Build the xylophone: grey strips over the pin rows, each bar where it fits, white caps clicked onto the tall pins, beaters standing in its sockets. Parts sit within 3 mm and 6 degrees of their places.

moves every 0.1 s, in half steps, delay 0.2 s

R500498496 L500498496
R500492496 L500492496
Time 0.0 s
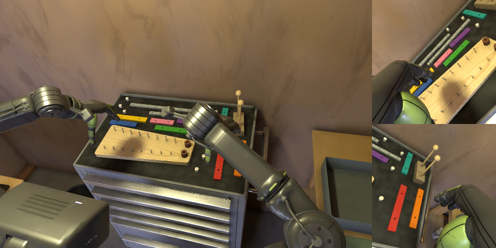C545 R505649377500600500547500588096t515488623i521606624m504606625r487607622l472604602e542624299 L418650401499600500452500412096t515512623i521394624m504394625r487393622l472396602e334610353

R500478498e500482500 L500478498e500482500
R500462498e500464500 L500460498e502464500
R500450498e500454500 L502450498e502454500
R500450496e498456500 L500450496e502456500
R500454496e500458500 L500454496e500458500
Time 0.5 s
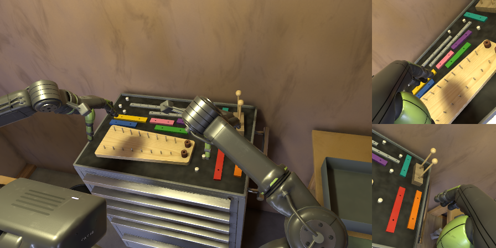C545 R505643377500600500547500588096t515488623i521606624m504606625r487607622l472604602e542620299 L418644401499600500452500412096t515512623i521394624m504394625r487393622l472396602e334606353

R500468496e504464500 L500468496e498460502
Re504480500 L500486498
hold
hold
hold
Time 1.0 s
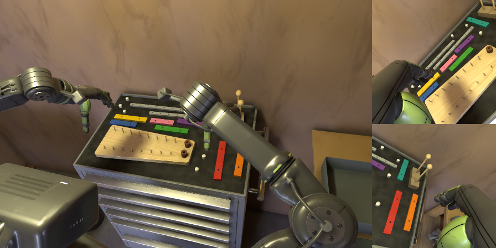C545 R505636377500600500547500588096t515488623i521606624m504606625r487607622l472604602e542610299 L418636401499600500452500412096t515512623i521394624m504394625r487393622l472396602e334596353

hold
B501501501
B507506508
R500498500 B517516520
B528527532
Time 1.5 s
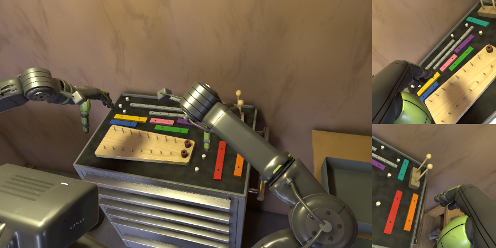C545 R505635377500600500547500588096t515488623i521606624m504606625r487607622l472604602e542610299 L418636401499600500452500412096t515512623i521394624m504394625r487393622l472396602e334596353

B536535540
L491506518 B541540545
B541541547
B537537543
B530529535
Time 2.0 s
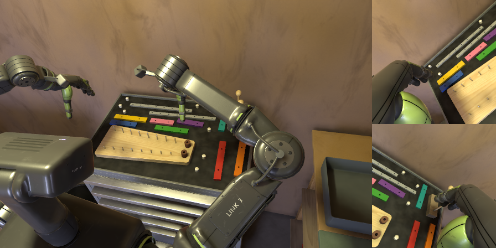C545 R484636411500600500535500594096t515488623i521606624m504606625r487607622l472604602e532610334 L395636423499600500465500406096t515512623i521394624m504394625r487393622l472396602e320596362

B521519524
B509508511
hold
hold
hold
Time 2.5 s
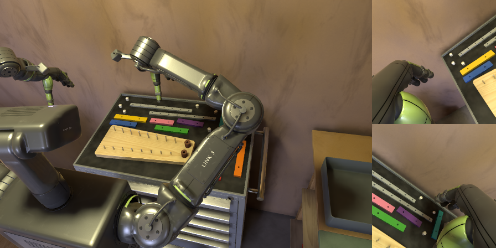C545 R467635431501600500526500597096t515488623i521606624m504606625r487607622l472604602e522610362 L377636434500600500474500404096t515512623i521394624m504394625r487393622l472396602e307596367

hold
hold
hold
hold
hold
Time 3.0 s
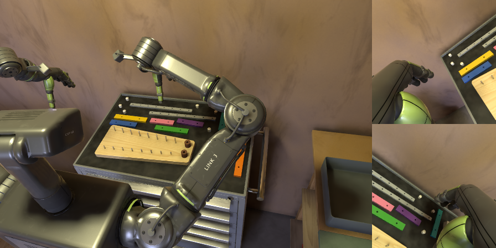C545 R468636431500600500526500597096t515488623i521606624m504606625r487607622l472604602e521610363 L378636434499600500473500404096t515512623i521394624m504394625r487393622l472396602e307596367

hold
hold
Li499500500m500505500r500501500
R500500500 Li497500500m500529496r500518501l500505503
Li496500500m501553477r501547490l503533506
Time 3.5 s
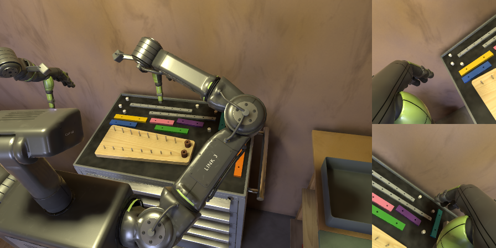C545 R468635430500600500526500597096t515488623i521606624m504606625r487607622l472604602e521610363 L378636433499600500473500404096t515512623i521394624m504394625r487393622l472396602e307596367

Li495500500m502552460r502562461l507560489
Lm502530456r502543450l507557460
Lm501510472r501517458l502529455
Lm500501489l500504471
Lm500501497r501501493l500498489
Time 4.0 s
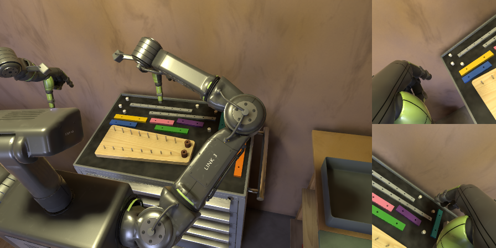C545 R468636430500600500526500597096t515488623i521606624m504606625r487607622l472604602e521610363 L378636433499600500474500404072t515512623i515395624m506455581r489459578l478462579e307596367

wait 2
Ll501500499
hold
Lt500498501i500504501
L496506496t500488502i500517499
L492518496t500488501i500517497
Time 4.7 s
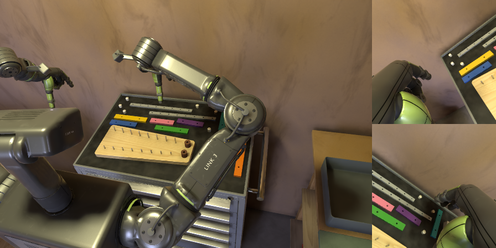C545 R468635430500600500526500597096t515488623i521606624m504606625r487607622l472604602e521610363 L378636433499600500473500404072t515512623i515395624m506456575r491460566l479461560e307596367

L484536493t500487501i500514492
L476552489i501513484
L468570487i501511487
L462584487t500500497i501510492
L459592485t500496493i501509498
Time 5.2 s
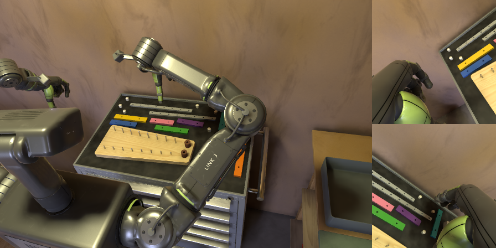C545 R468636430500600500526500597096t515488623i521606624m504606625r487607622l472604602e521610363 L373645432499600500474500404042t515496626i516422612m506456575r491460566l479461560e303601367

L459590485t500490486i501508500
L466576487t501489484
L478556489t501490488i501504500
L482544489t501491494e482594509
L486542490500502502500t501490498i500502500e491636528
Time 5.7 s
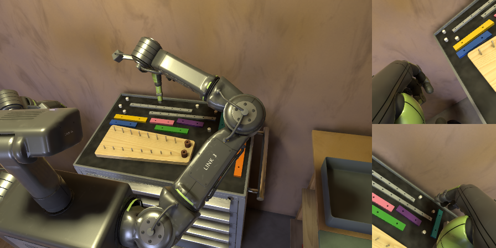C545 R468635430500600500526500597096t515488623i521606624m504606625r487607622l472604602e521610363 L363668429500600500474500404025t516485610i517433608m506457575r491460566l479461560e290624367

L482548491t500495499i500502499e507682528
L472560489t500496498i501507497m500500498r499499498l500500498e524686507
L474556491498498502500t500498500i500501500m500500499r499500500l500501500e520626487
L494540500t501497501i500498501l500501500
L512522508t500499501i499498501m500500501r500500501l500500501
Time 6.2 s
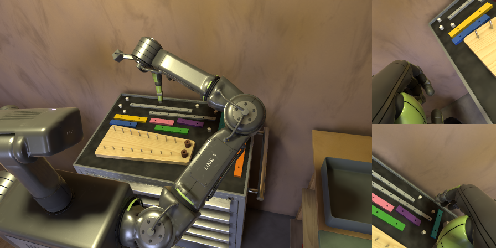C545 R468635431500600500526500597096t515488623i521606624m504606625r487607622l472604602e521610363 L357682428501600500473500404012t517474605i518439606m506457573r490460565l479461559e290664371

L522508513t501494498i501505498m500500499r500499498l500499498e486438510
L528500515t500498500i499499500m500500501r500499500l500499500e487428518
L526498513
L524496513i499497501r500500501
L531500517
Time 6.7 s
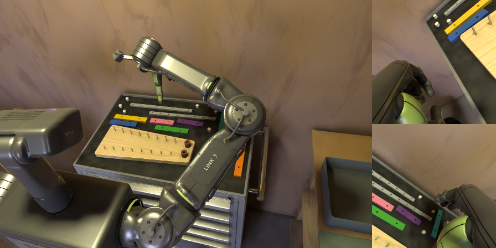C545 R468635430500600500526500597096t515488623i521606624m504606625r487607622l472604602e521610363 L361686431499600500473500404007t518470606i518438607m506457574r490459565l478460559e290661372

L555502532498500500500
L576502547
L590500553500502502500
L592502553500502502500
L592504553
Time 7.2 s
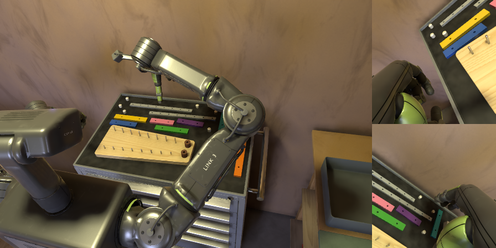C545 R468635431500600500526500597096t515488623i521606624m504606625r487607622l472604602e521610363 L374687440500600498474498403009t517470607i518436607m506457574r490459566l478460560e303673390

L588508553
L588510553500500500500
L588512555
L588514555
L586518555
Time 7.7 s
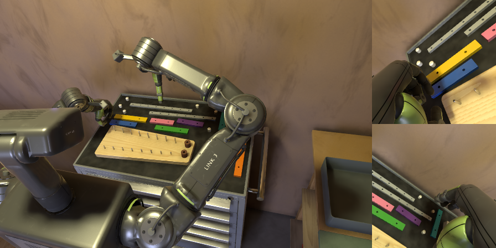C545 R468635430500600500526500597096t515488623i521606624m504606625r487607622l472604602e521610363 L398690456499600497473497404009t517470607i518436607m506457574r490459566l478460560e329680409

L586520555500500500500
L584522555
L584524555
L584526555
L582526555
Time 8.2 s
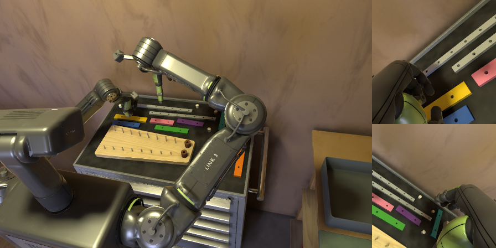C545 R468636430500600500526500597096t515488623i521606624m504606625r487607622l472604602e521610363 L422695471498600496473495404009t517470607i518436607m506457574r490459566l478460560e353679417

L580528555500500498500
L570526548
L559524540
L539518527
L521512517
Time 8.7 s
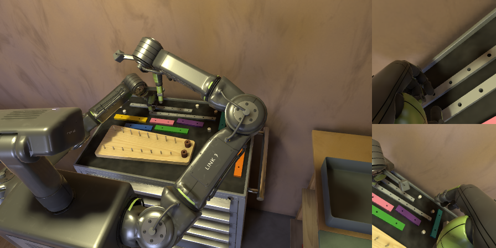C545 R468636430500600500526500597096t515488623i521606624m504606625r487607622l472604602e521610362 L443702486498600494473494404009t517470607i518436607m506457574r490459566l478460560e377672419

L506506508
L500502502
hold
hold
hold
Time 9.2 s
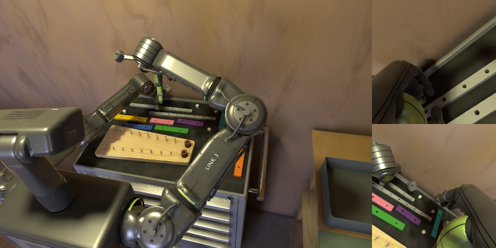C545 R468635430500600500526500597096t515488623i521606624m504606625r487607622l472604602e521610362 L448705489498600495473495404009t517470607i518436607m506457574r490459566l478460560e386669418

hold
L496496498
L494496496
hold
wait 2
L496498500
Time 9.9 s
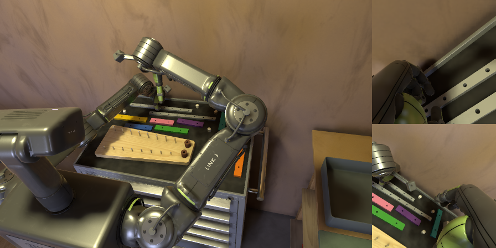C545 R468636430500600500526500597096t515488623i521606624m504606625r487607622l472604602e521610362 L448705489499600495473495404009t517470607i518436607m506457574r490459566l478460560e385669418

L494500502500498500500
L492502506
L490502506
L492502502
L494506500
L498508498
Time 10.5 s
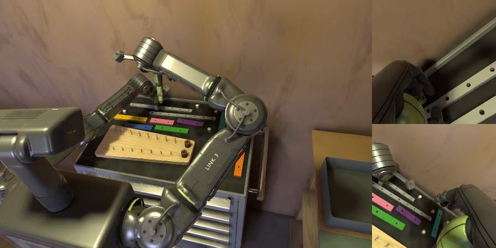C545 R468636430500600500526500597096t515488623i521606624m504606625r487607622l472604602e521610362 L447706490499600495474495404009t517470607i518436607m506457574r490459566l478460560e385669418

L498508498
L498508496
L498508496
L498508498
L498498498
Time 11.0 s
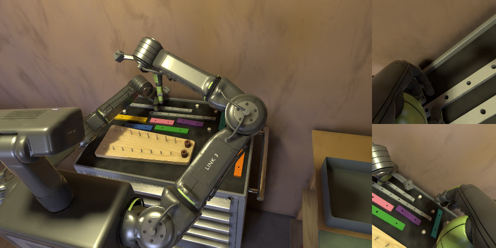C545 R468636430500600500526500597096t515488623i521606624m504606625r487607622l472604602e521610362 L446708491499600495474495404009t517470606i518436607m506457574r490459566l478460560e385670418

Lt501501501
hold
hold
Lt500501501
hold
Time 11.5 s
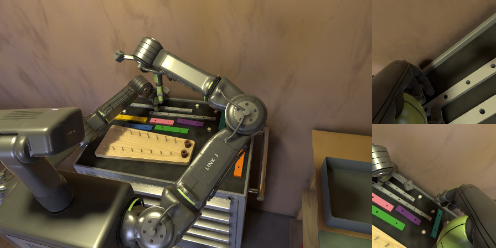C545 R468636430500600500526500597096t515488623i521606624m504606625r487607622l472604602e521610362 L446708491499600495474495404009t517470606i518436607m506457574r490459566l478460560e385670418

hold
L498494498
L500492496
L502488494
L502486494
L502488494
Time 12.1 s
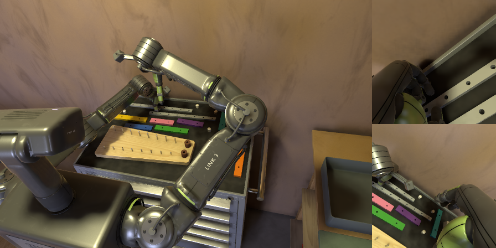C545 R468636430500600500526500597096t515488623i521606624m504606625r487607622l472604602e521610362 L447707490499600495474495404010t517471607i518436607m506457574r490459566l478460560e385670418

L502490494500502500500
hold
L500496498500500500500
hold
hold
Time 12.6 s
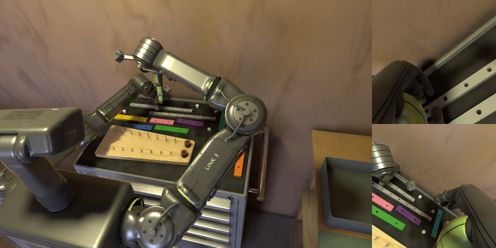C545 R468635430500600500526500597096t515488623i521606624m504606625r487607622l472604602e521610362 L448705490498600495473495404010t517471607i518436607m506457574r490459566l478460560e385669418

hold
L498500498
L498504498500498500500
L498508498
L498510498
L498510498
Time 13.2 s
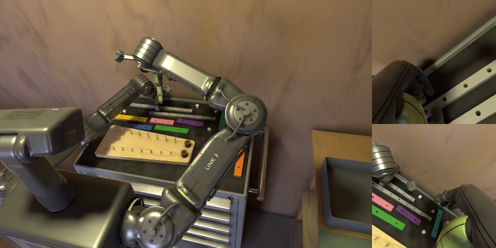C545 R468636430500600500526500597096t515488623i521606624m504606625r487607622l472604602e521610362 L448706490498600495474495404010t517471607i518436607m506457574r490459566l478460560e386669418

L498508496
hold
hold
L498498498
hold
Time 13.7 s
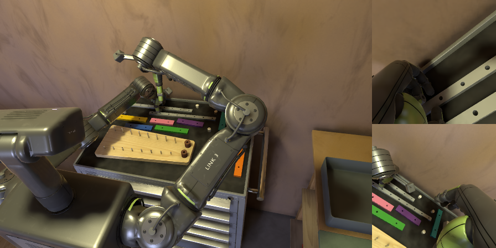C545 R468636430500600500526500597096t515488623i521606624m504606625r487607622l472604602e521610362 L448709490498600495474495403010t517471607i518436607m506457574r490459566l478460560e386671417

Lt500495499i501505500
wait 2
Lt500499500i500505500
Lt500501499i500502499m500500499
Lt501498498i501504497m500500497r500500497l501500498
Lt501494497i501505496
L496492496t501495498i501504498m500500497r500500497l501500497
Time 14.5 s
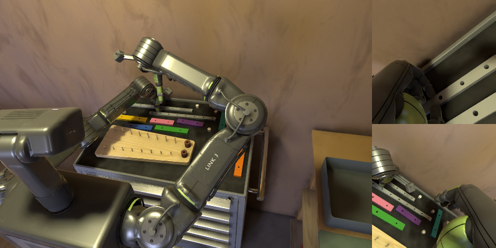C545 R468636430500600500526500597096t515488623i521606624m504606625r487607622l472604602e521610362 L448709490498600495474495404005t517468606i518441608m506457574r490459566l478460560e386670417

L496486492t500494497i501507497m500500497r500500497
L493480482m500500497l501500498
L489476470t500493497m500500497r500500497l500500498
L486470455m500500497l500500498
L482466443500498500500m500500497r500499497l500500498
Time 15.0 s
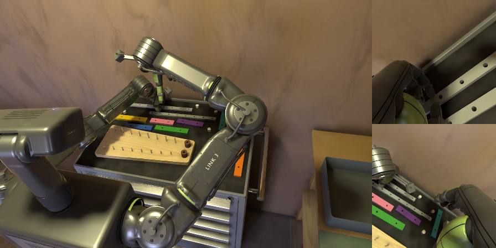C545 R468636430500600500526500597096t515488623i521606624m504606625r487607622l472604602e521610362 L447706487498600495474495403004t518467606i518440608m506457569r490460561l479460556e385671418

L478464427
L475464415498498500500m500500497r500499497l500499498
L473466407e454510502
L471470403498498500500e452500506
L469476401i501507497m500499499r500499499l500499499e462506501
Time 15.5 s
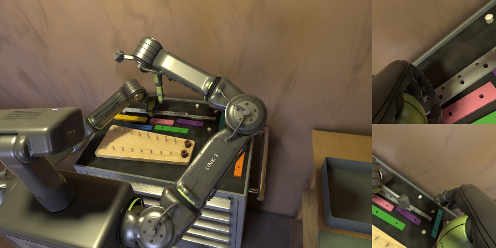C545 R468635430500600500526500597096t515488623i521606624m504606625r487607622l472604602e521610362 L442698469499600496476495403004t518467606i518440608m506457564r490459557l478460553e374678418

L469482399496498500500e474516495
L471486399e474506497
L471492401498498502500e470488505
L473494407498498502500e470472511
L475498417e474470511
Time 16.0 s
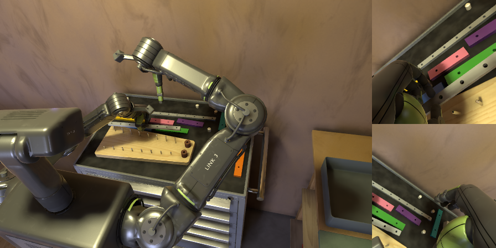C545 R468635430500600500526500597096t515488623i521606624m504606625r487607622l472604602e521610362 L435693443500600495477495403004t518467607i518441608m506456563r490458556l478458551e364680417

L480500431498498500500e482474509
L484502445e490478508
L489502460e494482506
L493502472e496486504
L494500486
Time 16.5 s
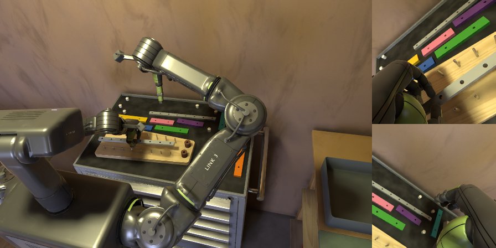C545 R468636430500600500526500597096t515488623i521606624m504606625r487607622l472604602e521610363 L430693424500600495479495402004t518467607i518441608m506456563r490458556l478458551e357674420

L496498494498500502500
hold
hold
hold
hold
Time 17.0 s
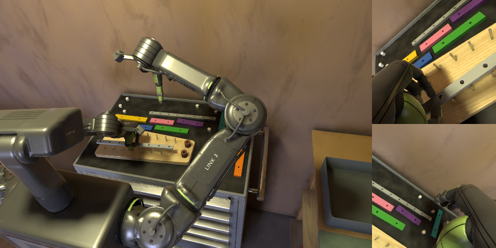C545 R468636430500600500526500597096t515488623i521606624m504606625r487607622l472604602e521610363 L429694422499600494479494402004t518467607i518441608m506456563r490458556l478458551e357672420

L502498498
hold
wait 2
L500498498498500498500
L500500496494502500500e494492502
L500502496492502500500e492486504
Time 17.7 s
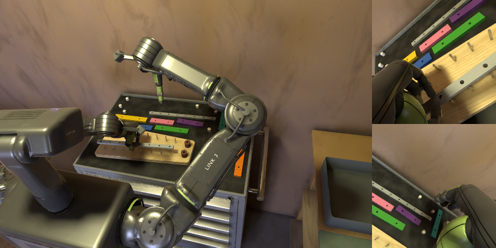C545 R468636430500600500526500597096t515488623i521606624m504606625r487607622l472604602e521610363 L430694422499600494479494402004t518467607i518441608m506456563r490458556l478458551e357672420

L500502498492502500500e490486504
L500506498494502500500e490486504
L500506498e490486504
L498506496e494490502
L498508496e492492502
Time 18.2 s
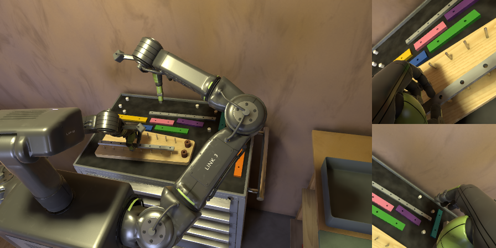C545 R468636430500600500526500597096t515488623i521606624m504606625r487607622l472604602e521610363 L430695421499599488477488403004t518467607i518441608m506456563r490458556l478458551e355669421

L498508498e494490502
L500508500e496488502
L500506500e494488502
L498508498e494488502
L498508498e494488502
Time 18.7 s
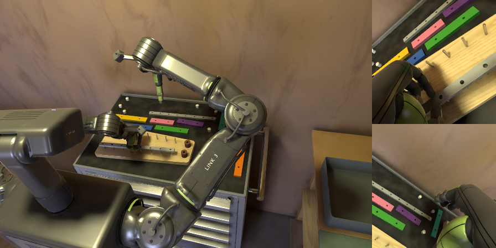C545 R468635430500600500526500597096t515488623i521606624m504606625r487607622l472604602e521610363 L430698421499599488477488403004t518467607i518441608m506456563r490458556l478458551e354666422

L498508498e494488502
L498508498t499493496m500499500r499499499e494488502
L498508498e494490502
L500508498e496490502
L500508498e498498500
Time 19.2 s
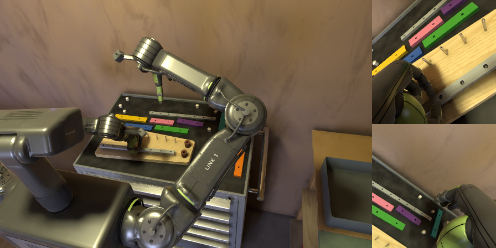C545 R468636430500600500526500597096t515488623i521606624m504606625r487607622l472604602e521610363 L430701421499599487477488403004t518467607i518441608m506455563r490457556l478458551e352663422

L498508498
L498508498
L498506498
hold
L500498498
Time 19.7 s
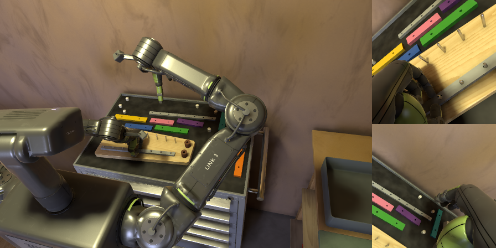C545 R468636430500600500526500597096t515488623i521606624m504606625r487607622l472604602e521610363 L430703421499599488477488403005t518467607i518441608m506455563r489457556l478458551e352663422

hold
hold
L498498498
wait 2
R510500492 Lt499496498i501505498
R527502485 L500496500t500499500i500501500
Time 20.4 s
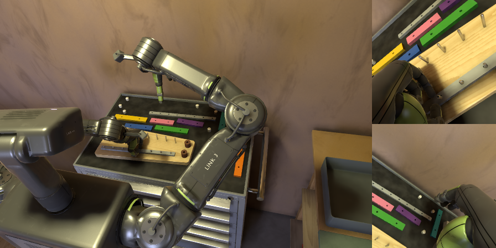C545 R468636430500600500526500597096t515488623i521606624m504606625r487607622l472604602e521610363 L430703421499599488477488403005t518467607i518440608m506455563r489457556l478458551e352663422

R549504476 L502488502t500502500i500498500
R567508466 L508476508t500504500i499496500
R585512459 L519464525t500504500i499495500
R598516455 L531460541t500501500m500501504r500501502l500501501
R602520453 L544464560m500500506r500502506l500500503
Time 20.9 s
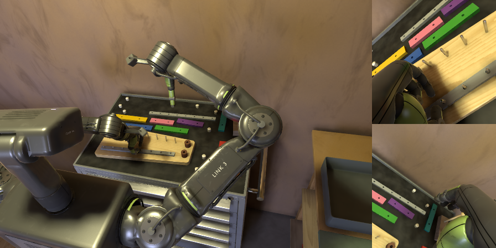C545 R480637425500600500526500597096t515488623i521606624m504606625r487607622l472604602e529613356 L431700423499599488477488403009t518470607i518438608m506455563r489457556l478458551e352661422

R600522451 L553474574502500500500m500500506r500500505l500501504
R598526451 L559490584m500500506r500501503l501503504
R598530453e533544417 L561506588502500500500m500501505r500500502l501502504e558488500
R596534455e525542417 L561516588504502500500m500500502r500500502l501501504
R594536455 L561522588m500500502r500500502
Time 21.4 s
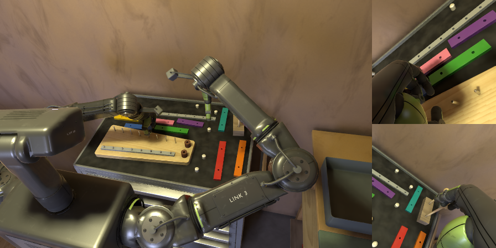C545 R508644413500600501526500597096t515488623i521606624m504606625r487607622l472604602e543626335 L445694442499599487477487404010t518470607i517435608m506456571r490459561l478461556e363657424

R592542455 L561528588r500500502
R590542457 L559530586504500500500r500500502
R579540461 L551528576m500501501r500500502
R567534466 L542526561e575494475
R547524476 L529522543r500501501e561488478
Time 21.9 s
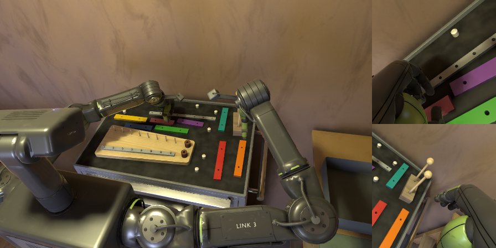C545 R533655402500600500526500597096t515488623i521606624m504606625r487607622l472604602e548638314 L462701466497599488476488404010t518470607i517435608m506456574r490459565l478461559e382656422

R529514483 L515514527e543490483
R510504490 L504506512
R500498496
hold
hold
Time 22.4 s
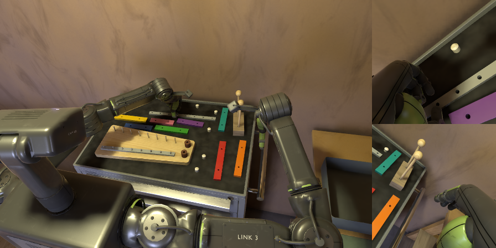C545 R543660397500600501526500597096t515488623i521606624m504606625r487607622l472604602e547643305 L468705474498599489476489404009t518470607i517435608m506457574r490460566l479461559e396654417

hold
hold
R496496498
R494494498
hold
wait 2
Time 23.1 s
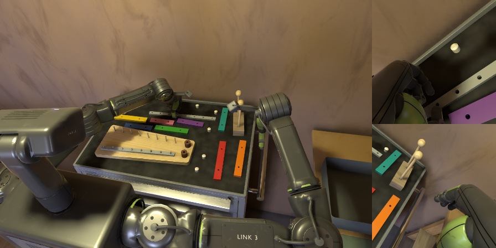C545 R543660397500600500526500597096t515488623i521606624m504606625r487607622l472604602e547643305 L468705474498599490476489404009t518470607i517435608m506457574r490460566l479461559e396654417

L496498498
L496502496
L496506496502498500500
L496508498
L496506498
L496506498
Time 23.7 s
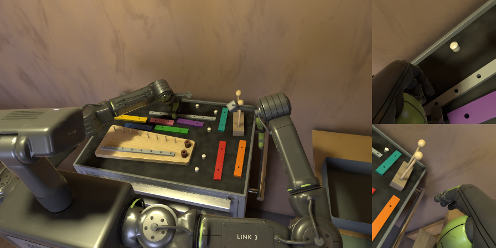C545 R543660397500600500526500597096t515488623i521606624m504606625r487607622l472604602e547643305 L468707474498599490477490403009t518470607i517435608m506457574r490460566l479461559e395655417

L496506498
L496506498
L498504498
L498502498
hold
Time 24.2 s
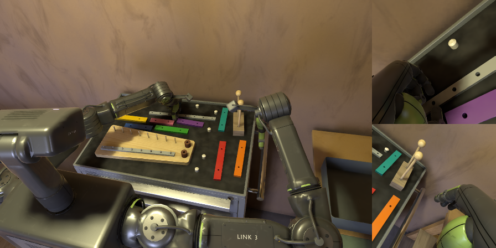C545 R543660397500600500526500597096t515488623i521606624m504606625r487607622l472604602e547643305 L467709474498599490477490403009t518470607i517435608m506457574r490460566l479461559e395656417

hold
Lt500495500i501505500
hold
Li501505500
Lt500502499i500501499
Lt500500498i500503498m500500499r500500499
Lt501496497i501505497m500500497r500500497l501500498
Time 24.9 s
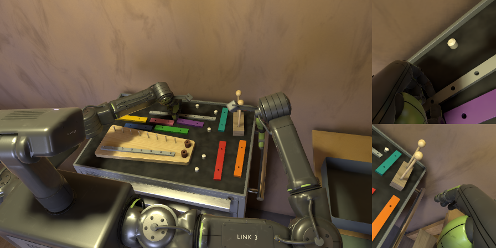C545 R543660397500600500526500597096t515488623i521606624m504606625r487607622l472604602e547643305 L468709474498600490477490403004t518467607i518439609m506457574r490460566l479461559e395656417

Lt501494497i501506497
Lm500500497r500500497l501499497
L492496500t500494498i501507497m500500497r500500497
L484496501m500500497l501500498
L476496503i501508497m500500497r500500497l500500498
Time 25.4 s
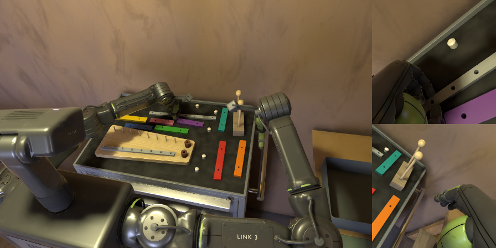C545 R543660398500600500526500597096t515488623i521606624m504606625r487607622l472604602e547643305 L468709474498599490477490403004t518467606i518440608m506457571r490460563l479461557e395656417

L472498503t500493497m500500497l500500498
L474498503
L474498503m500500497r500499497l500499498
L480498503
L488498502
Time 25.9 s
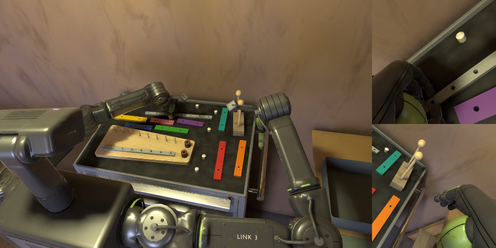C545 R543660397500600500526500597096t515488623i521606624m504606625r487607622l472604602e547643305 L463709475498600491477490403004t518467606i518440609m507457566r490460559l479460554e390657419

Li502508496m500499498r500499499l500499499
hold
hold
Lt499496499i500504498
Lt500499500i499500500m500501501
Lt500502500i499498500
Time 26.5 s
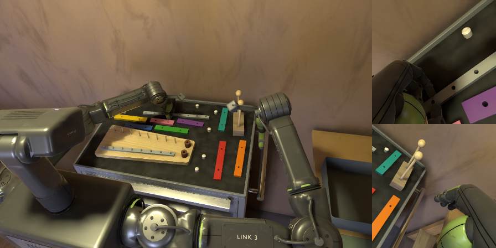C545 R543660397500600500526500597096t515488623i521606624m504606625r487607622l472604602e547643305 L460709476498600490477490403004t518467606i518440609m507456563r490458557l478459552e387657420

Lt500504500i499496500
Lt500505501i500496500
Lt500502500i500496500m500500501r500501501l500501501
Li500497500
Li500497500
L498496498
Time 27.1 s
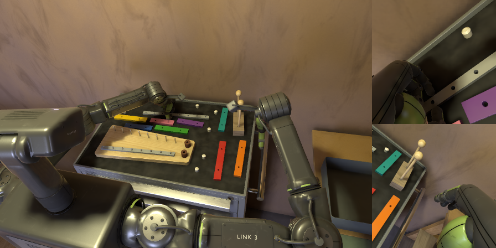C545 R543660397500600500526500597096t515488623i521606624m504606625r487607622l472604602e547643305 L460709476498600490477490403010t518472607i518436608m507457564r490459557l478459552e387657420

L502490498
L508484496m500500501r500500501
L512482492500502500500i500501500m500500505r500500502l501500502
L516484493i500502500m500500506r500499504l501502503
L514488494m500500506r500500504l501501505
L510492494m500500505
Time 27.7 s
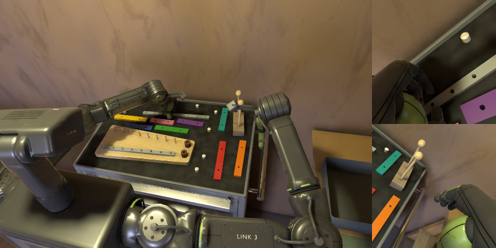C545 R543660398500600500526500597096t515488623i521606624m504606625r487607622l472604602e547643305 L462707475498599490476490403011t518471606i518434608m507457566r490459559l478460553e389656419

Li500500499r500500502l500500503
Lr500500502
Lr500500502l500500502
Lr500500502
L498500500
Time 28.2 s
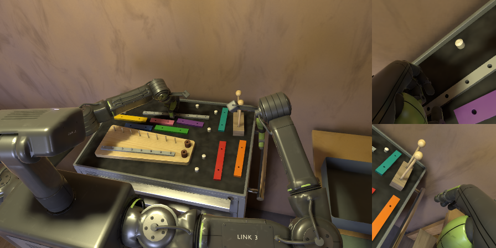C545 R543660397500600500526500597096t515488623i521606624m504606625r487607622l472604602e547643305 L465705475497599490476490403010t518471606i518435608m507457574r490459563l478461558e392655418

L500502500498496500500r500501501
L500506500498494500500
L498506500
L496506498
L496506498
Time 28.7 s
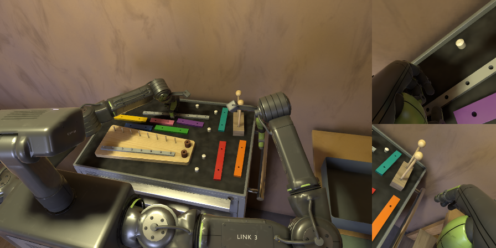C545 R543660398500600500526500597096t515488623i521606624m504606625r487607622l472604602e547643305 L465706475498599489478489403010t518471606i518435607m507457574r490460566l478461560e394655418

L496506498
L498506498
L498504498
hold
L496498498
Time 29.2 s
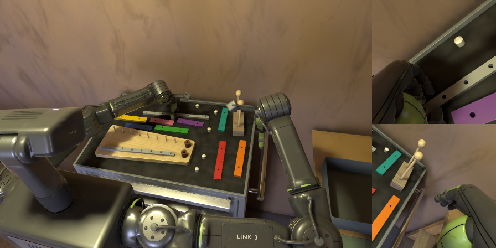C545 R543660397500600500526500597096t515488623i521606624m504606625r487607622l472604602e547643305 L465709475498599489479489403010t518471606i518435607m507457574r490460566l478461560e394656418

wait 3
Lt499495500i500504500
hold
Li500505500
Lt500498500i500505500
Lt500502500i500501500
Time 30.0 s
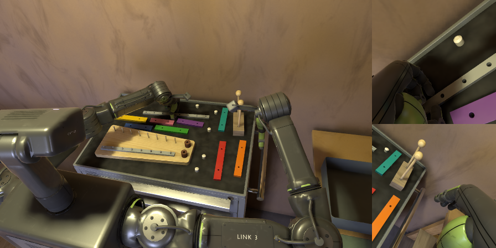C545 R543660397500600500526500597096t515488623i521606624m504606625r487607622l472604602e547643305 L465709475498599489479489403005t517468606i518438608m507457574r490460566l478461560e394657417

Lt501499498i501502498m500500499r500499499l500500499
Lt501496497i501504497m500500497r500500497l501500497
Lt501494497i501505497
Lt500494498i501507498m500500497r500500497l501499497
L496492498m500500497r500500497l501500497
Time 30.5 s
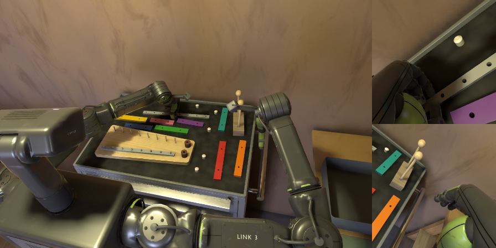C545 R543660397500600500526500597096t515488623i521606624m504606625r487607622l472604602e547643305 L465709475498599489479489403004t518467606i518440607m507457572r490460564l479461558e394657417

L494488496i501507497m500500497r500500497l500500498
L488480490t500493497i501507496m500500497r500500497l500500498
L481472481500502498500e471486515
L471466469500504498500m500500497r500499497l500499498e455482520
L461462461498504500500
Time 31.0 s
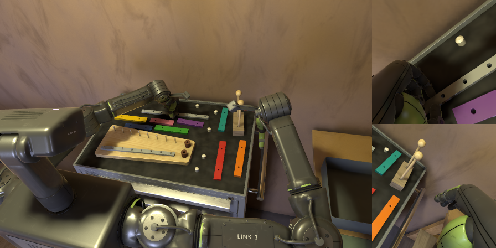C545 R543660398500600500526500597096t515488623i521606624m504606625r487607622l472604602e547643305 L464706474498599489479489403004t518467606i518440608m507457567r491460559l479460554e392656418

L452460448496506500500
L444462438496508500500m500499498r499499499l500499498
L434466430496510502500
L431472426496510502500
L434480430496510500500m500499499r500498499e430490504
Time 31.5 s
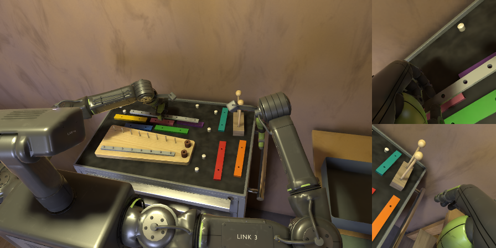C545 R543660397500600500526500597096t515488623i521606624m504606625r487607622l472604602e547643305 L453697461498599489473488404004t518467606i518440608m507456564r490459557l478459552e375652423

L440488436496508500500e438492500
L450492446496506502500
R498496498 L461494457496506502500
L473500469
L481502481498502500500
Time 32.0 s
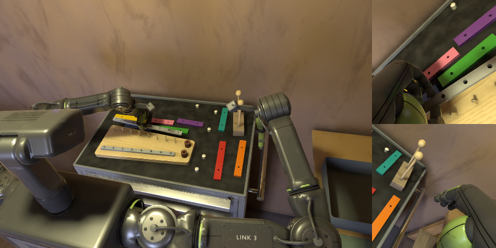C545 R543660397500600500526500597096t515488623i521606624m504606625r487607622l472604602e547643305 L437693444496599487466486407005t517467606i518440608m507455563r490457556l478459551e355651424

L488502490
hold
hold
hold
hold
hold
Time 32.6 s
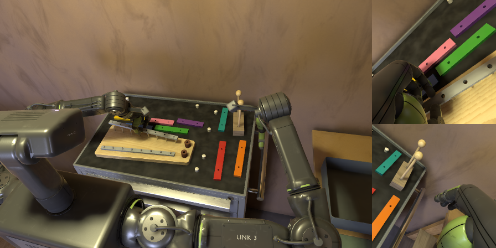C545 R543660397500600500526500597096t515488623i521606624m504606625r487607622l472604602e547643305 L434694441496599486465485407005t517467606i518440608m507455563r490457556l478459551e351652423

L498496500
hold
hold
L496498500
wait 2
L498502496496498496500
L498506494494496494500
L498508496
L498508498498498498500
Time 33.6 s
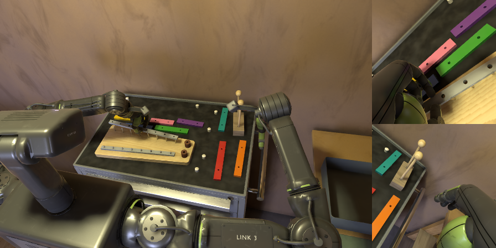C545 R543660397500600500526500597096t515488623i521606624m504606625r487607622l472604602e547643305 L434694441497599485465485408005t517467606i518440608m507455563r490457556l478459551e351652423

L498508498
L496508498
L496508500
L498508500
L498508498
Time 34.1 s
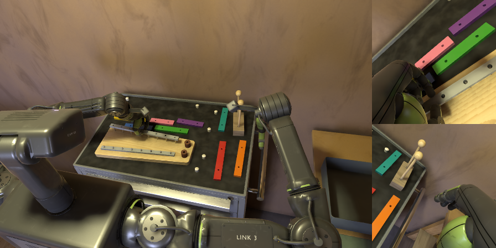C545 R543660397500600500526500597096t515488623i521606624m504606625r487607622l472604602e547643305 L435697440499598483466483407005t517467606i518440608m507455563r490457556l478459551e350654423

L498508498
L496508498
L496508498
L498508498
L498508498
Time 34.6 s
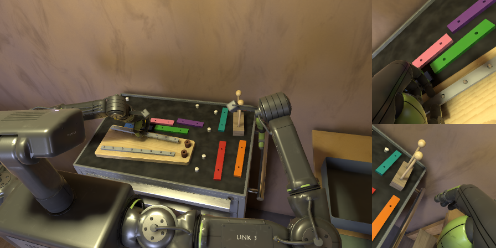C545 R543660397500600500526500597096t515488623i521606624m504606625r487607622l472604602e547643305 L434700440499598483466483407005t517467606i518440608m507455563r490457556l478459551e350656423

L498508498
L498508500
L496508500
L496506498
L498504498
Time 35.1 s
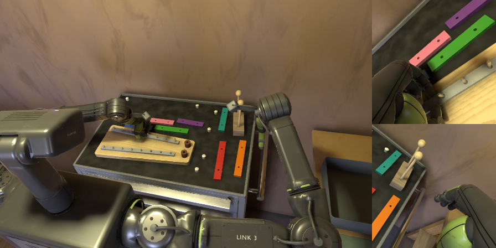C545 R543660397500600500526500597096t515488623i521606624m504606625r487607622l472604602e547643305 L435702440499598483467483407005t517467606i518440608m507455563r490457556l478459551e350657423

L498502498
L498498498
hold
hold
hold
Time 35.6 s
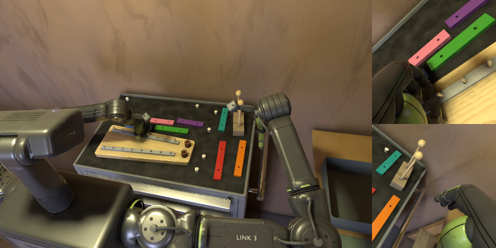C545 R543660397500600500526500597096t515488623i521606624m504606625r487607622l472604602e547643305 L434703440499599483467484407005t517467606i518440608m507455563r490457556l478459551e350658423

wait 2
Lt500495498i501506497
Lt500498499i500502499
Lt500501500i500499500
Lt500504501i500497500
Lt500506502i499495500
Lt500507500i499491500m500501505r500501502l501502502
Lm500502507r500502506l500502505
Lm500502508r500501504l500501504
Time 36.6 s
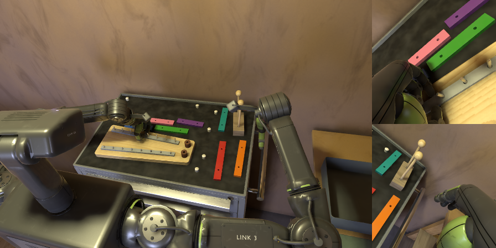C545 R543660397500600500526500597096t515488623i521606624m504606625r487607622l472604602e547643305 L434703440499598483466483407010t517471607i518437608m507455563r490457556l478459551e350658423

Li500497500m500500506r500503504l500499504
Lm500499504r500502504l501500504
L498498500i499498500l501501504
L500488500m500500502
L504478500r500499501
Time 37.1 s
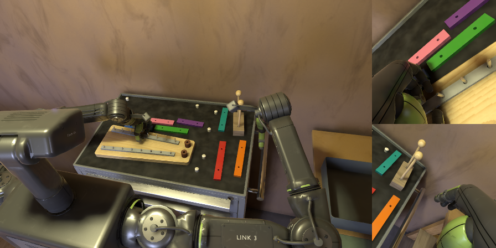C545 R543660397500600500526500597096t515488623i521606624m504606625r487607622l472604602e547643305 L434703440499599483466484407017t517475607i517430607m507457573r490461563l478460557e350658423

L518466505504500500500i500501500r500499501
L534462509506498500500r500499501
L553468516510496498500
L571480522512494498500
L581500525514494500500
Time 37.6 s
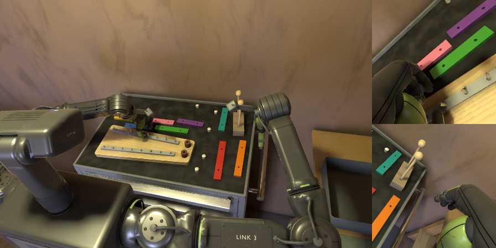C545 R543660397500600500526500597096t515488623i521606624m504606625r487607622l472604602e547643305 L439697442499599485467485407017t517476607i517430607m507457574r490460565l479461559e355655424

L583518525514494500500
L573532523514496498500e576508491
L559534520512496498500
L538528513
L522522507504498498500
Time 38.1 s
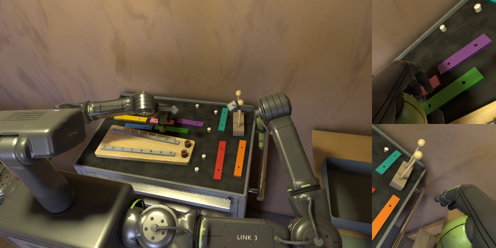C545 R543660397500600500526500597096t515488623i521606624m504606625r487607622l472604602e547643305 L460699449499600496472496404017t517476607i517430607m507457574r490460566l479461559e376654423

L508510502
hold
L498498498502500500500
hold
hold
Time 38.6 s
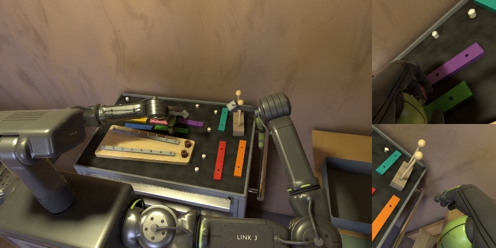C545 R543660397500600500526500597096t515488623i521606624m504606625r487607622l472604602e547643305 L466704452500600499473499404017t517476607i517430607m507457574r490460566l479461559e382657422

L496502500
L498506500500498498500
L498508500
L498508498
L496508498
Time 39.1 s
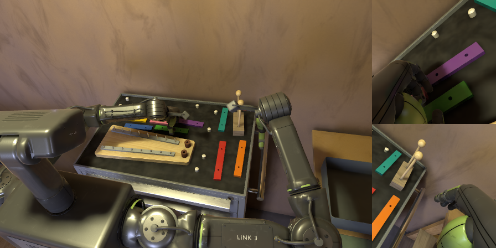C545 R543660397500600500526500597096t515488623i521606624m504606625r487607622l472604602e547643305 L466705452500600500474500404017t517476607i517430607m507457574r490460566l479461559e382657421

L498508498
L498506498
L498506498
hold
L498498500
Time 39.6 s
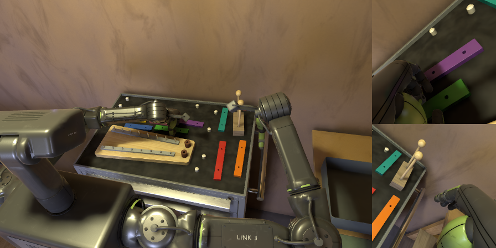C545 R543660397500600500526500597096t515488623i521606624m504606625r487607622l472604602e547643305 L466707452500600500474500403017t517475606i517430607m507457574r490460566l479461559e383659421

Lt500501501
hold
L496498498
hold
hold
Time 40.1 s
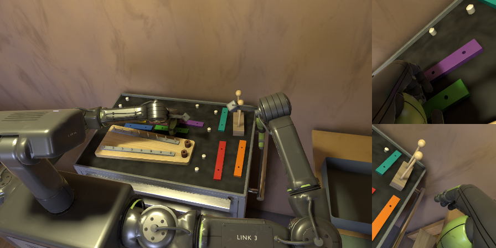C545 R543660397500600500526500597096t515488623i521606624m504606625r487607622l472604602e547643305 L467707452500600500474500403017t517476606i517430607m507457574r490460566l479461559e383659421

hold
L496494498
L496490498
L498486498
L498484498
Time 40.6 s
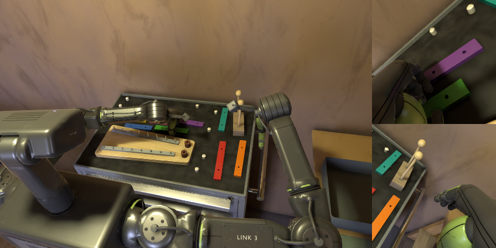C545 R543660397500600500526500597096t515488623i521606624m504606625r487607622l472604602e547643305 L466707452500600500474500403017t517476607i517430607m507457574r490460566l479461559e382659421

L498484498
L496488498500502500500
hold
hold
L498498498
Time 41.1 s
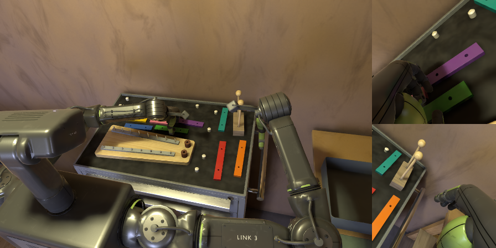C545 R543660397500600500526500597096t515488623i521606624m504606625r487607622l472604602e547643305 L466704452500600500473500404018t517476607i517430607m507457574r490460566l479461559e382657422

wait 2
L498502498502498500500
L498506498
L496508496
L496506498
L498506500
L498506500
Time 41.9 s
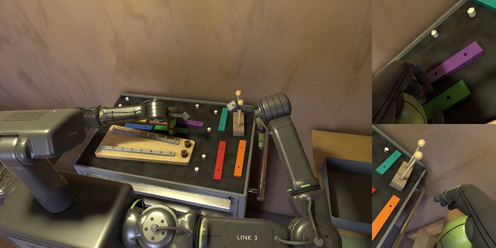C545 R543660397500600500526500597096t515488623i521606624m504606625r487607622l472604602e547643305 L466705451500600501474501403018t517476607i517430607m507457574r490460566l479461559e382658421

L498508498
L496508496
L496504496
hold
L498498498500500500500
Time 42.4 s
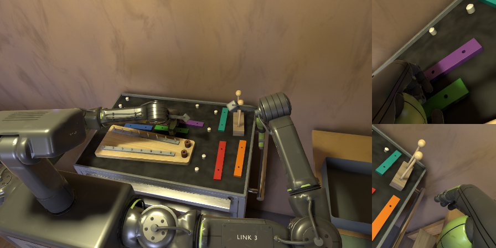C545 R543660397500600500526500597096t515488623i521606624m504606625r487607622l472604602e547643305 L466708451500600500474500403017t517475607i517430607m507457574r490460566l479461559e383659421

hold
hold
Lt500496500i500505501
hold
Li500505500
Lt500498500i501506500
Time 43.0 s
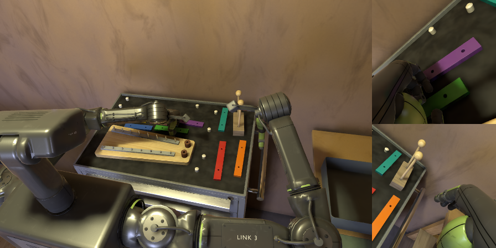C545 R543660397500600500526500597096t515488623i521606624m504606625r487607622l472604602e547643305 L466708451500600500474500403016t517474607i517431608m507457574r490460566l479461559e383659421

Lt500501499i501503498
Lt500496498i501506497m500500497r500500498l500500498
Lt501491496i502509495r500500497
Lt501489496m500500497l501500497
L496498498t501488495i502511495m500500497r500500497
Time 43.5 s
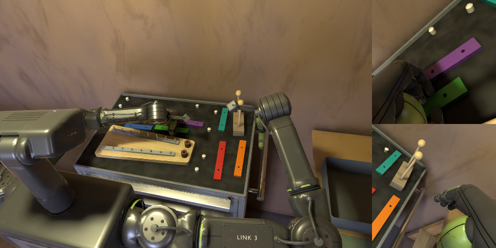C545 R543660397500600500526500597096t515488623i521606624m504606625r487607622l472604602e547643305 L466708451500600500474500403012t517473606i518436608m507457574r490460565l479461559e383659421

L496490498m500500497r500500497l501499497
L492482496500504500500m500500497
L484468491500514500500m500500497r500500497l500500498
L474456487498524500500m500500497l500500498
L465446481498538500500m500500497r500499497l500500498
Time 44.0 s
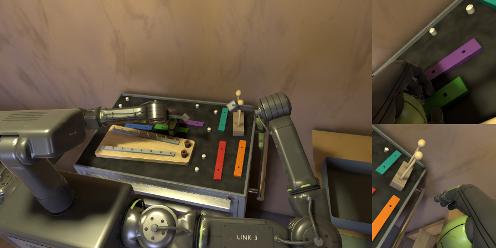C545 R543660397500600500526500597096t515488623i521606624m504606625r487607622l472604602e547643305 L466706451500600500473500404011t517472607i518436608m507456569r490460560l479460555e382659421

L455446474498548500500e430476512
L449454472498554500500m500499498l500499499e424480507
L449464472496558500500m500499498r499499499l500499499e422484503
L447478470496560500500
L447486468496558500500
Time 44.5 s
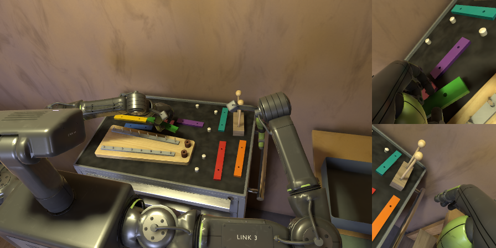C545 R543660397500600500526500597096t515488623i521606624m504606625r487607622l472604602e547643305 L456694446500600500440499420011t517472607i518436608m507456565r491459557l479460552e365653424

L447490470498558500500r500499499l500499499
L447496470498558500500
L445500470496560502500
L447500470496560502500
L447500470498558502500
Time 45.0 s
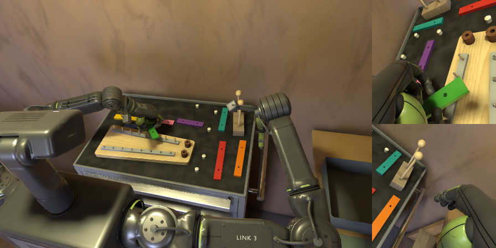C545 R543660397500600500526500597096t515488623i521606624m504606625r487607622l472604602e547644305 L443691438498600499407498462011t517472607i518436608m507455563r490458556l478458551e346654422

L449502470498556502500
L453504472498550502500
L461506479498542502500e484506493
L472508485498530502500e490504496
L484506489498518500500e496504498
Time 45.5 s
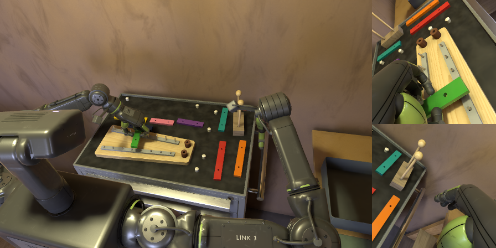C545 R543660397500600500526500597096t515488623i521606624m504606625r487607622l472604602e547644305 L430691430496600499401496513011t517472607i518436608m507455563r490458556l478458551e337657419

L490504494
L494500498500502500500
hold
hold
L498500498500498498500
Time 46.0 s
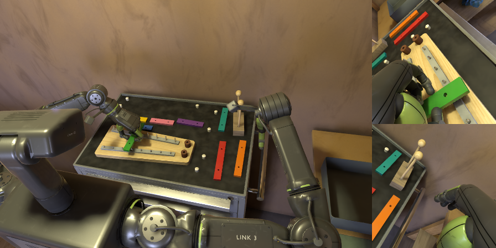C545 R543660397500600500526500597096t515488623i521606624m504606625r487607622l472604602e547643305 L426693428496600499404496529011t517472607i518436608m507455563r490458556l478458551e335658419

L498504496500496494500
L496506496
L496508498500500496500
L498508500500500498500
L498508500
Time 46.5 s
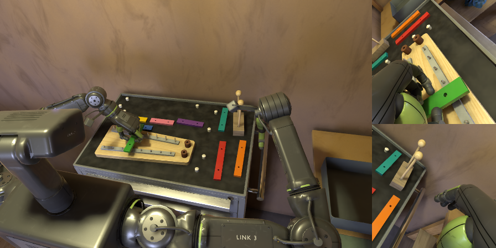C545 R543660397500600500526500597096t515488623i521606624m504606625r487607622l472604602e547643305 L426694427498600499404499527011t517472607i518436608m507455563r490458556l478458551e334659418

L498508498
L498508498
L496508498
L496508498
L498508498
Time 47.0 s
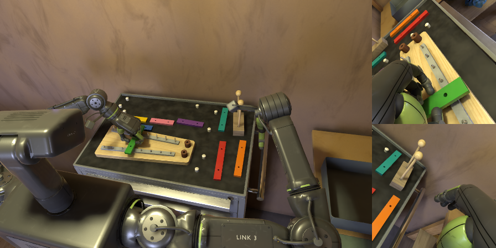C545 R543660397500600500526500597096t515488623i521606624m504606625r487607622l472604602e547643305 L426697427499600499404499527011t517472607i518436608m507455563r490458556l478458551e333661417

L498508498t502488494i501511495r500499500
L498508498
L498508498
L496508500
hold
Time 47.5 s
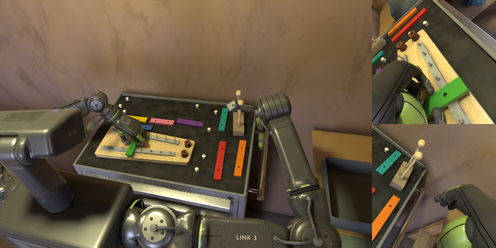C545 R543660397500600500526500597096t515488623i521606624m504606625r487607622l472604602e547643305 L426700427499600499404499527011t518472607i517436608m507455563r490457556l478458551e333662417

L498498498
hold
hold
hold
hold
hold
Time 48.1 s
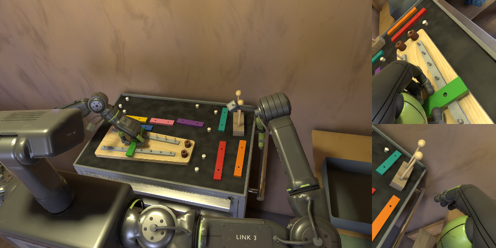C545 R543660397500600500526500597096t515488623i521606624m504606625r487607622l472604602e547643305 L426700427499600499404499527012t518472607i517436608m507455563r490457556l478458551e333662417

Lt501492496i501508497
L496498500t500498499i500502499
Lt500501500i500499500
Lt500504501i500497500
Lt499505500i499495500
Lt499503500m500500502r500501501l500501501
L498498498t500501499m500501506r500501502
Lm500502507r500502506l501502505
Lt500499499m500501507r500501504l501501504
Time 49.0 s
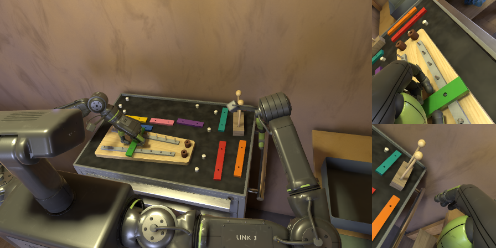C545 R543660397500600500526500597096t515488623i521606624m504606625r487607622l472604602e547643305 L426700427499600499404499527018t517476607i517431608m507455563r490457556l478459551e333662417

L500490502500498500500m500500505
L502482506500492500500r500502503l500500502
L510474512500482500500m499499502r500502503
L515472521500472498500r500501503l500500502
L523474531502460498500m500500501l500500502
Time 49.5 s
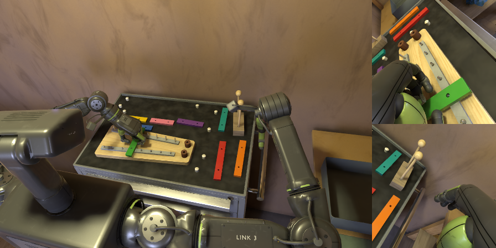C545 R543660397500600500526500597096t515488623i521606624m504606625r487607622l472604602e547643305 L426699428499600499403499525017t517476606i517430608m507457573r490459562l479460556e333662417

L527480539502450500500r500499502
L531488543500446500500l500500502
L530492545502444500500
L533498543502444500500
L531500543502442500500
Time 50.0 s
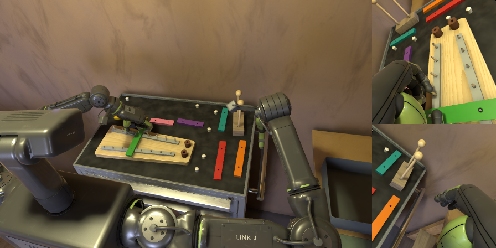C545 R543660397500600500526500597096t515488623i521606624m504606625r487607622l472604602e547643305 L433693437499600498401499487017t517475606i517430608m506457574r490460565l478460559e337658419

L531508543502442500500
L533512543502444500500e552494512
L531518543502444500500e554498510
L530520545504444500500e562502508
L531526543502444500500e568504506
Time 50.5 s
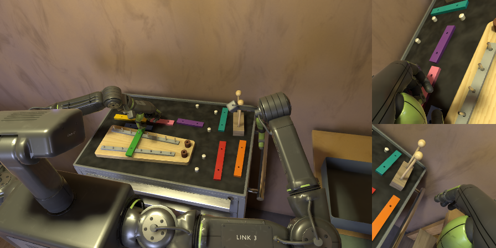C545 R543660397500600500526500597096t515488623i521606624m504606625r487607622l472604602e547643305 L442695450500600499421499438017t517475606i517430608m506457574r490460566l478460560e348656423

L531526541502446500500e570510502
L527526535502452500500e566514498
L521522529502460500500e556512496
L511518518502472500500e542504497
L504514510502484502500e526506497
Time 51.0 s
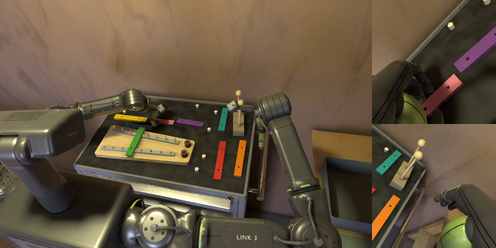C545 R543660397500600500526500597096t515488623i521606624m504606625r487607622l472604602e547643305 L451701461500600499460500408017t517475606i517430608m506457574r490460566l478460560e365658424

Le514502498
L498500500
L498498498
hold
hold
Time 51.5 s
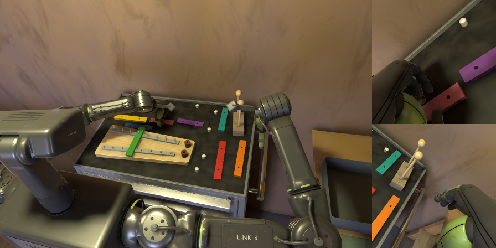C545 R543660397500600500526500597096t515488623i521606624m504606625r487607622l472604602e547643305 L453705465499600500473500404017t517475606i517430608m506457574r490460566l478460560e371658423

L500502498500498498500
L500506498
L498510498
L496510498
L496508498
L498506498
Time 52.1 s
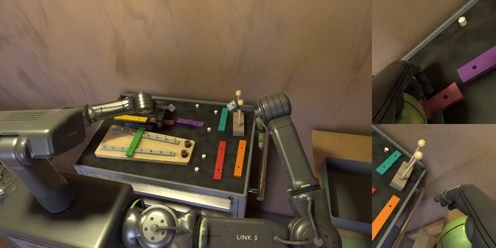C545 R543660397500600500526500597096t515488623i521606624m504606625r487607622l472604602e547643305 L453707465500600500474500403017t517475606i517430608m506457574r490460566l478460560e371659423

hold
hold
Lt500499500i500502499
Lt501495500i501506499
Li501505500
Li500505500
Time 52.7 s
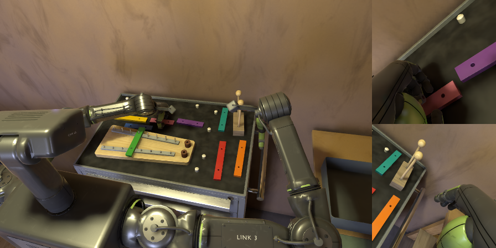C545 R543660397500600500526500597096t515488623i521606624m504606625r487607622l472604602e547643305 L453708465500600500474500403017t517475606i517431608m506457574r490460566l478460560e371660423

Lt500502500i500501500
Lt500498499i501504498m500500499r500500499l501500499
Lt500493497i501508496m500500497r500500497l501500497
Lt501490496i502509495
Lm500500497r500500497l501500497
L498496498500502500500t501489495i502512495m500500497r500500497l500500498
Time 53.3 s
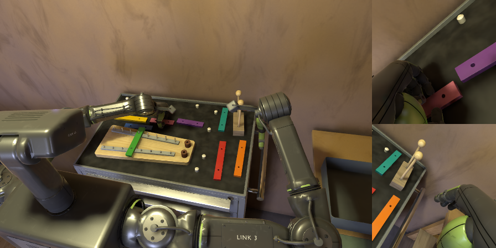C545 R543660397500600500526500597096t515488623i521606624m504606625r487607622l472604602e547643305 L453708465500600500474500403011t518473606i518436607m507457573r490460565l479460558e371660423

L498490496500504500500m500500497l500500498
L500480488500510500500m500500497r500500497l500500498
L503472476498520500500
L505466464498534500500m500500497r500499497l500499498
L506464454498546498500
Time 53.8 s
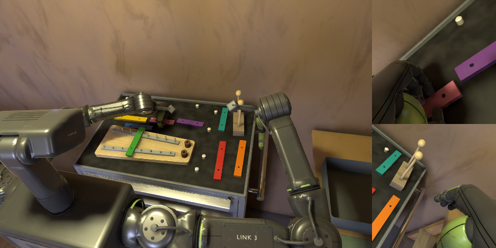C545 R543660397500600500526500597096t515488623i521606624m504606625r487607622l472604602e547643305 L453706464500600500471500404011t518472607i518436608m507456568r491460560l479460555e371660423

L510466448498552498500t500489495m500500497r499499498l500499498
L510468446498554500500e484482503
L512470444498556500500
L512472442498558500500m500499499r500499499l500499499
L512474442498558500500
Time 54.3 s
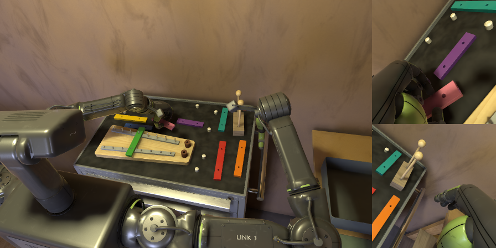C545 R543660397500600500526500597096t515488623i521606624m504606625r487607622l472604602e547644305 L456698452500600499435499424011t518472607i518436608m507456564r490459557l478459552e364656424

L510482442498556500500
L512488442498556500500m500499499r500498499
L512494442498556500500
L512496442498556500500
L512498442498556502500
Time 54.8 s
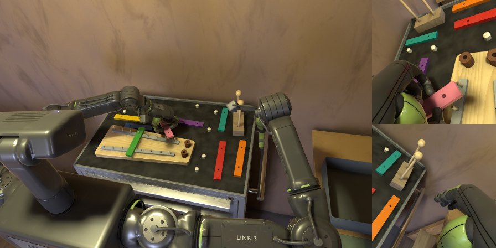C545 R543660397500600500526500597096t515488623i521606624m504606625r487607622l472604602e547644305 L460693436498600498405498468012t518472607i518436608m507455563r490458556l478458551e363656424

L510500446498554502500
L508500454498548500500e528506497
L505500464498536500500e522502497
L503500476500524500500
L500500486500512500500
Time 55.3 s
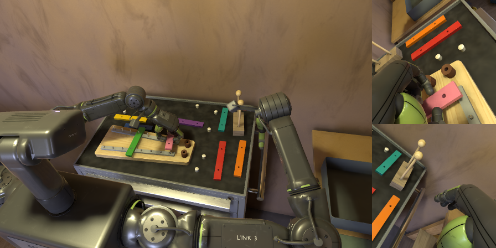C545 R543660397500600500526500597096t515488623i521606624m504606625r487607622l472604602e547643305 L464693422497600498402497517012t518472607i518436608m507455562r490457555l478458551e369658424

L498498492
hold
L498498500500500500500
L498498500
hold
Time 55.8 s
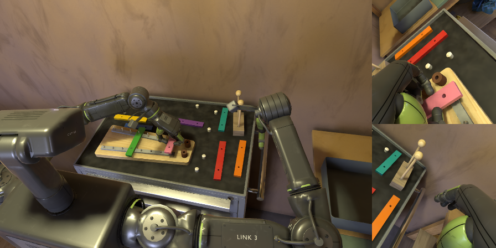C545 R543660397500600500526500597096t515488623i521606624m504606625r487607622l472604602e547643305 L465693419496600498404497528012t518472607i518436608m507455562r490457555l478458551e371658423

L498500498500502500500
L498504498498502502500
L498506498
L498508500
L498508500
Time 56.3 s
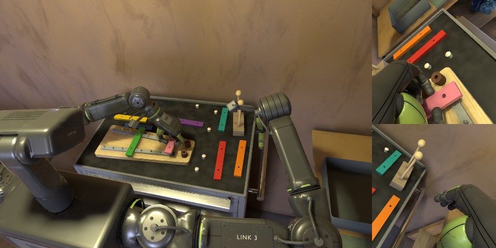C545 R543660397500600500526500597096t515488623i521606624m504606625r487607622l472604602e547643305 L465694419495600497404496529012t518472607i518436608m507455562r490457555l478458551e372659423

L498508498
L496508498
L496508498
L496508500
L498508498
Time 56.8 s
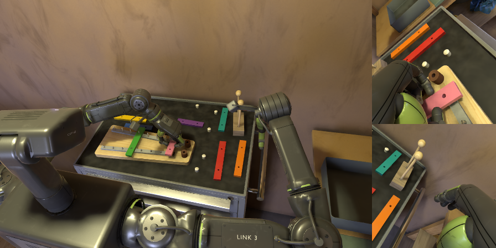C545 R543660397500600500526500597096t515488623i521606624m504606625r487607622l472604602e547643305 L465696419495600497404496529012t518472607i518436608m507455562r490457555l478458551e372660423

L498508498
L498508498
L498508498
L496508498
L496504498
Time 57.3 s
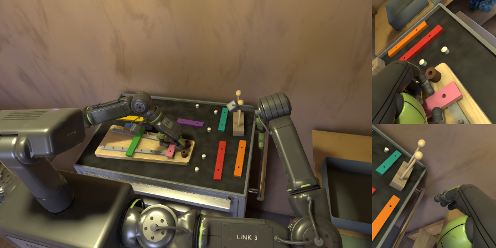C545 R543660397500600500526500597096t515488623i521606624m504606625r487607622l472604602e547643305 L465699419495600497404496529012t518472607i518436608m507455562r490457555l478458551e372662423

hold
L498502500
hold
L498498498
hold
Lt499488494
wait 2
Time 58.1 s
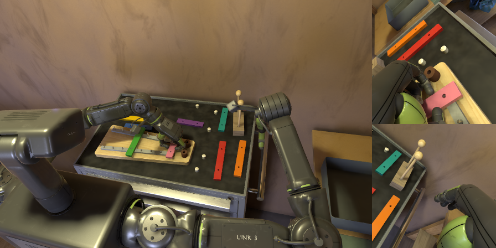C545 R543660397500600500526500597096t515488623i521606624m504606625r487607622l472604602e547643305 L465700419495600497404496529012t518472607i518436608m507455562r490457555l478458551e372663422

hold
Lt500491495i502509496
Lt500496498i501504499
Lt500501500i500499500
Lt499503500i499497500
Lt499505501i499495500
L496498500t499503500i499495500m500501502r500501502l500501501
Lt500501499m500502506r500502504l500502504
Lm500501506r500501503l500501503
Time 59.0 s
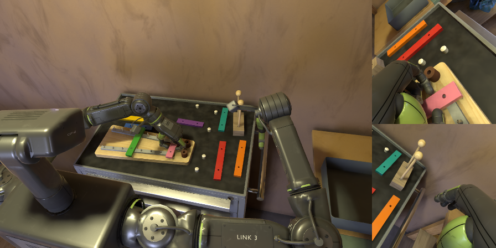C545 R543660397500600500526500597096t515488623i521606624m504606625r487607622l472604602e547643305 L465700419495600497404496529016t517475607i517433608m507455562r490457555l478458551e372663422

L498496498l500500503
L500490500500498500500r500500502l501500502
L500482504500494500500m500500501
L504476512500486500500m500500502l501501502
L507472522500474498500m500500504r500500502l500501503
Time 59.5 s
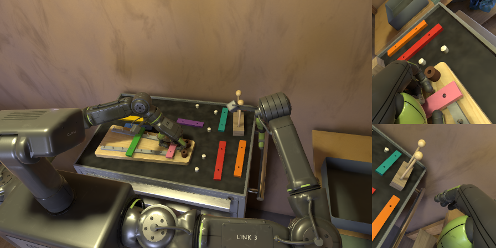C545 R543660397500600500526500597096t515488623i521606624m504606625r487607622l472604602e547643305 L465700419495600497404496529018t517476607i517430608m506456569r490458559l478459555e372662423

L515474533502462498500
L517480541502454498500m500500503r500500502
L520486545502448498500r500500502l501500501
L522492549502446498500l501500501
L522500549504446498500r500500502
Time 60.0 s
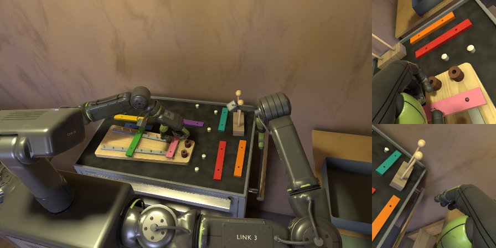C545 R543660397500600500526500597096t515488623i521606624m504606625r487607622l472604602e547643305 L468694426497600497400497502018t517476607i517430608m506456573r490458562l478461558e372658423

L520504547504444500500
L520508547502444500500r500501501e532486495
L522512547504444498500r500501501e538486493
L522514549504444498500
L520516547504446500500
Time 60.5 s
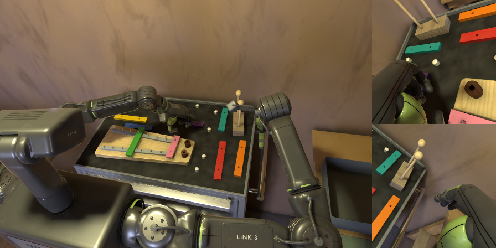C545 R543660397500600500526500597096t515488623i521606624m504606625r487607622l472604602e547643305 L475694440499600497412497453018t517476607i517430608m506456574r490459565l479461559e378654423

L520520547504446500500
L520522545504446500500
L519522539504452500500
L515522533502460500500
L509518522502472500500
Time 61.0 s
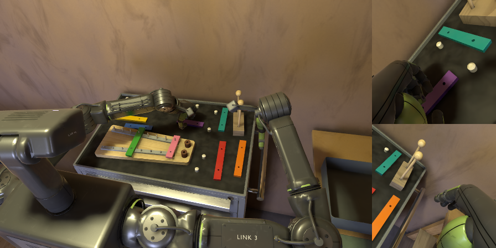C545 R543660397500600500526500597096t515488623i521606624m504606625r487607622l472604602e547643305 L481700453500600499446499416018t517476607i517430608m506456574r490459566l479461559e392654419

L504512512502484500500
L500506504502492500500
L496500502
hold
hold
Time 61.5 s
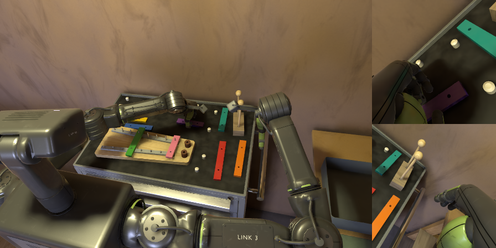C545 R543660397500600500526500597096t515488623i521606624m504606625r487607622l472604602e547643305 L484705459500600500467500405018t517476607i517430608m506456574r490459566l479461559e402655414

L498498498
L498502498
L498506498500498500500
L496508500
L496510498
L496510498
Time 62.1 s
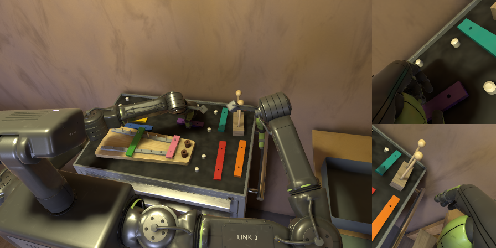C545 R543660397500600500526500597096t515488623i521606624m504606625r487607622l472604602e547643305 L484705460500600500468500405018t517476607i517430608m506456574r490459566l479461559e402656414

L496508498
L498504498
hold
hold
hold
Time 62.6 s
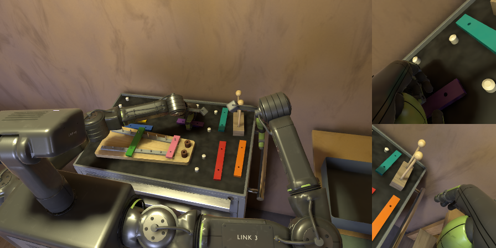C545 R543660397500600500526500597096t515488623i521606624m504606625r487607622l472604602e547643305 L484708460500600500468500405018t517476607i517430608m506456574r490459566l479461559e402657413

Lt500495500i501505500
hold
Li501505500
Lt500498500i500505500
Lt500501499i500502499
Lt500499498i500503498m500500499r500500499l500500499
L496496498m500500497r500500498l500500498
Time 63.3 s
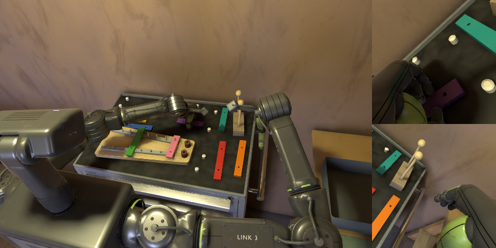C545 R543660397500600500526500597096t515488623i521606624m504606625r487607622l472604602e547643305 L484708460500600500468500405012t517472607i517435608m506456574r490459566l479461559e402657413

L494488496500502498500t501495499i501504499r500500497
L490478492500508498500t500495499i501505499m500500497r500500497l500500498
L484470485500516500500i501506498m500500497l500500498
L477466475498528500500t500494497i501507497m500500497r499499498l500499498e457484523
L471462465498540500500t500493497i501508497r499499498l500499498e443480528
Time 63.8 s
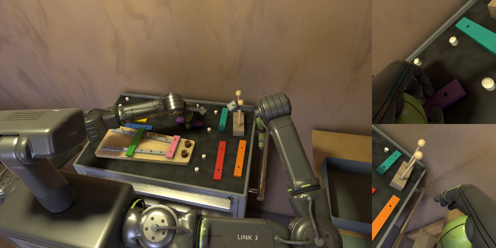C545 R543660397500600500526500597096t515488623i521606624m504606625r487607622l472604602e547643305 L483705459500600500464500407011t518472607i518436608m507456570r491460562l479461557e400657415

L465460459498548500500
L462466453496554500500t501491496i502510496m500500498r500499498l500499498
L460466451496558500500
L460472451496558500500t501490496i502511495m500499498r500499498l501500498
L462474451498558500500
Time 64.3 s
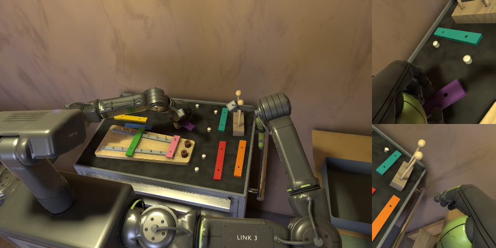C545 R543660397500600500526500597096t515488623i521606624m504606625r487607622l472604602e547644305 L475696448500600499430499429011t518472607i518436609m507456567r490458559l478459554e384653421

L462478451498558500500t500489495i501512494m500499498r500499498l500500499
L460486451496556502500
L462492453496556502500e466508501
L462496451496558502500t500488494i502512494m500500499r500500499l500499499e474506501
L462498451498558500500
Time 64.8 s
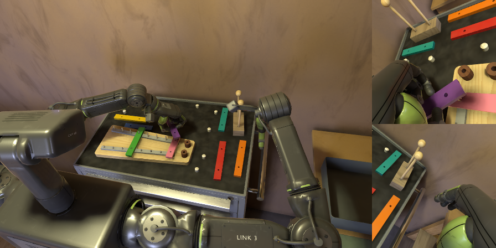C545 R543660397500600500526500597096t515488623i521606624m504606625r487607622l472604602e547644305 L465691435498600498404498473012t518472607i517436608m507455564r490457557l478459552e369654424

L464504455498552500500
L467502461498546502500
L475506469498536502500
L483506479498524500500
L488504488498512500500
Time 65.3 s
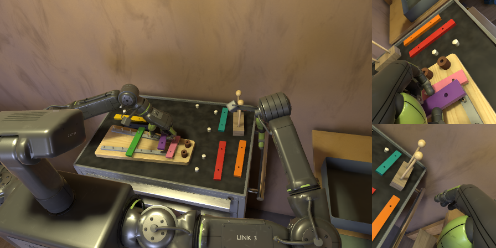C545 R543660397500600500526500597096t515488623i521606624m504606625r487607622l472604602e547643305 L457692424496600499402497521012t518472607i517436608m507455563r490457556l478458551e363657424

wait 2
L498498498
hold
L498500498498500500500
L498504498496500498500
L500506496496500498500
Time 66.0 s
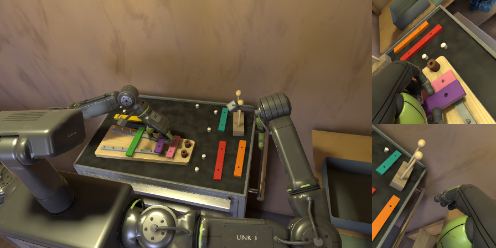C545 R543660397500600500526500597096t515488623i521606624m504606625r487607622l472604602e547643305 L455693422496600498404497528012t518472607i517436608m507455563r490457556l478458551e362659424

L498508498
L498508498
L496508498
L498508498
L498508498
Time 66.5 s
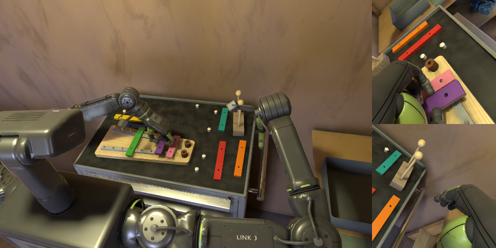C545 R543660397500600500526500597096t515488623i521606624m504606625r487607622l472604602e547643305 L455695422497600496404498529012t518472607i517436608m507455563r490457556l478458551e362661423

L498508498
L496508498
L496508500
L498508500
L498510498
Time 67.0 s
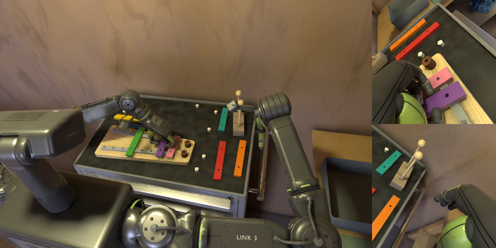C545 R543660397500600500526500597096t515488623i521606624m504606625r487607622l472604602e547643305 L455698422497600496404498528012t517472607i517436608m507455563r490457556l478458551e362662423

L498508498
L498506498
hold
L498498498
hold
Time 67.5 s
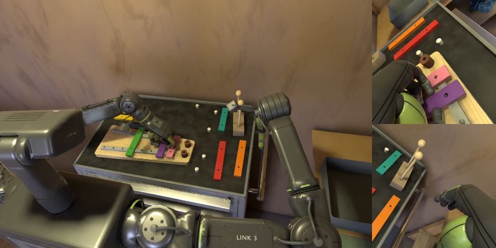C545 R543660397500600500526500597096t515488623i521606624m504606625r487607622l472604602e547643305 L455700422498600496404499528012t518472607i518436608m507455563r490457556l478458551e362664423

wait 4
Lt500493497i501507497
Lt500499500i500501500
Lt500502500i500498500
Lt500504500i500496500
L496498500t499505500i499495500
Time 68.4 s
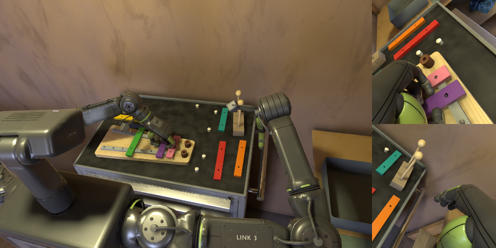C545 R543660397500600500526500597096t515488623i521606624m504606625r487607622l472604602e547643305 L456700422497600496404499528012t518473608i518436608m507455563r490457556l478458551e362664423

Lt499503500
Lt500501500i499496501
hold
L500496498
L502488496
L510478492i500498500
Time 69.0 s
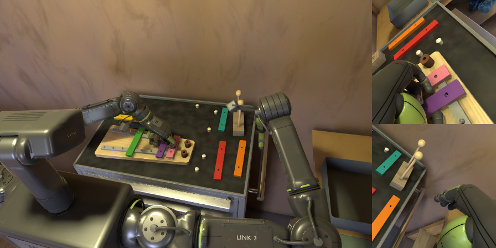C545 R543660397500600500526500597096t515488623i521606624m504606625r487607622l472604602e547643305 L455700422497600496404498529019t517477608i517432608m507455563r490457556l478458551e362664423

L528470487500498498500
L547472480m500501503r500501502l500501502
L567478472502498498500t500499499i500500499m500501507r500503504
L581484467504498498500i500501499m500502507r500502506l501502505
L589492465504496498500m500500506l501501504
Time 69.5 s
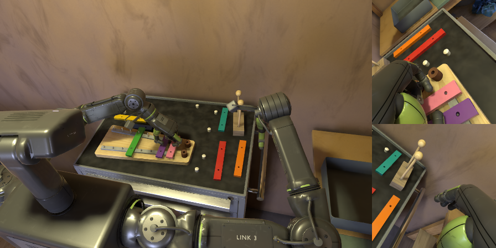C545 R543660397500600500526500597096t515488623i521606624m504606625r487607622l472604602e547643305 L464694419498600496404499528020t517477608i517429608m507456565r490458558l478459552e368661423

L593500463m500500504l500500503e593486479
L591508463502496498500r500500502l500500502e589482475
L589516463504496498500m500500502r500500502e585468471
L587524467504496498500r500500502e585466465
L581528469504496496500r500500502l501500501e579486461
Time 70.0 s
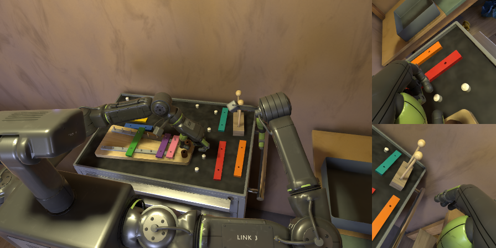C545 R543660397500600500526500597096t515488623i521606624m504606625r487607622l472604602e547643305 L489695410498600498403499525018t517476607i517430607m507456573r490460563l478460557e390657419

L567534474e565508460
L549532480502498498500l500500501
L526524487502498498500l500501501
L512516492
L502506498
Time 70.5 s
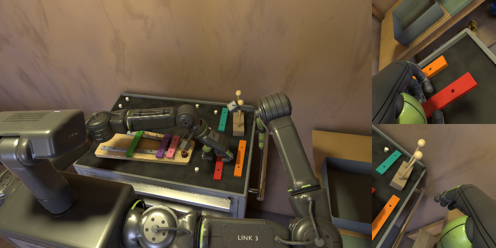C545 R543660397500600500526500597096t515488623i521606624m504606625r487607622l472604602e547643305 L508703403499600500403499523018t517476607i517430607m507456574r490460566l478460559e409654410

hold
hold
hold
L498498498
L500502500500498500500
L500506502
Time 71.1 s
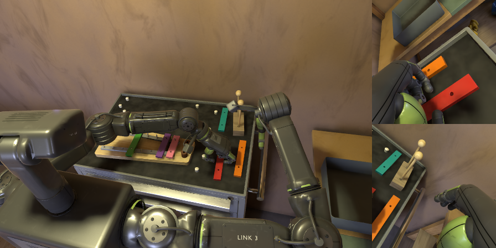C545 R543660397500600500526500597096t515488623i521606624m504606625r487607622l472604602e547643305 L509705403500600500402500522018t517476607i517430607m507456574r490460566l478461559e411656408

L498508500500498498500
L498510500
L498510498
L496508498
L496502498
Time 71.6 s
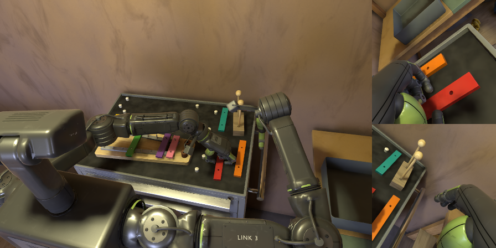C545 R543660397500600500526500597096t515488623i521606624m504606625r487607622l472604602e547643305 L509707404500600500402500521018t517476607i517430607m507456574r490460566l478461559e411657408

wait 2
Lt500495500i500505500
hold
Li500505501
Li500505500
Lt500502499i500501499
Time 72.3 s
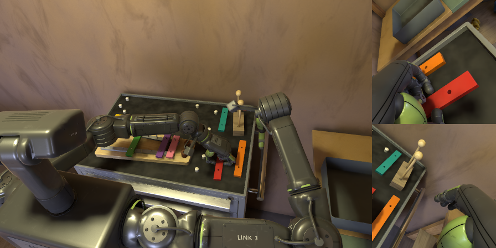C545 R543660397500600500526500597096t515488623i521606624m504606625r487607622l472604602e547643305 L509708403500600500402500521013t517473607i517434608m507456574r490460566l478461559e411658408

Lt500499498i501503498m500500498r500500499l500500499
L496496500m500500497r500500497l501499498
L494490500t500496499i500504499m500500497
L486480502t500496499i500505499m500500497r500500497l501499498
L470468505t500495499i501506498m500500497l500500498
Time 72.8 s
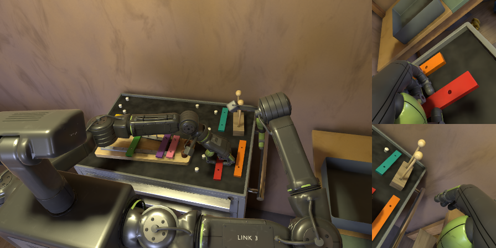C545 R543660397500600500526500597096t515488623i521606624m504606625r487607622l472604602e547643305 L509708404500600500402500521012t517473606i518436607m507456572r490460564l479461558e411658408

L452458512500500502500t500494498i501507497m500500497r500499498l500500498
L431454520498502502500t501493497i502508496r500499498l500500498
L415454523e427476541
L405460527498502502500t501491496i502509496m500500498r500499498l500499498e421478539
L401466529e417486533
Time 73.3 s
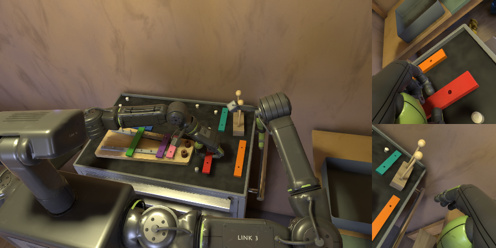C545 R543660397500600500526500597096t515488623i521606624m504606625r487607622l472604602e547643305 L498699407500600500402500521011t518472607i518436608m507456568r490459561l479460555e401654414

L399474527498502502500t500490495i501510495m500499498r500499498l500499498e409490529
Re500504500 L397482528498504502500
L395490528t500489495i501512495m500499498r499499498
L395488528
L393498530498502504500
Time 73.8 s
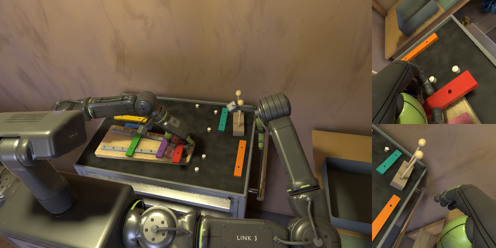C545 R543660397500600500526500597096t515488623i521606624m504606625r487607622l472604602e547644305 L471691414499600499403499523012t518472607i518436608m507455565r490458558l478459552e377650423

L395496530498504504500i503512494m500500499r500500498l500500499
L397498528
L397498528
L395498530498502502500
L393498530498504502500e415498475
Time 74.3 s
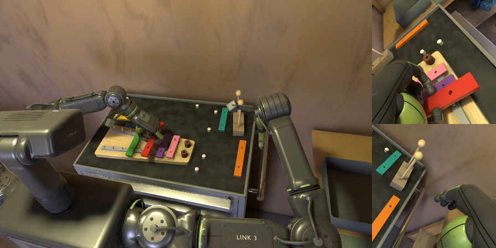C545 R543660397500600500526500597096t515488623i521606624m504606625r487607622l472604602e547643305 L443691422498600499403498525012t517472607i519436609m507455564r490457556l478459551e351652423

L395498530
L397498530500502502500
L397500528
L401502527498502502500
L415504523498502502500
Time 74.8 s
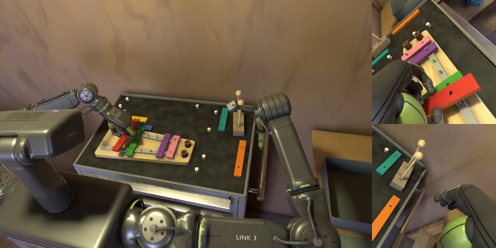C545 R543660397500600501526500597096t515488623i521606624m504606625r487607622l472604602e547643305 L415691430497600499404497527011t517472607i519436609m507455563r490457556l478459551e328653416

L433506520500502502500t501488494m500500499r500499500
L456506512
L474506505
L488502502
hold
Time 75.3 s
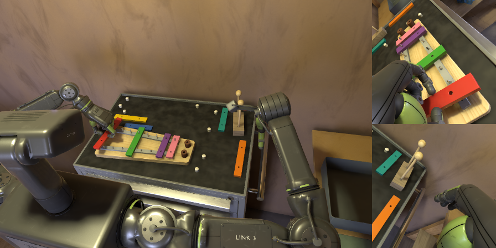C545 R543660397500600500526500597096t515488623i521606624m504606625r487607622l472604602e547643305 L397693435496600498404496528011t517472607i519436609m507455563r490457556l478459551e315654408

hold
hold
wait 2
L498500498500494496500t502488494i500512493
L500502496502490492500
L498502496502490492500e484498487
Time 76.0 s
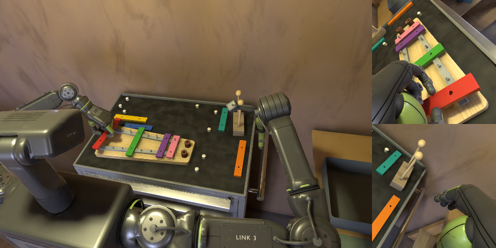C545 R543660397500600500526500597096t515488623i521606624m504606625r487607622l472604602e547643305 L397693436496600498404496528011t517472607i519436609m507455563r490457556l478459551e315655408

L498504496502490494500
L498506498
L498508498500498498500
L498510500
L498510500
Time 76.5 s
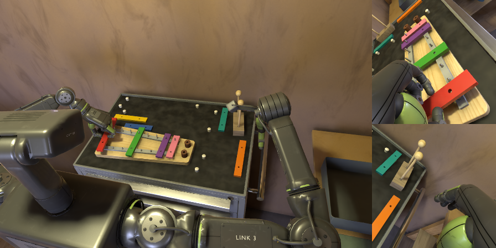C545 R543660397500600500526500597096t515488623i521606624m504606625r487607622l472604602e547643305 L397695435501600499402501520012t519472607i517436608m507455563r490457556l478459551e311655405

L498508498
L500508498
L500508498
L498498498
hold
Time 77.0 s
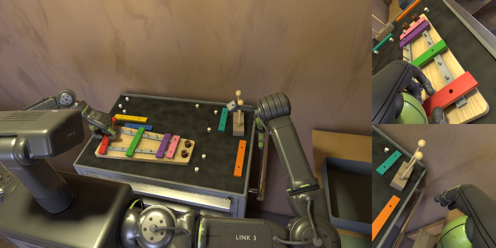C545 R543660397500600500526500597096t515488623i521606624m504606625r487607622l472604602e547643305 L397697435501600499402501520012t519472607i518436608m507455563r490457556l478459551e311656404

hold
hold
hold
hold
L500492498t499488494
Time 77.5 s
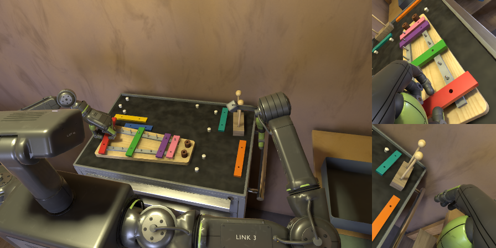C545 R543660397500600500526500597096t515488623i521606624m504606625r487607622l472604602e547643305 L397697435501600499402501521012t519472607i518436608m507455563r490457556l478459551e311656404

L500488498
hold
hold
hold
L498496500498504502500
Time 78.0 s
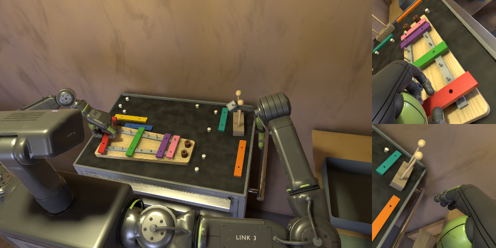C545 R543660397500600500526500597096t515488623i521606624m504606625r487607622l472604602e547643305 L397696435501600499402501520012t519472607i518436608m507455563r490457556l478459551e311656405

L498496500496508504500
L498498498494510504500
L498498498492512504500
L498498498492512506500
L498498500492512506500
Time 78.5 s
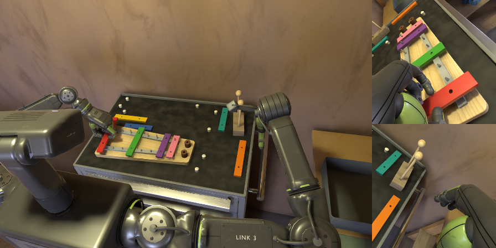C545 R543660397500600500526500597096t515488623i521606624m504606625r487607622l472604602e547643305 L397695435499600495403500526012t519472607i518436608m507455563r490457556l478459551e313656406

L498500500494508504500
L498506500498504502500
L498510498
L498510498
L498510498
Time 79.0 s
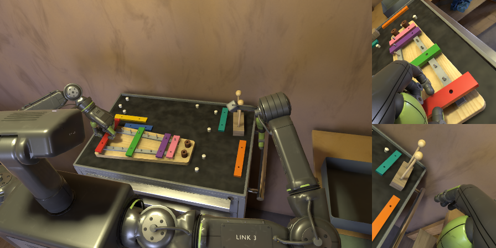C545 R543660397500600500526500597096t515488623i521606624m504606625r487607622l472604602e547643305 L397696435495599491406498533012t519472607i518436608m507455563r490457556l478459551e317656409

L498510498
L498510498t498488494
L498508498
L498506498
hold
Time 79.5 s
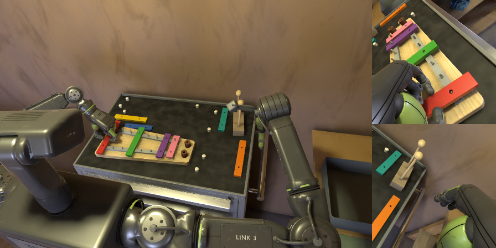C545 R543660397500600500526500597096t515488623i521606624m504606625r487607622l472604602e547643305 L397699435494599491406498533012t519472607i518436608m507455563r490457556l478459551e317657409

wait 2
L498500498t499494497i501506497
Lt501500500i500501500
Lt500502500i500498500
Lt499505501i499496500
Lt499505500i499495500
Lt499502500m500501504r500501502l501501502
Lt499500499m500502507r500502506l500501503
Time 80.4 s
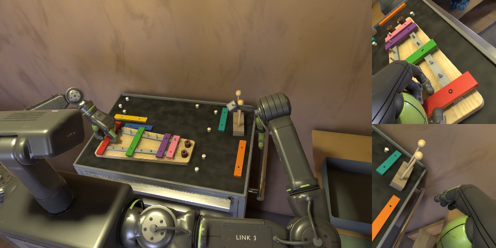C545 R543660397500600500526500597096t515488623i521606624m504606625r487607622l472604602e547643305 L397700435494599491406498533015t519474607i517434608m507455563r490457556l478459551e317658409

Lt499499499m500501508r500501504
L498494500500498500500m500500506r500503504l501501505
L500486502500496500500m500500505r500502504l501501504
L504478508502488500500l501501504
L507474516504478500500
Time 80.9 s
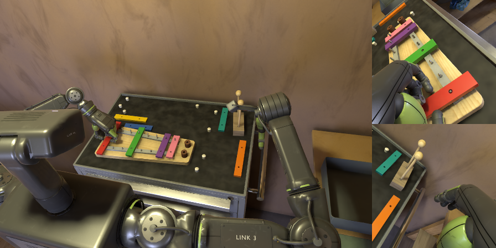C545 R543660397500600500526500597096t515488623i521606624m504606625r487607622l472604602e547643305 L397700435494599490406498533017t517476607i517431608m507457571r490459561l478460555e317658409

L511474528508466500500r500499502l500500502
L517476537510454500500l500500501
L521482541512446502500e500478502
L522486545512444504500
L522492545512442504500
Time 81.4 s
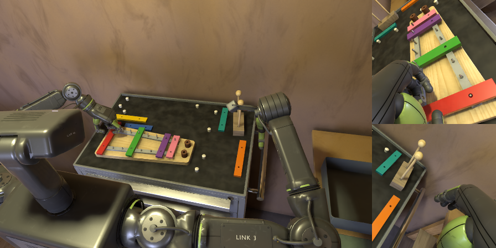C545 R543660397500600500526500597096t515488623i521606624m504606625r487607622l472604602e547643305 L400694442496600494400496508017t517476607i517431608m507457574r490460566l479461560e317655409

L522498545512442504500
L522502545512442506500
L524504547510442508500
L524506547510442508500
L524510547510442510500
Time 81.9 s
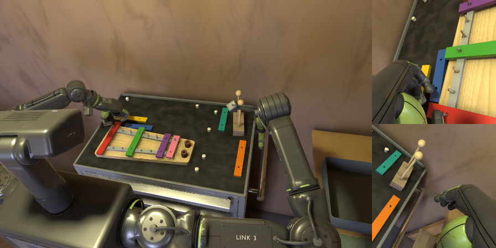C545 R543660397500600500526500597096t515488623i521606624m504606625r487607622l472604602e547643305 L406693454492600501411493456017t517476607i517431608m507457574r490460566l479461560e321651412

L524516547508442512500
L524522547506442512500e577496531
L521530543506446512500e573498525
L517532537504454510500e571502520
L511532526502466508500
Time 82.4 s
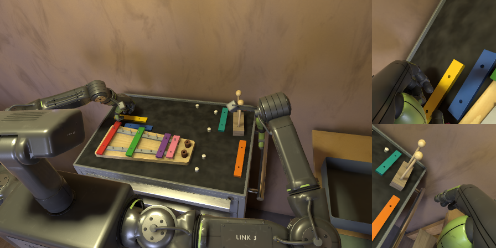C545 R543660397500600500526500597096t515488623i521606624m504606625r487607622l472604602e547643305 L413697468483599500447490416017t517476607i517431608m507457574r490460566l479461560e337649420

L505524516502478506500
L502514508502488502500
L498506502
hold
hold
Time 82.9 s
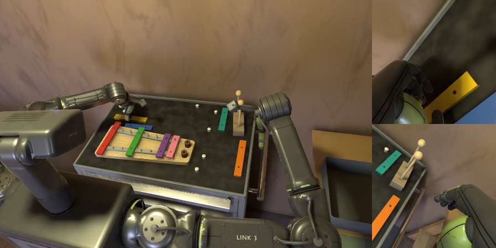C545 R543660397500600500526500597096t515488623i521606624m504606625r487607622l472604602e547644305 L416704474477597495473489404017t517476607i517431608m507457574r490460566l479461560e349651423

hold
L498500498
L496504498500498502500
L496506498500496502500
L496506498
L496506498
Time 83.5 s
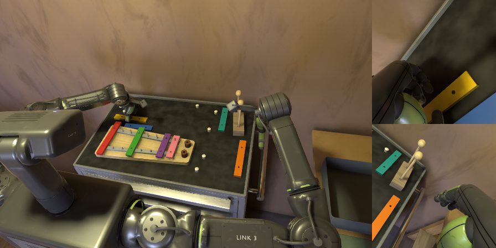C545 R543660397500600500526500597096t515488623i521606624m504606625r487607622l472604602e547644305 L416705474477597495474489404017t517476607i517431608m507457574r490460566l479461560e350651423

L496508498
L498508498
L498506498
L498504498
hold
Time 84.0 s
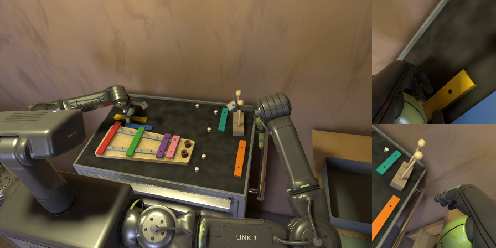C545 R543660397500600500526500597096t515488623i521606624m504606625r487607622l472604602e547644305 L416707474477597495475489404017t517476607i517431608m507457574r490460566l479461560e350652423

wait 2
Lt501495500i501505500
hold
Li501505500
Lt499502500i500505500
Lt499499498i500504498r500500499l500500499
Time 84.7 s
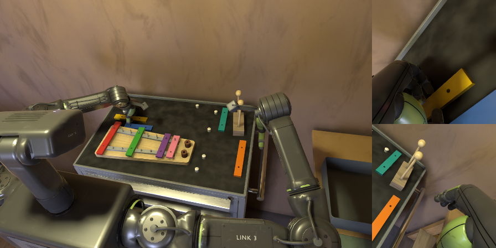C545 R543660397500600500526500597096t515488623i521606624m504606625r487607622l472604602e547644305 L416708474477597495475489404012t518473607i518434608m507457574r490460566l479461560e350653423

Lt500494497i501507496m500500497r500500497l501500497
Lt501488495i502508495
Lm500500497r500500497l501499497
L498494498t501489496i502512495m500500497r500500497l501500497
L498488496500498500500m500500497l500500498
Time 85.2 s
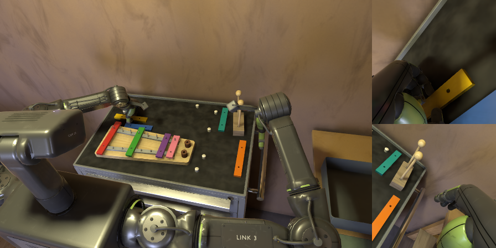C545 R543660397500600500526500597096t515488623i521606624m504606625r487607622l472604602e547644305 L416708474477597495475489404011t517473606i518436608m507457572r490460563l479461557e350653423

L498476490500490498500m500500497r500500497l500500498
L499462482500480498500t501489495i502512494m500500497l500500498
L499452474500468500500m500500497r500499497l500499498
L499448464500458500500
L499454458500450500500m500500497r500499498l500499498
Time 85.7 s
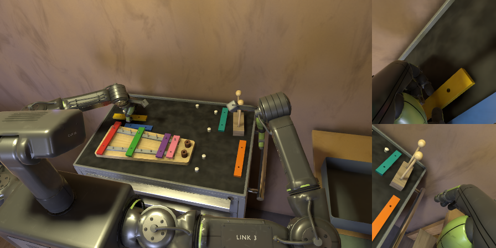C545 R543660397500600500526500597096t515488623i521606624m504606625r487607622l472604602e547644305 L416704472478597493482489402011t518472607i518436608m507457567r490460559l479460554e350651423

L500462456500446500500e534480503
L498476454498444500500e530478501
L498484456498444498500m500498499r499499499l500499499e532470501
L498492454498444498500e528464499
L498492454500444500500e532464499
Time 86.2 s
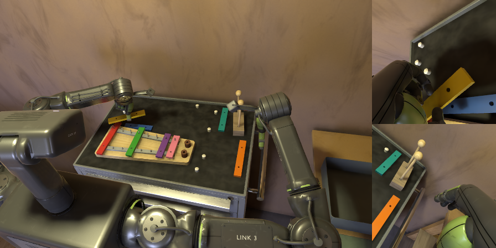C545 R543660397500600500526500597096t515488623i521606624m504606625r487607622l472604602e547644305 L417693462484597484527489404011t518472607i518436608m507457563r490459557l478459551e357645424

L496498452498444500500e530468497
L498496454500446498500e524464495
L498498454500446498500e524468495
L498496454500444498500e520464493
L496500456498448500500e520466493
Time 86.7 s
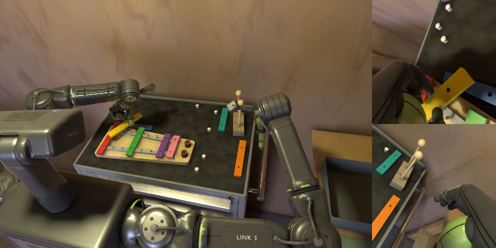C545 R543660397500600500526500597096t515488623i521606624m504606625r487607622l472604602e547644305 L417693449496598479570488430012t518473607i518436608m507455563r490458556l478458551e363636423

L495500460498454500500e514464490
L497500470500464498500e512472492
L499500478500474498500e508482494
L498498488500486500500e508490496
L496498494500494500500e506494498
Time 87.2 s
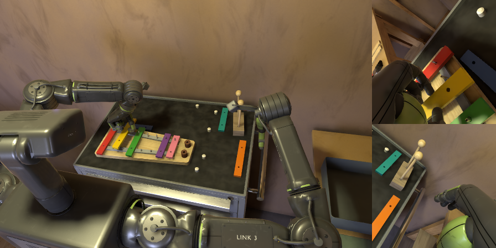C545 R543660397500600500526500597096t515488623i521606624m504606625r487607622l472604602e547643305 L417693439506598479593487466012t518473607i518436608m507455563r490458556l478458551e367627421

hold
hold
hold
L498500498498502498500
L498500498494502496500e500498500
L498502498492502494500
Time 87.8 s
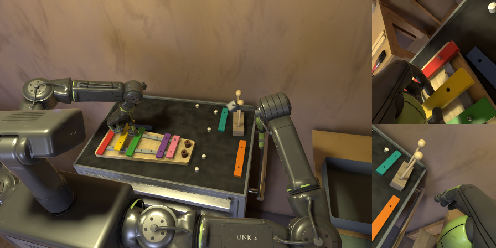C545 R543660397500600500526500597096t515488623i521606624m504606625r487607622l472604602e547643305 L418693437508598480595487473012t518473607i518436608m507455563r490458556l478458551e368625421

L498502498494502494500e498494498
L498506496494502496500t499488494r500499500e502490496
L498506496
L498506498e508492496
L498510500e508492496
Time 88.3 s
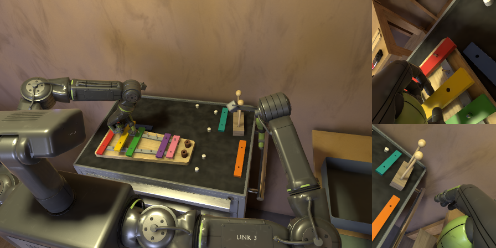C545 R543660397500600500526500597096t515488623i521606624m504606625r487607622l472604602e547643305 L418694436511596474594481472012t518472607i518436608m507455563r490458556l478458551e367624421

L498508500e508496498
L496508500e506500500
L496510498
L498510498
L498510498
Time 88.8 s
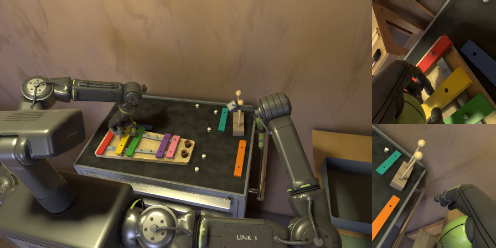C545 R543660397500600500526500597096t515488623i521606624m504606625r487607622l472604602e547643305 L418697436511596473594481472012t517472607i517436608m507455563r490457556l478458551e368623420

L498510498
L498508498
L498508498
L498506498
hold
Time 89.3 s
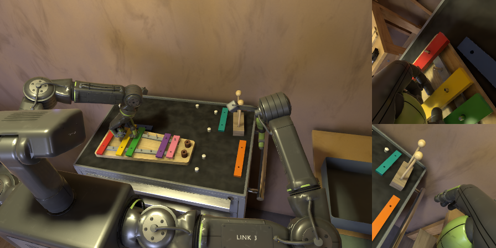C545 R543660397500600500526500597096t515488623i521606624m504606625r487607622l472604602e547643305 L418700436511596473594481472012t517472607i517436608m507455563r490457556l478458551e368624421

L498498498
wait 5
Lt500493497i501507497
Lt500499500i500501500
Lt500502500i500498500
Lt499504500i499496500
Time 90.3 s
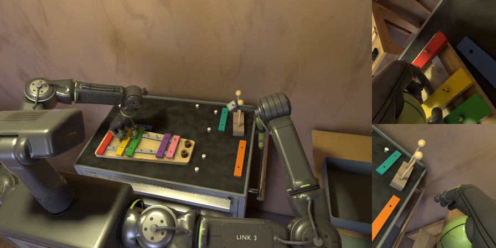C545 R543660397500600500526500597096t515488623i521606624m504606625r487607622l472604602e547643305 L418700436511596473594481472012t518472607i517436608m507455563r490457556l478458551e369625421

Lt499505500i499495500
L496498500t500502500m500501502r500501501l500501501
Lt500500499m500501505r500501504
Li500499499m500500506l500501504
L496496500502502500500i500500499m500500506r500501507l501501503
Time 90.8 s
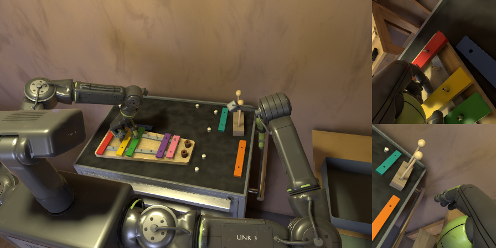C545 R543660397500600500526500597096t515488623i521606624m504606625r487607622l472604602e547643305 L418700436511596473594481472019t517477607i517431608m507455563r490458556l478459551e369625421

L494488502502506500500m499500506l501501506
L492478508502514500500m499501505r500501505
L485470520504526500500r500500502l500501504
L477470529508538502500r500500501l500500502
L471476537510548502500
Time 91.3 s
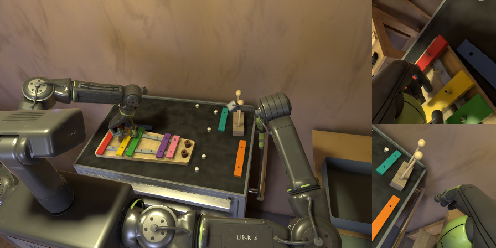C545 R543660397500600500526500597096t515488623i521606624m504606625r487607622l472604602e547643305 L417698437510596474593482467018t517476606i517430608m506456573r490459565l479461557e368623420

L469486541510556500500
L467494543510560500500
L465500543512560498500e448490492
L465502543512560496500
L465502543510558496500
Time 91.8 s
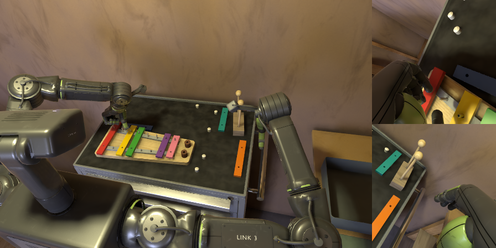C545 R543660397500600500526500597096t515488623i521606624m504606625r487607622l472604602e547643305 L410694448498598480568487428018t517476606i517430608m506457574r490459566l478461559e358619419

L465504543510558494500
L465508543510560492500
L463516543508560492500e423520481
L463526541508556492500
L469532537506552490500
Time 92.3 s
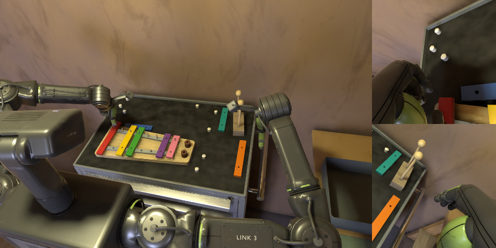C545 R543660397500600500526500597096t515488623i521606624m504606625r487607622l472604602e547643305 L401695460495600492519494402018t517476606i517430608m506457574r490459566l478461559e339621416

L473536531504544492500e448546488
L479530523504530494500e462546493
L488520514502516496500
L494508506502508496500
L496502500500502498500
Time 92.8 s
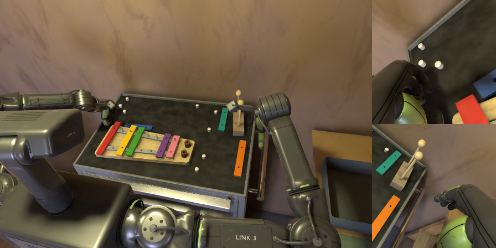C545 R543660397500600500526500597096t515488623i521606624m504606625r487607622l472604602e547643305 L394703470499600499476499403018t517476606i517430608m506457574r490459566l478461559e324631412

hold
hold
L504486494498500500500t499508501i499491501
L512474488496498502500t497513506i498487506
L527462477490498504500t498511505
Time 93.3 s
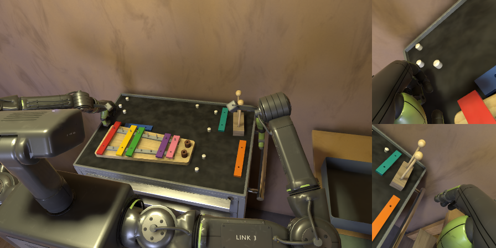C545 R543660397500600500526500597096t515488623i521606624m504606625r487607622l472604602e547643305 L393705471500600499473499404018t517476606i517430608m506457574r490459566l478461559e323632411

L539456465484498505500
L554462454478496505500t499502501
L564476444474494507500t500500501
L562498446474496507500e567482522
L554514454478496505500
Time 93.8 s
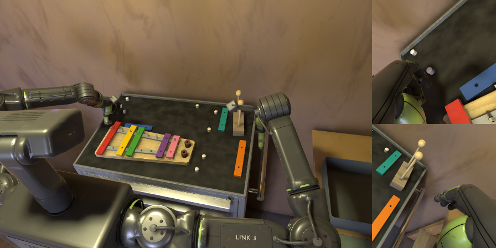C545 R543660397500600500526500597096t515488623i521606624m504606625r487607622l472604602e547643305 L402696463497599488475487404037t515489612i515418614m506457574r490459566l478461559e329627414

L535520467484498503500
L517520481490498502500
L504510490
hold
L498498498
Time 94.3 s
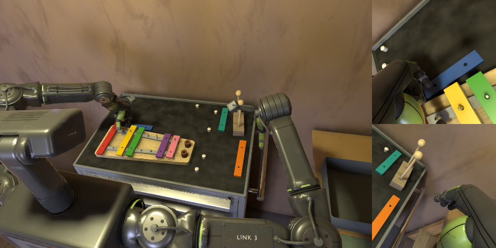C545 R543660397500600500526500597096t515488623i521606624m504606625r487607622l472604602e547643305 L414699453493595470479469407036t515489613i515418614m506457574r490459566l478461559e342625418

hold
hold
hold
L496500500
L496504502500502500500
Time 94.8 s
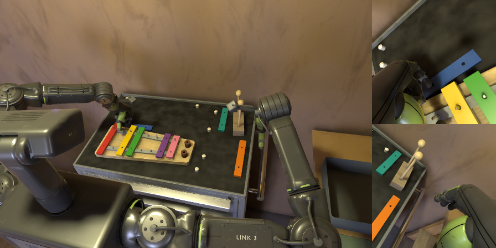C545 R543660397500600500526500597096t515488623i521606624m504606625r487607622l472604602e547643305 L414699452493595470479469407036t515489613i515418614m506457574r490459566l478461559e342626418

L496508502
L496508500
L496508500
L498508498
L498510498
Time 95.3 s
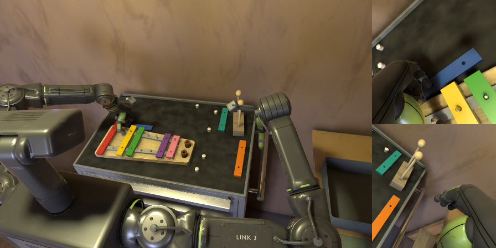C545 R543660397500600500526500597096t515488623i521606624m504606625r487607622l472604602e547643305 L414701453493595470478469407036t515489613i515418614m506457574r490459566l478461559e342627419

L498508498
L496508498
L496498498
hold
hold
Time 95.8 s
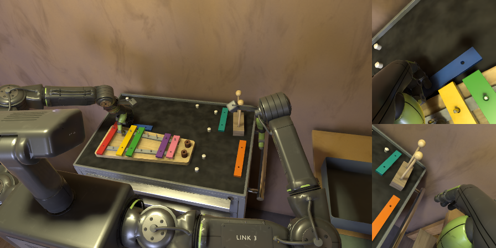C545 R543660397500600500526500597096t515488623i521606624m504606625r487607622l472604602e547643305 L414703453493595470478470407036t515488613i515419613m506457574r490459566l478461559e343628419

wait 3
L498502498
L498504500
L500504508
L501502516
L503502520
L503502524i500496501
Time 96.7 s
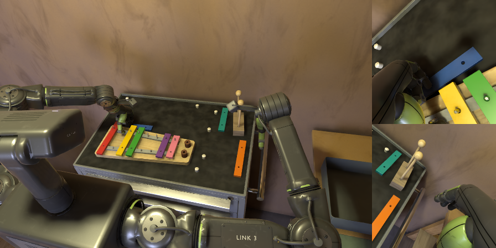C545 R543660397500600501526500597096t515488623i521606624m504606625r487607622l472604602e547643305 L414703454493595470478469407035t515489613i515420613m506457574r490459566l478461559e343628419

L503502526i500495501
L503500528t500495498i499494501
L505500528i499493501
L503500526t500494497i499492501
L499496518
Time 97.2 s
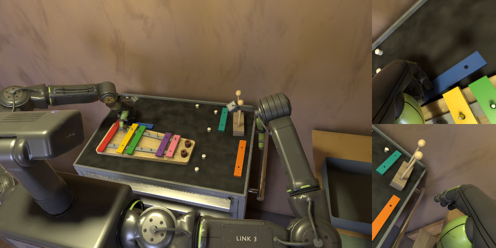C545 R543660397500600501526499597096t515488623i521606624m504606625r487607622l472604602e547643305 L415703458493595470478469407038t515492614i516421613m506457574r490459566l478461559e346630420

L496490508t498495498
L494490502t497497499
Lt496498499i500501500
L494494500t495499500i500504500
hold
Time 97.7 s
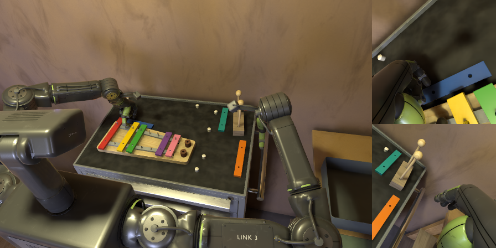C545 R543660398500600500526500597096t515488623i521606624m504606625r487607622l472604602e547643305 L417702462493595470479469407036t518486611i515413614m506457574r490459566l478461559e347630421

L494496500500502500500t497496496i501508494
L494492500502508498500t499490495i502513494
L496484500502514498500i502511496
L500480496504526498500t499500499i500501498
L506476494506538496500t501497499i501504498m500500498r500500498l501500498e490492496
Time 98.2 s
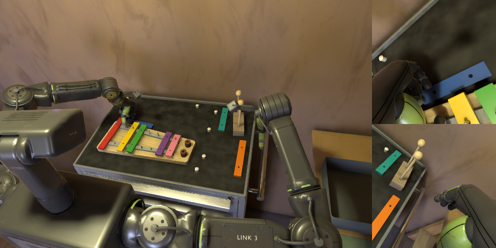C545 R543660397500600500526500597096t515488623i521606624m504606625r487607622l472604602e547643305 L417701462492595471477470408026t517482608i516424609m506457574r490459566l478461559e347630421

L508480492508550494500t501493498i501508497m501500497r500500497
L508486492508556494500t500498500i500503501m500500501r500500501l500500501
L506494492508560494500t500501500i500500501m500500502
L506496492506560492500i499497502
L506498492506560490500
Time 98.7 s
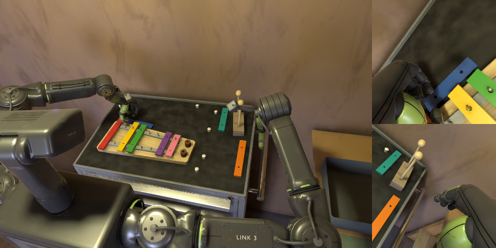C545 R543660397500600501526500597096t515488623i521606624m504606625r487607622l472604602e547643305 L418697462486597480444476421013t517473605i518433606m506457572r490460564l479461558e343630420

L506498492506560490500i500499500e490522502
L504498492504560490500
L506498492502560488500
L506500494502560488500
L504500494502560488500
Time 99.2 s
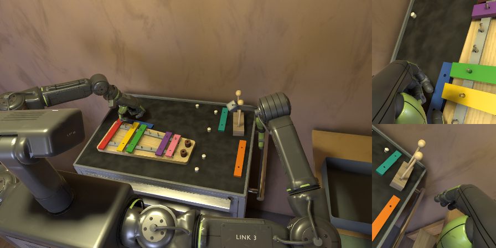C545 R543660397500600500526500597096t515488623i521606624m504606625r487607622l472604602e547643305 L420696460486599495409485462018t517476606i517430608m506456574r490459566l478461560e339636420

L504504494500560488500
L504510494498558490500
L504522494498550492500e532528509
L502530494498542492500
L500532496498528494500
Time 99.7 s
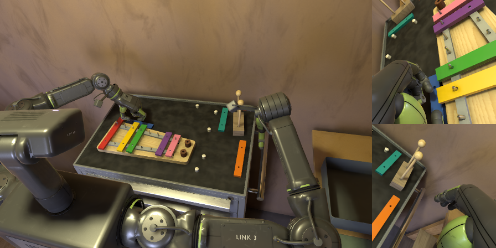C545 R543660397500600500526500597096t515488623i521606624m504606625r487607622l472604602e547643305 L423698460496600500401496516018t517476606i517430607m506456574r490459566l478461560e342647421

L498530496500518498500
L494528496500508502500i499498504
Li499498505
Li499497505
Li498496506
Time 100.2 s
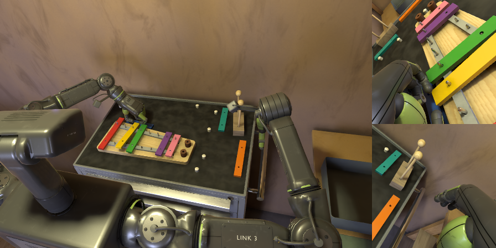C545 R543660397500600501526499597096t515488623i521606624m504606625r487607622l472604602e547643305 L425702460502600500408502538016t517476606i518433603m506457574r490459566l478461560e347651423

Li498495507
Li498494507
Li498494508
Li498493509
Li498492509
Li497490510
hold
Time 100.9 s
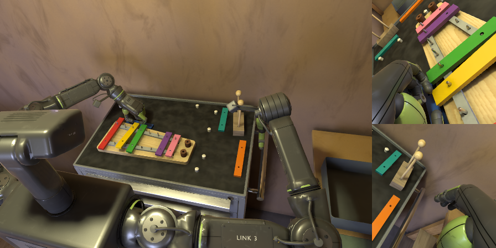C545 R543660397500600501526500597096t515488623i521606624m504606625r487607622l472604602e547643305 L425701459503600500408502538016t517476606i518434604m506457574r490459566l478461560e347651423

L490526496i497489509
L490520496
L492512496
L492506496i498489507
L494502496i498489506
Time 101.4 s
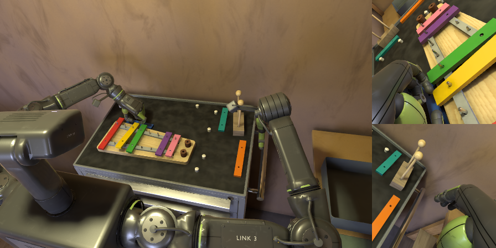C545 R543660397500600501526500597096t515488623i521606624m504606625r487607622l472604602e547643305 L424701459502600500408502538017t517476606i517433607m506457574r490459566l478461560e347651423

L496500496i498490504
L498500498
L498498498i499494501
L498494498i499497500
L498488498i501504497
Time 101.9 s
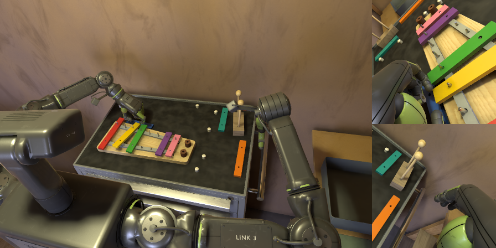C545 R543660397500600500526500597096t515488623i521606624m504606625r487607622l472604602e547643305 L423699459501600500408501538020t517476606i516426612m506456574r490459566l478461560e347650423

L496486498i501507496
L496486496i501507496
L496482498i501504498
L498474500
L498470500e504482500
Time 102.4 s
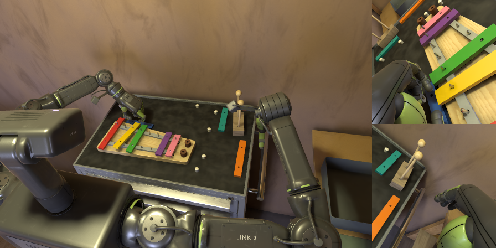C545 R543660397500600500526500597096t515488623i521606624m504606625r487607622l472604602e547643305 L423697459500600500408500538019t517476606i517429609m506456574r490459566l478461560e347649423

L498480498e506484502
hold
hold
hold
L492498486500502500500
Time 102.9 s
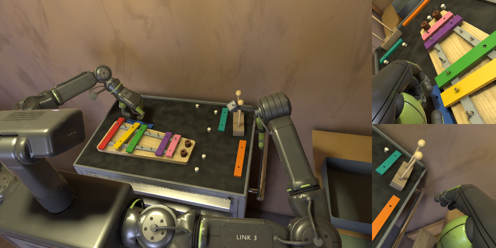C545 R543660397500600500526500597096t515488623i521606624m504606625r487607622l472604602e547643305 L424692459500600500408500538018t517476606i517430608m506456574r490459566l478461560e347646423

L487496470
L478498447500504500500
L472500429500506498500
L469506421500506498500e441498480
L471510423500504500500
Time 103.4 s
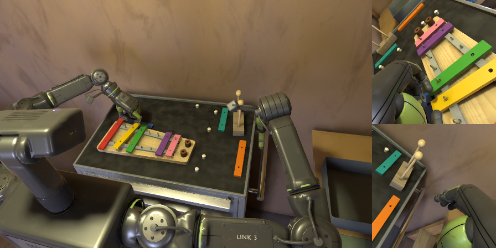C545 R543660397500600500526500597096t515488623i521606624m504606625r487607622l472604602e547643305 L421693451500600500409500541018t517476606i517430608m506456574r490459566l478461560e341646421

L478510441498504500500
L485508461
L493504482
hold
hold
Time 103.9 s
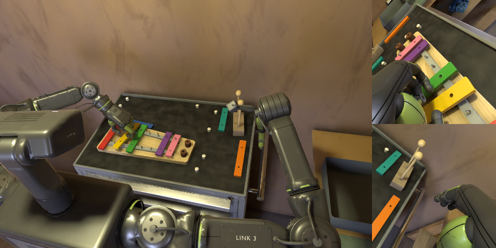C545 R543660397500600500526500597096t515488623i521606624m504606625r487607622l472604602e547644305 L415695436500600500410500544018t517476606i517430608m506456574r490459566l478461560e329646417

hold
L496500498
L496502500
L496506500
L498508500
L498508498
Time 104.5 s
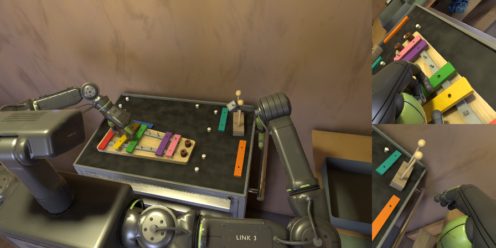C545 R543660397500600500526500597096t515488623i521606624m504606625r487607622l472604602e547644305 L415696436500600500410500544018t517476606i517430608m506456574r490459566l478461560e329647416

L498506498
L496506498
L496508498
L498508498
hold
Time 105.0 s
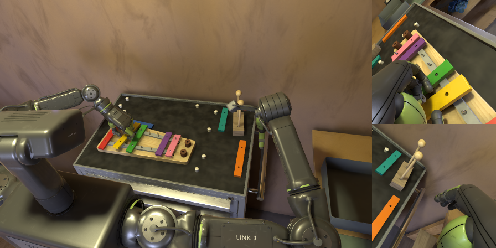C545 R543660397500600500526500597096t515488623i521606624m504606625r487607622l472604602e547644305 L415698436500600500410500544018t517476606i517430608m506456574r490459566l478461560e329648416

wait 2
Lt500497501i500505500
hold
Lt501497500i501505500
Lt501497500i501505500
Li501505500
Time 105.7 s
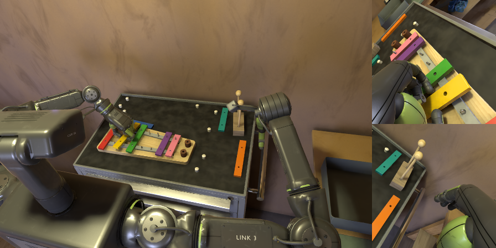C545 R543660397500600500526500597096t515488623i521606624m504606625r487607622l472604602e547644305 L415699436500600500410500544014t517474607i517434608m506456574r490459566l478461560e329648416

Lt500500499i500502499
Lt500495497i501505496m500500498r500500498l501500498
L496500500t500491496i501509495m500500497r500500497
Lt501490496i502510495m500500497l501500497
Lt501489495i502512495m500500497r500500497
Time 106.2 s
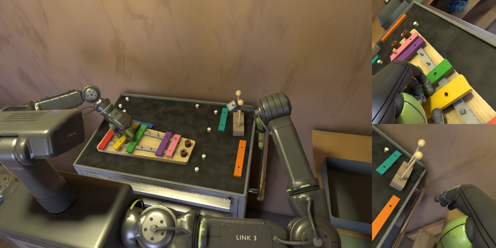C545 R543660397500600500526500597096t515488623i521606624m504606625r487607622l472604602e547644305 L415699436500600500410500544012t517473606i518436608m506456574r490459566l478461559e329648416

Lm500500497r500500497l501500497
Lm500500497r500500497
Lt500489495m500500497r500500497l500500498
Lm500500497r500499497l500500498
hold
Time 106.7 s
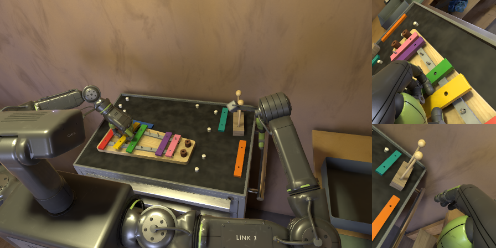C545 R543660397500600500526500597096t515488623i521606624m504606625r487607622l472604602e547644305 L415699436500600500410500544011t518472607i518436608m506456568r490460561l479461555e329648416

Lm500500497r500499497l500499498
hold
L498498498504500502500
L498494498510502506500m500499499r499499499l500499499
L498492496514502508500
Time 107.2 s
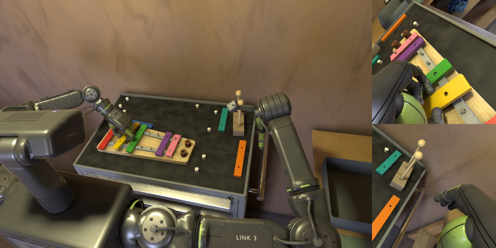C545 R543660397500600500526500597096t515488623i521606624m504606625r487607622l472604602e547644305 L415699436500600500410500544011t518472607i518436608m506456564r490459557l479460552e329648416

L498490496514500508500
L500490496510496506500
L504494496504490502500
L506496494502486500500
L504498494500484500500
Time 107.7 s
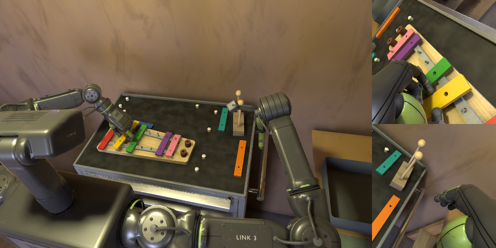C545 R543660397500600500526500597096t515488623i521606624m504606625r487607622l472604602e547644305 L415697436493599509410490543012t517472607i518436608m506455563r490458556l478459551e329645417

L502498496500488498500
hold
hold
L498498498500500500500
L498502498
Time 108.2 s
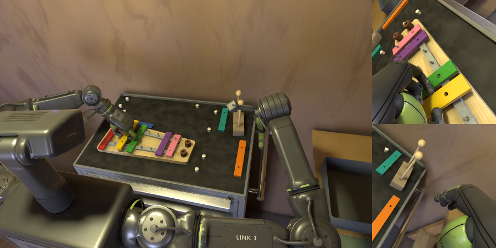C545 R543660397500600500526500597096t515488623i521606624m504606625r487607622l472604602e547644305 L417697435493599509406490533012t517472607i518436608m506455563r490458556l478459551e329644416

L500506498500498500500
L498508498e506494502
L498506498e500496500
L498504498
L498506498
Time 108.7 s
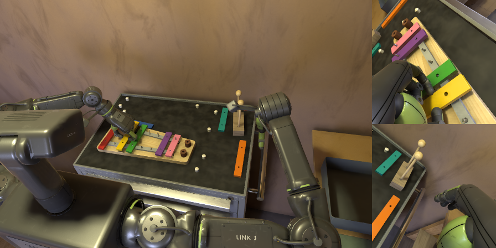C545 R543660397500600500526500597096t515488623i521606624m504606625r487607622l472604602e547643305 L417699435493599509406490532012t517472607i518436608m506455563r490458556l478459551e329644417

L496508498
L498498498
hold
L498498500
hold
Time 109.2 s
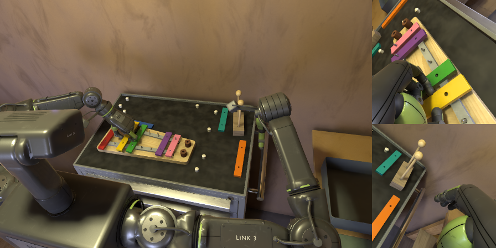C545 R543660397500600500526500597096t515488623i521606624m504606625r487607622l472604602e547643305 L417699435493599509406490532012t517472607i518436608m506455563r490458556l478459551e329644417

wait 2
Lt500491496i501510496r500499500
Lt500496499i501504499
Lt500501500i500499500r500501500
Lt500504501i500497500r500501500
Lt499505500i499494500
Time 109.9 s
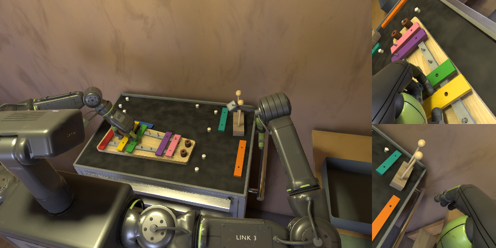C545 R543660397500600500526500597096t515488623i521606624m504606625r487607622l472604602e547643305 L417699435493599509406490532012t517472608i518436609m506455563r490457556l478459551e329644417

Lt498514502i498483501m500501505r500501502l501502502
Lt497511504i497479505m500502507r500501506l501502505
Lt498509504i497478505m500501507l501502505
Li497478505m500500506
Li497477504r500500502l500500502
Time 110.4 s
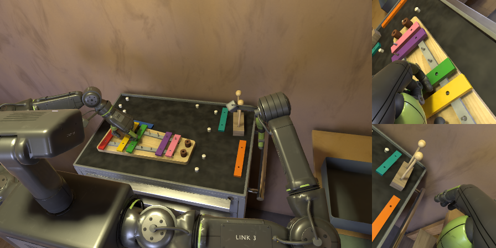C545 R543660397500600500526500597096t515488623i521606624m504606625r487607622l472604602e547643305 L416699435493599509406490532029t515486611i517428609m506457569r490460560l479461555e329644416

L508504496500500502500i497477503m500499503r500500502l500500502
L510494496i497476503r500500502
L512484498t501500500i497476502m500500501r500500502l500500502
L516466513502500506500i498478500r500500502
L521450531502502508500i498484498
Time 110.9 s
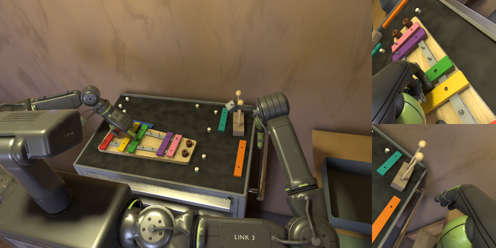C545 R542660398500600500526500597096t515488623i521606624m504606625r487607622l472604602e547643305 L416698436493599509406490533037t514489612i515417615m506456574r490459564l479461558e328644416

L524452555502502514500i500502499
L523464575501504518500i501515500e585472525
L525488583503504520500i502516500e595484523
L523514581503504518500e597498519
L520536567504504514500i501504500e584510513
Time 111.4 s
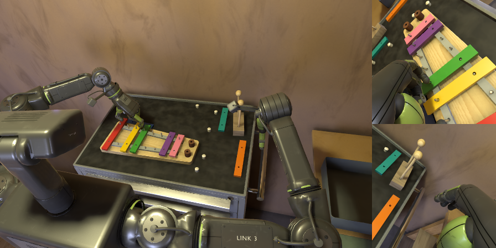C545 R543660397500600500526500597096t515488623i521606624m504606625r487607622l472604602e547643305 L422688449482598510409479535040t515488612i514411614m506457574r490459566l478461559e342638421

L512546548504502512500i500502500
L505542526
L500532510502502502500
L498518502
L498506500502500500500
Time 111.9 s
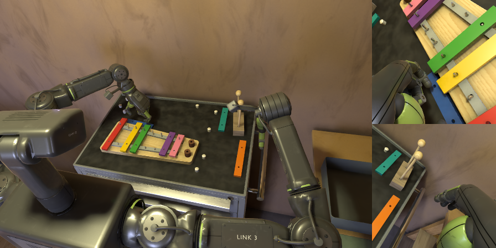C545 R543660397500600500526500597096t515488623i521606624m504606625r487607622l472604602e547643305 L426698463471595511412469536036t515488612i515418614m506457574r490459566l478461559e361641424

hold
hold
hold
L498502500
L498506500
L498508500
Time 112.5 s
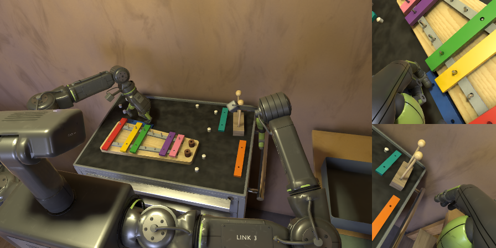C545 R543660397500600500526500597096t515488623i521606624m504606625r487607622l472604602e547643305 L426699464471595512412469537036t515488612i515418614m506457574r490459566l478461559e361642424

L498508498
L498508498
L498508498
L498508498
L498508498
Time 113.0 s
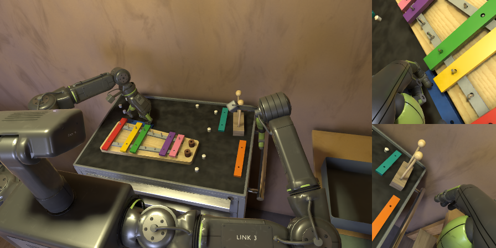C545 R543660397500600500526500597096t515488623i521606624m504606625r487607622l472604602e547643305 L426702464471595512412469536036t515488612i515418614m506457574r490459566l478461559e362644424

L498508498
L496498498
hold
Li500498500
hold
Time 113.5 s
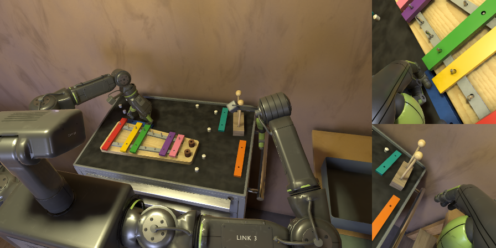C545 R543660397500600501526500597096t515488623i521606624m504606625r487607622l472604602e547643305 L426703464472595512412469536036t515488612i515419613m506457574r490459566l478461559e362645424

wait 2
L498500498500498500500
L500502498
L506504504i500499501
L514502510
L518502515
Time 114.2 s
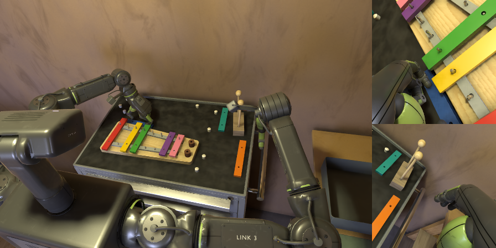C545 R543660397500600500526500597096t515488623i521606624m504606625r487607622l472604602e547643305 L426703464471595512412469536036t515489612i515418613m506457574r490459566l478461559e362645424

L518502515i499496501
L518502515
L518502515i499495501
L518502515
L518502515i499494501
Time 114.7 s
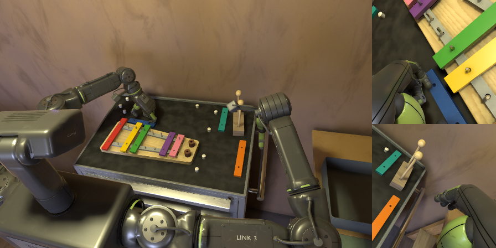C545 R543660397500600500526500597096t515488623i521606624m504606625r487607622l472604602e547643305 L431703467471595511412469536035t515489612i516420613m506457574r490459566l478461559e370646424

L520502513
L518496511i500501500
L508488506
L500482500
Li500502500
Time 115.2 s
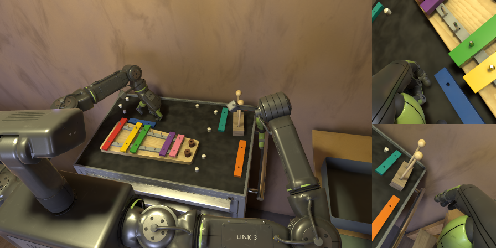C545 R543660398500600500526500597096t515488623i521606624m504606625r487607622l472604602e547643305 L436704472471595511412469536038t515489612i515415614m506457574r490459566l478461559e381647422

hold
L496498498
hold
Lt500495495i501505494
L494496492496500496500t501488494i502511494
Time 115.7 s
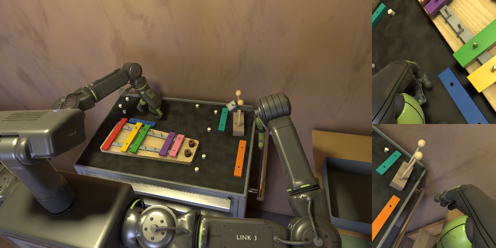C545 R543660397500600500526500597096t515488623i521606624m504606625r487607622l472604602e547643305 L436702472471595512412469536036t515488612i515418614m506457574r490459566l478461559e382646422

L487494484490498492500i502510495
L477492473480494487500t500499500i500499499
L471488465473492481500t500497498i500504498m500500498r500500499l501500499
L469488461471492479500t501499499i500503500m500499500r500500501l501500500
L469488461471494479500m500500501r500500501e446512506
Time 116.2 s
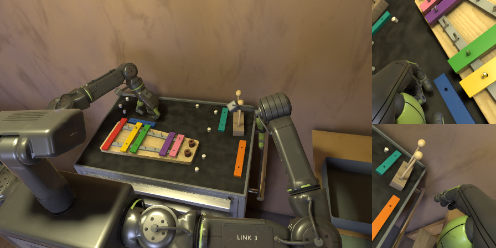C545 R543660397500600500526500597096t515488623i521606624m504606625r487607622l472604602e547643305 L434701468478598501409479536023t516479608i517426608m506457574r490459566l478461559e376647423

L477490469477496483500i500501500m500500501r500500501e460508501
L485492479484496489500t500495499i501505498m500500498r500500498l500499499e476512499
L492496488t499500500i500502500m500500499r500500499l500499500
Lt500497499i501504499m500500498r500500498l500500499
Lt500501501i499497501m500500501r500500501l500500501
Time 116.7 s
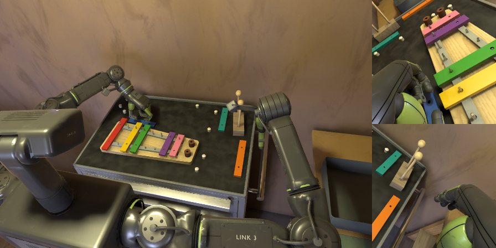C545 R543660397500600501526500597096t515488623i521606624m504606625r487607622l472604602e547643305 L429698459493598481406500534015t517475606i517433606m506456573r490459565l479461559e363650424

hold
Lm500500502l500500501
L496502498
L496506500
L496510500
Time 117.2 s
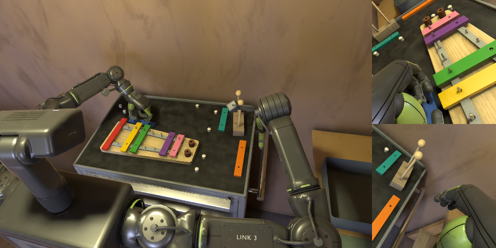C545 R543660397500600500526500597096t515488623i521606624m504606625r487607622l472604602e547643305 L429699459493598481406500534017t517475606i517430607m506456574r490459566l479461560e362651424

L498508498
L498508498
L498508498
L496510498
L496508498
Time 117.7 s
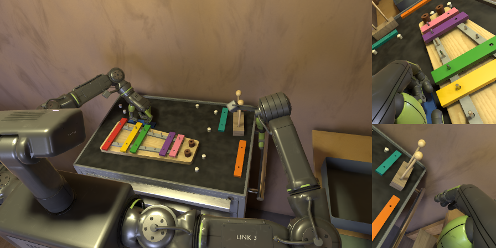C545 R543660397500600500526500597096t515488623i521606624m504606625r487607622l472604602e547643305 L429701460493598481406500534017t517475606i517430608m506456574r490459566l478461560e362652424

L496508498
L498508498
L498508498
L498508498
L496508498
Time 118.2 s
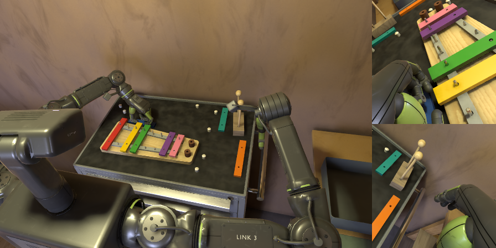C545 R543660397500600500526500597096t515488623i521606624m504606625r487607622l472604602e547643305 L429704459493598481406500534017t517475606i517430608m506456574r490459566l478461560e362654424

L496508498
L498508498
L498508498
L498508498
L496508498
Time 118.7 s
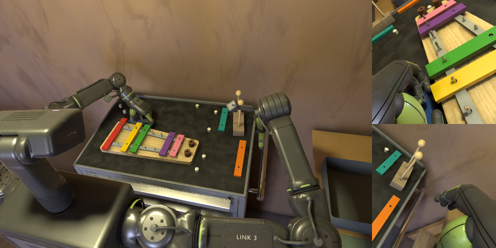C545 R543660397500600500526500597096t515488623i521606624m504606625r487607622l472604602e547643305 L429707459493598481406500534017t517475607i517430608m506456574r490459566l478461560e363655424

hold
hold
hold
L502498508
L505498518
L507498522t500501500
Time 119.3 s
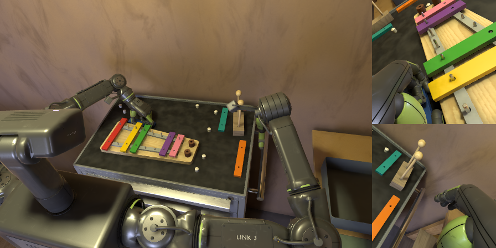C545 R543660397500600500526500597096t515488623i521606624m504606625r487607622l472604602e547643305 L429708459493598481406500534017t517475607i517430608m506456574r490459566l478461560e363656424

L507498520
L507498520
L503496518
L500490508
L498484496
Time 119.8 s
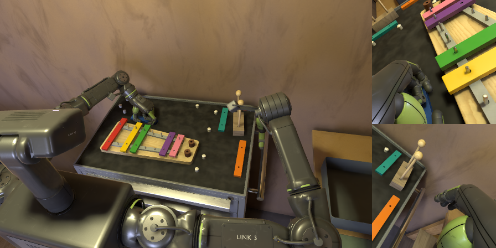C545 R543660397500600500526500597096t515488623i521606624m504606625r487607622l472604602e547643305 L431709465493598480406500534018t517476606i517430608m506456574r490459566l478461560e375656423

L496486494
hold
hold
hold
hold
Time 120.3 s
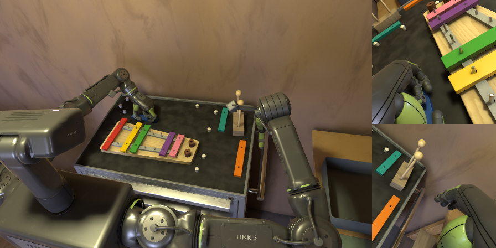C545 R543660397500600500526500597096t515488623i521606624m504606625r487607622l472604602e547643305 L431707467493598481406500534018t517476607i517430608m506456574r490459566l478461560e377655423

hold
L496498496
hold
hold
hold
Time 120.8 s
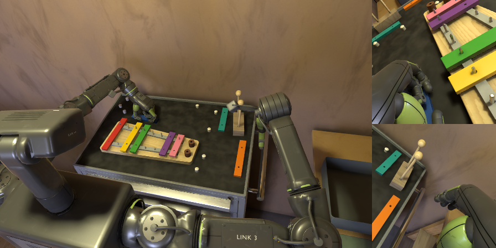C545 R543660397500600500526500597096t515488623i521606624m504606625r487607622l472604602e547643305 L432707466493598481406500534018t517476607i517430608m506456574r490459566l478461560e377655423

L496496498500492498500
L496492498502484498500
L496486500504472498500
L496484502504462498500e424486503
L496482504506452498500
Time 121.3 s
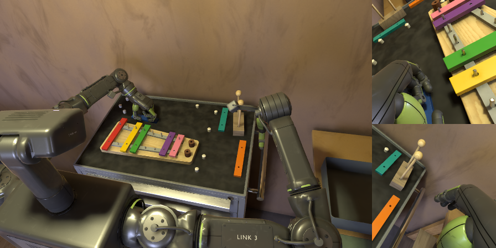C545 R543660397500600500526500597096t515488623i521606624m504606625r487607622l472604602e547643305 L432706466495598481403500526018t517476607i517430608m506456574r490459566l478461560e372655424

L498484504508444500500
L498484506508442500500
L498486506508440500500
L498486506508440500500
L498486506508440502500e476448493
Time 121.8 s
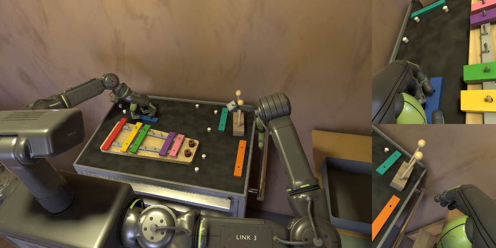C545 R543660397500600500526500597096t515488623i521606624m504606625r487607622l472604602e547643305 L432702468502599487402499478018t517476607i517430608m506456574r490459566l478461560e352650424

L498486506508440504500
L500488506506440504500
L500498506506440504500
L500508506506442504500
L500514506506448504500
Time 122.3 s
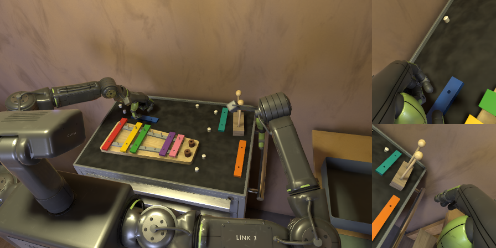C545 R543660397500600500526500597096t515488623i521606624m504606625r487607622l472604602e547644305 L432699471504600495428500430018t517476607i517430608m506456574r490459566l478461560e346637422

L500518504504454504500
L498516504502466504500
L498512502502478502500e526496503
L498506500
L498500498
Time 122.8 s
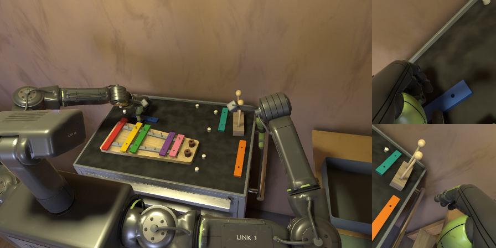C545 R543660397500600500526500597096t515488623i521606624m504606625r487607622l472604602e547644305 L432704472501600499461500408018t517476607i517430608m506456574r490459566l478461560e353633422

hold
hold
hold
L498502496500498502500
L498506494
L498508496
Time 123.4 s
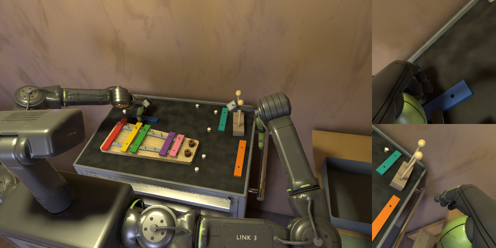C545 R543660397500600500526500597096t515488623i521606624m504606625r487607622l472604602e547643305 L432705472501600500464500407018t517476607i517430608m506456574r490459566l478461560e355632422

L498508498
L498510498
L498510498
hold
hold
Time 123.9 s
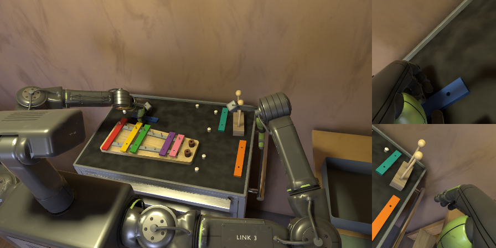C545 R543660397500600500526500597096t515488623i521606624m504606625r487607622l472604602e547643305 L433708472500600500464500407018t517476607i517430608m506456574r490459566l478461560e356634423

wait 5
Lt501495500i501505500
hold
Lt500496500i500505500
Lt500498500i500505500
Lt499502499i500501499
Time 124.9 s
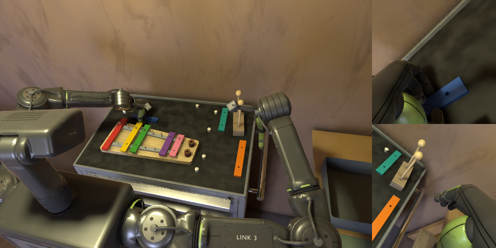C545 R543660397500600500526500597096t515488623i521606624m504606625r487607622l472604602e547643305 L433708472500600500464500407013t518473607i518434608m506456574r490459566l478461560e356634423

Lt500497498i501505498m500500498r500500498l501500498
Lt501492496i502508496m500500497r500500497
Lt501490497i502509496m500500497l501500497
L498494498500502500500t501489496i502512495m500500497r500500497
L498486498m500500497r500500497l501500497
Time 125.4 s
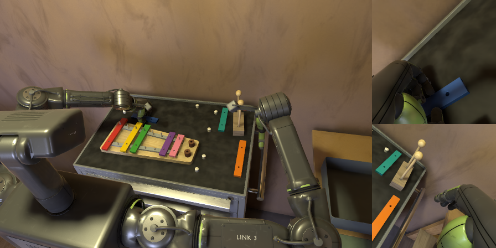C545 R543660397500600500526500597096t515488623i521606624m504606625r487607622l472604602e547643305 L433708472500600500464500407012t517473606i518436607m506456573r490460564l479461558e356634423

L500472492500506500500m500500497
L503460484500514500500m500500497r500500497l500500498
L507452472498526500500m500500497l500500498
L511450460498538500500
L516456451498546500500t500488494m500500497r500499498l500499498e478480491
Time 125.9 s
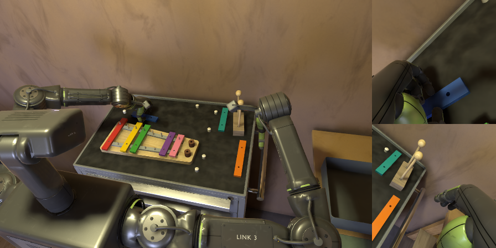C545 R543660397500600500526500597096t515488623i521606624m504606625r487607622l472604602e547643305 L433703470499600500459500409011t518473607i518436608m506456568r490460560l479461555e354632422

L518466447498552498500e480488493
L520478443498556500500
L518484441498558500500m500499498r500499498l500499499
L518490441498558500500
L518494441498556500500
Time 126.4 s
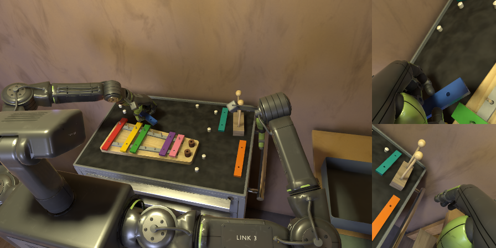C545 R543660397500600500526500597096t515488623i521606624m504606625r487607622l472604602e547644305 L438693458499600499425499434011t518472607i518436608m506456564r490459558l479460552e349628420

L520498441496556500500r499498499l500499499
L520498441496558500500
L520498441498558500500e522526509
L520500439500558500500e524518507
L518500445500554500500
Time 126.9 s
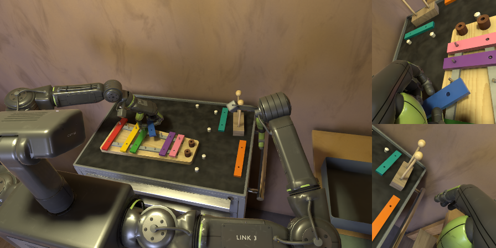C545 R543660397500600500526500597096t515488623i521606624m504606625r487607622l472604602e547643305 L444692442498600498402498481012t518472607i518436608m506455563r490457556l478458551e348635422

L514500450498548500500
L511500460498536500500
L507500474500524500500
L503498484500514500500
hold
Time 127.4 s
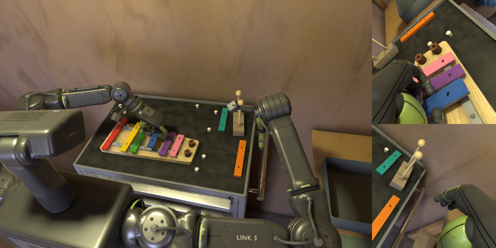C545 R543660397500600500526500597096t515488623i521606624m504606625r487607622l472604602e547643305 L449692429497600499404498527012t518472607i518436608m506455563r490457556l478458550e355640424

hold
L498498498500500500500
hold
L498502498
L498504498500498498500
L498508496500496498500
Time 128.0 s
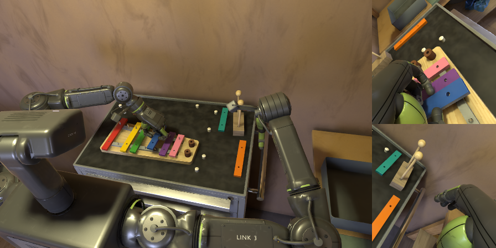C545 R543660397500600500526500597096t515488623i521606624m504606625r487607622l472604602e547643305 L450692427497600499406497533012t518472607i518436608m506455563r490457556l478458550e356641424

L496508498
L496508498
L498508500
L498510498
L498510498
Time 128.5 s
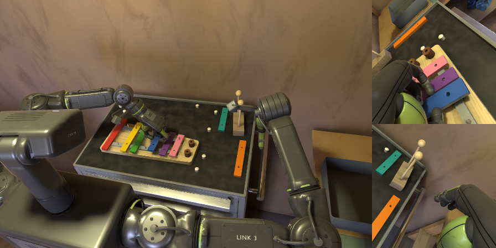C545 R543660397500600500526500597096t515488623i521606624m504606625r487607622l472604602e547643305 L450695427497600499405498531012t518472607i518436608m506455563r490457556l478458550e356642424

L496508498
L496508500
L498508498
L498510498
L498510498
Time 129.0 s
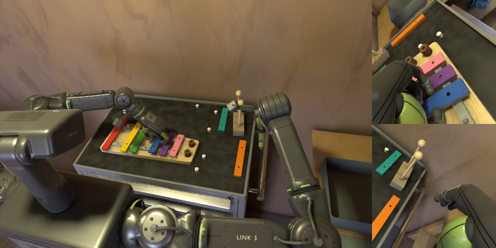C545 R543660397500600500526500597096t515488623i521606624m504606625r487607622l472604602e547643305 L450698427497600499405498531012t518472607i518436608m506455563r490457556l478458550e356643424

L496508500
L498504498
L498498498
hold
hold
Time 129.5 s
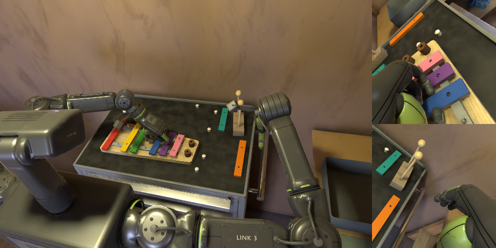C545 R543660397500600500526500597096t515488623i521606624m504606625r487607622l472604602e547643305 L450700427498600499405498531012t518472607i518436608m506455563r490457556l478458550e356645424

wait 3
Lt501492496i501508496
Lt500498499i500502499
Lt500501500i500499500
Lt499504500i500496500
Lt500506501i500495500
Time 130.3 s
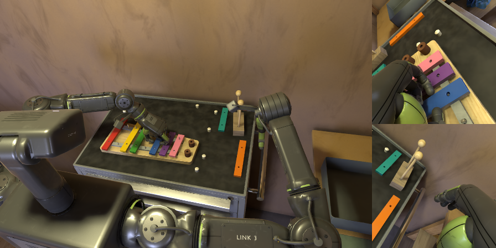C545 R543660397500600500526500597096t515488623i521606624m504606625r487607622l472604602e547643305 L450700427498600499405498531012t518472607i518436608m506455563r490457556l478458550e356645424

Lt500503500
hold
Li500497500
L498496498
L498488498i499498501
L498478498
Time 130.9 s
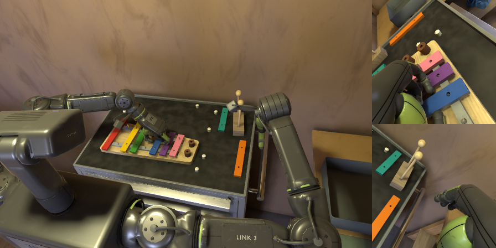C545 R543660397500600500526500597096t515488623i521606624m504606625r487607622l472604602e547643305 L450700427498600499405498531018t518477608i518432608m506455563r490457556l478458550e356645424

L496468500i499498501m500500501r500501501l500500501
L496466500i500500499m500501505r500502504l500502504
L496468498t499499499i500501499m500501506l501503504
L498474498m500500506r500502506l501501503
Lm500500506r500500504l501502503
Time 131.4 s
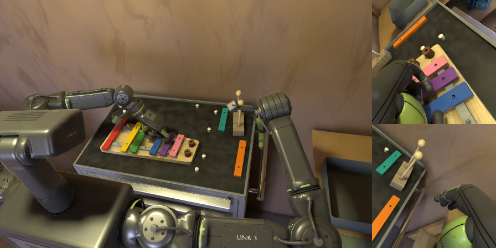C545 R543660397500600500526500597096t515488623i521606624m504606625r487607622l472604602e547643305 L450694427498600499405498531019t518477607i517429608m506456564r490458557l478459552e356642424

Lm500500505r500500504l501502503
Lr500500502l501501503
Lm500500502r500500502
Lr500500502
Ll500500501
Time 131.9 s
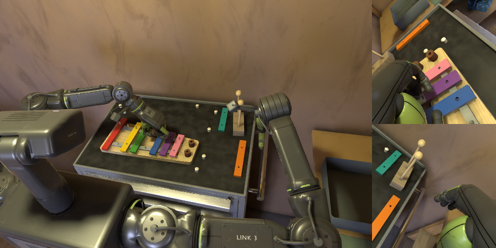C545 R543660397500600500526500597096t515488623i521606624m504606625r487607622l472604602e547643305 L450691427497600499405498531017t517476606i517430608m506456573r490459564l479462558e356641424

B500497500
Ll500499501 B500489500
L500496498 B500477500
B500466499
B500458499
B500452499
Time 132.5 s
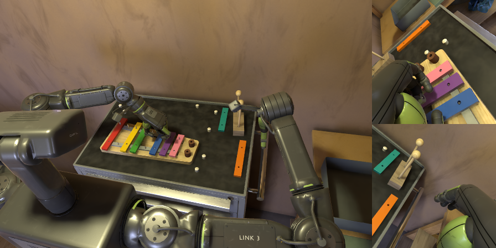C545 R546659397501600500526500597096t515488623i521606624m504606625r487607622l472604602e552643304 L453691426498600498405499531017t517476606i517430608m506456574r490459566l479461559e360641423

B500448500
B500448500
B500450499
B500455499
B500462499
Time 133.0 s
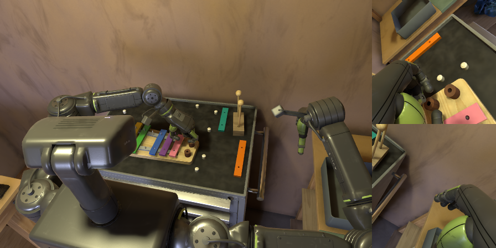C545 R573660389500600500526500597096t515488623i521606624m504606625r487607622l472604602e577643297 L480691418497600499405498531017t517476606i517430608m506456574r490459566l479461559e385641416

B500472500
B500482500
hold
hold
hold
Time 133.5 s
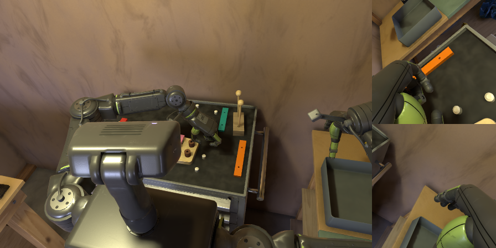C545 R591660384500600501526500596096t515488623i521606624m504606625r487607622l472604602e594643292 L498691413497600499405498532017t517476606i517430608m506456574r490459566l479461559e402641411

hold
hold
hold
hold
hold
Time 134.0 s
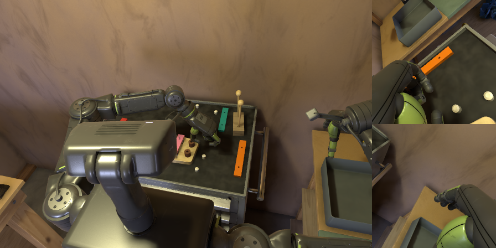C545 R590660384500600500526500596096t515488623i521606624m504606625r487607622l472604602e594643291 L497691414498600499405498532017t517476606i517430608m506456574r490459566l479461559e403641411

hold
hold
L510500494
L526504491500498498500
L547512486500498496500
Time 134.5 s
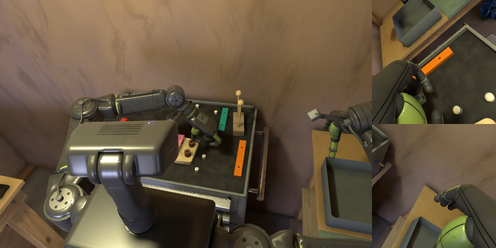C545 R590660384500600500526500596096t515488623i521606624m504606625r487607622l472604602e594643291 L497691414498600499405498532017t517476606i517430608m506456574r490459566l479461559e403641411

L561520482500498496500
L577528479500496494500e566512498
L583536477500496494500
L577538479502496494500
L565534482502496494500
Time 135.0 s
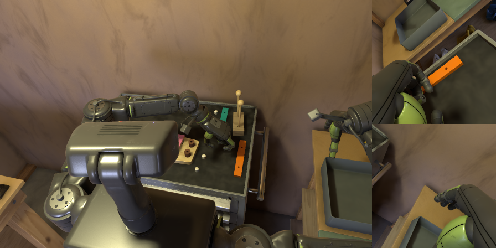C545 R590660384500600500526500596096t515488623i521606624m504606625r487607622l472604602e594644292 L512696410500600498404501530017t517476606i517430608m506456574r490459566l479461559e415643411

L547526486
L528516491500498496500
L510506496
hold
hold
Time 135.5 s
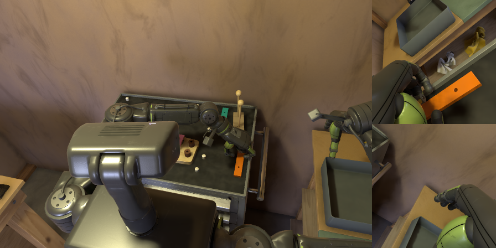C545 R590660384500600500526500596096t515488623i521606624m504606625r487607622l472604602e594644292 L528704407504600499404504527017t517476606i517430608m506456574r490459566l479461559e429649409

hold
R498498498 L498498498
L498502496
L500506496500498500500
L498506496
L498504498
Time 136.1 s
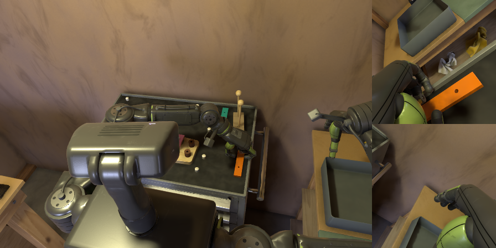C545 R590660384500600500526500596096t515488623i521606624m504606625r487607622l472604602e594644292 L528705406505600499404505527017t517476606i517430608m506456574r490459566l479461559e429649409

L496506500
L498506500
L496506500
L496506498
hold
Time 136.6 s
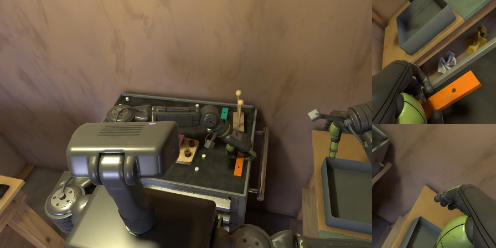C545 R590660384500600500526500596096t515488623i521606624m504606625r487607622l472604602e594644292 L529707406504600499404505526017t517476606i517430608m506456574r490459566l479461559e430651409

hold
hold
Lt501495500i500505500
hold
Li501505500
Li500505500
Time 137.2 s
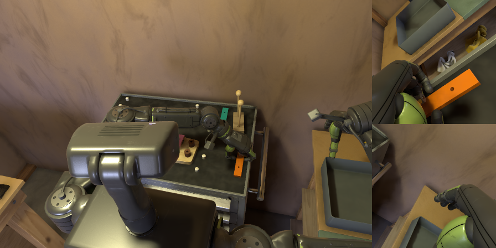C545 R590660384500600500526500596096t515488623i521606624m504606625r487607622l472604602e594644292 L528708406504600499404505526016t517475606i517432608m506456574r490459566l479461559e429651409

L498498498t500501499i501502499
Lt500499498i501503498m500500498r500500498l500500499
L496494498t500496498i501504498m500500497r500500497l500500498e504490500
Re500498500 L496488500i500504499m500500497l500500497
L486476502t500495499i500505499m500500497r500500497
L470466507t500495498i501507498m500500497l501499498
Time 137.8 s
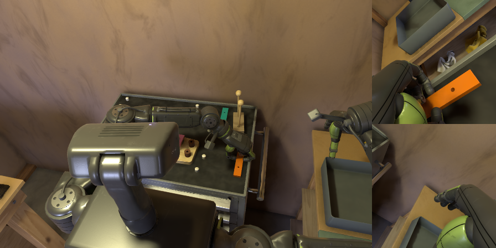C545 R590660384500600500526500596096t515488623i521606624m504606625r487607622l472604602e594644292 L528708406504600499404504526011t517472606i518435608m506456572r490459564l478461558e430650409

L447464514500502500500t500494498i501508497m500500497r500499498l501499498
L425458521t501493497r500499498
L407460525500502502500t501492497i502509496m500500498r500499498l500500498
L397464526
L395468528t500490496i502510496m500499498r500499498l500499498e410492499
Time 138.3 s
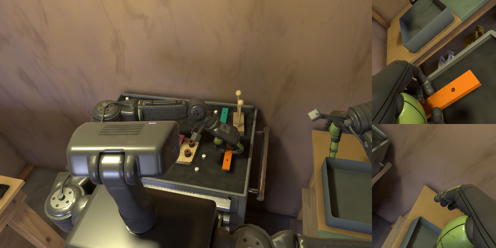C545 R590660384500600500526500596096t515488623i521606624m504606625r487607622l472604602e594644292 L516699410505600499404505527011t518472607i517436608m506456568r490459560l479460555e419646411

L393470530498502502500e412492493
L393474530t500489495i501511495m500499498r500499498e414494487
L391480530498502502500e413502481
L391482530500504502500t501488494i502512493m500500498r500500498l500500499e419500477
L389488530e421506473
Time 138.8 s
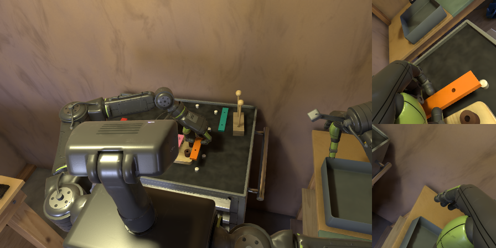C545 R590660384500600500526500596096t515488623i521606624m504606625r487607622l472604602e594643291 L488691418503600499404504528012t517472607i517436609m506455565r490457558l478459552e394643410

L389492532498502502500e429508472
L389496532498502502500e431508468
L389498532e437504466
L389498530500502502500
L389498530
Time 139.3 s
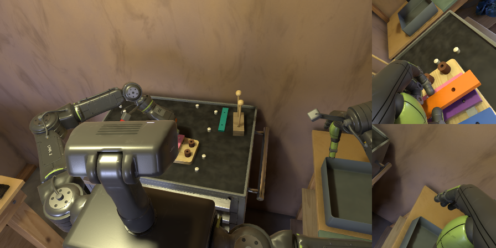C545 R590660384500600500526500596096t515488623i521606624m504606625r487607622l472604602e594643291 L458689426503600498405503530012t518472607i517436608m506455563r490458556l478459551e372645402

L391498530500502502500
L389500532
L391502530498504502500e469496471
L401504527
L419508523500502502500
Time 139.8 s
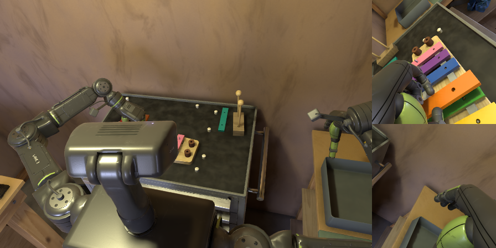C545 R590660384500600500526500596096t515488623i521606624m504606625r487607622l472604602e594644291 L429689435502600498405502531012t518472607i517436608m506455563r490458556l478459551e358647392

L441512516
L464512509
L480510503
hold
hold
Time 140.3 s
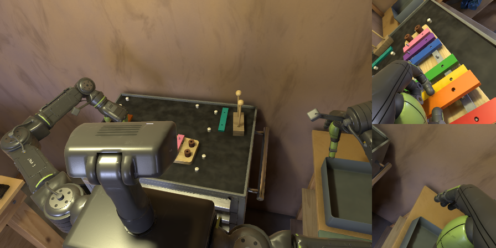C545 R590660384500600500526500596096t515488623i521606624m504606625r487607622l472604602e594644292 L412692439501600498406502533012t518472607i517436608m506455563r490458556l478459551e354648388

hold
hold
hold
L502498498
hold
hold
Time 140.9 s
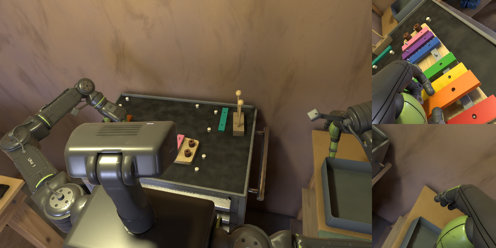C545 R590660384500600500526500596096t515488623i521606624m504606625r487607622l472604602e594644292 L411693439501600498406501533012t518472607i517436608m506455563r490458556l478459551e354648388

hold
L500500498498502500500
L502504498494506500500
L502508498494506502500
L500508498
L498508498
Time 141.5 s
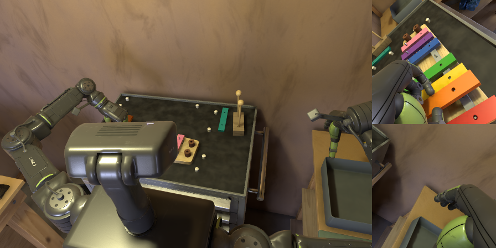C545 R590660384500600500526500596096t515488623i521606624m504606625r487607622l472604602e594644292 L412693439501600496406502535012t518472607i517436608m506455563r490458556l478459551e355648389

L498508498
L498508498
L498508498
L498508498
L500508498
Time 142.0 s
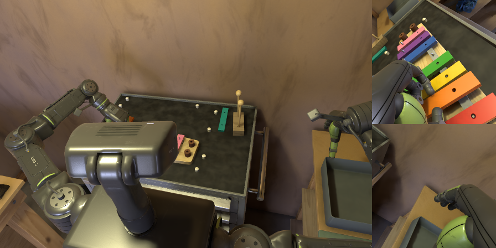C545 R590660384500600500526500596096t515488623i521606624m504606625r487607622l472604602e594644292 L412696439500600495407502536012t518472607i518436608m506455563r490458556l478459551e355649390

L500508498
L500508498
L498508498
L498508498
L500506498
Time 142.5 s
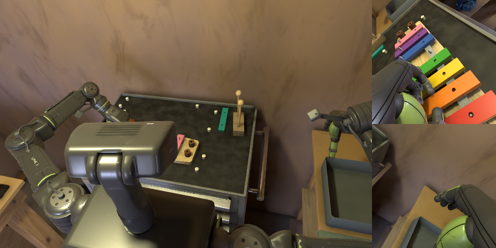C545 R590660384500600500526500596096t515488623i521606624m504606625r487607622l472604602e594644292 L412699439500600494407502536012t518472607i518436608m506455563r490458556l478459551e355650390

L500498498
hold
hold
hold
hold
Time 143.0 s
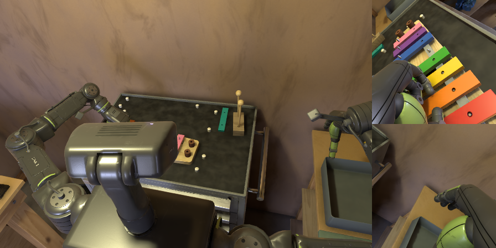C545 R590660384500600500526500596096t515488623i521606624m504606625r487607622l472604602e594644292 L412700439499600495407501536012t518472607i518436608m506455563r490458556l478459551e355650390

hold
Lt499489495i502511495m500500499
Lt499494498i501506498
Lt500501500i500499500m500500501
Lt500503500i500498500m500500501
Lt500505501i500495500
Lt500505501
Li499497500
Lt499503500
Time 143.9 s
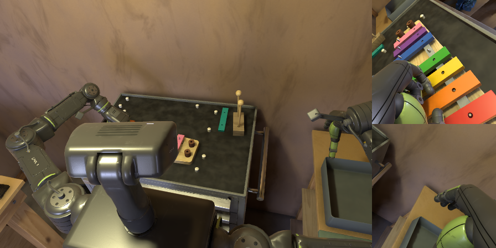C545 R590660384500600500526500596096t515488623i521606624m504606625r487607622l472604602e594644292 L412700439500600495407502536015t518474607i518434608m506455564r490458556l478459551e355650390

hold
L498494500t500502500i500498500
L498486498t500502500
L500478498t500500499i500498500m500500501r500501501l500501501
L498470498t500498499i500500499m500501505r500501504l500501504
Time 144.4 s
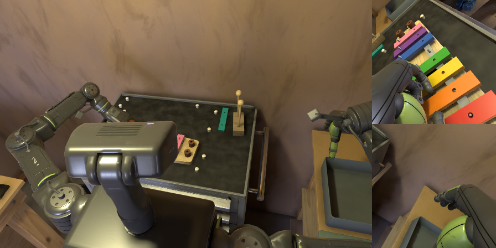C545 R590660384500600500526500596096t515488623i521606624m504606625r487607622l472604602e594644292 L412699439499600495407501536020t517478607i517431608m506455564r490458556l478459551e356650390

L498470498m500500506l500501503
L500474498m500500506r500501507l501502504
L500482498m500500505l501502503
Lm500501504r500501505l501501503
Lt499499500
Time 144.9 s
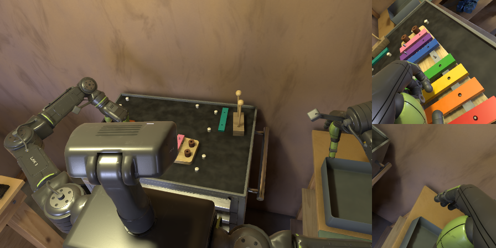C545 R590660384500600500526500596096t515488623i521606624m504606625r487607622l472604602e594644292 L412693439500600495407502536019t517477606i517430607m506456571r490459563l478461556e355648390

Ll500500501
Lt500501500i500498500m500500501l500500501
L506498498t498511505i498487506
L520498501t498513506i498488506l500499501
L542496505502498500500
L564494508502498502500t499504502
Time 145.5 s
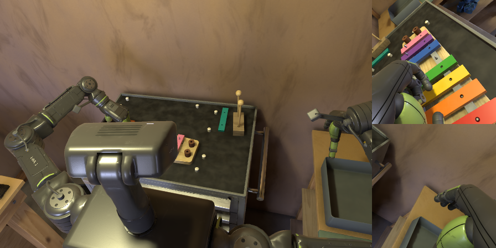C545 R590660384500600500526500596096t515488623i521606624m504606625r487607622l472604602e594644292 L413692439500600495407502536027t516482609i516423611m506457574r490460566l479462559e356648390

L586492511502498502500e545494534
L604492514504496502500e557486540
L612494514504496504500
L612496514504496504500
L612498514504496502500
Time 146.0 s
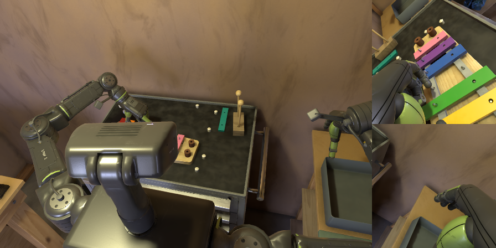C545 R590660384500600500526500596096t515488623i521606624m504606625r487607622l472604602e594644292 L435691443498600496406499533036t515488613i515418613m506457574r490460566l478461559e366647398

L610504514504494502500
L610508514504494502500e587494529
L608510514506496502500
L608512514506496502500
L608516514504496502500
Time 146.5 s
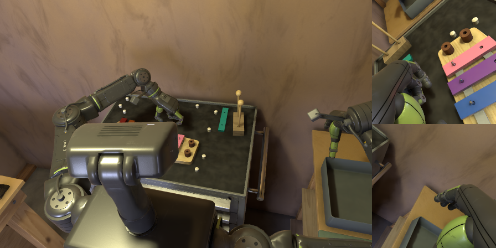C545 R590660384500600500526500596096t515488623i521606624m504606625r487607622l472604602e594644292 L465693448494600498405495529036t515488613i515418613m506457574r490460566l478461559e388646408

L608518514504496502500
L608520514504496502500e628502496
L598520513504496502500
L586516513506496502500
L564514508
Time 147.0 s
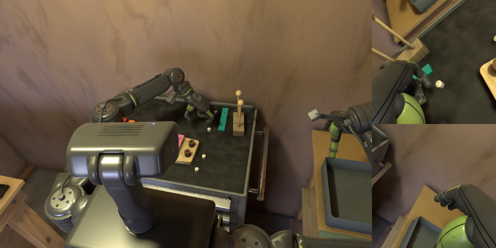C545 R590660384500600500526500596096t515488623i521606624m504606625r487607622l472604602e594644292 L495698452491600500404492526036t515488613i515418613m506457574r490460566l478461559e418647411

L542508505
L520504503502500500500
hold
L496498498
hold
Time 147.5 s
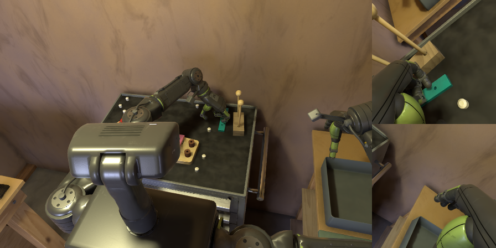C545 R590660384500600500526500596096t515488623i521606624m504606625r487607622l472604602e594644292 L508701455490599502404490524036t515488613i515418613m506457574r490460566l478461559e444649404

hold
L496500496
L494504496500498500500
L492508498
L492508498
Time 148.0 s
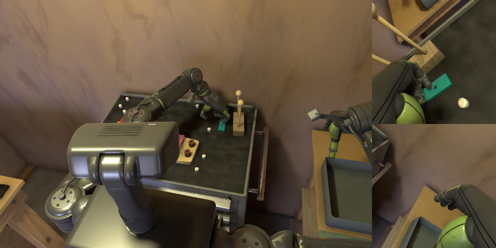C545 R590660384500600500526500596096t515488623i521606624m504606625r487607622l472604602e594644292 L508701455490599502403490524036t515488613i515418613m506457574r490460566l478461559e445649404

L496508496
L496508496
L496510496
L496510496
L496510496
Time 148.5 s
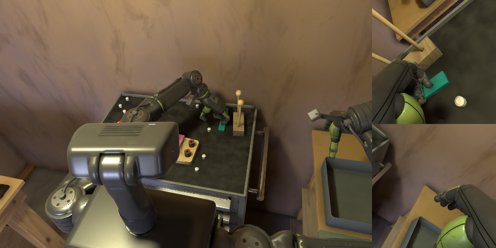C545 R590660384500600500526500596096t515488623i521606624m504606625r487607622l472604602e594644292 L508704455490599502403490523036t515488613i515418613m506457574r490460566l478461559e444651404

L494496496
Li500498501
hold
hold
hold
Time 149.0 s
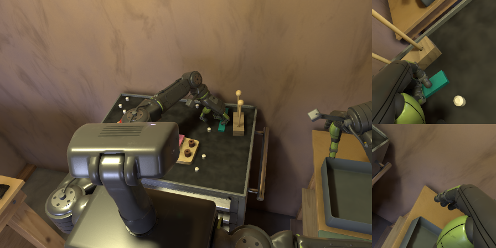C545 R590660384500600500526500596096t515488623i521606624m504606625r487607622l472604602e594644292 L507705455490599502403490523036t515488613i515418613m506457574r490460566l478461559e443651405

L496498496
L498498498504500500500
L498498498514500496500
L496496496522500495500
L494498494526502493500
L498500496524504493500
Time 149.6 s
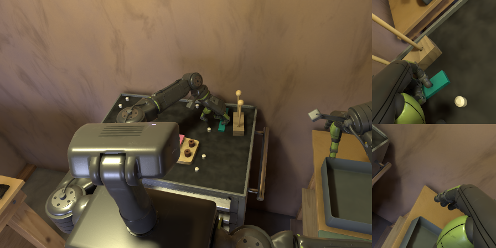C545 R591660384500600500526500596096t515488623i521606624m504606625r487607622l472604602e594644292 L508705455491599509403489523036t515488613i515418613m506457574r490460566l478461559e439651406

L500502496514502494500
L500504496
L496504492
L494504488
L493502482
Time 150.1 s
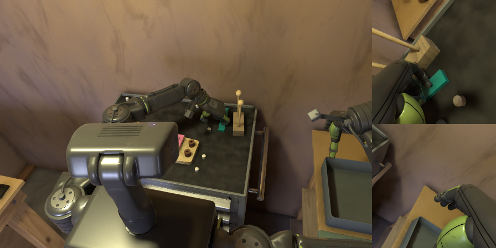C545 R590660384500600501526500596096t515488623i521606624m504606625r487607622l472604602e594644292 L508705455495597523403490522036t515488613i515419613m506457574r490460566l478461559e427650410

L491502476
L489502472
Re500500500 L489502468e480488503
L487502466
L487502466
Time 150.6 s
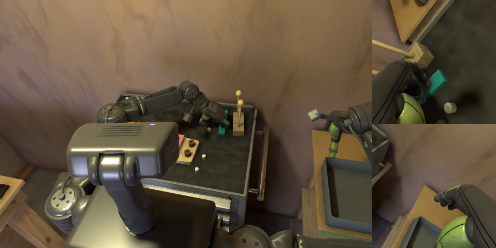C545 R590660384500600500526500596096t515488623i521606624m504606625r487607622l472604602e594644292 L507705449496597523403490522036t515488613i515418613m506457574r490460566l478461559e422649411

L487502466i501500501
L489502464
L489500464
L487500466
L487502468
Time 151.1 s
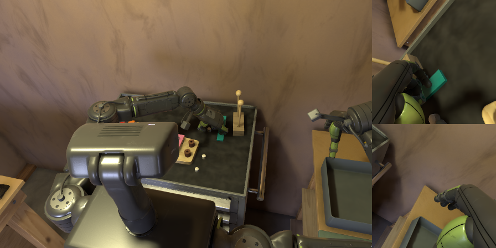C545 R590660384500600500526500596096t515488623i521606624m504606625r487607622l472604602e594644292 L505705440496597523403491523036t515488613i515418613m506457574r490460566l478461559e415646412

L489500468
L489500468e492488500
L491500472e496488500
L493492484e500490500
L494484494
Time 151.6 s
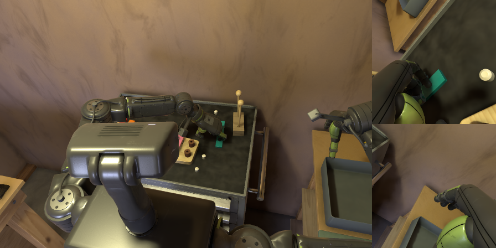C545 R590660384500600500526500596096t515488623i521606624m504606625r487607622l472604602e594644292 L503705432496597523403491522036t515488613i515418614m506457574r490460566l478461559e411644412

L498486500i500499500
L498492500
Li499500500
hold
hold
hold
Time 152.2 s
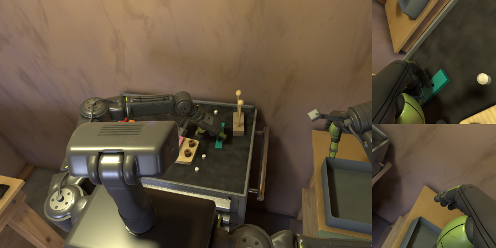C545 R590660384500600500526500596096t515488623i521606624m504606625r487607622l472604602e594644292 L502703431495597522403490523036t515488613i515417614m506457574r490460566l478461559e410642411

L496498500
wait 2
L498498500t500500499i500501498
L508500504494498500500t502488494i502512494
L520502511486496498500
L529502517478494495500i502509496
L537502519476494493500t500500498i500501498
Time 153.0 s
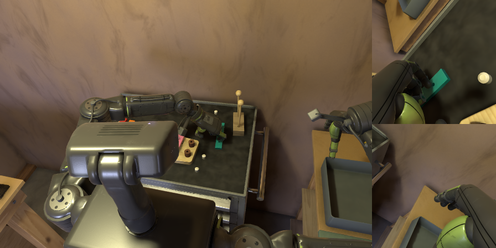C545 R590660384500600500526500596096t515488623i521606624m504606625r487607622l472604602e594644292 L503703432495598521403490522032t515486611i515421611m506457574r490460566l478461559e411642411

L533504517478494493500t500498498i500503498m500500498r500500498l500500499
L524502513482496493500t501500500i500501500m499500500r499500500l501500500
L512500506i500500501m500500501
L502498500498498498500t500497500i500503500m500500499r500499500
Lt499500500i500500501m501500500r500500501
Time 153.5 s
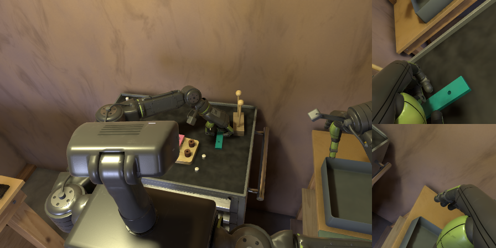C545 R590660384500600500526500596096t515488623i521606624m504606625r487607622l472604602e594644292 L512705436499600501402499519018t517476606i517431607m506457573r490460565l479461559e421651411

Lt500499500
Li500499500m500500501
L498502500
L498506500
L498508498
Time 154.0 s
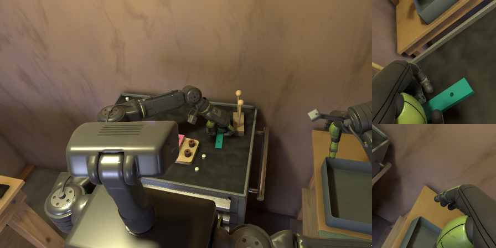C545 R590660384500600500526500596096t515488623i521606624m504606625r487607622l472604602e594644291 L512705436500600500402500518017t517475606i517431608m506457574r490460566l479461559e422651411

L498508498
L498508498
L496508498
L496504498
hold
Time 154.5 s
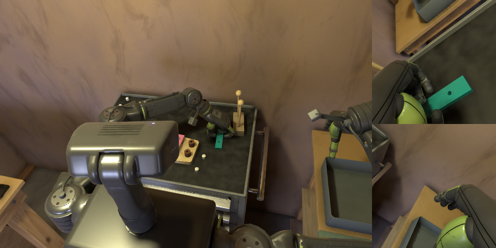C545 R590660384500600500526500596096t515488623i521606624m504606625r487607622l472604602e594644291 L512708436500600500402500518017t517475606i517431607m506457574r490460567l479461559e422653411

hold
Lt500495500i500505500
hold
hold
Lt500502500i500501500
Lt500499498i500504498m500500499r500500499
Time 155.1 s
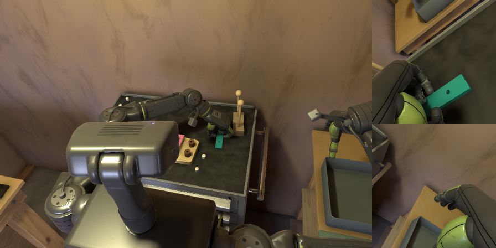C545 R590660384500600500526500596096t515488623i521606624m504606625r487607622l472604602e594644291 L512708436500600500402500518011t517472607i517434608m506457574r490460567l479461559e422653411

Lm500500497r500500497l500500498
L496494498t501497499i501504499
L494488498t501496499i501504499m500500497r500500497l500500497
L482474497t500495498i501505498m500500497r500499498
L466462497500502500500t500494498i501507498r500499498l500499498e472474505
L446452496500504502500i501507497m500500497r500499498l500499498
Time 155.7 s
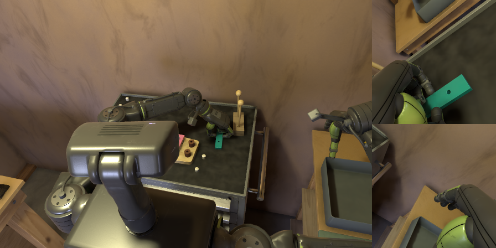C545 R590660384500600500526500596096t515488623i521606624m504606625r487607622l472604602e594644292 L512707436500600500402500518011t518472606i518435608m506457570r490460563l479461557e422653411

L426448491500504502500t500493497i501508497r500499497
L410450491498506502500
L398458492498506502500t500491496i501509496m500499498r500499498l501500498e412480493
L394470490498508502500t500490496i502510496r500499498e414484489
L390480490498508502500e411494483
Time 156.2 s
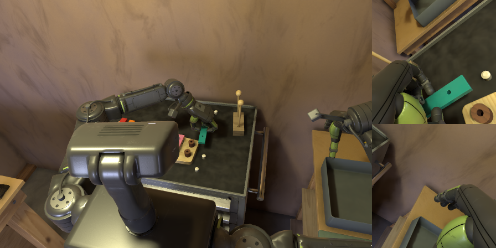C545 R590660384500600500526500596096t515488623i521606624m504606625r487607622l472604602e594644292 L494695435499600500402499522011t518472607i518435608m506456567r490459560l478460554e406646412

L388486490498508502500t500489495i502511495m500500498r500499498l500499499e415498479
L386494490498508502500
L386498490498508502500t501488495i502512494l500499499
L388500490498506502500
L396502490498506502500e431506464
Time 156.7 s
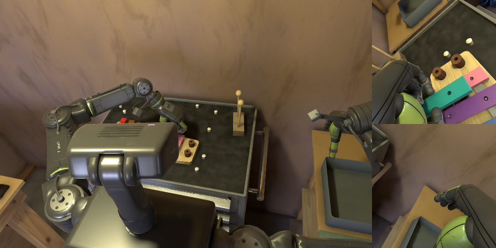C545 R590660384500600500526500596096t515488623i521606624m504606625r487607622l472604602e594644292 L465691432498600500404498528011t517472607i518436608m506456564r490457557l478459552e381644406

L410506493498506502500e443502466
L432506494498506502500m500499499r499499499l500500499
L456508494
L478504497
L490500498
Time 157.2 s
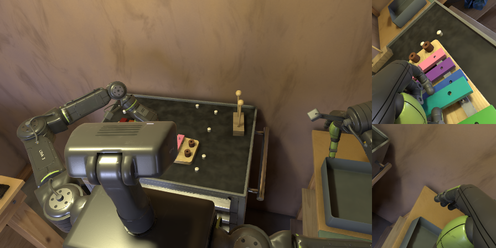C545 R590660384500600500526500596096t515488623i521606624m504606625r487607622l472604602e594644292 L442692430497600499406497533012t517472607i518436608m506455563r490457556l478458551e364646397

hold
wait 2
L500500500500498502500
L500504498496494502500
L500508498
L500510498498496500500
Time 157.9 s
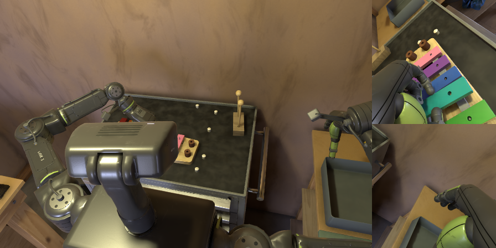C545 R590660384500600500526500596096t515488623i521606624m504606625r487607622l472604602e594644292 L440693430496600499406496533012t517472607i518436608m506455563r489457556l478458551e363646396

L498508498
L498508498
L498508498
L498508498
L498508498
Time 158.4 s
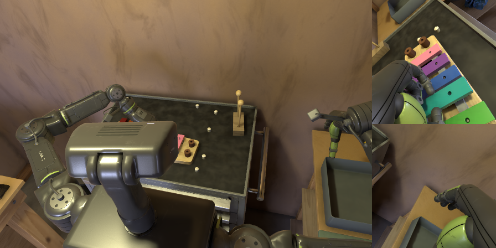C545 R590660384500600500526500596096t515488623i521606624m504606625r487607622l472604602e594644292 L440696430495600496405497530012t517472607i518436608m506455563r489457556l478458551e363647396

L498508498
L498508498
L498510500
L498510500
L498508498
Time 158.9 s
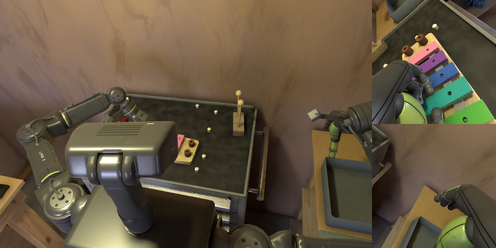C545 R590660384500600500526500596096t515488623i521606624m504606625r487607622l472604602e594644292 L440698430495600497405497530012t517472607i518436608m506455563r489457556l478458551e363648396

L498506498
L498498498
hold
hold
hold
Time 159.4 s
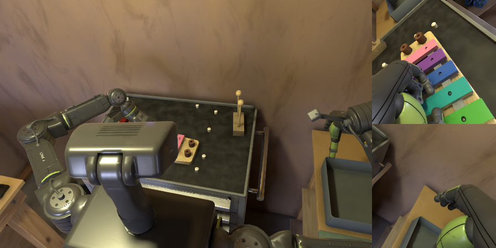C545 R590660384500600500526500596096t515488623i521606624m504606625r487607622l472604602e594644292 L440700430496600496405497530012t517472608i518436608m506455563r489457556l478458551e363649396

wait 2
Lt501489495i501510496
Lt501495498i501505498
Lt500501500i500499500
Lt500503501i500497500
Lt499505501i499495500
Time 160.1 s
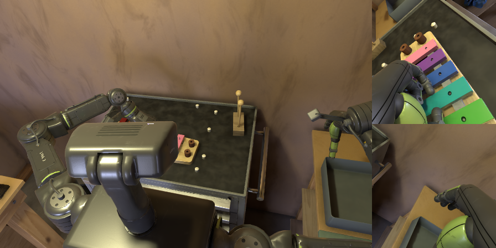C545 R590660384500600500526500596096t515488623i521606624m504606625r487607622l472604602e594644292 L440700430495600497405497530012t517472608i518436608m506455563r489457556l478458551e363649396

Lt499504500
Li500497500
Lt500501499i500498500
Li500498500
L500492496
L504484494
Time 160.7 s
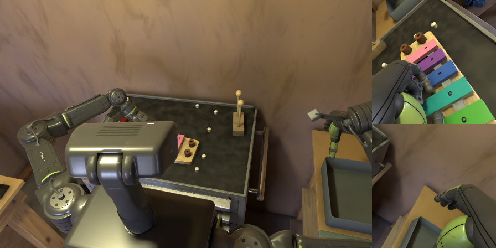C545 R590660384500600500526500596096t515488623i521606624m504606625r487607622l472604602e594644292 L440700430495600497405497530019t517477607i518432608m506455563r489457556l478458551e363649396

L516474487500494500500m500501503r500501502l500501501
L531470477500488500500t500499500m500501506r500502506l501503503
L549472464502484498500r500501504l501502505
L566476452502478498500i499500500m500500506r501503504
L576484445502474498500t500499499m500501505r501502504l500500502e520482513
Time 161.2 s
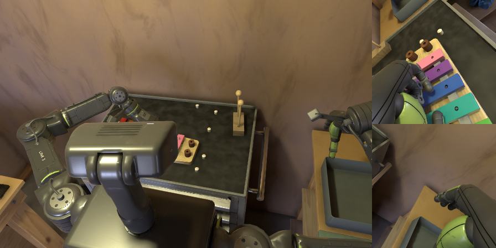C545 R590660384500600500526500596096t515488623i521606624m504606625r487607622l472604602e594644292 L445695427496600496403497524019t517477607i518430608m506456567r490458560l478461553e363647396

L580494441502472498500m500501504r500501504l500500502e527476517
L584502439504470496500m500500503r500499503
L582508441504470496500r500500502l500500502
L580516441502470496500r500500501
L576526443502472498500l501500502
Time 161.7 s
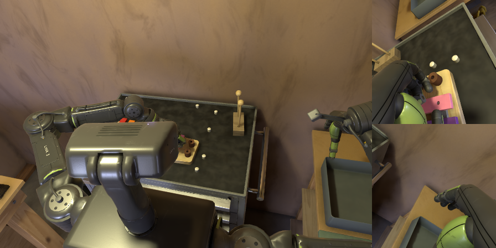C545 R590660384500600500526500596096t515488623i521606624m504606625r487607622l472604602e594644292 L467693412498600498400498500017t517476606i517430608m506456574r490460565l478461557e369642400

L566532452502476498500
L553536462502480498500
L535534473502486498500
L517524483502492498500
L506512490
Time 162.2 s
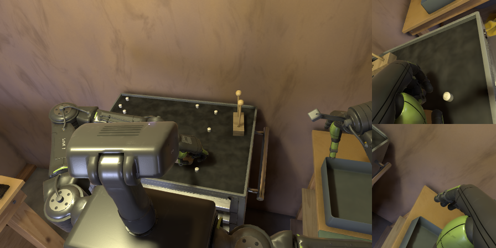C545 R590660384500600500526500596096t515488623i521606624m504606625r487607622l472604602e594644292 L486701400499600500402499478017t517476606i517430608m506456574r490460566l479461559e386642408

L500504496
hold
hold
Lt500498500i500502500
L500500500t501495500i501505500
L502504500500498500500
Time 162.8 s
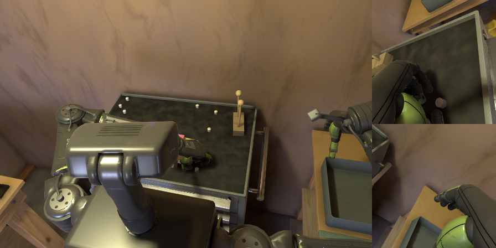C545 R590660384500600500526500596096t515488623i521606624m504606625r487607622l472604602e594644292 L487704398500600500403500476017t517476606i517430608m506456574r490460566l479461559e390645409

L500508498t500498499i500502499m500500499e504498502
L498508498t500502500i500501500m500501500
L498506498t500501500i500502499
L498508498t500496499i501506498m500500498r500499498l500500498
L496508498t500500501i500501500m500499500r500499500l500500501
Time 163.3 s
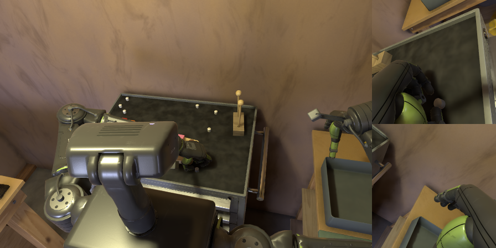C545 R590660384500600500526500596096t515488623i521606624m504606625r487607622l472604602e594644292 L488706398500600500403500475012t517472606i518435607m506457574r490460566l479461559e391645409

L496508500t500500501i500499501r500500501l500500501
L498504500t500501501
Lm500500501
L498498498
hold
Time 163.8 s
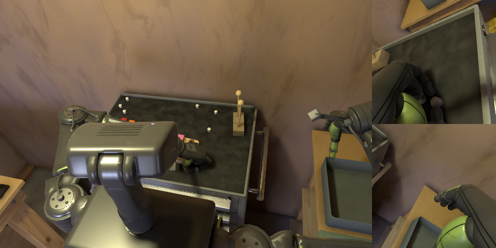C545 R590660384500600500526500596096t515488623i521606624m504606625r487607622l472604602e594644292 L488708399500600500403500475010t517471607i518436608m506456574r490460566l479461560e391646409

Lt500498500i500502500
Lt500495500i500505500
hold
Lt500496500i500505500
Lt500501500i500501500
Lt501499498i501504498m500500498r500500498l500500499
Lt501495496i501507496m500500497r500500497l500500497
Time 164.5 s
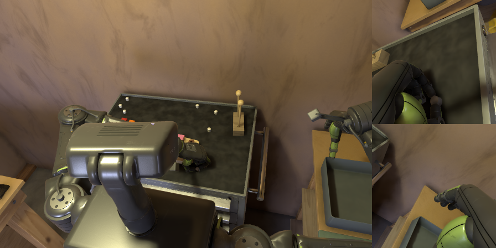C545 R590660384500600500526500596096t515488623i521606624m504606625r487607622l472604602e594644292 L488708399500600500403500475004t517467607i518440608m506456574r490460567l479461560e391646409

Lt501491495i502508495m500500497l501500497
Lm500500497r500500497
L496494500t501491497i502509496m500500497r500500497l501499497
L496486504500502500500i501510495m500500497r500500497
L492470514500504500500t500490496m500500497r500500497l500500498
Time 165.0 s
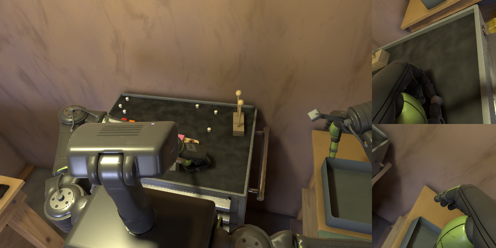C545 R590660384500600500526500596096t515488623i521606624m504606625r487607622l472604602e594644292 L488708399500600500403500475002t518466605i519441607m507456570r490460563l479461557e391646409

L485456528500506500500t501489495i502511494m500500497r500500497l500500498
L474450545500510500500m500500497l500500498
L466448561500514500500m500500497r500499497l500499498
L461456575498518498500m500500497
L457470583498520500500
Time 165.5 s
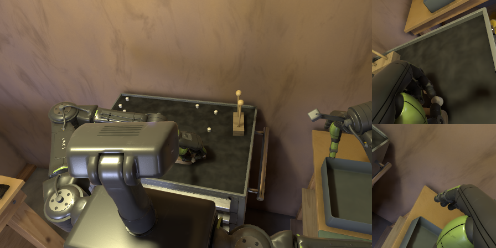C545 R590660384500600500526500596096t515488623i521606624m504606625r487607622l472604602e594644292 L484699406499600501402499481002t518466606i519442608m507456566r491460559l479460553e387641408

L457484581500520500500m500499499r499499499l500499499
L461492573500518500500
L472496555500514500500
L481498535502510500500r500498499
L487500518502506500500
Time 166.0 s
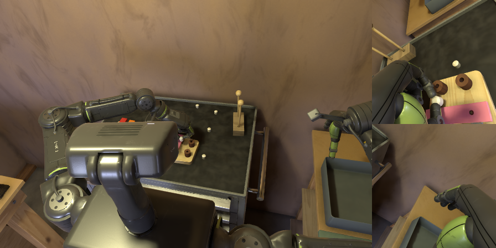C545 R590660384500600500526500596096t515488623i521606624m504606625r487607622l472604602e594644292 L474693427500600499400500498002t518466606i519442608m507455563r490458556l478458551e379643405

hold
hold
hold
L498498500500500504500
L498500502500500510500e520482507
L498502502498500514500e526482509
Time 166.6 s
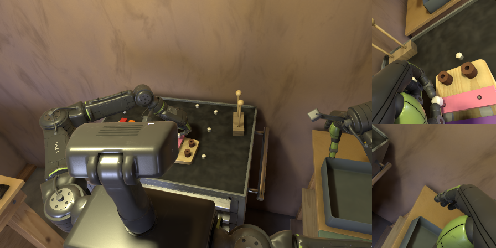C545 R590660384500600500526500596096t515488623i521606624m504606625r487607622l472604602e594644291 L472693430500600500400500501002t518466606i519442608m507455563r490457556l478458551e379645405

L498502500498500514500
L498504498498500510500
L498508498
L498510498
L496510498
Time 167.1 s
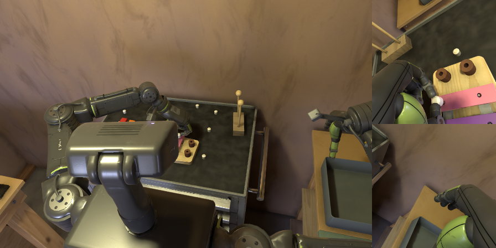C545 R590660384500600500526500596096t515488623i521606624m504606625r487607622l472604602e594644291 L472694431489599498401489502002t518466606i519442608m507455563r490457556l478458551e384641407

L496510498
L498510500
L498510500
L498510498
L496516498
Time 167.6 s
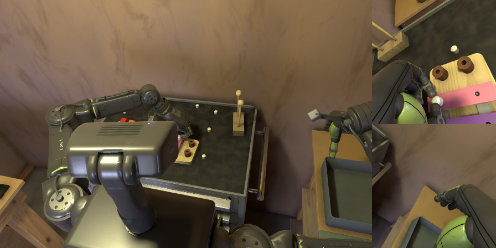C545 R590660384500600500526500596096t515488623i521606624m504606625r487607622l472604602e594644291 L472697431489599498401489502002t518466606i519442608m507455563r490457556l478458551e384643407

L496520498
L498498500500500500500
hold
hold
hold
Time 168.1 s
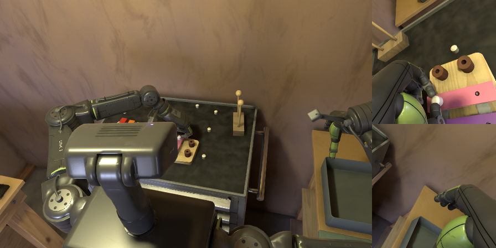C545 R590660384500600501526499596096t515488623i521606624m504606625r487607622l472604602e594644292 L472698431489599498401490501003t518466606i519442608m507455563r490457556l478458551e384643407

hold
hold
L496498498
L496496498
hold
hold
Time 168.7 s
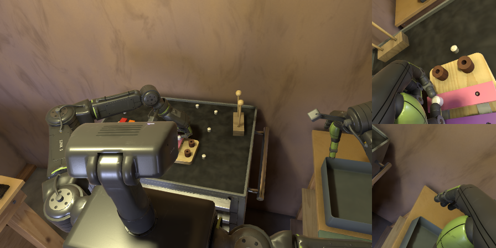C545 R590660384500600500526500596096t515488623i521606624m504606625r487607622l472604602e594644292 L472698431489599498401489501002t518466606i519442608m507455563r490457556l478458551e384643407

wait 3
L496496498
hold
hold
Lt500495497i500506497
Lt500500499i500501500
Lt500502500i500498500
Lt500505501i500496500
Lt500506500i499493499m500501503r500501502l500501501
Lt500503500i499495499m500501506r500504503l501503503
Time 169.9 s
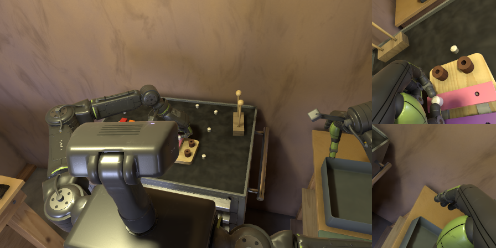C545 R590660384500600500526500596096t515488623i521606624m504606625r487607622l472604602e594644291 L472697431489599498401489501004t518467606i519440609m507455563r490457556l478458551e384643407

Lm500500506r500501505l500502505
Lm500500506r500501503l500501503
L500494500i500501500m500500505r500499505l500500502
L502484500500498500500l500499503
L512476506500492498500m500500502r500499503
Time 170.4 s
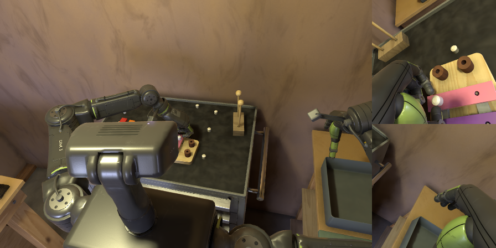C545 R590660384500600500526500596096t515488623i521606624m504606625r487607622l472604602e594644291 L472697431489599498401489501010t518471606i518435608m507456571r490459561l478461555e383643407

L528474515500484496500r500500502
L549482526502474496500l501500501
L567494538504466494500
L577510545504462492500r500501501e566494514
L579526545504460492500l500501501e572500512
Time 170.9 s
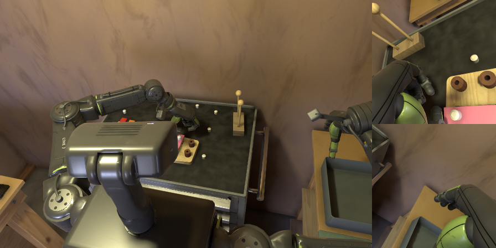C545 R590660384500600500526500596096t515488623i521606624m504606625r487607622l472604602e594644291 L480692435492600497401492487010t518471606i518436608m507456574r490459565l478460558e389641408

L573534541506462492500e568504508
L559540532506468492500
L539534523506476494500
L522528515504486496500
L510518506502492498500
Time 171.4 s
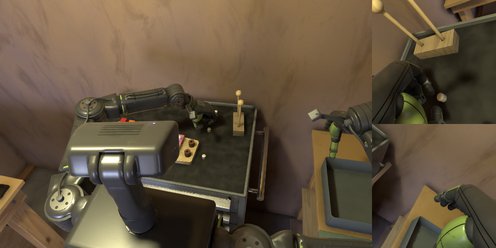C545 R590660384500600500526500596096t515488623i521606624m504606625r487607622l472604602e594644291 L499701447499600499410499455010t518471606i518436608m507456574r490460566l478461559e406641411

hold
hold
hold
L498500500
L498504500
L498508498
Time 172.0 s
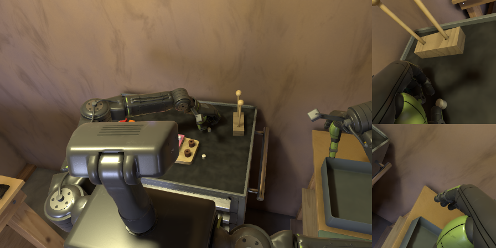C545 R590660384500600500526500596096t515488623i521606624m504606625r487607622l472604602e594644292 L502704448500600500413500451010t518471606i518436608m507456574r490460566l478461559e410643412

L498508498
L498508498
L498508500
L496508500
L496506498
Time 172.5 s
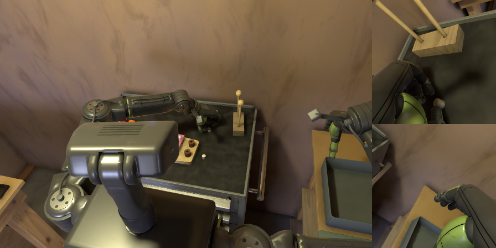C545 R590660384500600500526500596096t515488623i521606624m504606625r487607622l472604602e594644291 L502706448500600500413500451010t518471606i518436608m507456574r490460566l478461559e410644412

L498504498
hold
hold
hold
Lt500495500i500505500
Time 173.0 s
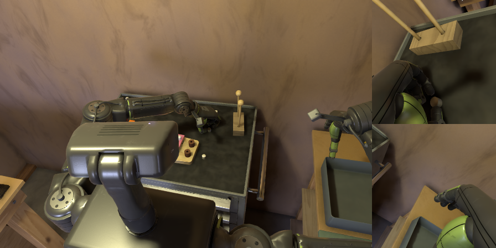C545 R590660384500600500526500596096t515488623i521606624m504606625r487607622l472604602e594644291 L502708448500600500413500451010t518471606i518436608m507456574r490460566l478461559e411646412

hold
Li501505500
Lt500499500
Lt500499498i500503498r500500499
Lt501495496i501507496m500500497r500500497l501500498
Lt501491495i502509495
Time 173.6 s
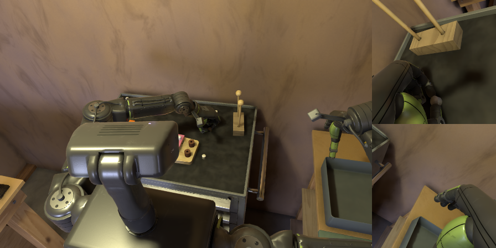C545 R590660384500600500526500596096t515488623i521606624m504606625r487607622l472604602e594644291 L502708448500600500413500451004t517467607i518440608m507456574r490460566l478461559e411646412

Lm500500497r500500497l501499497
L496494498500502500500t501490496i502510495m500500497r500500497
L494488498m500500497r500500497l501500498
L486478496500504500500i501511495m500500497r500500497l500500498
L472468491500508500500m500500497r500500497l500500498
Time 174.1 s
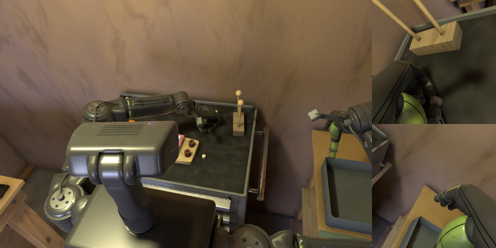C545 R590660384500600500526500596096t515488623i521606624m504606625r487607622l472604602e594644291 L502708448500600500412500452002t517466606i519441607m507456569r490460562l479460556e411645412

L457458484500516502500
L439454478498522502500m500500497r500499498l500499498e442482494
L425454473498528502500e430482490
L415460471498532502500
L413470469496534504500t502489495m500499498r499499499l500499498
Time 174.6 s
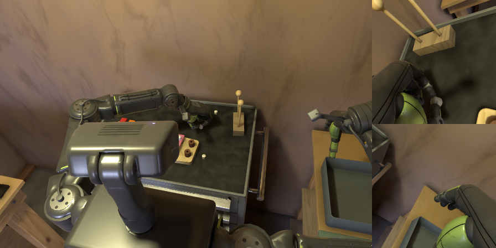C545 R590660384500600500526500596096t515488623i521606624m504606625r487607622l472604602e594644291 L491698445499600500407499464002t517466606i518442608m507456565r491459558l479460553e401642411

L411478469496534504500
L417486471496532504500
L427496475498528504500r500499499
L445502480498520504500e463506485
L462506487498514502500e476500489
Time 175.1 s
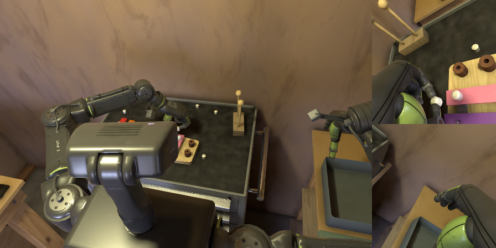C545 R590660384500600500526500596096t515488623i521606624m504606625r487607622l472604602e594644292 L469692437496600500400496492003t517466606i518442608m507455562r490458557l478459551e381642406

L480504491e490502496
L490502496
hold
hold
hold
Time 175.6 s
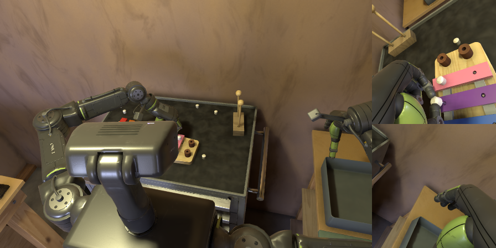C545 R590660384500600500526500596096t515488623i521606624m504606625r487607622l472604602e594644291 L463693435495600499400495501003t517466606i518442608m507455562r490458556l478459551e375643403

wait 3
L498500500
hold
hold
L498498498
hold
L498502496506502498500
L498506494510502496500t503490495i502510494
L496508494508500496500
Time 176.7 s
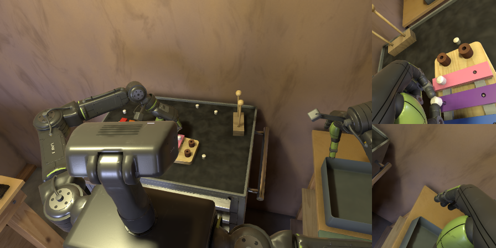C545 R590660384500600500526500596096t515488623i521606624m504606625r487607622l472604602e594644291 L463693435495600499400495501003t517466606i518442608m507455562r490458556l478459551e375643403

L496508496
L496508498
L498508500
L498510498
L498508498
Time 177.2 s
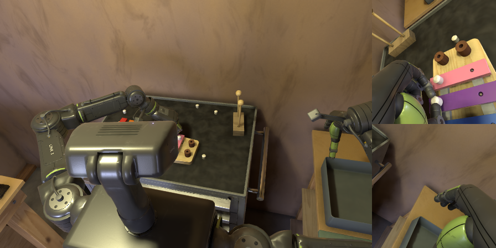C545 R590660384500600500526500596096t515488623i521606624m504606625r487607622l472604602e594644291 L463695434497600504400497501003t518466606i518442608m507455562r490458556l478459551e373644403

L498508498
L498508498
L498512498
L498516498
L498498500500500500500
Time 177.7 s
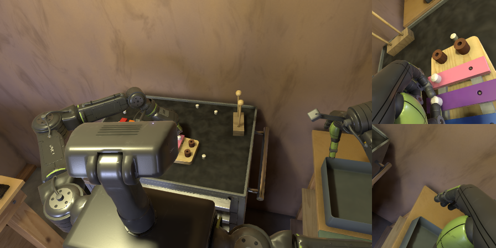C545 R590660384500600501526500596096t515488623i521606624m504606625r487607622l472604602e594644291 L463697434497600504400497501003t518466606i518442608m507455562r490458556l478459551e373646403

L498496498
hold
hold
hold
hold
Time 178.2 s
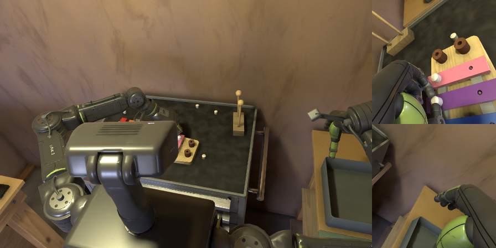C545 R590660384500600500526500596096t515488623i521606624m504606625r487607622l472604602e594644292 L463698434497600504400497501003t518466606i518442608m507455562r490458556l478459551e373646403

hold
L498496496
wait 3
L498496498t501495498i501505497
Lt500501500i500501500
Lt500503501i500498500
L498496498t500504501i499495500
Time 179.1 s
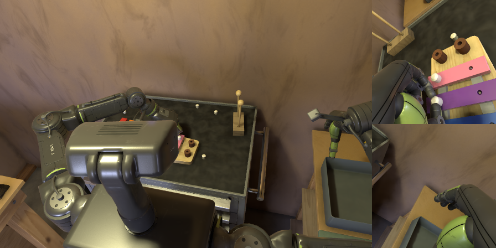C545 R590660384500600500526500596096t515488623i521606624m504606625r487607622l472604602e594644291 L463697434497600504400497501003t518467606i518442608m507455562r490458556l478459551e373646402

Lt500505501
Lt500502499i500496500m500501503r500501502l500501501
Li500498500m500501506r500501504l500501503
Ll501502506
L496494500m500500506r500501506l500500504
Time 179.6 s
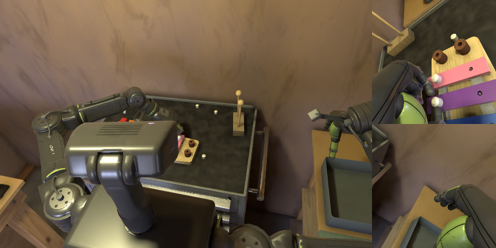C545 R590660384500600500526500596096t515488623i521606624m504606625r487607622l472604602e594644291 L463697434497600504400497501010t518472607i518436608m507456564r490458557l478459551e373646403

L492484504500498500500m500500506l500500502
L479476515500494500500r500501505l500500502
L463474529500488500500r500500502
L446478546498480498500m499500501r500500502
L430484564498474498500l500500502
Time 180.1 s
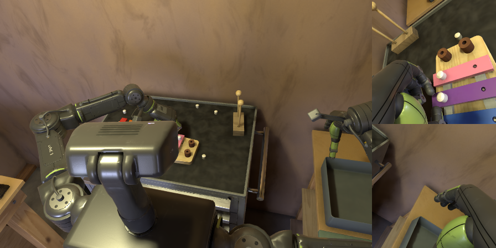C545 R590660384500600500526500596096t515488623i521606624m504606625r487607622l472604602e594644291 L460694437497600504400497498010t518471606i518436608m507456573r490460565l478460557e372645402

L419494571498470500500m500500501e471498481
L415500575500468498500e475498483
L415504575500468498500l501501501e480504487
L415508575498468500500e488508492
L417512575500468498500e494506496
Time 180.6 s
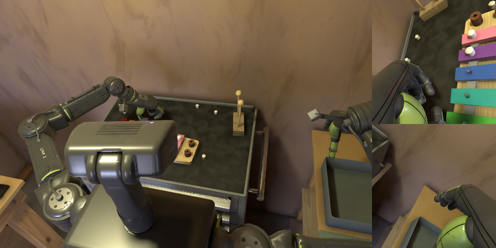C545 R590660384500600500526500596096t515488623i521606624m504606625r487607622l472604602e594643291 L441692455498600502404498472010t518471606i518436608m506456574r490460566l478460559e365644398

L417518575500468498500
L417520573500468500500
L419522573500468500500
L426528567502470498500
L436528558502474498500
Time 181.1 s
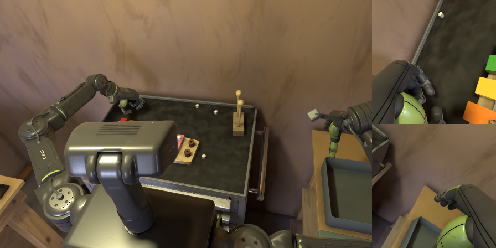C545 R590660384500600500526500596096t515488623i521606624m504606625r487607622l472604602e594644291 L418696475499600500416499445010t518471606i518436608m506456574r490460566l479461560e364647397

L453524542502482500500
L469518527502488500500
L484508513502494500500
L494502504
hold
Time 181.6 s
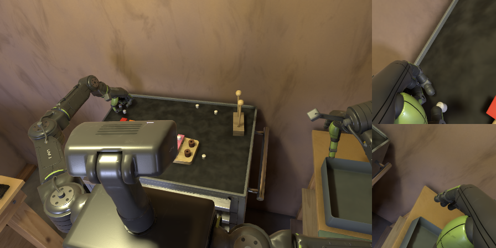C545 R590660384500600500526500596096t515488623i521606624m504606625r487607622l472604602e594644291 L405703487500600500428500431010t518471606i518436608m506456574r490460566l479461560e369651400

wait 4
L500498498
hold
hold
L500500496
L498504492500498500500
L496506492
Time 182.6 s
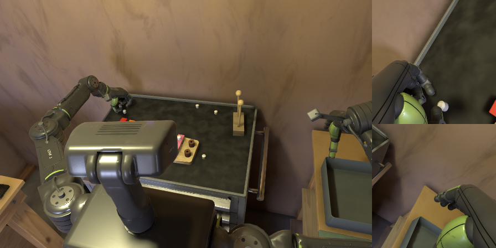C545 R590660384500600500526500596096t515488623i521606624m504606625r487607622l472604602e594644291 L405704488500600500428500431010t518471606i518436608m506456574r490460566l479461560e369651400

L498506496e502494504
L498508498e504498502
L500508498
L500508498
L500508498
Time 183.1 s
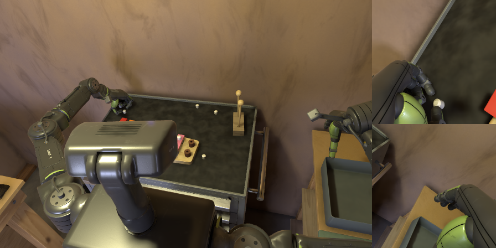C545 R590660384500600501526500596096t515488623i521606624m504606625r487607622l472604602e594643291 L405706487500600500428500430010t518471606i518436608m506456574r490460566l479461560e368651400

L498506498
hold
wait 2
Lt499495500i500505499
hold
Li501505500
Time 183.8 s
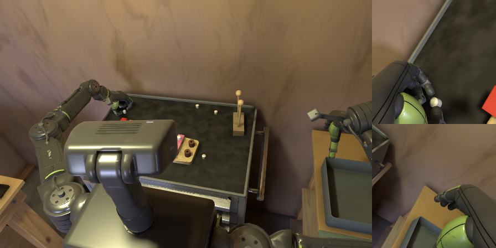C545 R590660384500600500526500596096t515488623i521606624m504606625r487607622l472604602e594643291 L404708487500600500428500430010t518471606i518436608m506456574r490460566l479461560e368652400

Lt500498500i500505500
Lt500501499i500501499
Lt501497498i501505497m500500498r500500498l500499498
Lt502492495i502508495m500500497r500500497l501500497
Lt502491496m500500497l501500497
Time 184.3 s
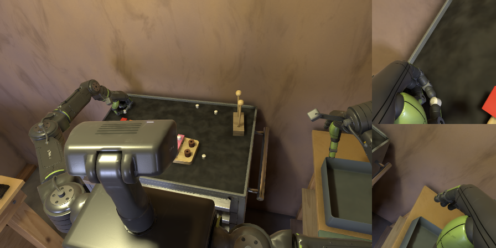C545 R590660384500600500526500596096t515488623i521606624m504606625r487607622l472604602e594643291 L405708487500600500428500430004t517468606i518441608m507456574r490460566l479461560e368652400

L500494496t501490495i502510495m500500497r500500497l501500497
L500488490t500492497i501509496m500500497r500500497
L501474478498500500500t500495498i500506497m500500497r500500497l500500498
L499462460t500496499i500505498m500500497r500500497l500500498
L502452440498500502500t501496498m500500497l500500498
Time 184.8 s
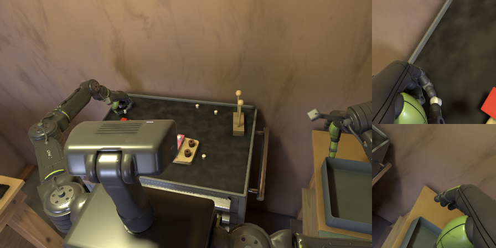C545 R590660384500600500526500596096t515488623i521606624m504606625r487607622l472604602e594643291 L405707486500600500428500430003t517466606i519441608m507456570r490460562l479461555e368652399

L503450418498500504500t501495498i501506497m500500497r500499497l500499498
L505454408498500504500t501494497i501507496m500500497l500499498
L505466412496500502500t501493496i501508495
L504478428496500502500t501491496i502509495m500499498r499499499l500499499e467486463
L502488450t501490495i502510494
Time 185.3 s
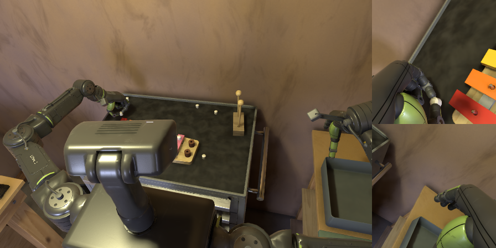C545 R590660384500600500526500596096t515488623i521606624m504606625r487607622l472604602e594643291 L406696469497600499429497430003t517466606i518442608m507456565r491459558l479460552e354646388

L501494470l500499499
Lt502492496i502509495r500499499
L500498496t501495498i501506497
Lt501496498i501505497r500499499
Lr500499499
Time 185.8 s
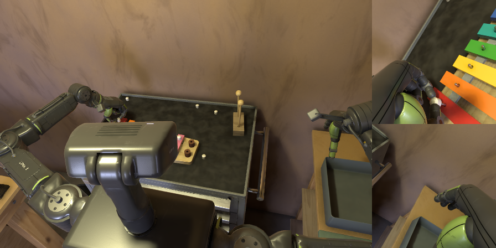C545 R590660384500600500526500596096t515488623i521606624m504606625r487607622l472604602e594644292 L407693458497600497429496430003t517466606i518442608m507455563r490458557l478459551e348645381

L500500496496500502500
L500502494492500502500
L502504494490500502500
L500508496
L500510498
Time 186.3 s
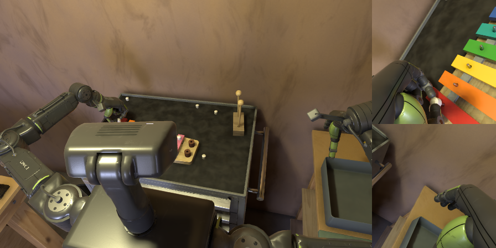C545 R590660384500600500526500596096t515488623i521606624m504606625r487607622l472604602e594644292 L407693457496600494429493430003t517467606i518442608m507455563r490457556l478458551e349644382

L498508498
L498508498
L498508498
L500508498
L500508498
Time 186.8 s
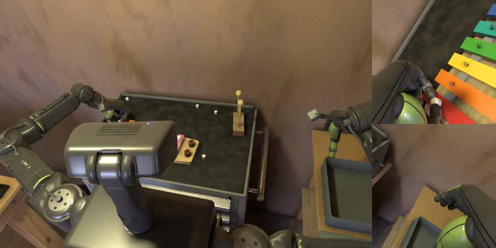C545 R590660384500600500526500596096t515488623i521606624m504606625r487607622l472604602e594644292 L407696457495600491429491431003t517467606i518442608m507455563r490457556l478458551e349645383

L500508498
L498512498t501495498
L498514498t501494497i501507497
L500518498t502493497i502508497
L498500500500500500500t502492497i502509496
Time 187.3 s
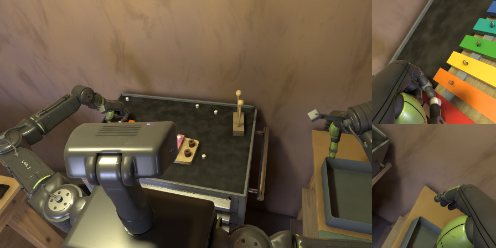C545 R590660384500600501526499596096t515488623i521606624m504606625r487607622l472604602e594644292 L407697457496600492429491430003t517466606i518441607m507455563r490457556l478458551e349646383

L500498498t502491497i502510496
L500500498i501510495
hold
hold
hold
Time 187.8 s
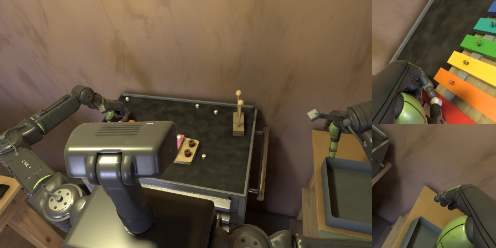C545 R590660384500600500526500596096t515488623i521606624m504606625r487607622l472604602e594644292 L407697457496600492429491430003t518467606i519442608m507455563r490457556l478458551e349646383

L500498496t502489495i502511494
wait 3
Lt502492496i502508495
Lt501497499i501503499
Lt500501500i500499500
L500498496t500504501i499497500
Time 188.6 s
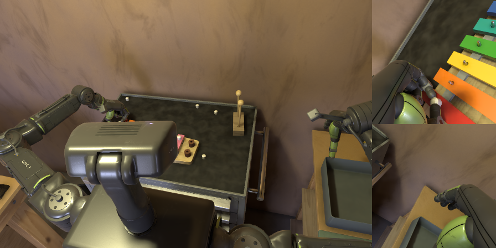C545 R590660384500600500526500596096t515488623i521606624m504606625r487607622l472604602e594644291 L407697457496600492429491430003t517467606i519442608m507455563r490457556l478458551e349646383

Lt500506501i499495500
Lt500504500
Lt500501499i499496499m500501504r500502502l500501501
Lm500500506r500502506l500502505
L498496500i500499500m500500506r500501505l500501504
L498488504500498500500m500500506r500500503l501502504
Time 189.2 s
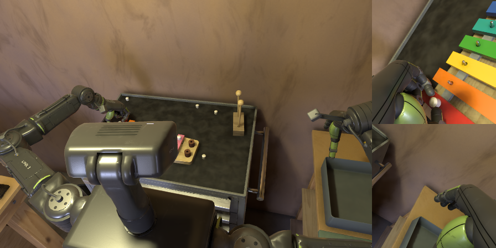C545 R590660384500600500526500596096t515488623i521606624m504606625r487607622l472604602e594644291 L407697457496600492429491430011t517472607i518436608m507456564r490458556l478459551e349646383

L496480514500492500500m500501505r500500505l501501504
L491476534502480500500r500501505l501501504
L486478558504468500500r500501503l500499503
L481488581506456498500m500500501r500500502l500500501
L479502595508448498500l500500501
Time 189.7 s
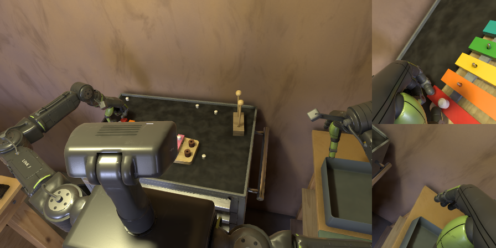C545 R590660384500600500526500596096t515488623i521606624m504606625r487607622l472604602e594644292 L406694460496600492434491425010t517471606i518435608m507457573r490460564l479461558e351645385

L476518601508444500500
L477528599508444500500e560500550
L479536587508450502500e561506544
L482536571508458502500e559512540
L486532550506470502500e547512528
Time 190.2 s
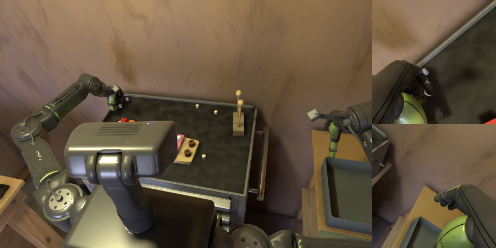C545 R590660384500600500526500596096t515488623i521606624m504606625r487607622l472604602e594644292 L400697486501600496475496403010t517471606i518435608m507457574r490460566l479461560e362644396

L491522530504482502500
L496510512
hold
L498500498502500500500
hold
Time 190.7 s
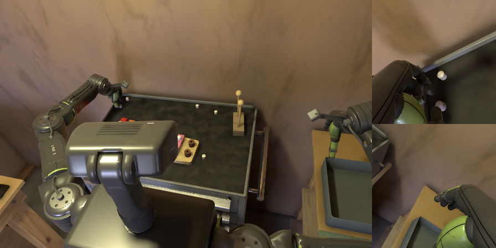C545 R590660384500600500526500596096t515488623i521606624m504606625r487607622l472604602e594644291 L398704498500600499498499400010t517471606i518435608m507457574r490460566l479461560e373647402

hold
hold
L496502496
L496506496
L496508496
L498506498
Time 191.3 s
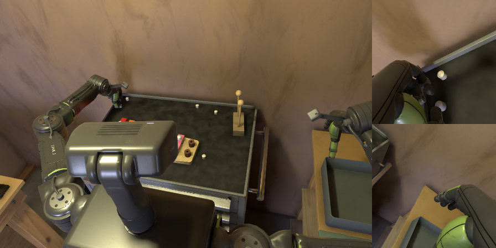C545 R590660384500600500526500596096t515488623i521606624m504606625r487607622l472604602e594644291 L397704498500600500498500400010t517471606i518435608m507457574r490460566l479461560e372647402

L498506498
L498506498
L498508498
L498508498
hold
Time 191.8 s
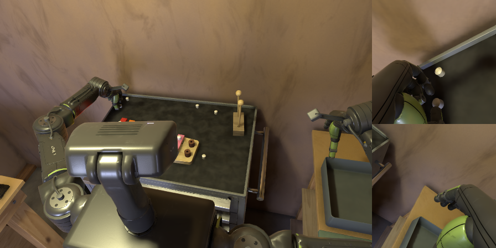C545 R590660384500600500526500596096t515488623i521606624m504606625r487607622l472604602e594644291 L397707498500600500498500400010t517471606i518435608m507457574r490460566l479461560e372648402

hold
hold
Lt500495500i500505500
hold
Li501505500
Li501505500
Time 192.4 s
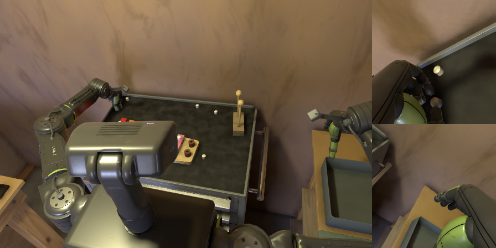C545 R590660384500600500526500596096t515488623i521606624m504606625r487607622l472604602e594644291 L397708498500600500498500400009t517470606i518436608m507457574r490460566l479461560e372649402

Lt501501500i501502499
Lt501497498i501505497m500500498r500500498l500499498
Lt501492495i501508494m500500497r500500497l501500497
Lt501491495i501508495m500500497l501500497
L500494496t501489495i502510495m500500497r500500497l501499497
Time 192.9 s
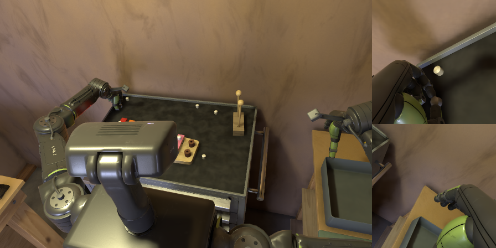C545 R590660384500600500526500596096t515488623i521606624m504606625r487607622l472604602e594644291 L397708498500600500498500400004t518468606i519442608m507457574r490460566l478461559e372649402

L502488494t501490496i502511495m500500497r500500497l501500497
L505476484500504500500m500500497r500500497l500500498
L509464468498510500500m500500497r500500497l500500498
L518454451498516500500
L526452431498522500500t502490495m500500497r500499497l500499498
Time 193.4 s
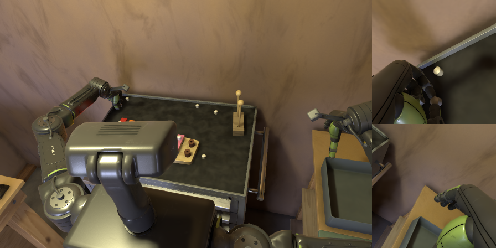C545 R590660384500600500526500596096t515488623i521606624m504606625r487607622l472604602e594644291 L398706497500600500497500400002t517466606i518442608m507456568r490460561l479461555e371648401

L533454415496528500500
L537460407496532500500e453484462
L539470403494532500500m500499498r499499499l500499499e457484461
L539480399494534502500
L537490407494532502500
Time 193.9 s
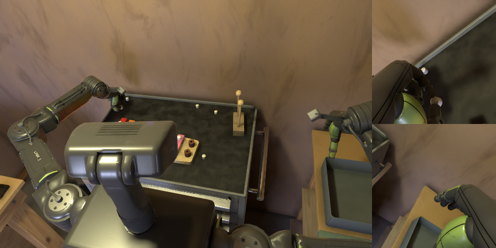C545 R590660384500600500526500596096t515488623i521606624m504606625r487607622l472604602e594644291 L405695478499600498476498403002t517466606i518442608m507456565r491459558l479460552e358643392

L533496419496528500500m500499499r500499499l500499499
L524502439496520500500
L515506459496514500500
L509506478
hold
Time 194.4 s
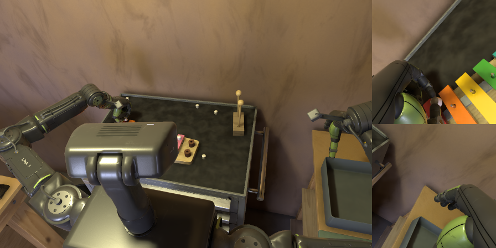C545 R590660384500600500526500596096t515488623i521606624m504606625r487607622l472604602e594644292 L414692456497600496452495412003t517466606i518442608m507455563r490458556l478458551e350643384

L500500496500502500500
hold
hold
hold
L500504498500500498500
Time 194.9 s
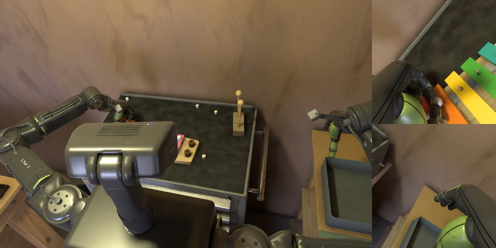C545 R590660384500600500526500596096t515488623i521606624m504606625r487607622l472604602e594644292 L416693453496600495449494414003t517466606i518442608m507455562r490458556l478458551e349643383

L500508498
L498508498
L498508498502500500500
L498508498
L498508496
L500506496
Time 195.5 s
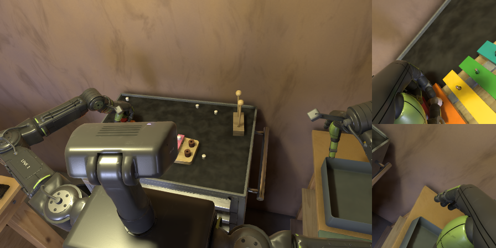C545 R590660384500600500526500596096t515488623i521606624m504606625r487607622l472604602e594644292 L416695453497600496449495414003t517466606i518442608m507455562r490458556l478458551e349644383

L500508498
L500508498
L498508498
L498512498
L498516498
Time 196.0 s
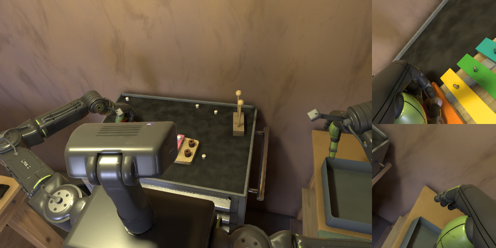C545 R590660384500600500526500596096t515488623i521606624m504606625r487607622l472604602e594644292 L416697453497600496449495414003t517466606i518442608m507455562r490458556l478458551e349644383

L498520498
L500498498
hold
L500498500500500500500
hold
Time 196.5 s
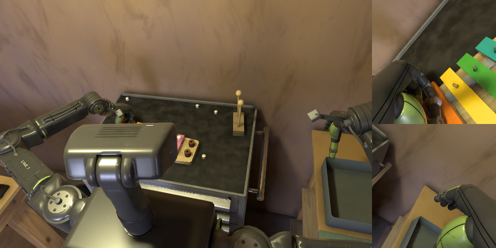C545 R590660384500600501526499596096t515488623i521606624m504606625r487607622l472604602e594644292 L416698453497600496449495414003t517466606i518441608m507455562r490458556l478458551e349645383

hold
hold
L500496498
hold
hold
L500496498500500500500
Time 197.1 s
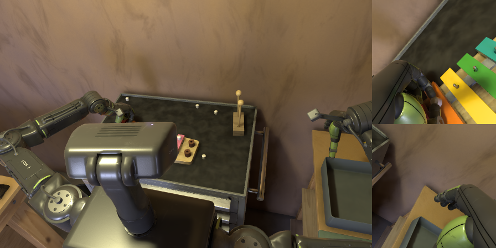C545 R590660384500600500526500596096t515488623i521606624m504606625r487607622l472604602e594644292 L416698453497600496449495414003t517466606i518442608m507455562r490458556l478458551e349645383

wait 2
Lt501495498i501506497
Lt500500499i500501500
Lt500502501i500498500
Lt500505501i499495500
Lt500505500i500495499
L498498498i499495500m500500501r500500501l500500501
Lt501500500i500497500m500501505r500500503l501502503
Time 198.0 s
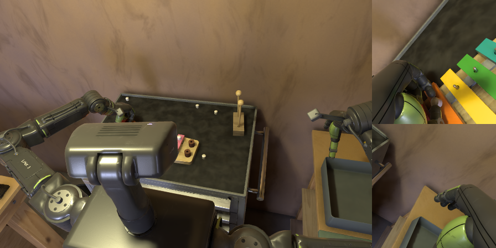C545 R590660384500600500526500596096t515488623i521606624m504606625r487607622l472604602e594644292 L416697453497600496449495414008t517470607i518439608m507455562r490458556l478458551e349644383

Li500499500m500502507r500501503l501502506
L502494496m500502508r500502507l500501503
L506486494m499500506l501502503
L520480487500502500500m499500504r500500504l501502503
L539478477500504500500r500500502
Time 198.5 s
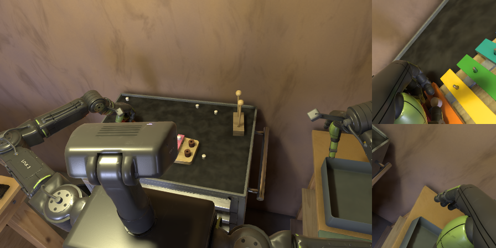C545 R590660384500600500526500596096t515488623i521606624m504606625r487607622l472604602e594644292 L416697453497600496449495414010t518471607i518435608m507457571r490460562l478460556e349644383

L561478466502506500500r500500502
L582482455502508500500m500500501l500500501
L594488449500508498500l500499501e537484535
L598494445500510498500
L598496445502510498500
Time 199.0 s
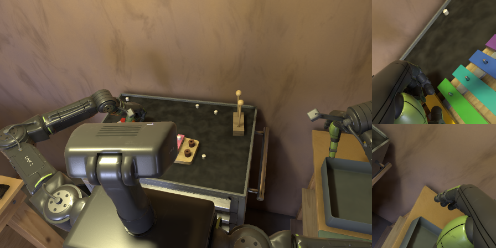C545 R590660384500600500526500596096t515488623i521606624m504606625r487607622l472604602e594644292 L432692445497600497445496417010t518471607i518435608m506457574r490460566l479462559e353643387

L598498445502510498500
L600498445502510498500e568488546
L600498445502510498500e575484545
L598500445500510498500e583490543
L596506445500510498500e585496539
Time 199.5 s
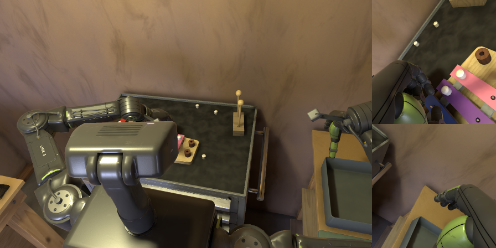C545 R590660384500600500526500596096t515488623i521606624m504606625r487607622l472604602e594644292 L459691431498600498437498422010t518471607i518435608m506457574r490460566l479461559e367639398

L596514447502510498500e591498535
L590524449502508498500
L580532455500508498500
L565538462500506498500
L545536474502504498500
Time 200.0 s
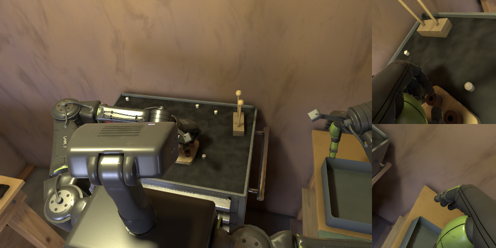C545 R590660384500600500526500596096t515488623i521606624m504606625r487607622l472604602e594644292 L485696418499600499431499428010t518471607i518435608m506457574r490460566l479461559e390638408

L525530483
L510518490500502498500
L502508496
hold
hold
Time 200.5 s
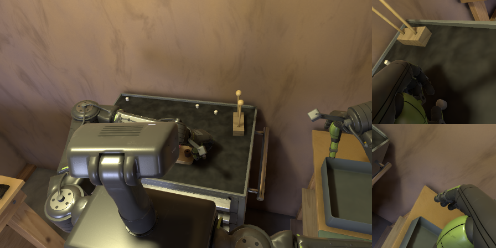C545 R590660384500600500526500596096t515488623i521606624m504606625r487607622l472604602e594644292 L495704413500600500428500430010t518471607i518435608m506457574r490460566l479461559e402644411

hold
hold
hold
L494498500
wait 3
L500500498
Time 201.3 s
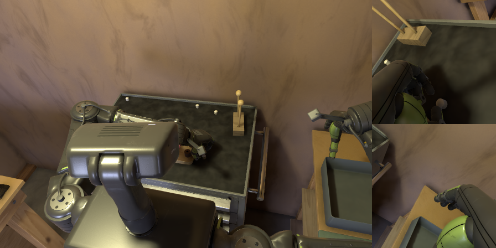C545 R590660384500600500526500596096t515488623i521606624m504606625r487607622l472604602e594644292 L494704413500600500428500430010t518471607i518435608m506457574r490460566l479461559e402644411

L500504498
L500506498
L498506500
L498508500
L496508500
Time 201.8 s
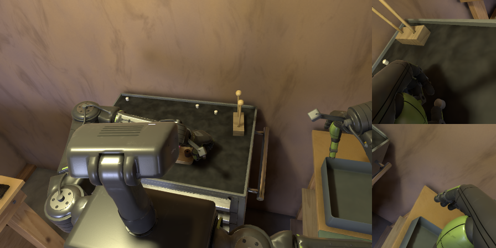C545 R590660384500600500526500596096t515488623i521606624m504606625r487607622l472604602e594644292 L495705413500600500428500430010t518471607i518435608m506457574r490460566l479461559e402645411

L498508498
L498508498
L498506498
hold
hold
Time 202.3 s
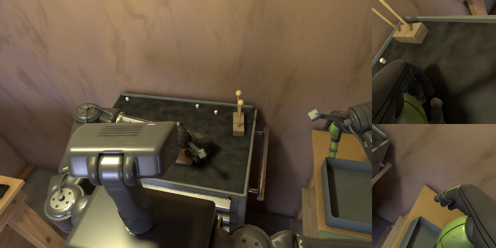C545 R590660384500600500526500596096t515488623i521606624m504606625r487607622l472604602e594644292 L495708413500600500428500430010t518471607i518435608m506457574r490460566l479461559e403647411

hold
Lt500495500i501506500
hold
Li501506500
Lt500499499
Lt500499498i500504498m500500499r500500499
Lt501495496i501508495m500500497r500500497l500500497
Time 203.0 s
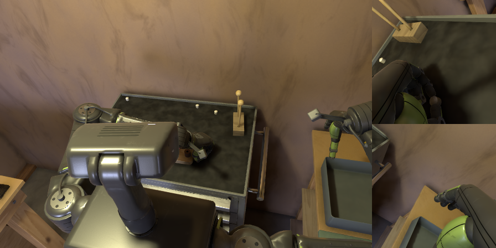C545 R590660384500600500526500596096t515488623i521606624m504606625r487607622l472604602e594644292 L495708413500600500428500430003t518467607i519440609m506457574r490460566l479461559e403647411

Lt501491495i502510494
Lm500500497r500500497l501500497
L496494500t501490496i502511494m500500497r500500497l501499498e500488500
L494486500500502500500m500500497r500500497l501499498e502484498
Re500500500 L488472506500506502500m501500497r500500497l500500498
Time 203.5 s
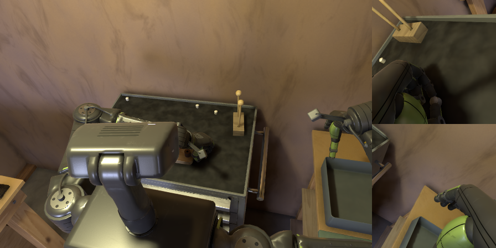C545 R590660384500600500526500596096t515488623i521606624m504606625r487607622l472604602e594644292 L495708413500600500428500430002t518466606i520441608m506457571r490460563l479461556e403647411

L476456511500512502500m501500497r500500497l500500498
L461444523500520500500
L441448534498530502500m500500497r500499498l500499498
L426450543498540502500
L414462551498546502500
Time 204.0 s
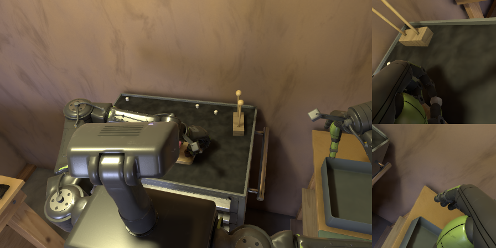C545 R590660384500600500526500596096t515488623i521606624m504606625r487607622l472604602e594644292 L490700416499600500422499437002t518466606i520442608m507457566r490460559l479460553e396640410

L408476555498550502500t501490495m500499499r499499499l500499499
L408486557498552502500
L412496551498548504500
L422502545500544504500i500512493m500499499r500499499
L441506534500536502500
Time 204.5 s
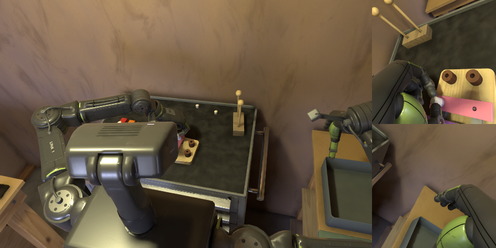C545 R590660384500600501526500596096t515488623i521606624m504606625r487607622l472604602e594644292 L468691429497600499404497474003t518466606i520442608m507456563r490459557l478458551e374641403

L459506523500524502500
L476504511500514502500
L488500504
hold
hold
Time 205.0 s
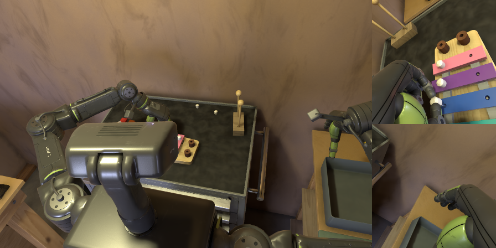C545 R590660384500600500526500596096t515488623i521606624m504606625r487607622l472604602e594644292 L454693438495600500400495501003t519466606i518442608m507455563r490458556l478458551e370646401

L498500498
L498504498502500498500
L496506498502500494500e492502496
L496508498e490500494
L498508498
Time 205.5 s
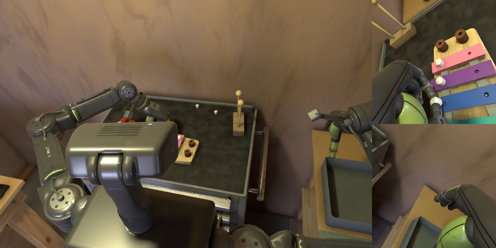C545 R590660384500600500526500596096t515488623i521606624m504606625r487607622l472604602e594644292 L453694438495600501400495502003t519466606i518442608m507455563r490458556l478458551e370646401

L498510498
L498506498500500498500
L498510498
L498510498
L498508498
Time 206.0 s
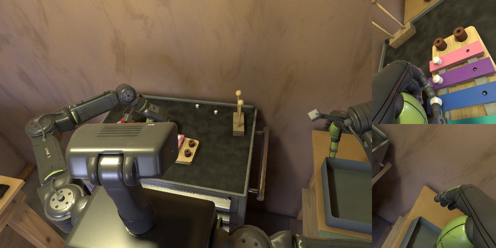C545 R590660384500600500526500596096t515488623i521606624m504606625r487607622l472604602e594644292 L453696438497600501400497501003t519466606i518442608m507455563r490458556l478458551e369647400

L498508498
L498510498
L498514498t500491496r500499499
L498518498
L498498500500500500500
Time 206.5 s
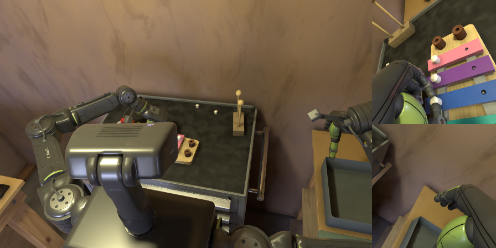C545 R590660384500600501526500596096t515488623i521606624m504606625r487607622l472604602e594644292 L454698438498600501400498501003t519466606i518442608m507455563r490458556l478458551e368648400

hold
hold
hold
hold
hold
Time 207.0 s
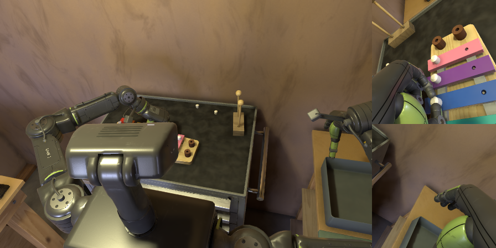C545 R590660384500600500526500596096t515488623i521606624m504606625r487607622l472604602e594644292 L454698438498600501400498501003t519467606i518442608m507455563r490457556l478458551e369648400

L496498498500500502500
L496496498
hold
hold
hold
hold
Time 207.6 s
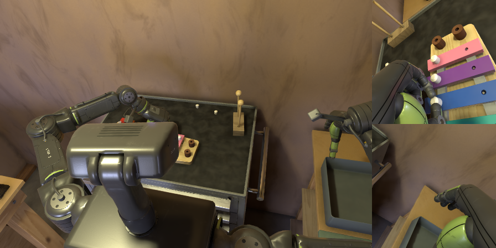C545 R590660384500600500526500596096t515488623i521606624m504606625r487607622l472604602e594644292 L454698438497600501400497501003t519467606i518442609m507455563r490457556l478458551e369647400

Lt499495498i501506496
Lt500501500i500501500
Lt500503501i500498500
Lt500505501i499496500
Lt500505500i499493499m500501503r500501502l500501501
Lt500501499m500501507r500503503l500501503
Lt499500499i500497499m500502507r500502506l500501503
Lt499499500m500501507r500501504l501502505
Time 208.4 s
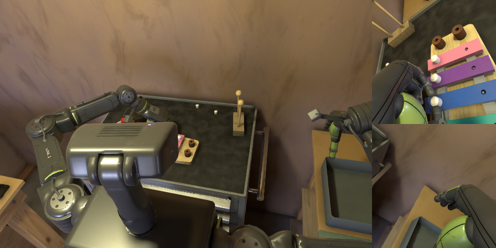C545 R590660384500600500526500596096t515488623i521606624m504606625r487607622l472604602e594644292 L453697438497600501400497501010t518471607i518438609m507455563r490457556l478458551e369647400

L500492498i500501500m499500505l500500503
L502482500500498500500r500500502l500499503
L510470506500494498500r500500502l500500502
L524464515500486498500m500500501r500500502l500500502
L543464526500478500500r500500502
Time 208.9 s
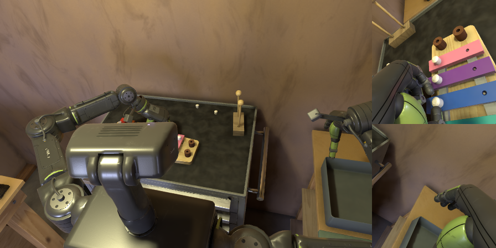C545 R590660384500600500526500596096t515488623i521606624m504606625r487607622l472604602e594644292 L454696438497600501400497501010t518471606i517435608m506457573r490459562l478460557e369647400

L563470538500468500500r500500502l501500501
L576482547500458498500r500500502e567474528
L586494553502454498500e581472529
L590502555502452498500l500501501
L590508555502450498500
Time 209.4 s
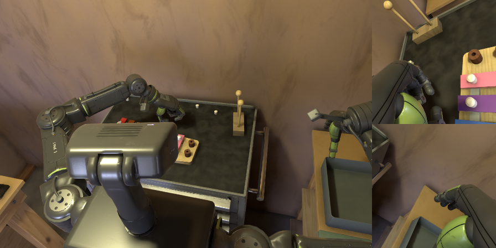C545 R590660384500600500526500596096t515488623i521606624m504606625r487607622l472604602e594644292 L467689447498600499403498477010t518471606i517435608m506457574r490460565l479460559e380642405

L588512555502450498500
L588518555504452498500
L586526553504454498500
L582532551504454498500
L573536545504460498500
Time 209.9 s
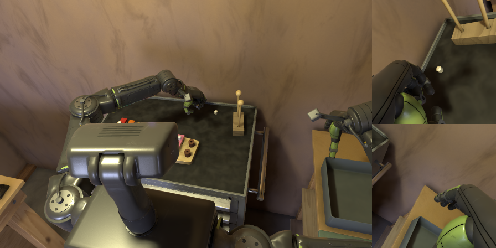C545 R590660384500600500526500596096t515488623i521606624m504606625r487607622l472604602e594644292 L492691462499600499422498437010t518471606i517435608m506457574r490460566l478461560e407639411

L559538536504468498500
L537534525502476498500
L520528513502486500500
L506518504
hold
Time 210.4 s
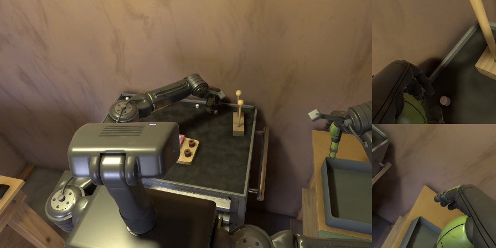C545 R591660384500600500526500596096t515488623i521606624m504606625r487607622l472604602e594644292 L510701473500600499447499415010t518471606i517435608m506457574r490460566l478461560e435645408

hold
L496500498
hold
hold
hold
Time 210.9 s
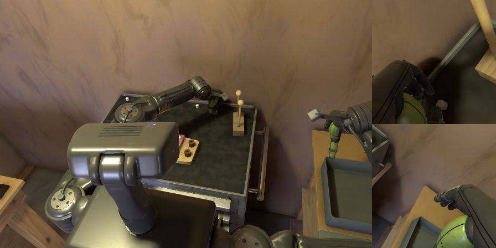C545 R590660384500600500526500596096t515488623i521606624m504606625r487607622l472604602e594644292 L511704474500600500449500414010t518471606i517435608m506457574r490460566l478461560e438647407

L498502496
L498506496
L496508496
L496506498
L496506498
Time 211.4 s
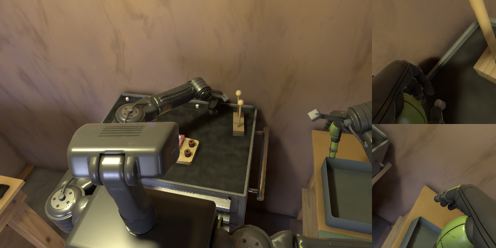C545 R590660384500600500526500596096t515488623i521606624m504606625r487607622l472604602e594644292 L511705474500600500449500414010t518471606i517435608m506457574r490460566l478461560e438648407

L496508498
L496508498
Re500498502 L496506498e504516498
L498504496
hold
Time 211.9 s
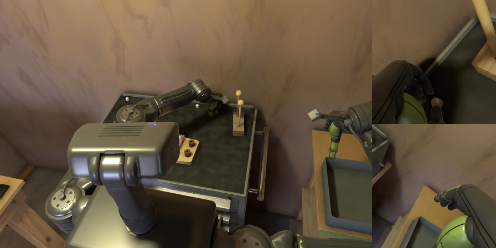C545 R590660384500600500526500596096t515488623i521606624m504606625r487607622l472604602e594644292 L511708474500600500449500414010t518471606i517435608m506457574r490460566l478461560e438649407

hold
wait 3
L496496496
hold
L496496498
hold
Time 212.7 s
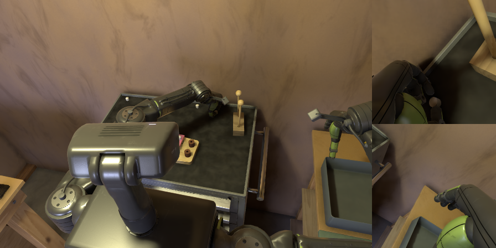C545 R590660384500600500526500596096t515488623i521606624m504606625r487607622l472604602e594644292 L511708474500600500449500414010t518471606i517435608m506457574r490460566l478461560e438651407

hold
Lt500495500i501505500
hold
Li501505500
Li500505500
Lt500502499i500502499
Lt501498498i501505497m500500498r500500498l500500498
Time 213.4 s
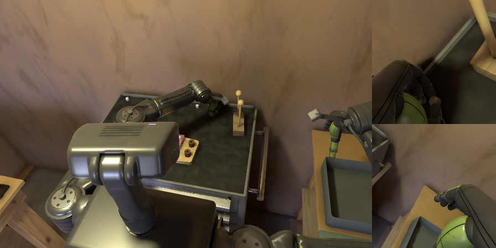C545 R590660384500600500526500596096t515488623i521606624m504606625r487607622l472604602e594644292 L511708474500600500449500414003t518466607i518440608m506457574r490460566l478461560e438651407

Lt501493496i502508495m500500497r500500497l501500497
Lt501490495i502508495m500500497
L496496498t501489495i502510495m500500497r500500497l501499497
L496490498t501491496i501509496m500500497r500500497
L492480496t500495498i499506497m500500497l501500498
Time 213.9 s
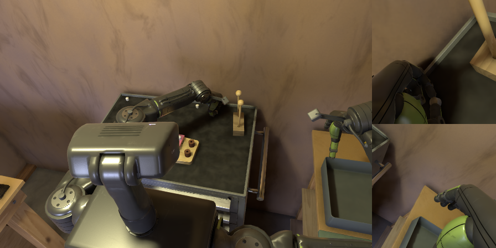C545 R590660384500600500526500596096t515488623i521606624m504606625r487607622l472604602e594644292 L511708474500600500449500414003t518467606i519441608m506457571r490460563l479461557e438651407

L476468487500508500500t500496498i499505497m500500497r500500497l500500498
L459458481500516500500m500500497l500500498
L435456470498526500500i501506497m500500497r500499497l500500498
L417456461496536500500t500494497i501507496m500500497l500499498
L406460455496542502500t501493497i502508496m500499498
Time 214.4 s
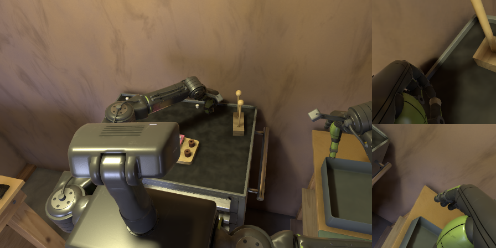C545 R590660384500600500526500596096t515488623i521606624m504606625r487607622l472604602e594644292 L505701471500600501442500419002t518466606i518441608m506457566r490460559l479460554e429647409

L402464453498544502500t501492496i502509495r499499499l500499499e384488498
L400472451498546502500t501491495i502510494m500498499l500499499e390492490
L398476450496546502500t501490495i502511494r499499499
L396482448496546502500r500499499
L394488448496548502500
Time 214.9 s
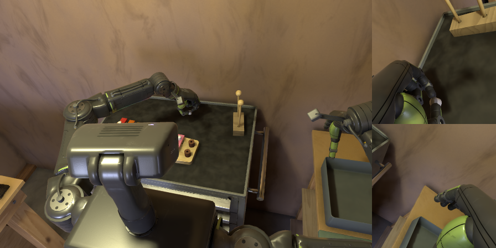C545 R590660384500600500526500596096t515488623i521606624m504606625r487607622l472604602e594644292 L480692459498600500415499447003t518466606i518441608m506455563r490458557l478459551e397643410

L394492450496548502500r500499499
L398498450498546502500
L412506455498542502500
L427512463498534502500e457506474
L451514476498524502500
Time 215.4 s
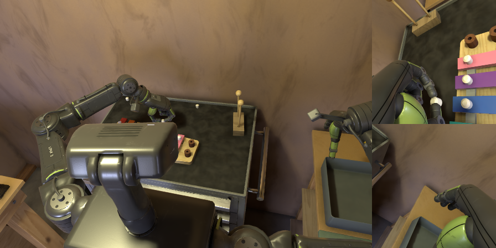C545 R590660384500600500526500596096t515488623i521606624m504606625r487607622l472604602e594644292 L453690446496600501401497486003t518466606i520441609m506455563r490457556l478458551e373647402

L471514485498514502500t501492496i500510494
L486510492t501493497i500509495
Lt501496498i500505496
Lt500496498
Li501505497
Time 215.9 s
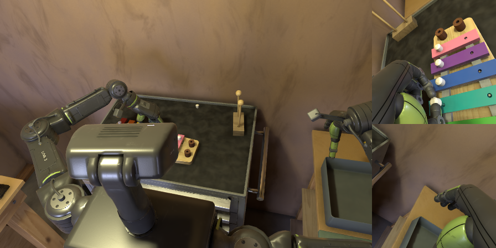C545 R590660384500600500526500596096t515488623i521606624m504606625r487607622l472604602e594644292 L444693442495600501400495501003t518466606i519441609m506455563r490457556l478458551e365648398

hold
hold
hold
L498500500
hold
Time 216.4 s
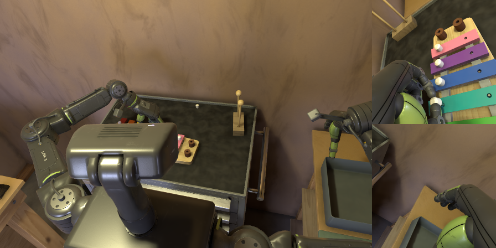C545 R590660384500600500526500596096t515488623i521606624m504606625r487607622l472604602e594644292 L444693441495600500400495501004t518466606i519441608m506455563r490457556l478458551e365648398

hold
hold
L498500498502500500500
L498504498504500502500
L498506496504500502500
L498508498
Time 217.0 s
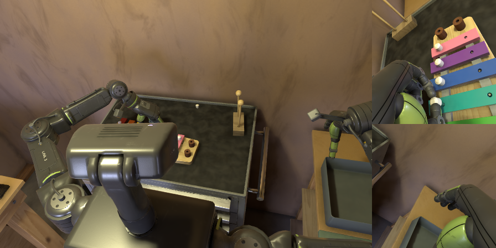C545 R590660384500600500526500596096t515488623i521606624m504606625r487607622l472604602e594644292 L444694442495600501400495501004t518466606i519441608m506455563r490457556l478458551e365649398

L498510498
L498510498
L498510498
L498508498
L498508498
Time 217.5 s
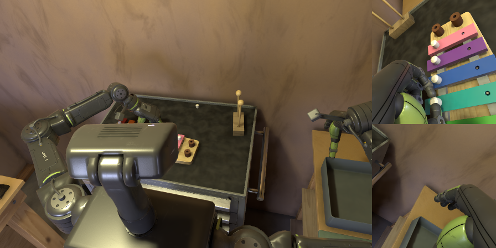C545 R590660384500600500526500596096t515488623i521606624m504606625r487607622l472604602e594644292 L444697442494600502400494501004t518466606i519441608m506455563r490457556l478458551e365649398

L498512498t500495498i500507496
L498516498t500494498i501508496
L498520500t501493497i502509495
L498498500500500500500t501492497i502510495
Lt501491497
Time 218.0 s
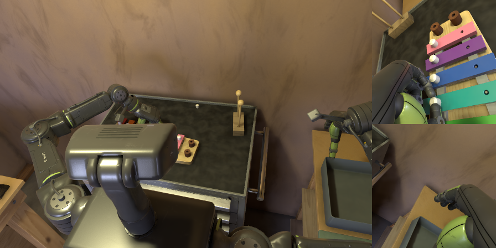C545 R590660384500600501526499596096t515488623i521606624m504606625r487607622l472604602e594644292 L444698441495600503400495501004t518467606i518441608m506455563r490457556l478458551e365650397

Lt500491496i501511495
Lt500490495
hold
hold
Lt501489494i503511493
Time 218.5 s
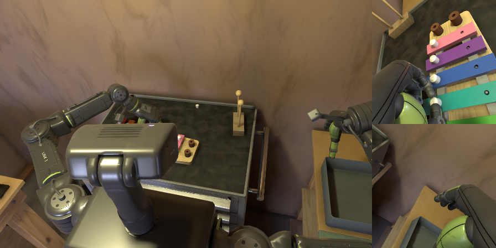C545 R590660384500600500526500596096t515488623i521606624m504606625r487607622l472604602e594644292 L444697441494600503400494501004t518467606i518442608m506455563r490457556l478458551e365650397

L498498500
hold
hold
hold
L498498494500502502500
Lt499492496i499509495
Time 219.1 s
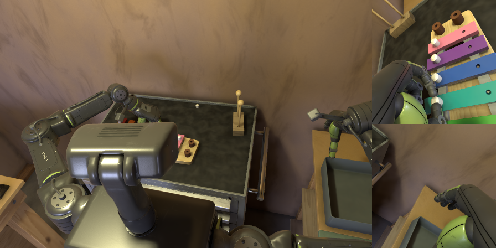C545 R590660384500600500526500596096t515488623i521606624m504606625r487607622l472604602e594644292 L444697442495600503400495500003t520467606i521442608m506455563r490457556l478458551e365650397

Lt500497499i500503499
Lt500501500i500499500
Lt501504500i501497500
Lt501506502i501495500
Lt501503500i501495500
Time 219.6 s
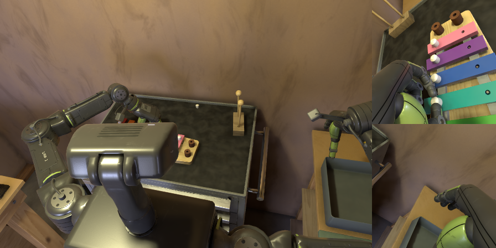C545 R590660384500600500526500596096t515488623i521606624m504606625r487607622l472604602e594644292 L444697442494600503400494500004t519467606i521441609m506455563r490457556l478458551e365650397

L500498496
Li501496501
L504496496i501496501
L506486498500500500500i501495501
L512476502500496498500
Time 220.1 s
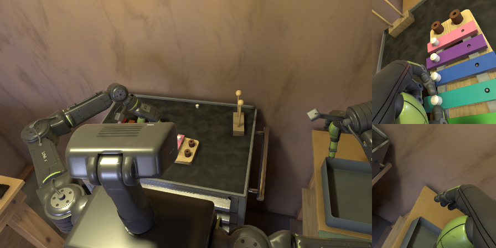C545 R590660384500600500526500596096t515488623i521606624m504606625r487607622l472604602e594644292 L443697442494600503400494500009t520471606i521439608m506455563r490457556l478458551e365650397

L523468519500486496500t499500500i500496501m500500501r500500501
L537468537500476496500i498500500m500501505r500501502l500500503
L556478556502464494500t498500500i497501499m500500506r500502506l500501503
L570488566502454492500i497502499m500500506r500501504l501502506
L578496573502448490500m500500505r500501506l500501503e565486530
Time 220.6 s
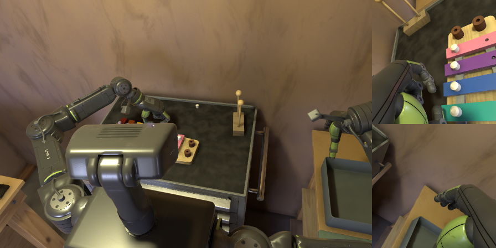C545 R590660384500600500526500596096t515488623i521606624m504606625r487607622l472604602e594644292 L450691448496600502401496487011t519471606i521434609m506455566r490458557l478458553e369648400

L579504575504448490500t499500500i498501500m500501504r500501505l500500503
L577512575506448490500m500501504l500500502
L575518575506448490500r500500502
L576526573508448490500
L574532571510450492500l501500501
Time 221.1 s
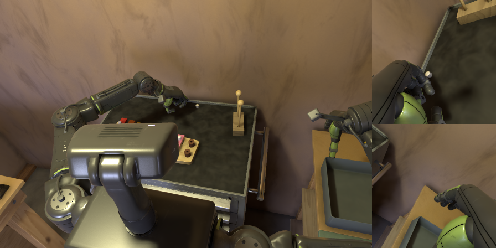C545 R590660384500600500526500596096t515488623i521606624m504606625r487607622l472604602e594644292 L472693468503600503417505444010t518471606i518435608m506456573r490460565l478460558e387646408

L564534560508456492500e598508509
L552536548508464494500l500501501
L533528533506476496500l500501501
L517522519504486498500
L504510508
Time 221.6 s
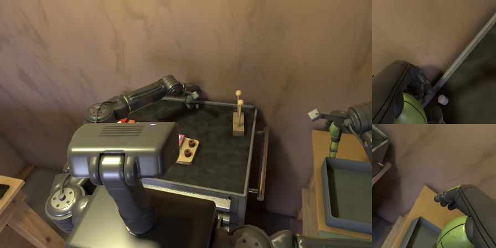C545 R590660384500600500526500596096t515488623i521606624m504606625r487607622l472604602e594644292 L489702485507599510445512417010t518471606i517435608m506456574r490460566l478461559e412648412

L498504500
hold
hold
hold
L496502500
L496506502
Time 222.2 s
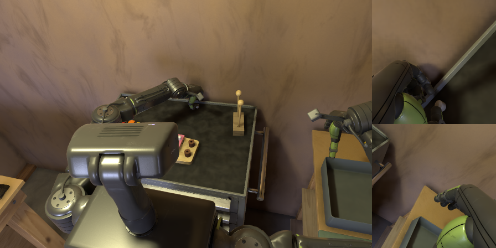C545 R590660384500600500526500596096t515488623i521606624m504606625r487607622l472604602e594644292 L491704487507599512449513415010t517471606i517435608m506456574r490460566l478461560e417650411

L496508500
L496506498
L496506498502498498500
L498508498
L498508498500500500500
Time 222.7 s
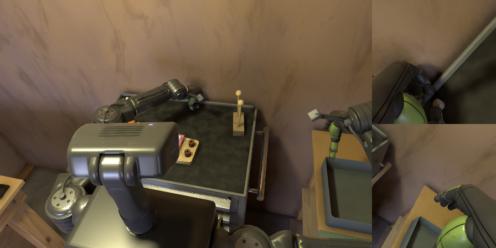C545 R590660384500600500526500596096t515488623i521606624m504606625r487607622l472604602e594644292 L490706487507599512449514415010t517471606i517435608m506456574r490460566l478461560e417652411

L498508498
hold
hold
hold
hold
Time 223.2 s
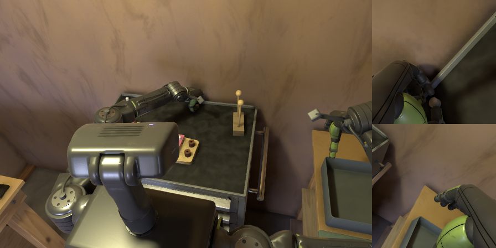C545 R590660384500600500526500596096t515488623i521606624m504606625r487607622l472604602e594644292 L491708487507599512449514415010t517471606i517435608m506456574r490460566l478461560e417653411

hold
L494496498
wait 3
Lt500495500i501505500
hold
Li501505500
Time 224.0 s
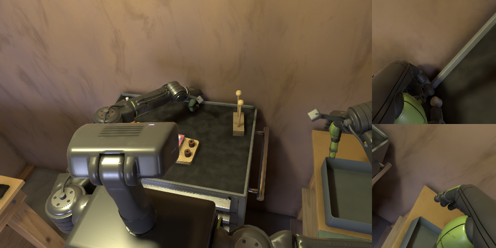C545 R590660384500600500526500596096t515488623i521606624m504606625r487607622l472604602e594644292 L490708487507599512449514415010t517471606i517435608m506456574r490460566l478461560e417653411

Li500505500
Lt500501499i500502499
Lt501497497i501505496m500500498r500500498l500500498
Lt501492495i502508494m500500497r500500497l501500497
Lt501491496i501508496m500500497
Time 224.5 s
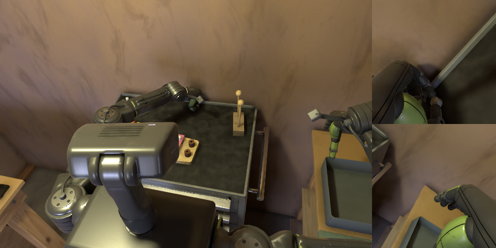C545 R590660384500600500526500596096t515488623i521606624m504606625r487607622l472604602e594644292 L490708487507599512449514415004t517467606i518441608m506456574r490460566l478461560e417653411

Lt501490495i502510496m500500497r500500497l501499497
L496492496m500500497r500500497
L490484494500504500500t501489495m500500497l501500498
L478472485500510500500t501489494m500500497r500500497l500500498
L465464475498518500500
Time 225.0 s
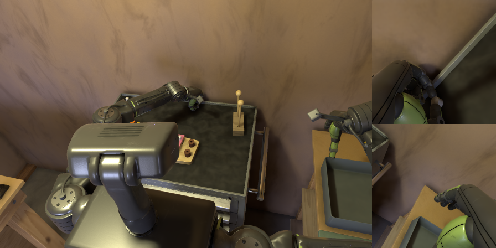C545 R590660384500600500526500596096t515488623i521606624m504606625r487607622l472604602e594644292 L490707487507599512449514415003t518467606i520442607m506456569r490460561l479460555e417652411

L447460462498526500500m500500497r500499497l500500498
L432458452498534500500
Re500500502 L420462445498540502500t502489494m500500497l500499498e398486484
L416466441498544502500m500499498r499499499
L416470439496546502500
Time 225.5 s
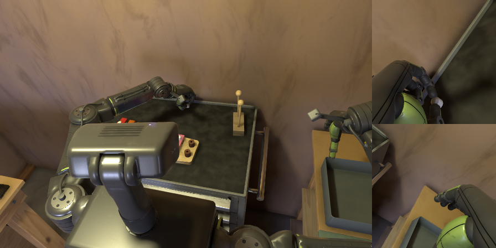C545 R590660384500600500526500596096t515488623i521606624m504606625r487607622l472604602e594644292 L478698478509599510431513429002t517466606i520442608m506456565r490459558l479460552e399649411

L416476437496546502500
L416482437498546502500t503489494r500499499l500499499
L414488437498546502500
L412494437496548502500
L416496439496546502500e447508466
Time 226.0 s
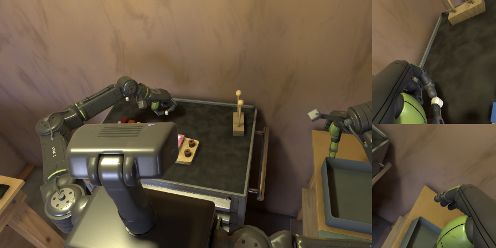C545 R590660384500600500526500596096t515488623i521606624m504606625r487607622l472604602e594644292 L456692461509599506408511463003t517466607i520442608m506455563r490458556l478459551e374649403

L426502445498540502500e457504471
L439506456498534502500e467502475
L457508469498524502500e480504485
L475506481498514500500
L488504490498506500500
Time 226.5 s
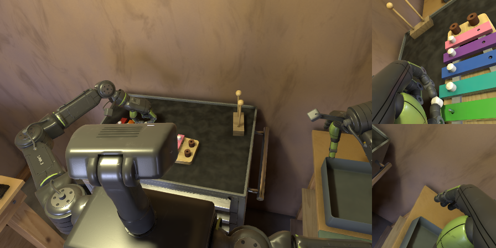C545 R590660384500600500526500596096t515488623i521606624m504606625r487607622l472604602e594644292 L437692447509600502400509497003t517467607i520442608m506455563r490458556l478458551e360652394

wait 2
L498498498
hold
L498498498
hold
L500500498
Lt504488493i500509495r500499500
hold
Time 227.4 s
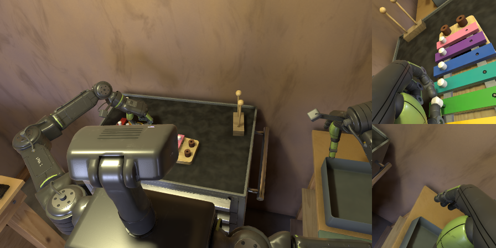C545 R590660384500600500526500596096t515488623i521606624m504606625r487607622l472604602e594645292 L435693446509600501400509501003t517467607i520442608m506455563r490458556l478458551e359652393

hold
L498500500498502498500
L500504500494502492500
L500508500492500490500
L498510500
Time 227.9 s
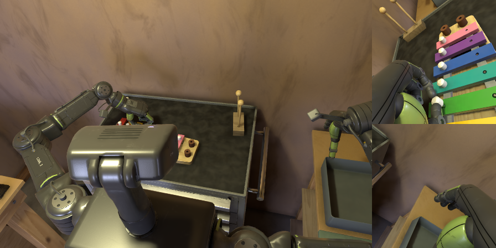C545 R590660384500600500526500596096t515488623i521606624m504606625r487607622l472604602e594645292 L435693446509600500400509502003t519467607i519442608m506455563r490457556l478458551e359652393

L498510500
L498510498500500498500
L498510498
L498508498
L500508498
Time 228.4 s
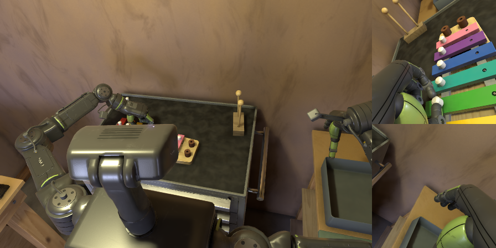C545 R590660384500600500526500596096t515488623i521606624m504606625r487607622l472604602e594645292 L435696446514599497401514501003t519467607i519442608m506455563r490457556l478458551e359655393

L498512498
L498518498t501489494i501509496
L498520498
L500498498500500500500
hold
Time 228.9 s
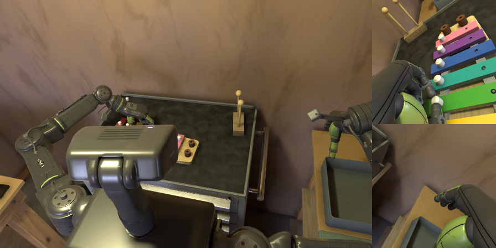C545 R590660384500600501526499596096t515488623i521606624m504606625r487607622l472604602e594645292 L435697446515599497401515501003t519467606i519441607m506455563r490457556l478458551e359655393

hold
hold
L498500498500500502500
hold
hold
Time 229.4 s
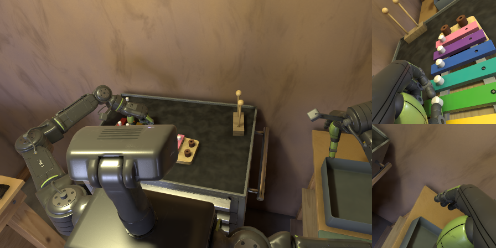C545 R590660384500600500526500596096t515488623i521606624m504606625r487607622l472604602e594645292 L435697446515599497401515501003t519467607i519442608m506455563r490457556l478458551e359656393

L500498498
L500496498
Lt501488493
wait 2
Lt501491495i501506497
Lt500497499i500502499
Lt500501500i500499500
Lt500504502i500496500
Lt500506501i499494500
hold
Lt499501499m500501504r500501502l500501501
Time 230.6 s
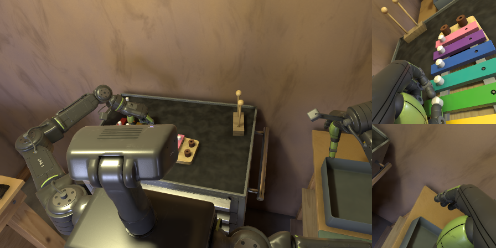C545 R590660384500600500526500596096t515488623i521606624m504606625r487607622l472604602e594645292 L435697446514599497401514501005t519468607i519441608m506455563r490457556l478458551e359655393

Li500499500m500500506r500500504l501502505
L496496498t499498499i500499500m500500506r500501504l500501504
L496490502500498500500m500500506r500503505l500500504
L494482510500492500500m500501505r500503504l501501504
L487478524500482500500r500501505l501501504
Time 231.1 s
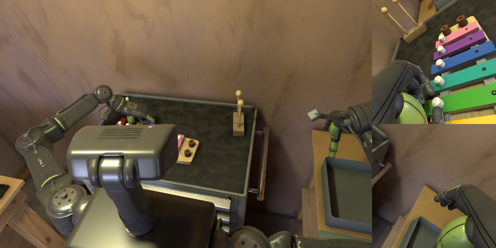C545 R590660384500600500526500596096t515488623i521606624m504606625r487607622l472604602e594645292 L435697446514599497401514501011t518472607i518436608m506456569r490458560l478460554e359655393

L479476539500472500500m500500502l501501503
L470480555502460500500
L464486567502450500500
L461494575502446500500
L461500577502444502500e502488502
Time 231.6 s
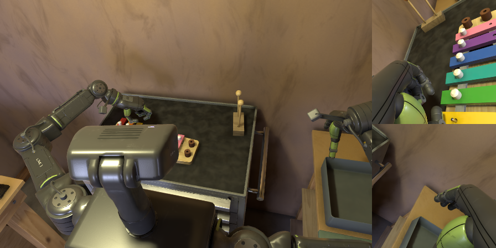C545 R590660384500600500526500596096t515488623i521606624m504606625r487607622l472604602e594645292 L431692455514599500403514481010t518471607i518435608m506456574r490460566l479461559e358653392

L461504577502444502500e506486506
L461504579502444502500
L461508579504444502500
L461512577504442502500
L461516577502442502500
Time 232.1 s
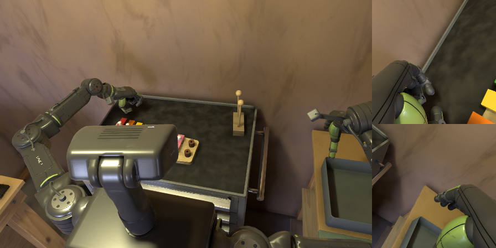C545 R590660384500600500526500596096t515488623i521606624m504606625r487607622l472604602e594645292 L421693476512599507425513436010t518471607i518435608m506456574r490460566l479461559e359651393

L463518579502444502500
L463524579504444502500
L465526575504446502500e559500534
L470526565502452502500e565500534
L476522553502460502500
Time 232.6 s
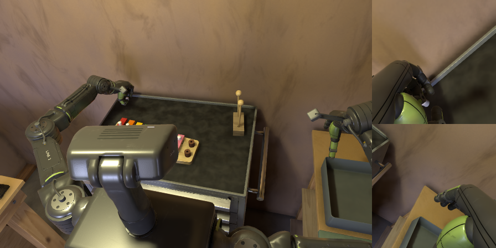C545 R590660384500600500526500596096t515488623i521606624m504606625r487607622l472604602e594645292 L410698497506599512467514407010t518471607i518435608m506456574r490460566l479461559e369650400

L483518535502472502500
L489512520502484502500
L494506506
hold
hold
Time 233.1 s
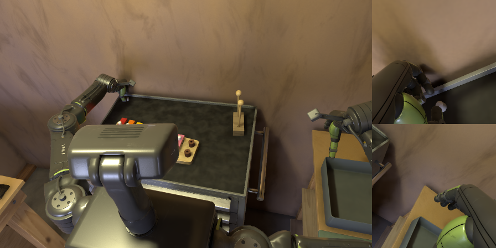C545 R590660384500600500526500596096t515488623i521606624m504606625r487607622l472604602e594645292 L404703510501599514497514401010t518471607i518435608m506456574r490460566l479461559e382651406

L500498498
L500498498500498500500
L498502498
L498506498
L498508498
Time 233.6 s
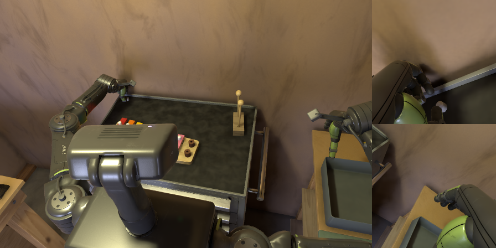C545 R590660384500600500526500596096t515488623i521606624m504606625r487607622l472604602e594645292 L404704510500599514499514401010t518471607i518435608m506456574r490460566l479461559e382652407

L498508498
L498508496
L500508496
L498508496
L498508498
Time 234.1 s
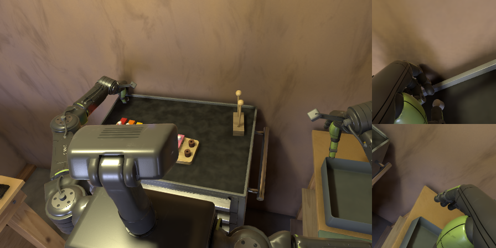C545 R590660384500600500526500596096t515488623i521606624m504606625r487607622l472604602e594645292 L404707510500599514499514401010t518471607i518435608m506456574r490460566l479461559e383653407

hold
hold
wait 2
Lt500499500i500502500
Lt500495500i501505500
hold
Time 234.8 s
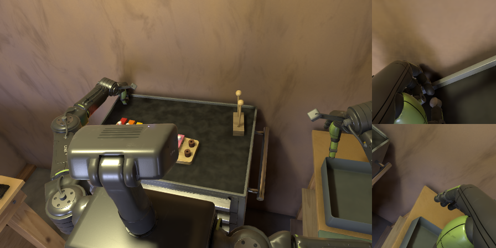C545 R590660384500600500526500596096t515488623i521606624m504606625r487607622l472604602e594645292 L404708511500599514499514401010t518471607i518435608m506456574r490460566l479461559e383654407

Li500505500
Li500505500
Lt500501498i500503498
Lt500496496i501506496m500500497r500500498l500499498
Lt501491495i502508494r500500497l501500497
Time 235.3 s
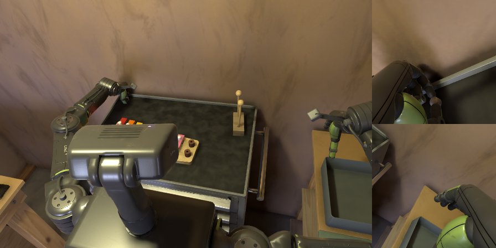C545 R590660384500600500526500596096t515488623i521606624m504606625r487607622l472604602e594645292 L404708511500599514499514401003t518467607i518441609m506456574r490460566l479461559e383654407

Lm500500497l501500497
L500494496t501489495i502510495m500500497r500500497l501500498
L500486492500502500500m500500497r500500497l500500498
L505474478500504500500m500500497l500500498
L511464462498508500500m500500497r500500497l500500498
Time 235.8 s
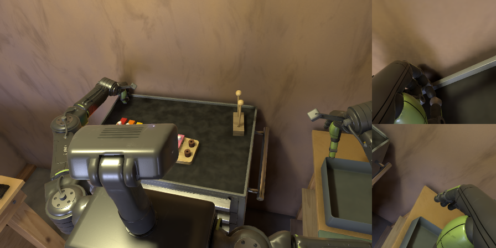C545 R590660384500600500526500596096t515488623i521606624m504606625r487607622l472604602e594645292 L404708510500599514499514401003t518467606i519442607m506456570r490460562l479461556e383654407

L518458439498514500500
L525454419498520500500m500500497r500499497l500499498
L529458405498524500500e429472456
L533464399496526500500
L534472395496526500500m500499498r499499499l500499499
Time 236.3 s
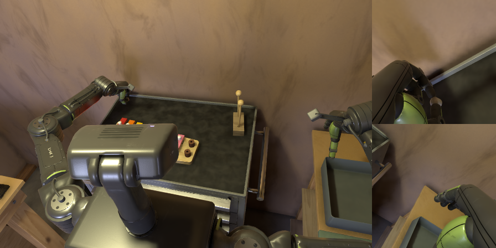C545 R590660384500600500526500596096t515488623i521606624m504606625r487607622l472604602e594645292 L409698496501599513486514402003t518467606i519442608m506456565r490460558l479460553e369648400

L536476393496526500500
L536484393494526500500
L536490393494528500500r500499499l500499499
L533496399496526500500e469498467
L529502411496522500500e479498475
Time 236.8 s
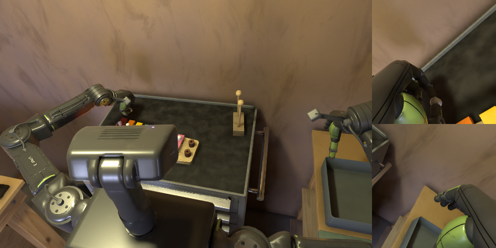C545 R590660384500600500526500596096t515488623i521606624m504606625r487607622l472604602e594645292 L419691468504599511464511407003t518467606i519442608m506455563r490459557l478459552e354645388

L522506435498516500500e487500484
L513510458498512500500
L507506478
L502504490
hold
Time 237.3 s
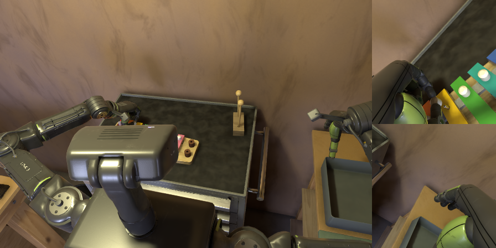C545 R590660384500600500526500596096t515488623i521606624m504606625r487607622l472604602e594645292 L425693450505599509450510414003t518467606i519442608m506455563r490458556l478458551e348645382

hold
hold
L498500496
L500504494504500498500
L500508494
L498508498
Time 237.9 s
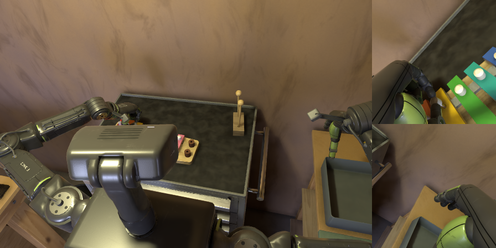C545 R590660384500600500526500596096t515488623i521606624m504606625r487607622l472604602e594645292 L425693450505599509449510414003t518467606i519442608m506455563r490458556l478458551e348645381

L498508498
L498508498
L498508498
L498510498
L498508498
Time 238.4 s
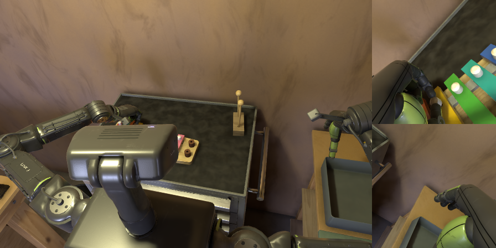C545 R590660384500600500526500596096t515488623i521606624m504606625r487607622l472604602e594645292 L425696449506599510449512414003t518467606i519442608m506455563r490458556l478458551e347646381

L500508498
L500508496
L498512498
L498516498
L498518498
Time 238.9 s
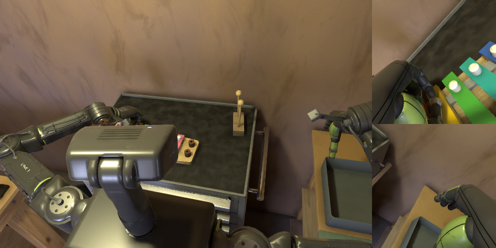C545 R590660384500600501526499596096t515488623i521606624m504606625r487607622l472604602e594645292 L425697449506599511450512415003t518467606i519441608m506455563r490458556l478458551e347647381

L498498498500500500500
hold
hold
hold
hold
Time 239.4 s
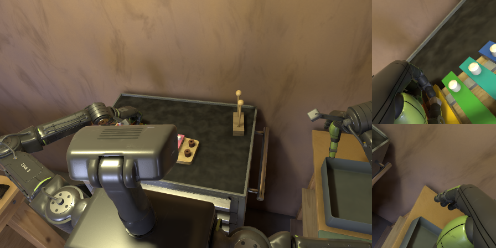C545 R590660384500600500526500596096t515488623i521606624m504606625r487607622l472604602e594645292 L425698449506599510449512415003t518466606i518441608m506455563r490458556l478458551e347647381

hold
L500498498500500502500
L500496498
hold
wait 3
L500494498
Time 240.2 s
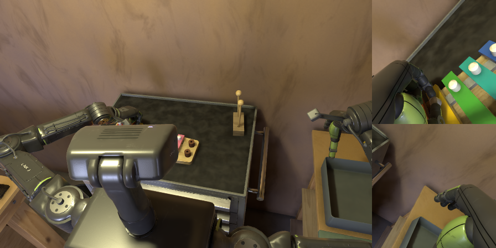C545 R590660384500600500526500596096t515488623i521606624m504606625r487607622l472604602e594645292 L425698449505599510449512415003t518466606i518441608m506455563r490458556l478458551e348647381

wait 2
Lt500495497i501506497
Lt500500499i500499500
Lt500502501i500498500
L500496496t500504501i499495500
Lt500505501
Lt500502500i499496500m500501503r500501502l500501502
Lm500501506r500501504l500501503
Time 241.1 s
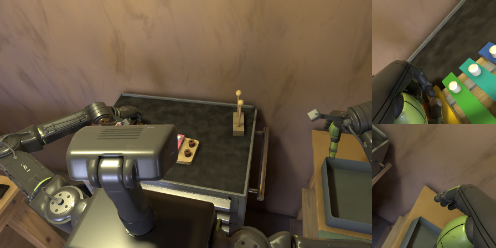C545 R590660384500600500526500596096t515488623i521606624m504606625r487607622l472604602e594645292 L426697449505599511449512415008t518469607i518438608m506455563r490458556l478458551e347647381

Ll501502506
L498494498m500500506r500501506l501501503
L500486498m500500506
L500476498r500501504l500500502
L498470498r500500502
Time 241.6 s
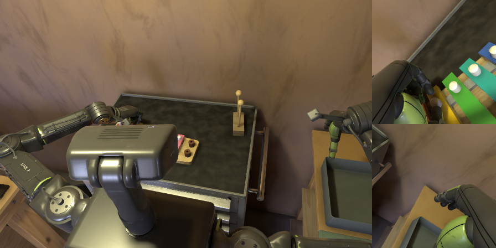C545 R590660384500600500526500596096t515488623i521606624m504606625r487607622l472604602e594645292 L426696449505599511449512415010t518471607i517435608m506456570r490460562l478460556e347647381

L498468498r500500502
L498472500l500500502
L500480500
hold
Ll501501501
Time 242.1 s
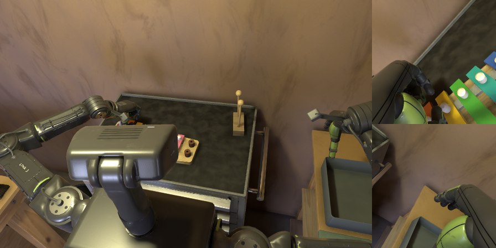C545 R590660384500600500526500596096t515488623i521606624m504606625r487607622l472604602e594645292 L426690449505599511449512415010t518470607i517435608m506456574r490460566l478460559e347645381

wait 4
L498500498
hold
hold
hold
L498498498t500501501i500499502m500500502
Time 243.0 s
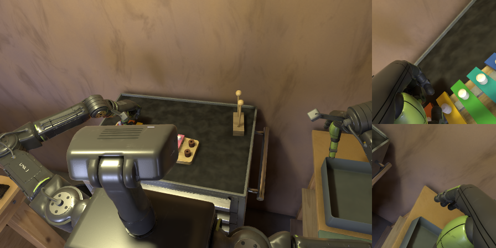C545 R590660384500600500526500596096t515488623i521606624m504606625r487607622l472604602e594645292 L426689449505599511449512415010t518470607i517435608m506456574r490460566l479461560e348645381

Lt500507508i499491510m499500511
Lt501519516i499477516m498486534
L498498498t500530516i502466513m499458547
Lt499529508i504473505m500446537
Lt497523500i505485499m500457515
Lt497512498i505494499m502476501
Lm501488500
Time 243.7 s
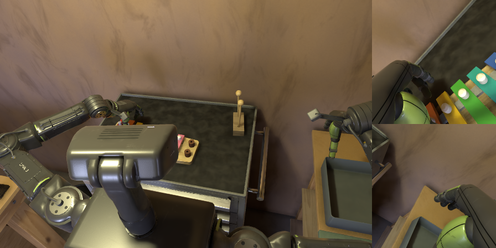C545 R590660384500600500526500596096t515488623i521606624m504606625r487607622l472604602e594645292 L425689449505599510449512415075t518500625i518400625m505420623r490460566l479461560e347645381

Lm501493500
Lt500501500
hold
L506496498500502500500t500484501i500512501m500512500
L518490497500504500500t500488501
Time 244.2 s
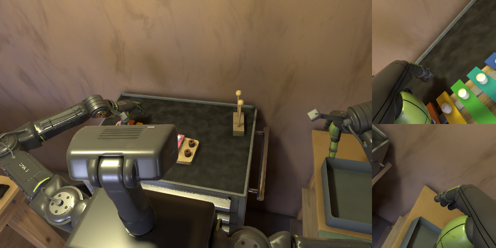C545 R590660384500600500526500596096t515488623i521606624m504606625r487607622l472604602e594645292 L425689449505599511449512415096t515512623i523394624m506394625r490460566l479461560e347645381

L536482495500508500500t500487501i500512500m500512500
L558474494500512502500i500511500m500512500
L580468493502516504500i500512500m500512500e548474548
L596462493502520504500t500498498i500512500m500512500e562466554
L604458492502522504500t500492499i500512500m500512500
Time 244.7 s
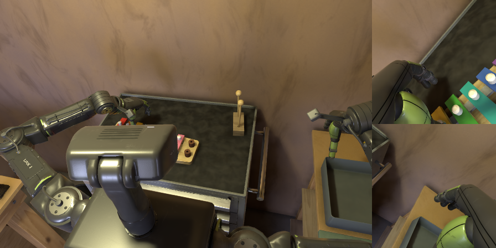C545 R590660384500600500526500596096t515488623i521606624m504606625r487607622l472604602e594645292 L435685449505599510443511419069t515496626i523413625m506412625r490460566l479461560e352644385

L606460490502522502500t500490500i500505500m500505500
L606462490502522502500t500489500i500505500m500505500
L604464490502524502500t500499500i500501500m500501500
L606464490502524502500t500496499i500505499m500505499r500500499l500500499e589472537
L606466492504522502500t500496500i500501500m500502500r500499500l500500499e593472531
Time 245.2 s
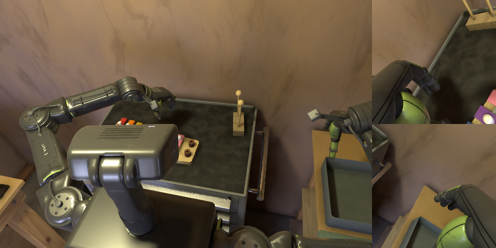C545 R590660384500600500526500596096t515488623i521606624m504606625r487607622l472604602e594645292 L464676447503599510427510432045t515485625i523426625m506425625r490460566l479461560e370636399

L608468492504522502500l501500500e595478525
L606470490504522502500i501500500m500501500r500500501l500500501
L606470490504524502500t500491499i500504499m500504499r500500498l500500499
L606470490504524502500t500498500i500499500m500499500r500501500l499500500
L606474490504522502500l500500501
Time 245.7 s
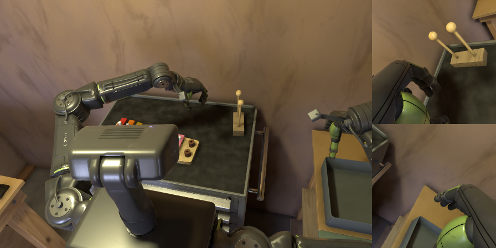C545 R590660384500600500526500596096t515488623i521606624m504606625r487607622l472604602e594645292 L494667445502599512414508449038t515481624i524428625m506428625r490460566l479461560e396630408

L606478490504522502500r500500501l500500501e610496492
L600486489504522500500e605498486
L588492491504520500500t500501500
L568498492504514500500
L544502496502510500500
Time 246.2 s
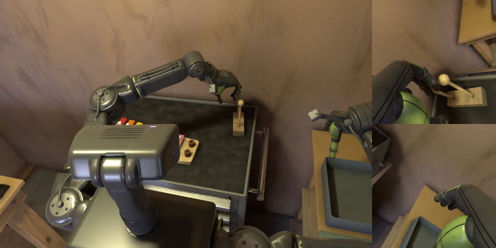C545 R590660384500600500526500596096t515488623i521606624m504606625r487607622l472604602e594645292 L523662443503599514405507469038t515479624i524426625m506426625r490460566l478461560e425629407

L522500497502506498500
L506500498
hold
L496498498500500500500
hold
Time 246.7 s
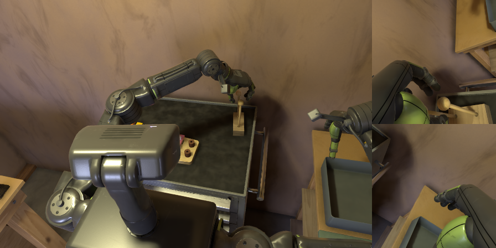C545 R590660384500600500526500596096t515488623i521606624m504606625r487607622l472604602e594645292 L532663443503599515403507475038t515480624i524426625m506426625r490460566l478461560e437631404

hold
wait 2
L496496498
hold
L496496498
hold
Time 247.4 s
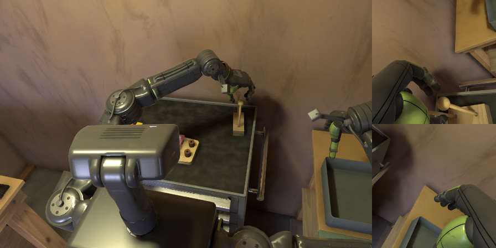C545 R590660384500600500526500596096t515488623i521606624m504606625r487607622l472604602e594645292 L532663443503599515403507475038t515480624i524426625m506426625r490460566l478461560e437631404

hold
L498502500
L502508504
L502516502
L498522498
L496528498
L496530498
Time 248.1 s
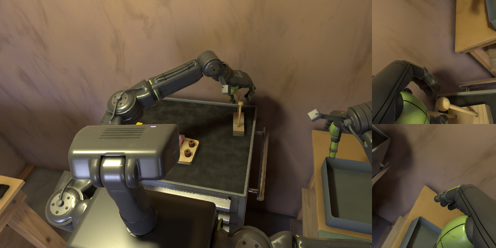C545 R590660384500600500526500596096t515488623i521606624m504606625r487607622l472604602e594645292 L532665444503599515403507476038t515480624i524426625m506426625r490460566l478461560e438632404

L496526498
L496520498
L496514498
L496508500
hold
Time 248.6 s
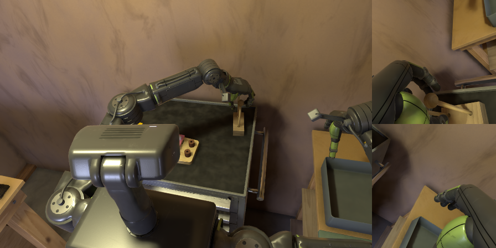C545 R590660384500600500526500596096t515488623i521606624m504606625r487607622l472604602e594645292 L532672444503599515403507475038t515480624i524426625m506426625r490460566l478461560e437636406

hold
hold
Lt500488500i500512500m500512500
hold
Lt500488500i500513500m500512500
Lt500499499i500502499m500501499
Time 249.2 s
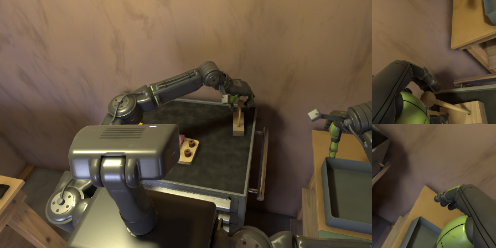C545 R590660384500600500526500596096t515488623i521606624m504606625r487607622l472604602e594645292 L532674444503599515403507475034t515477625i524429626m506429625r490460566l478461560e437637406

Lt500494498i500503499m500503499r500500499l501500498
Lt500497500i500503500m500504500r499500500l501500500
Lt500498501m500504501r500500501
Lt500499501m500503500r500500501l500500501
Lt500498499i500502499
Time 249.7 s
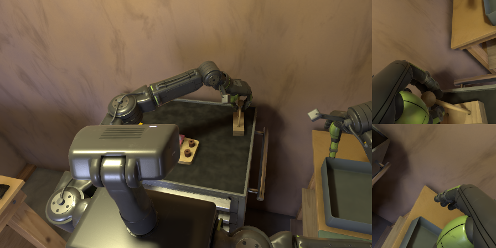C545 R590660384500600500526500596096t515488623i521606624m504606625r487607622l472604602e594645292 L532674444503599515403507475009t515465623i524441625m506440625r490460565l479461559e437637406

Lt501493498i499504499m500504499r500499498l500500498
L498496498t500498500i500501500m500501500r500500499l500500499
L498494498t500496499i500502500m500502499r500500499l500500499
L496488496t500492497i499503498m500503498r500500497l501500497
L496480496t500494498i499502499m500502499
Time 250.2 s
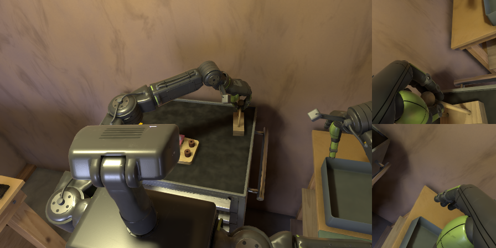C545 R590660384500600500526500596096t515488623i521606624m504606625r487607622l472604602e594645292 L532673444503599515403507475002t515462624i523444625m506444625r490460565l479461559e437637406

L496472498t500497499r500500497
L496466498i500502500r500500497l500500498
L498464498l500500498e510478490
L498464498r500500497l500499498
L496472498t500498500r500499498
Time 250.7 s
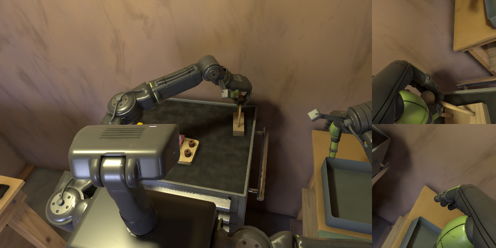C545 R590660384500600500526500596096t515488623i521606624m504606625r487607622l472604602e594645292 L532667444503599515403507475000t515460623i523445625m506445624r490460561l479461555e437634405

L496486498t500499500i500501500m500501500l500499499
Lt500499500r499498500
Lt501500500i500499500m500499500r499499501l500500501
Lt500501500r500500502l500500502
L490496494502504500500t500497499i499501499m500502499
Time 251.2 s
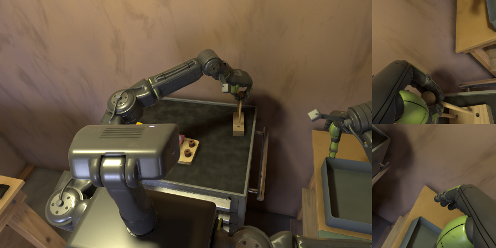C545 R590660384500600500526500596096t515488623i521606624m504606625r487607622l472604602e594645292 L532663444503599515403507475001t515461624i524445625m506445625r490458559l479460553e439631404

L478492487502510500500t500493498i499504499m500504499r500500499l501500500
L459486477502520500500r500499498l500499498
L437480466500532500500m500503499r500499497
L419476455500542500500t501493498i499504499m500503499l500499498
L406476449502550500500r500499498l500499498
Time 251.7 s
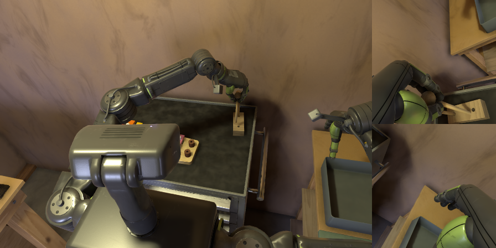C545 R590660384500600500526500596096t515488623i521606624m504606625r487607622l472604602e594645292 L527661440505599516401507486000t515460623i523445625m506446625r490458559l478459553e433631406

L400482445502554500500m500504499e412518513
L398488442500554500500i499505498e416520507
L398494440500556500500e420528503
L398502442500556498500e428534502
L402508447500554498500
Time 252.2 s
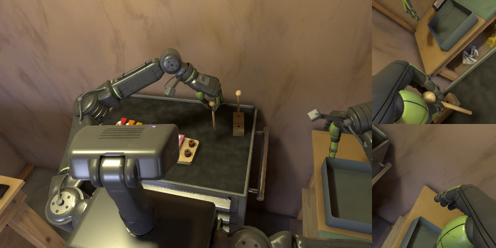C545 R590660384500600500526500596096t515488623i521606624m504606625r487607622l472604602e594645292 L502657426512598515405507532000t516460624i523446625m506446625r490457557l478458551e409635410

L410512451500548500500
L427510459498540500500
L449508470498528500500
L471506483498516500500
hold
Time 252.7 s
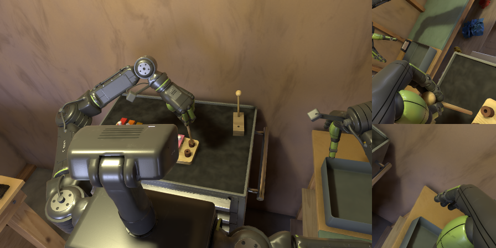C545 R590660384500600500526500596096t515488623i521606624m504606625r487607622l472604602e594645292 L480659414519598510427508568000t516460624i523446625m506446625r490457557l478458551e392643409

L496500498500502502500
L498498498
hold
L496500500498500502500
L498506500496500506500t500492497i500504499m499504498r499500499
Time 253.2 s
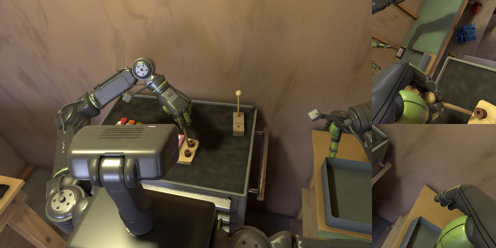C545 R590660384500600500526500596096t515488623i521606624m504606625r487607622l472604602e594645292 L478660412519598509431507572000t516460624i523446625m506446625r490457557l478458551e390645409

L500510500494500510500
L500510500494500512500
L498506500496500508500
hold
L496500498
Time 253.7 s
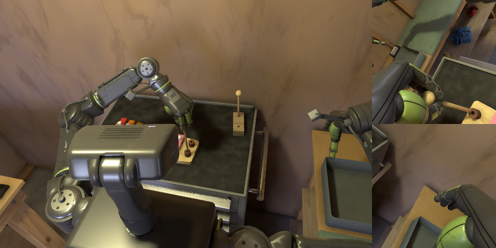C545 R590660384500600500526500596096t515488623i521606624m504606625r487607622l472604602e594645292 L478662413512599504430506571000t515459623i524446625m506448624r489457556l478458551e393644410

hold
hold
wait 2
L500498500
hold
hold
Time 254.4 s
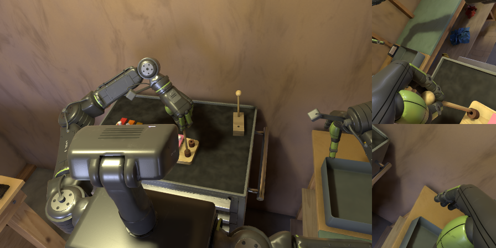C545 R590660384500600500526500596096t515488623i521606624m504606625r487607622l472604602e594645292 L478663413512599504430506571000t515458623i524446625m506448624r489457556l478458551e393644410

hold
L496498498502500502500
L496498498504500502500
L496498498504500502500
hold
hold
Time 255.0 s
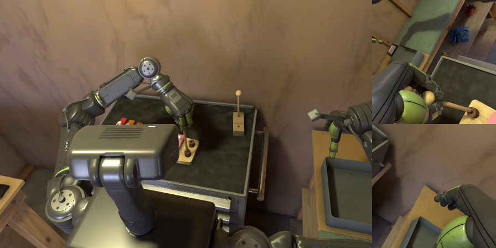C545 R590660384500600500526500596096t515488623i521606624m504606625r487607622l472604602e594645292 L478663413511599505430504571000t515458623i524446625m506448624r489457556l478458551e394644410

Li498505498
hold
L498498500
L498500500
L498504500
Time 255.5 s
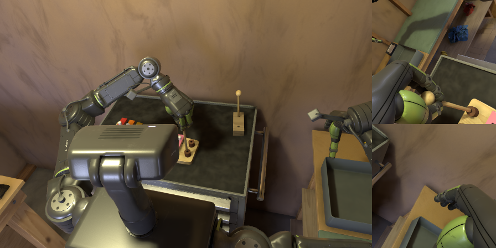C545 R590660384500600500526500596096t515488623i521606624m504606625r487607622l472604602e594645292 L478663413510599506430503571000t515458623i523447625m505448624r489457556l478458551e394644410

L498506500
L498508498
L496508498
L496508498e498500500
L496508498e498500500
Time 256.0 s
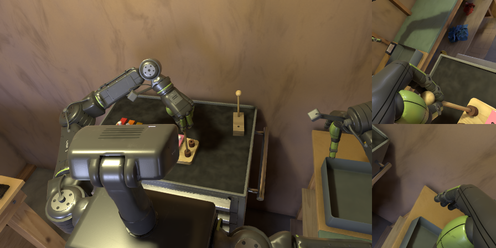C545 R590660384500600500526500596096t515488623i521606624m504606625r487607622l472604602e594645292 L479665413510599506430503571000t515458623i523447625m505448624r489457556l478458551e394644410

L498508498e500500500
L498508498
L496506498
L496506498
L496508500
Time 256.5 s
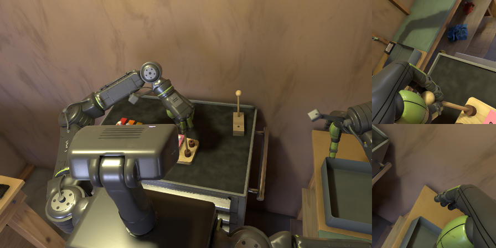C545 R590660384500600500526500596096t515488623i521606624m504606625r487607622l472604602e594645292 L479667413510599506430503571000t515458623i523447625m505448624r489457556l478458551e393645410

L498508500
L498508498
L498508498
hold
L496498498
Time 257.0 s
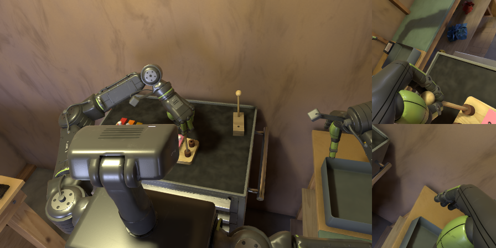C545 R590660384500600500526500596096t515488623i521606624m504606625r487607622l472604602e594645292 L479670413510599506430503571000t515458623i523447625m505448624r489457556l478458551e393646410

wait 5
Lt500496499i499504499m500501500
Lt500498500i500502500
Lt500501500i500499500m500499500
Lt500503500i500497500m500497500
Lt500505500i500494500m500495500
Lt500517501i502483500m500483501r500501502l500500502
Lt500517501i500484500m500482500r500502506l501502505
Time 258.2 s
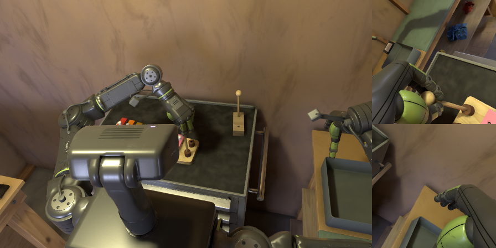C545 R590660384500600500526500596096t515488623i521606624m504606625r487607622l472604602e594645292 L479670413510599506430503571000t515460623i524445625m505447624r489457556l478458551e393647410

Li499481499m501479500r500501504l501504505
Lt500506500i499493500m501492500l501502505
Li500499500m501499501r501502503l500500503
L496496500i500504501r501502504l500500503
L498486500t500501500i500503500
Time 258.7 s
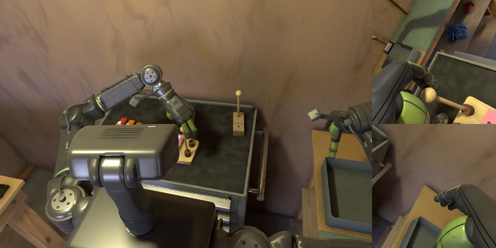C545 R590660384500600500526500596096t515488623i521606624m504606625r487607622l472604602e594645292 L479670413510599506430503571040t515478624i524423625m506423625r490459561l478461556e393647410

L500474500500498500500r500500502l501500501
L508460506500492500500
L520452515500486498500r500499501
L537452529502474498500
L555460542502462498500
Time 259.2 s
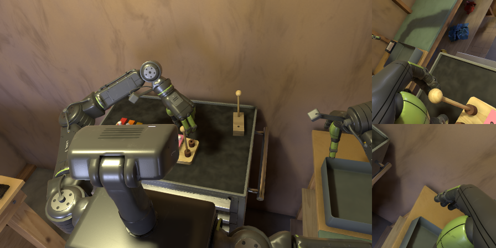C545 R590660384500600500526500596096t515488623i521606624m504606625r487607622l472604602e594645292 L479665414510599506428503569038t515479624i524427625m506426625r490461565l479461559e394644410

L570472554500450498500e550466502
L578484563500444498500e556466500
L582494567502442498500e562474498
L584500567504442496500e568476496
L584502565504440496500e570474490
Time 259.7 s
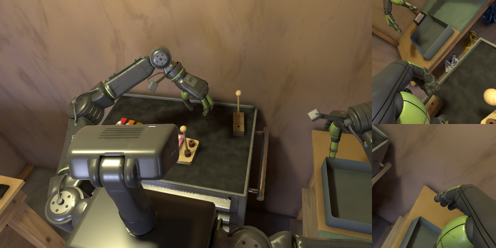C545 R590660384500600500526500596096t515488623i521606624m504606625r487607622l472604602e594645292 L495656427508599509408504539038t515479624i524427625m506426625r491460566l479461559e406636410

L584506565504440496500
L582512565504442498500
L582514567504442498500
L574516561506448498500
L562518550506456498500
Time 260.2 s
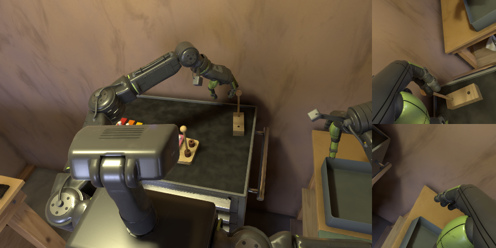C545 R590660384500600500526500596096t515488623i521606624m504606625r487607622l472604602e594645292 L518658445503599513401505486038t515479624i524427625m506426625r491460566l479461559e426630407

L543514533504468498500
L525510521504478498500
L510506510
L500502502502496498500
hold
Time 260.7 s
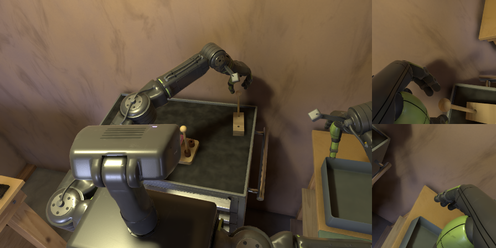C545 R591660384500600500526500596096t515488623i521606624m504606625r487607622l472604602e594645292 L533662457499599515412506452038t515479624i524427625m506426625r491460566l479461559e450631398

hold
hold
hold
hold
L496498494
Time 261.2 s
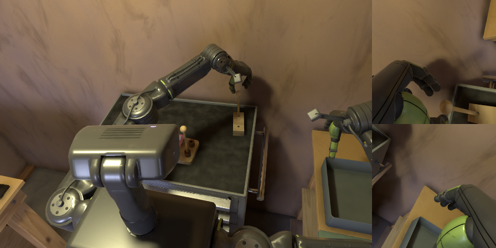C545 R590660384500600500526500596096t515488623i521606624m504606625r487607622l472604602e594645292 L533663458499599516413507451038t515479624i524427625m506426625r491460566l479461559e451631398

hold
hold
hold
L492502498
L490508498
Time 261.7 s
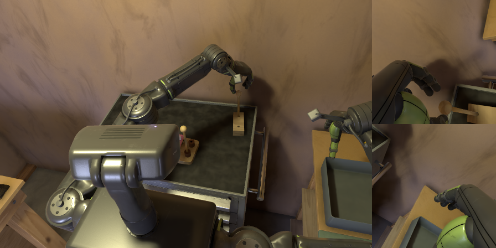C545 R590660384500600500526500596096t515488623i521606624m504606625r487607622l472604602e594645292 L534663458499599516413507451038t515479624i524427625m506426625r491460566l479461559e451631398

L492516498
L494522498
L496528498
L496528498
L496526496
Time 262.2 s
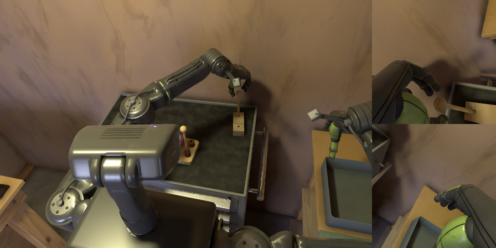C545 R590660384500600500526500596096t515488623i521606624m504606625r487607622l472604602e594645292 L533667458499599516413507451038t515479624i524427625m506426625r491460566l479461559e448633400

L496522498
L496516498e504506500
L496508498e506500498
hold
hold
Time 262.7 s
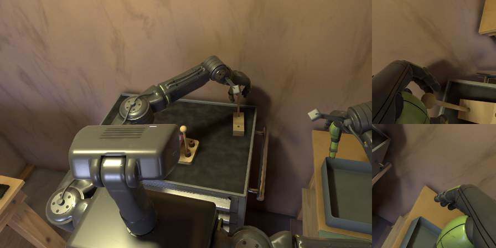C545 R590660384500600500526500596096t515488623i521606624m504606625r487607622l472604602e594645292 L533674458499599516413507451038t515479624i524427625m506426625r491460566l479461559e447636401

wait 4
L494498498
hold
hold
hold
Lt500488500i500511500m500512500
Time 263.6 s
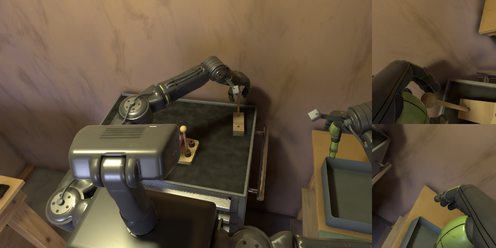C545 R590660384500600500526500596096t515488623i521606624m504606625r487607622l472604602e594645292 L533674458499599516413507451038t515479624i524427625m506426625r491460566l479461559e446635402

hold
Lt500488500i500512500m500513500
Lt500499499i500501499m500502499
Lt501495498i499503499m500503498r500500499l500500499
Lt500497500i500504500m500503500r500500501l500501500
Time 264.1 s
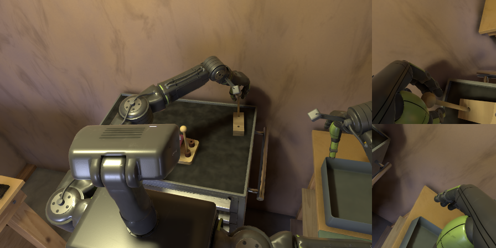C545 R590660384500600500526500596096t515488623i521606624m504606625r487607622l472604602e594645292 L533674458499599516413507451013t515467624i524439625m507439626r491460566l479461559e446635402

Lt500499501i500502501
Lt500499501i500503501l500500501
Lt500499500i500501500m500501500r499500500
Lt500493498i499504498m500503498r499500498l500499499
L496494498t500498499i500502499m500501499r500500499l501500500
L496492498t500496499i500503500m500503499r500500499l500500499
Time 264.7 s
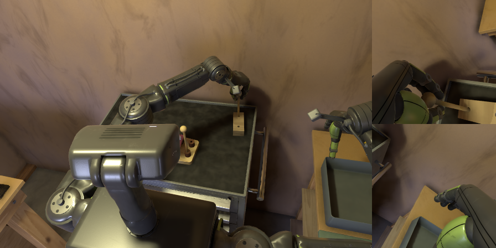C545 R590660384500600500526500596096t515488623i521606624m504606625r487607622l472604602e594645292 L533674458499599516413507451007t515464624i524443625m507443625r490460566l479461560e446635402

L496488496t501493498i500504499m499504499r500500497l500500497
L496480496t501492498l501500497
L496472498i499503499r500500497l501499497
L496466498t500496499r500500497l501499498
L496464496t500498500i499502500m500501500l500500498
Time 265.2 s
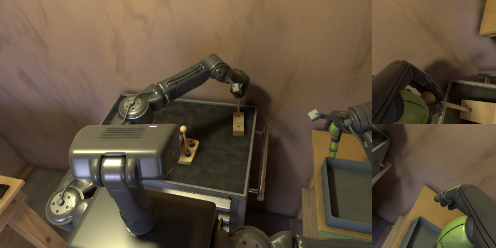C545 R590660384500600500526500596096t515488623i521606624m504606625r487607622l472604602e594645292 L533671458499599516413507451000t516459623i524446624m506446624r490460563l479461557e446635401

L498464496t500499500r500500497l500500498
L496472498t500501500i500501500m501500500r500499498l500499498
Lt500501500r500498500l500499500
Lr500499502l500500502
Lr500500503
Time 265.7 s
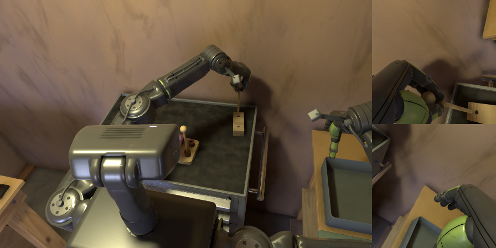C545 R590660384500600500526500596096t515488623i521606624m504606625r487607622l472604602e594645292 L533663458499599516413507451000t515461624i523445625m506446624r490460559l479459553e449631399

Lt500501500l501501502
L490496494500504500500t500497499i500502499m500502500r500500502l501501502
L480492485500510500500t501492498i499504499m499503499r500499499l500500499
L463486477500520500500m499503499r500500497l500500498
L441480464500530500500i499504499r500500497
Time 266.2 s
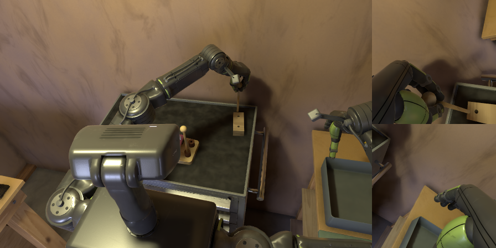C545 R590660384500600500526500596096t515488623i521606624m504606625r487607622l472604602e594645292 L532663457499599516412507453000t515461623i524446625m506447625r490459562l479460556e448631399

L422478453502542500500t500493498i499505498m500504499r500500497l501499498e397492536
L410476443502550500500r500499497l501499498e387496528
L404480437500554500500i499505498l500499498
L402486435500556500500
L402496437500558500500t501492498r499499498l500499499
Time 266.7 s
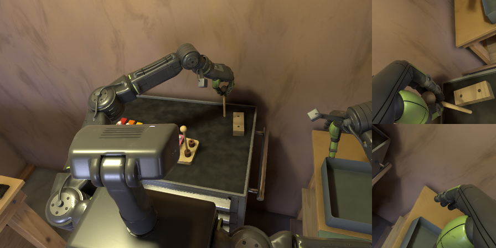C545 R590660384500600500526500597096t515488623i521606624m504606625r487607622l472604602e594645292 L514658446505598518401508486000t515460624i524446625m506448625r490458558l479459553e424629408

L402502437500558500500
L406508441500554500500
L416510447500548500500t501492497i498506498l500500499e440524496
L433508458500538500500
L453506468500528500500
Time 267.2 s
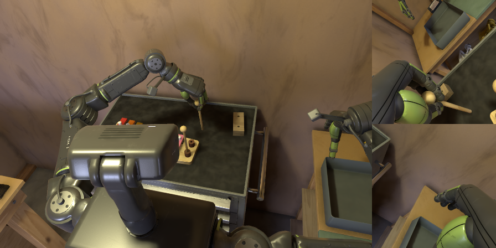C545 R590660384500600500526500596096t515488623i521606624m504606625r487607622l472604602e594645292 L490658430514598515407508535000t515459624i524446625m506449624r490458556l478458551e398638410

L473504481498516500500
Lt501494498r500499500
L496500498t501496499m500501500l500500501
Li499505499r500500501
Ll501500501
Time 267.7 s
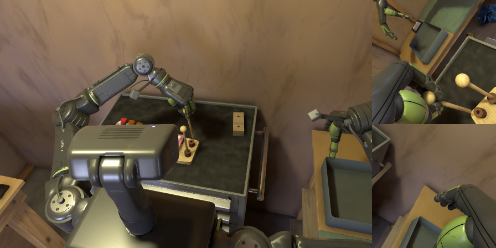C545 R590660384500600500526500596096t515488623i521606624m504606625r487607622l472604602e594645292 L482660424517598513414508551000t515459624i524446625m506449624r490457556l478458551e390641409

L498500500498502504500t501494498
L498506500496502508500
L502512500494500510500
L502512502494498512500
L500508502496500510500
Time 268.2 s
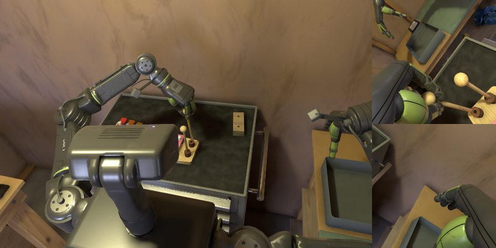C545 R590660384500600500526500596096t515488623i521606624m504606625r487607622l472604602e594645292 L482661424513599510414506551000t515460624i524446626m506449625r490457557l478458552e392641409

L498502498498500504500
L496500498
hold
hold
hold
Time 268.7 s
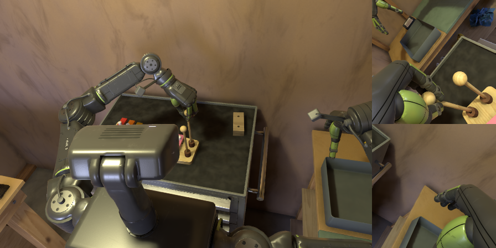C545 R590660384500600500526500596096t515488623i521606624m504606625r487607622l472604602e594645292 L482663424508599507414503551000t515460624i524446626m506449625r490457557l478458552e395640410

hold
L500500500
hold
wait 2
L496496498i499506498m501500500r500500501
L496496500
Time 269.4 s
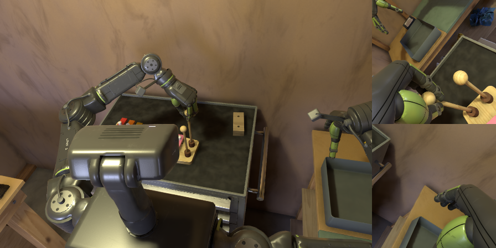C545 R590660384500600500526500596096t515488623i521606624m504606625r487607622l472604602e594645292 L483663425508599507414503551000t515460624i524446626m506449625r490457557l478458552e395641410

L498498502
L498502500
L498506498
L496508498
L496510498
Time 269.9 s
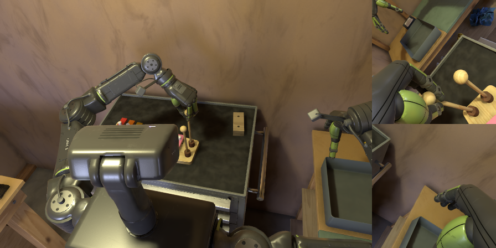C545 R590660384500600500526500596096t515488623i521606624m504606625r487607622l472604602e594645292 L483664425508599507414503551000t515460624i524447626m507449625r490457558l479458552e396641410

L498498498t501493498
Li498506498r500500499
Li498507497m500501499
L496498498t501493498m500502499l500500499
hold
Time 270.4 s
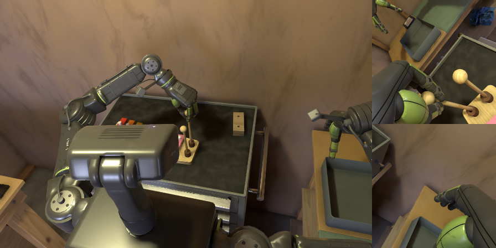C545 R590660384500600500526500596096t515488623i521606624m504606625r487607622l472604602e594645292 L483664425508599507414503551000t515459624i524447626m507449625r490458557l479458552e396641410

hold
L496492498
L496488500t502492497r500499499
L498488500
L498494498
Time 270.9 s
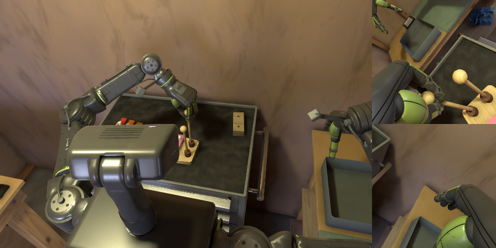C545 R590660384500600500526500596096t515488623i521606624m504606625r487607622l472604602e594645292 L482663425508599507414503551000t515459624i525448625m507449625r490458557l478458551e395641410

hold
hold
L496500496504500498500
L496502494508500496500
L496502494508500496500
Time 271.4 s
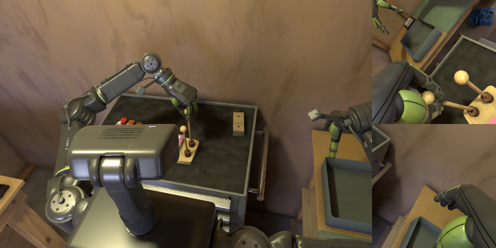C545 R590660384500600500526500596096t515488623i521606624m504606625r487607622l472604602e594645292 L483663425508599507414503551000t516459624i525448625m507449625r490457556l478458551e396641410

hold
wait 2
L496498498
hold
L494500498
L496504498
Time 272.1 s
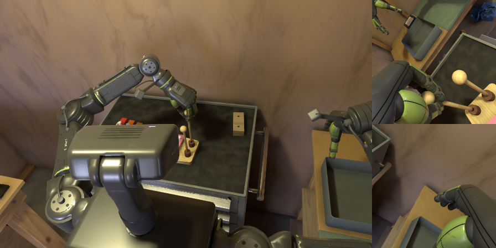C545 R590660384500600500526500596096t515488623i521606624m504606625r487607622l472604602e594645292 L483663425510599512414502551000t516459624i525448625m507449625r490457556l478458551e394641409

L498506498
L498508498
L496508498
L496508500
L496508498
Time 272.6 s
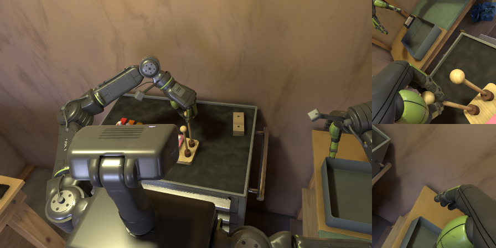C545 R590660384500600500526500596096t515488623i521606624m504606625r487607622l472604602e594645292 L482665424510599512414502551000t516459624i525448625m507449625r490457556l478458551e393642409

L496508498
L498508498
L498508500
L498508500t502491497i497508497
L496508498
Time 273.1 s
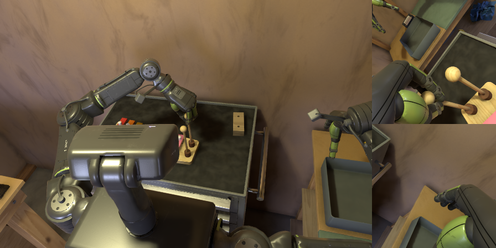C545 R590660384500600500526500596096t515488623i521606624m504606625r487607622l472604602e594645292 L482667424510599512414502551000t516459624i525448625m507449625r490457556l478458551e393644409

L496508498
L496508498i498508497
L498506498
L498498498
hold
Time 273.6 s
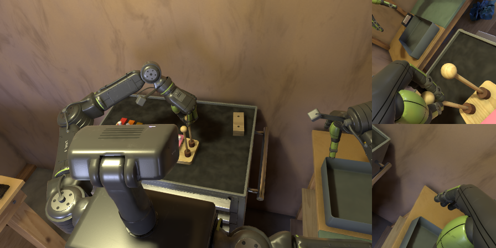C545 R590660384500600500526500596096t515488623i521606624m504606625r487607622l472604602e594645292 L482670425510599512414502551000t516459624i524448625m507449625r490457556l478458551e392645409

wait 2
L496498498
hold
Lt502492498i498506498
Lt501497499i499503499m500501500
Lt500501500i500499500m500499500
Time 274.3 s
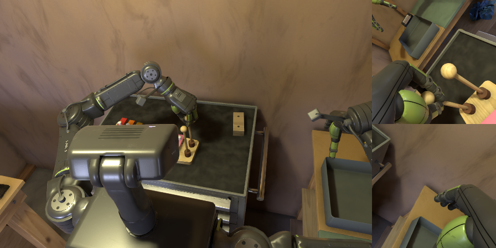C545 R590660384500600500526500596096t515488623i521606624m504606625r487607622l472604602e594645292 L482670424510599512414502551000t516459624i525448625m507449625r490457556l478458551e392645410

Lt500503500i500497500m500497500
Lt500505500i500495500m500495500
Lt500515500i500485500m500484501r500502503l500501503
Lt499518500i500481499m500476500r500503504
Li499482498m499477499r500502507l501502506
Li498491499m500490499
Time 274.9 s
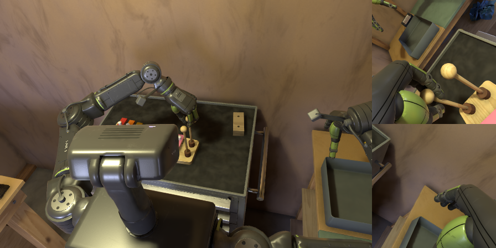C545 R590660384500600500526500596096t515488623i521606624m504606625r487607622l472604602e594645292 L482670424510599512414502551009t516465624i525440626m506443625r490457557l478459551e392645410

Li499499501m500500501r500501503l500500503
Lm500504501r500500502l500500502
L498488498r500500502l500500502
L498478498m500502500r500500502
L498466498i500501500
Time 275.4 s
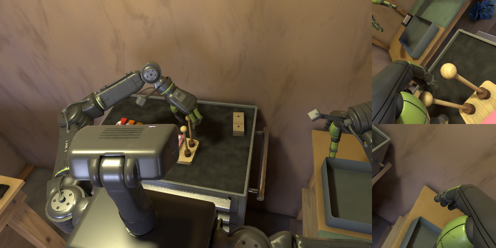C545 R590660384500600500526500596096t515488623i521606624m504606625r487607622l472604602e594645292 L482670424510599512414502551039t515479624i524425625m506425625r490460564l478460558e392645410

L496458500r500500501
L496460500
L498468498
L498480498
hold
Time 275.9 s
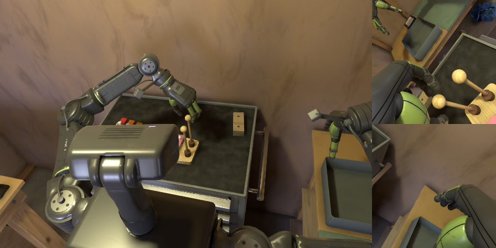C545 R590660384500600500526500596096t515488623i521606624m504606625r487607622l472604602e594645292 L482662425510599512414502551038t515480624i524427626m506427625r490460566l478460559e394641410

hold
hold
hold
L486492500t500506500i500494500m500494500
L474484501
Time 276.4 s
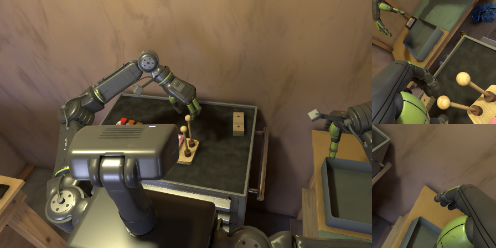C545 R590660384500600500526500596096t515488623i521606624m504606625r487607622l472604602e594645292 L482660425510599512414502551038t515480624i524427626m506427625r490460566l478460559e395640410

L456474506
L438468510e462488489
L417462513e453484484
L406460513e449488482
L399464515e449494480
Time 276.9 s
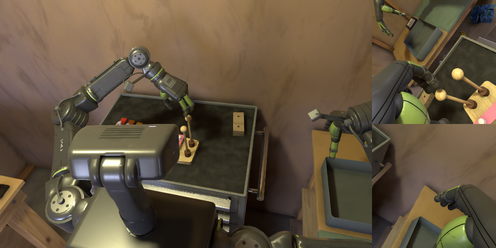C545 R590660384500600500526500596096t515488623i521606624m504606625r487607622l472604602e594645292 L474655426510599512414502551049t515485624i524421626m506421625r490460566l478460559e389639408

L401470517e453496480
L409478515e461500483
L424482511e469498485
L444490508e476498487
L464494505
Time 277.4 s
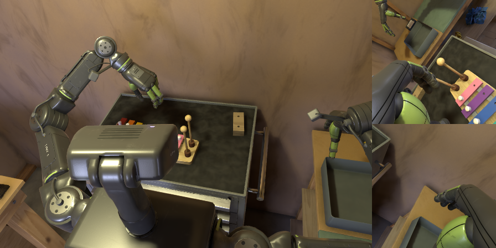C545 R590660384500600501526500596096t515488623i521606624m504606625r487607622l472604602e594645292 L449647430510599512414503551050t515485624i524421626m506421625r490460566l478460559e375637402

L482498501
hold
L498498498
hold
hold
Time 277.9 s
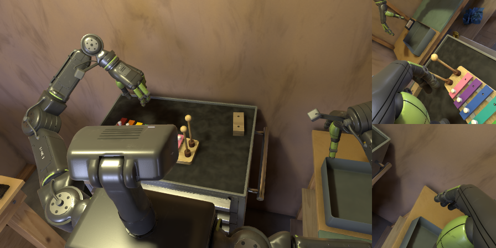C545 R590660384500600500526500596096t515488623i521606624m504606625r487607622l472604602e594645292 L440645432510599512414502551050t515485624i524421626m506421625r490460566l478460559e371637400

hold
hold
hold
hold
hold
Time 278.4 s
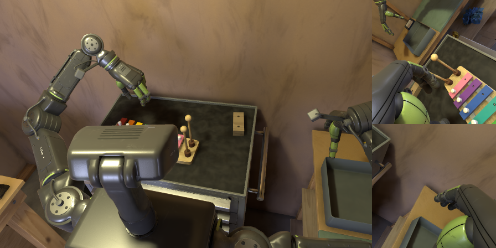C545 R590660384500600500526500596096t515488623i521606624m504606625r487607622l472604602e594645292 L440645432509599512414502551050t515485624i524421626m506421625r490460566l478460559e371637400

hold
hold
hold
hold
hold
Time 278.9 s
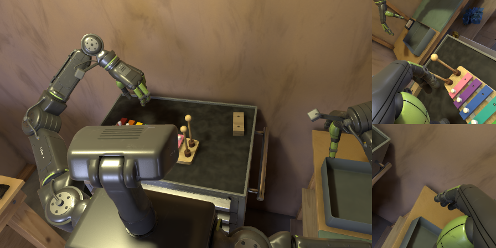C545 R590660384500600500526500596096t515488623i521606624m504606625r487607622l472604602e594645292 L440645432509599512414502551050t515485624i524421626m506421625r490460566l478460559e371637400

done
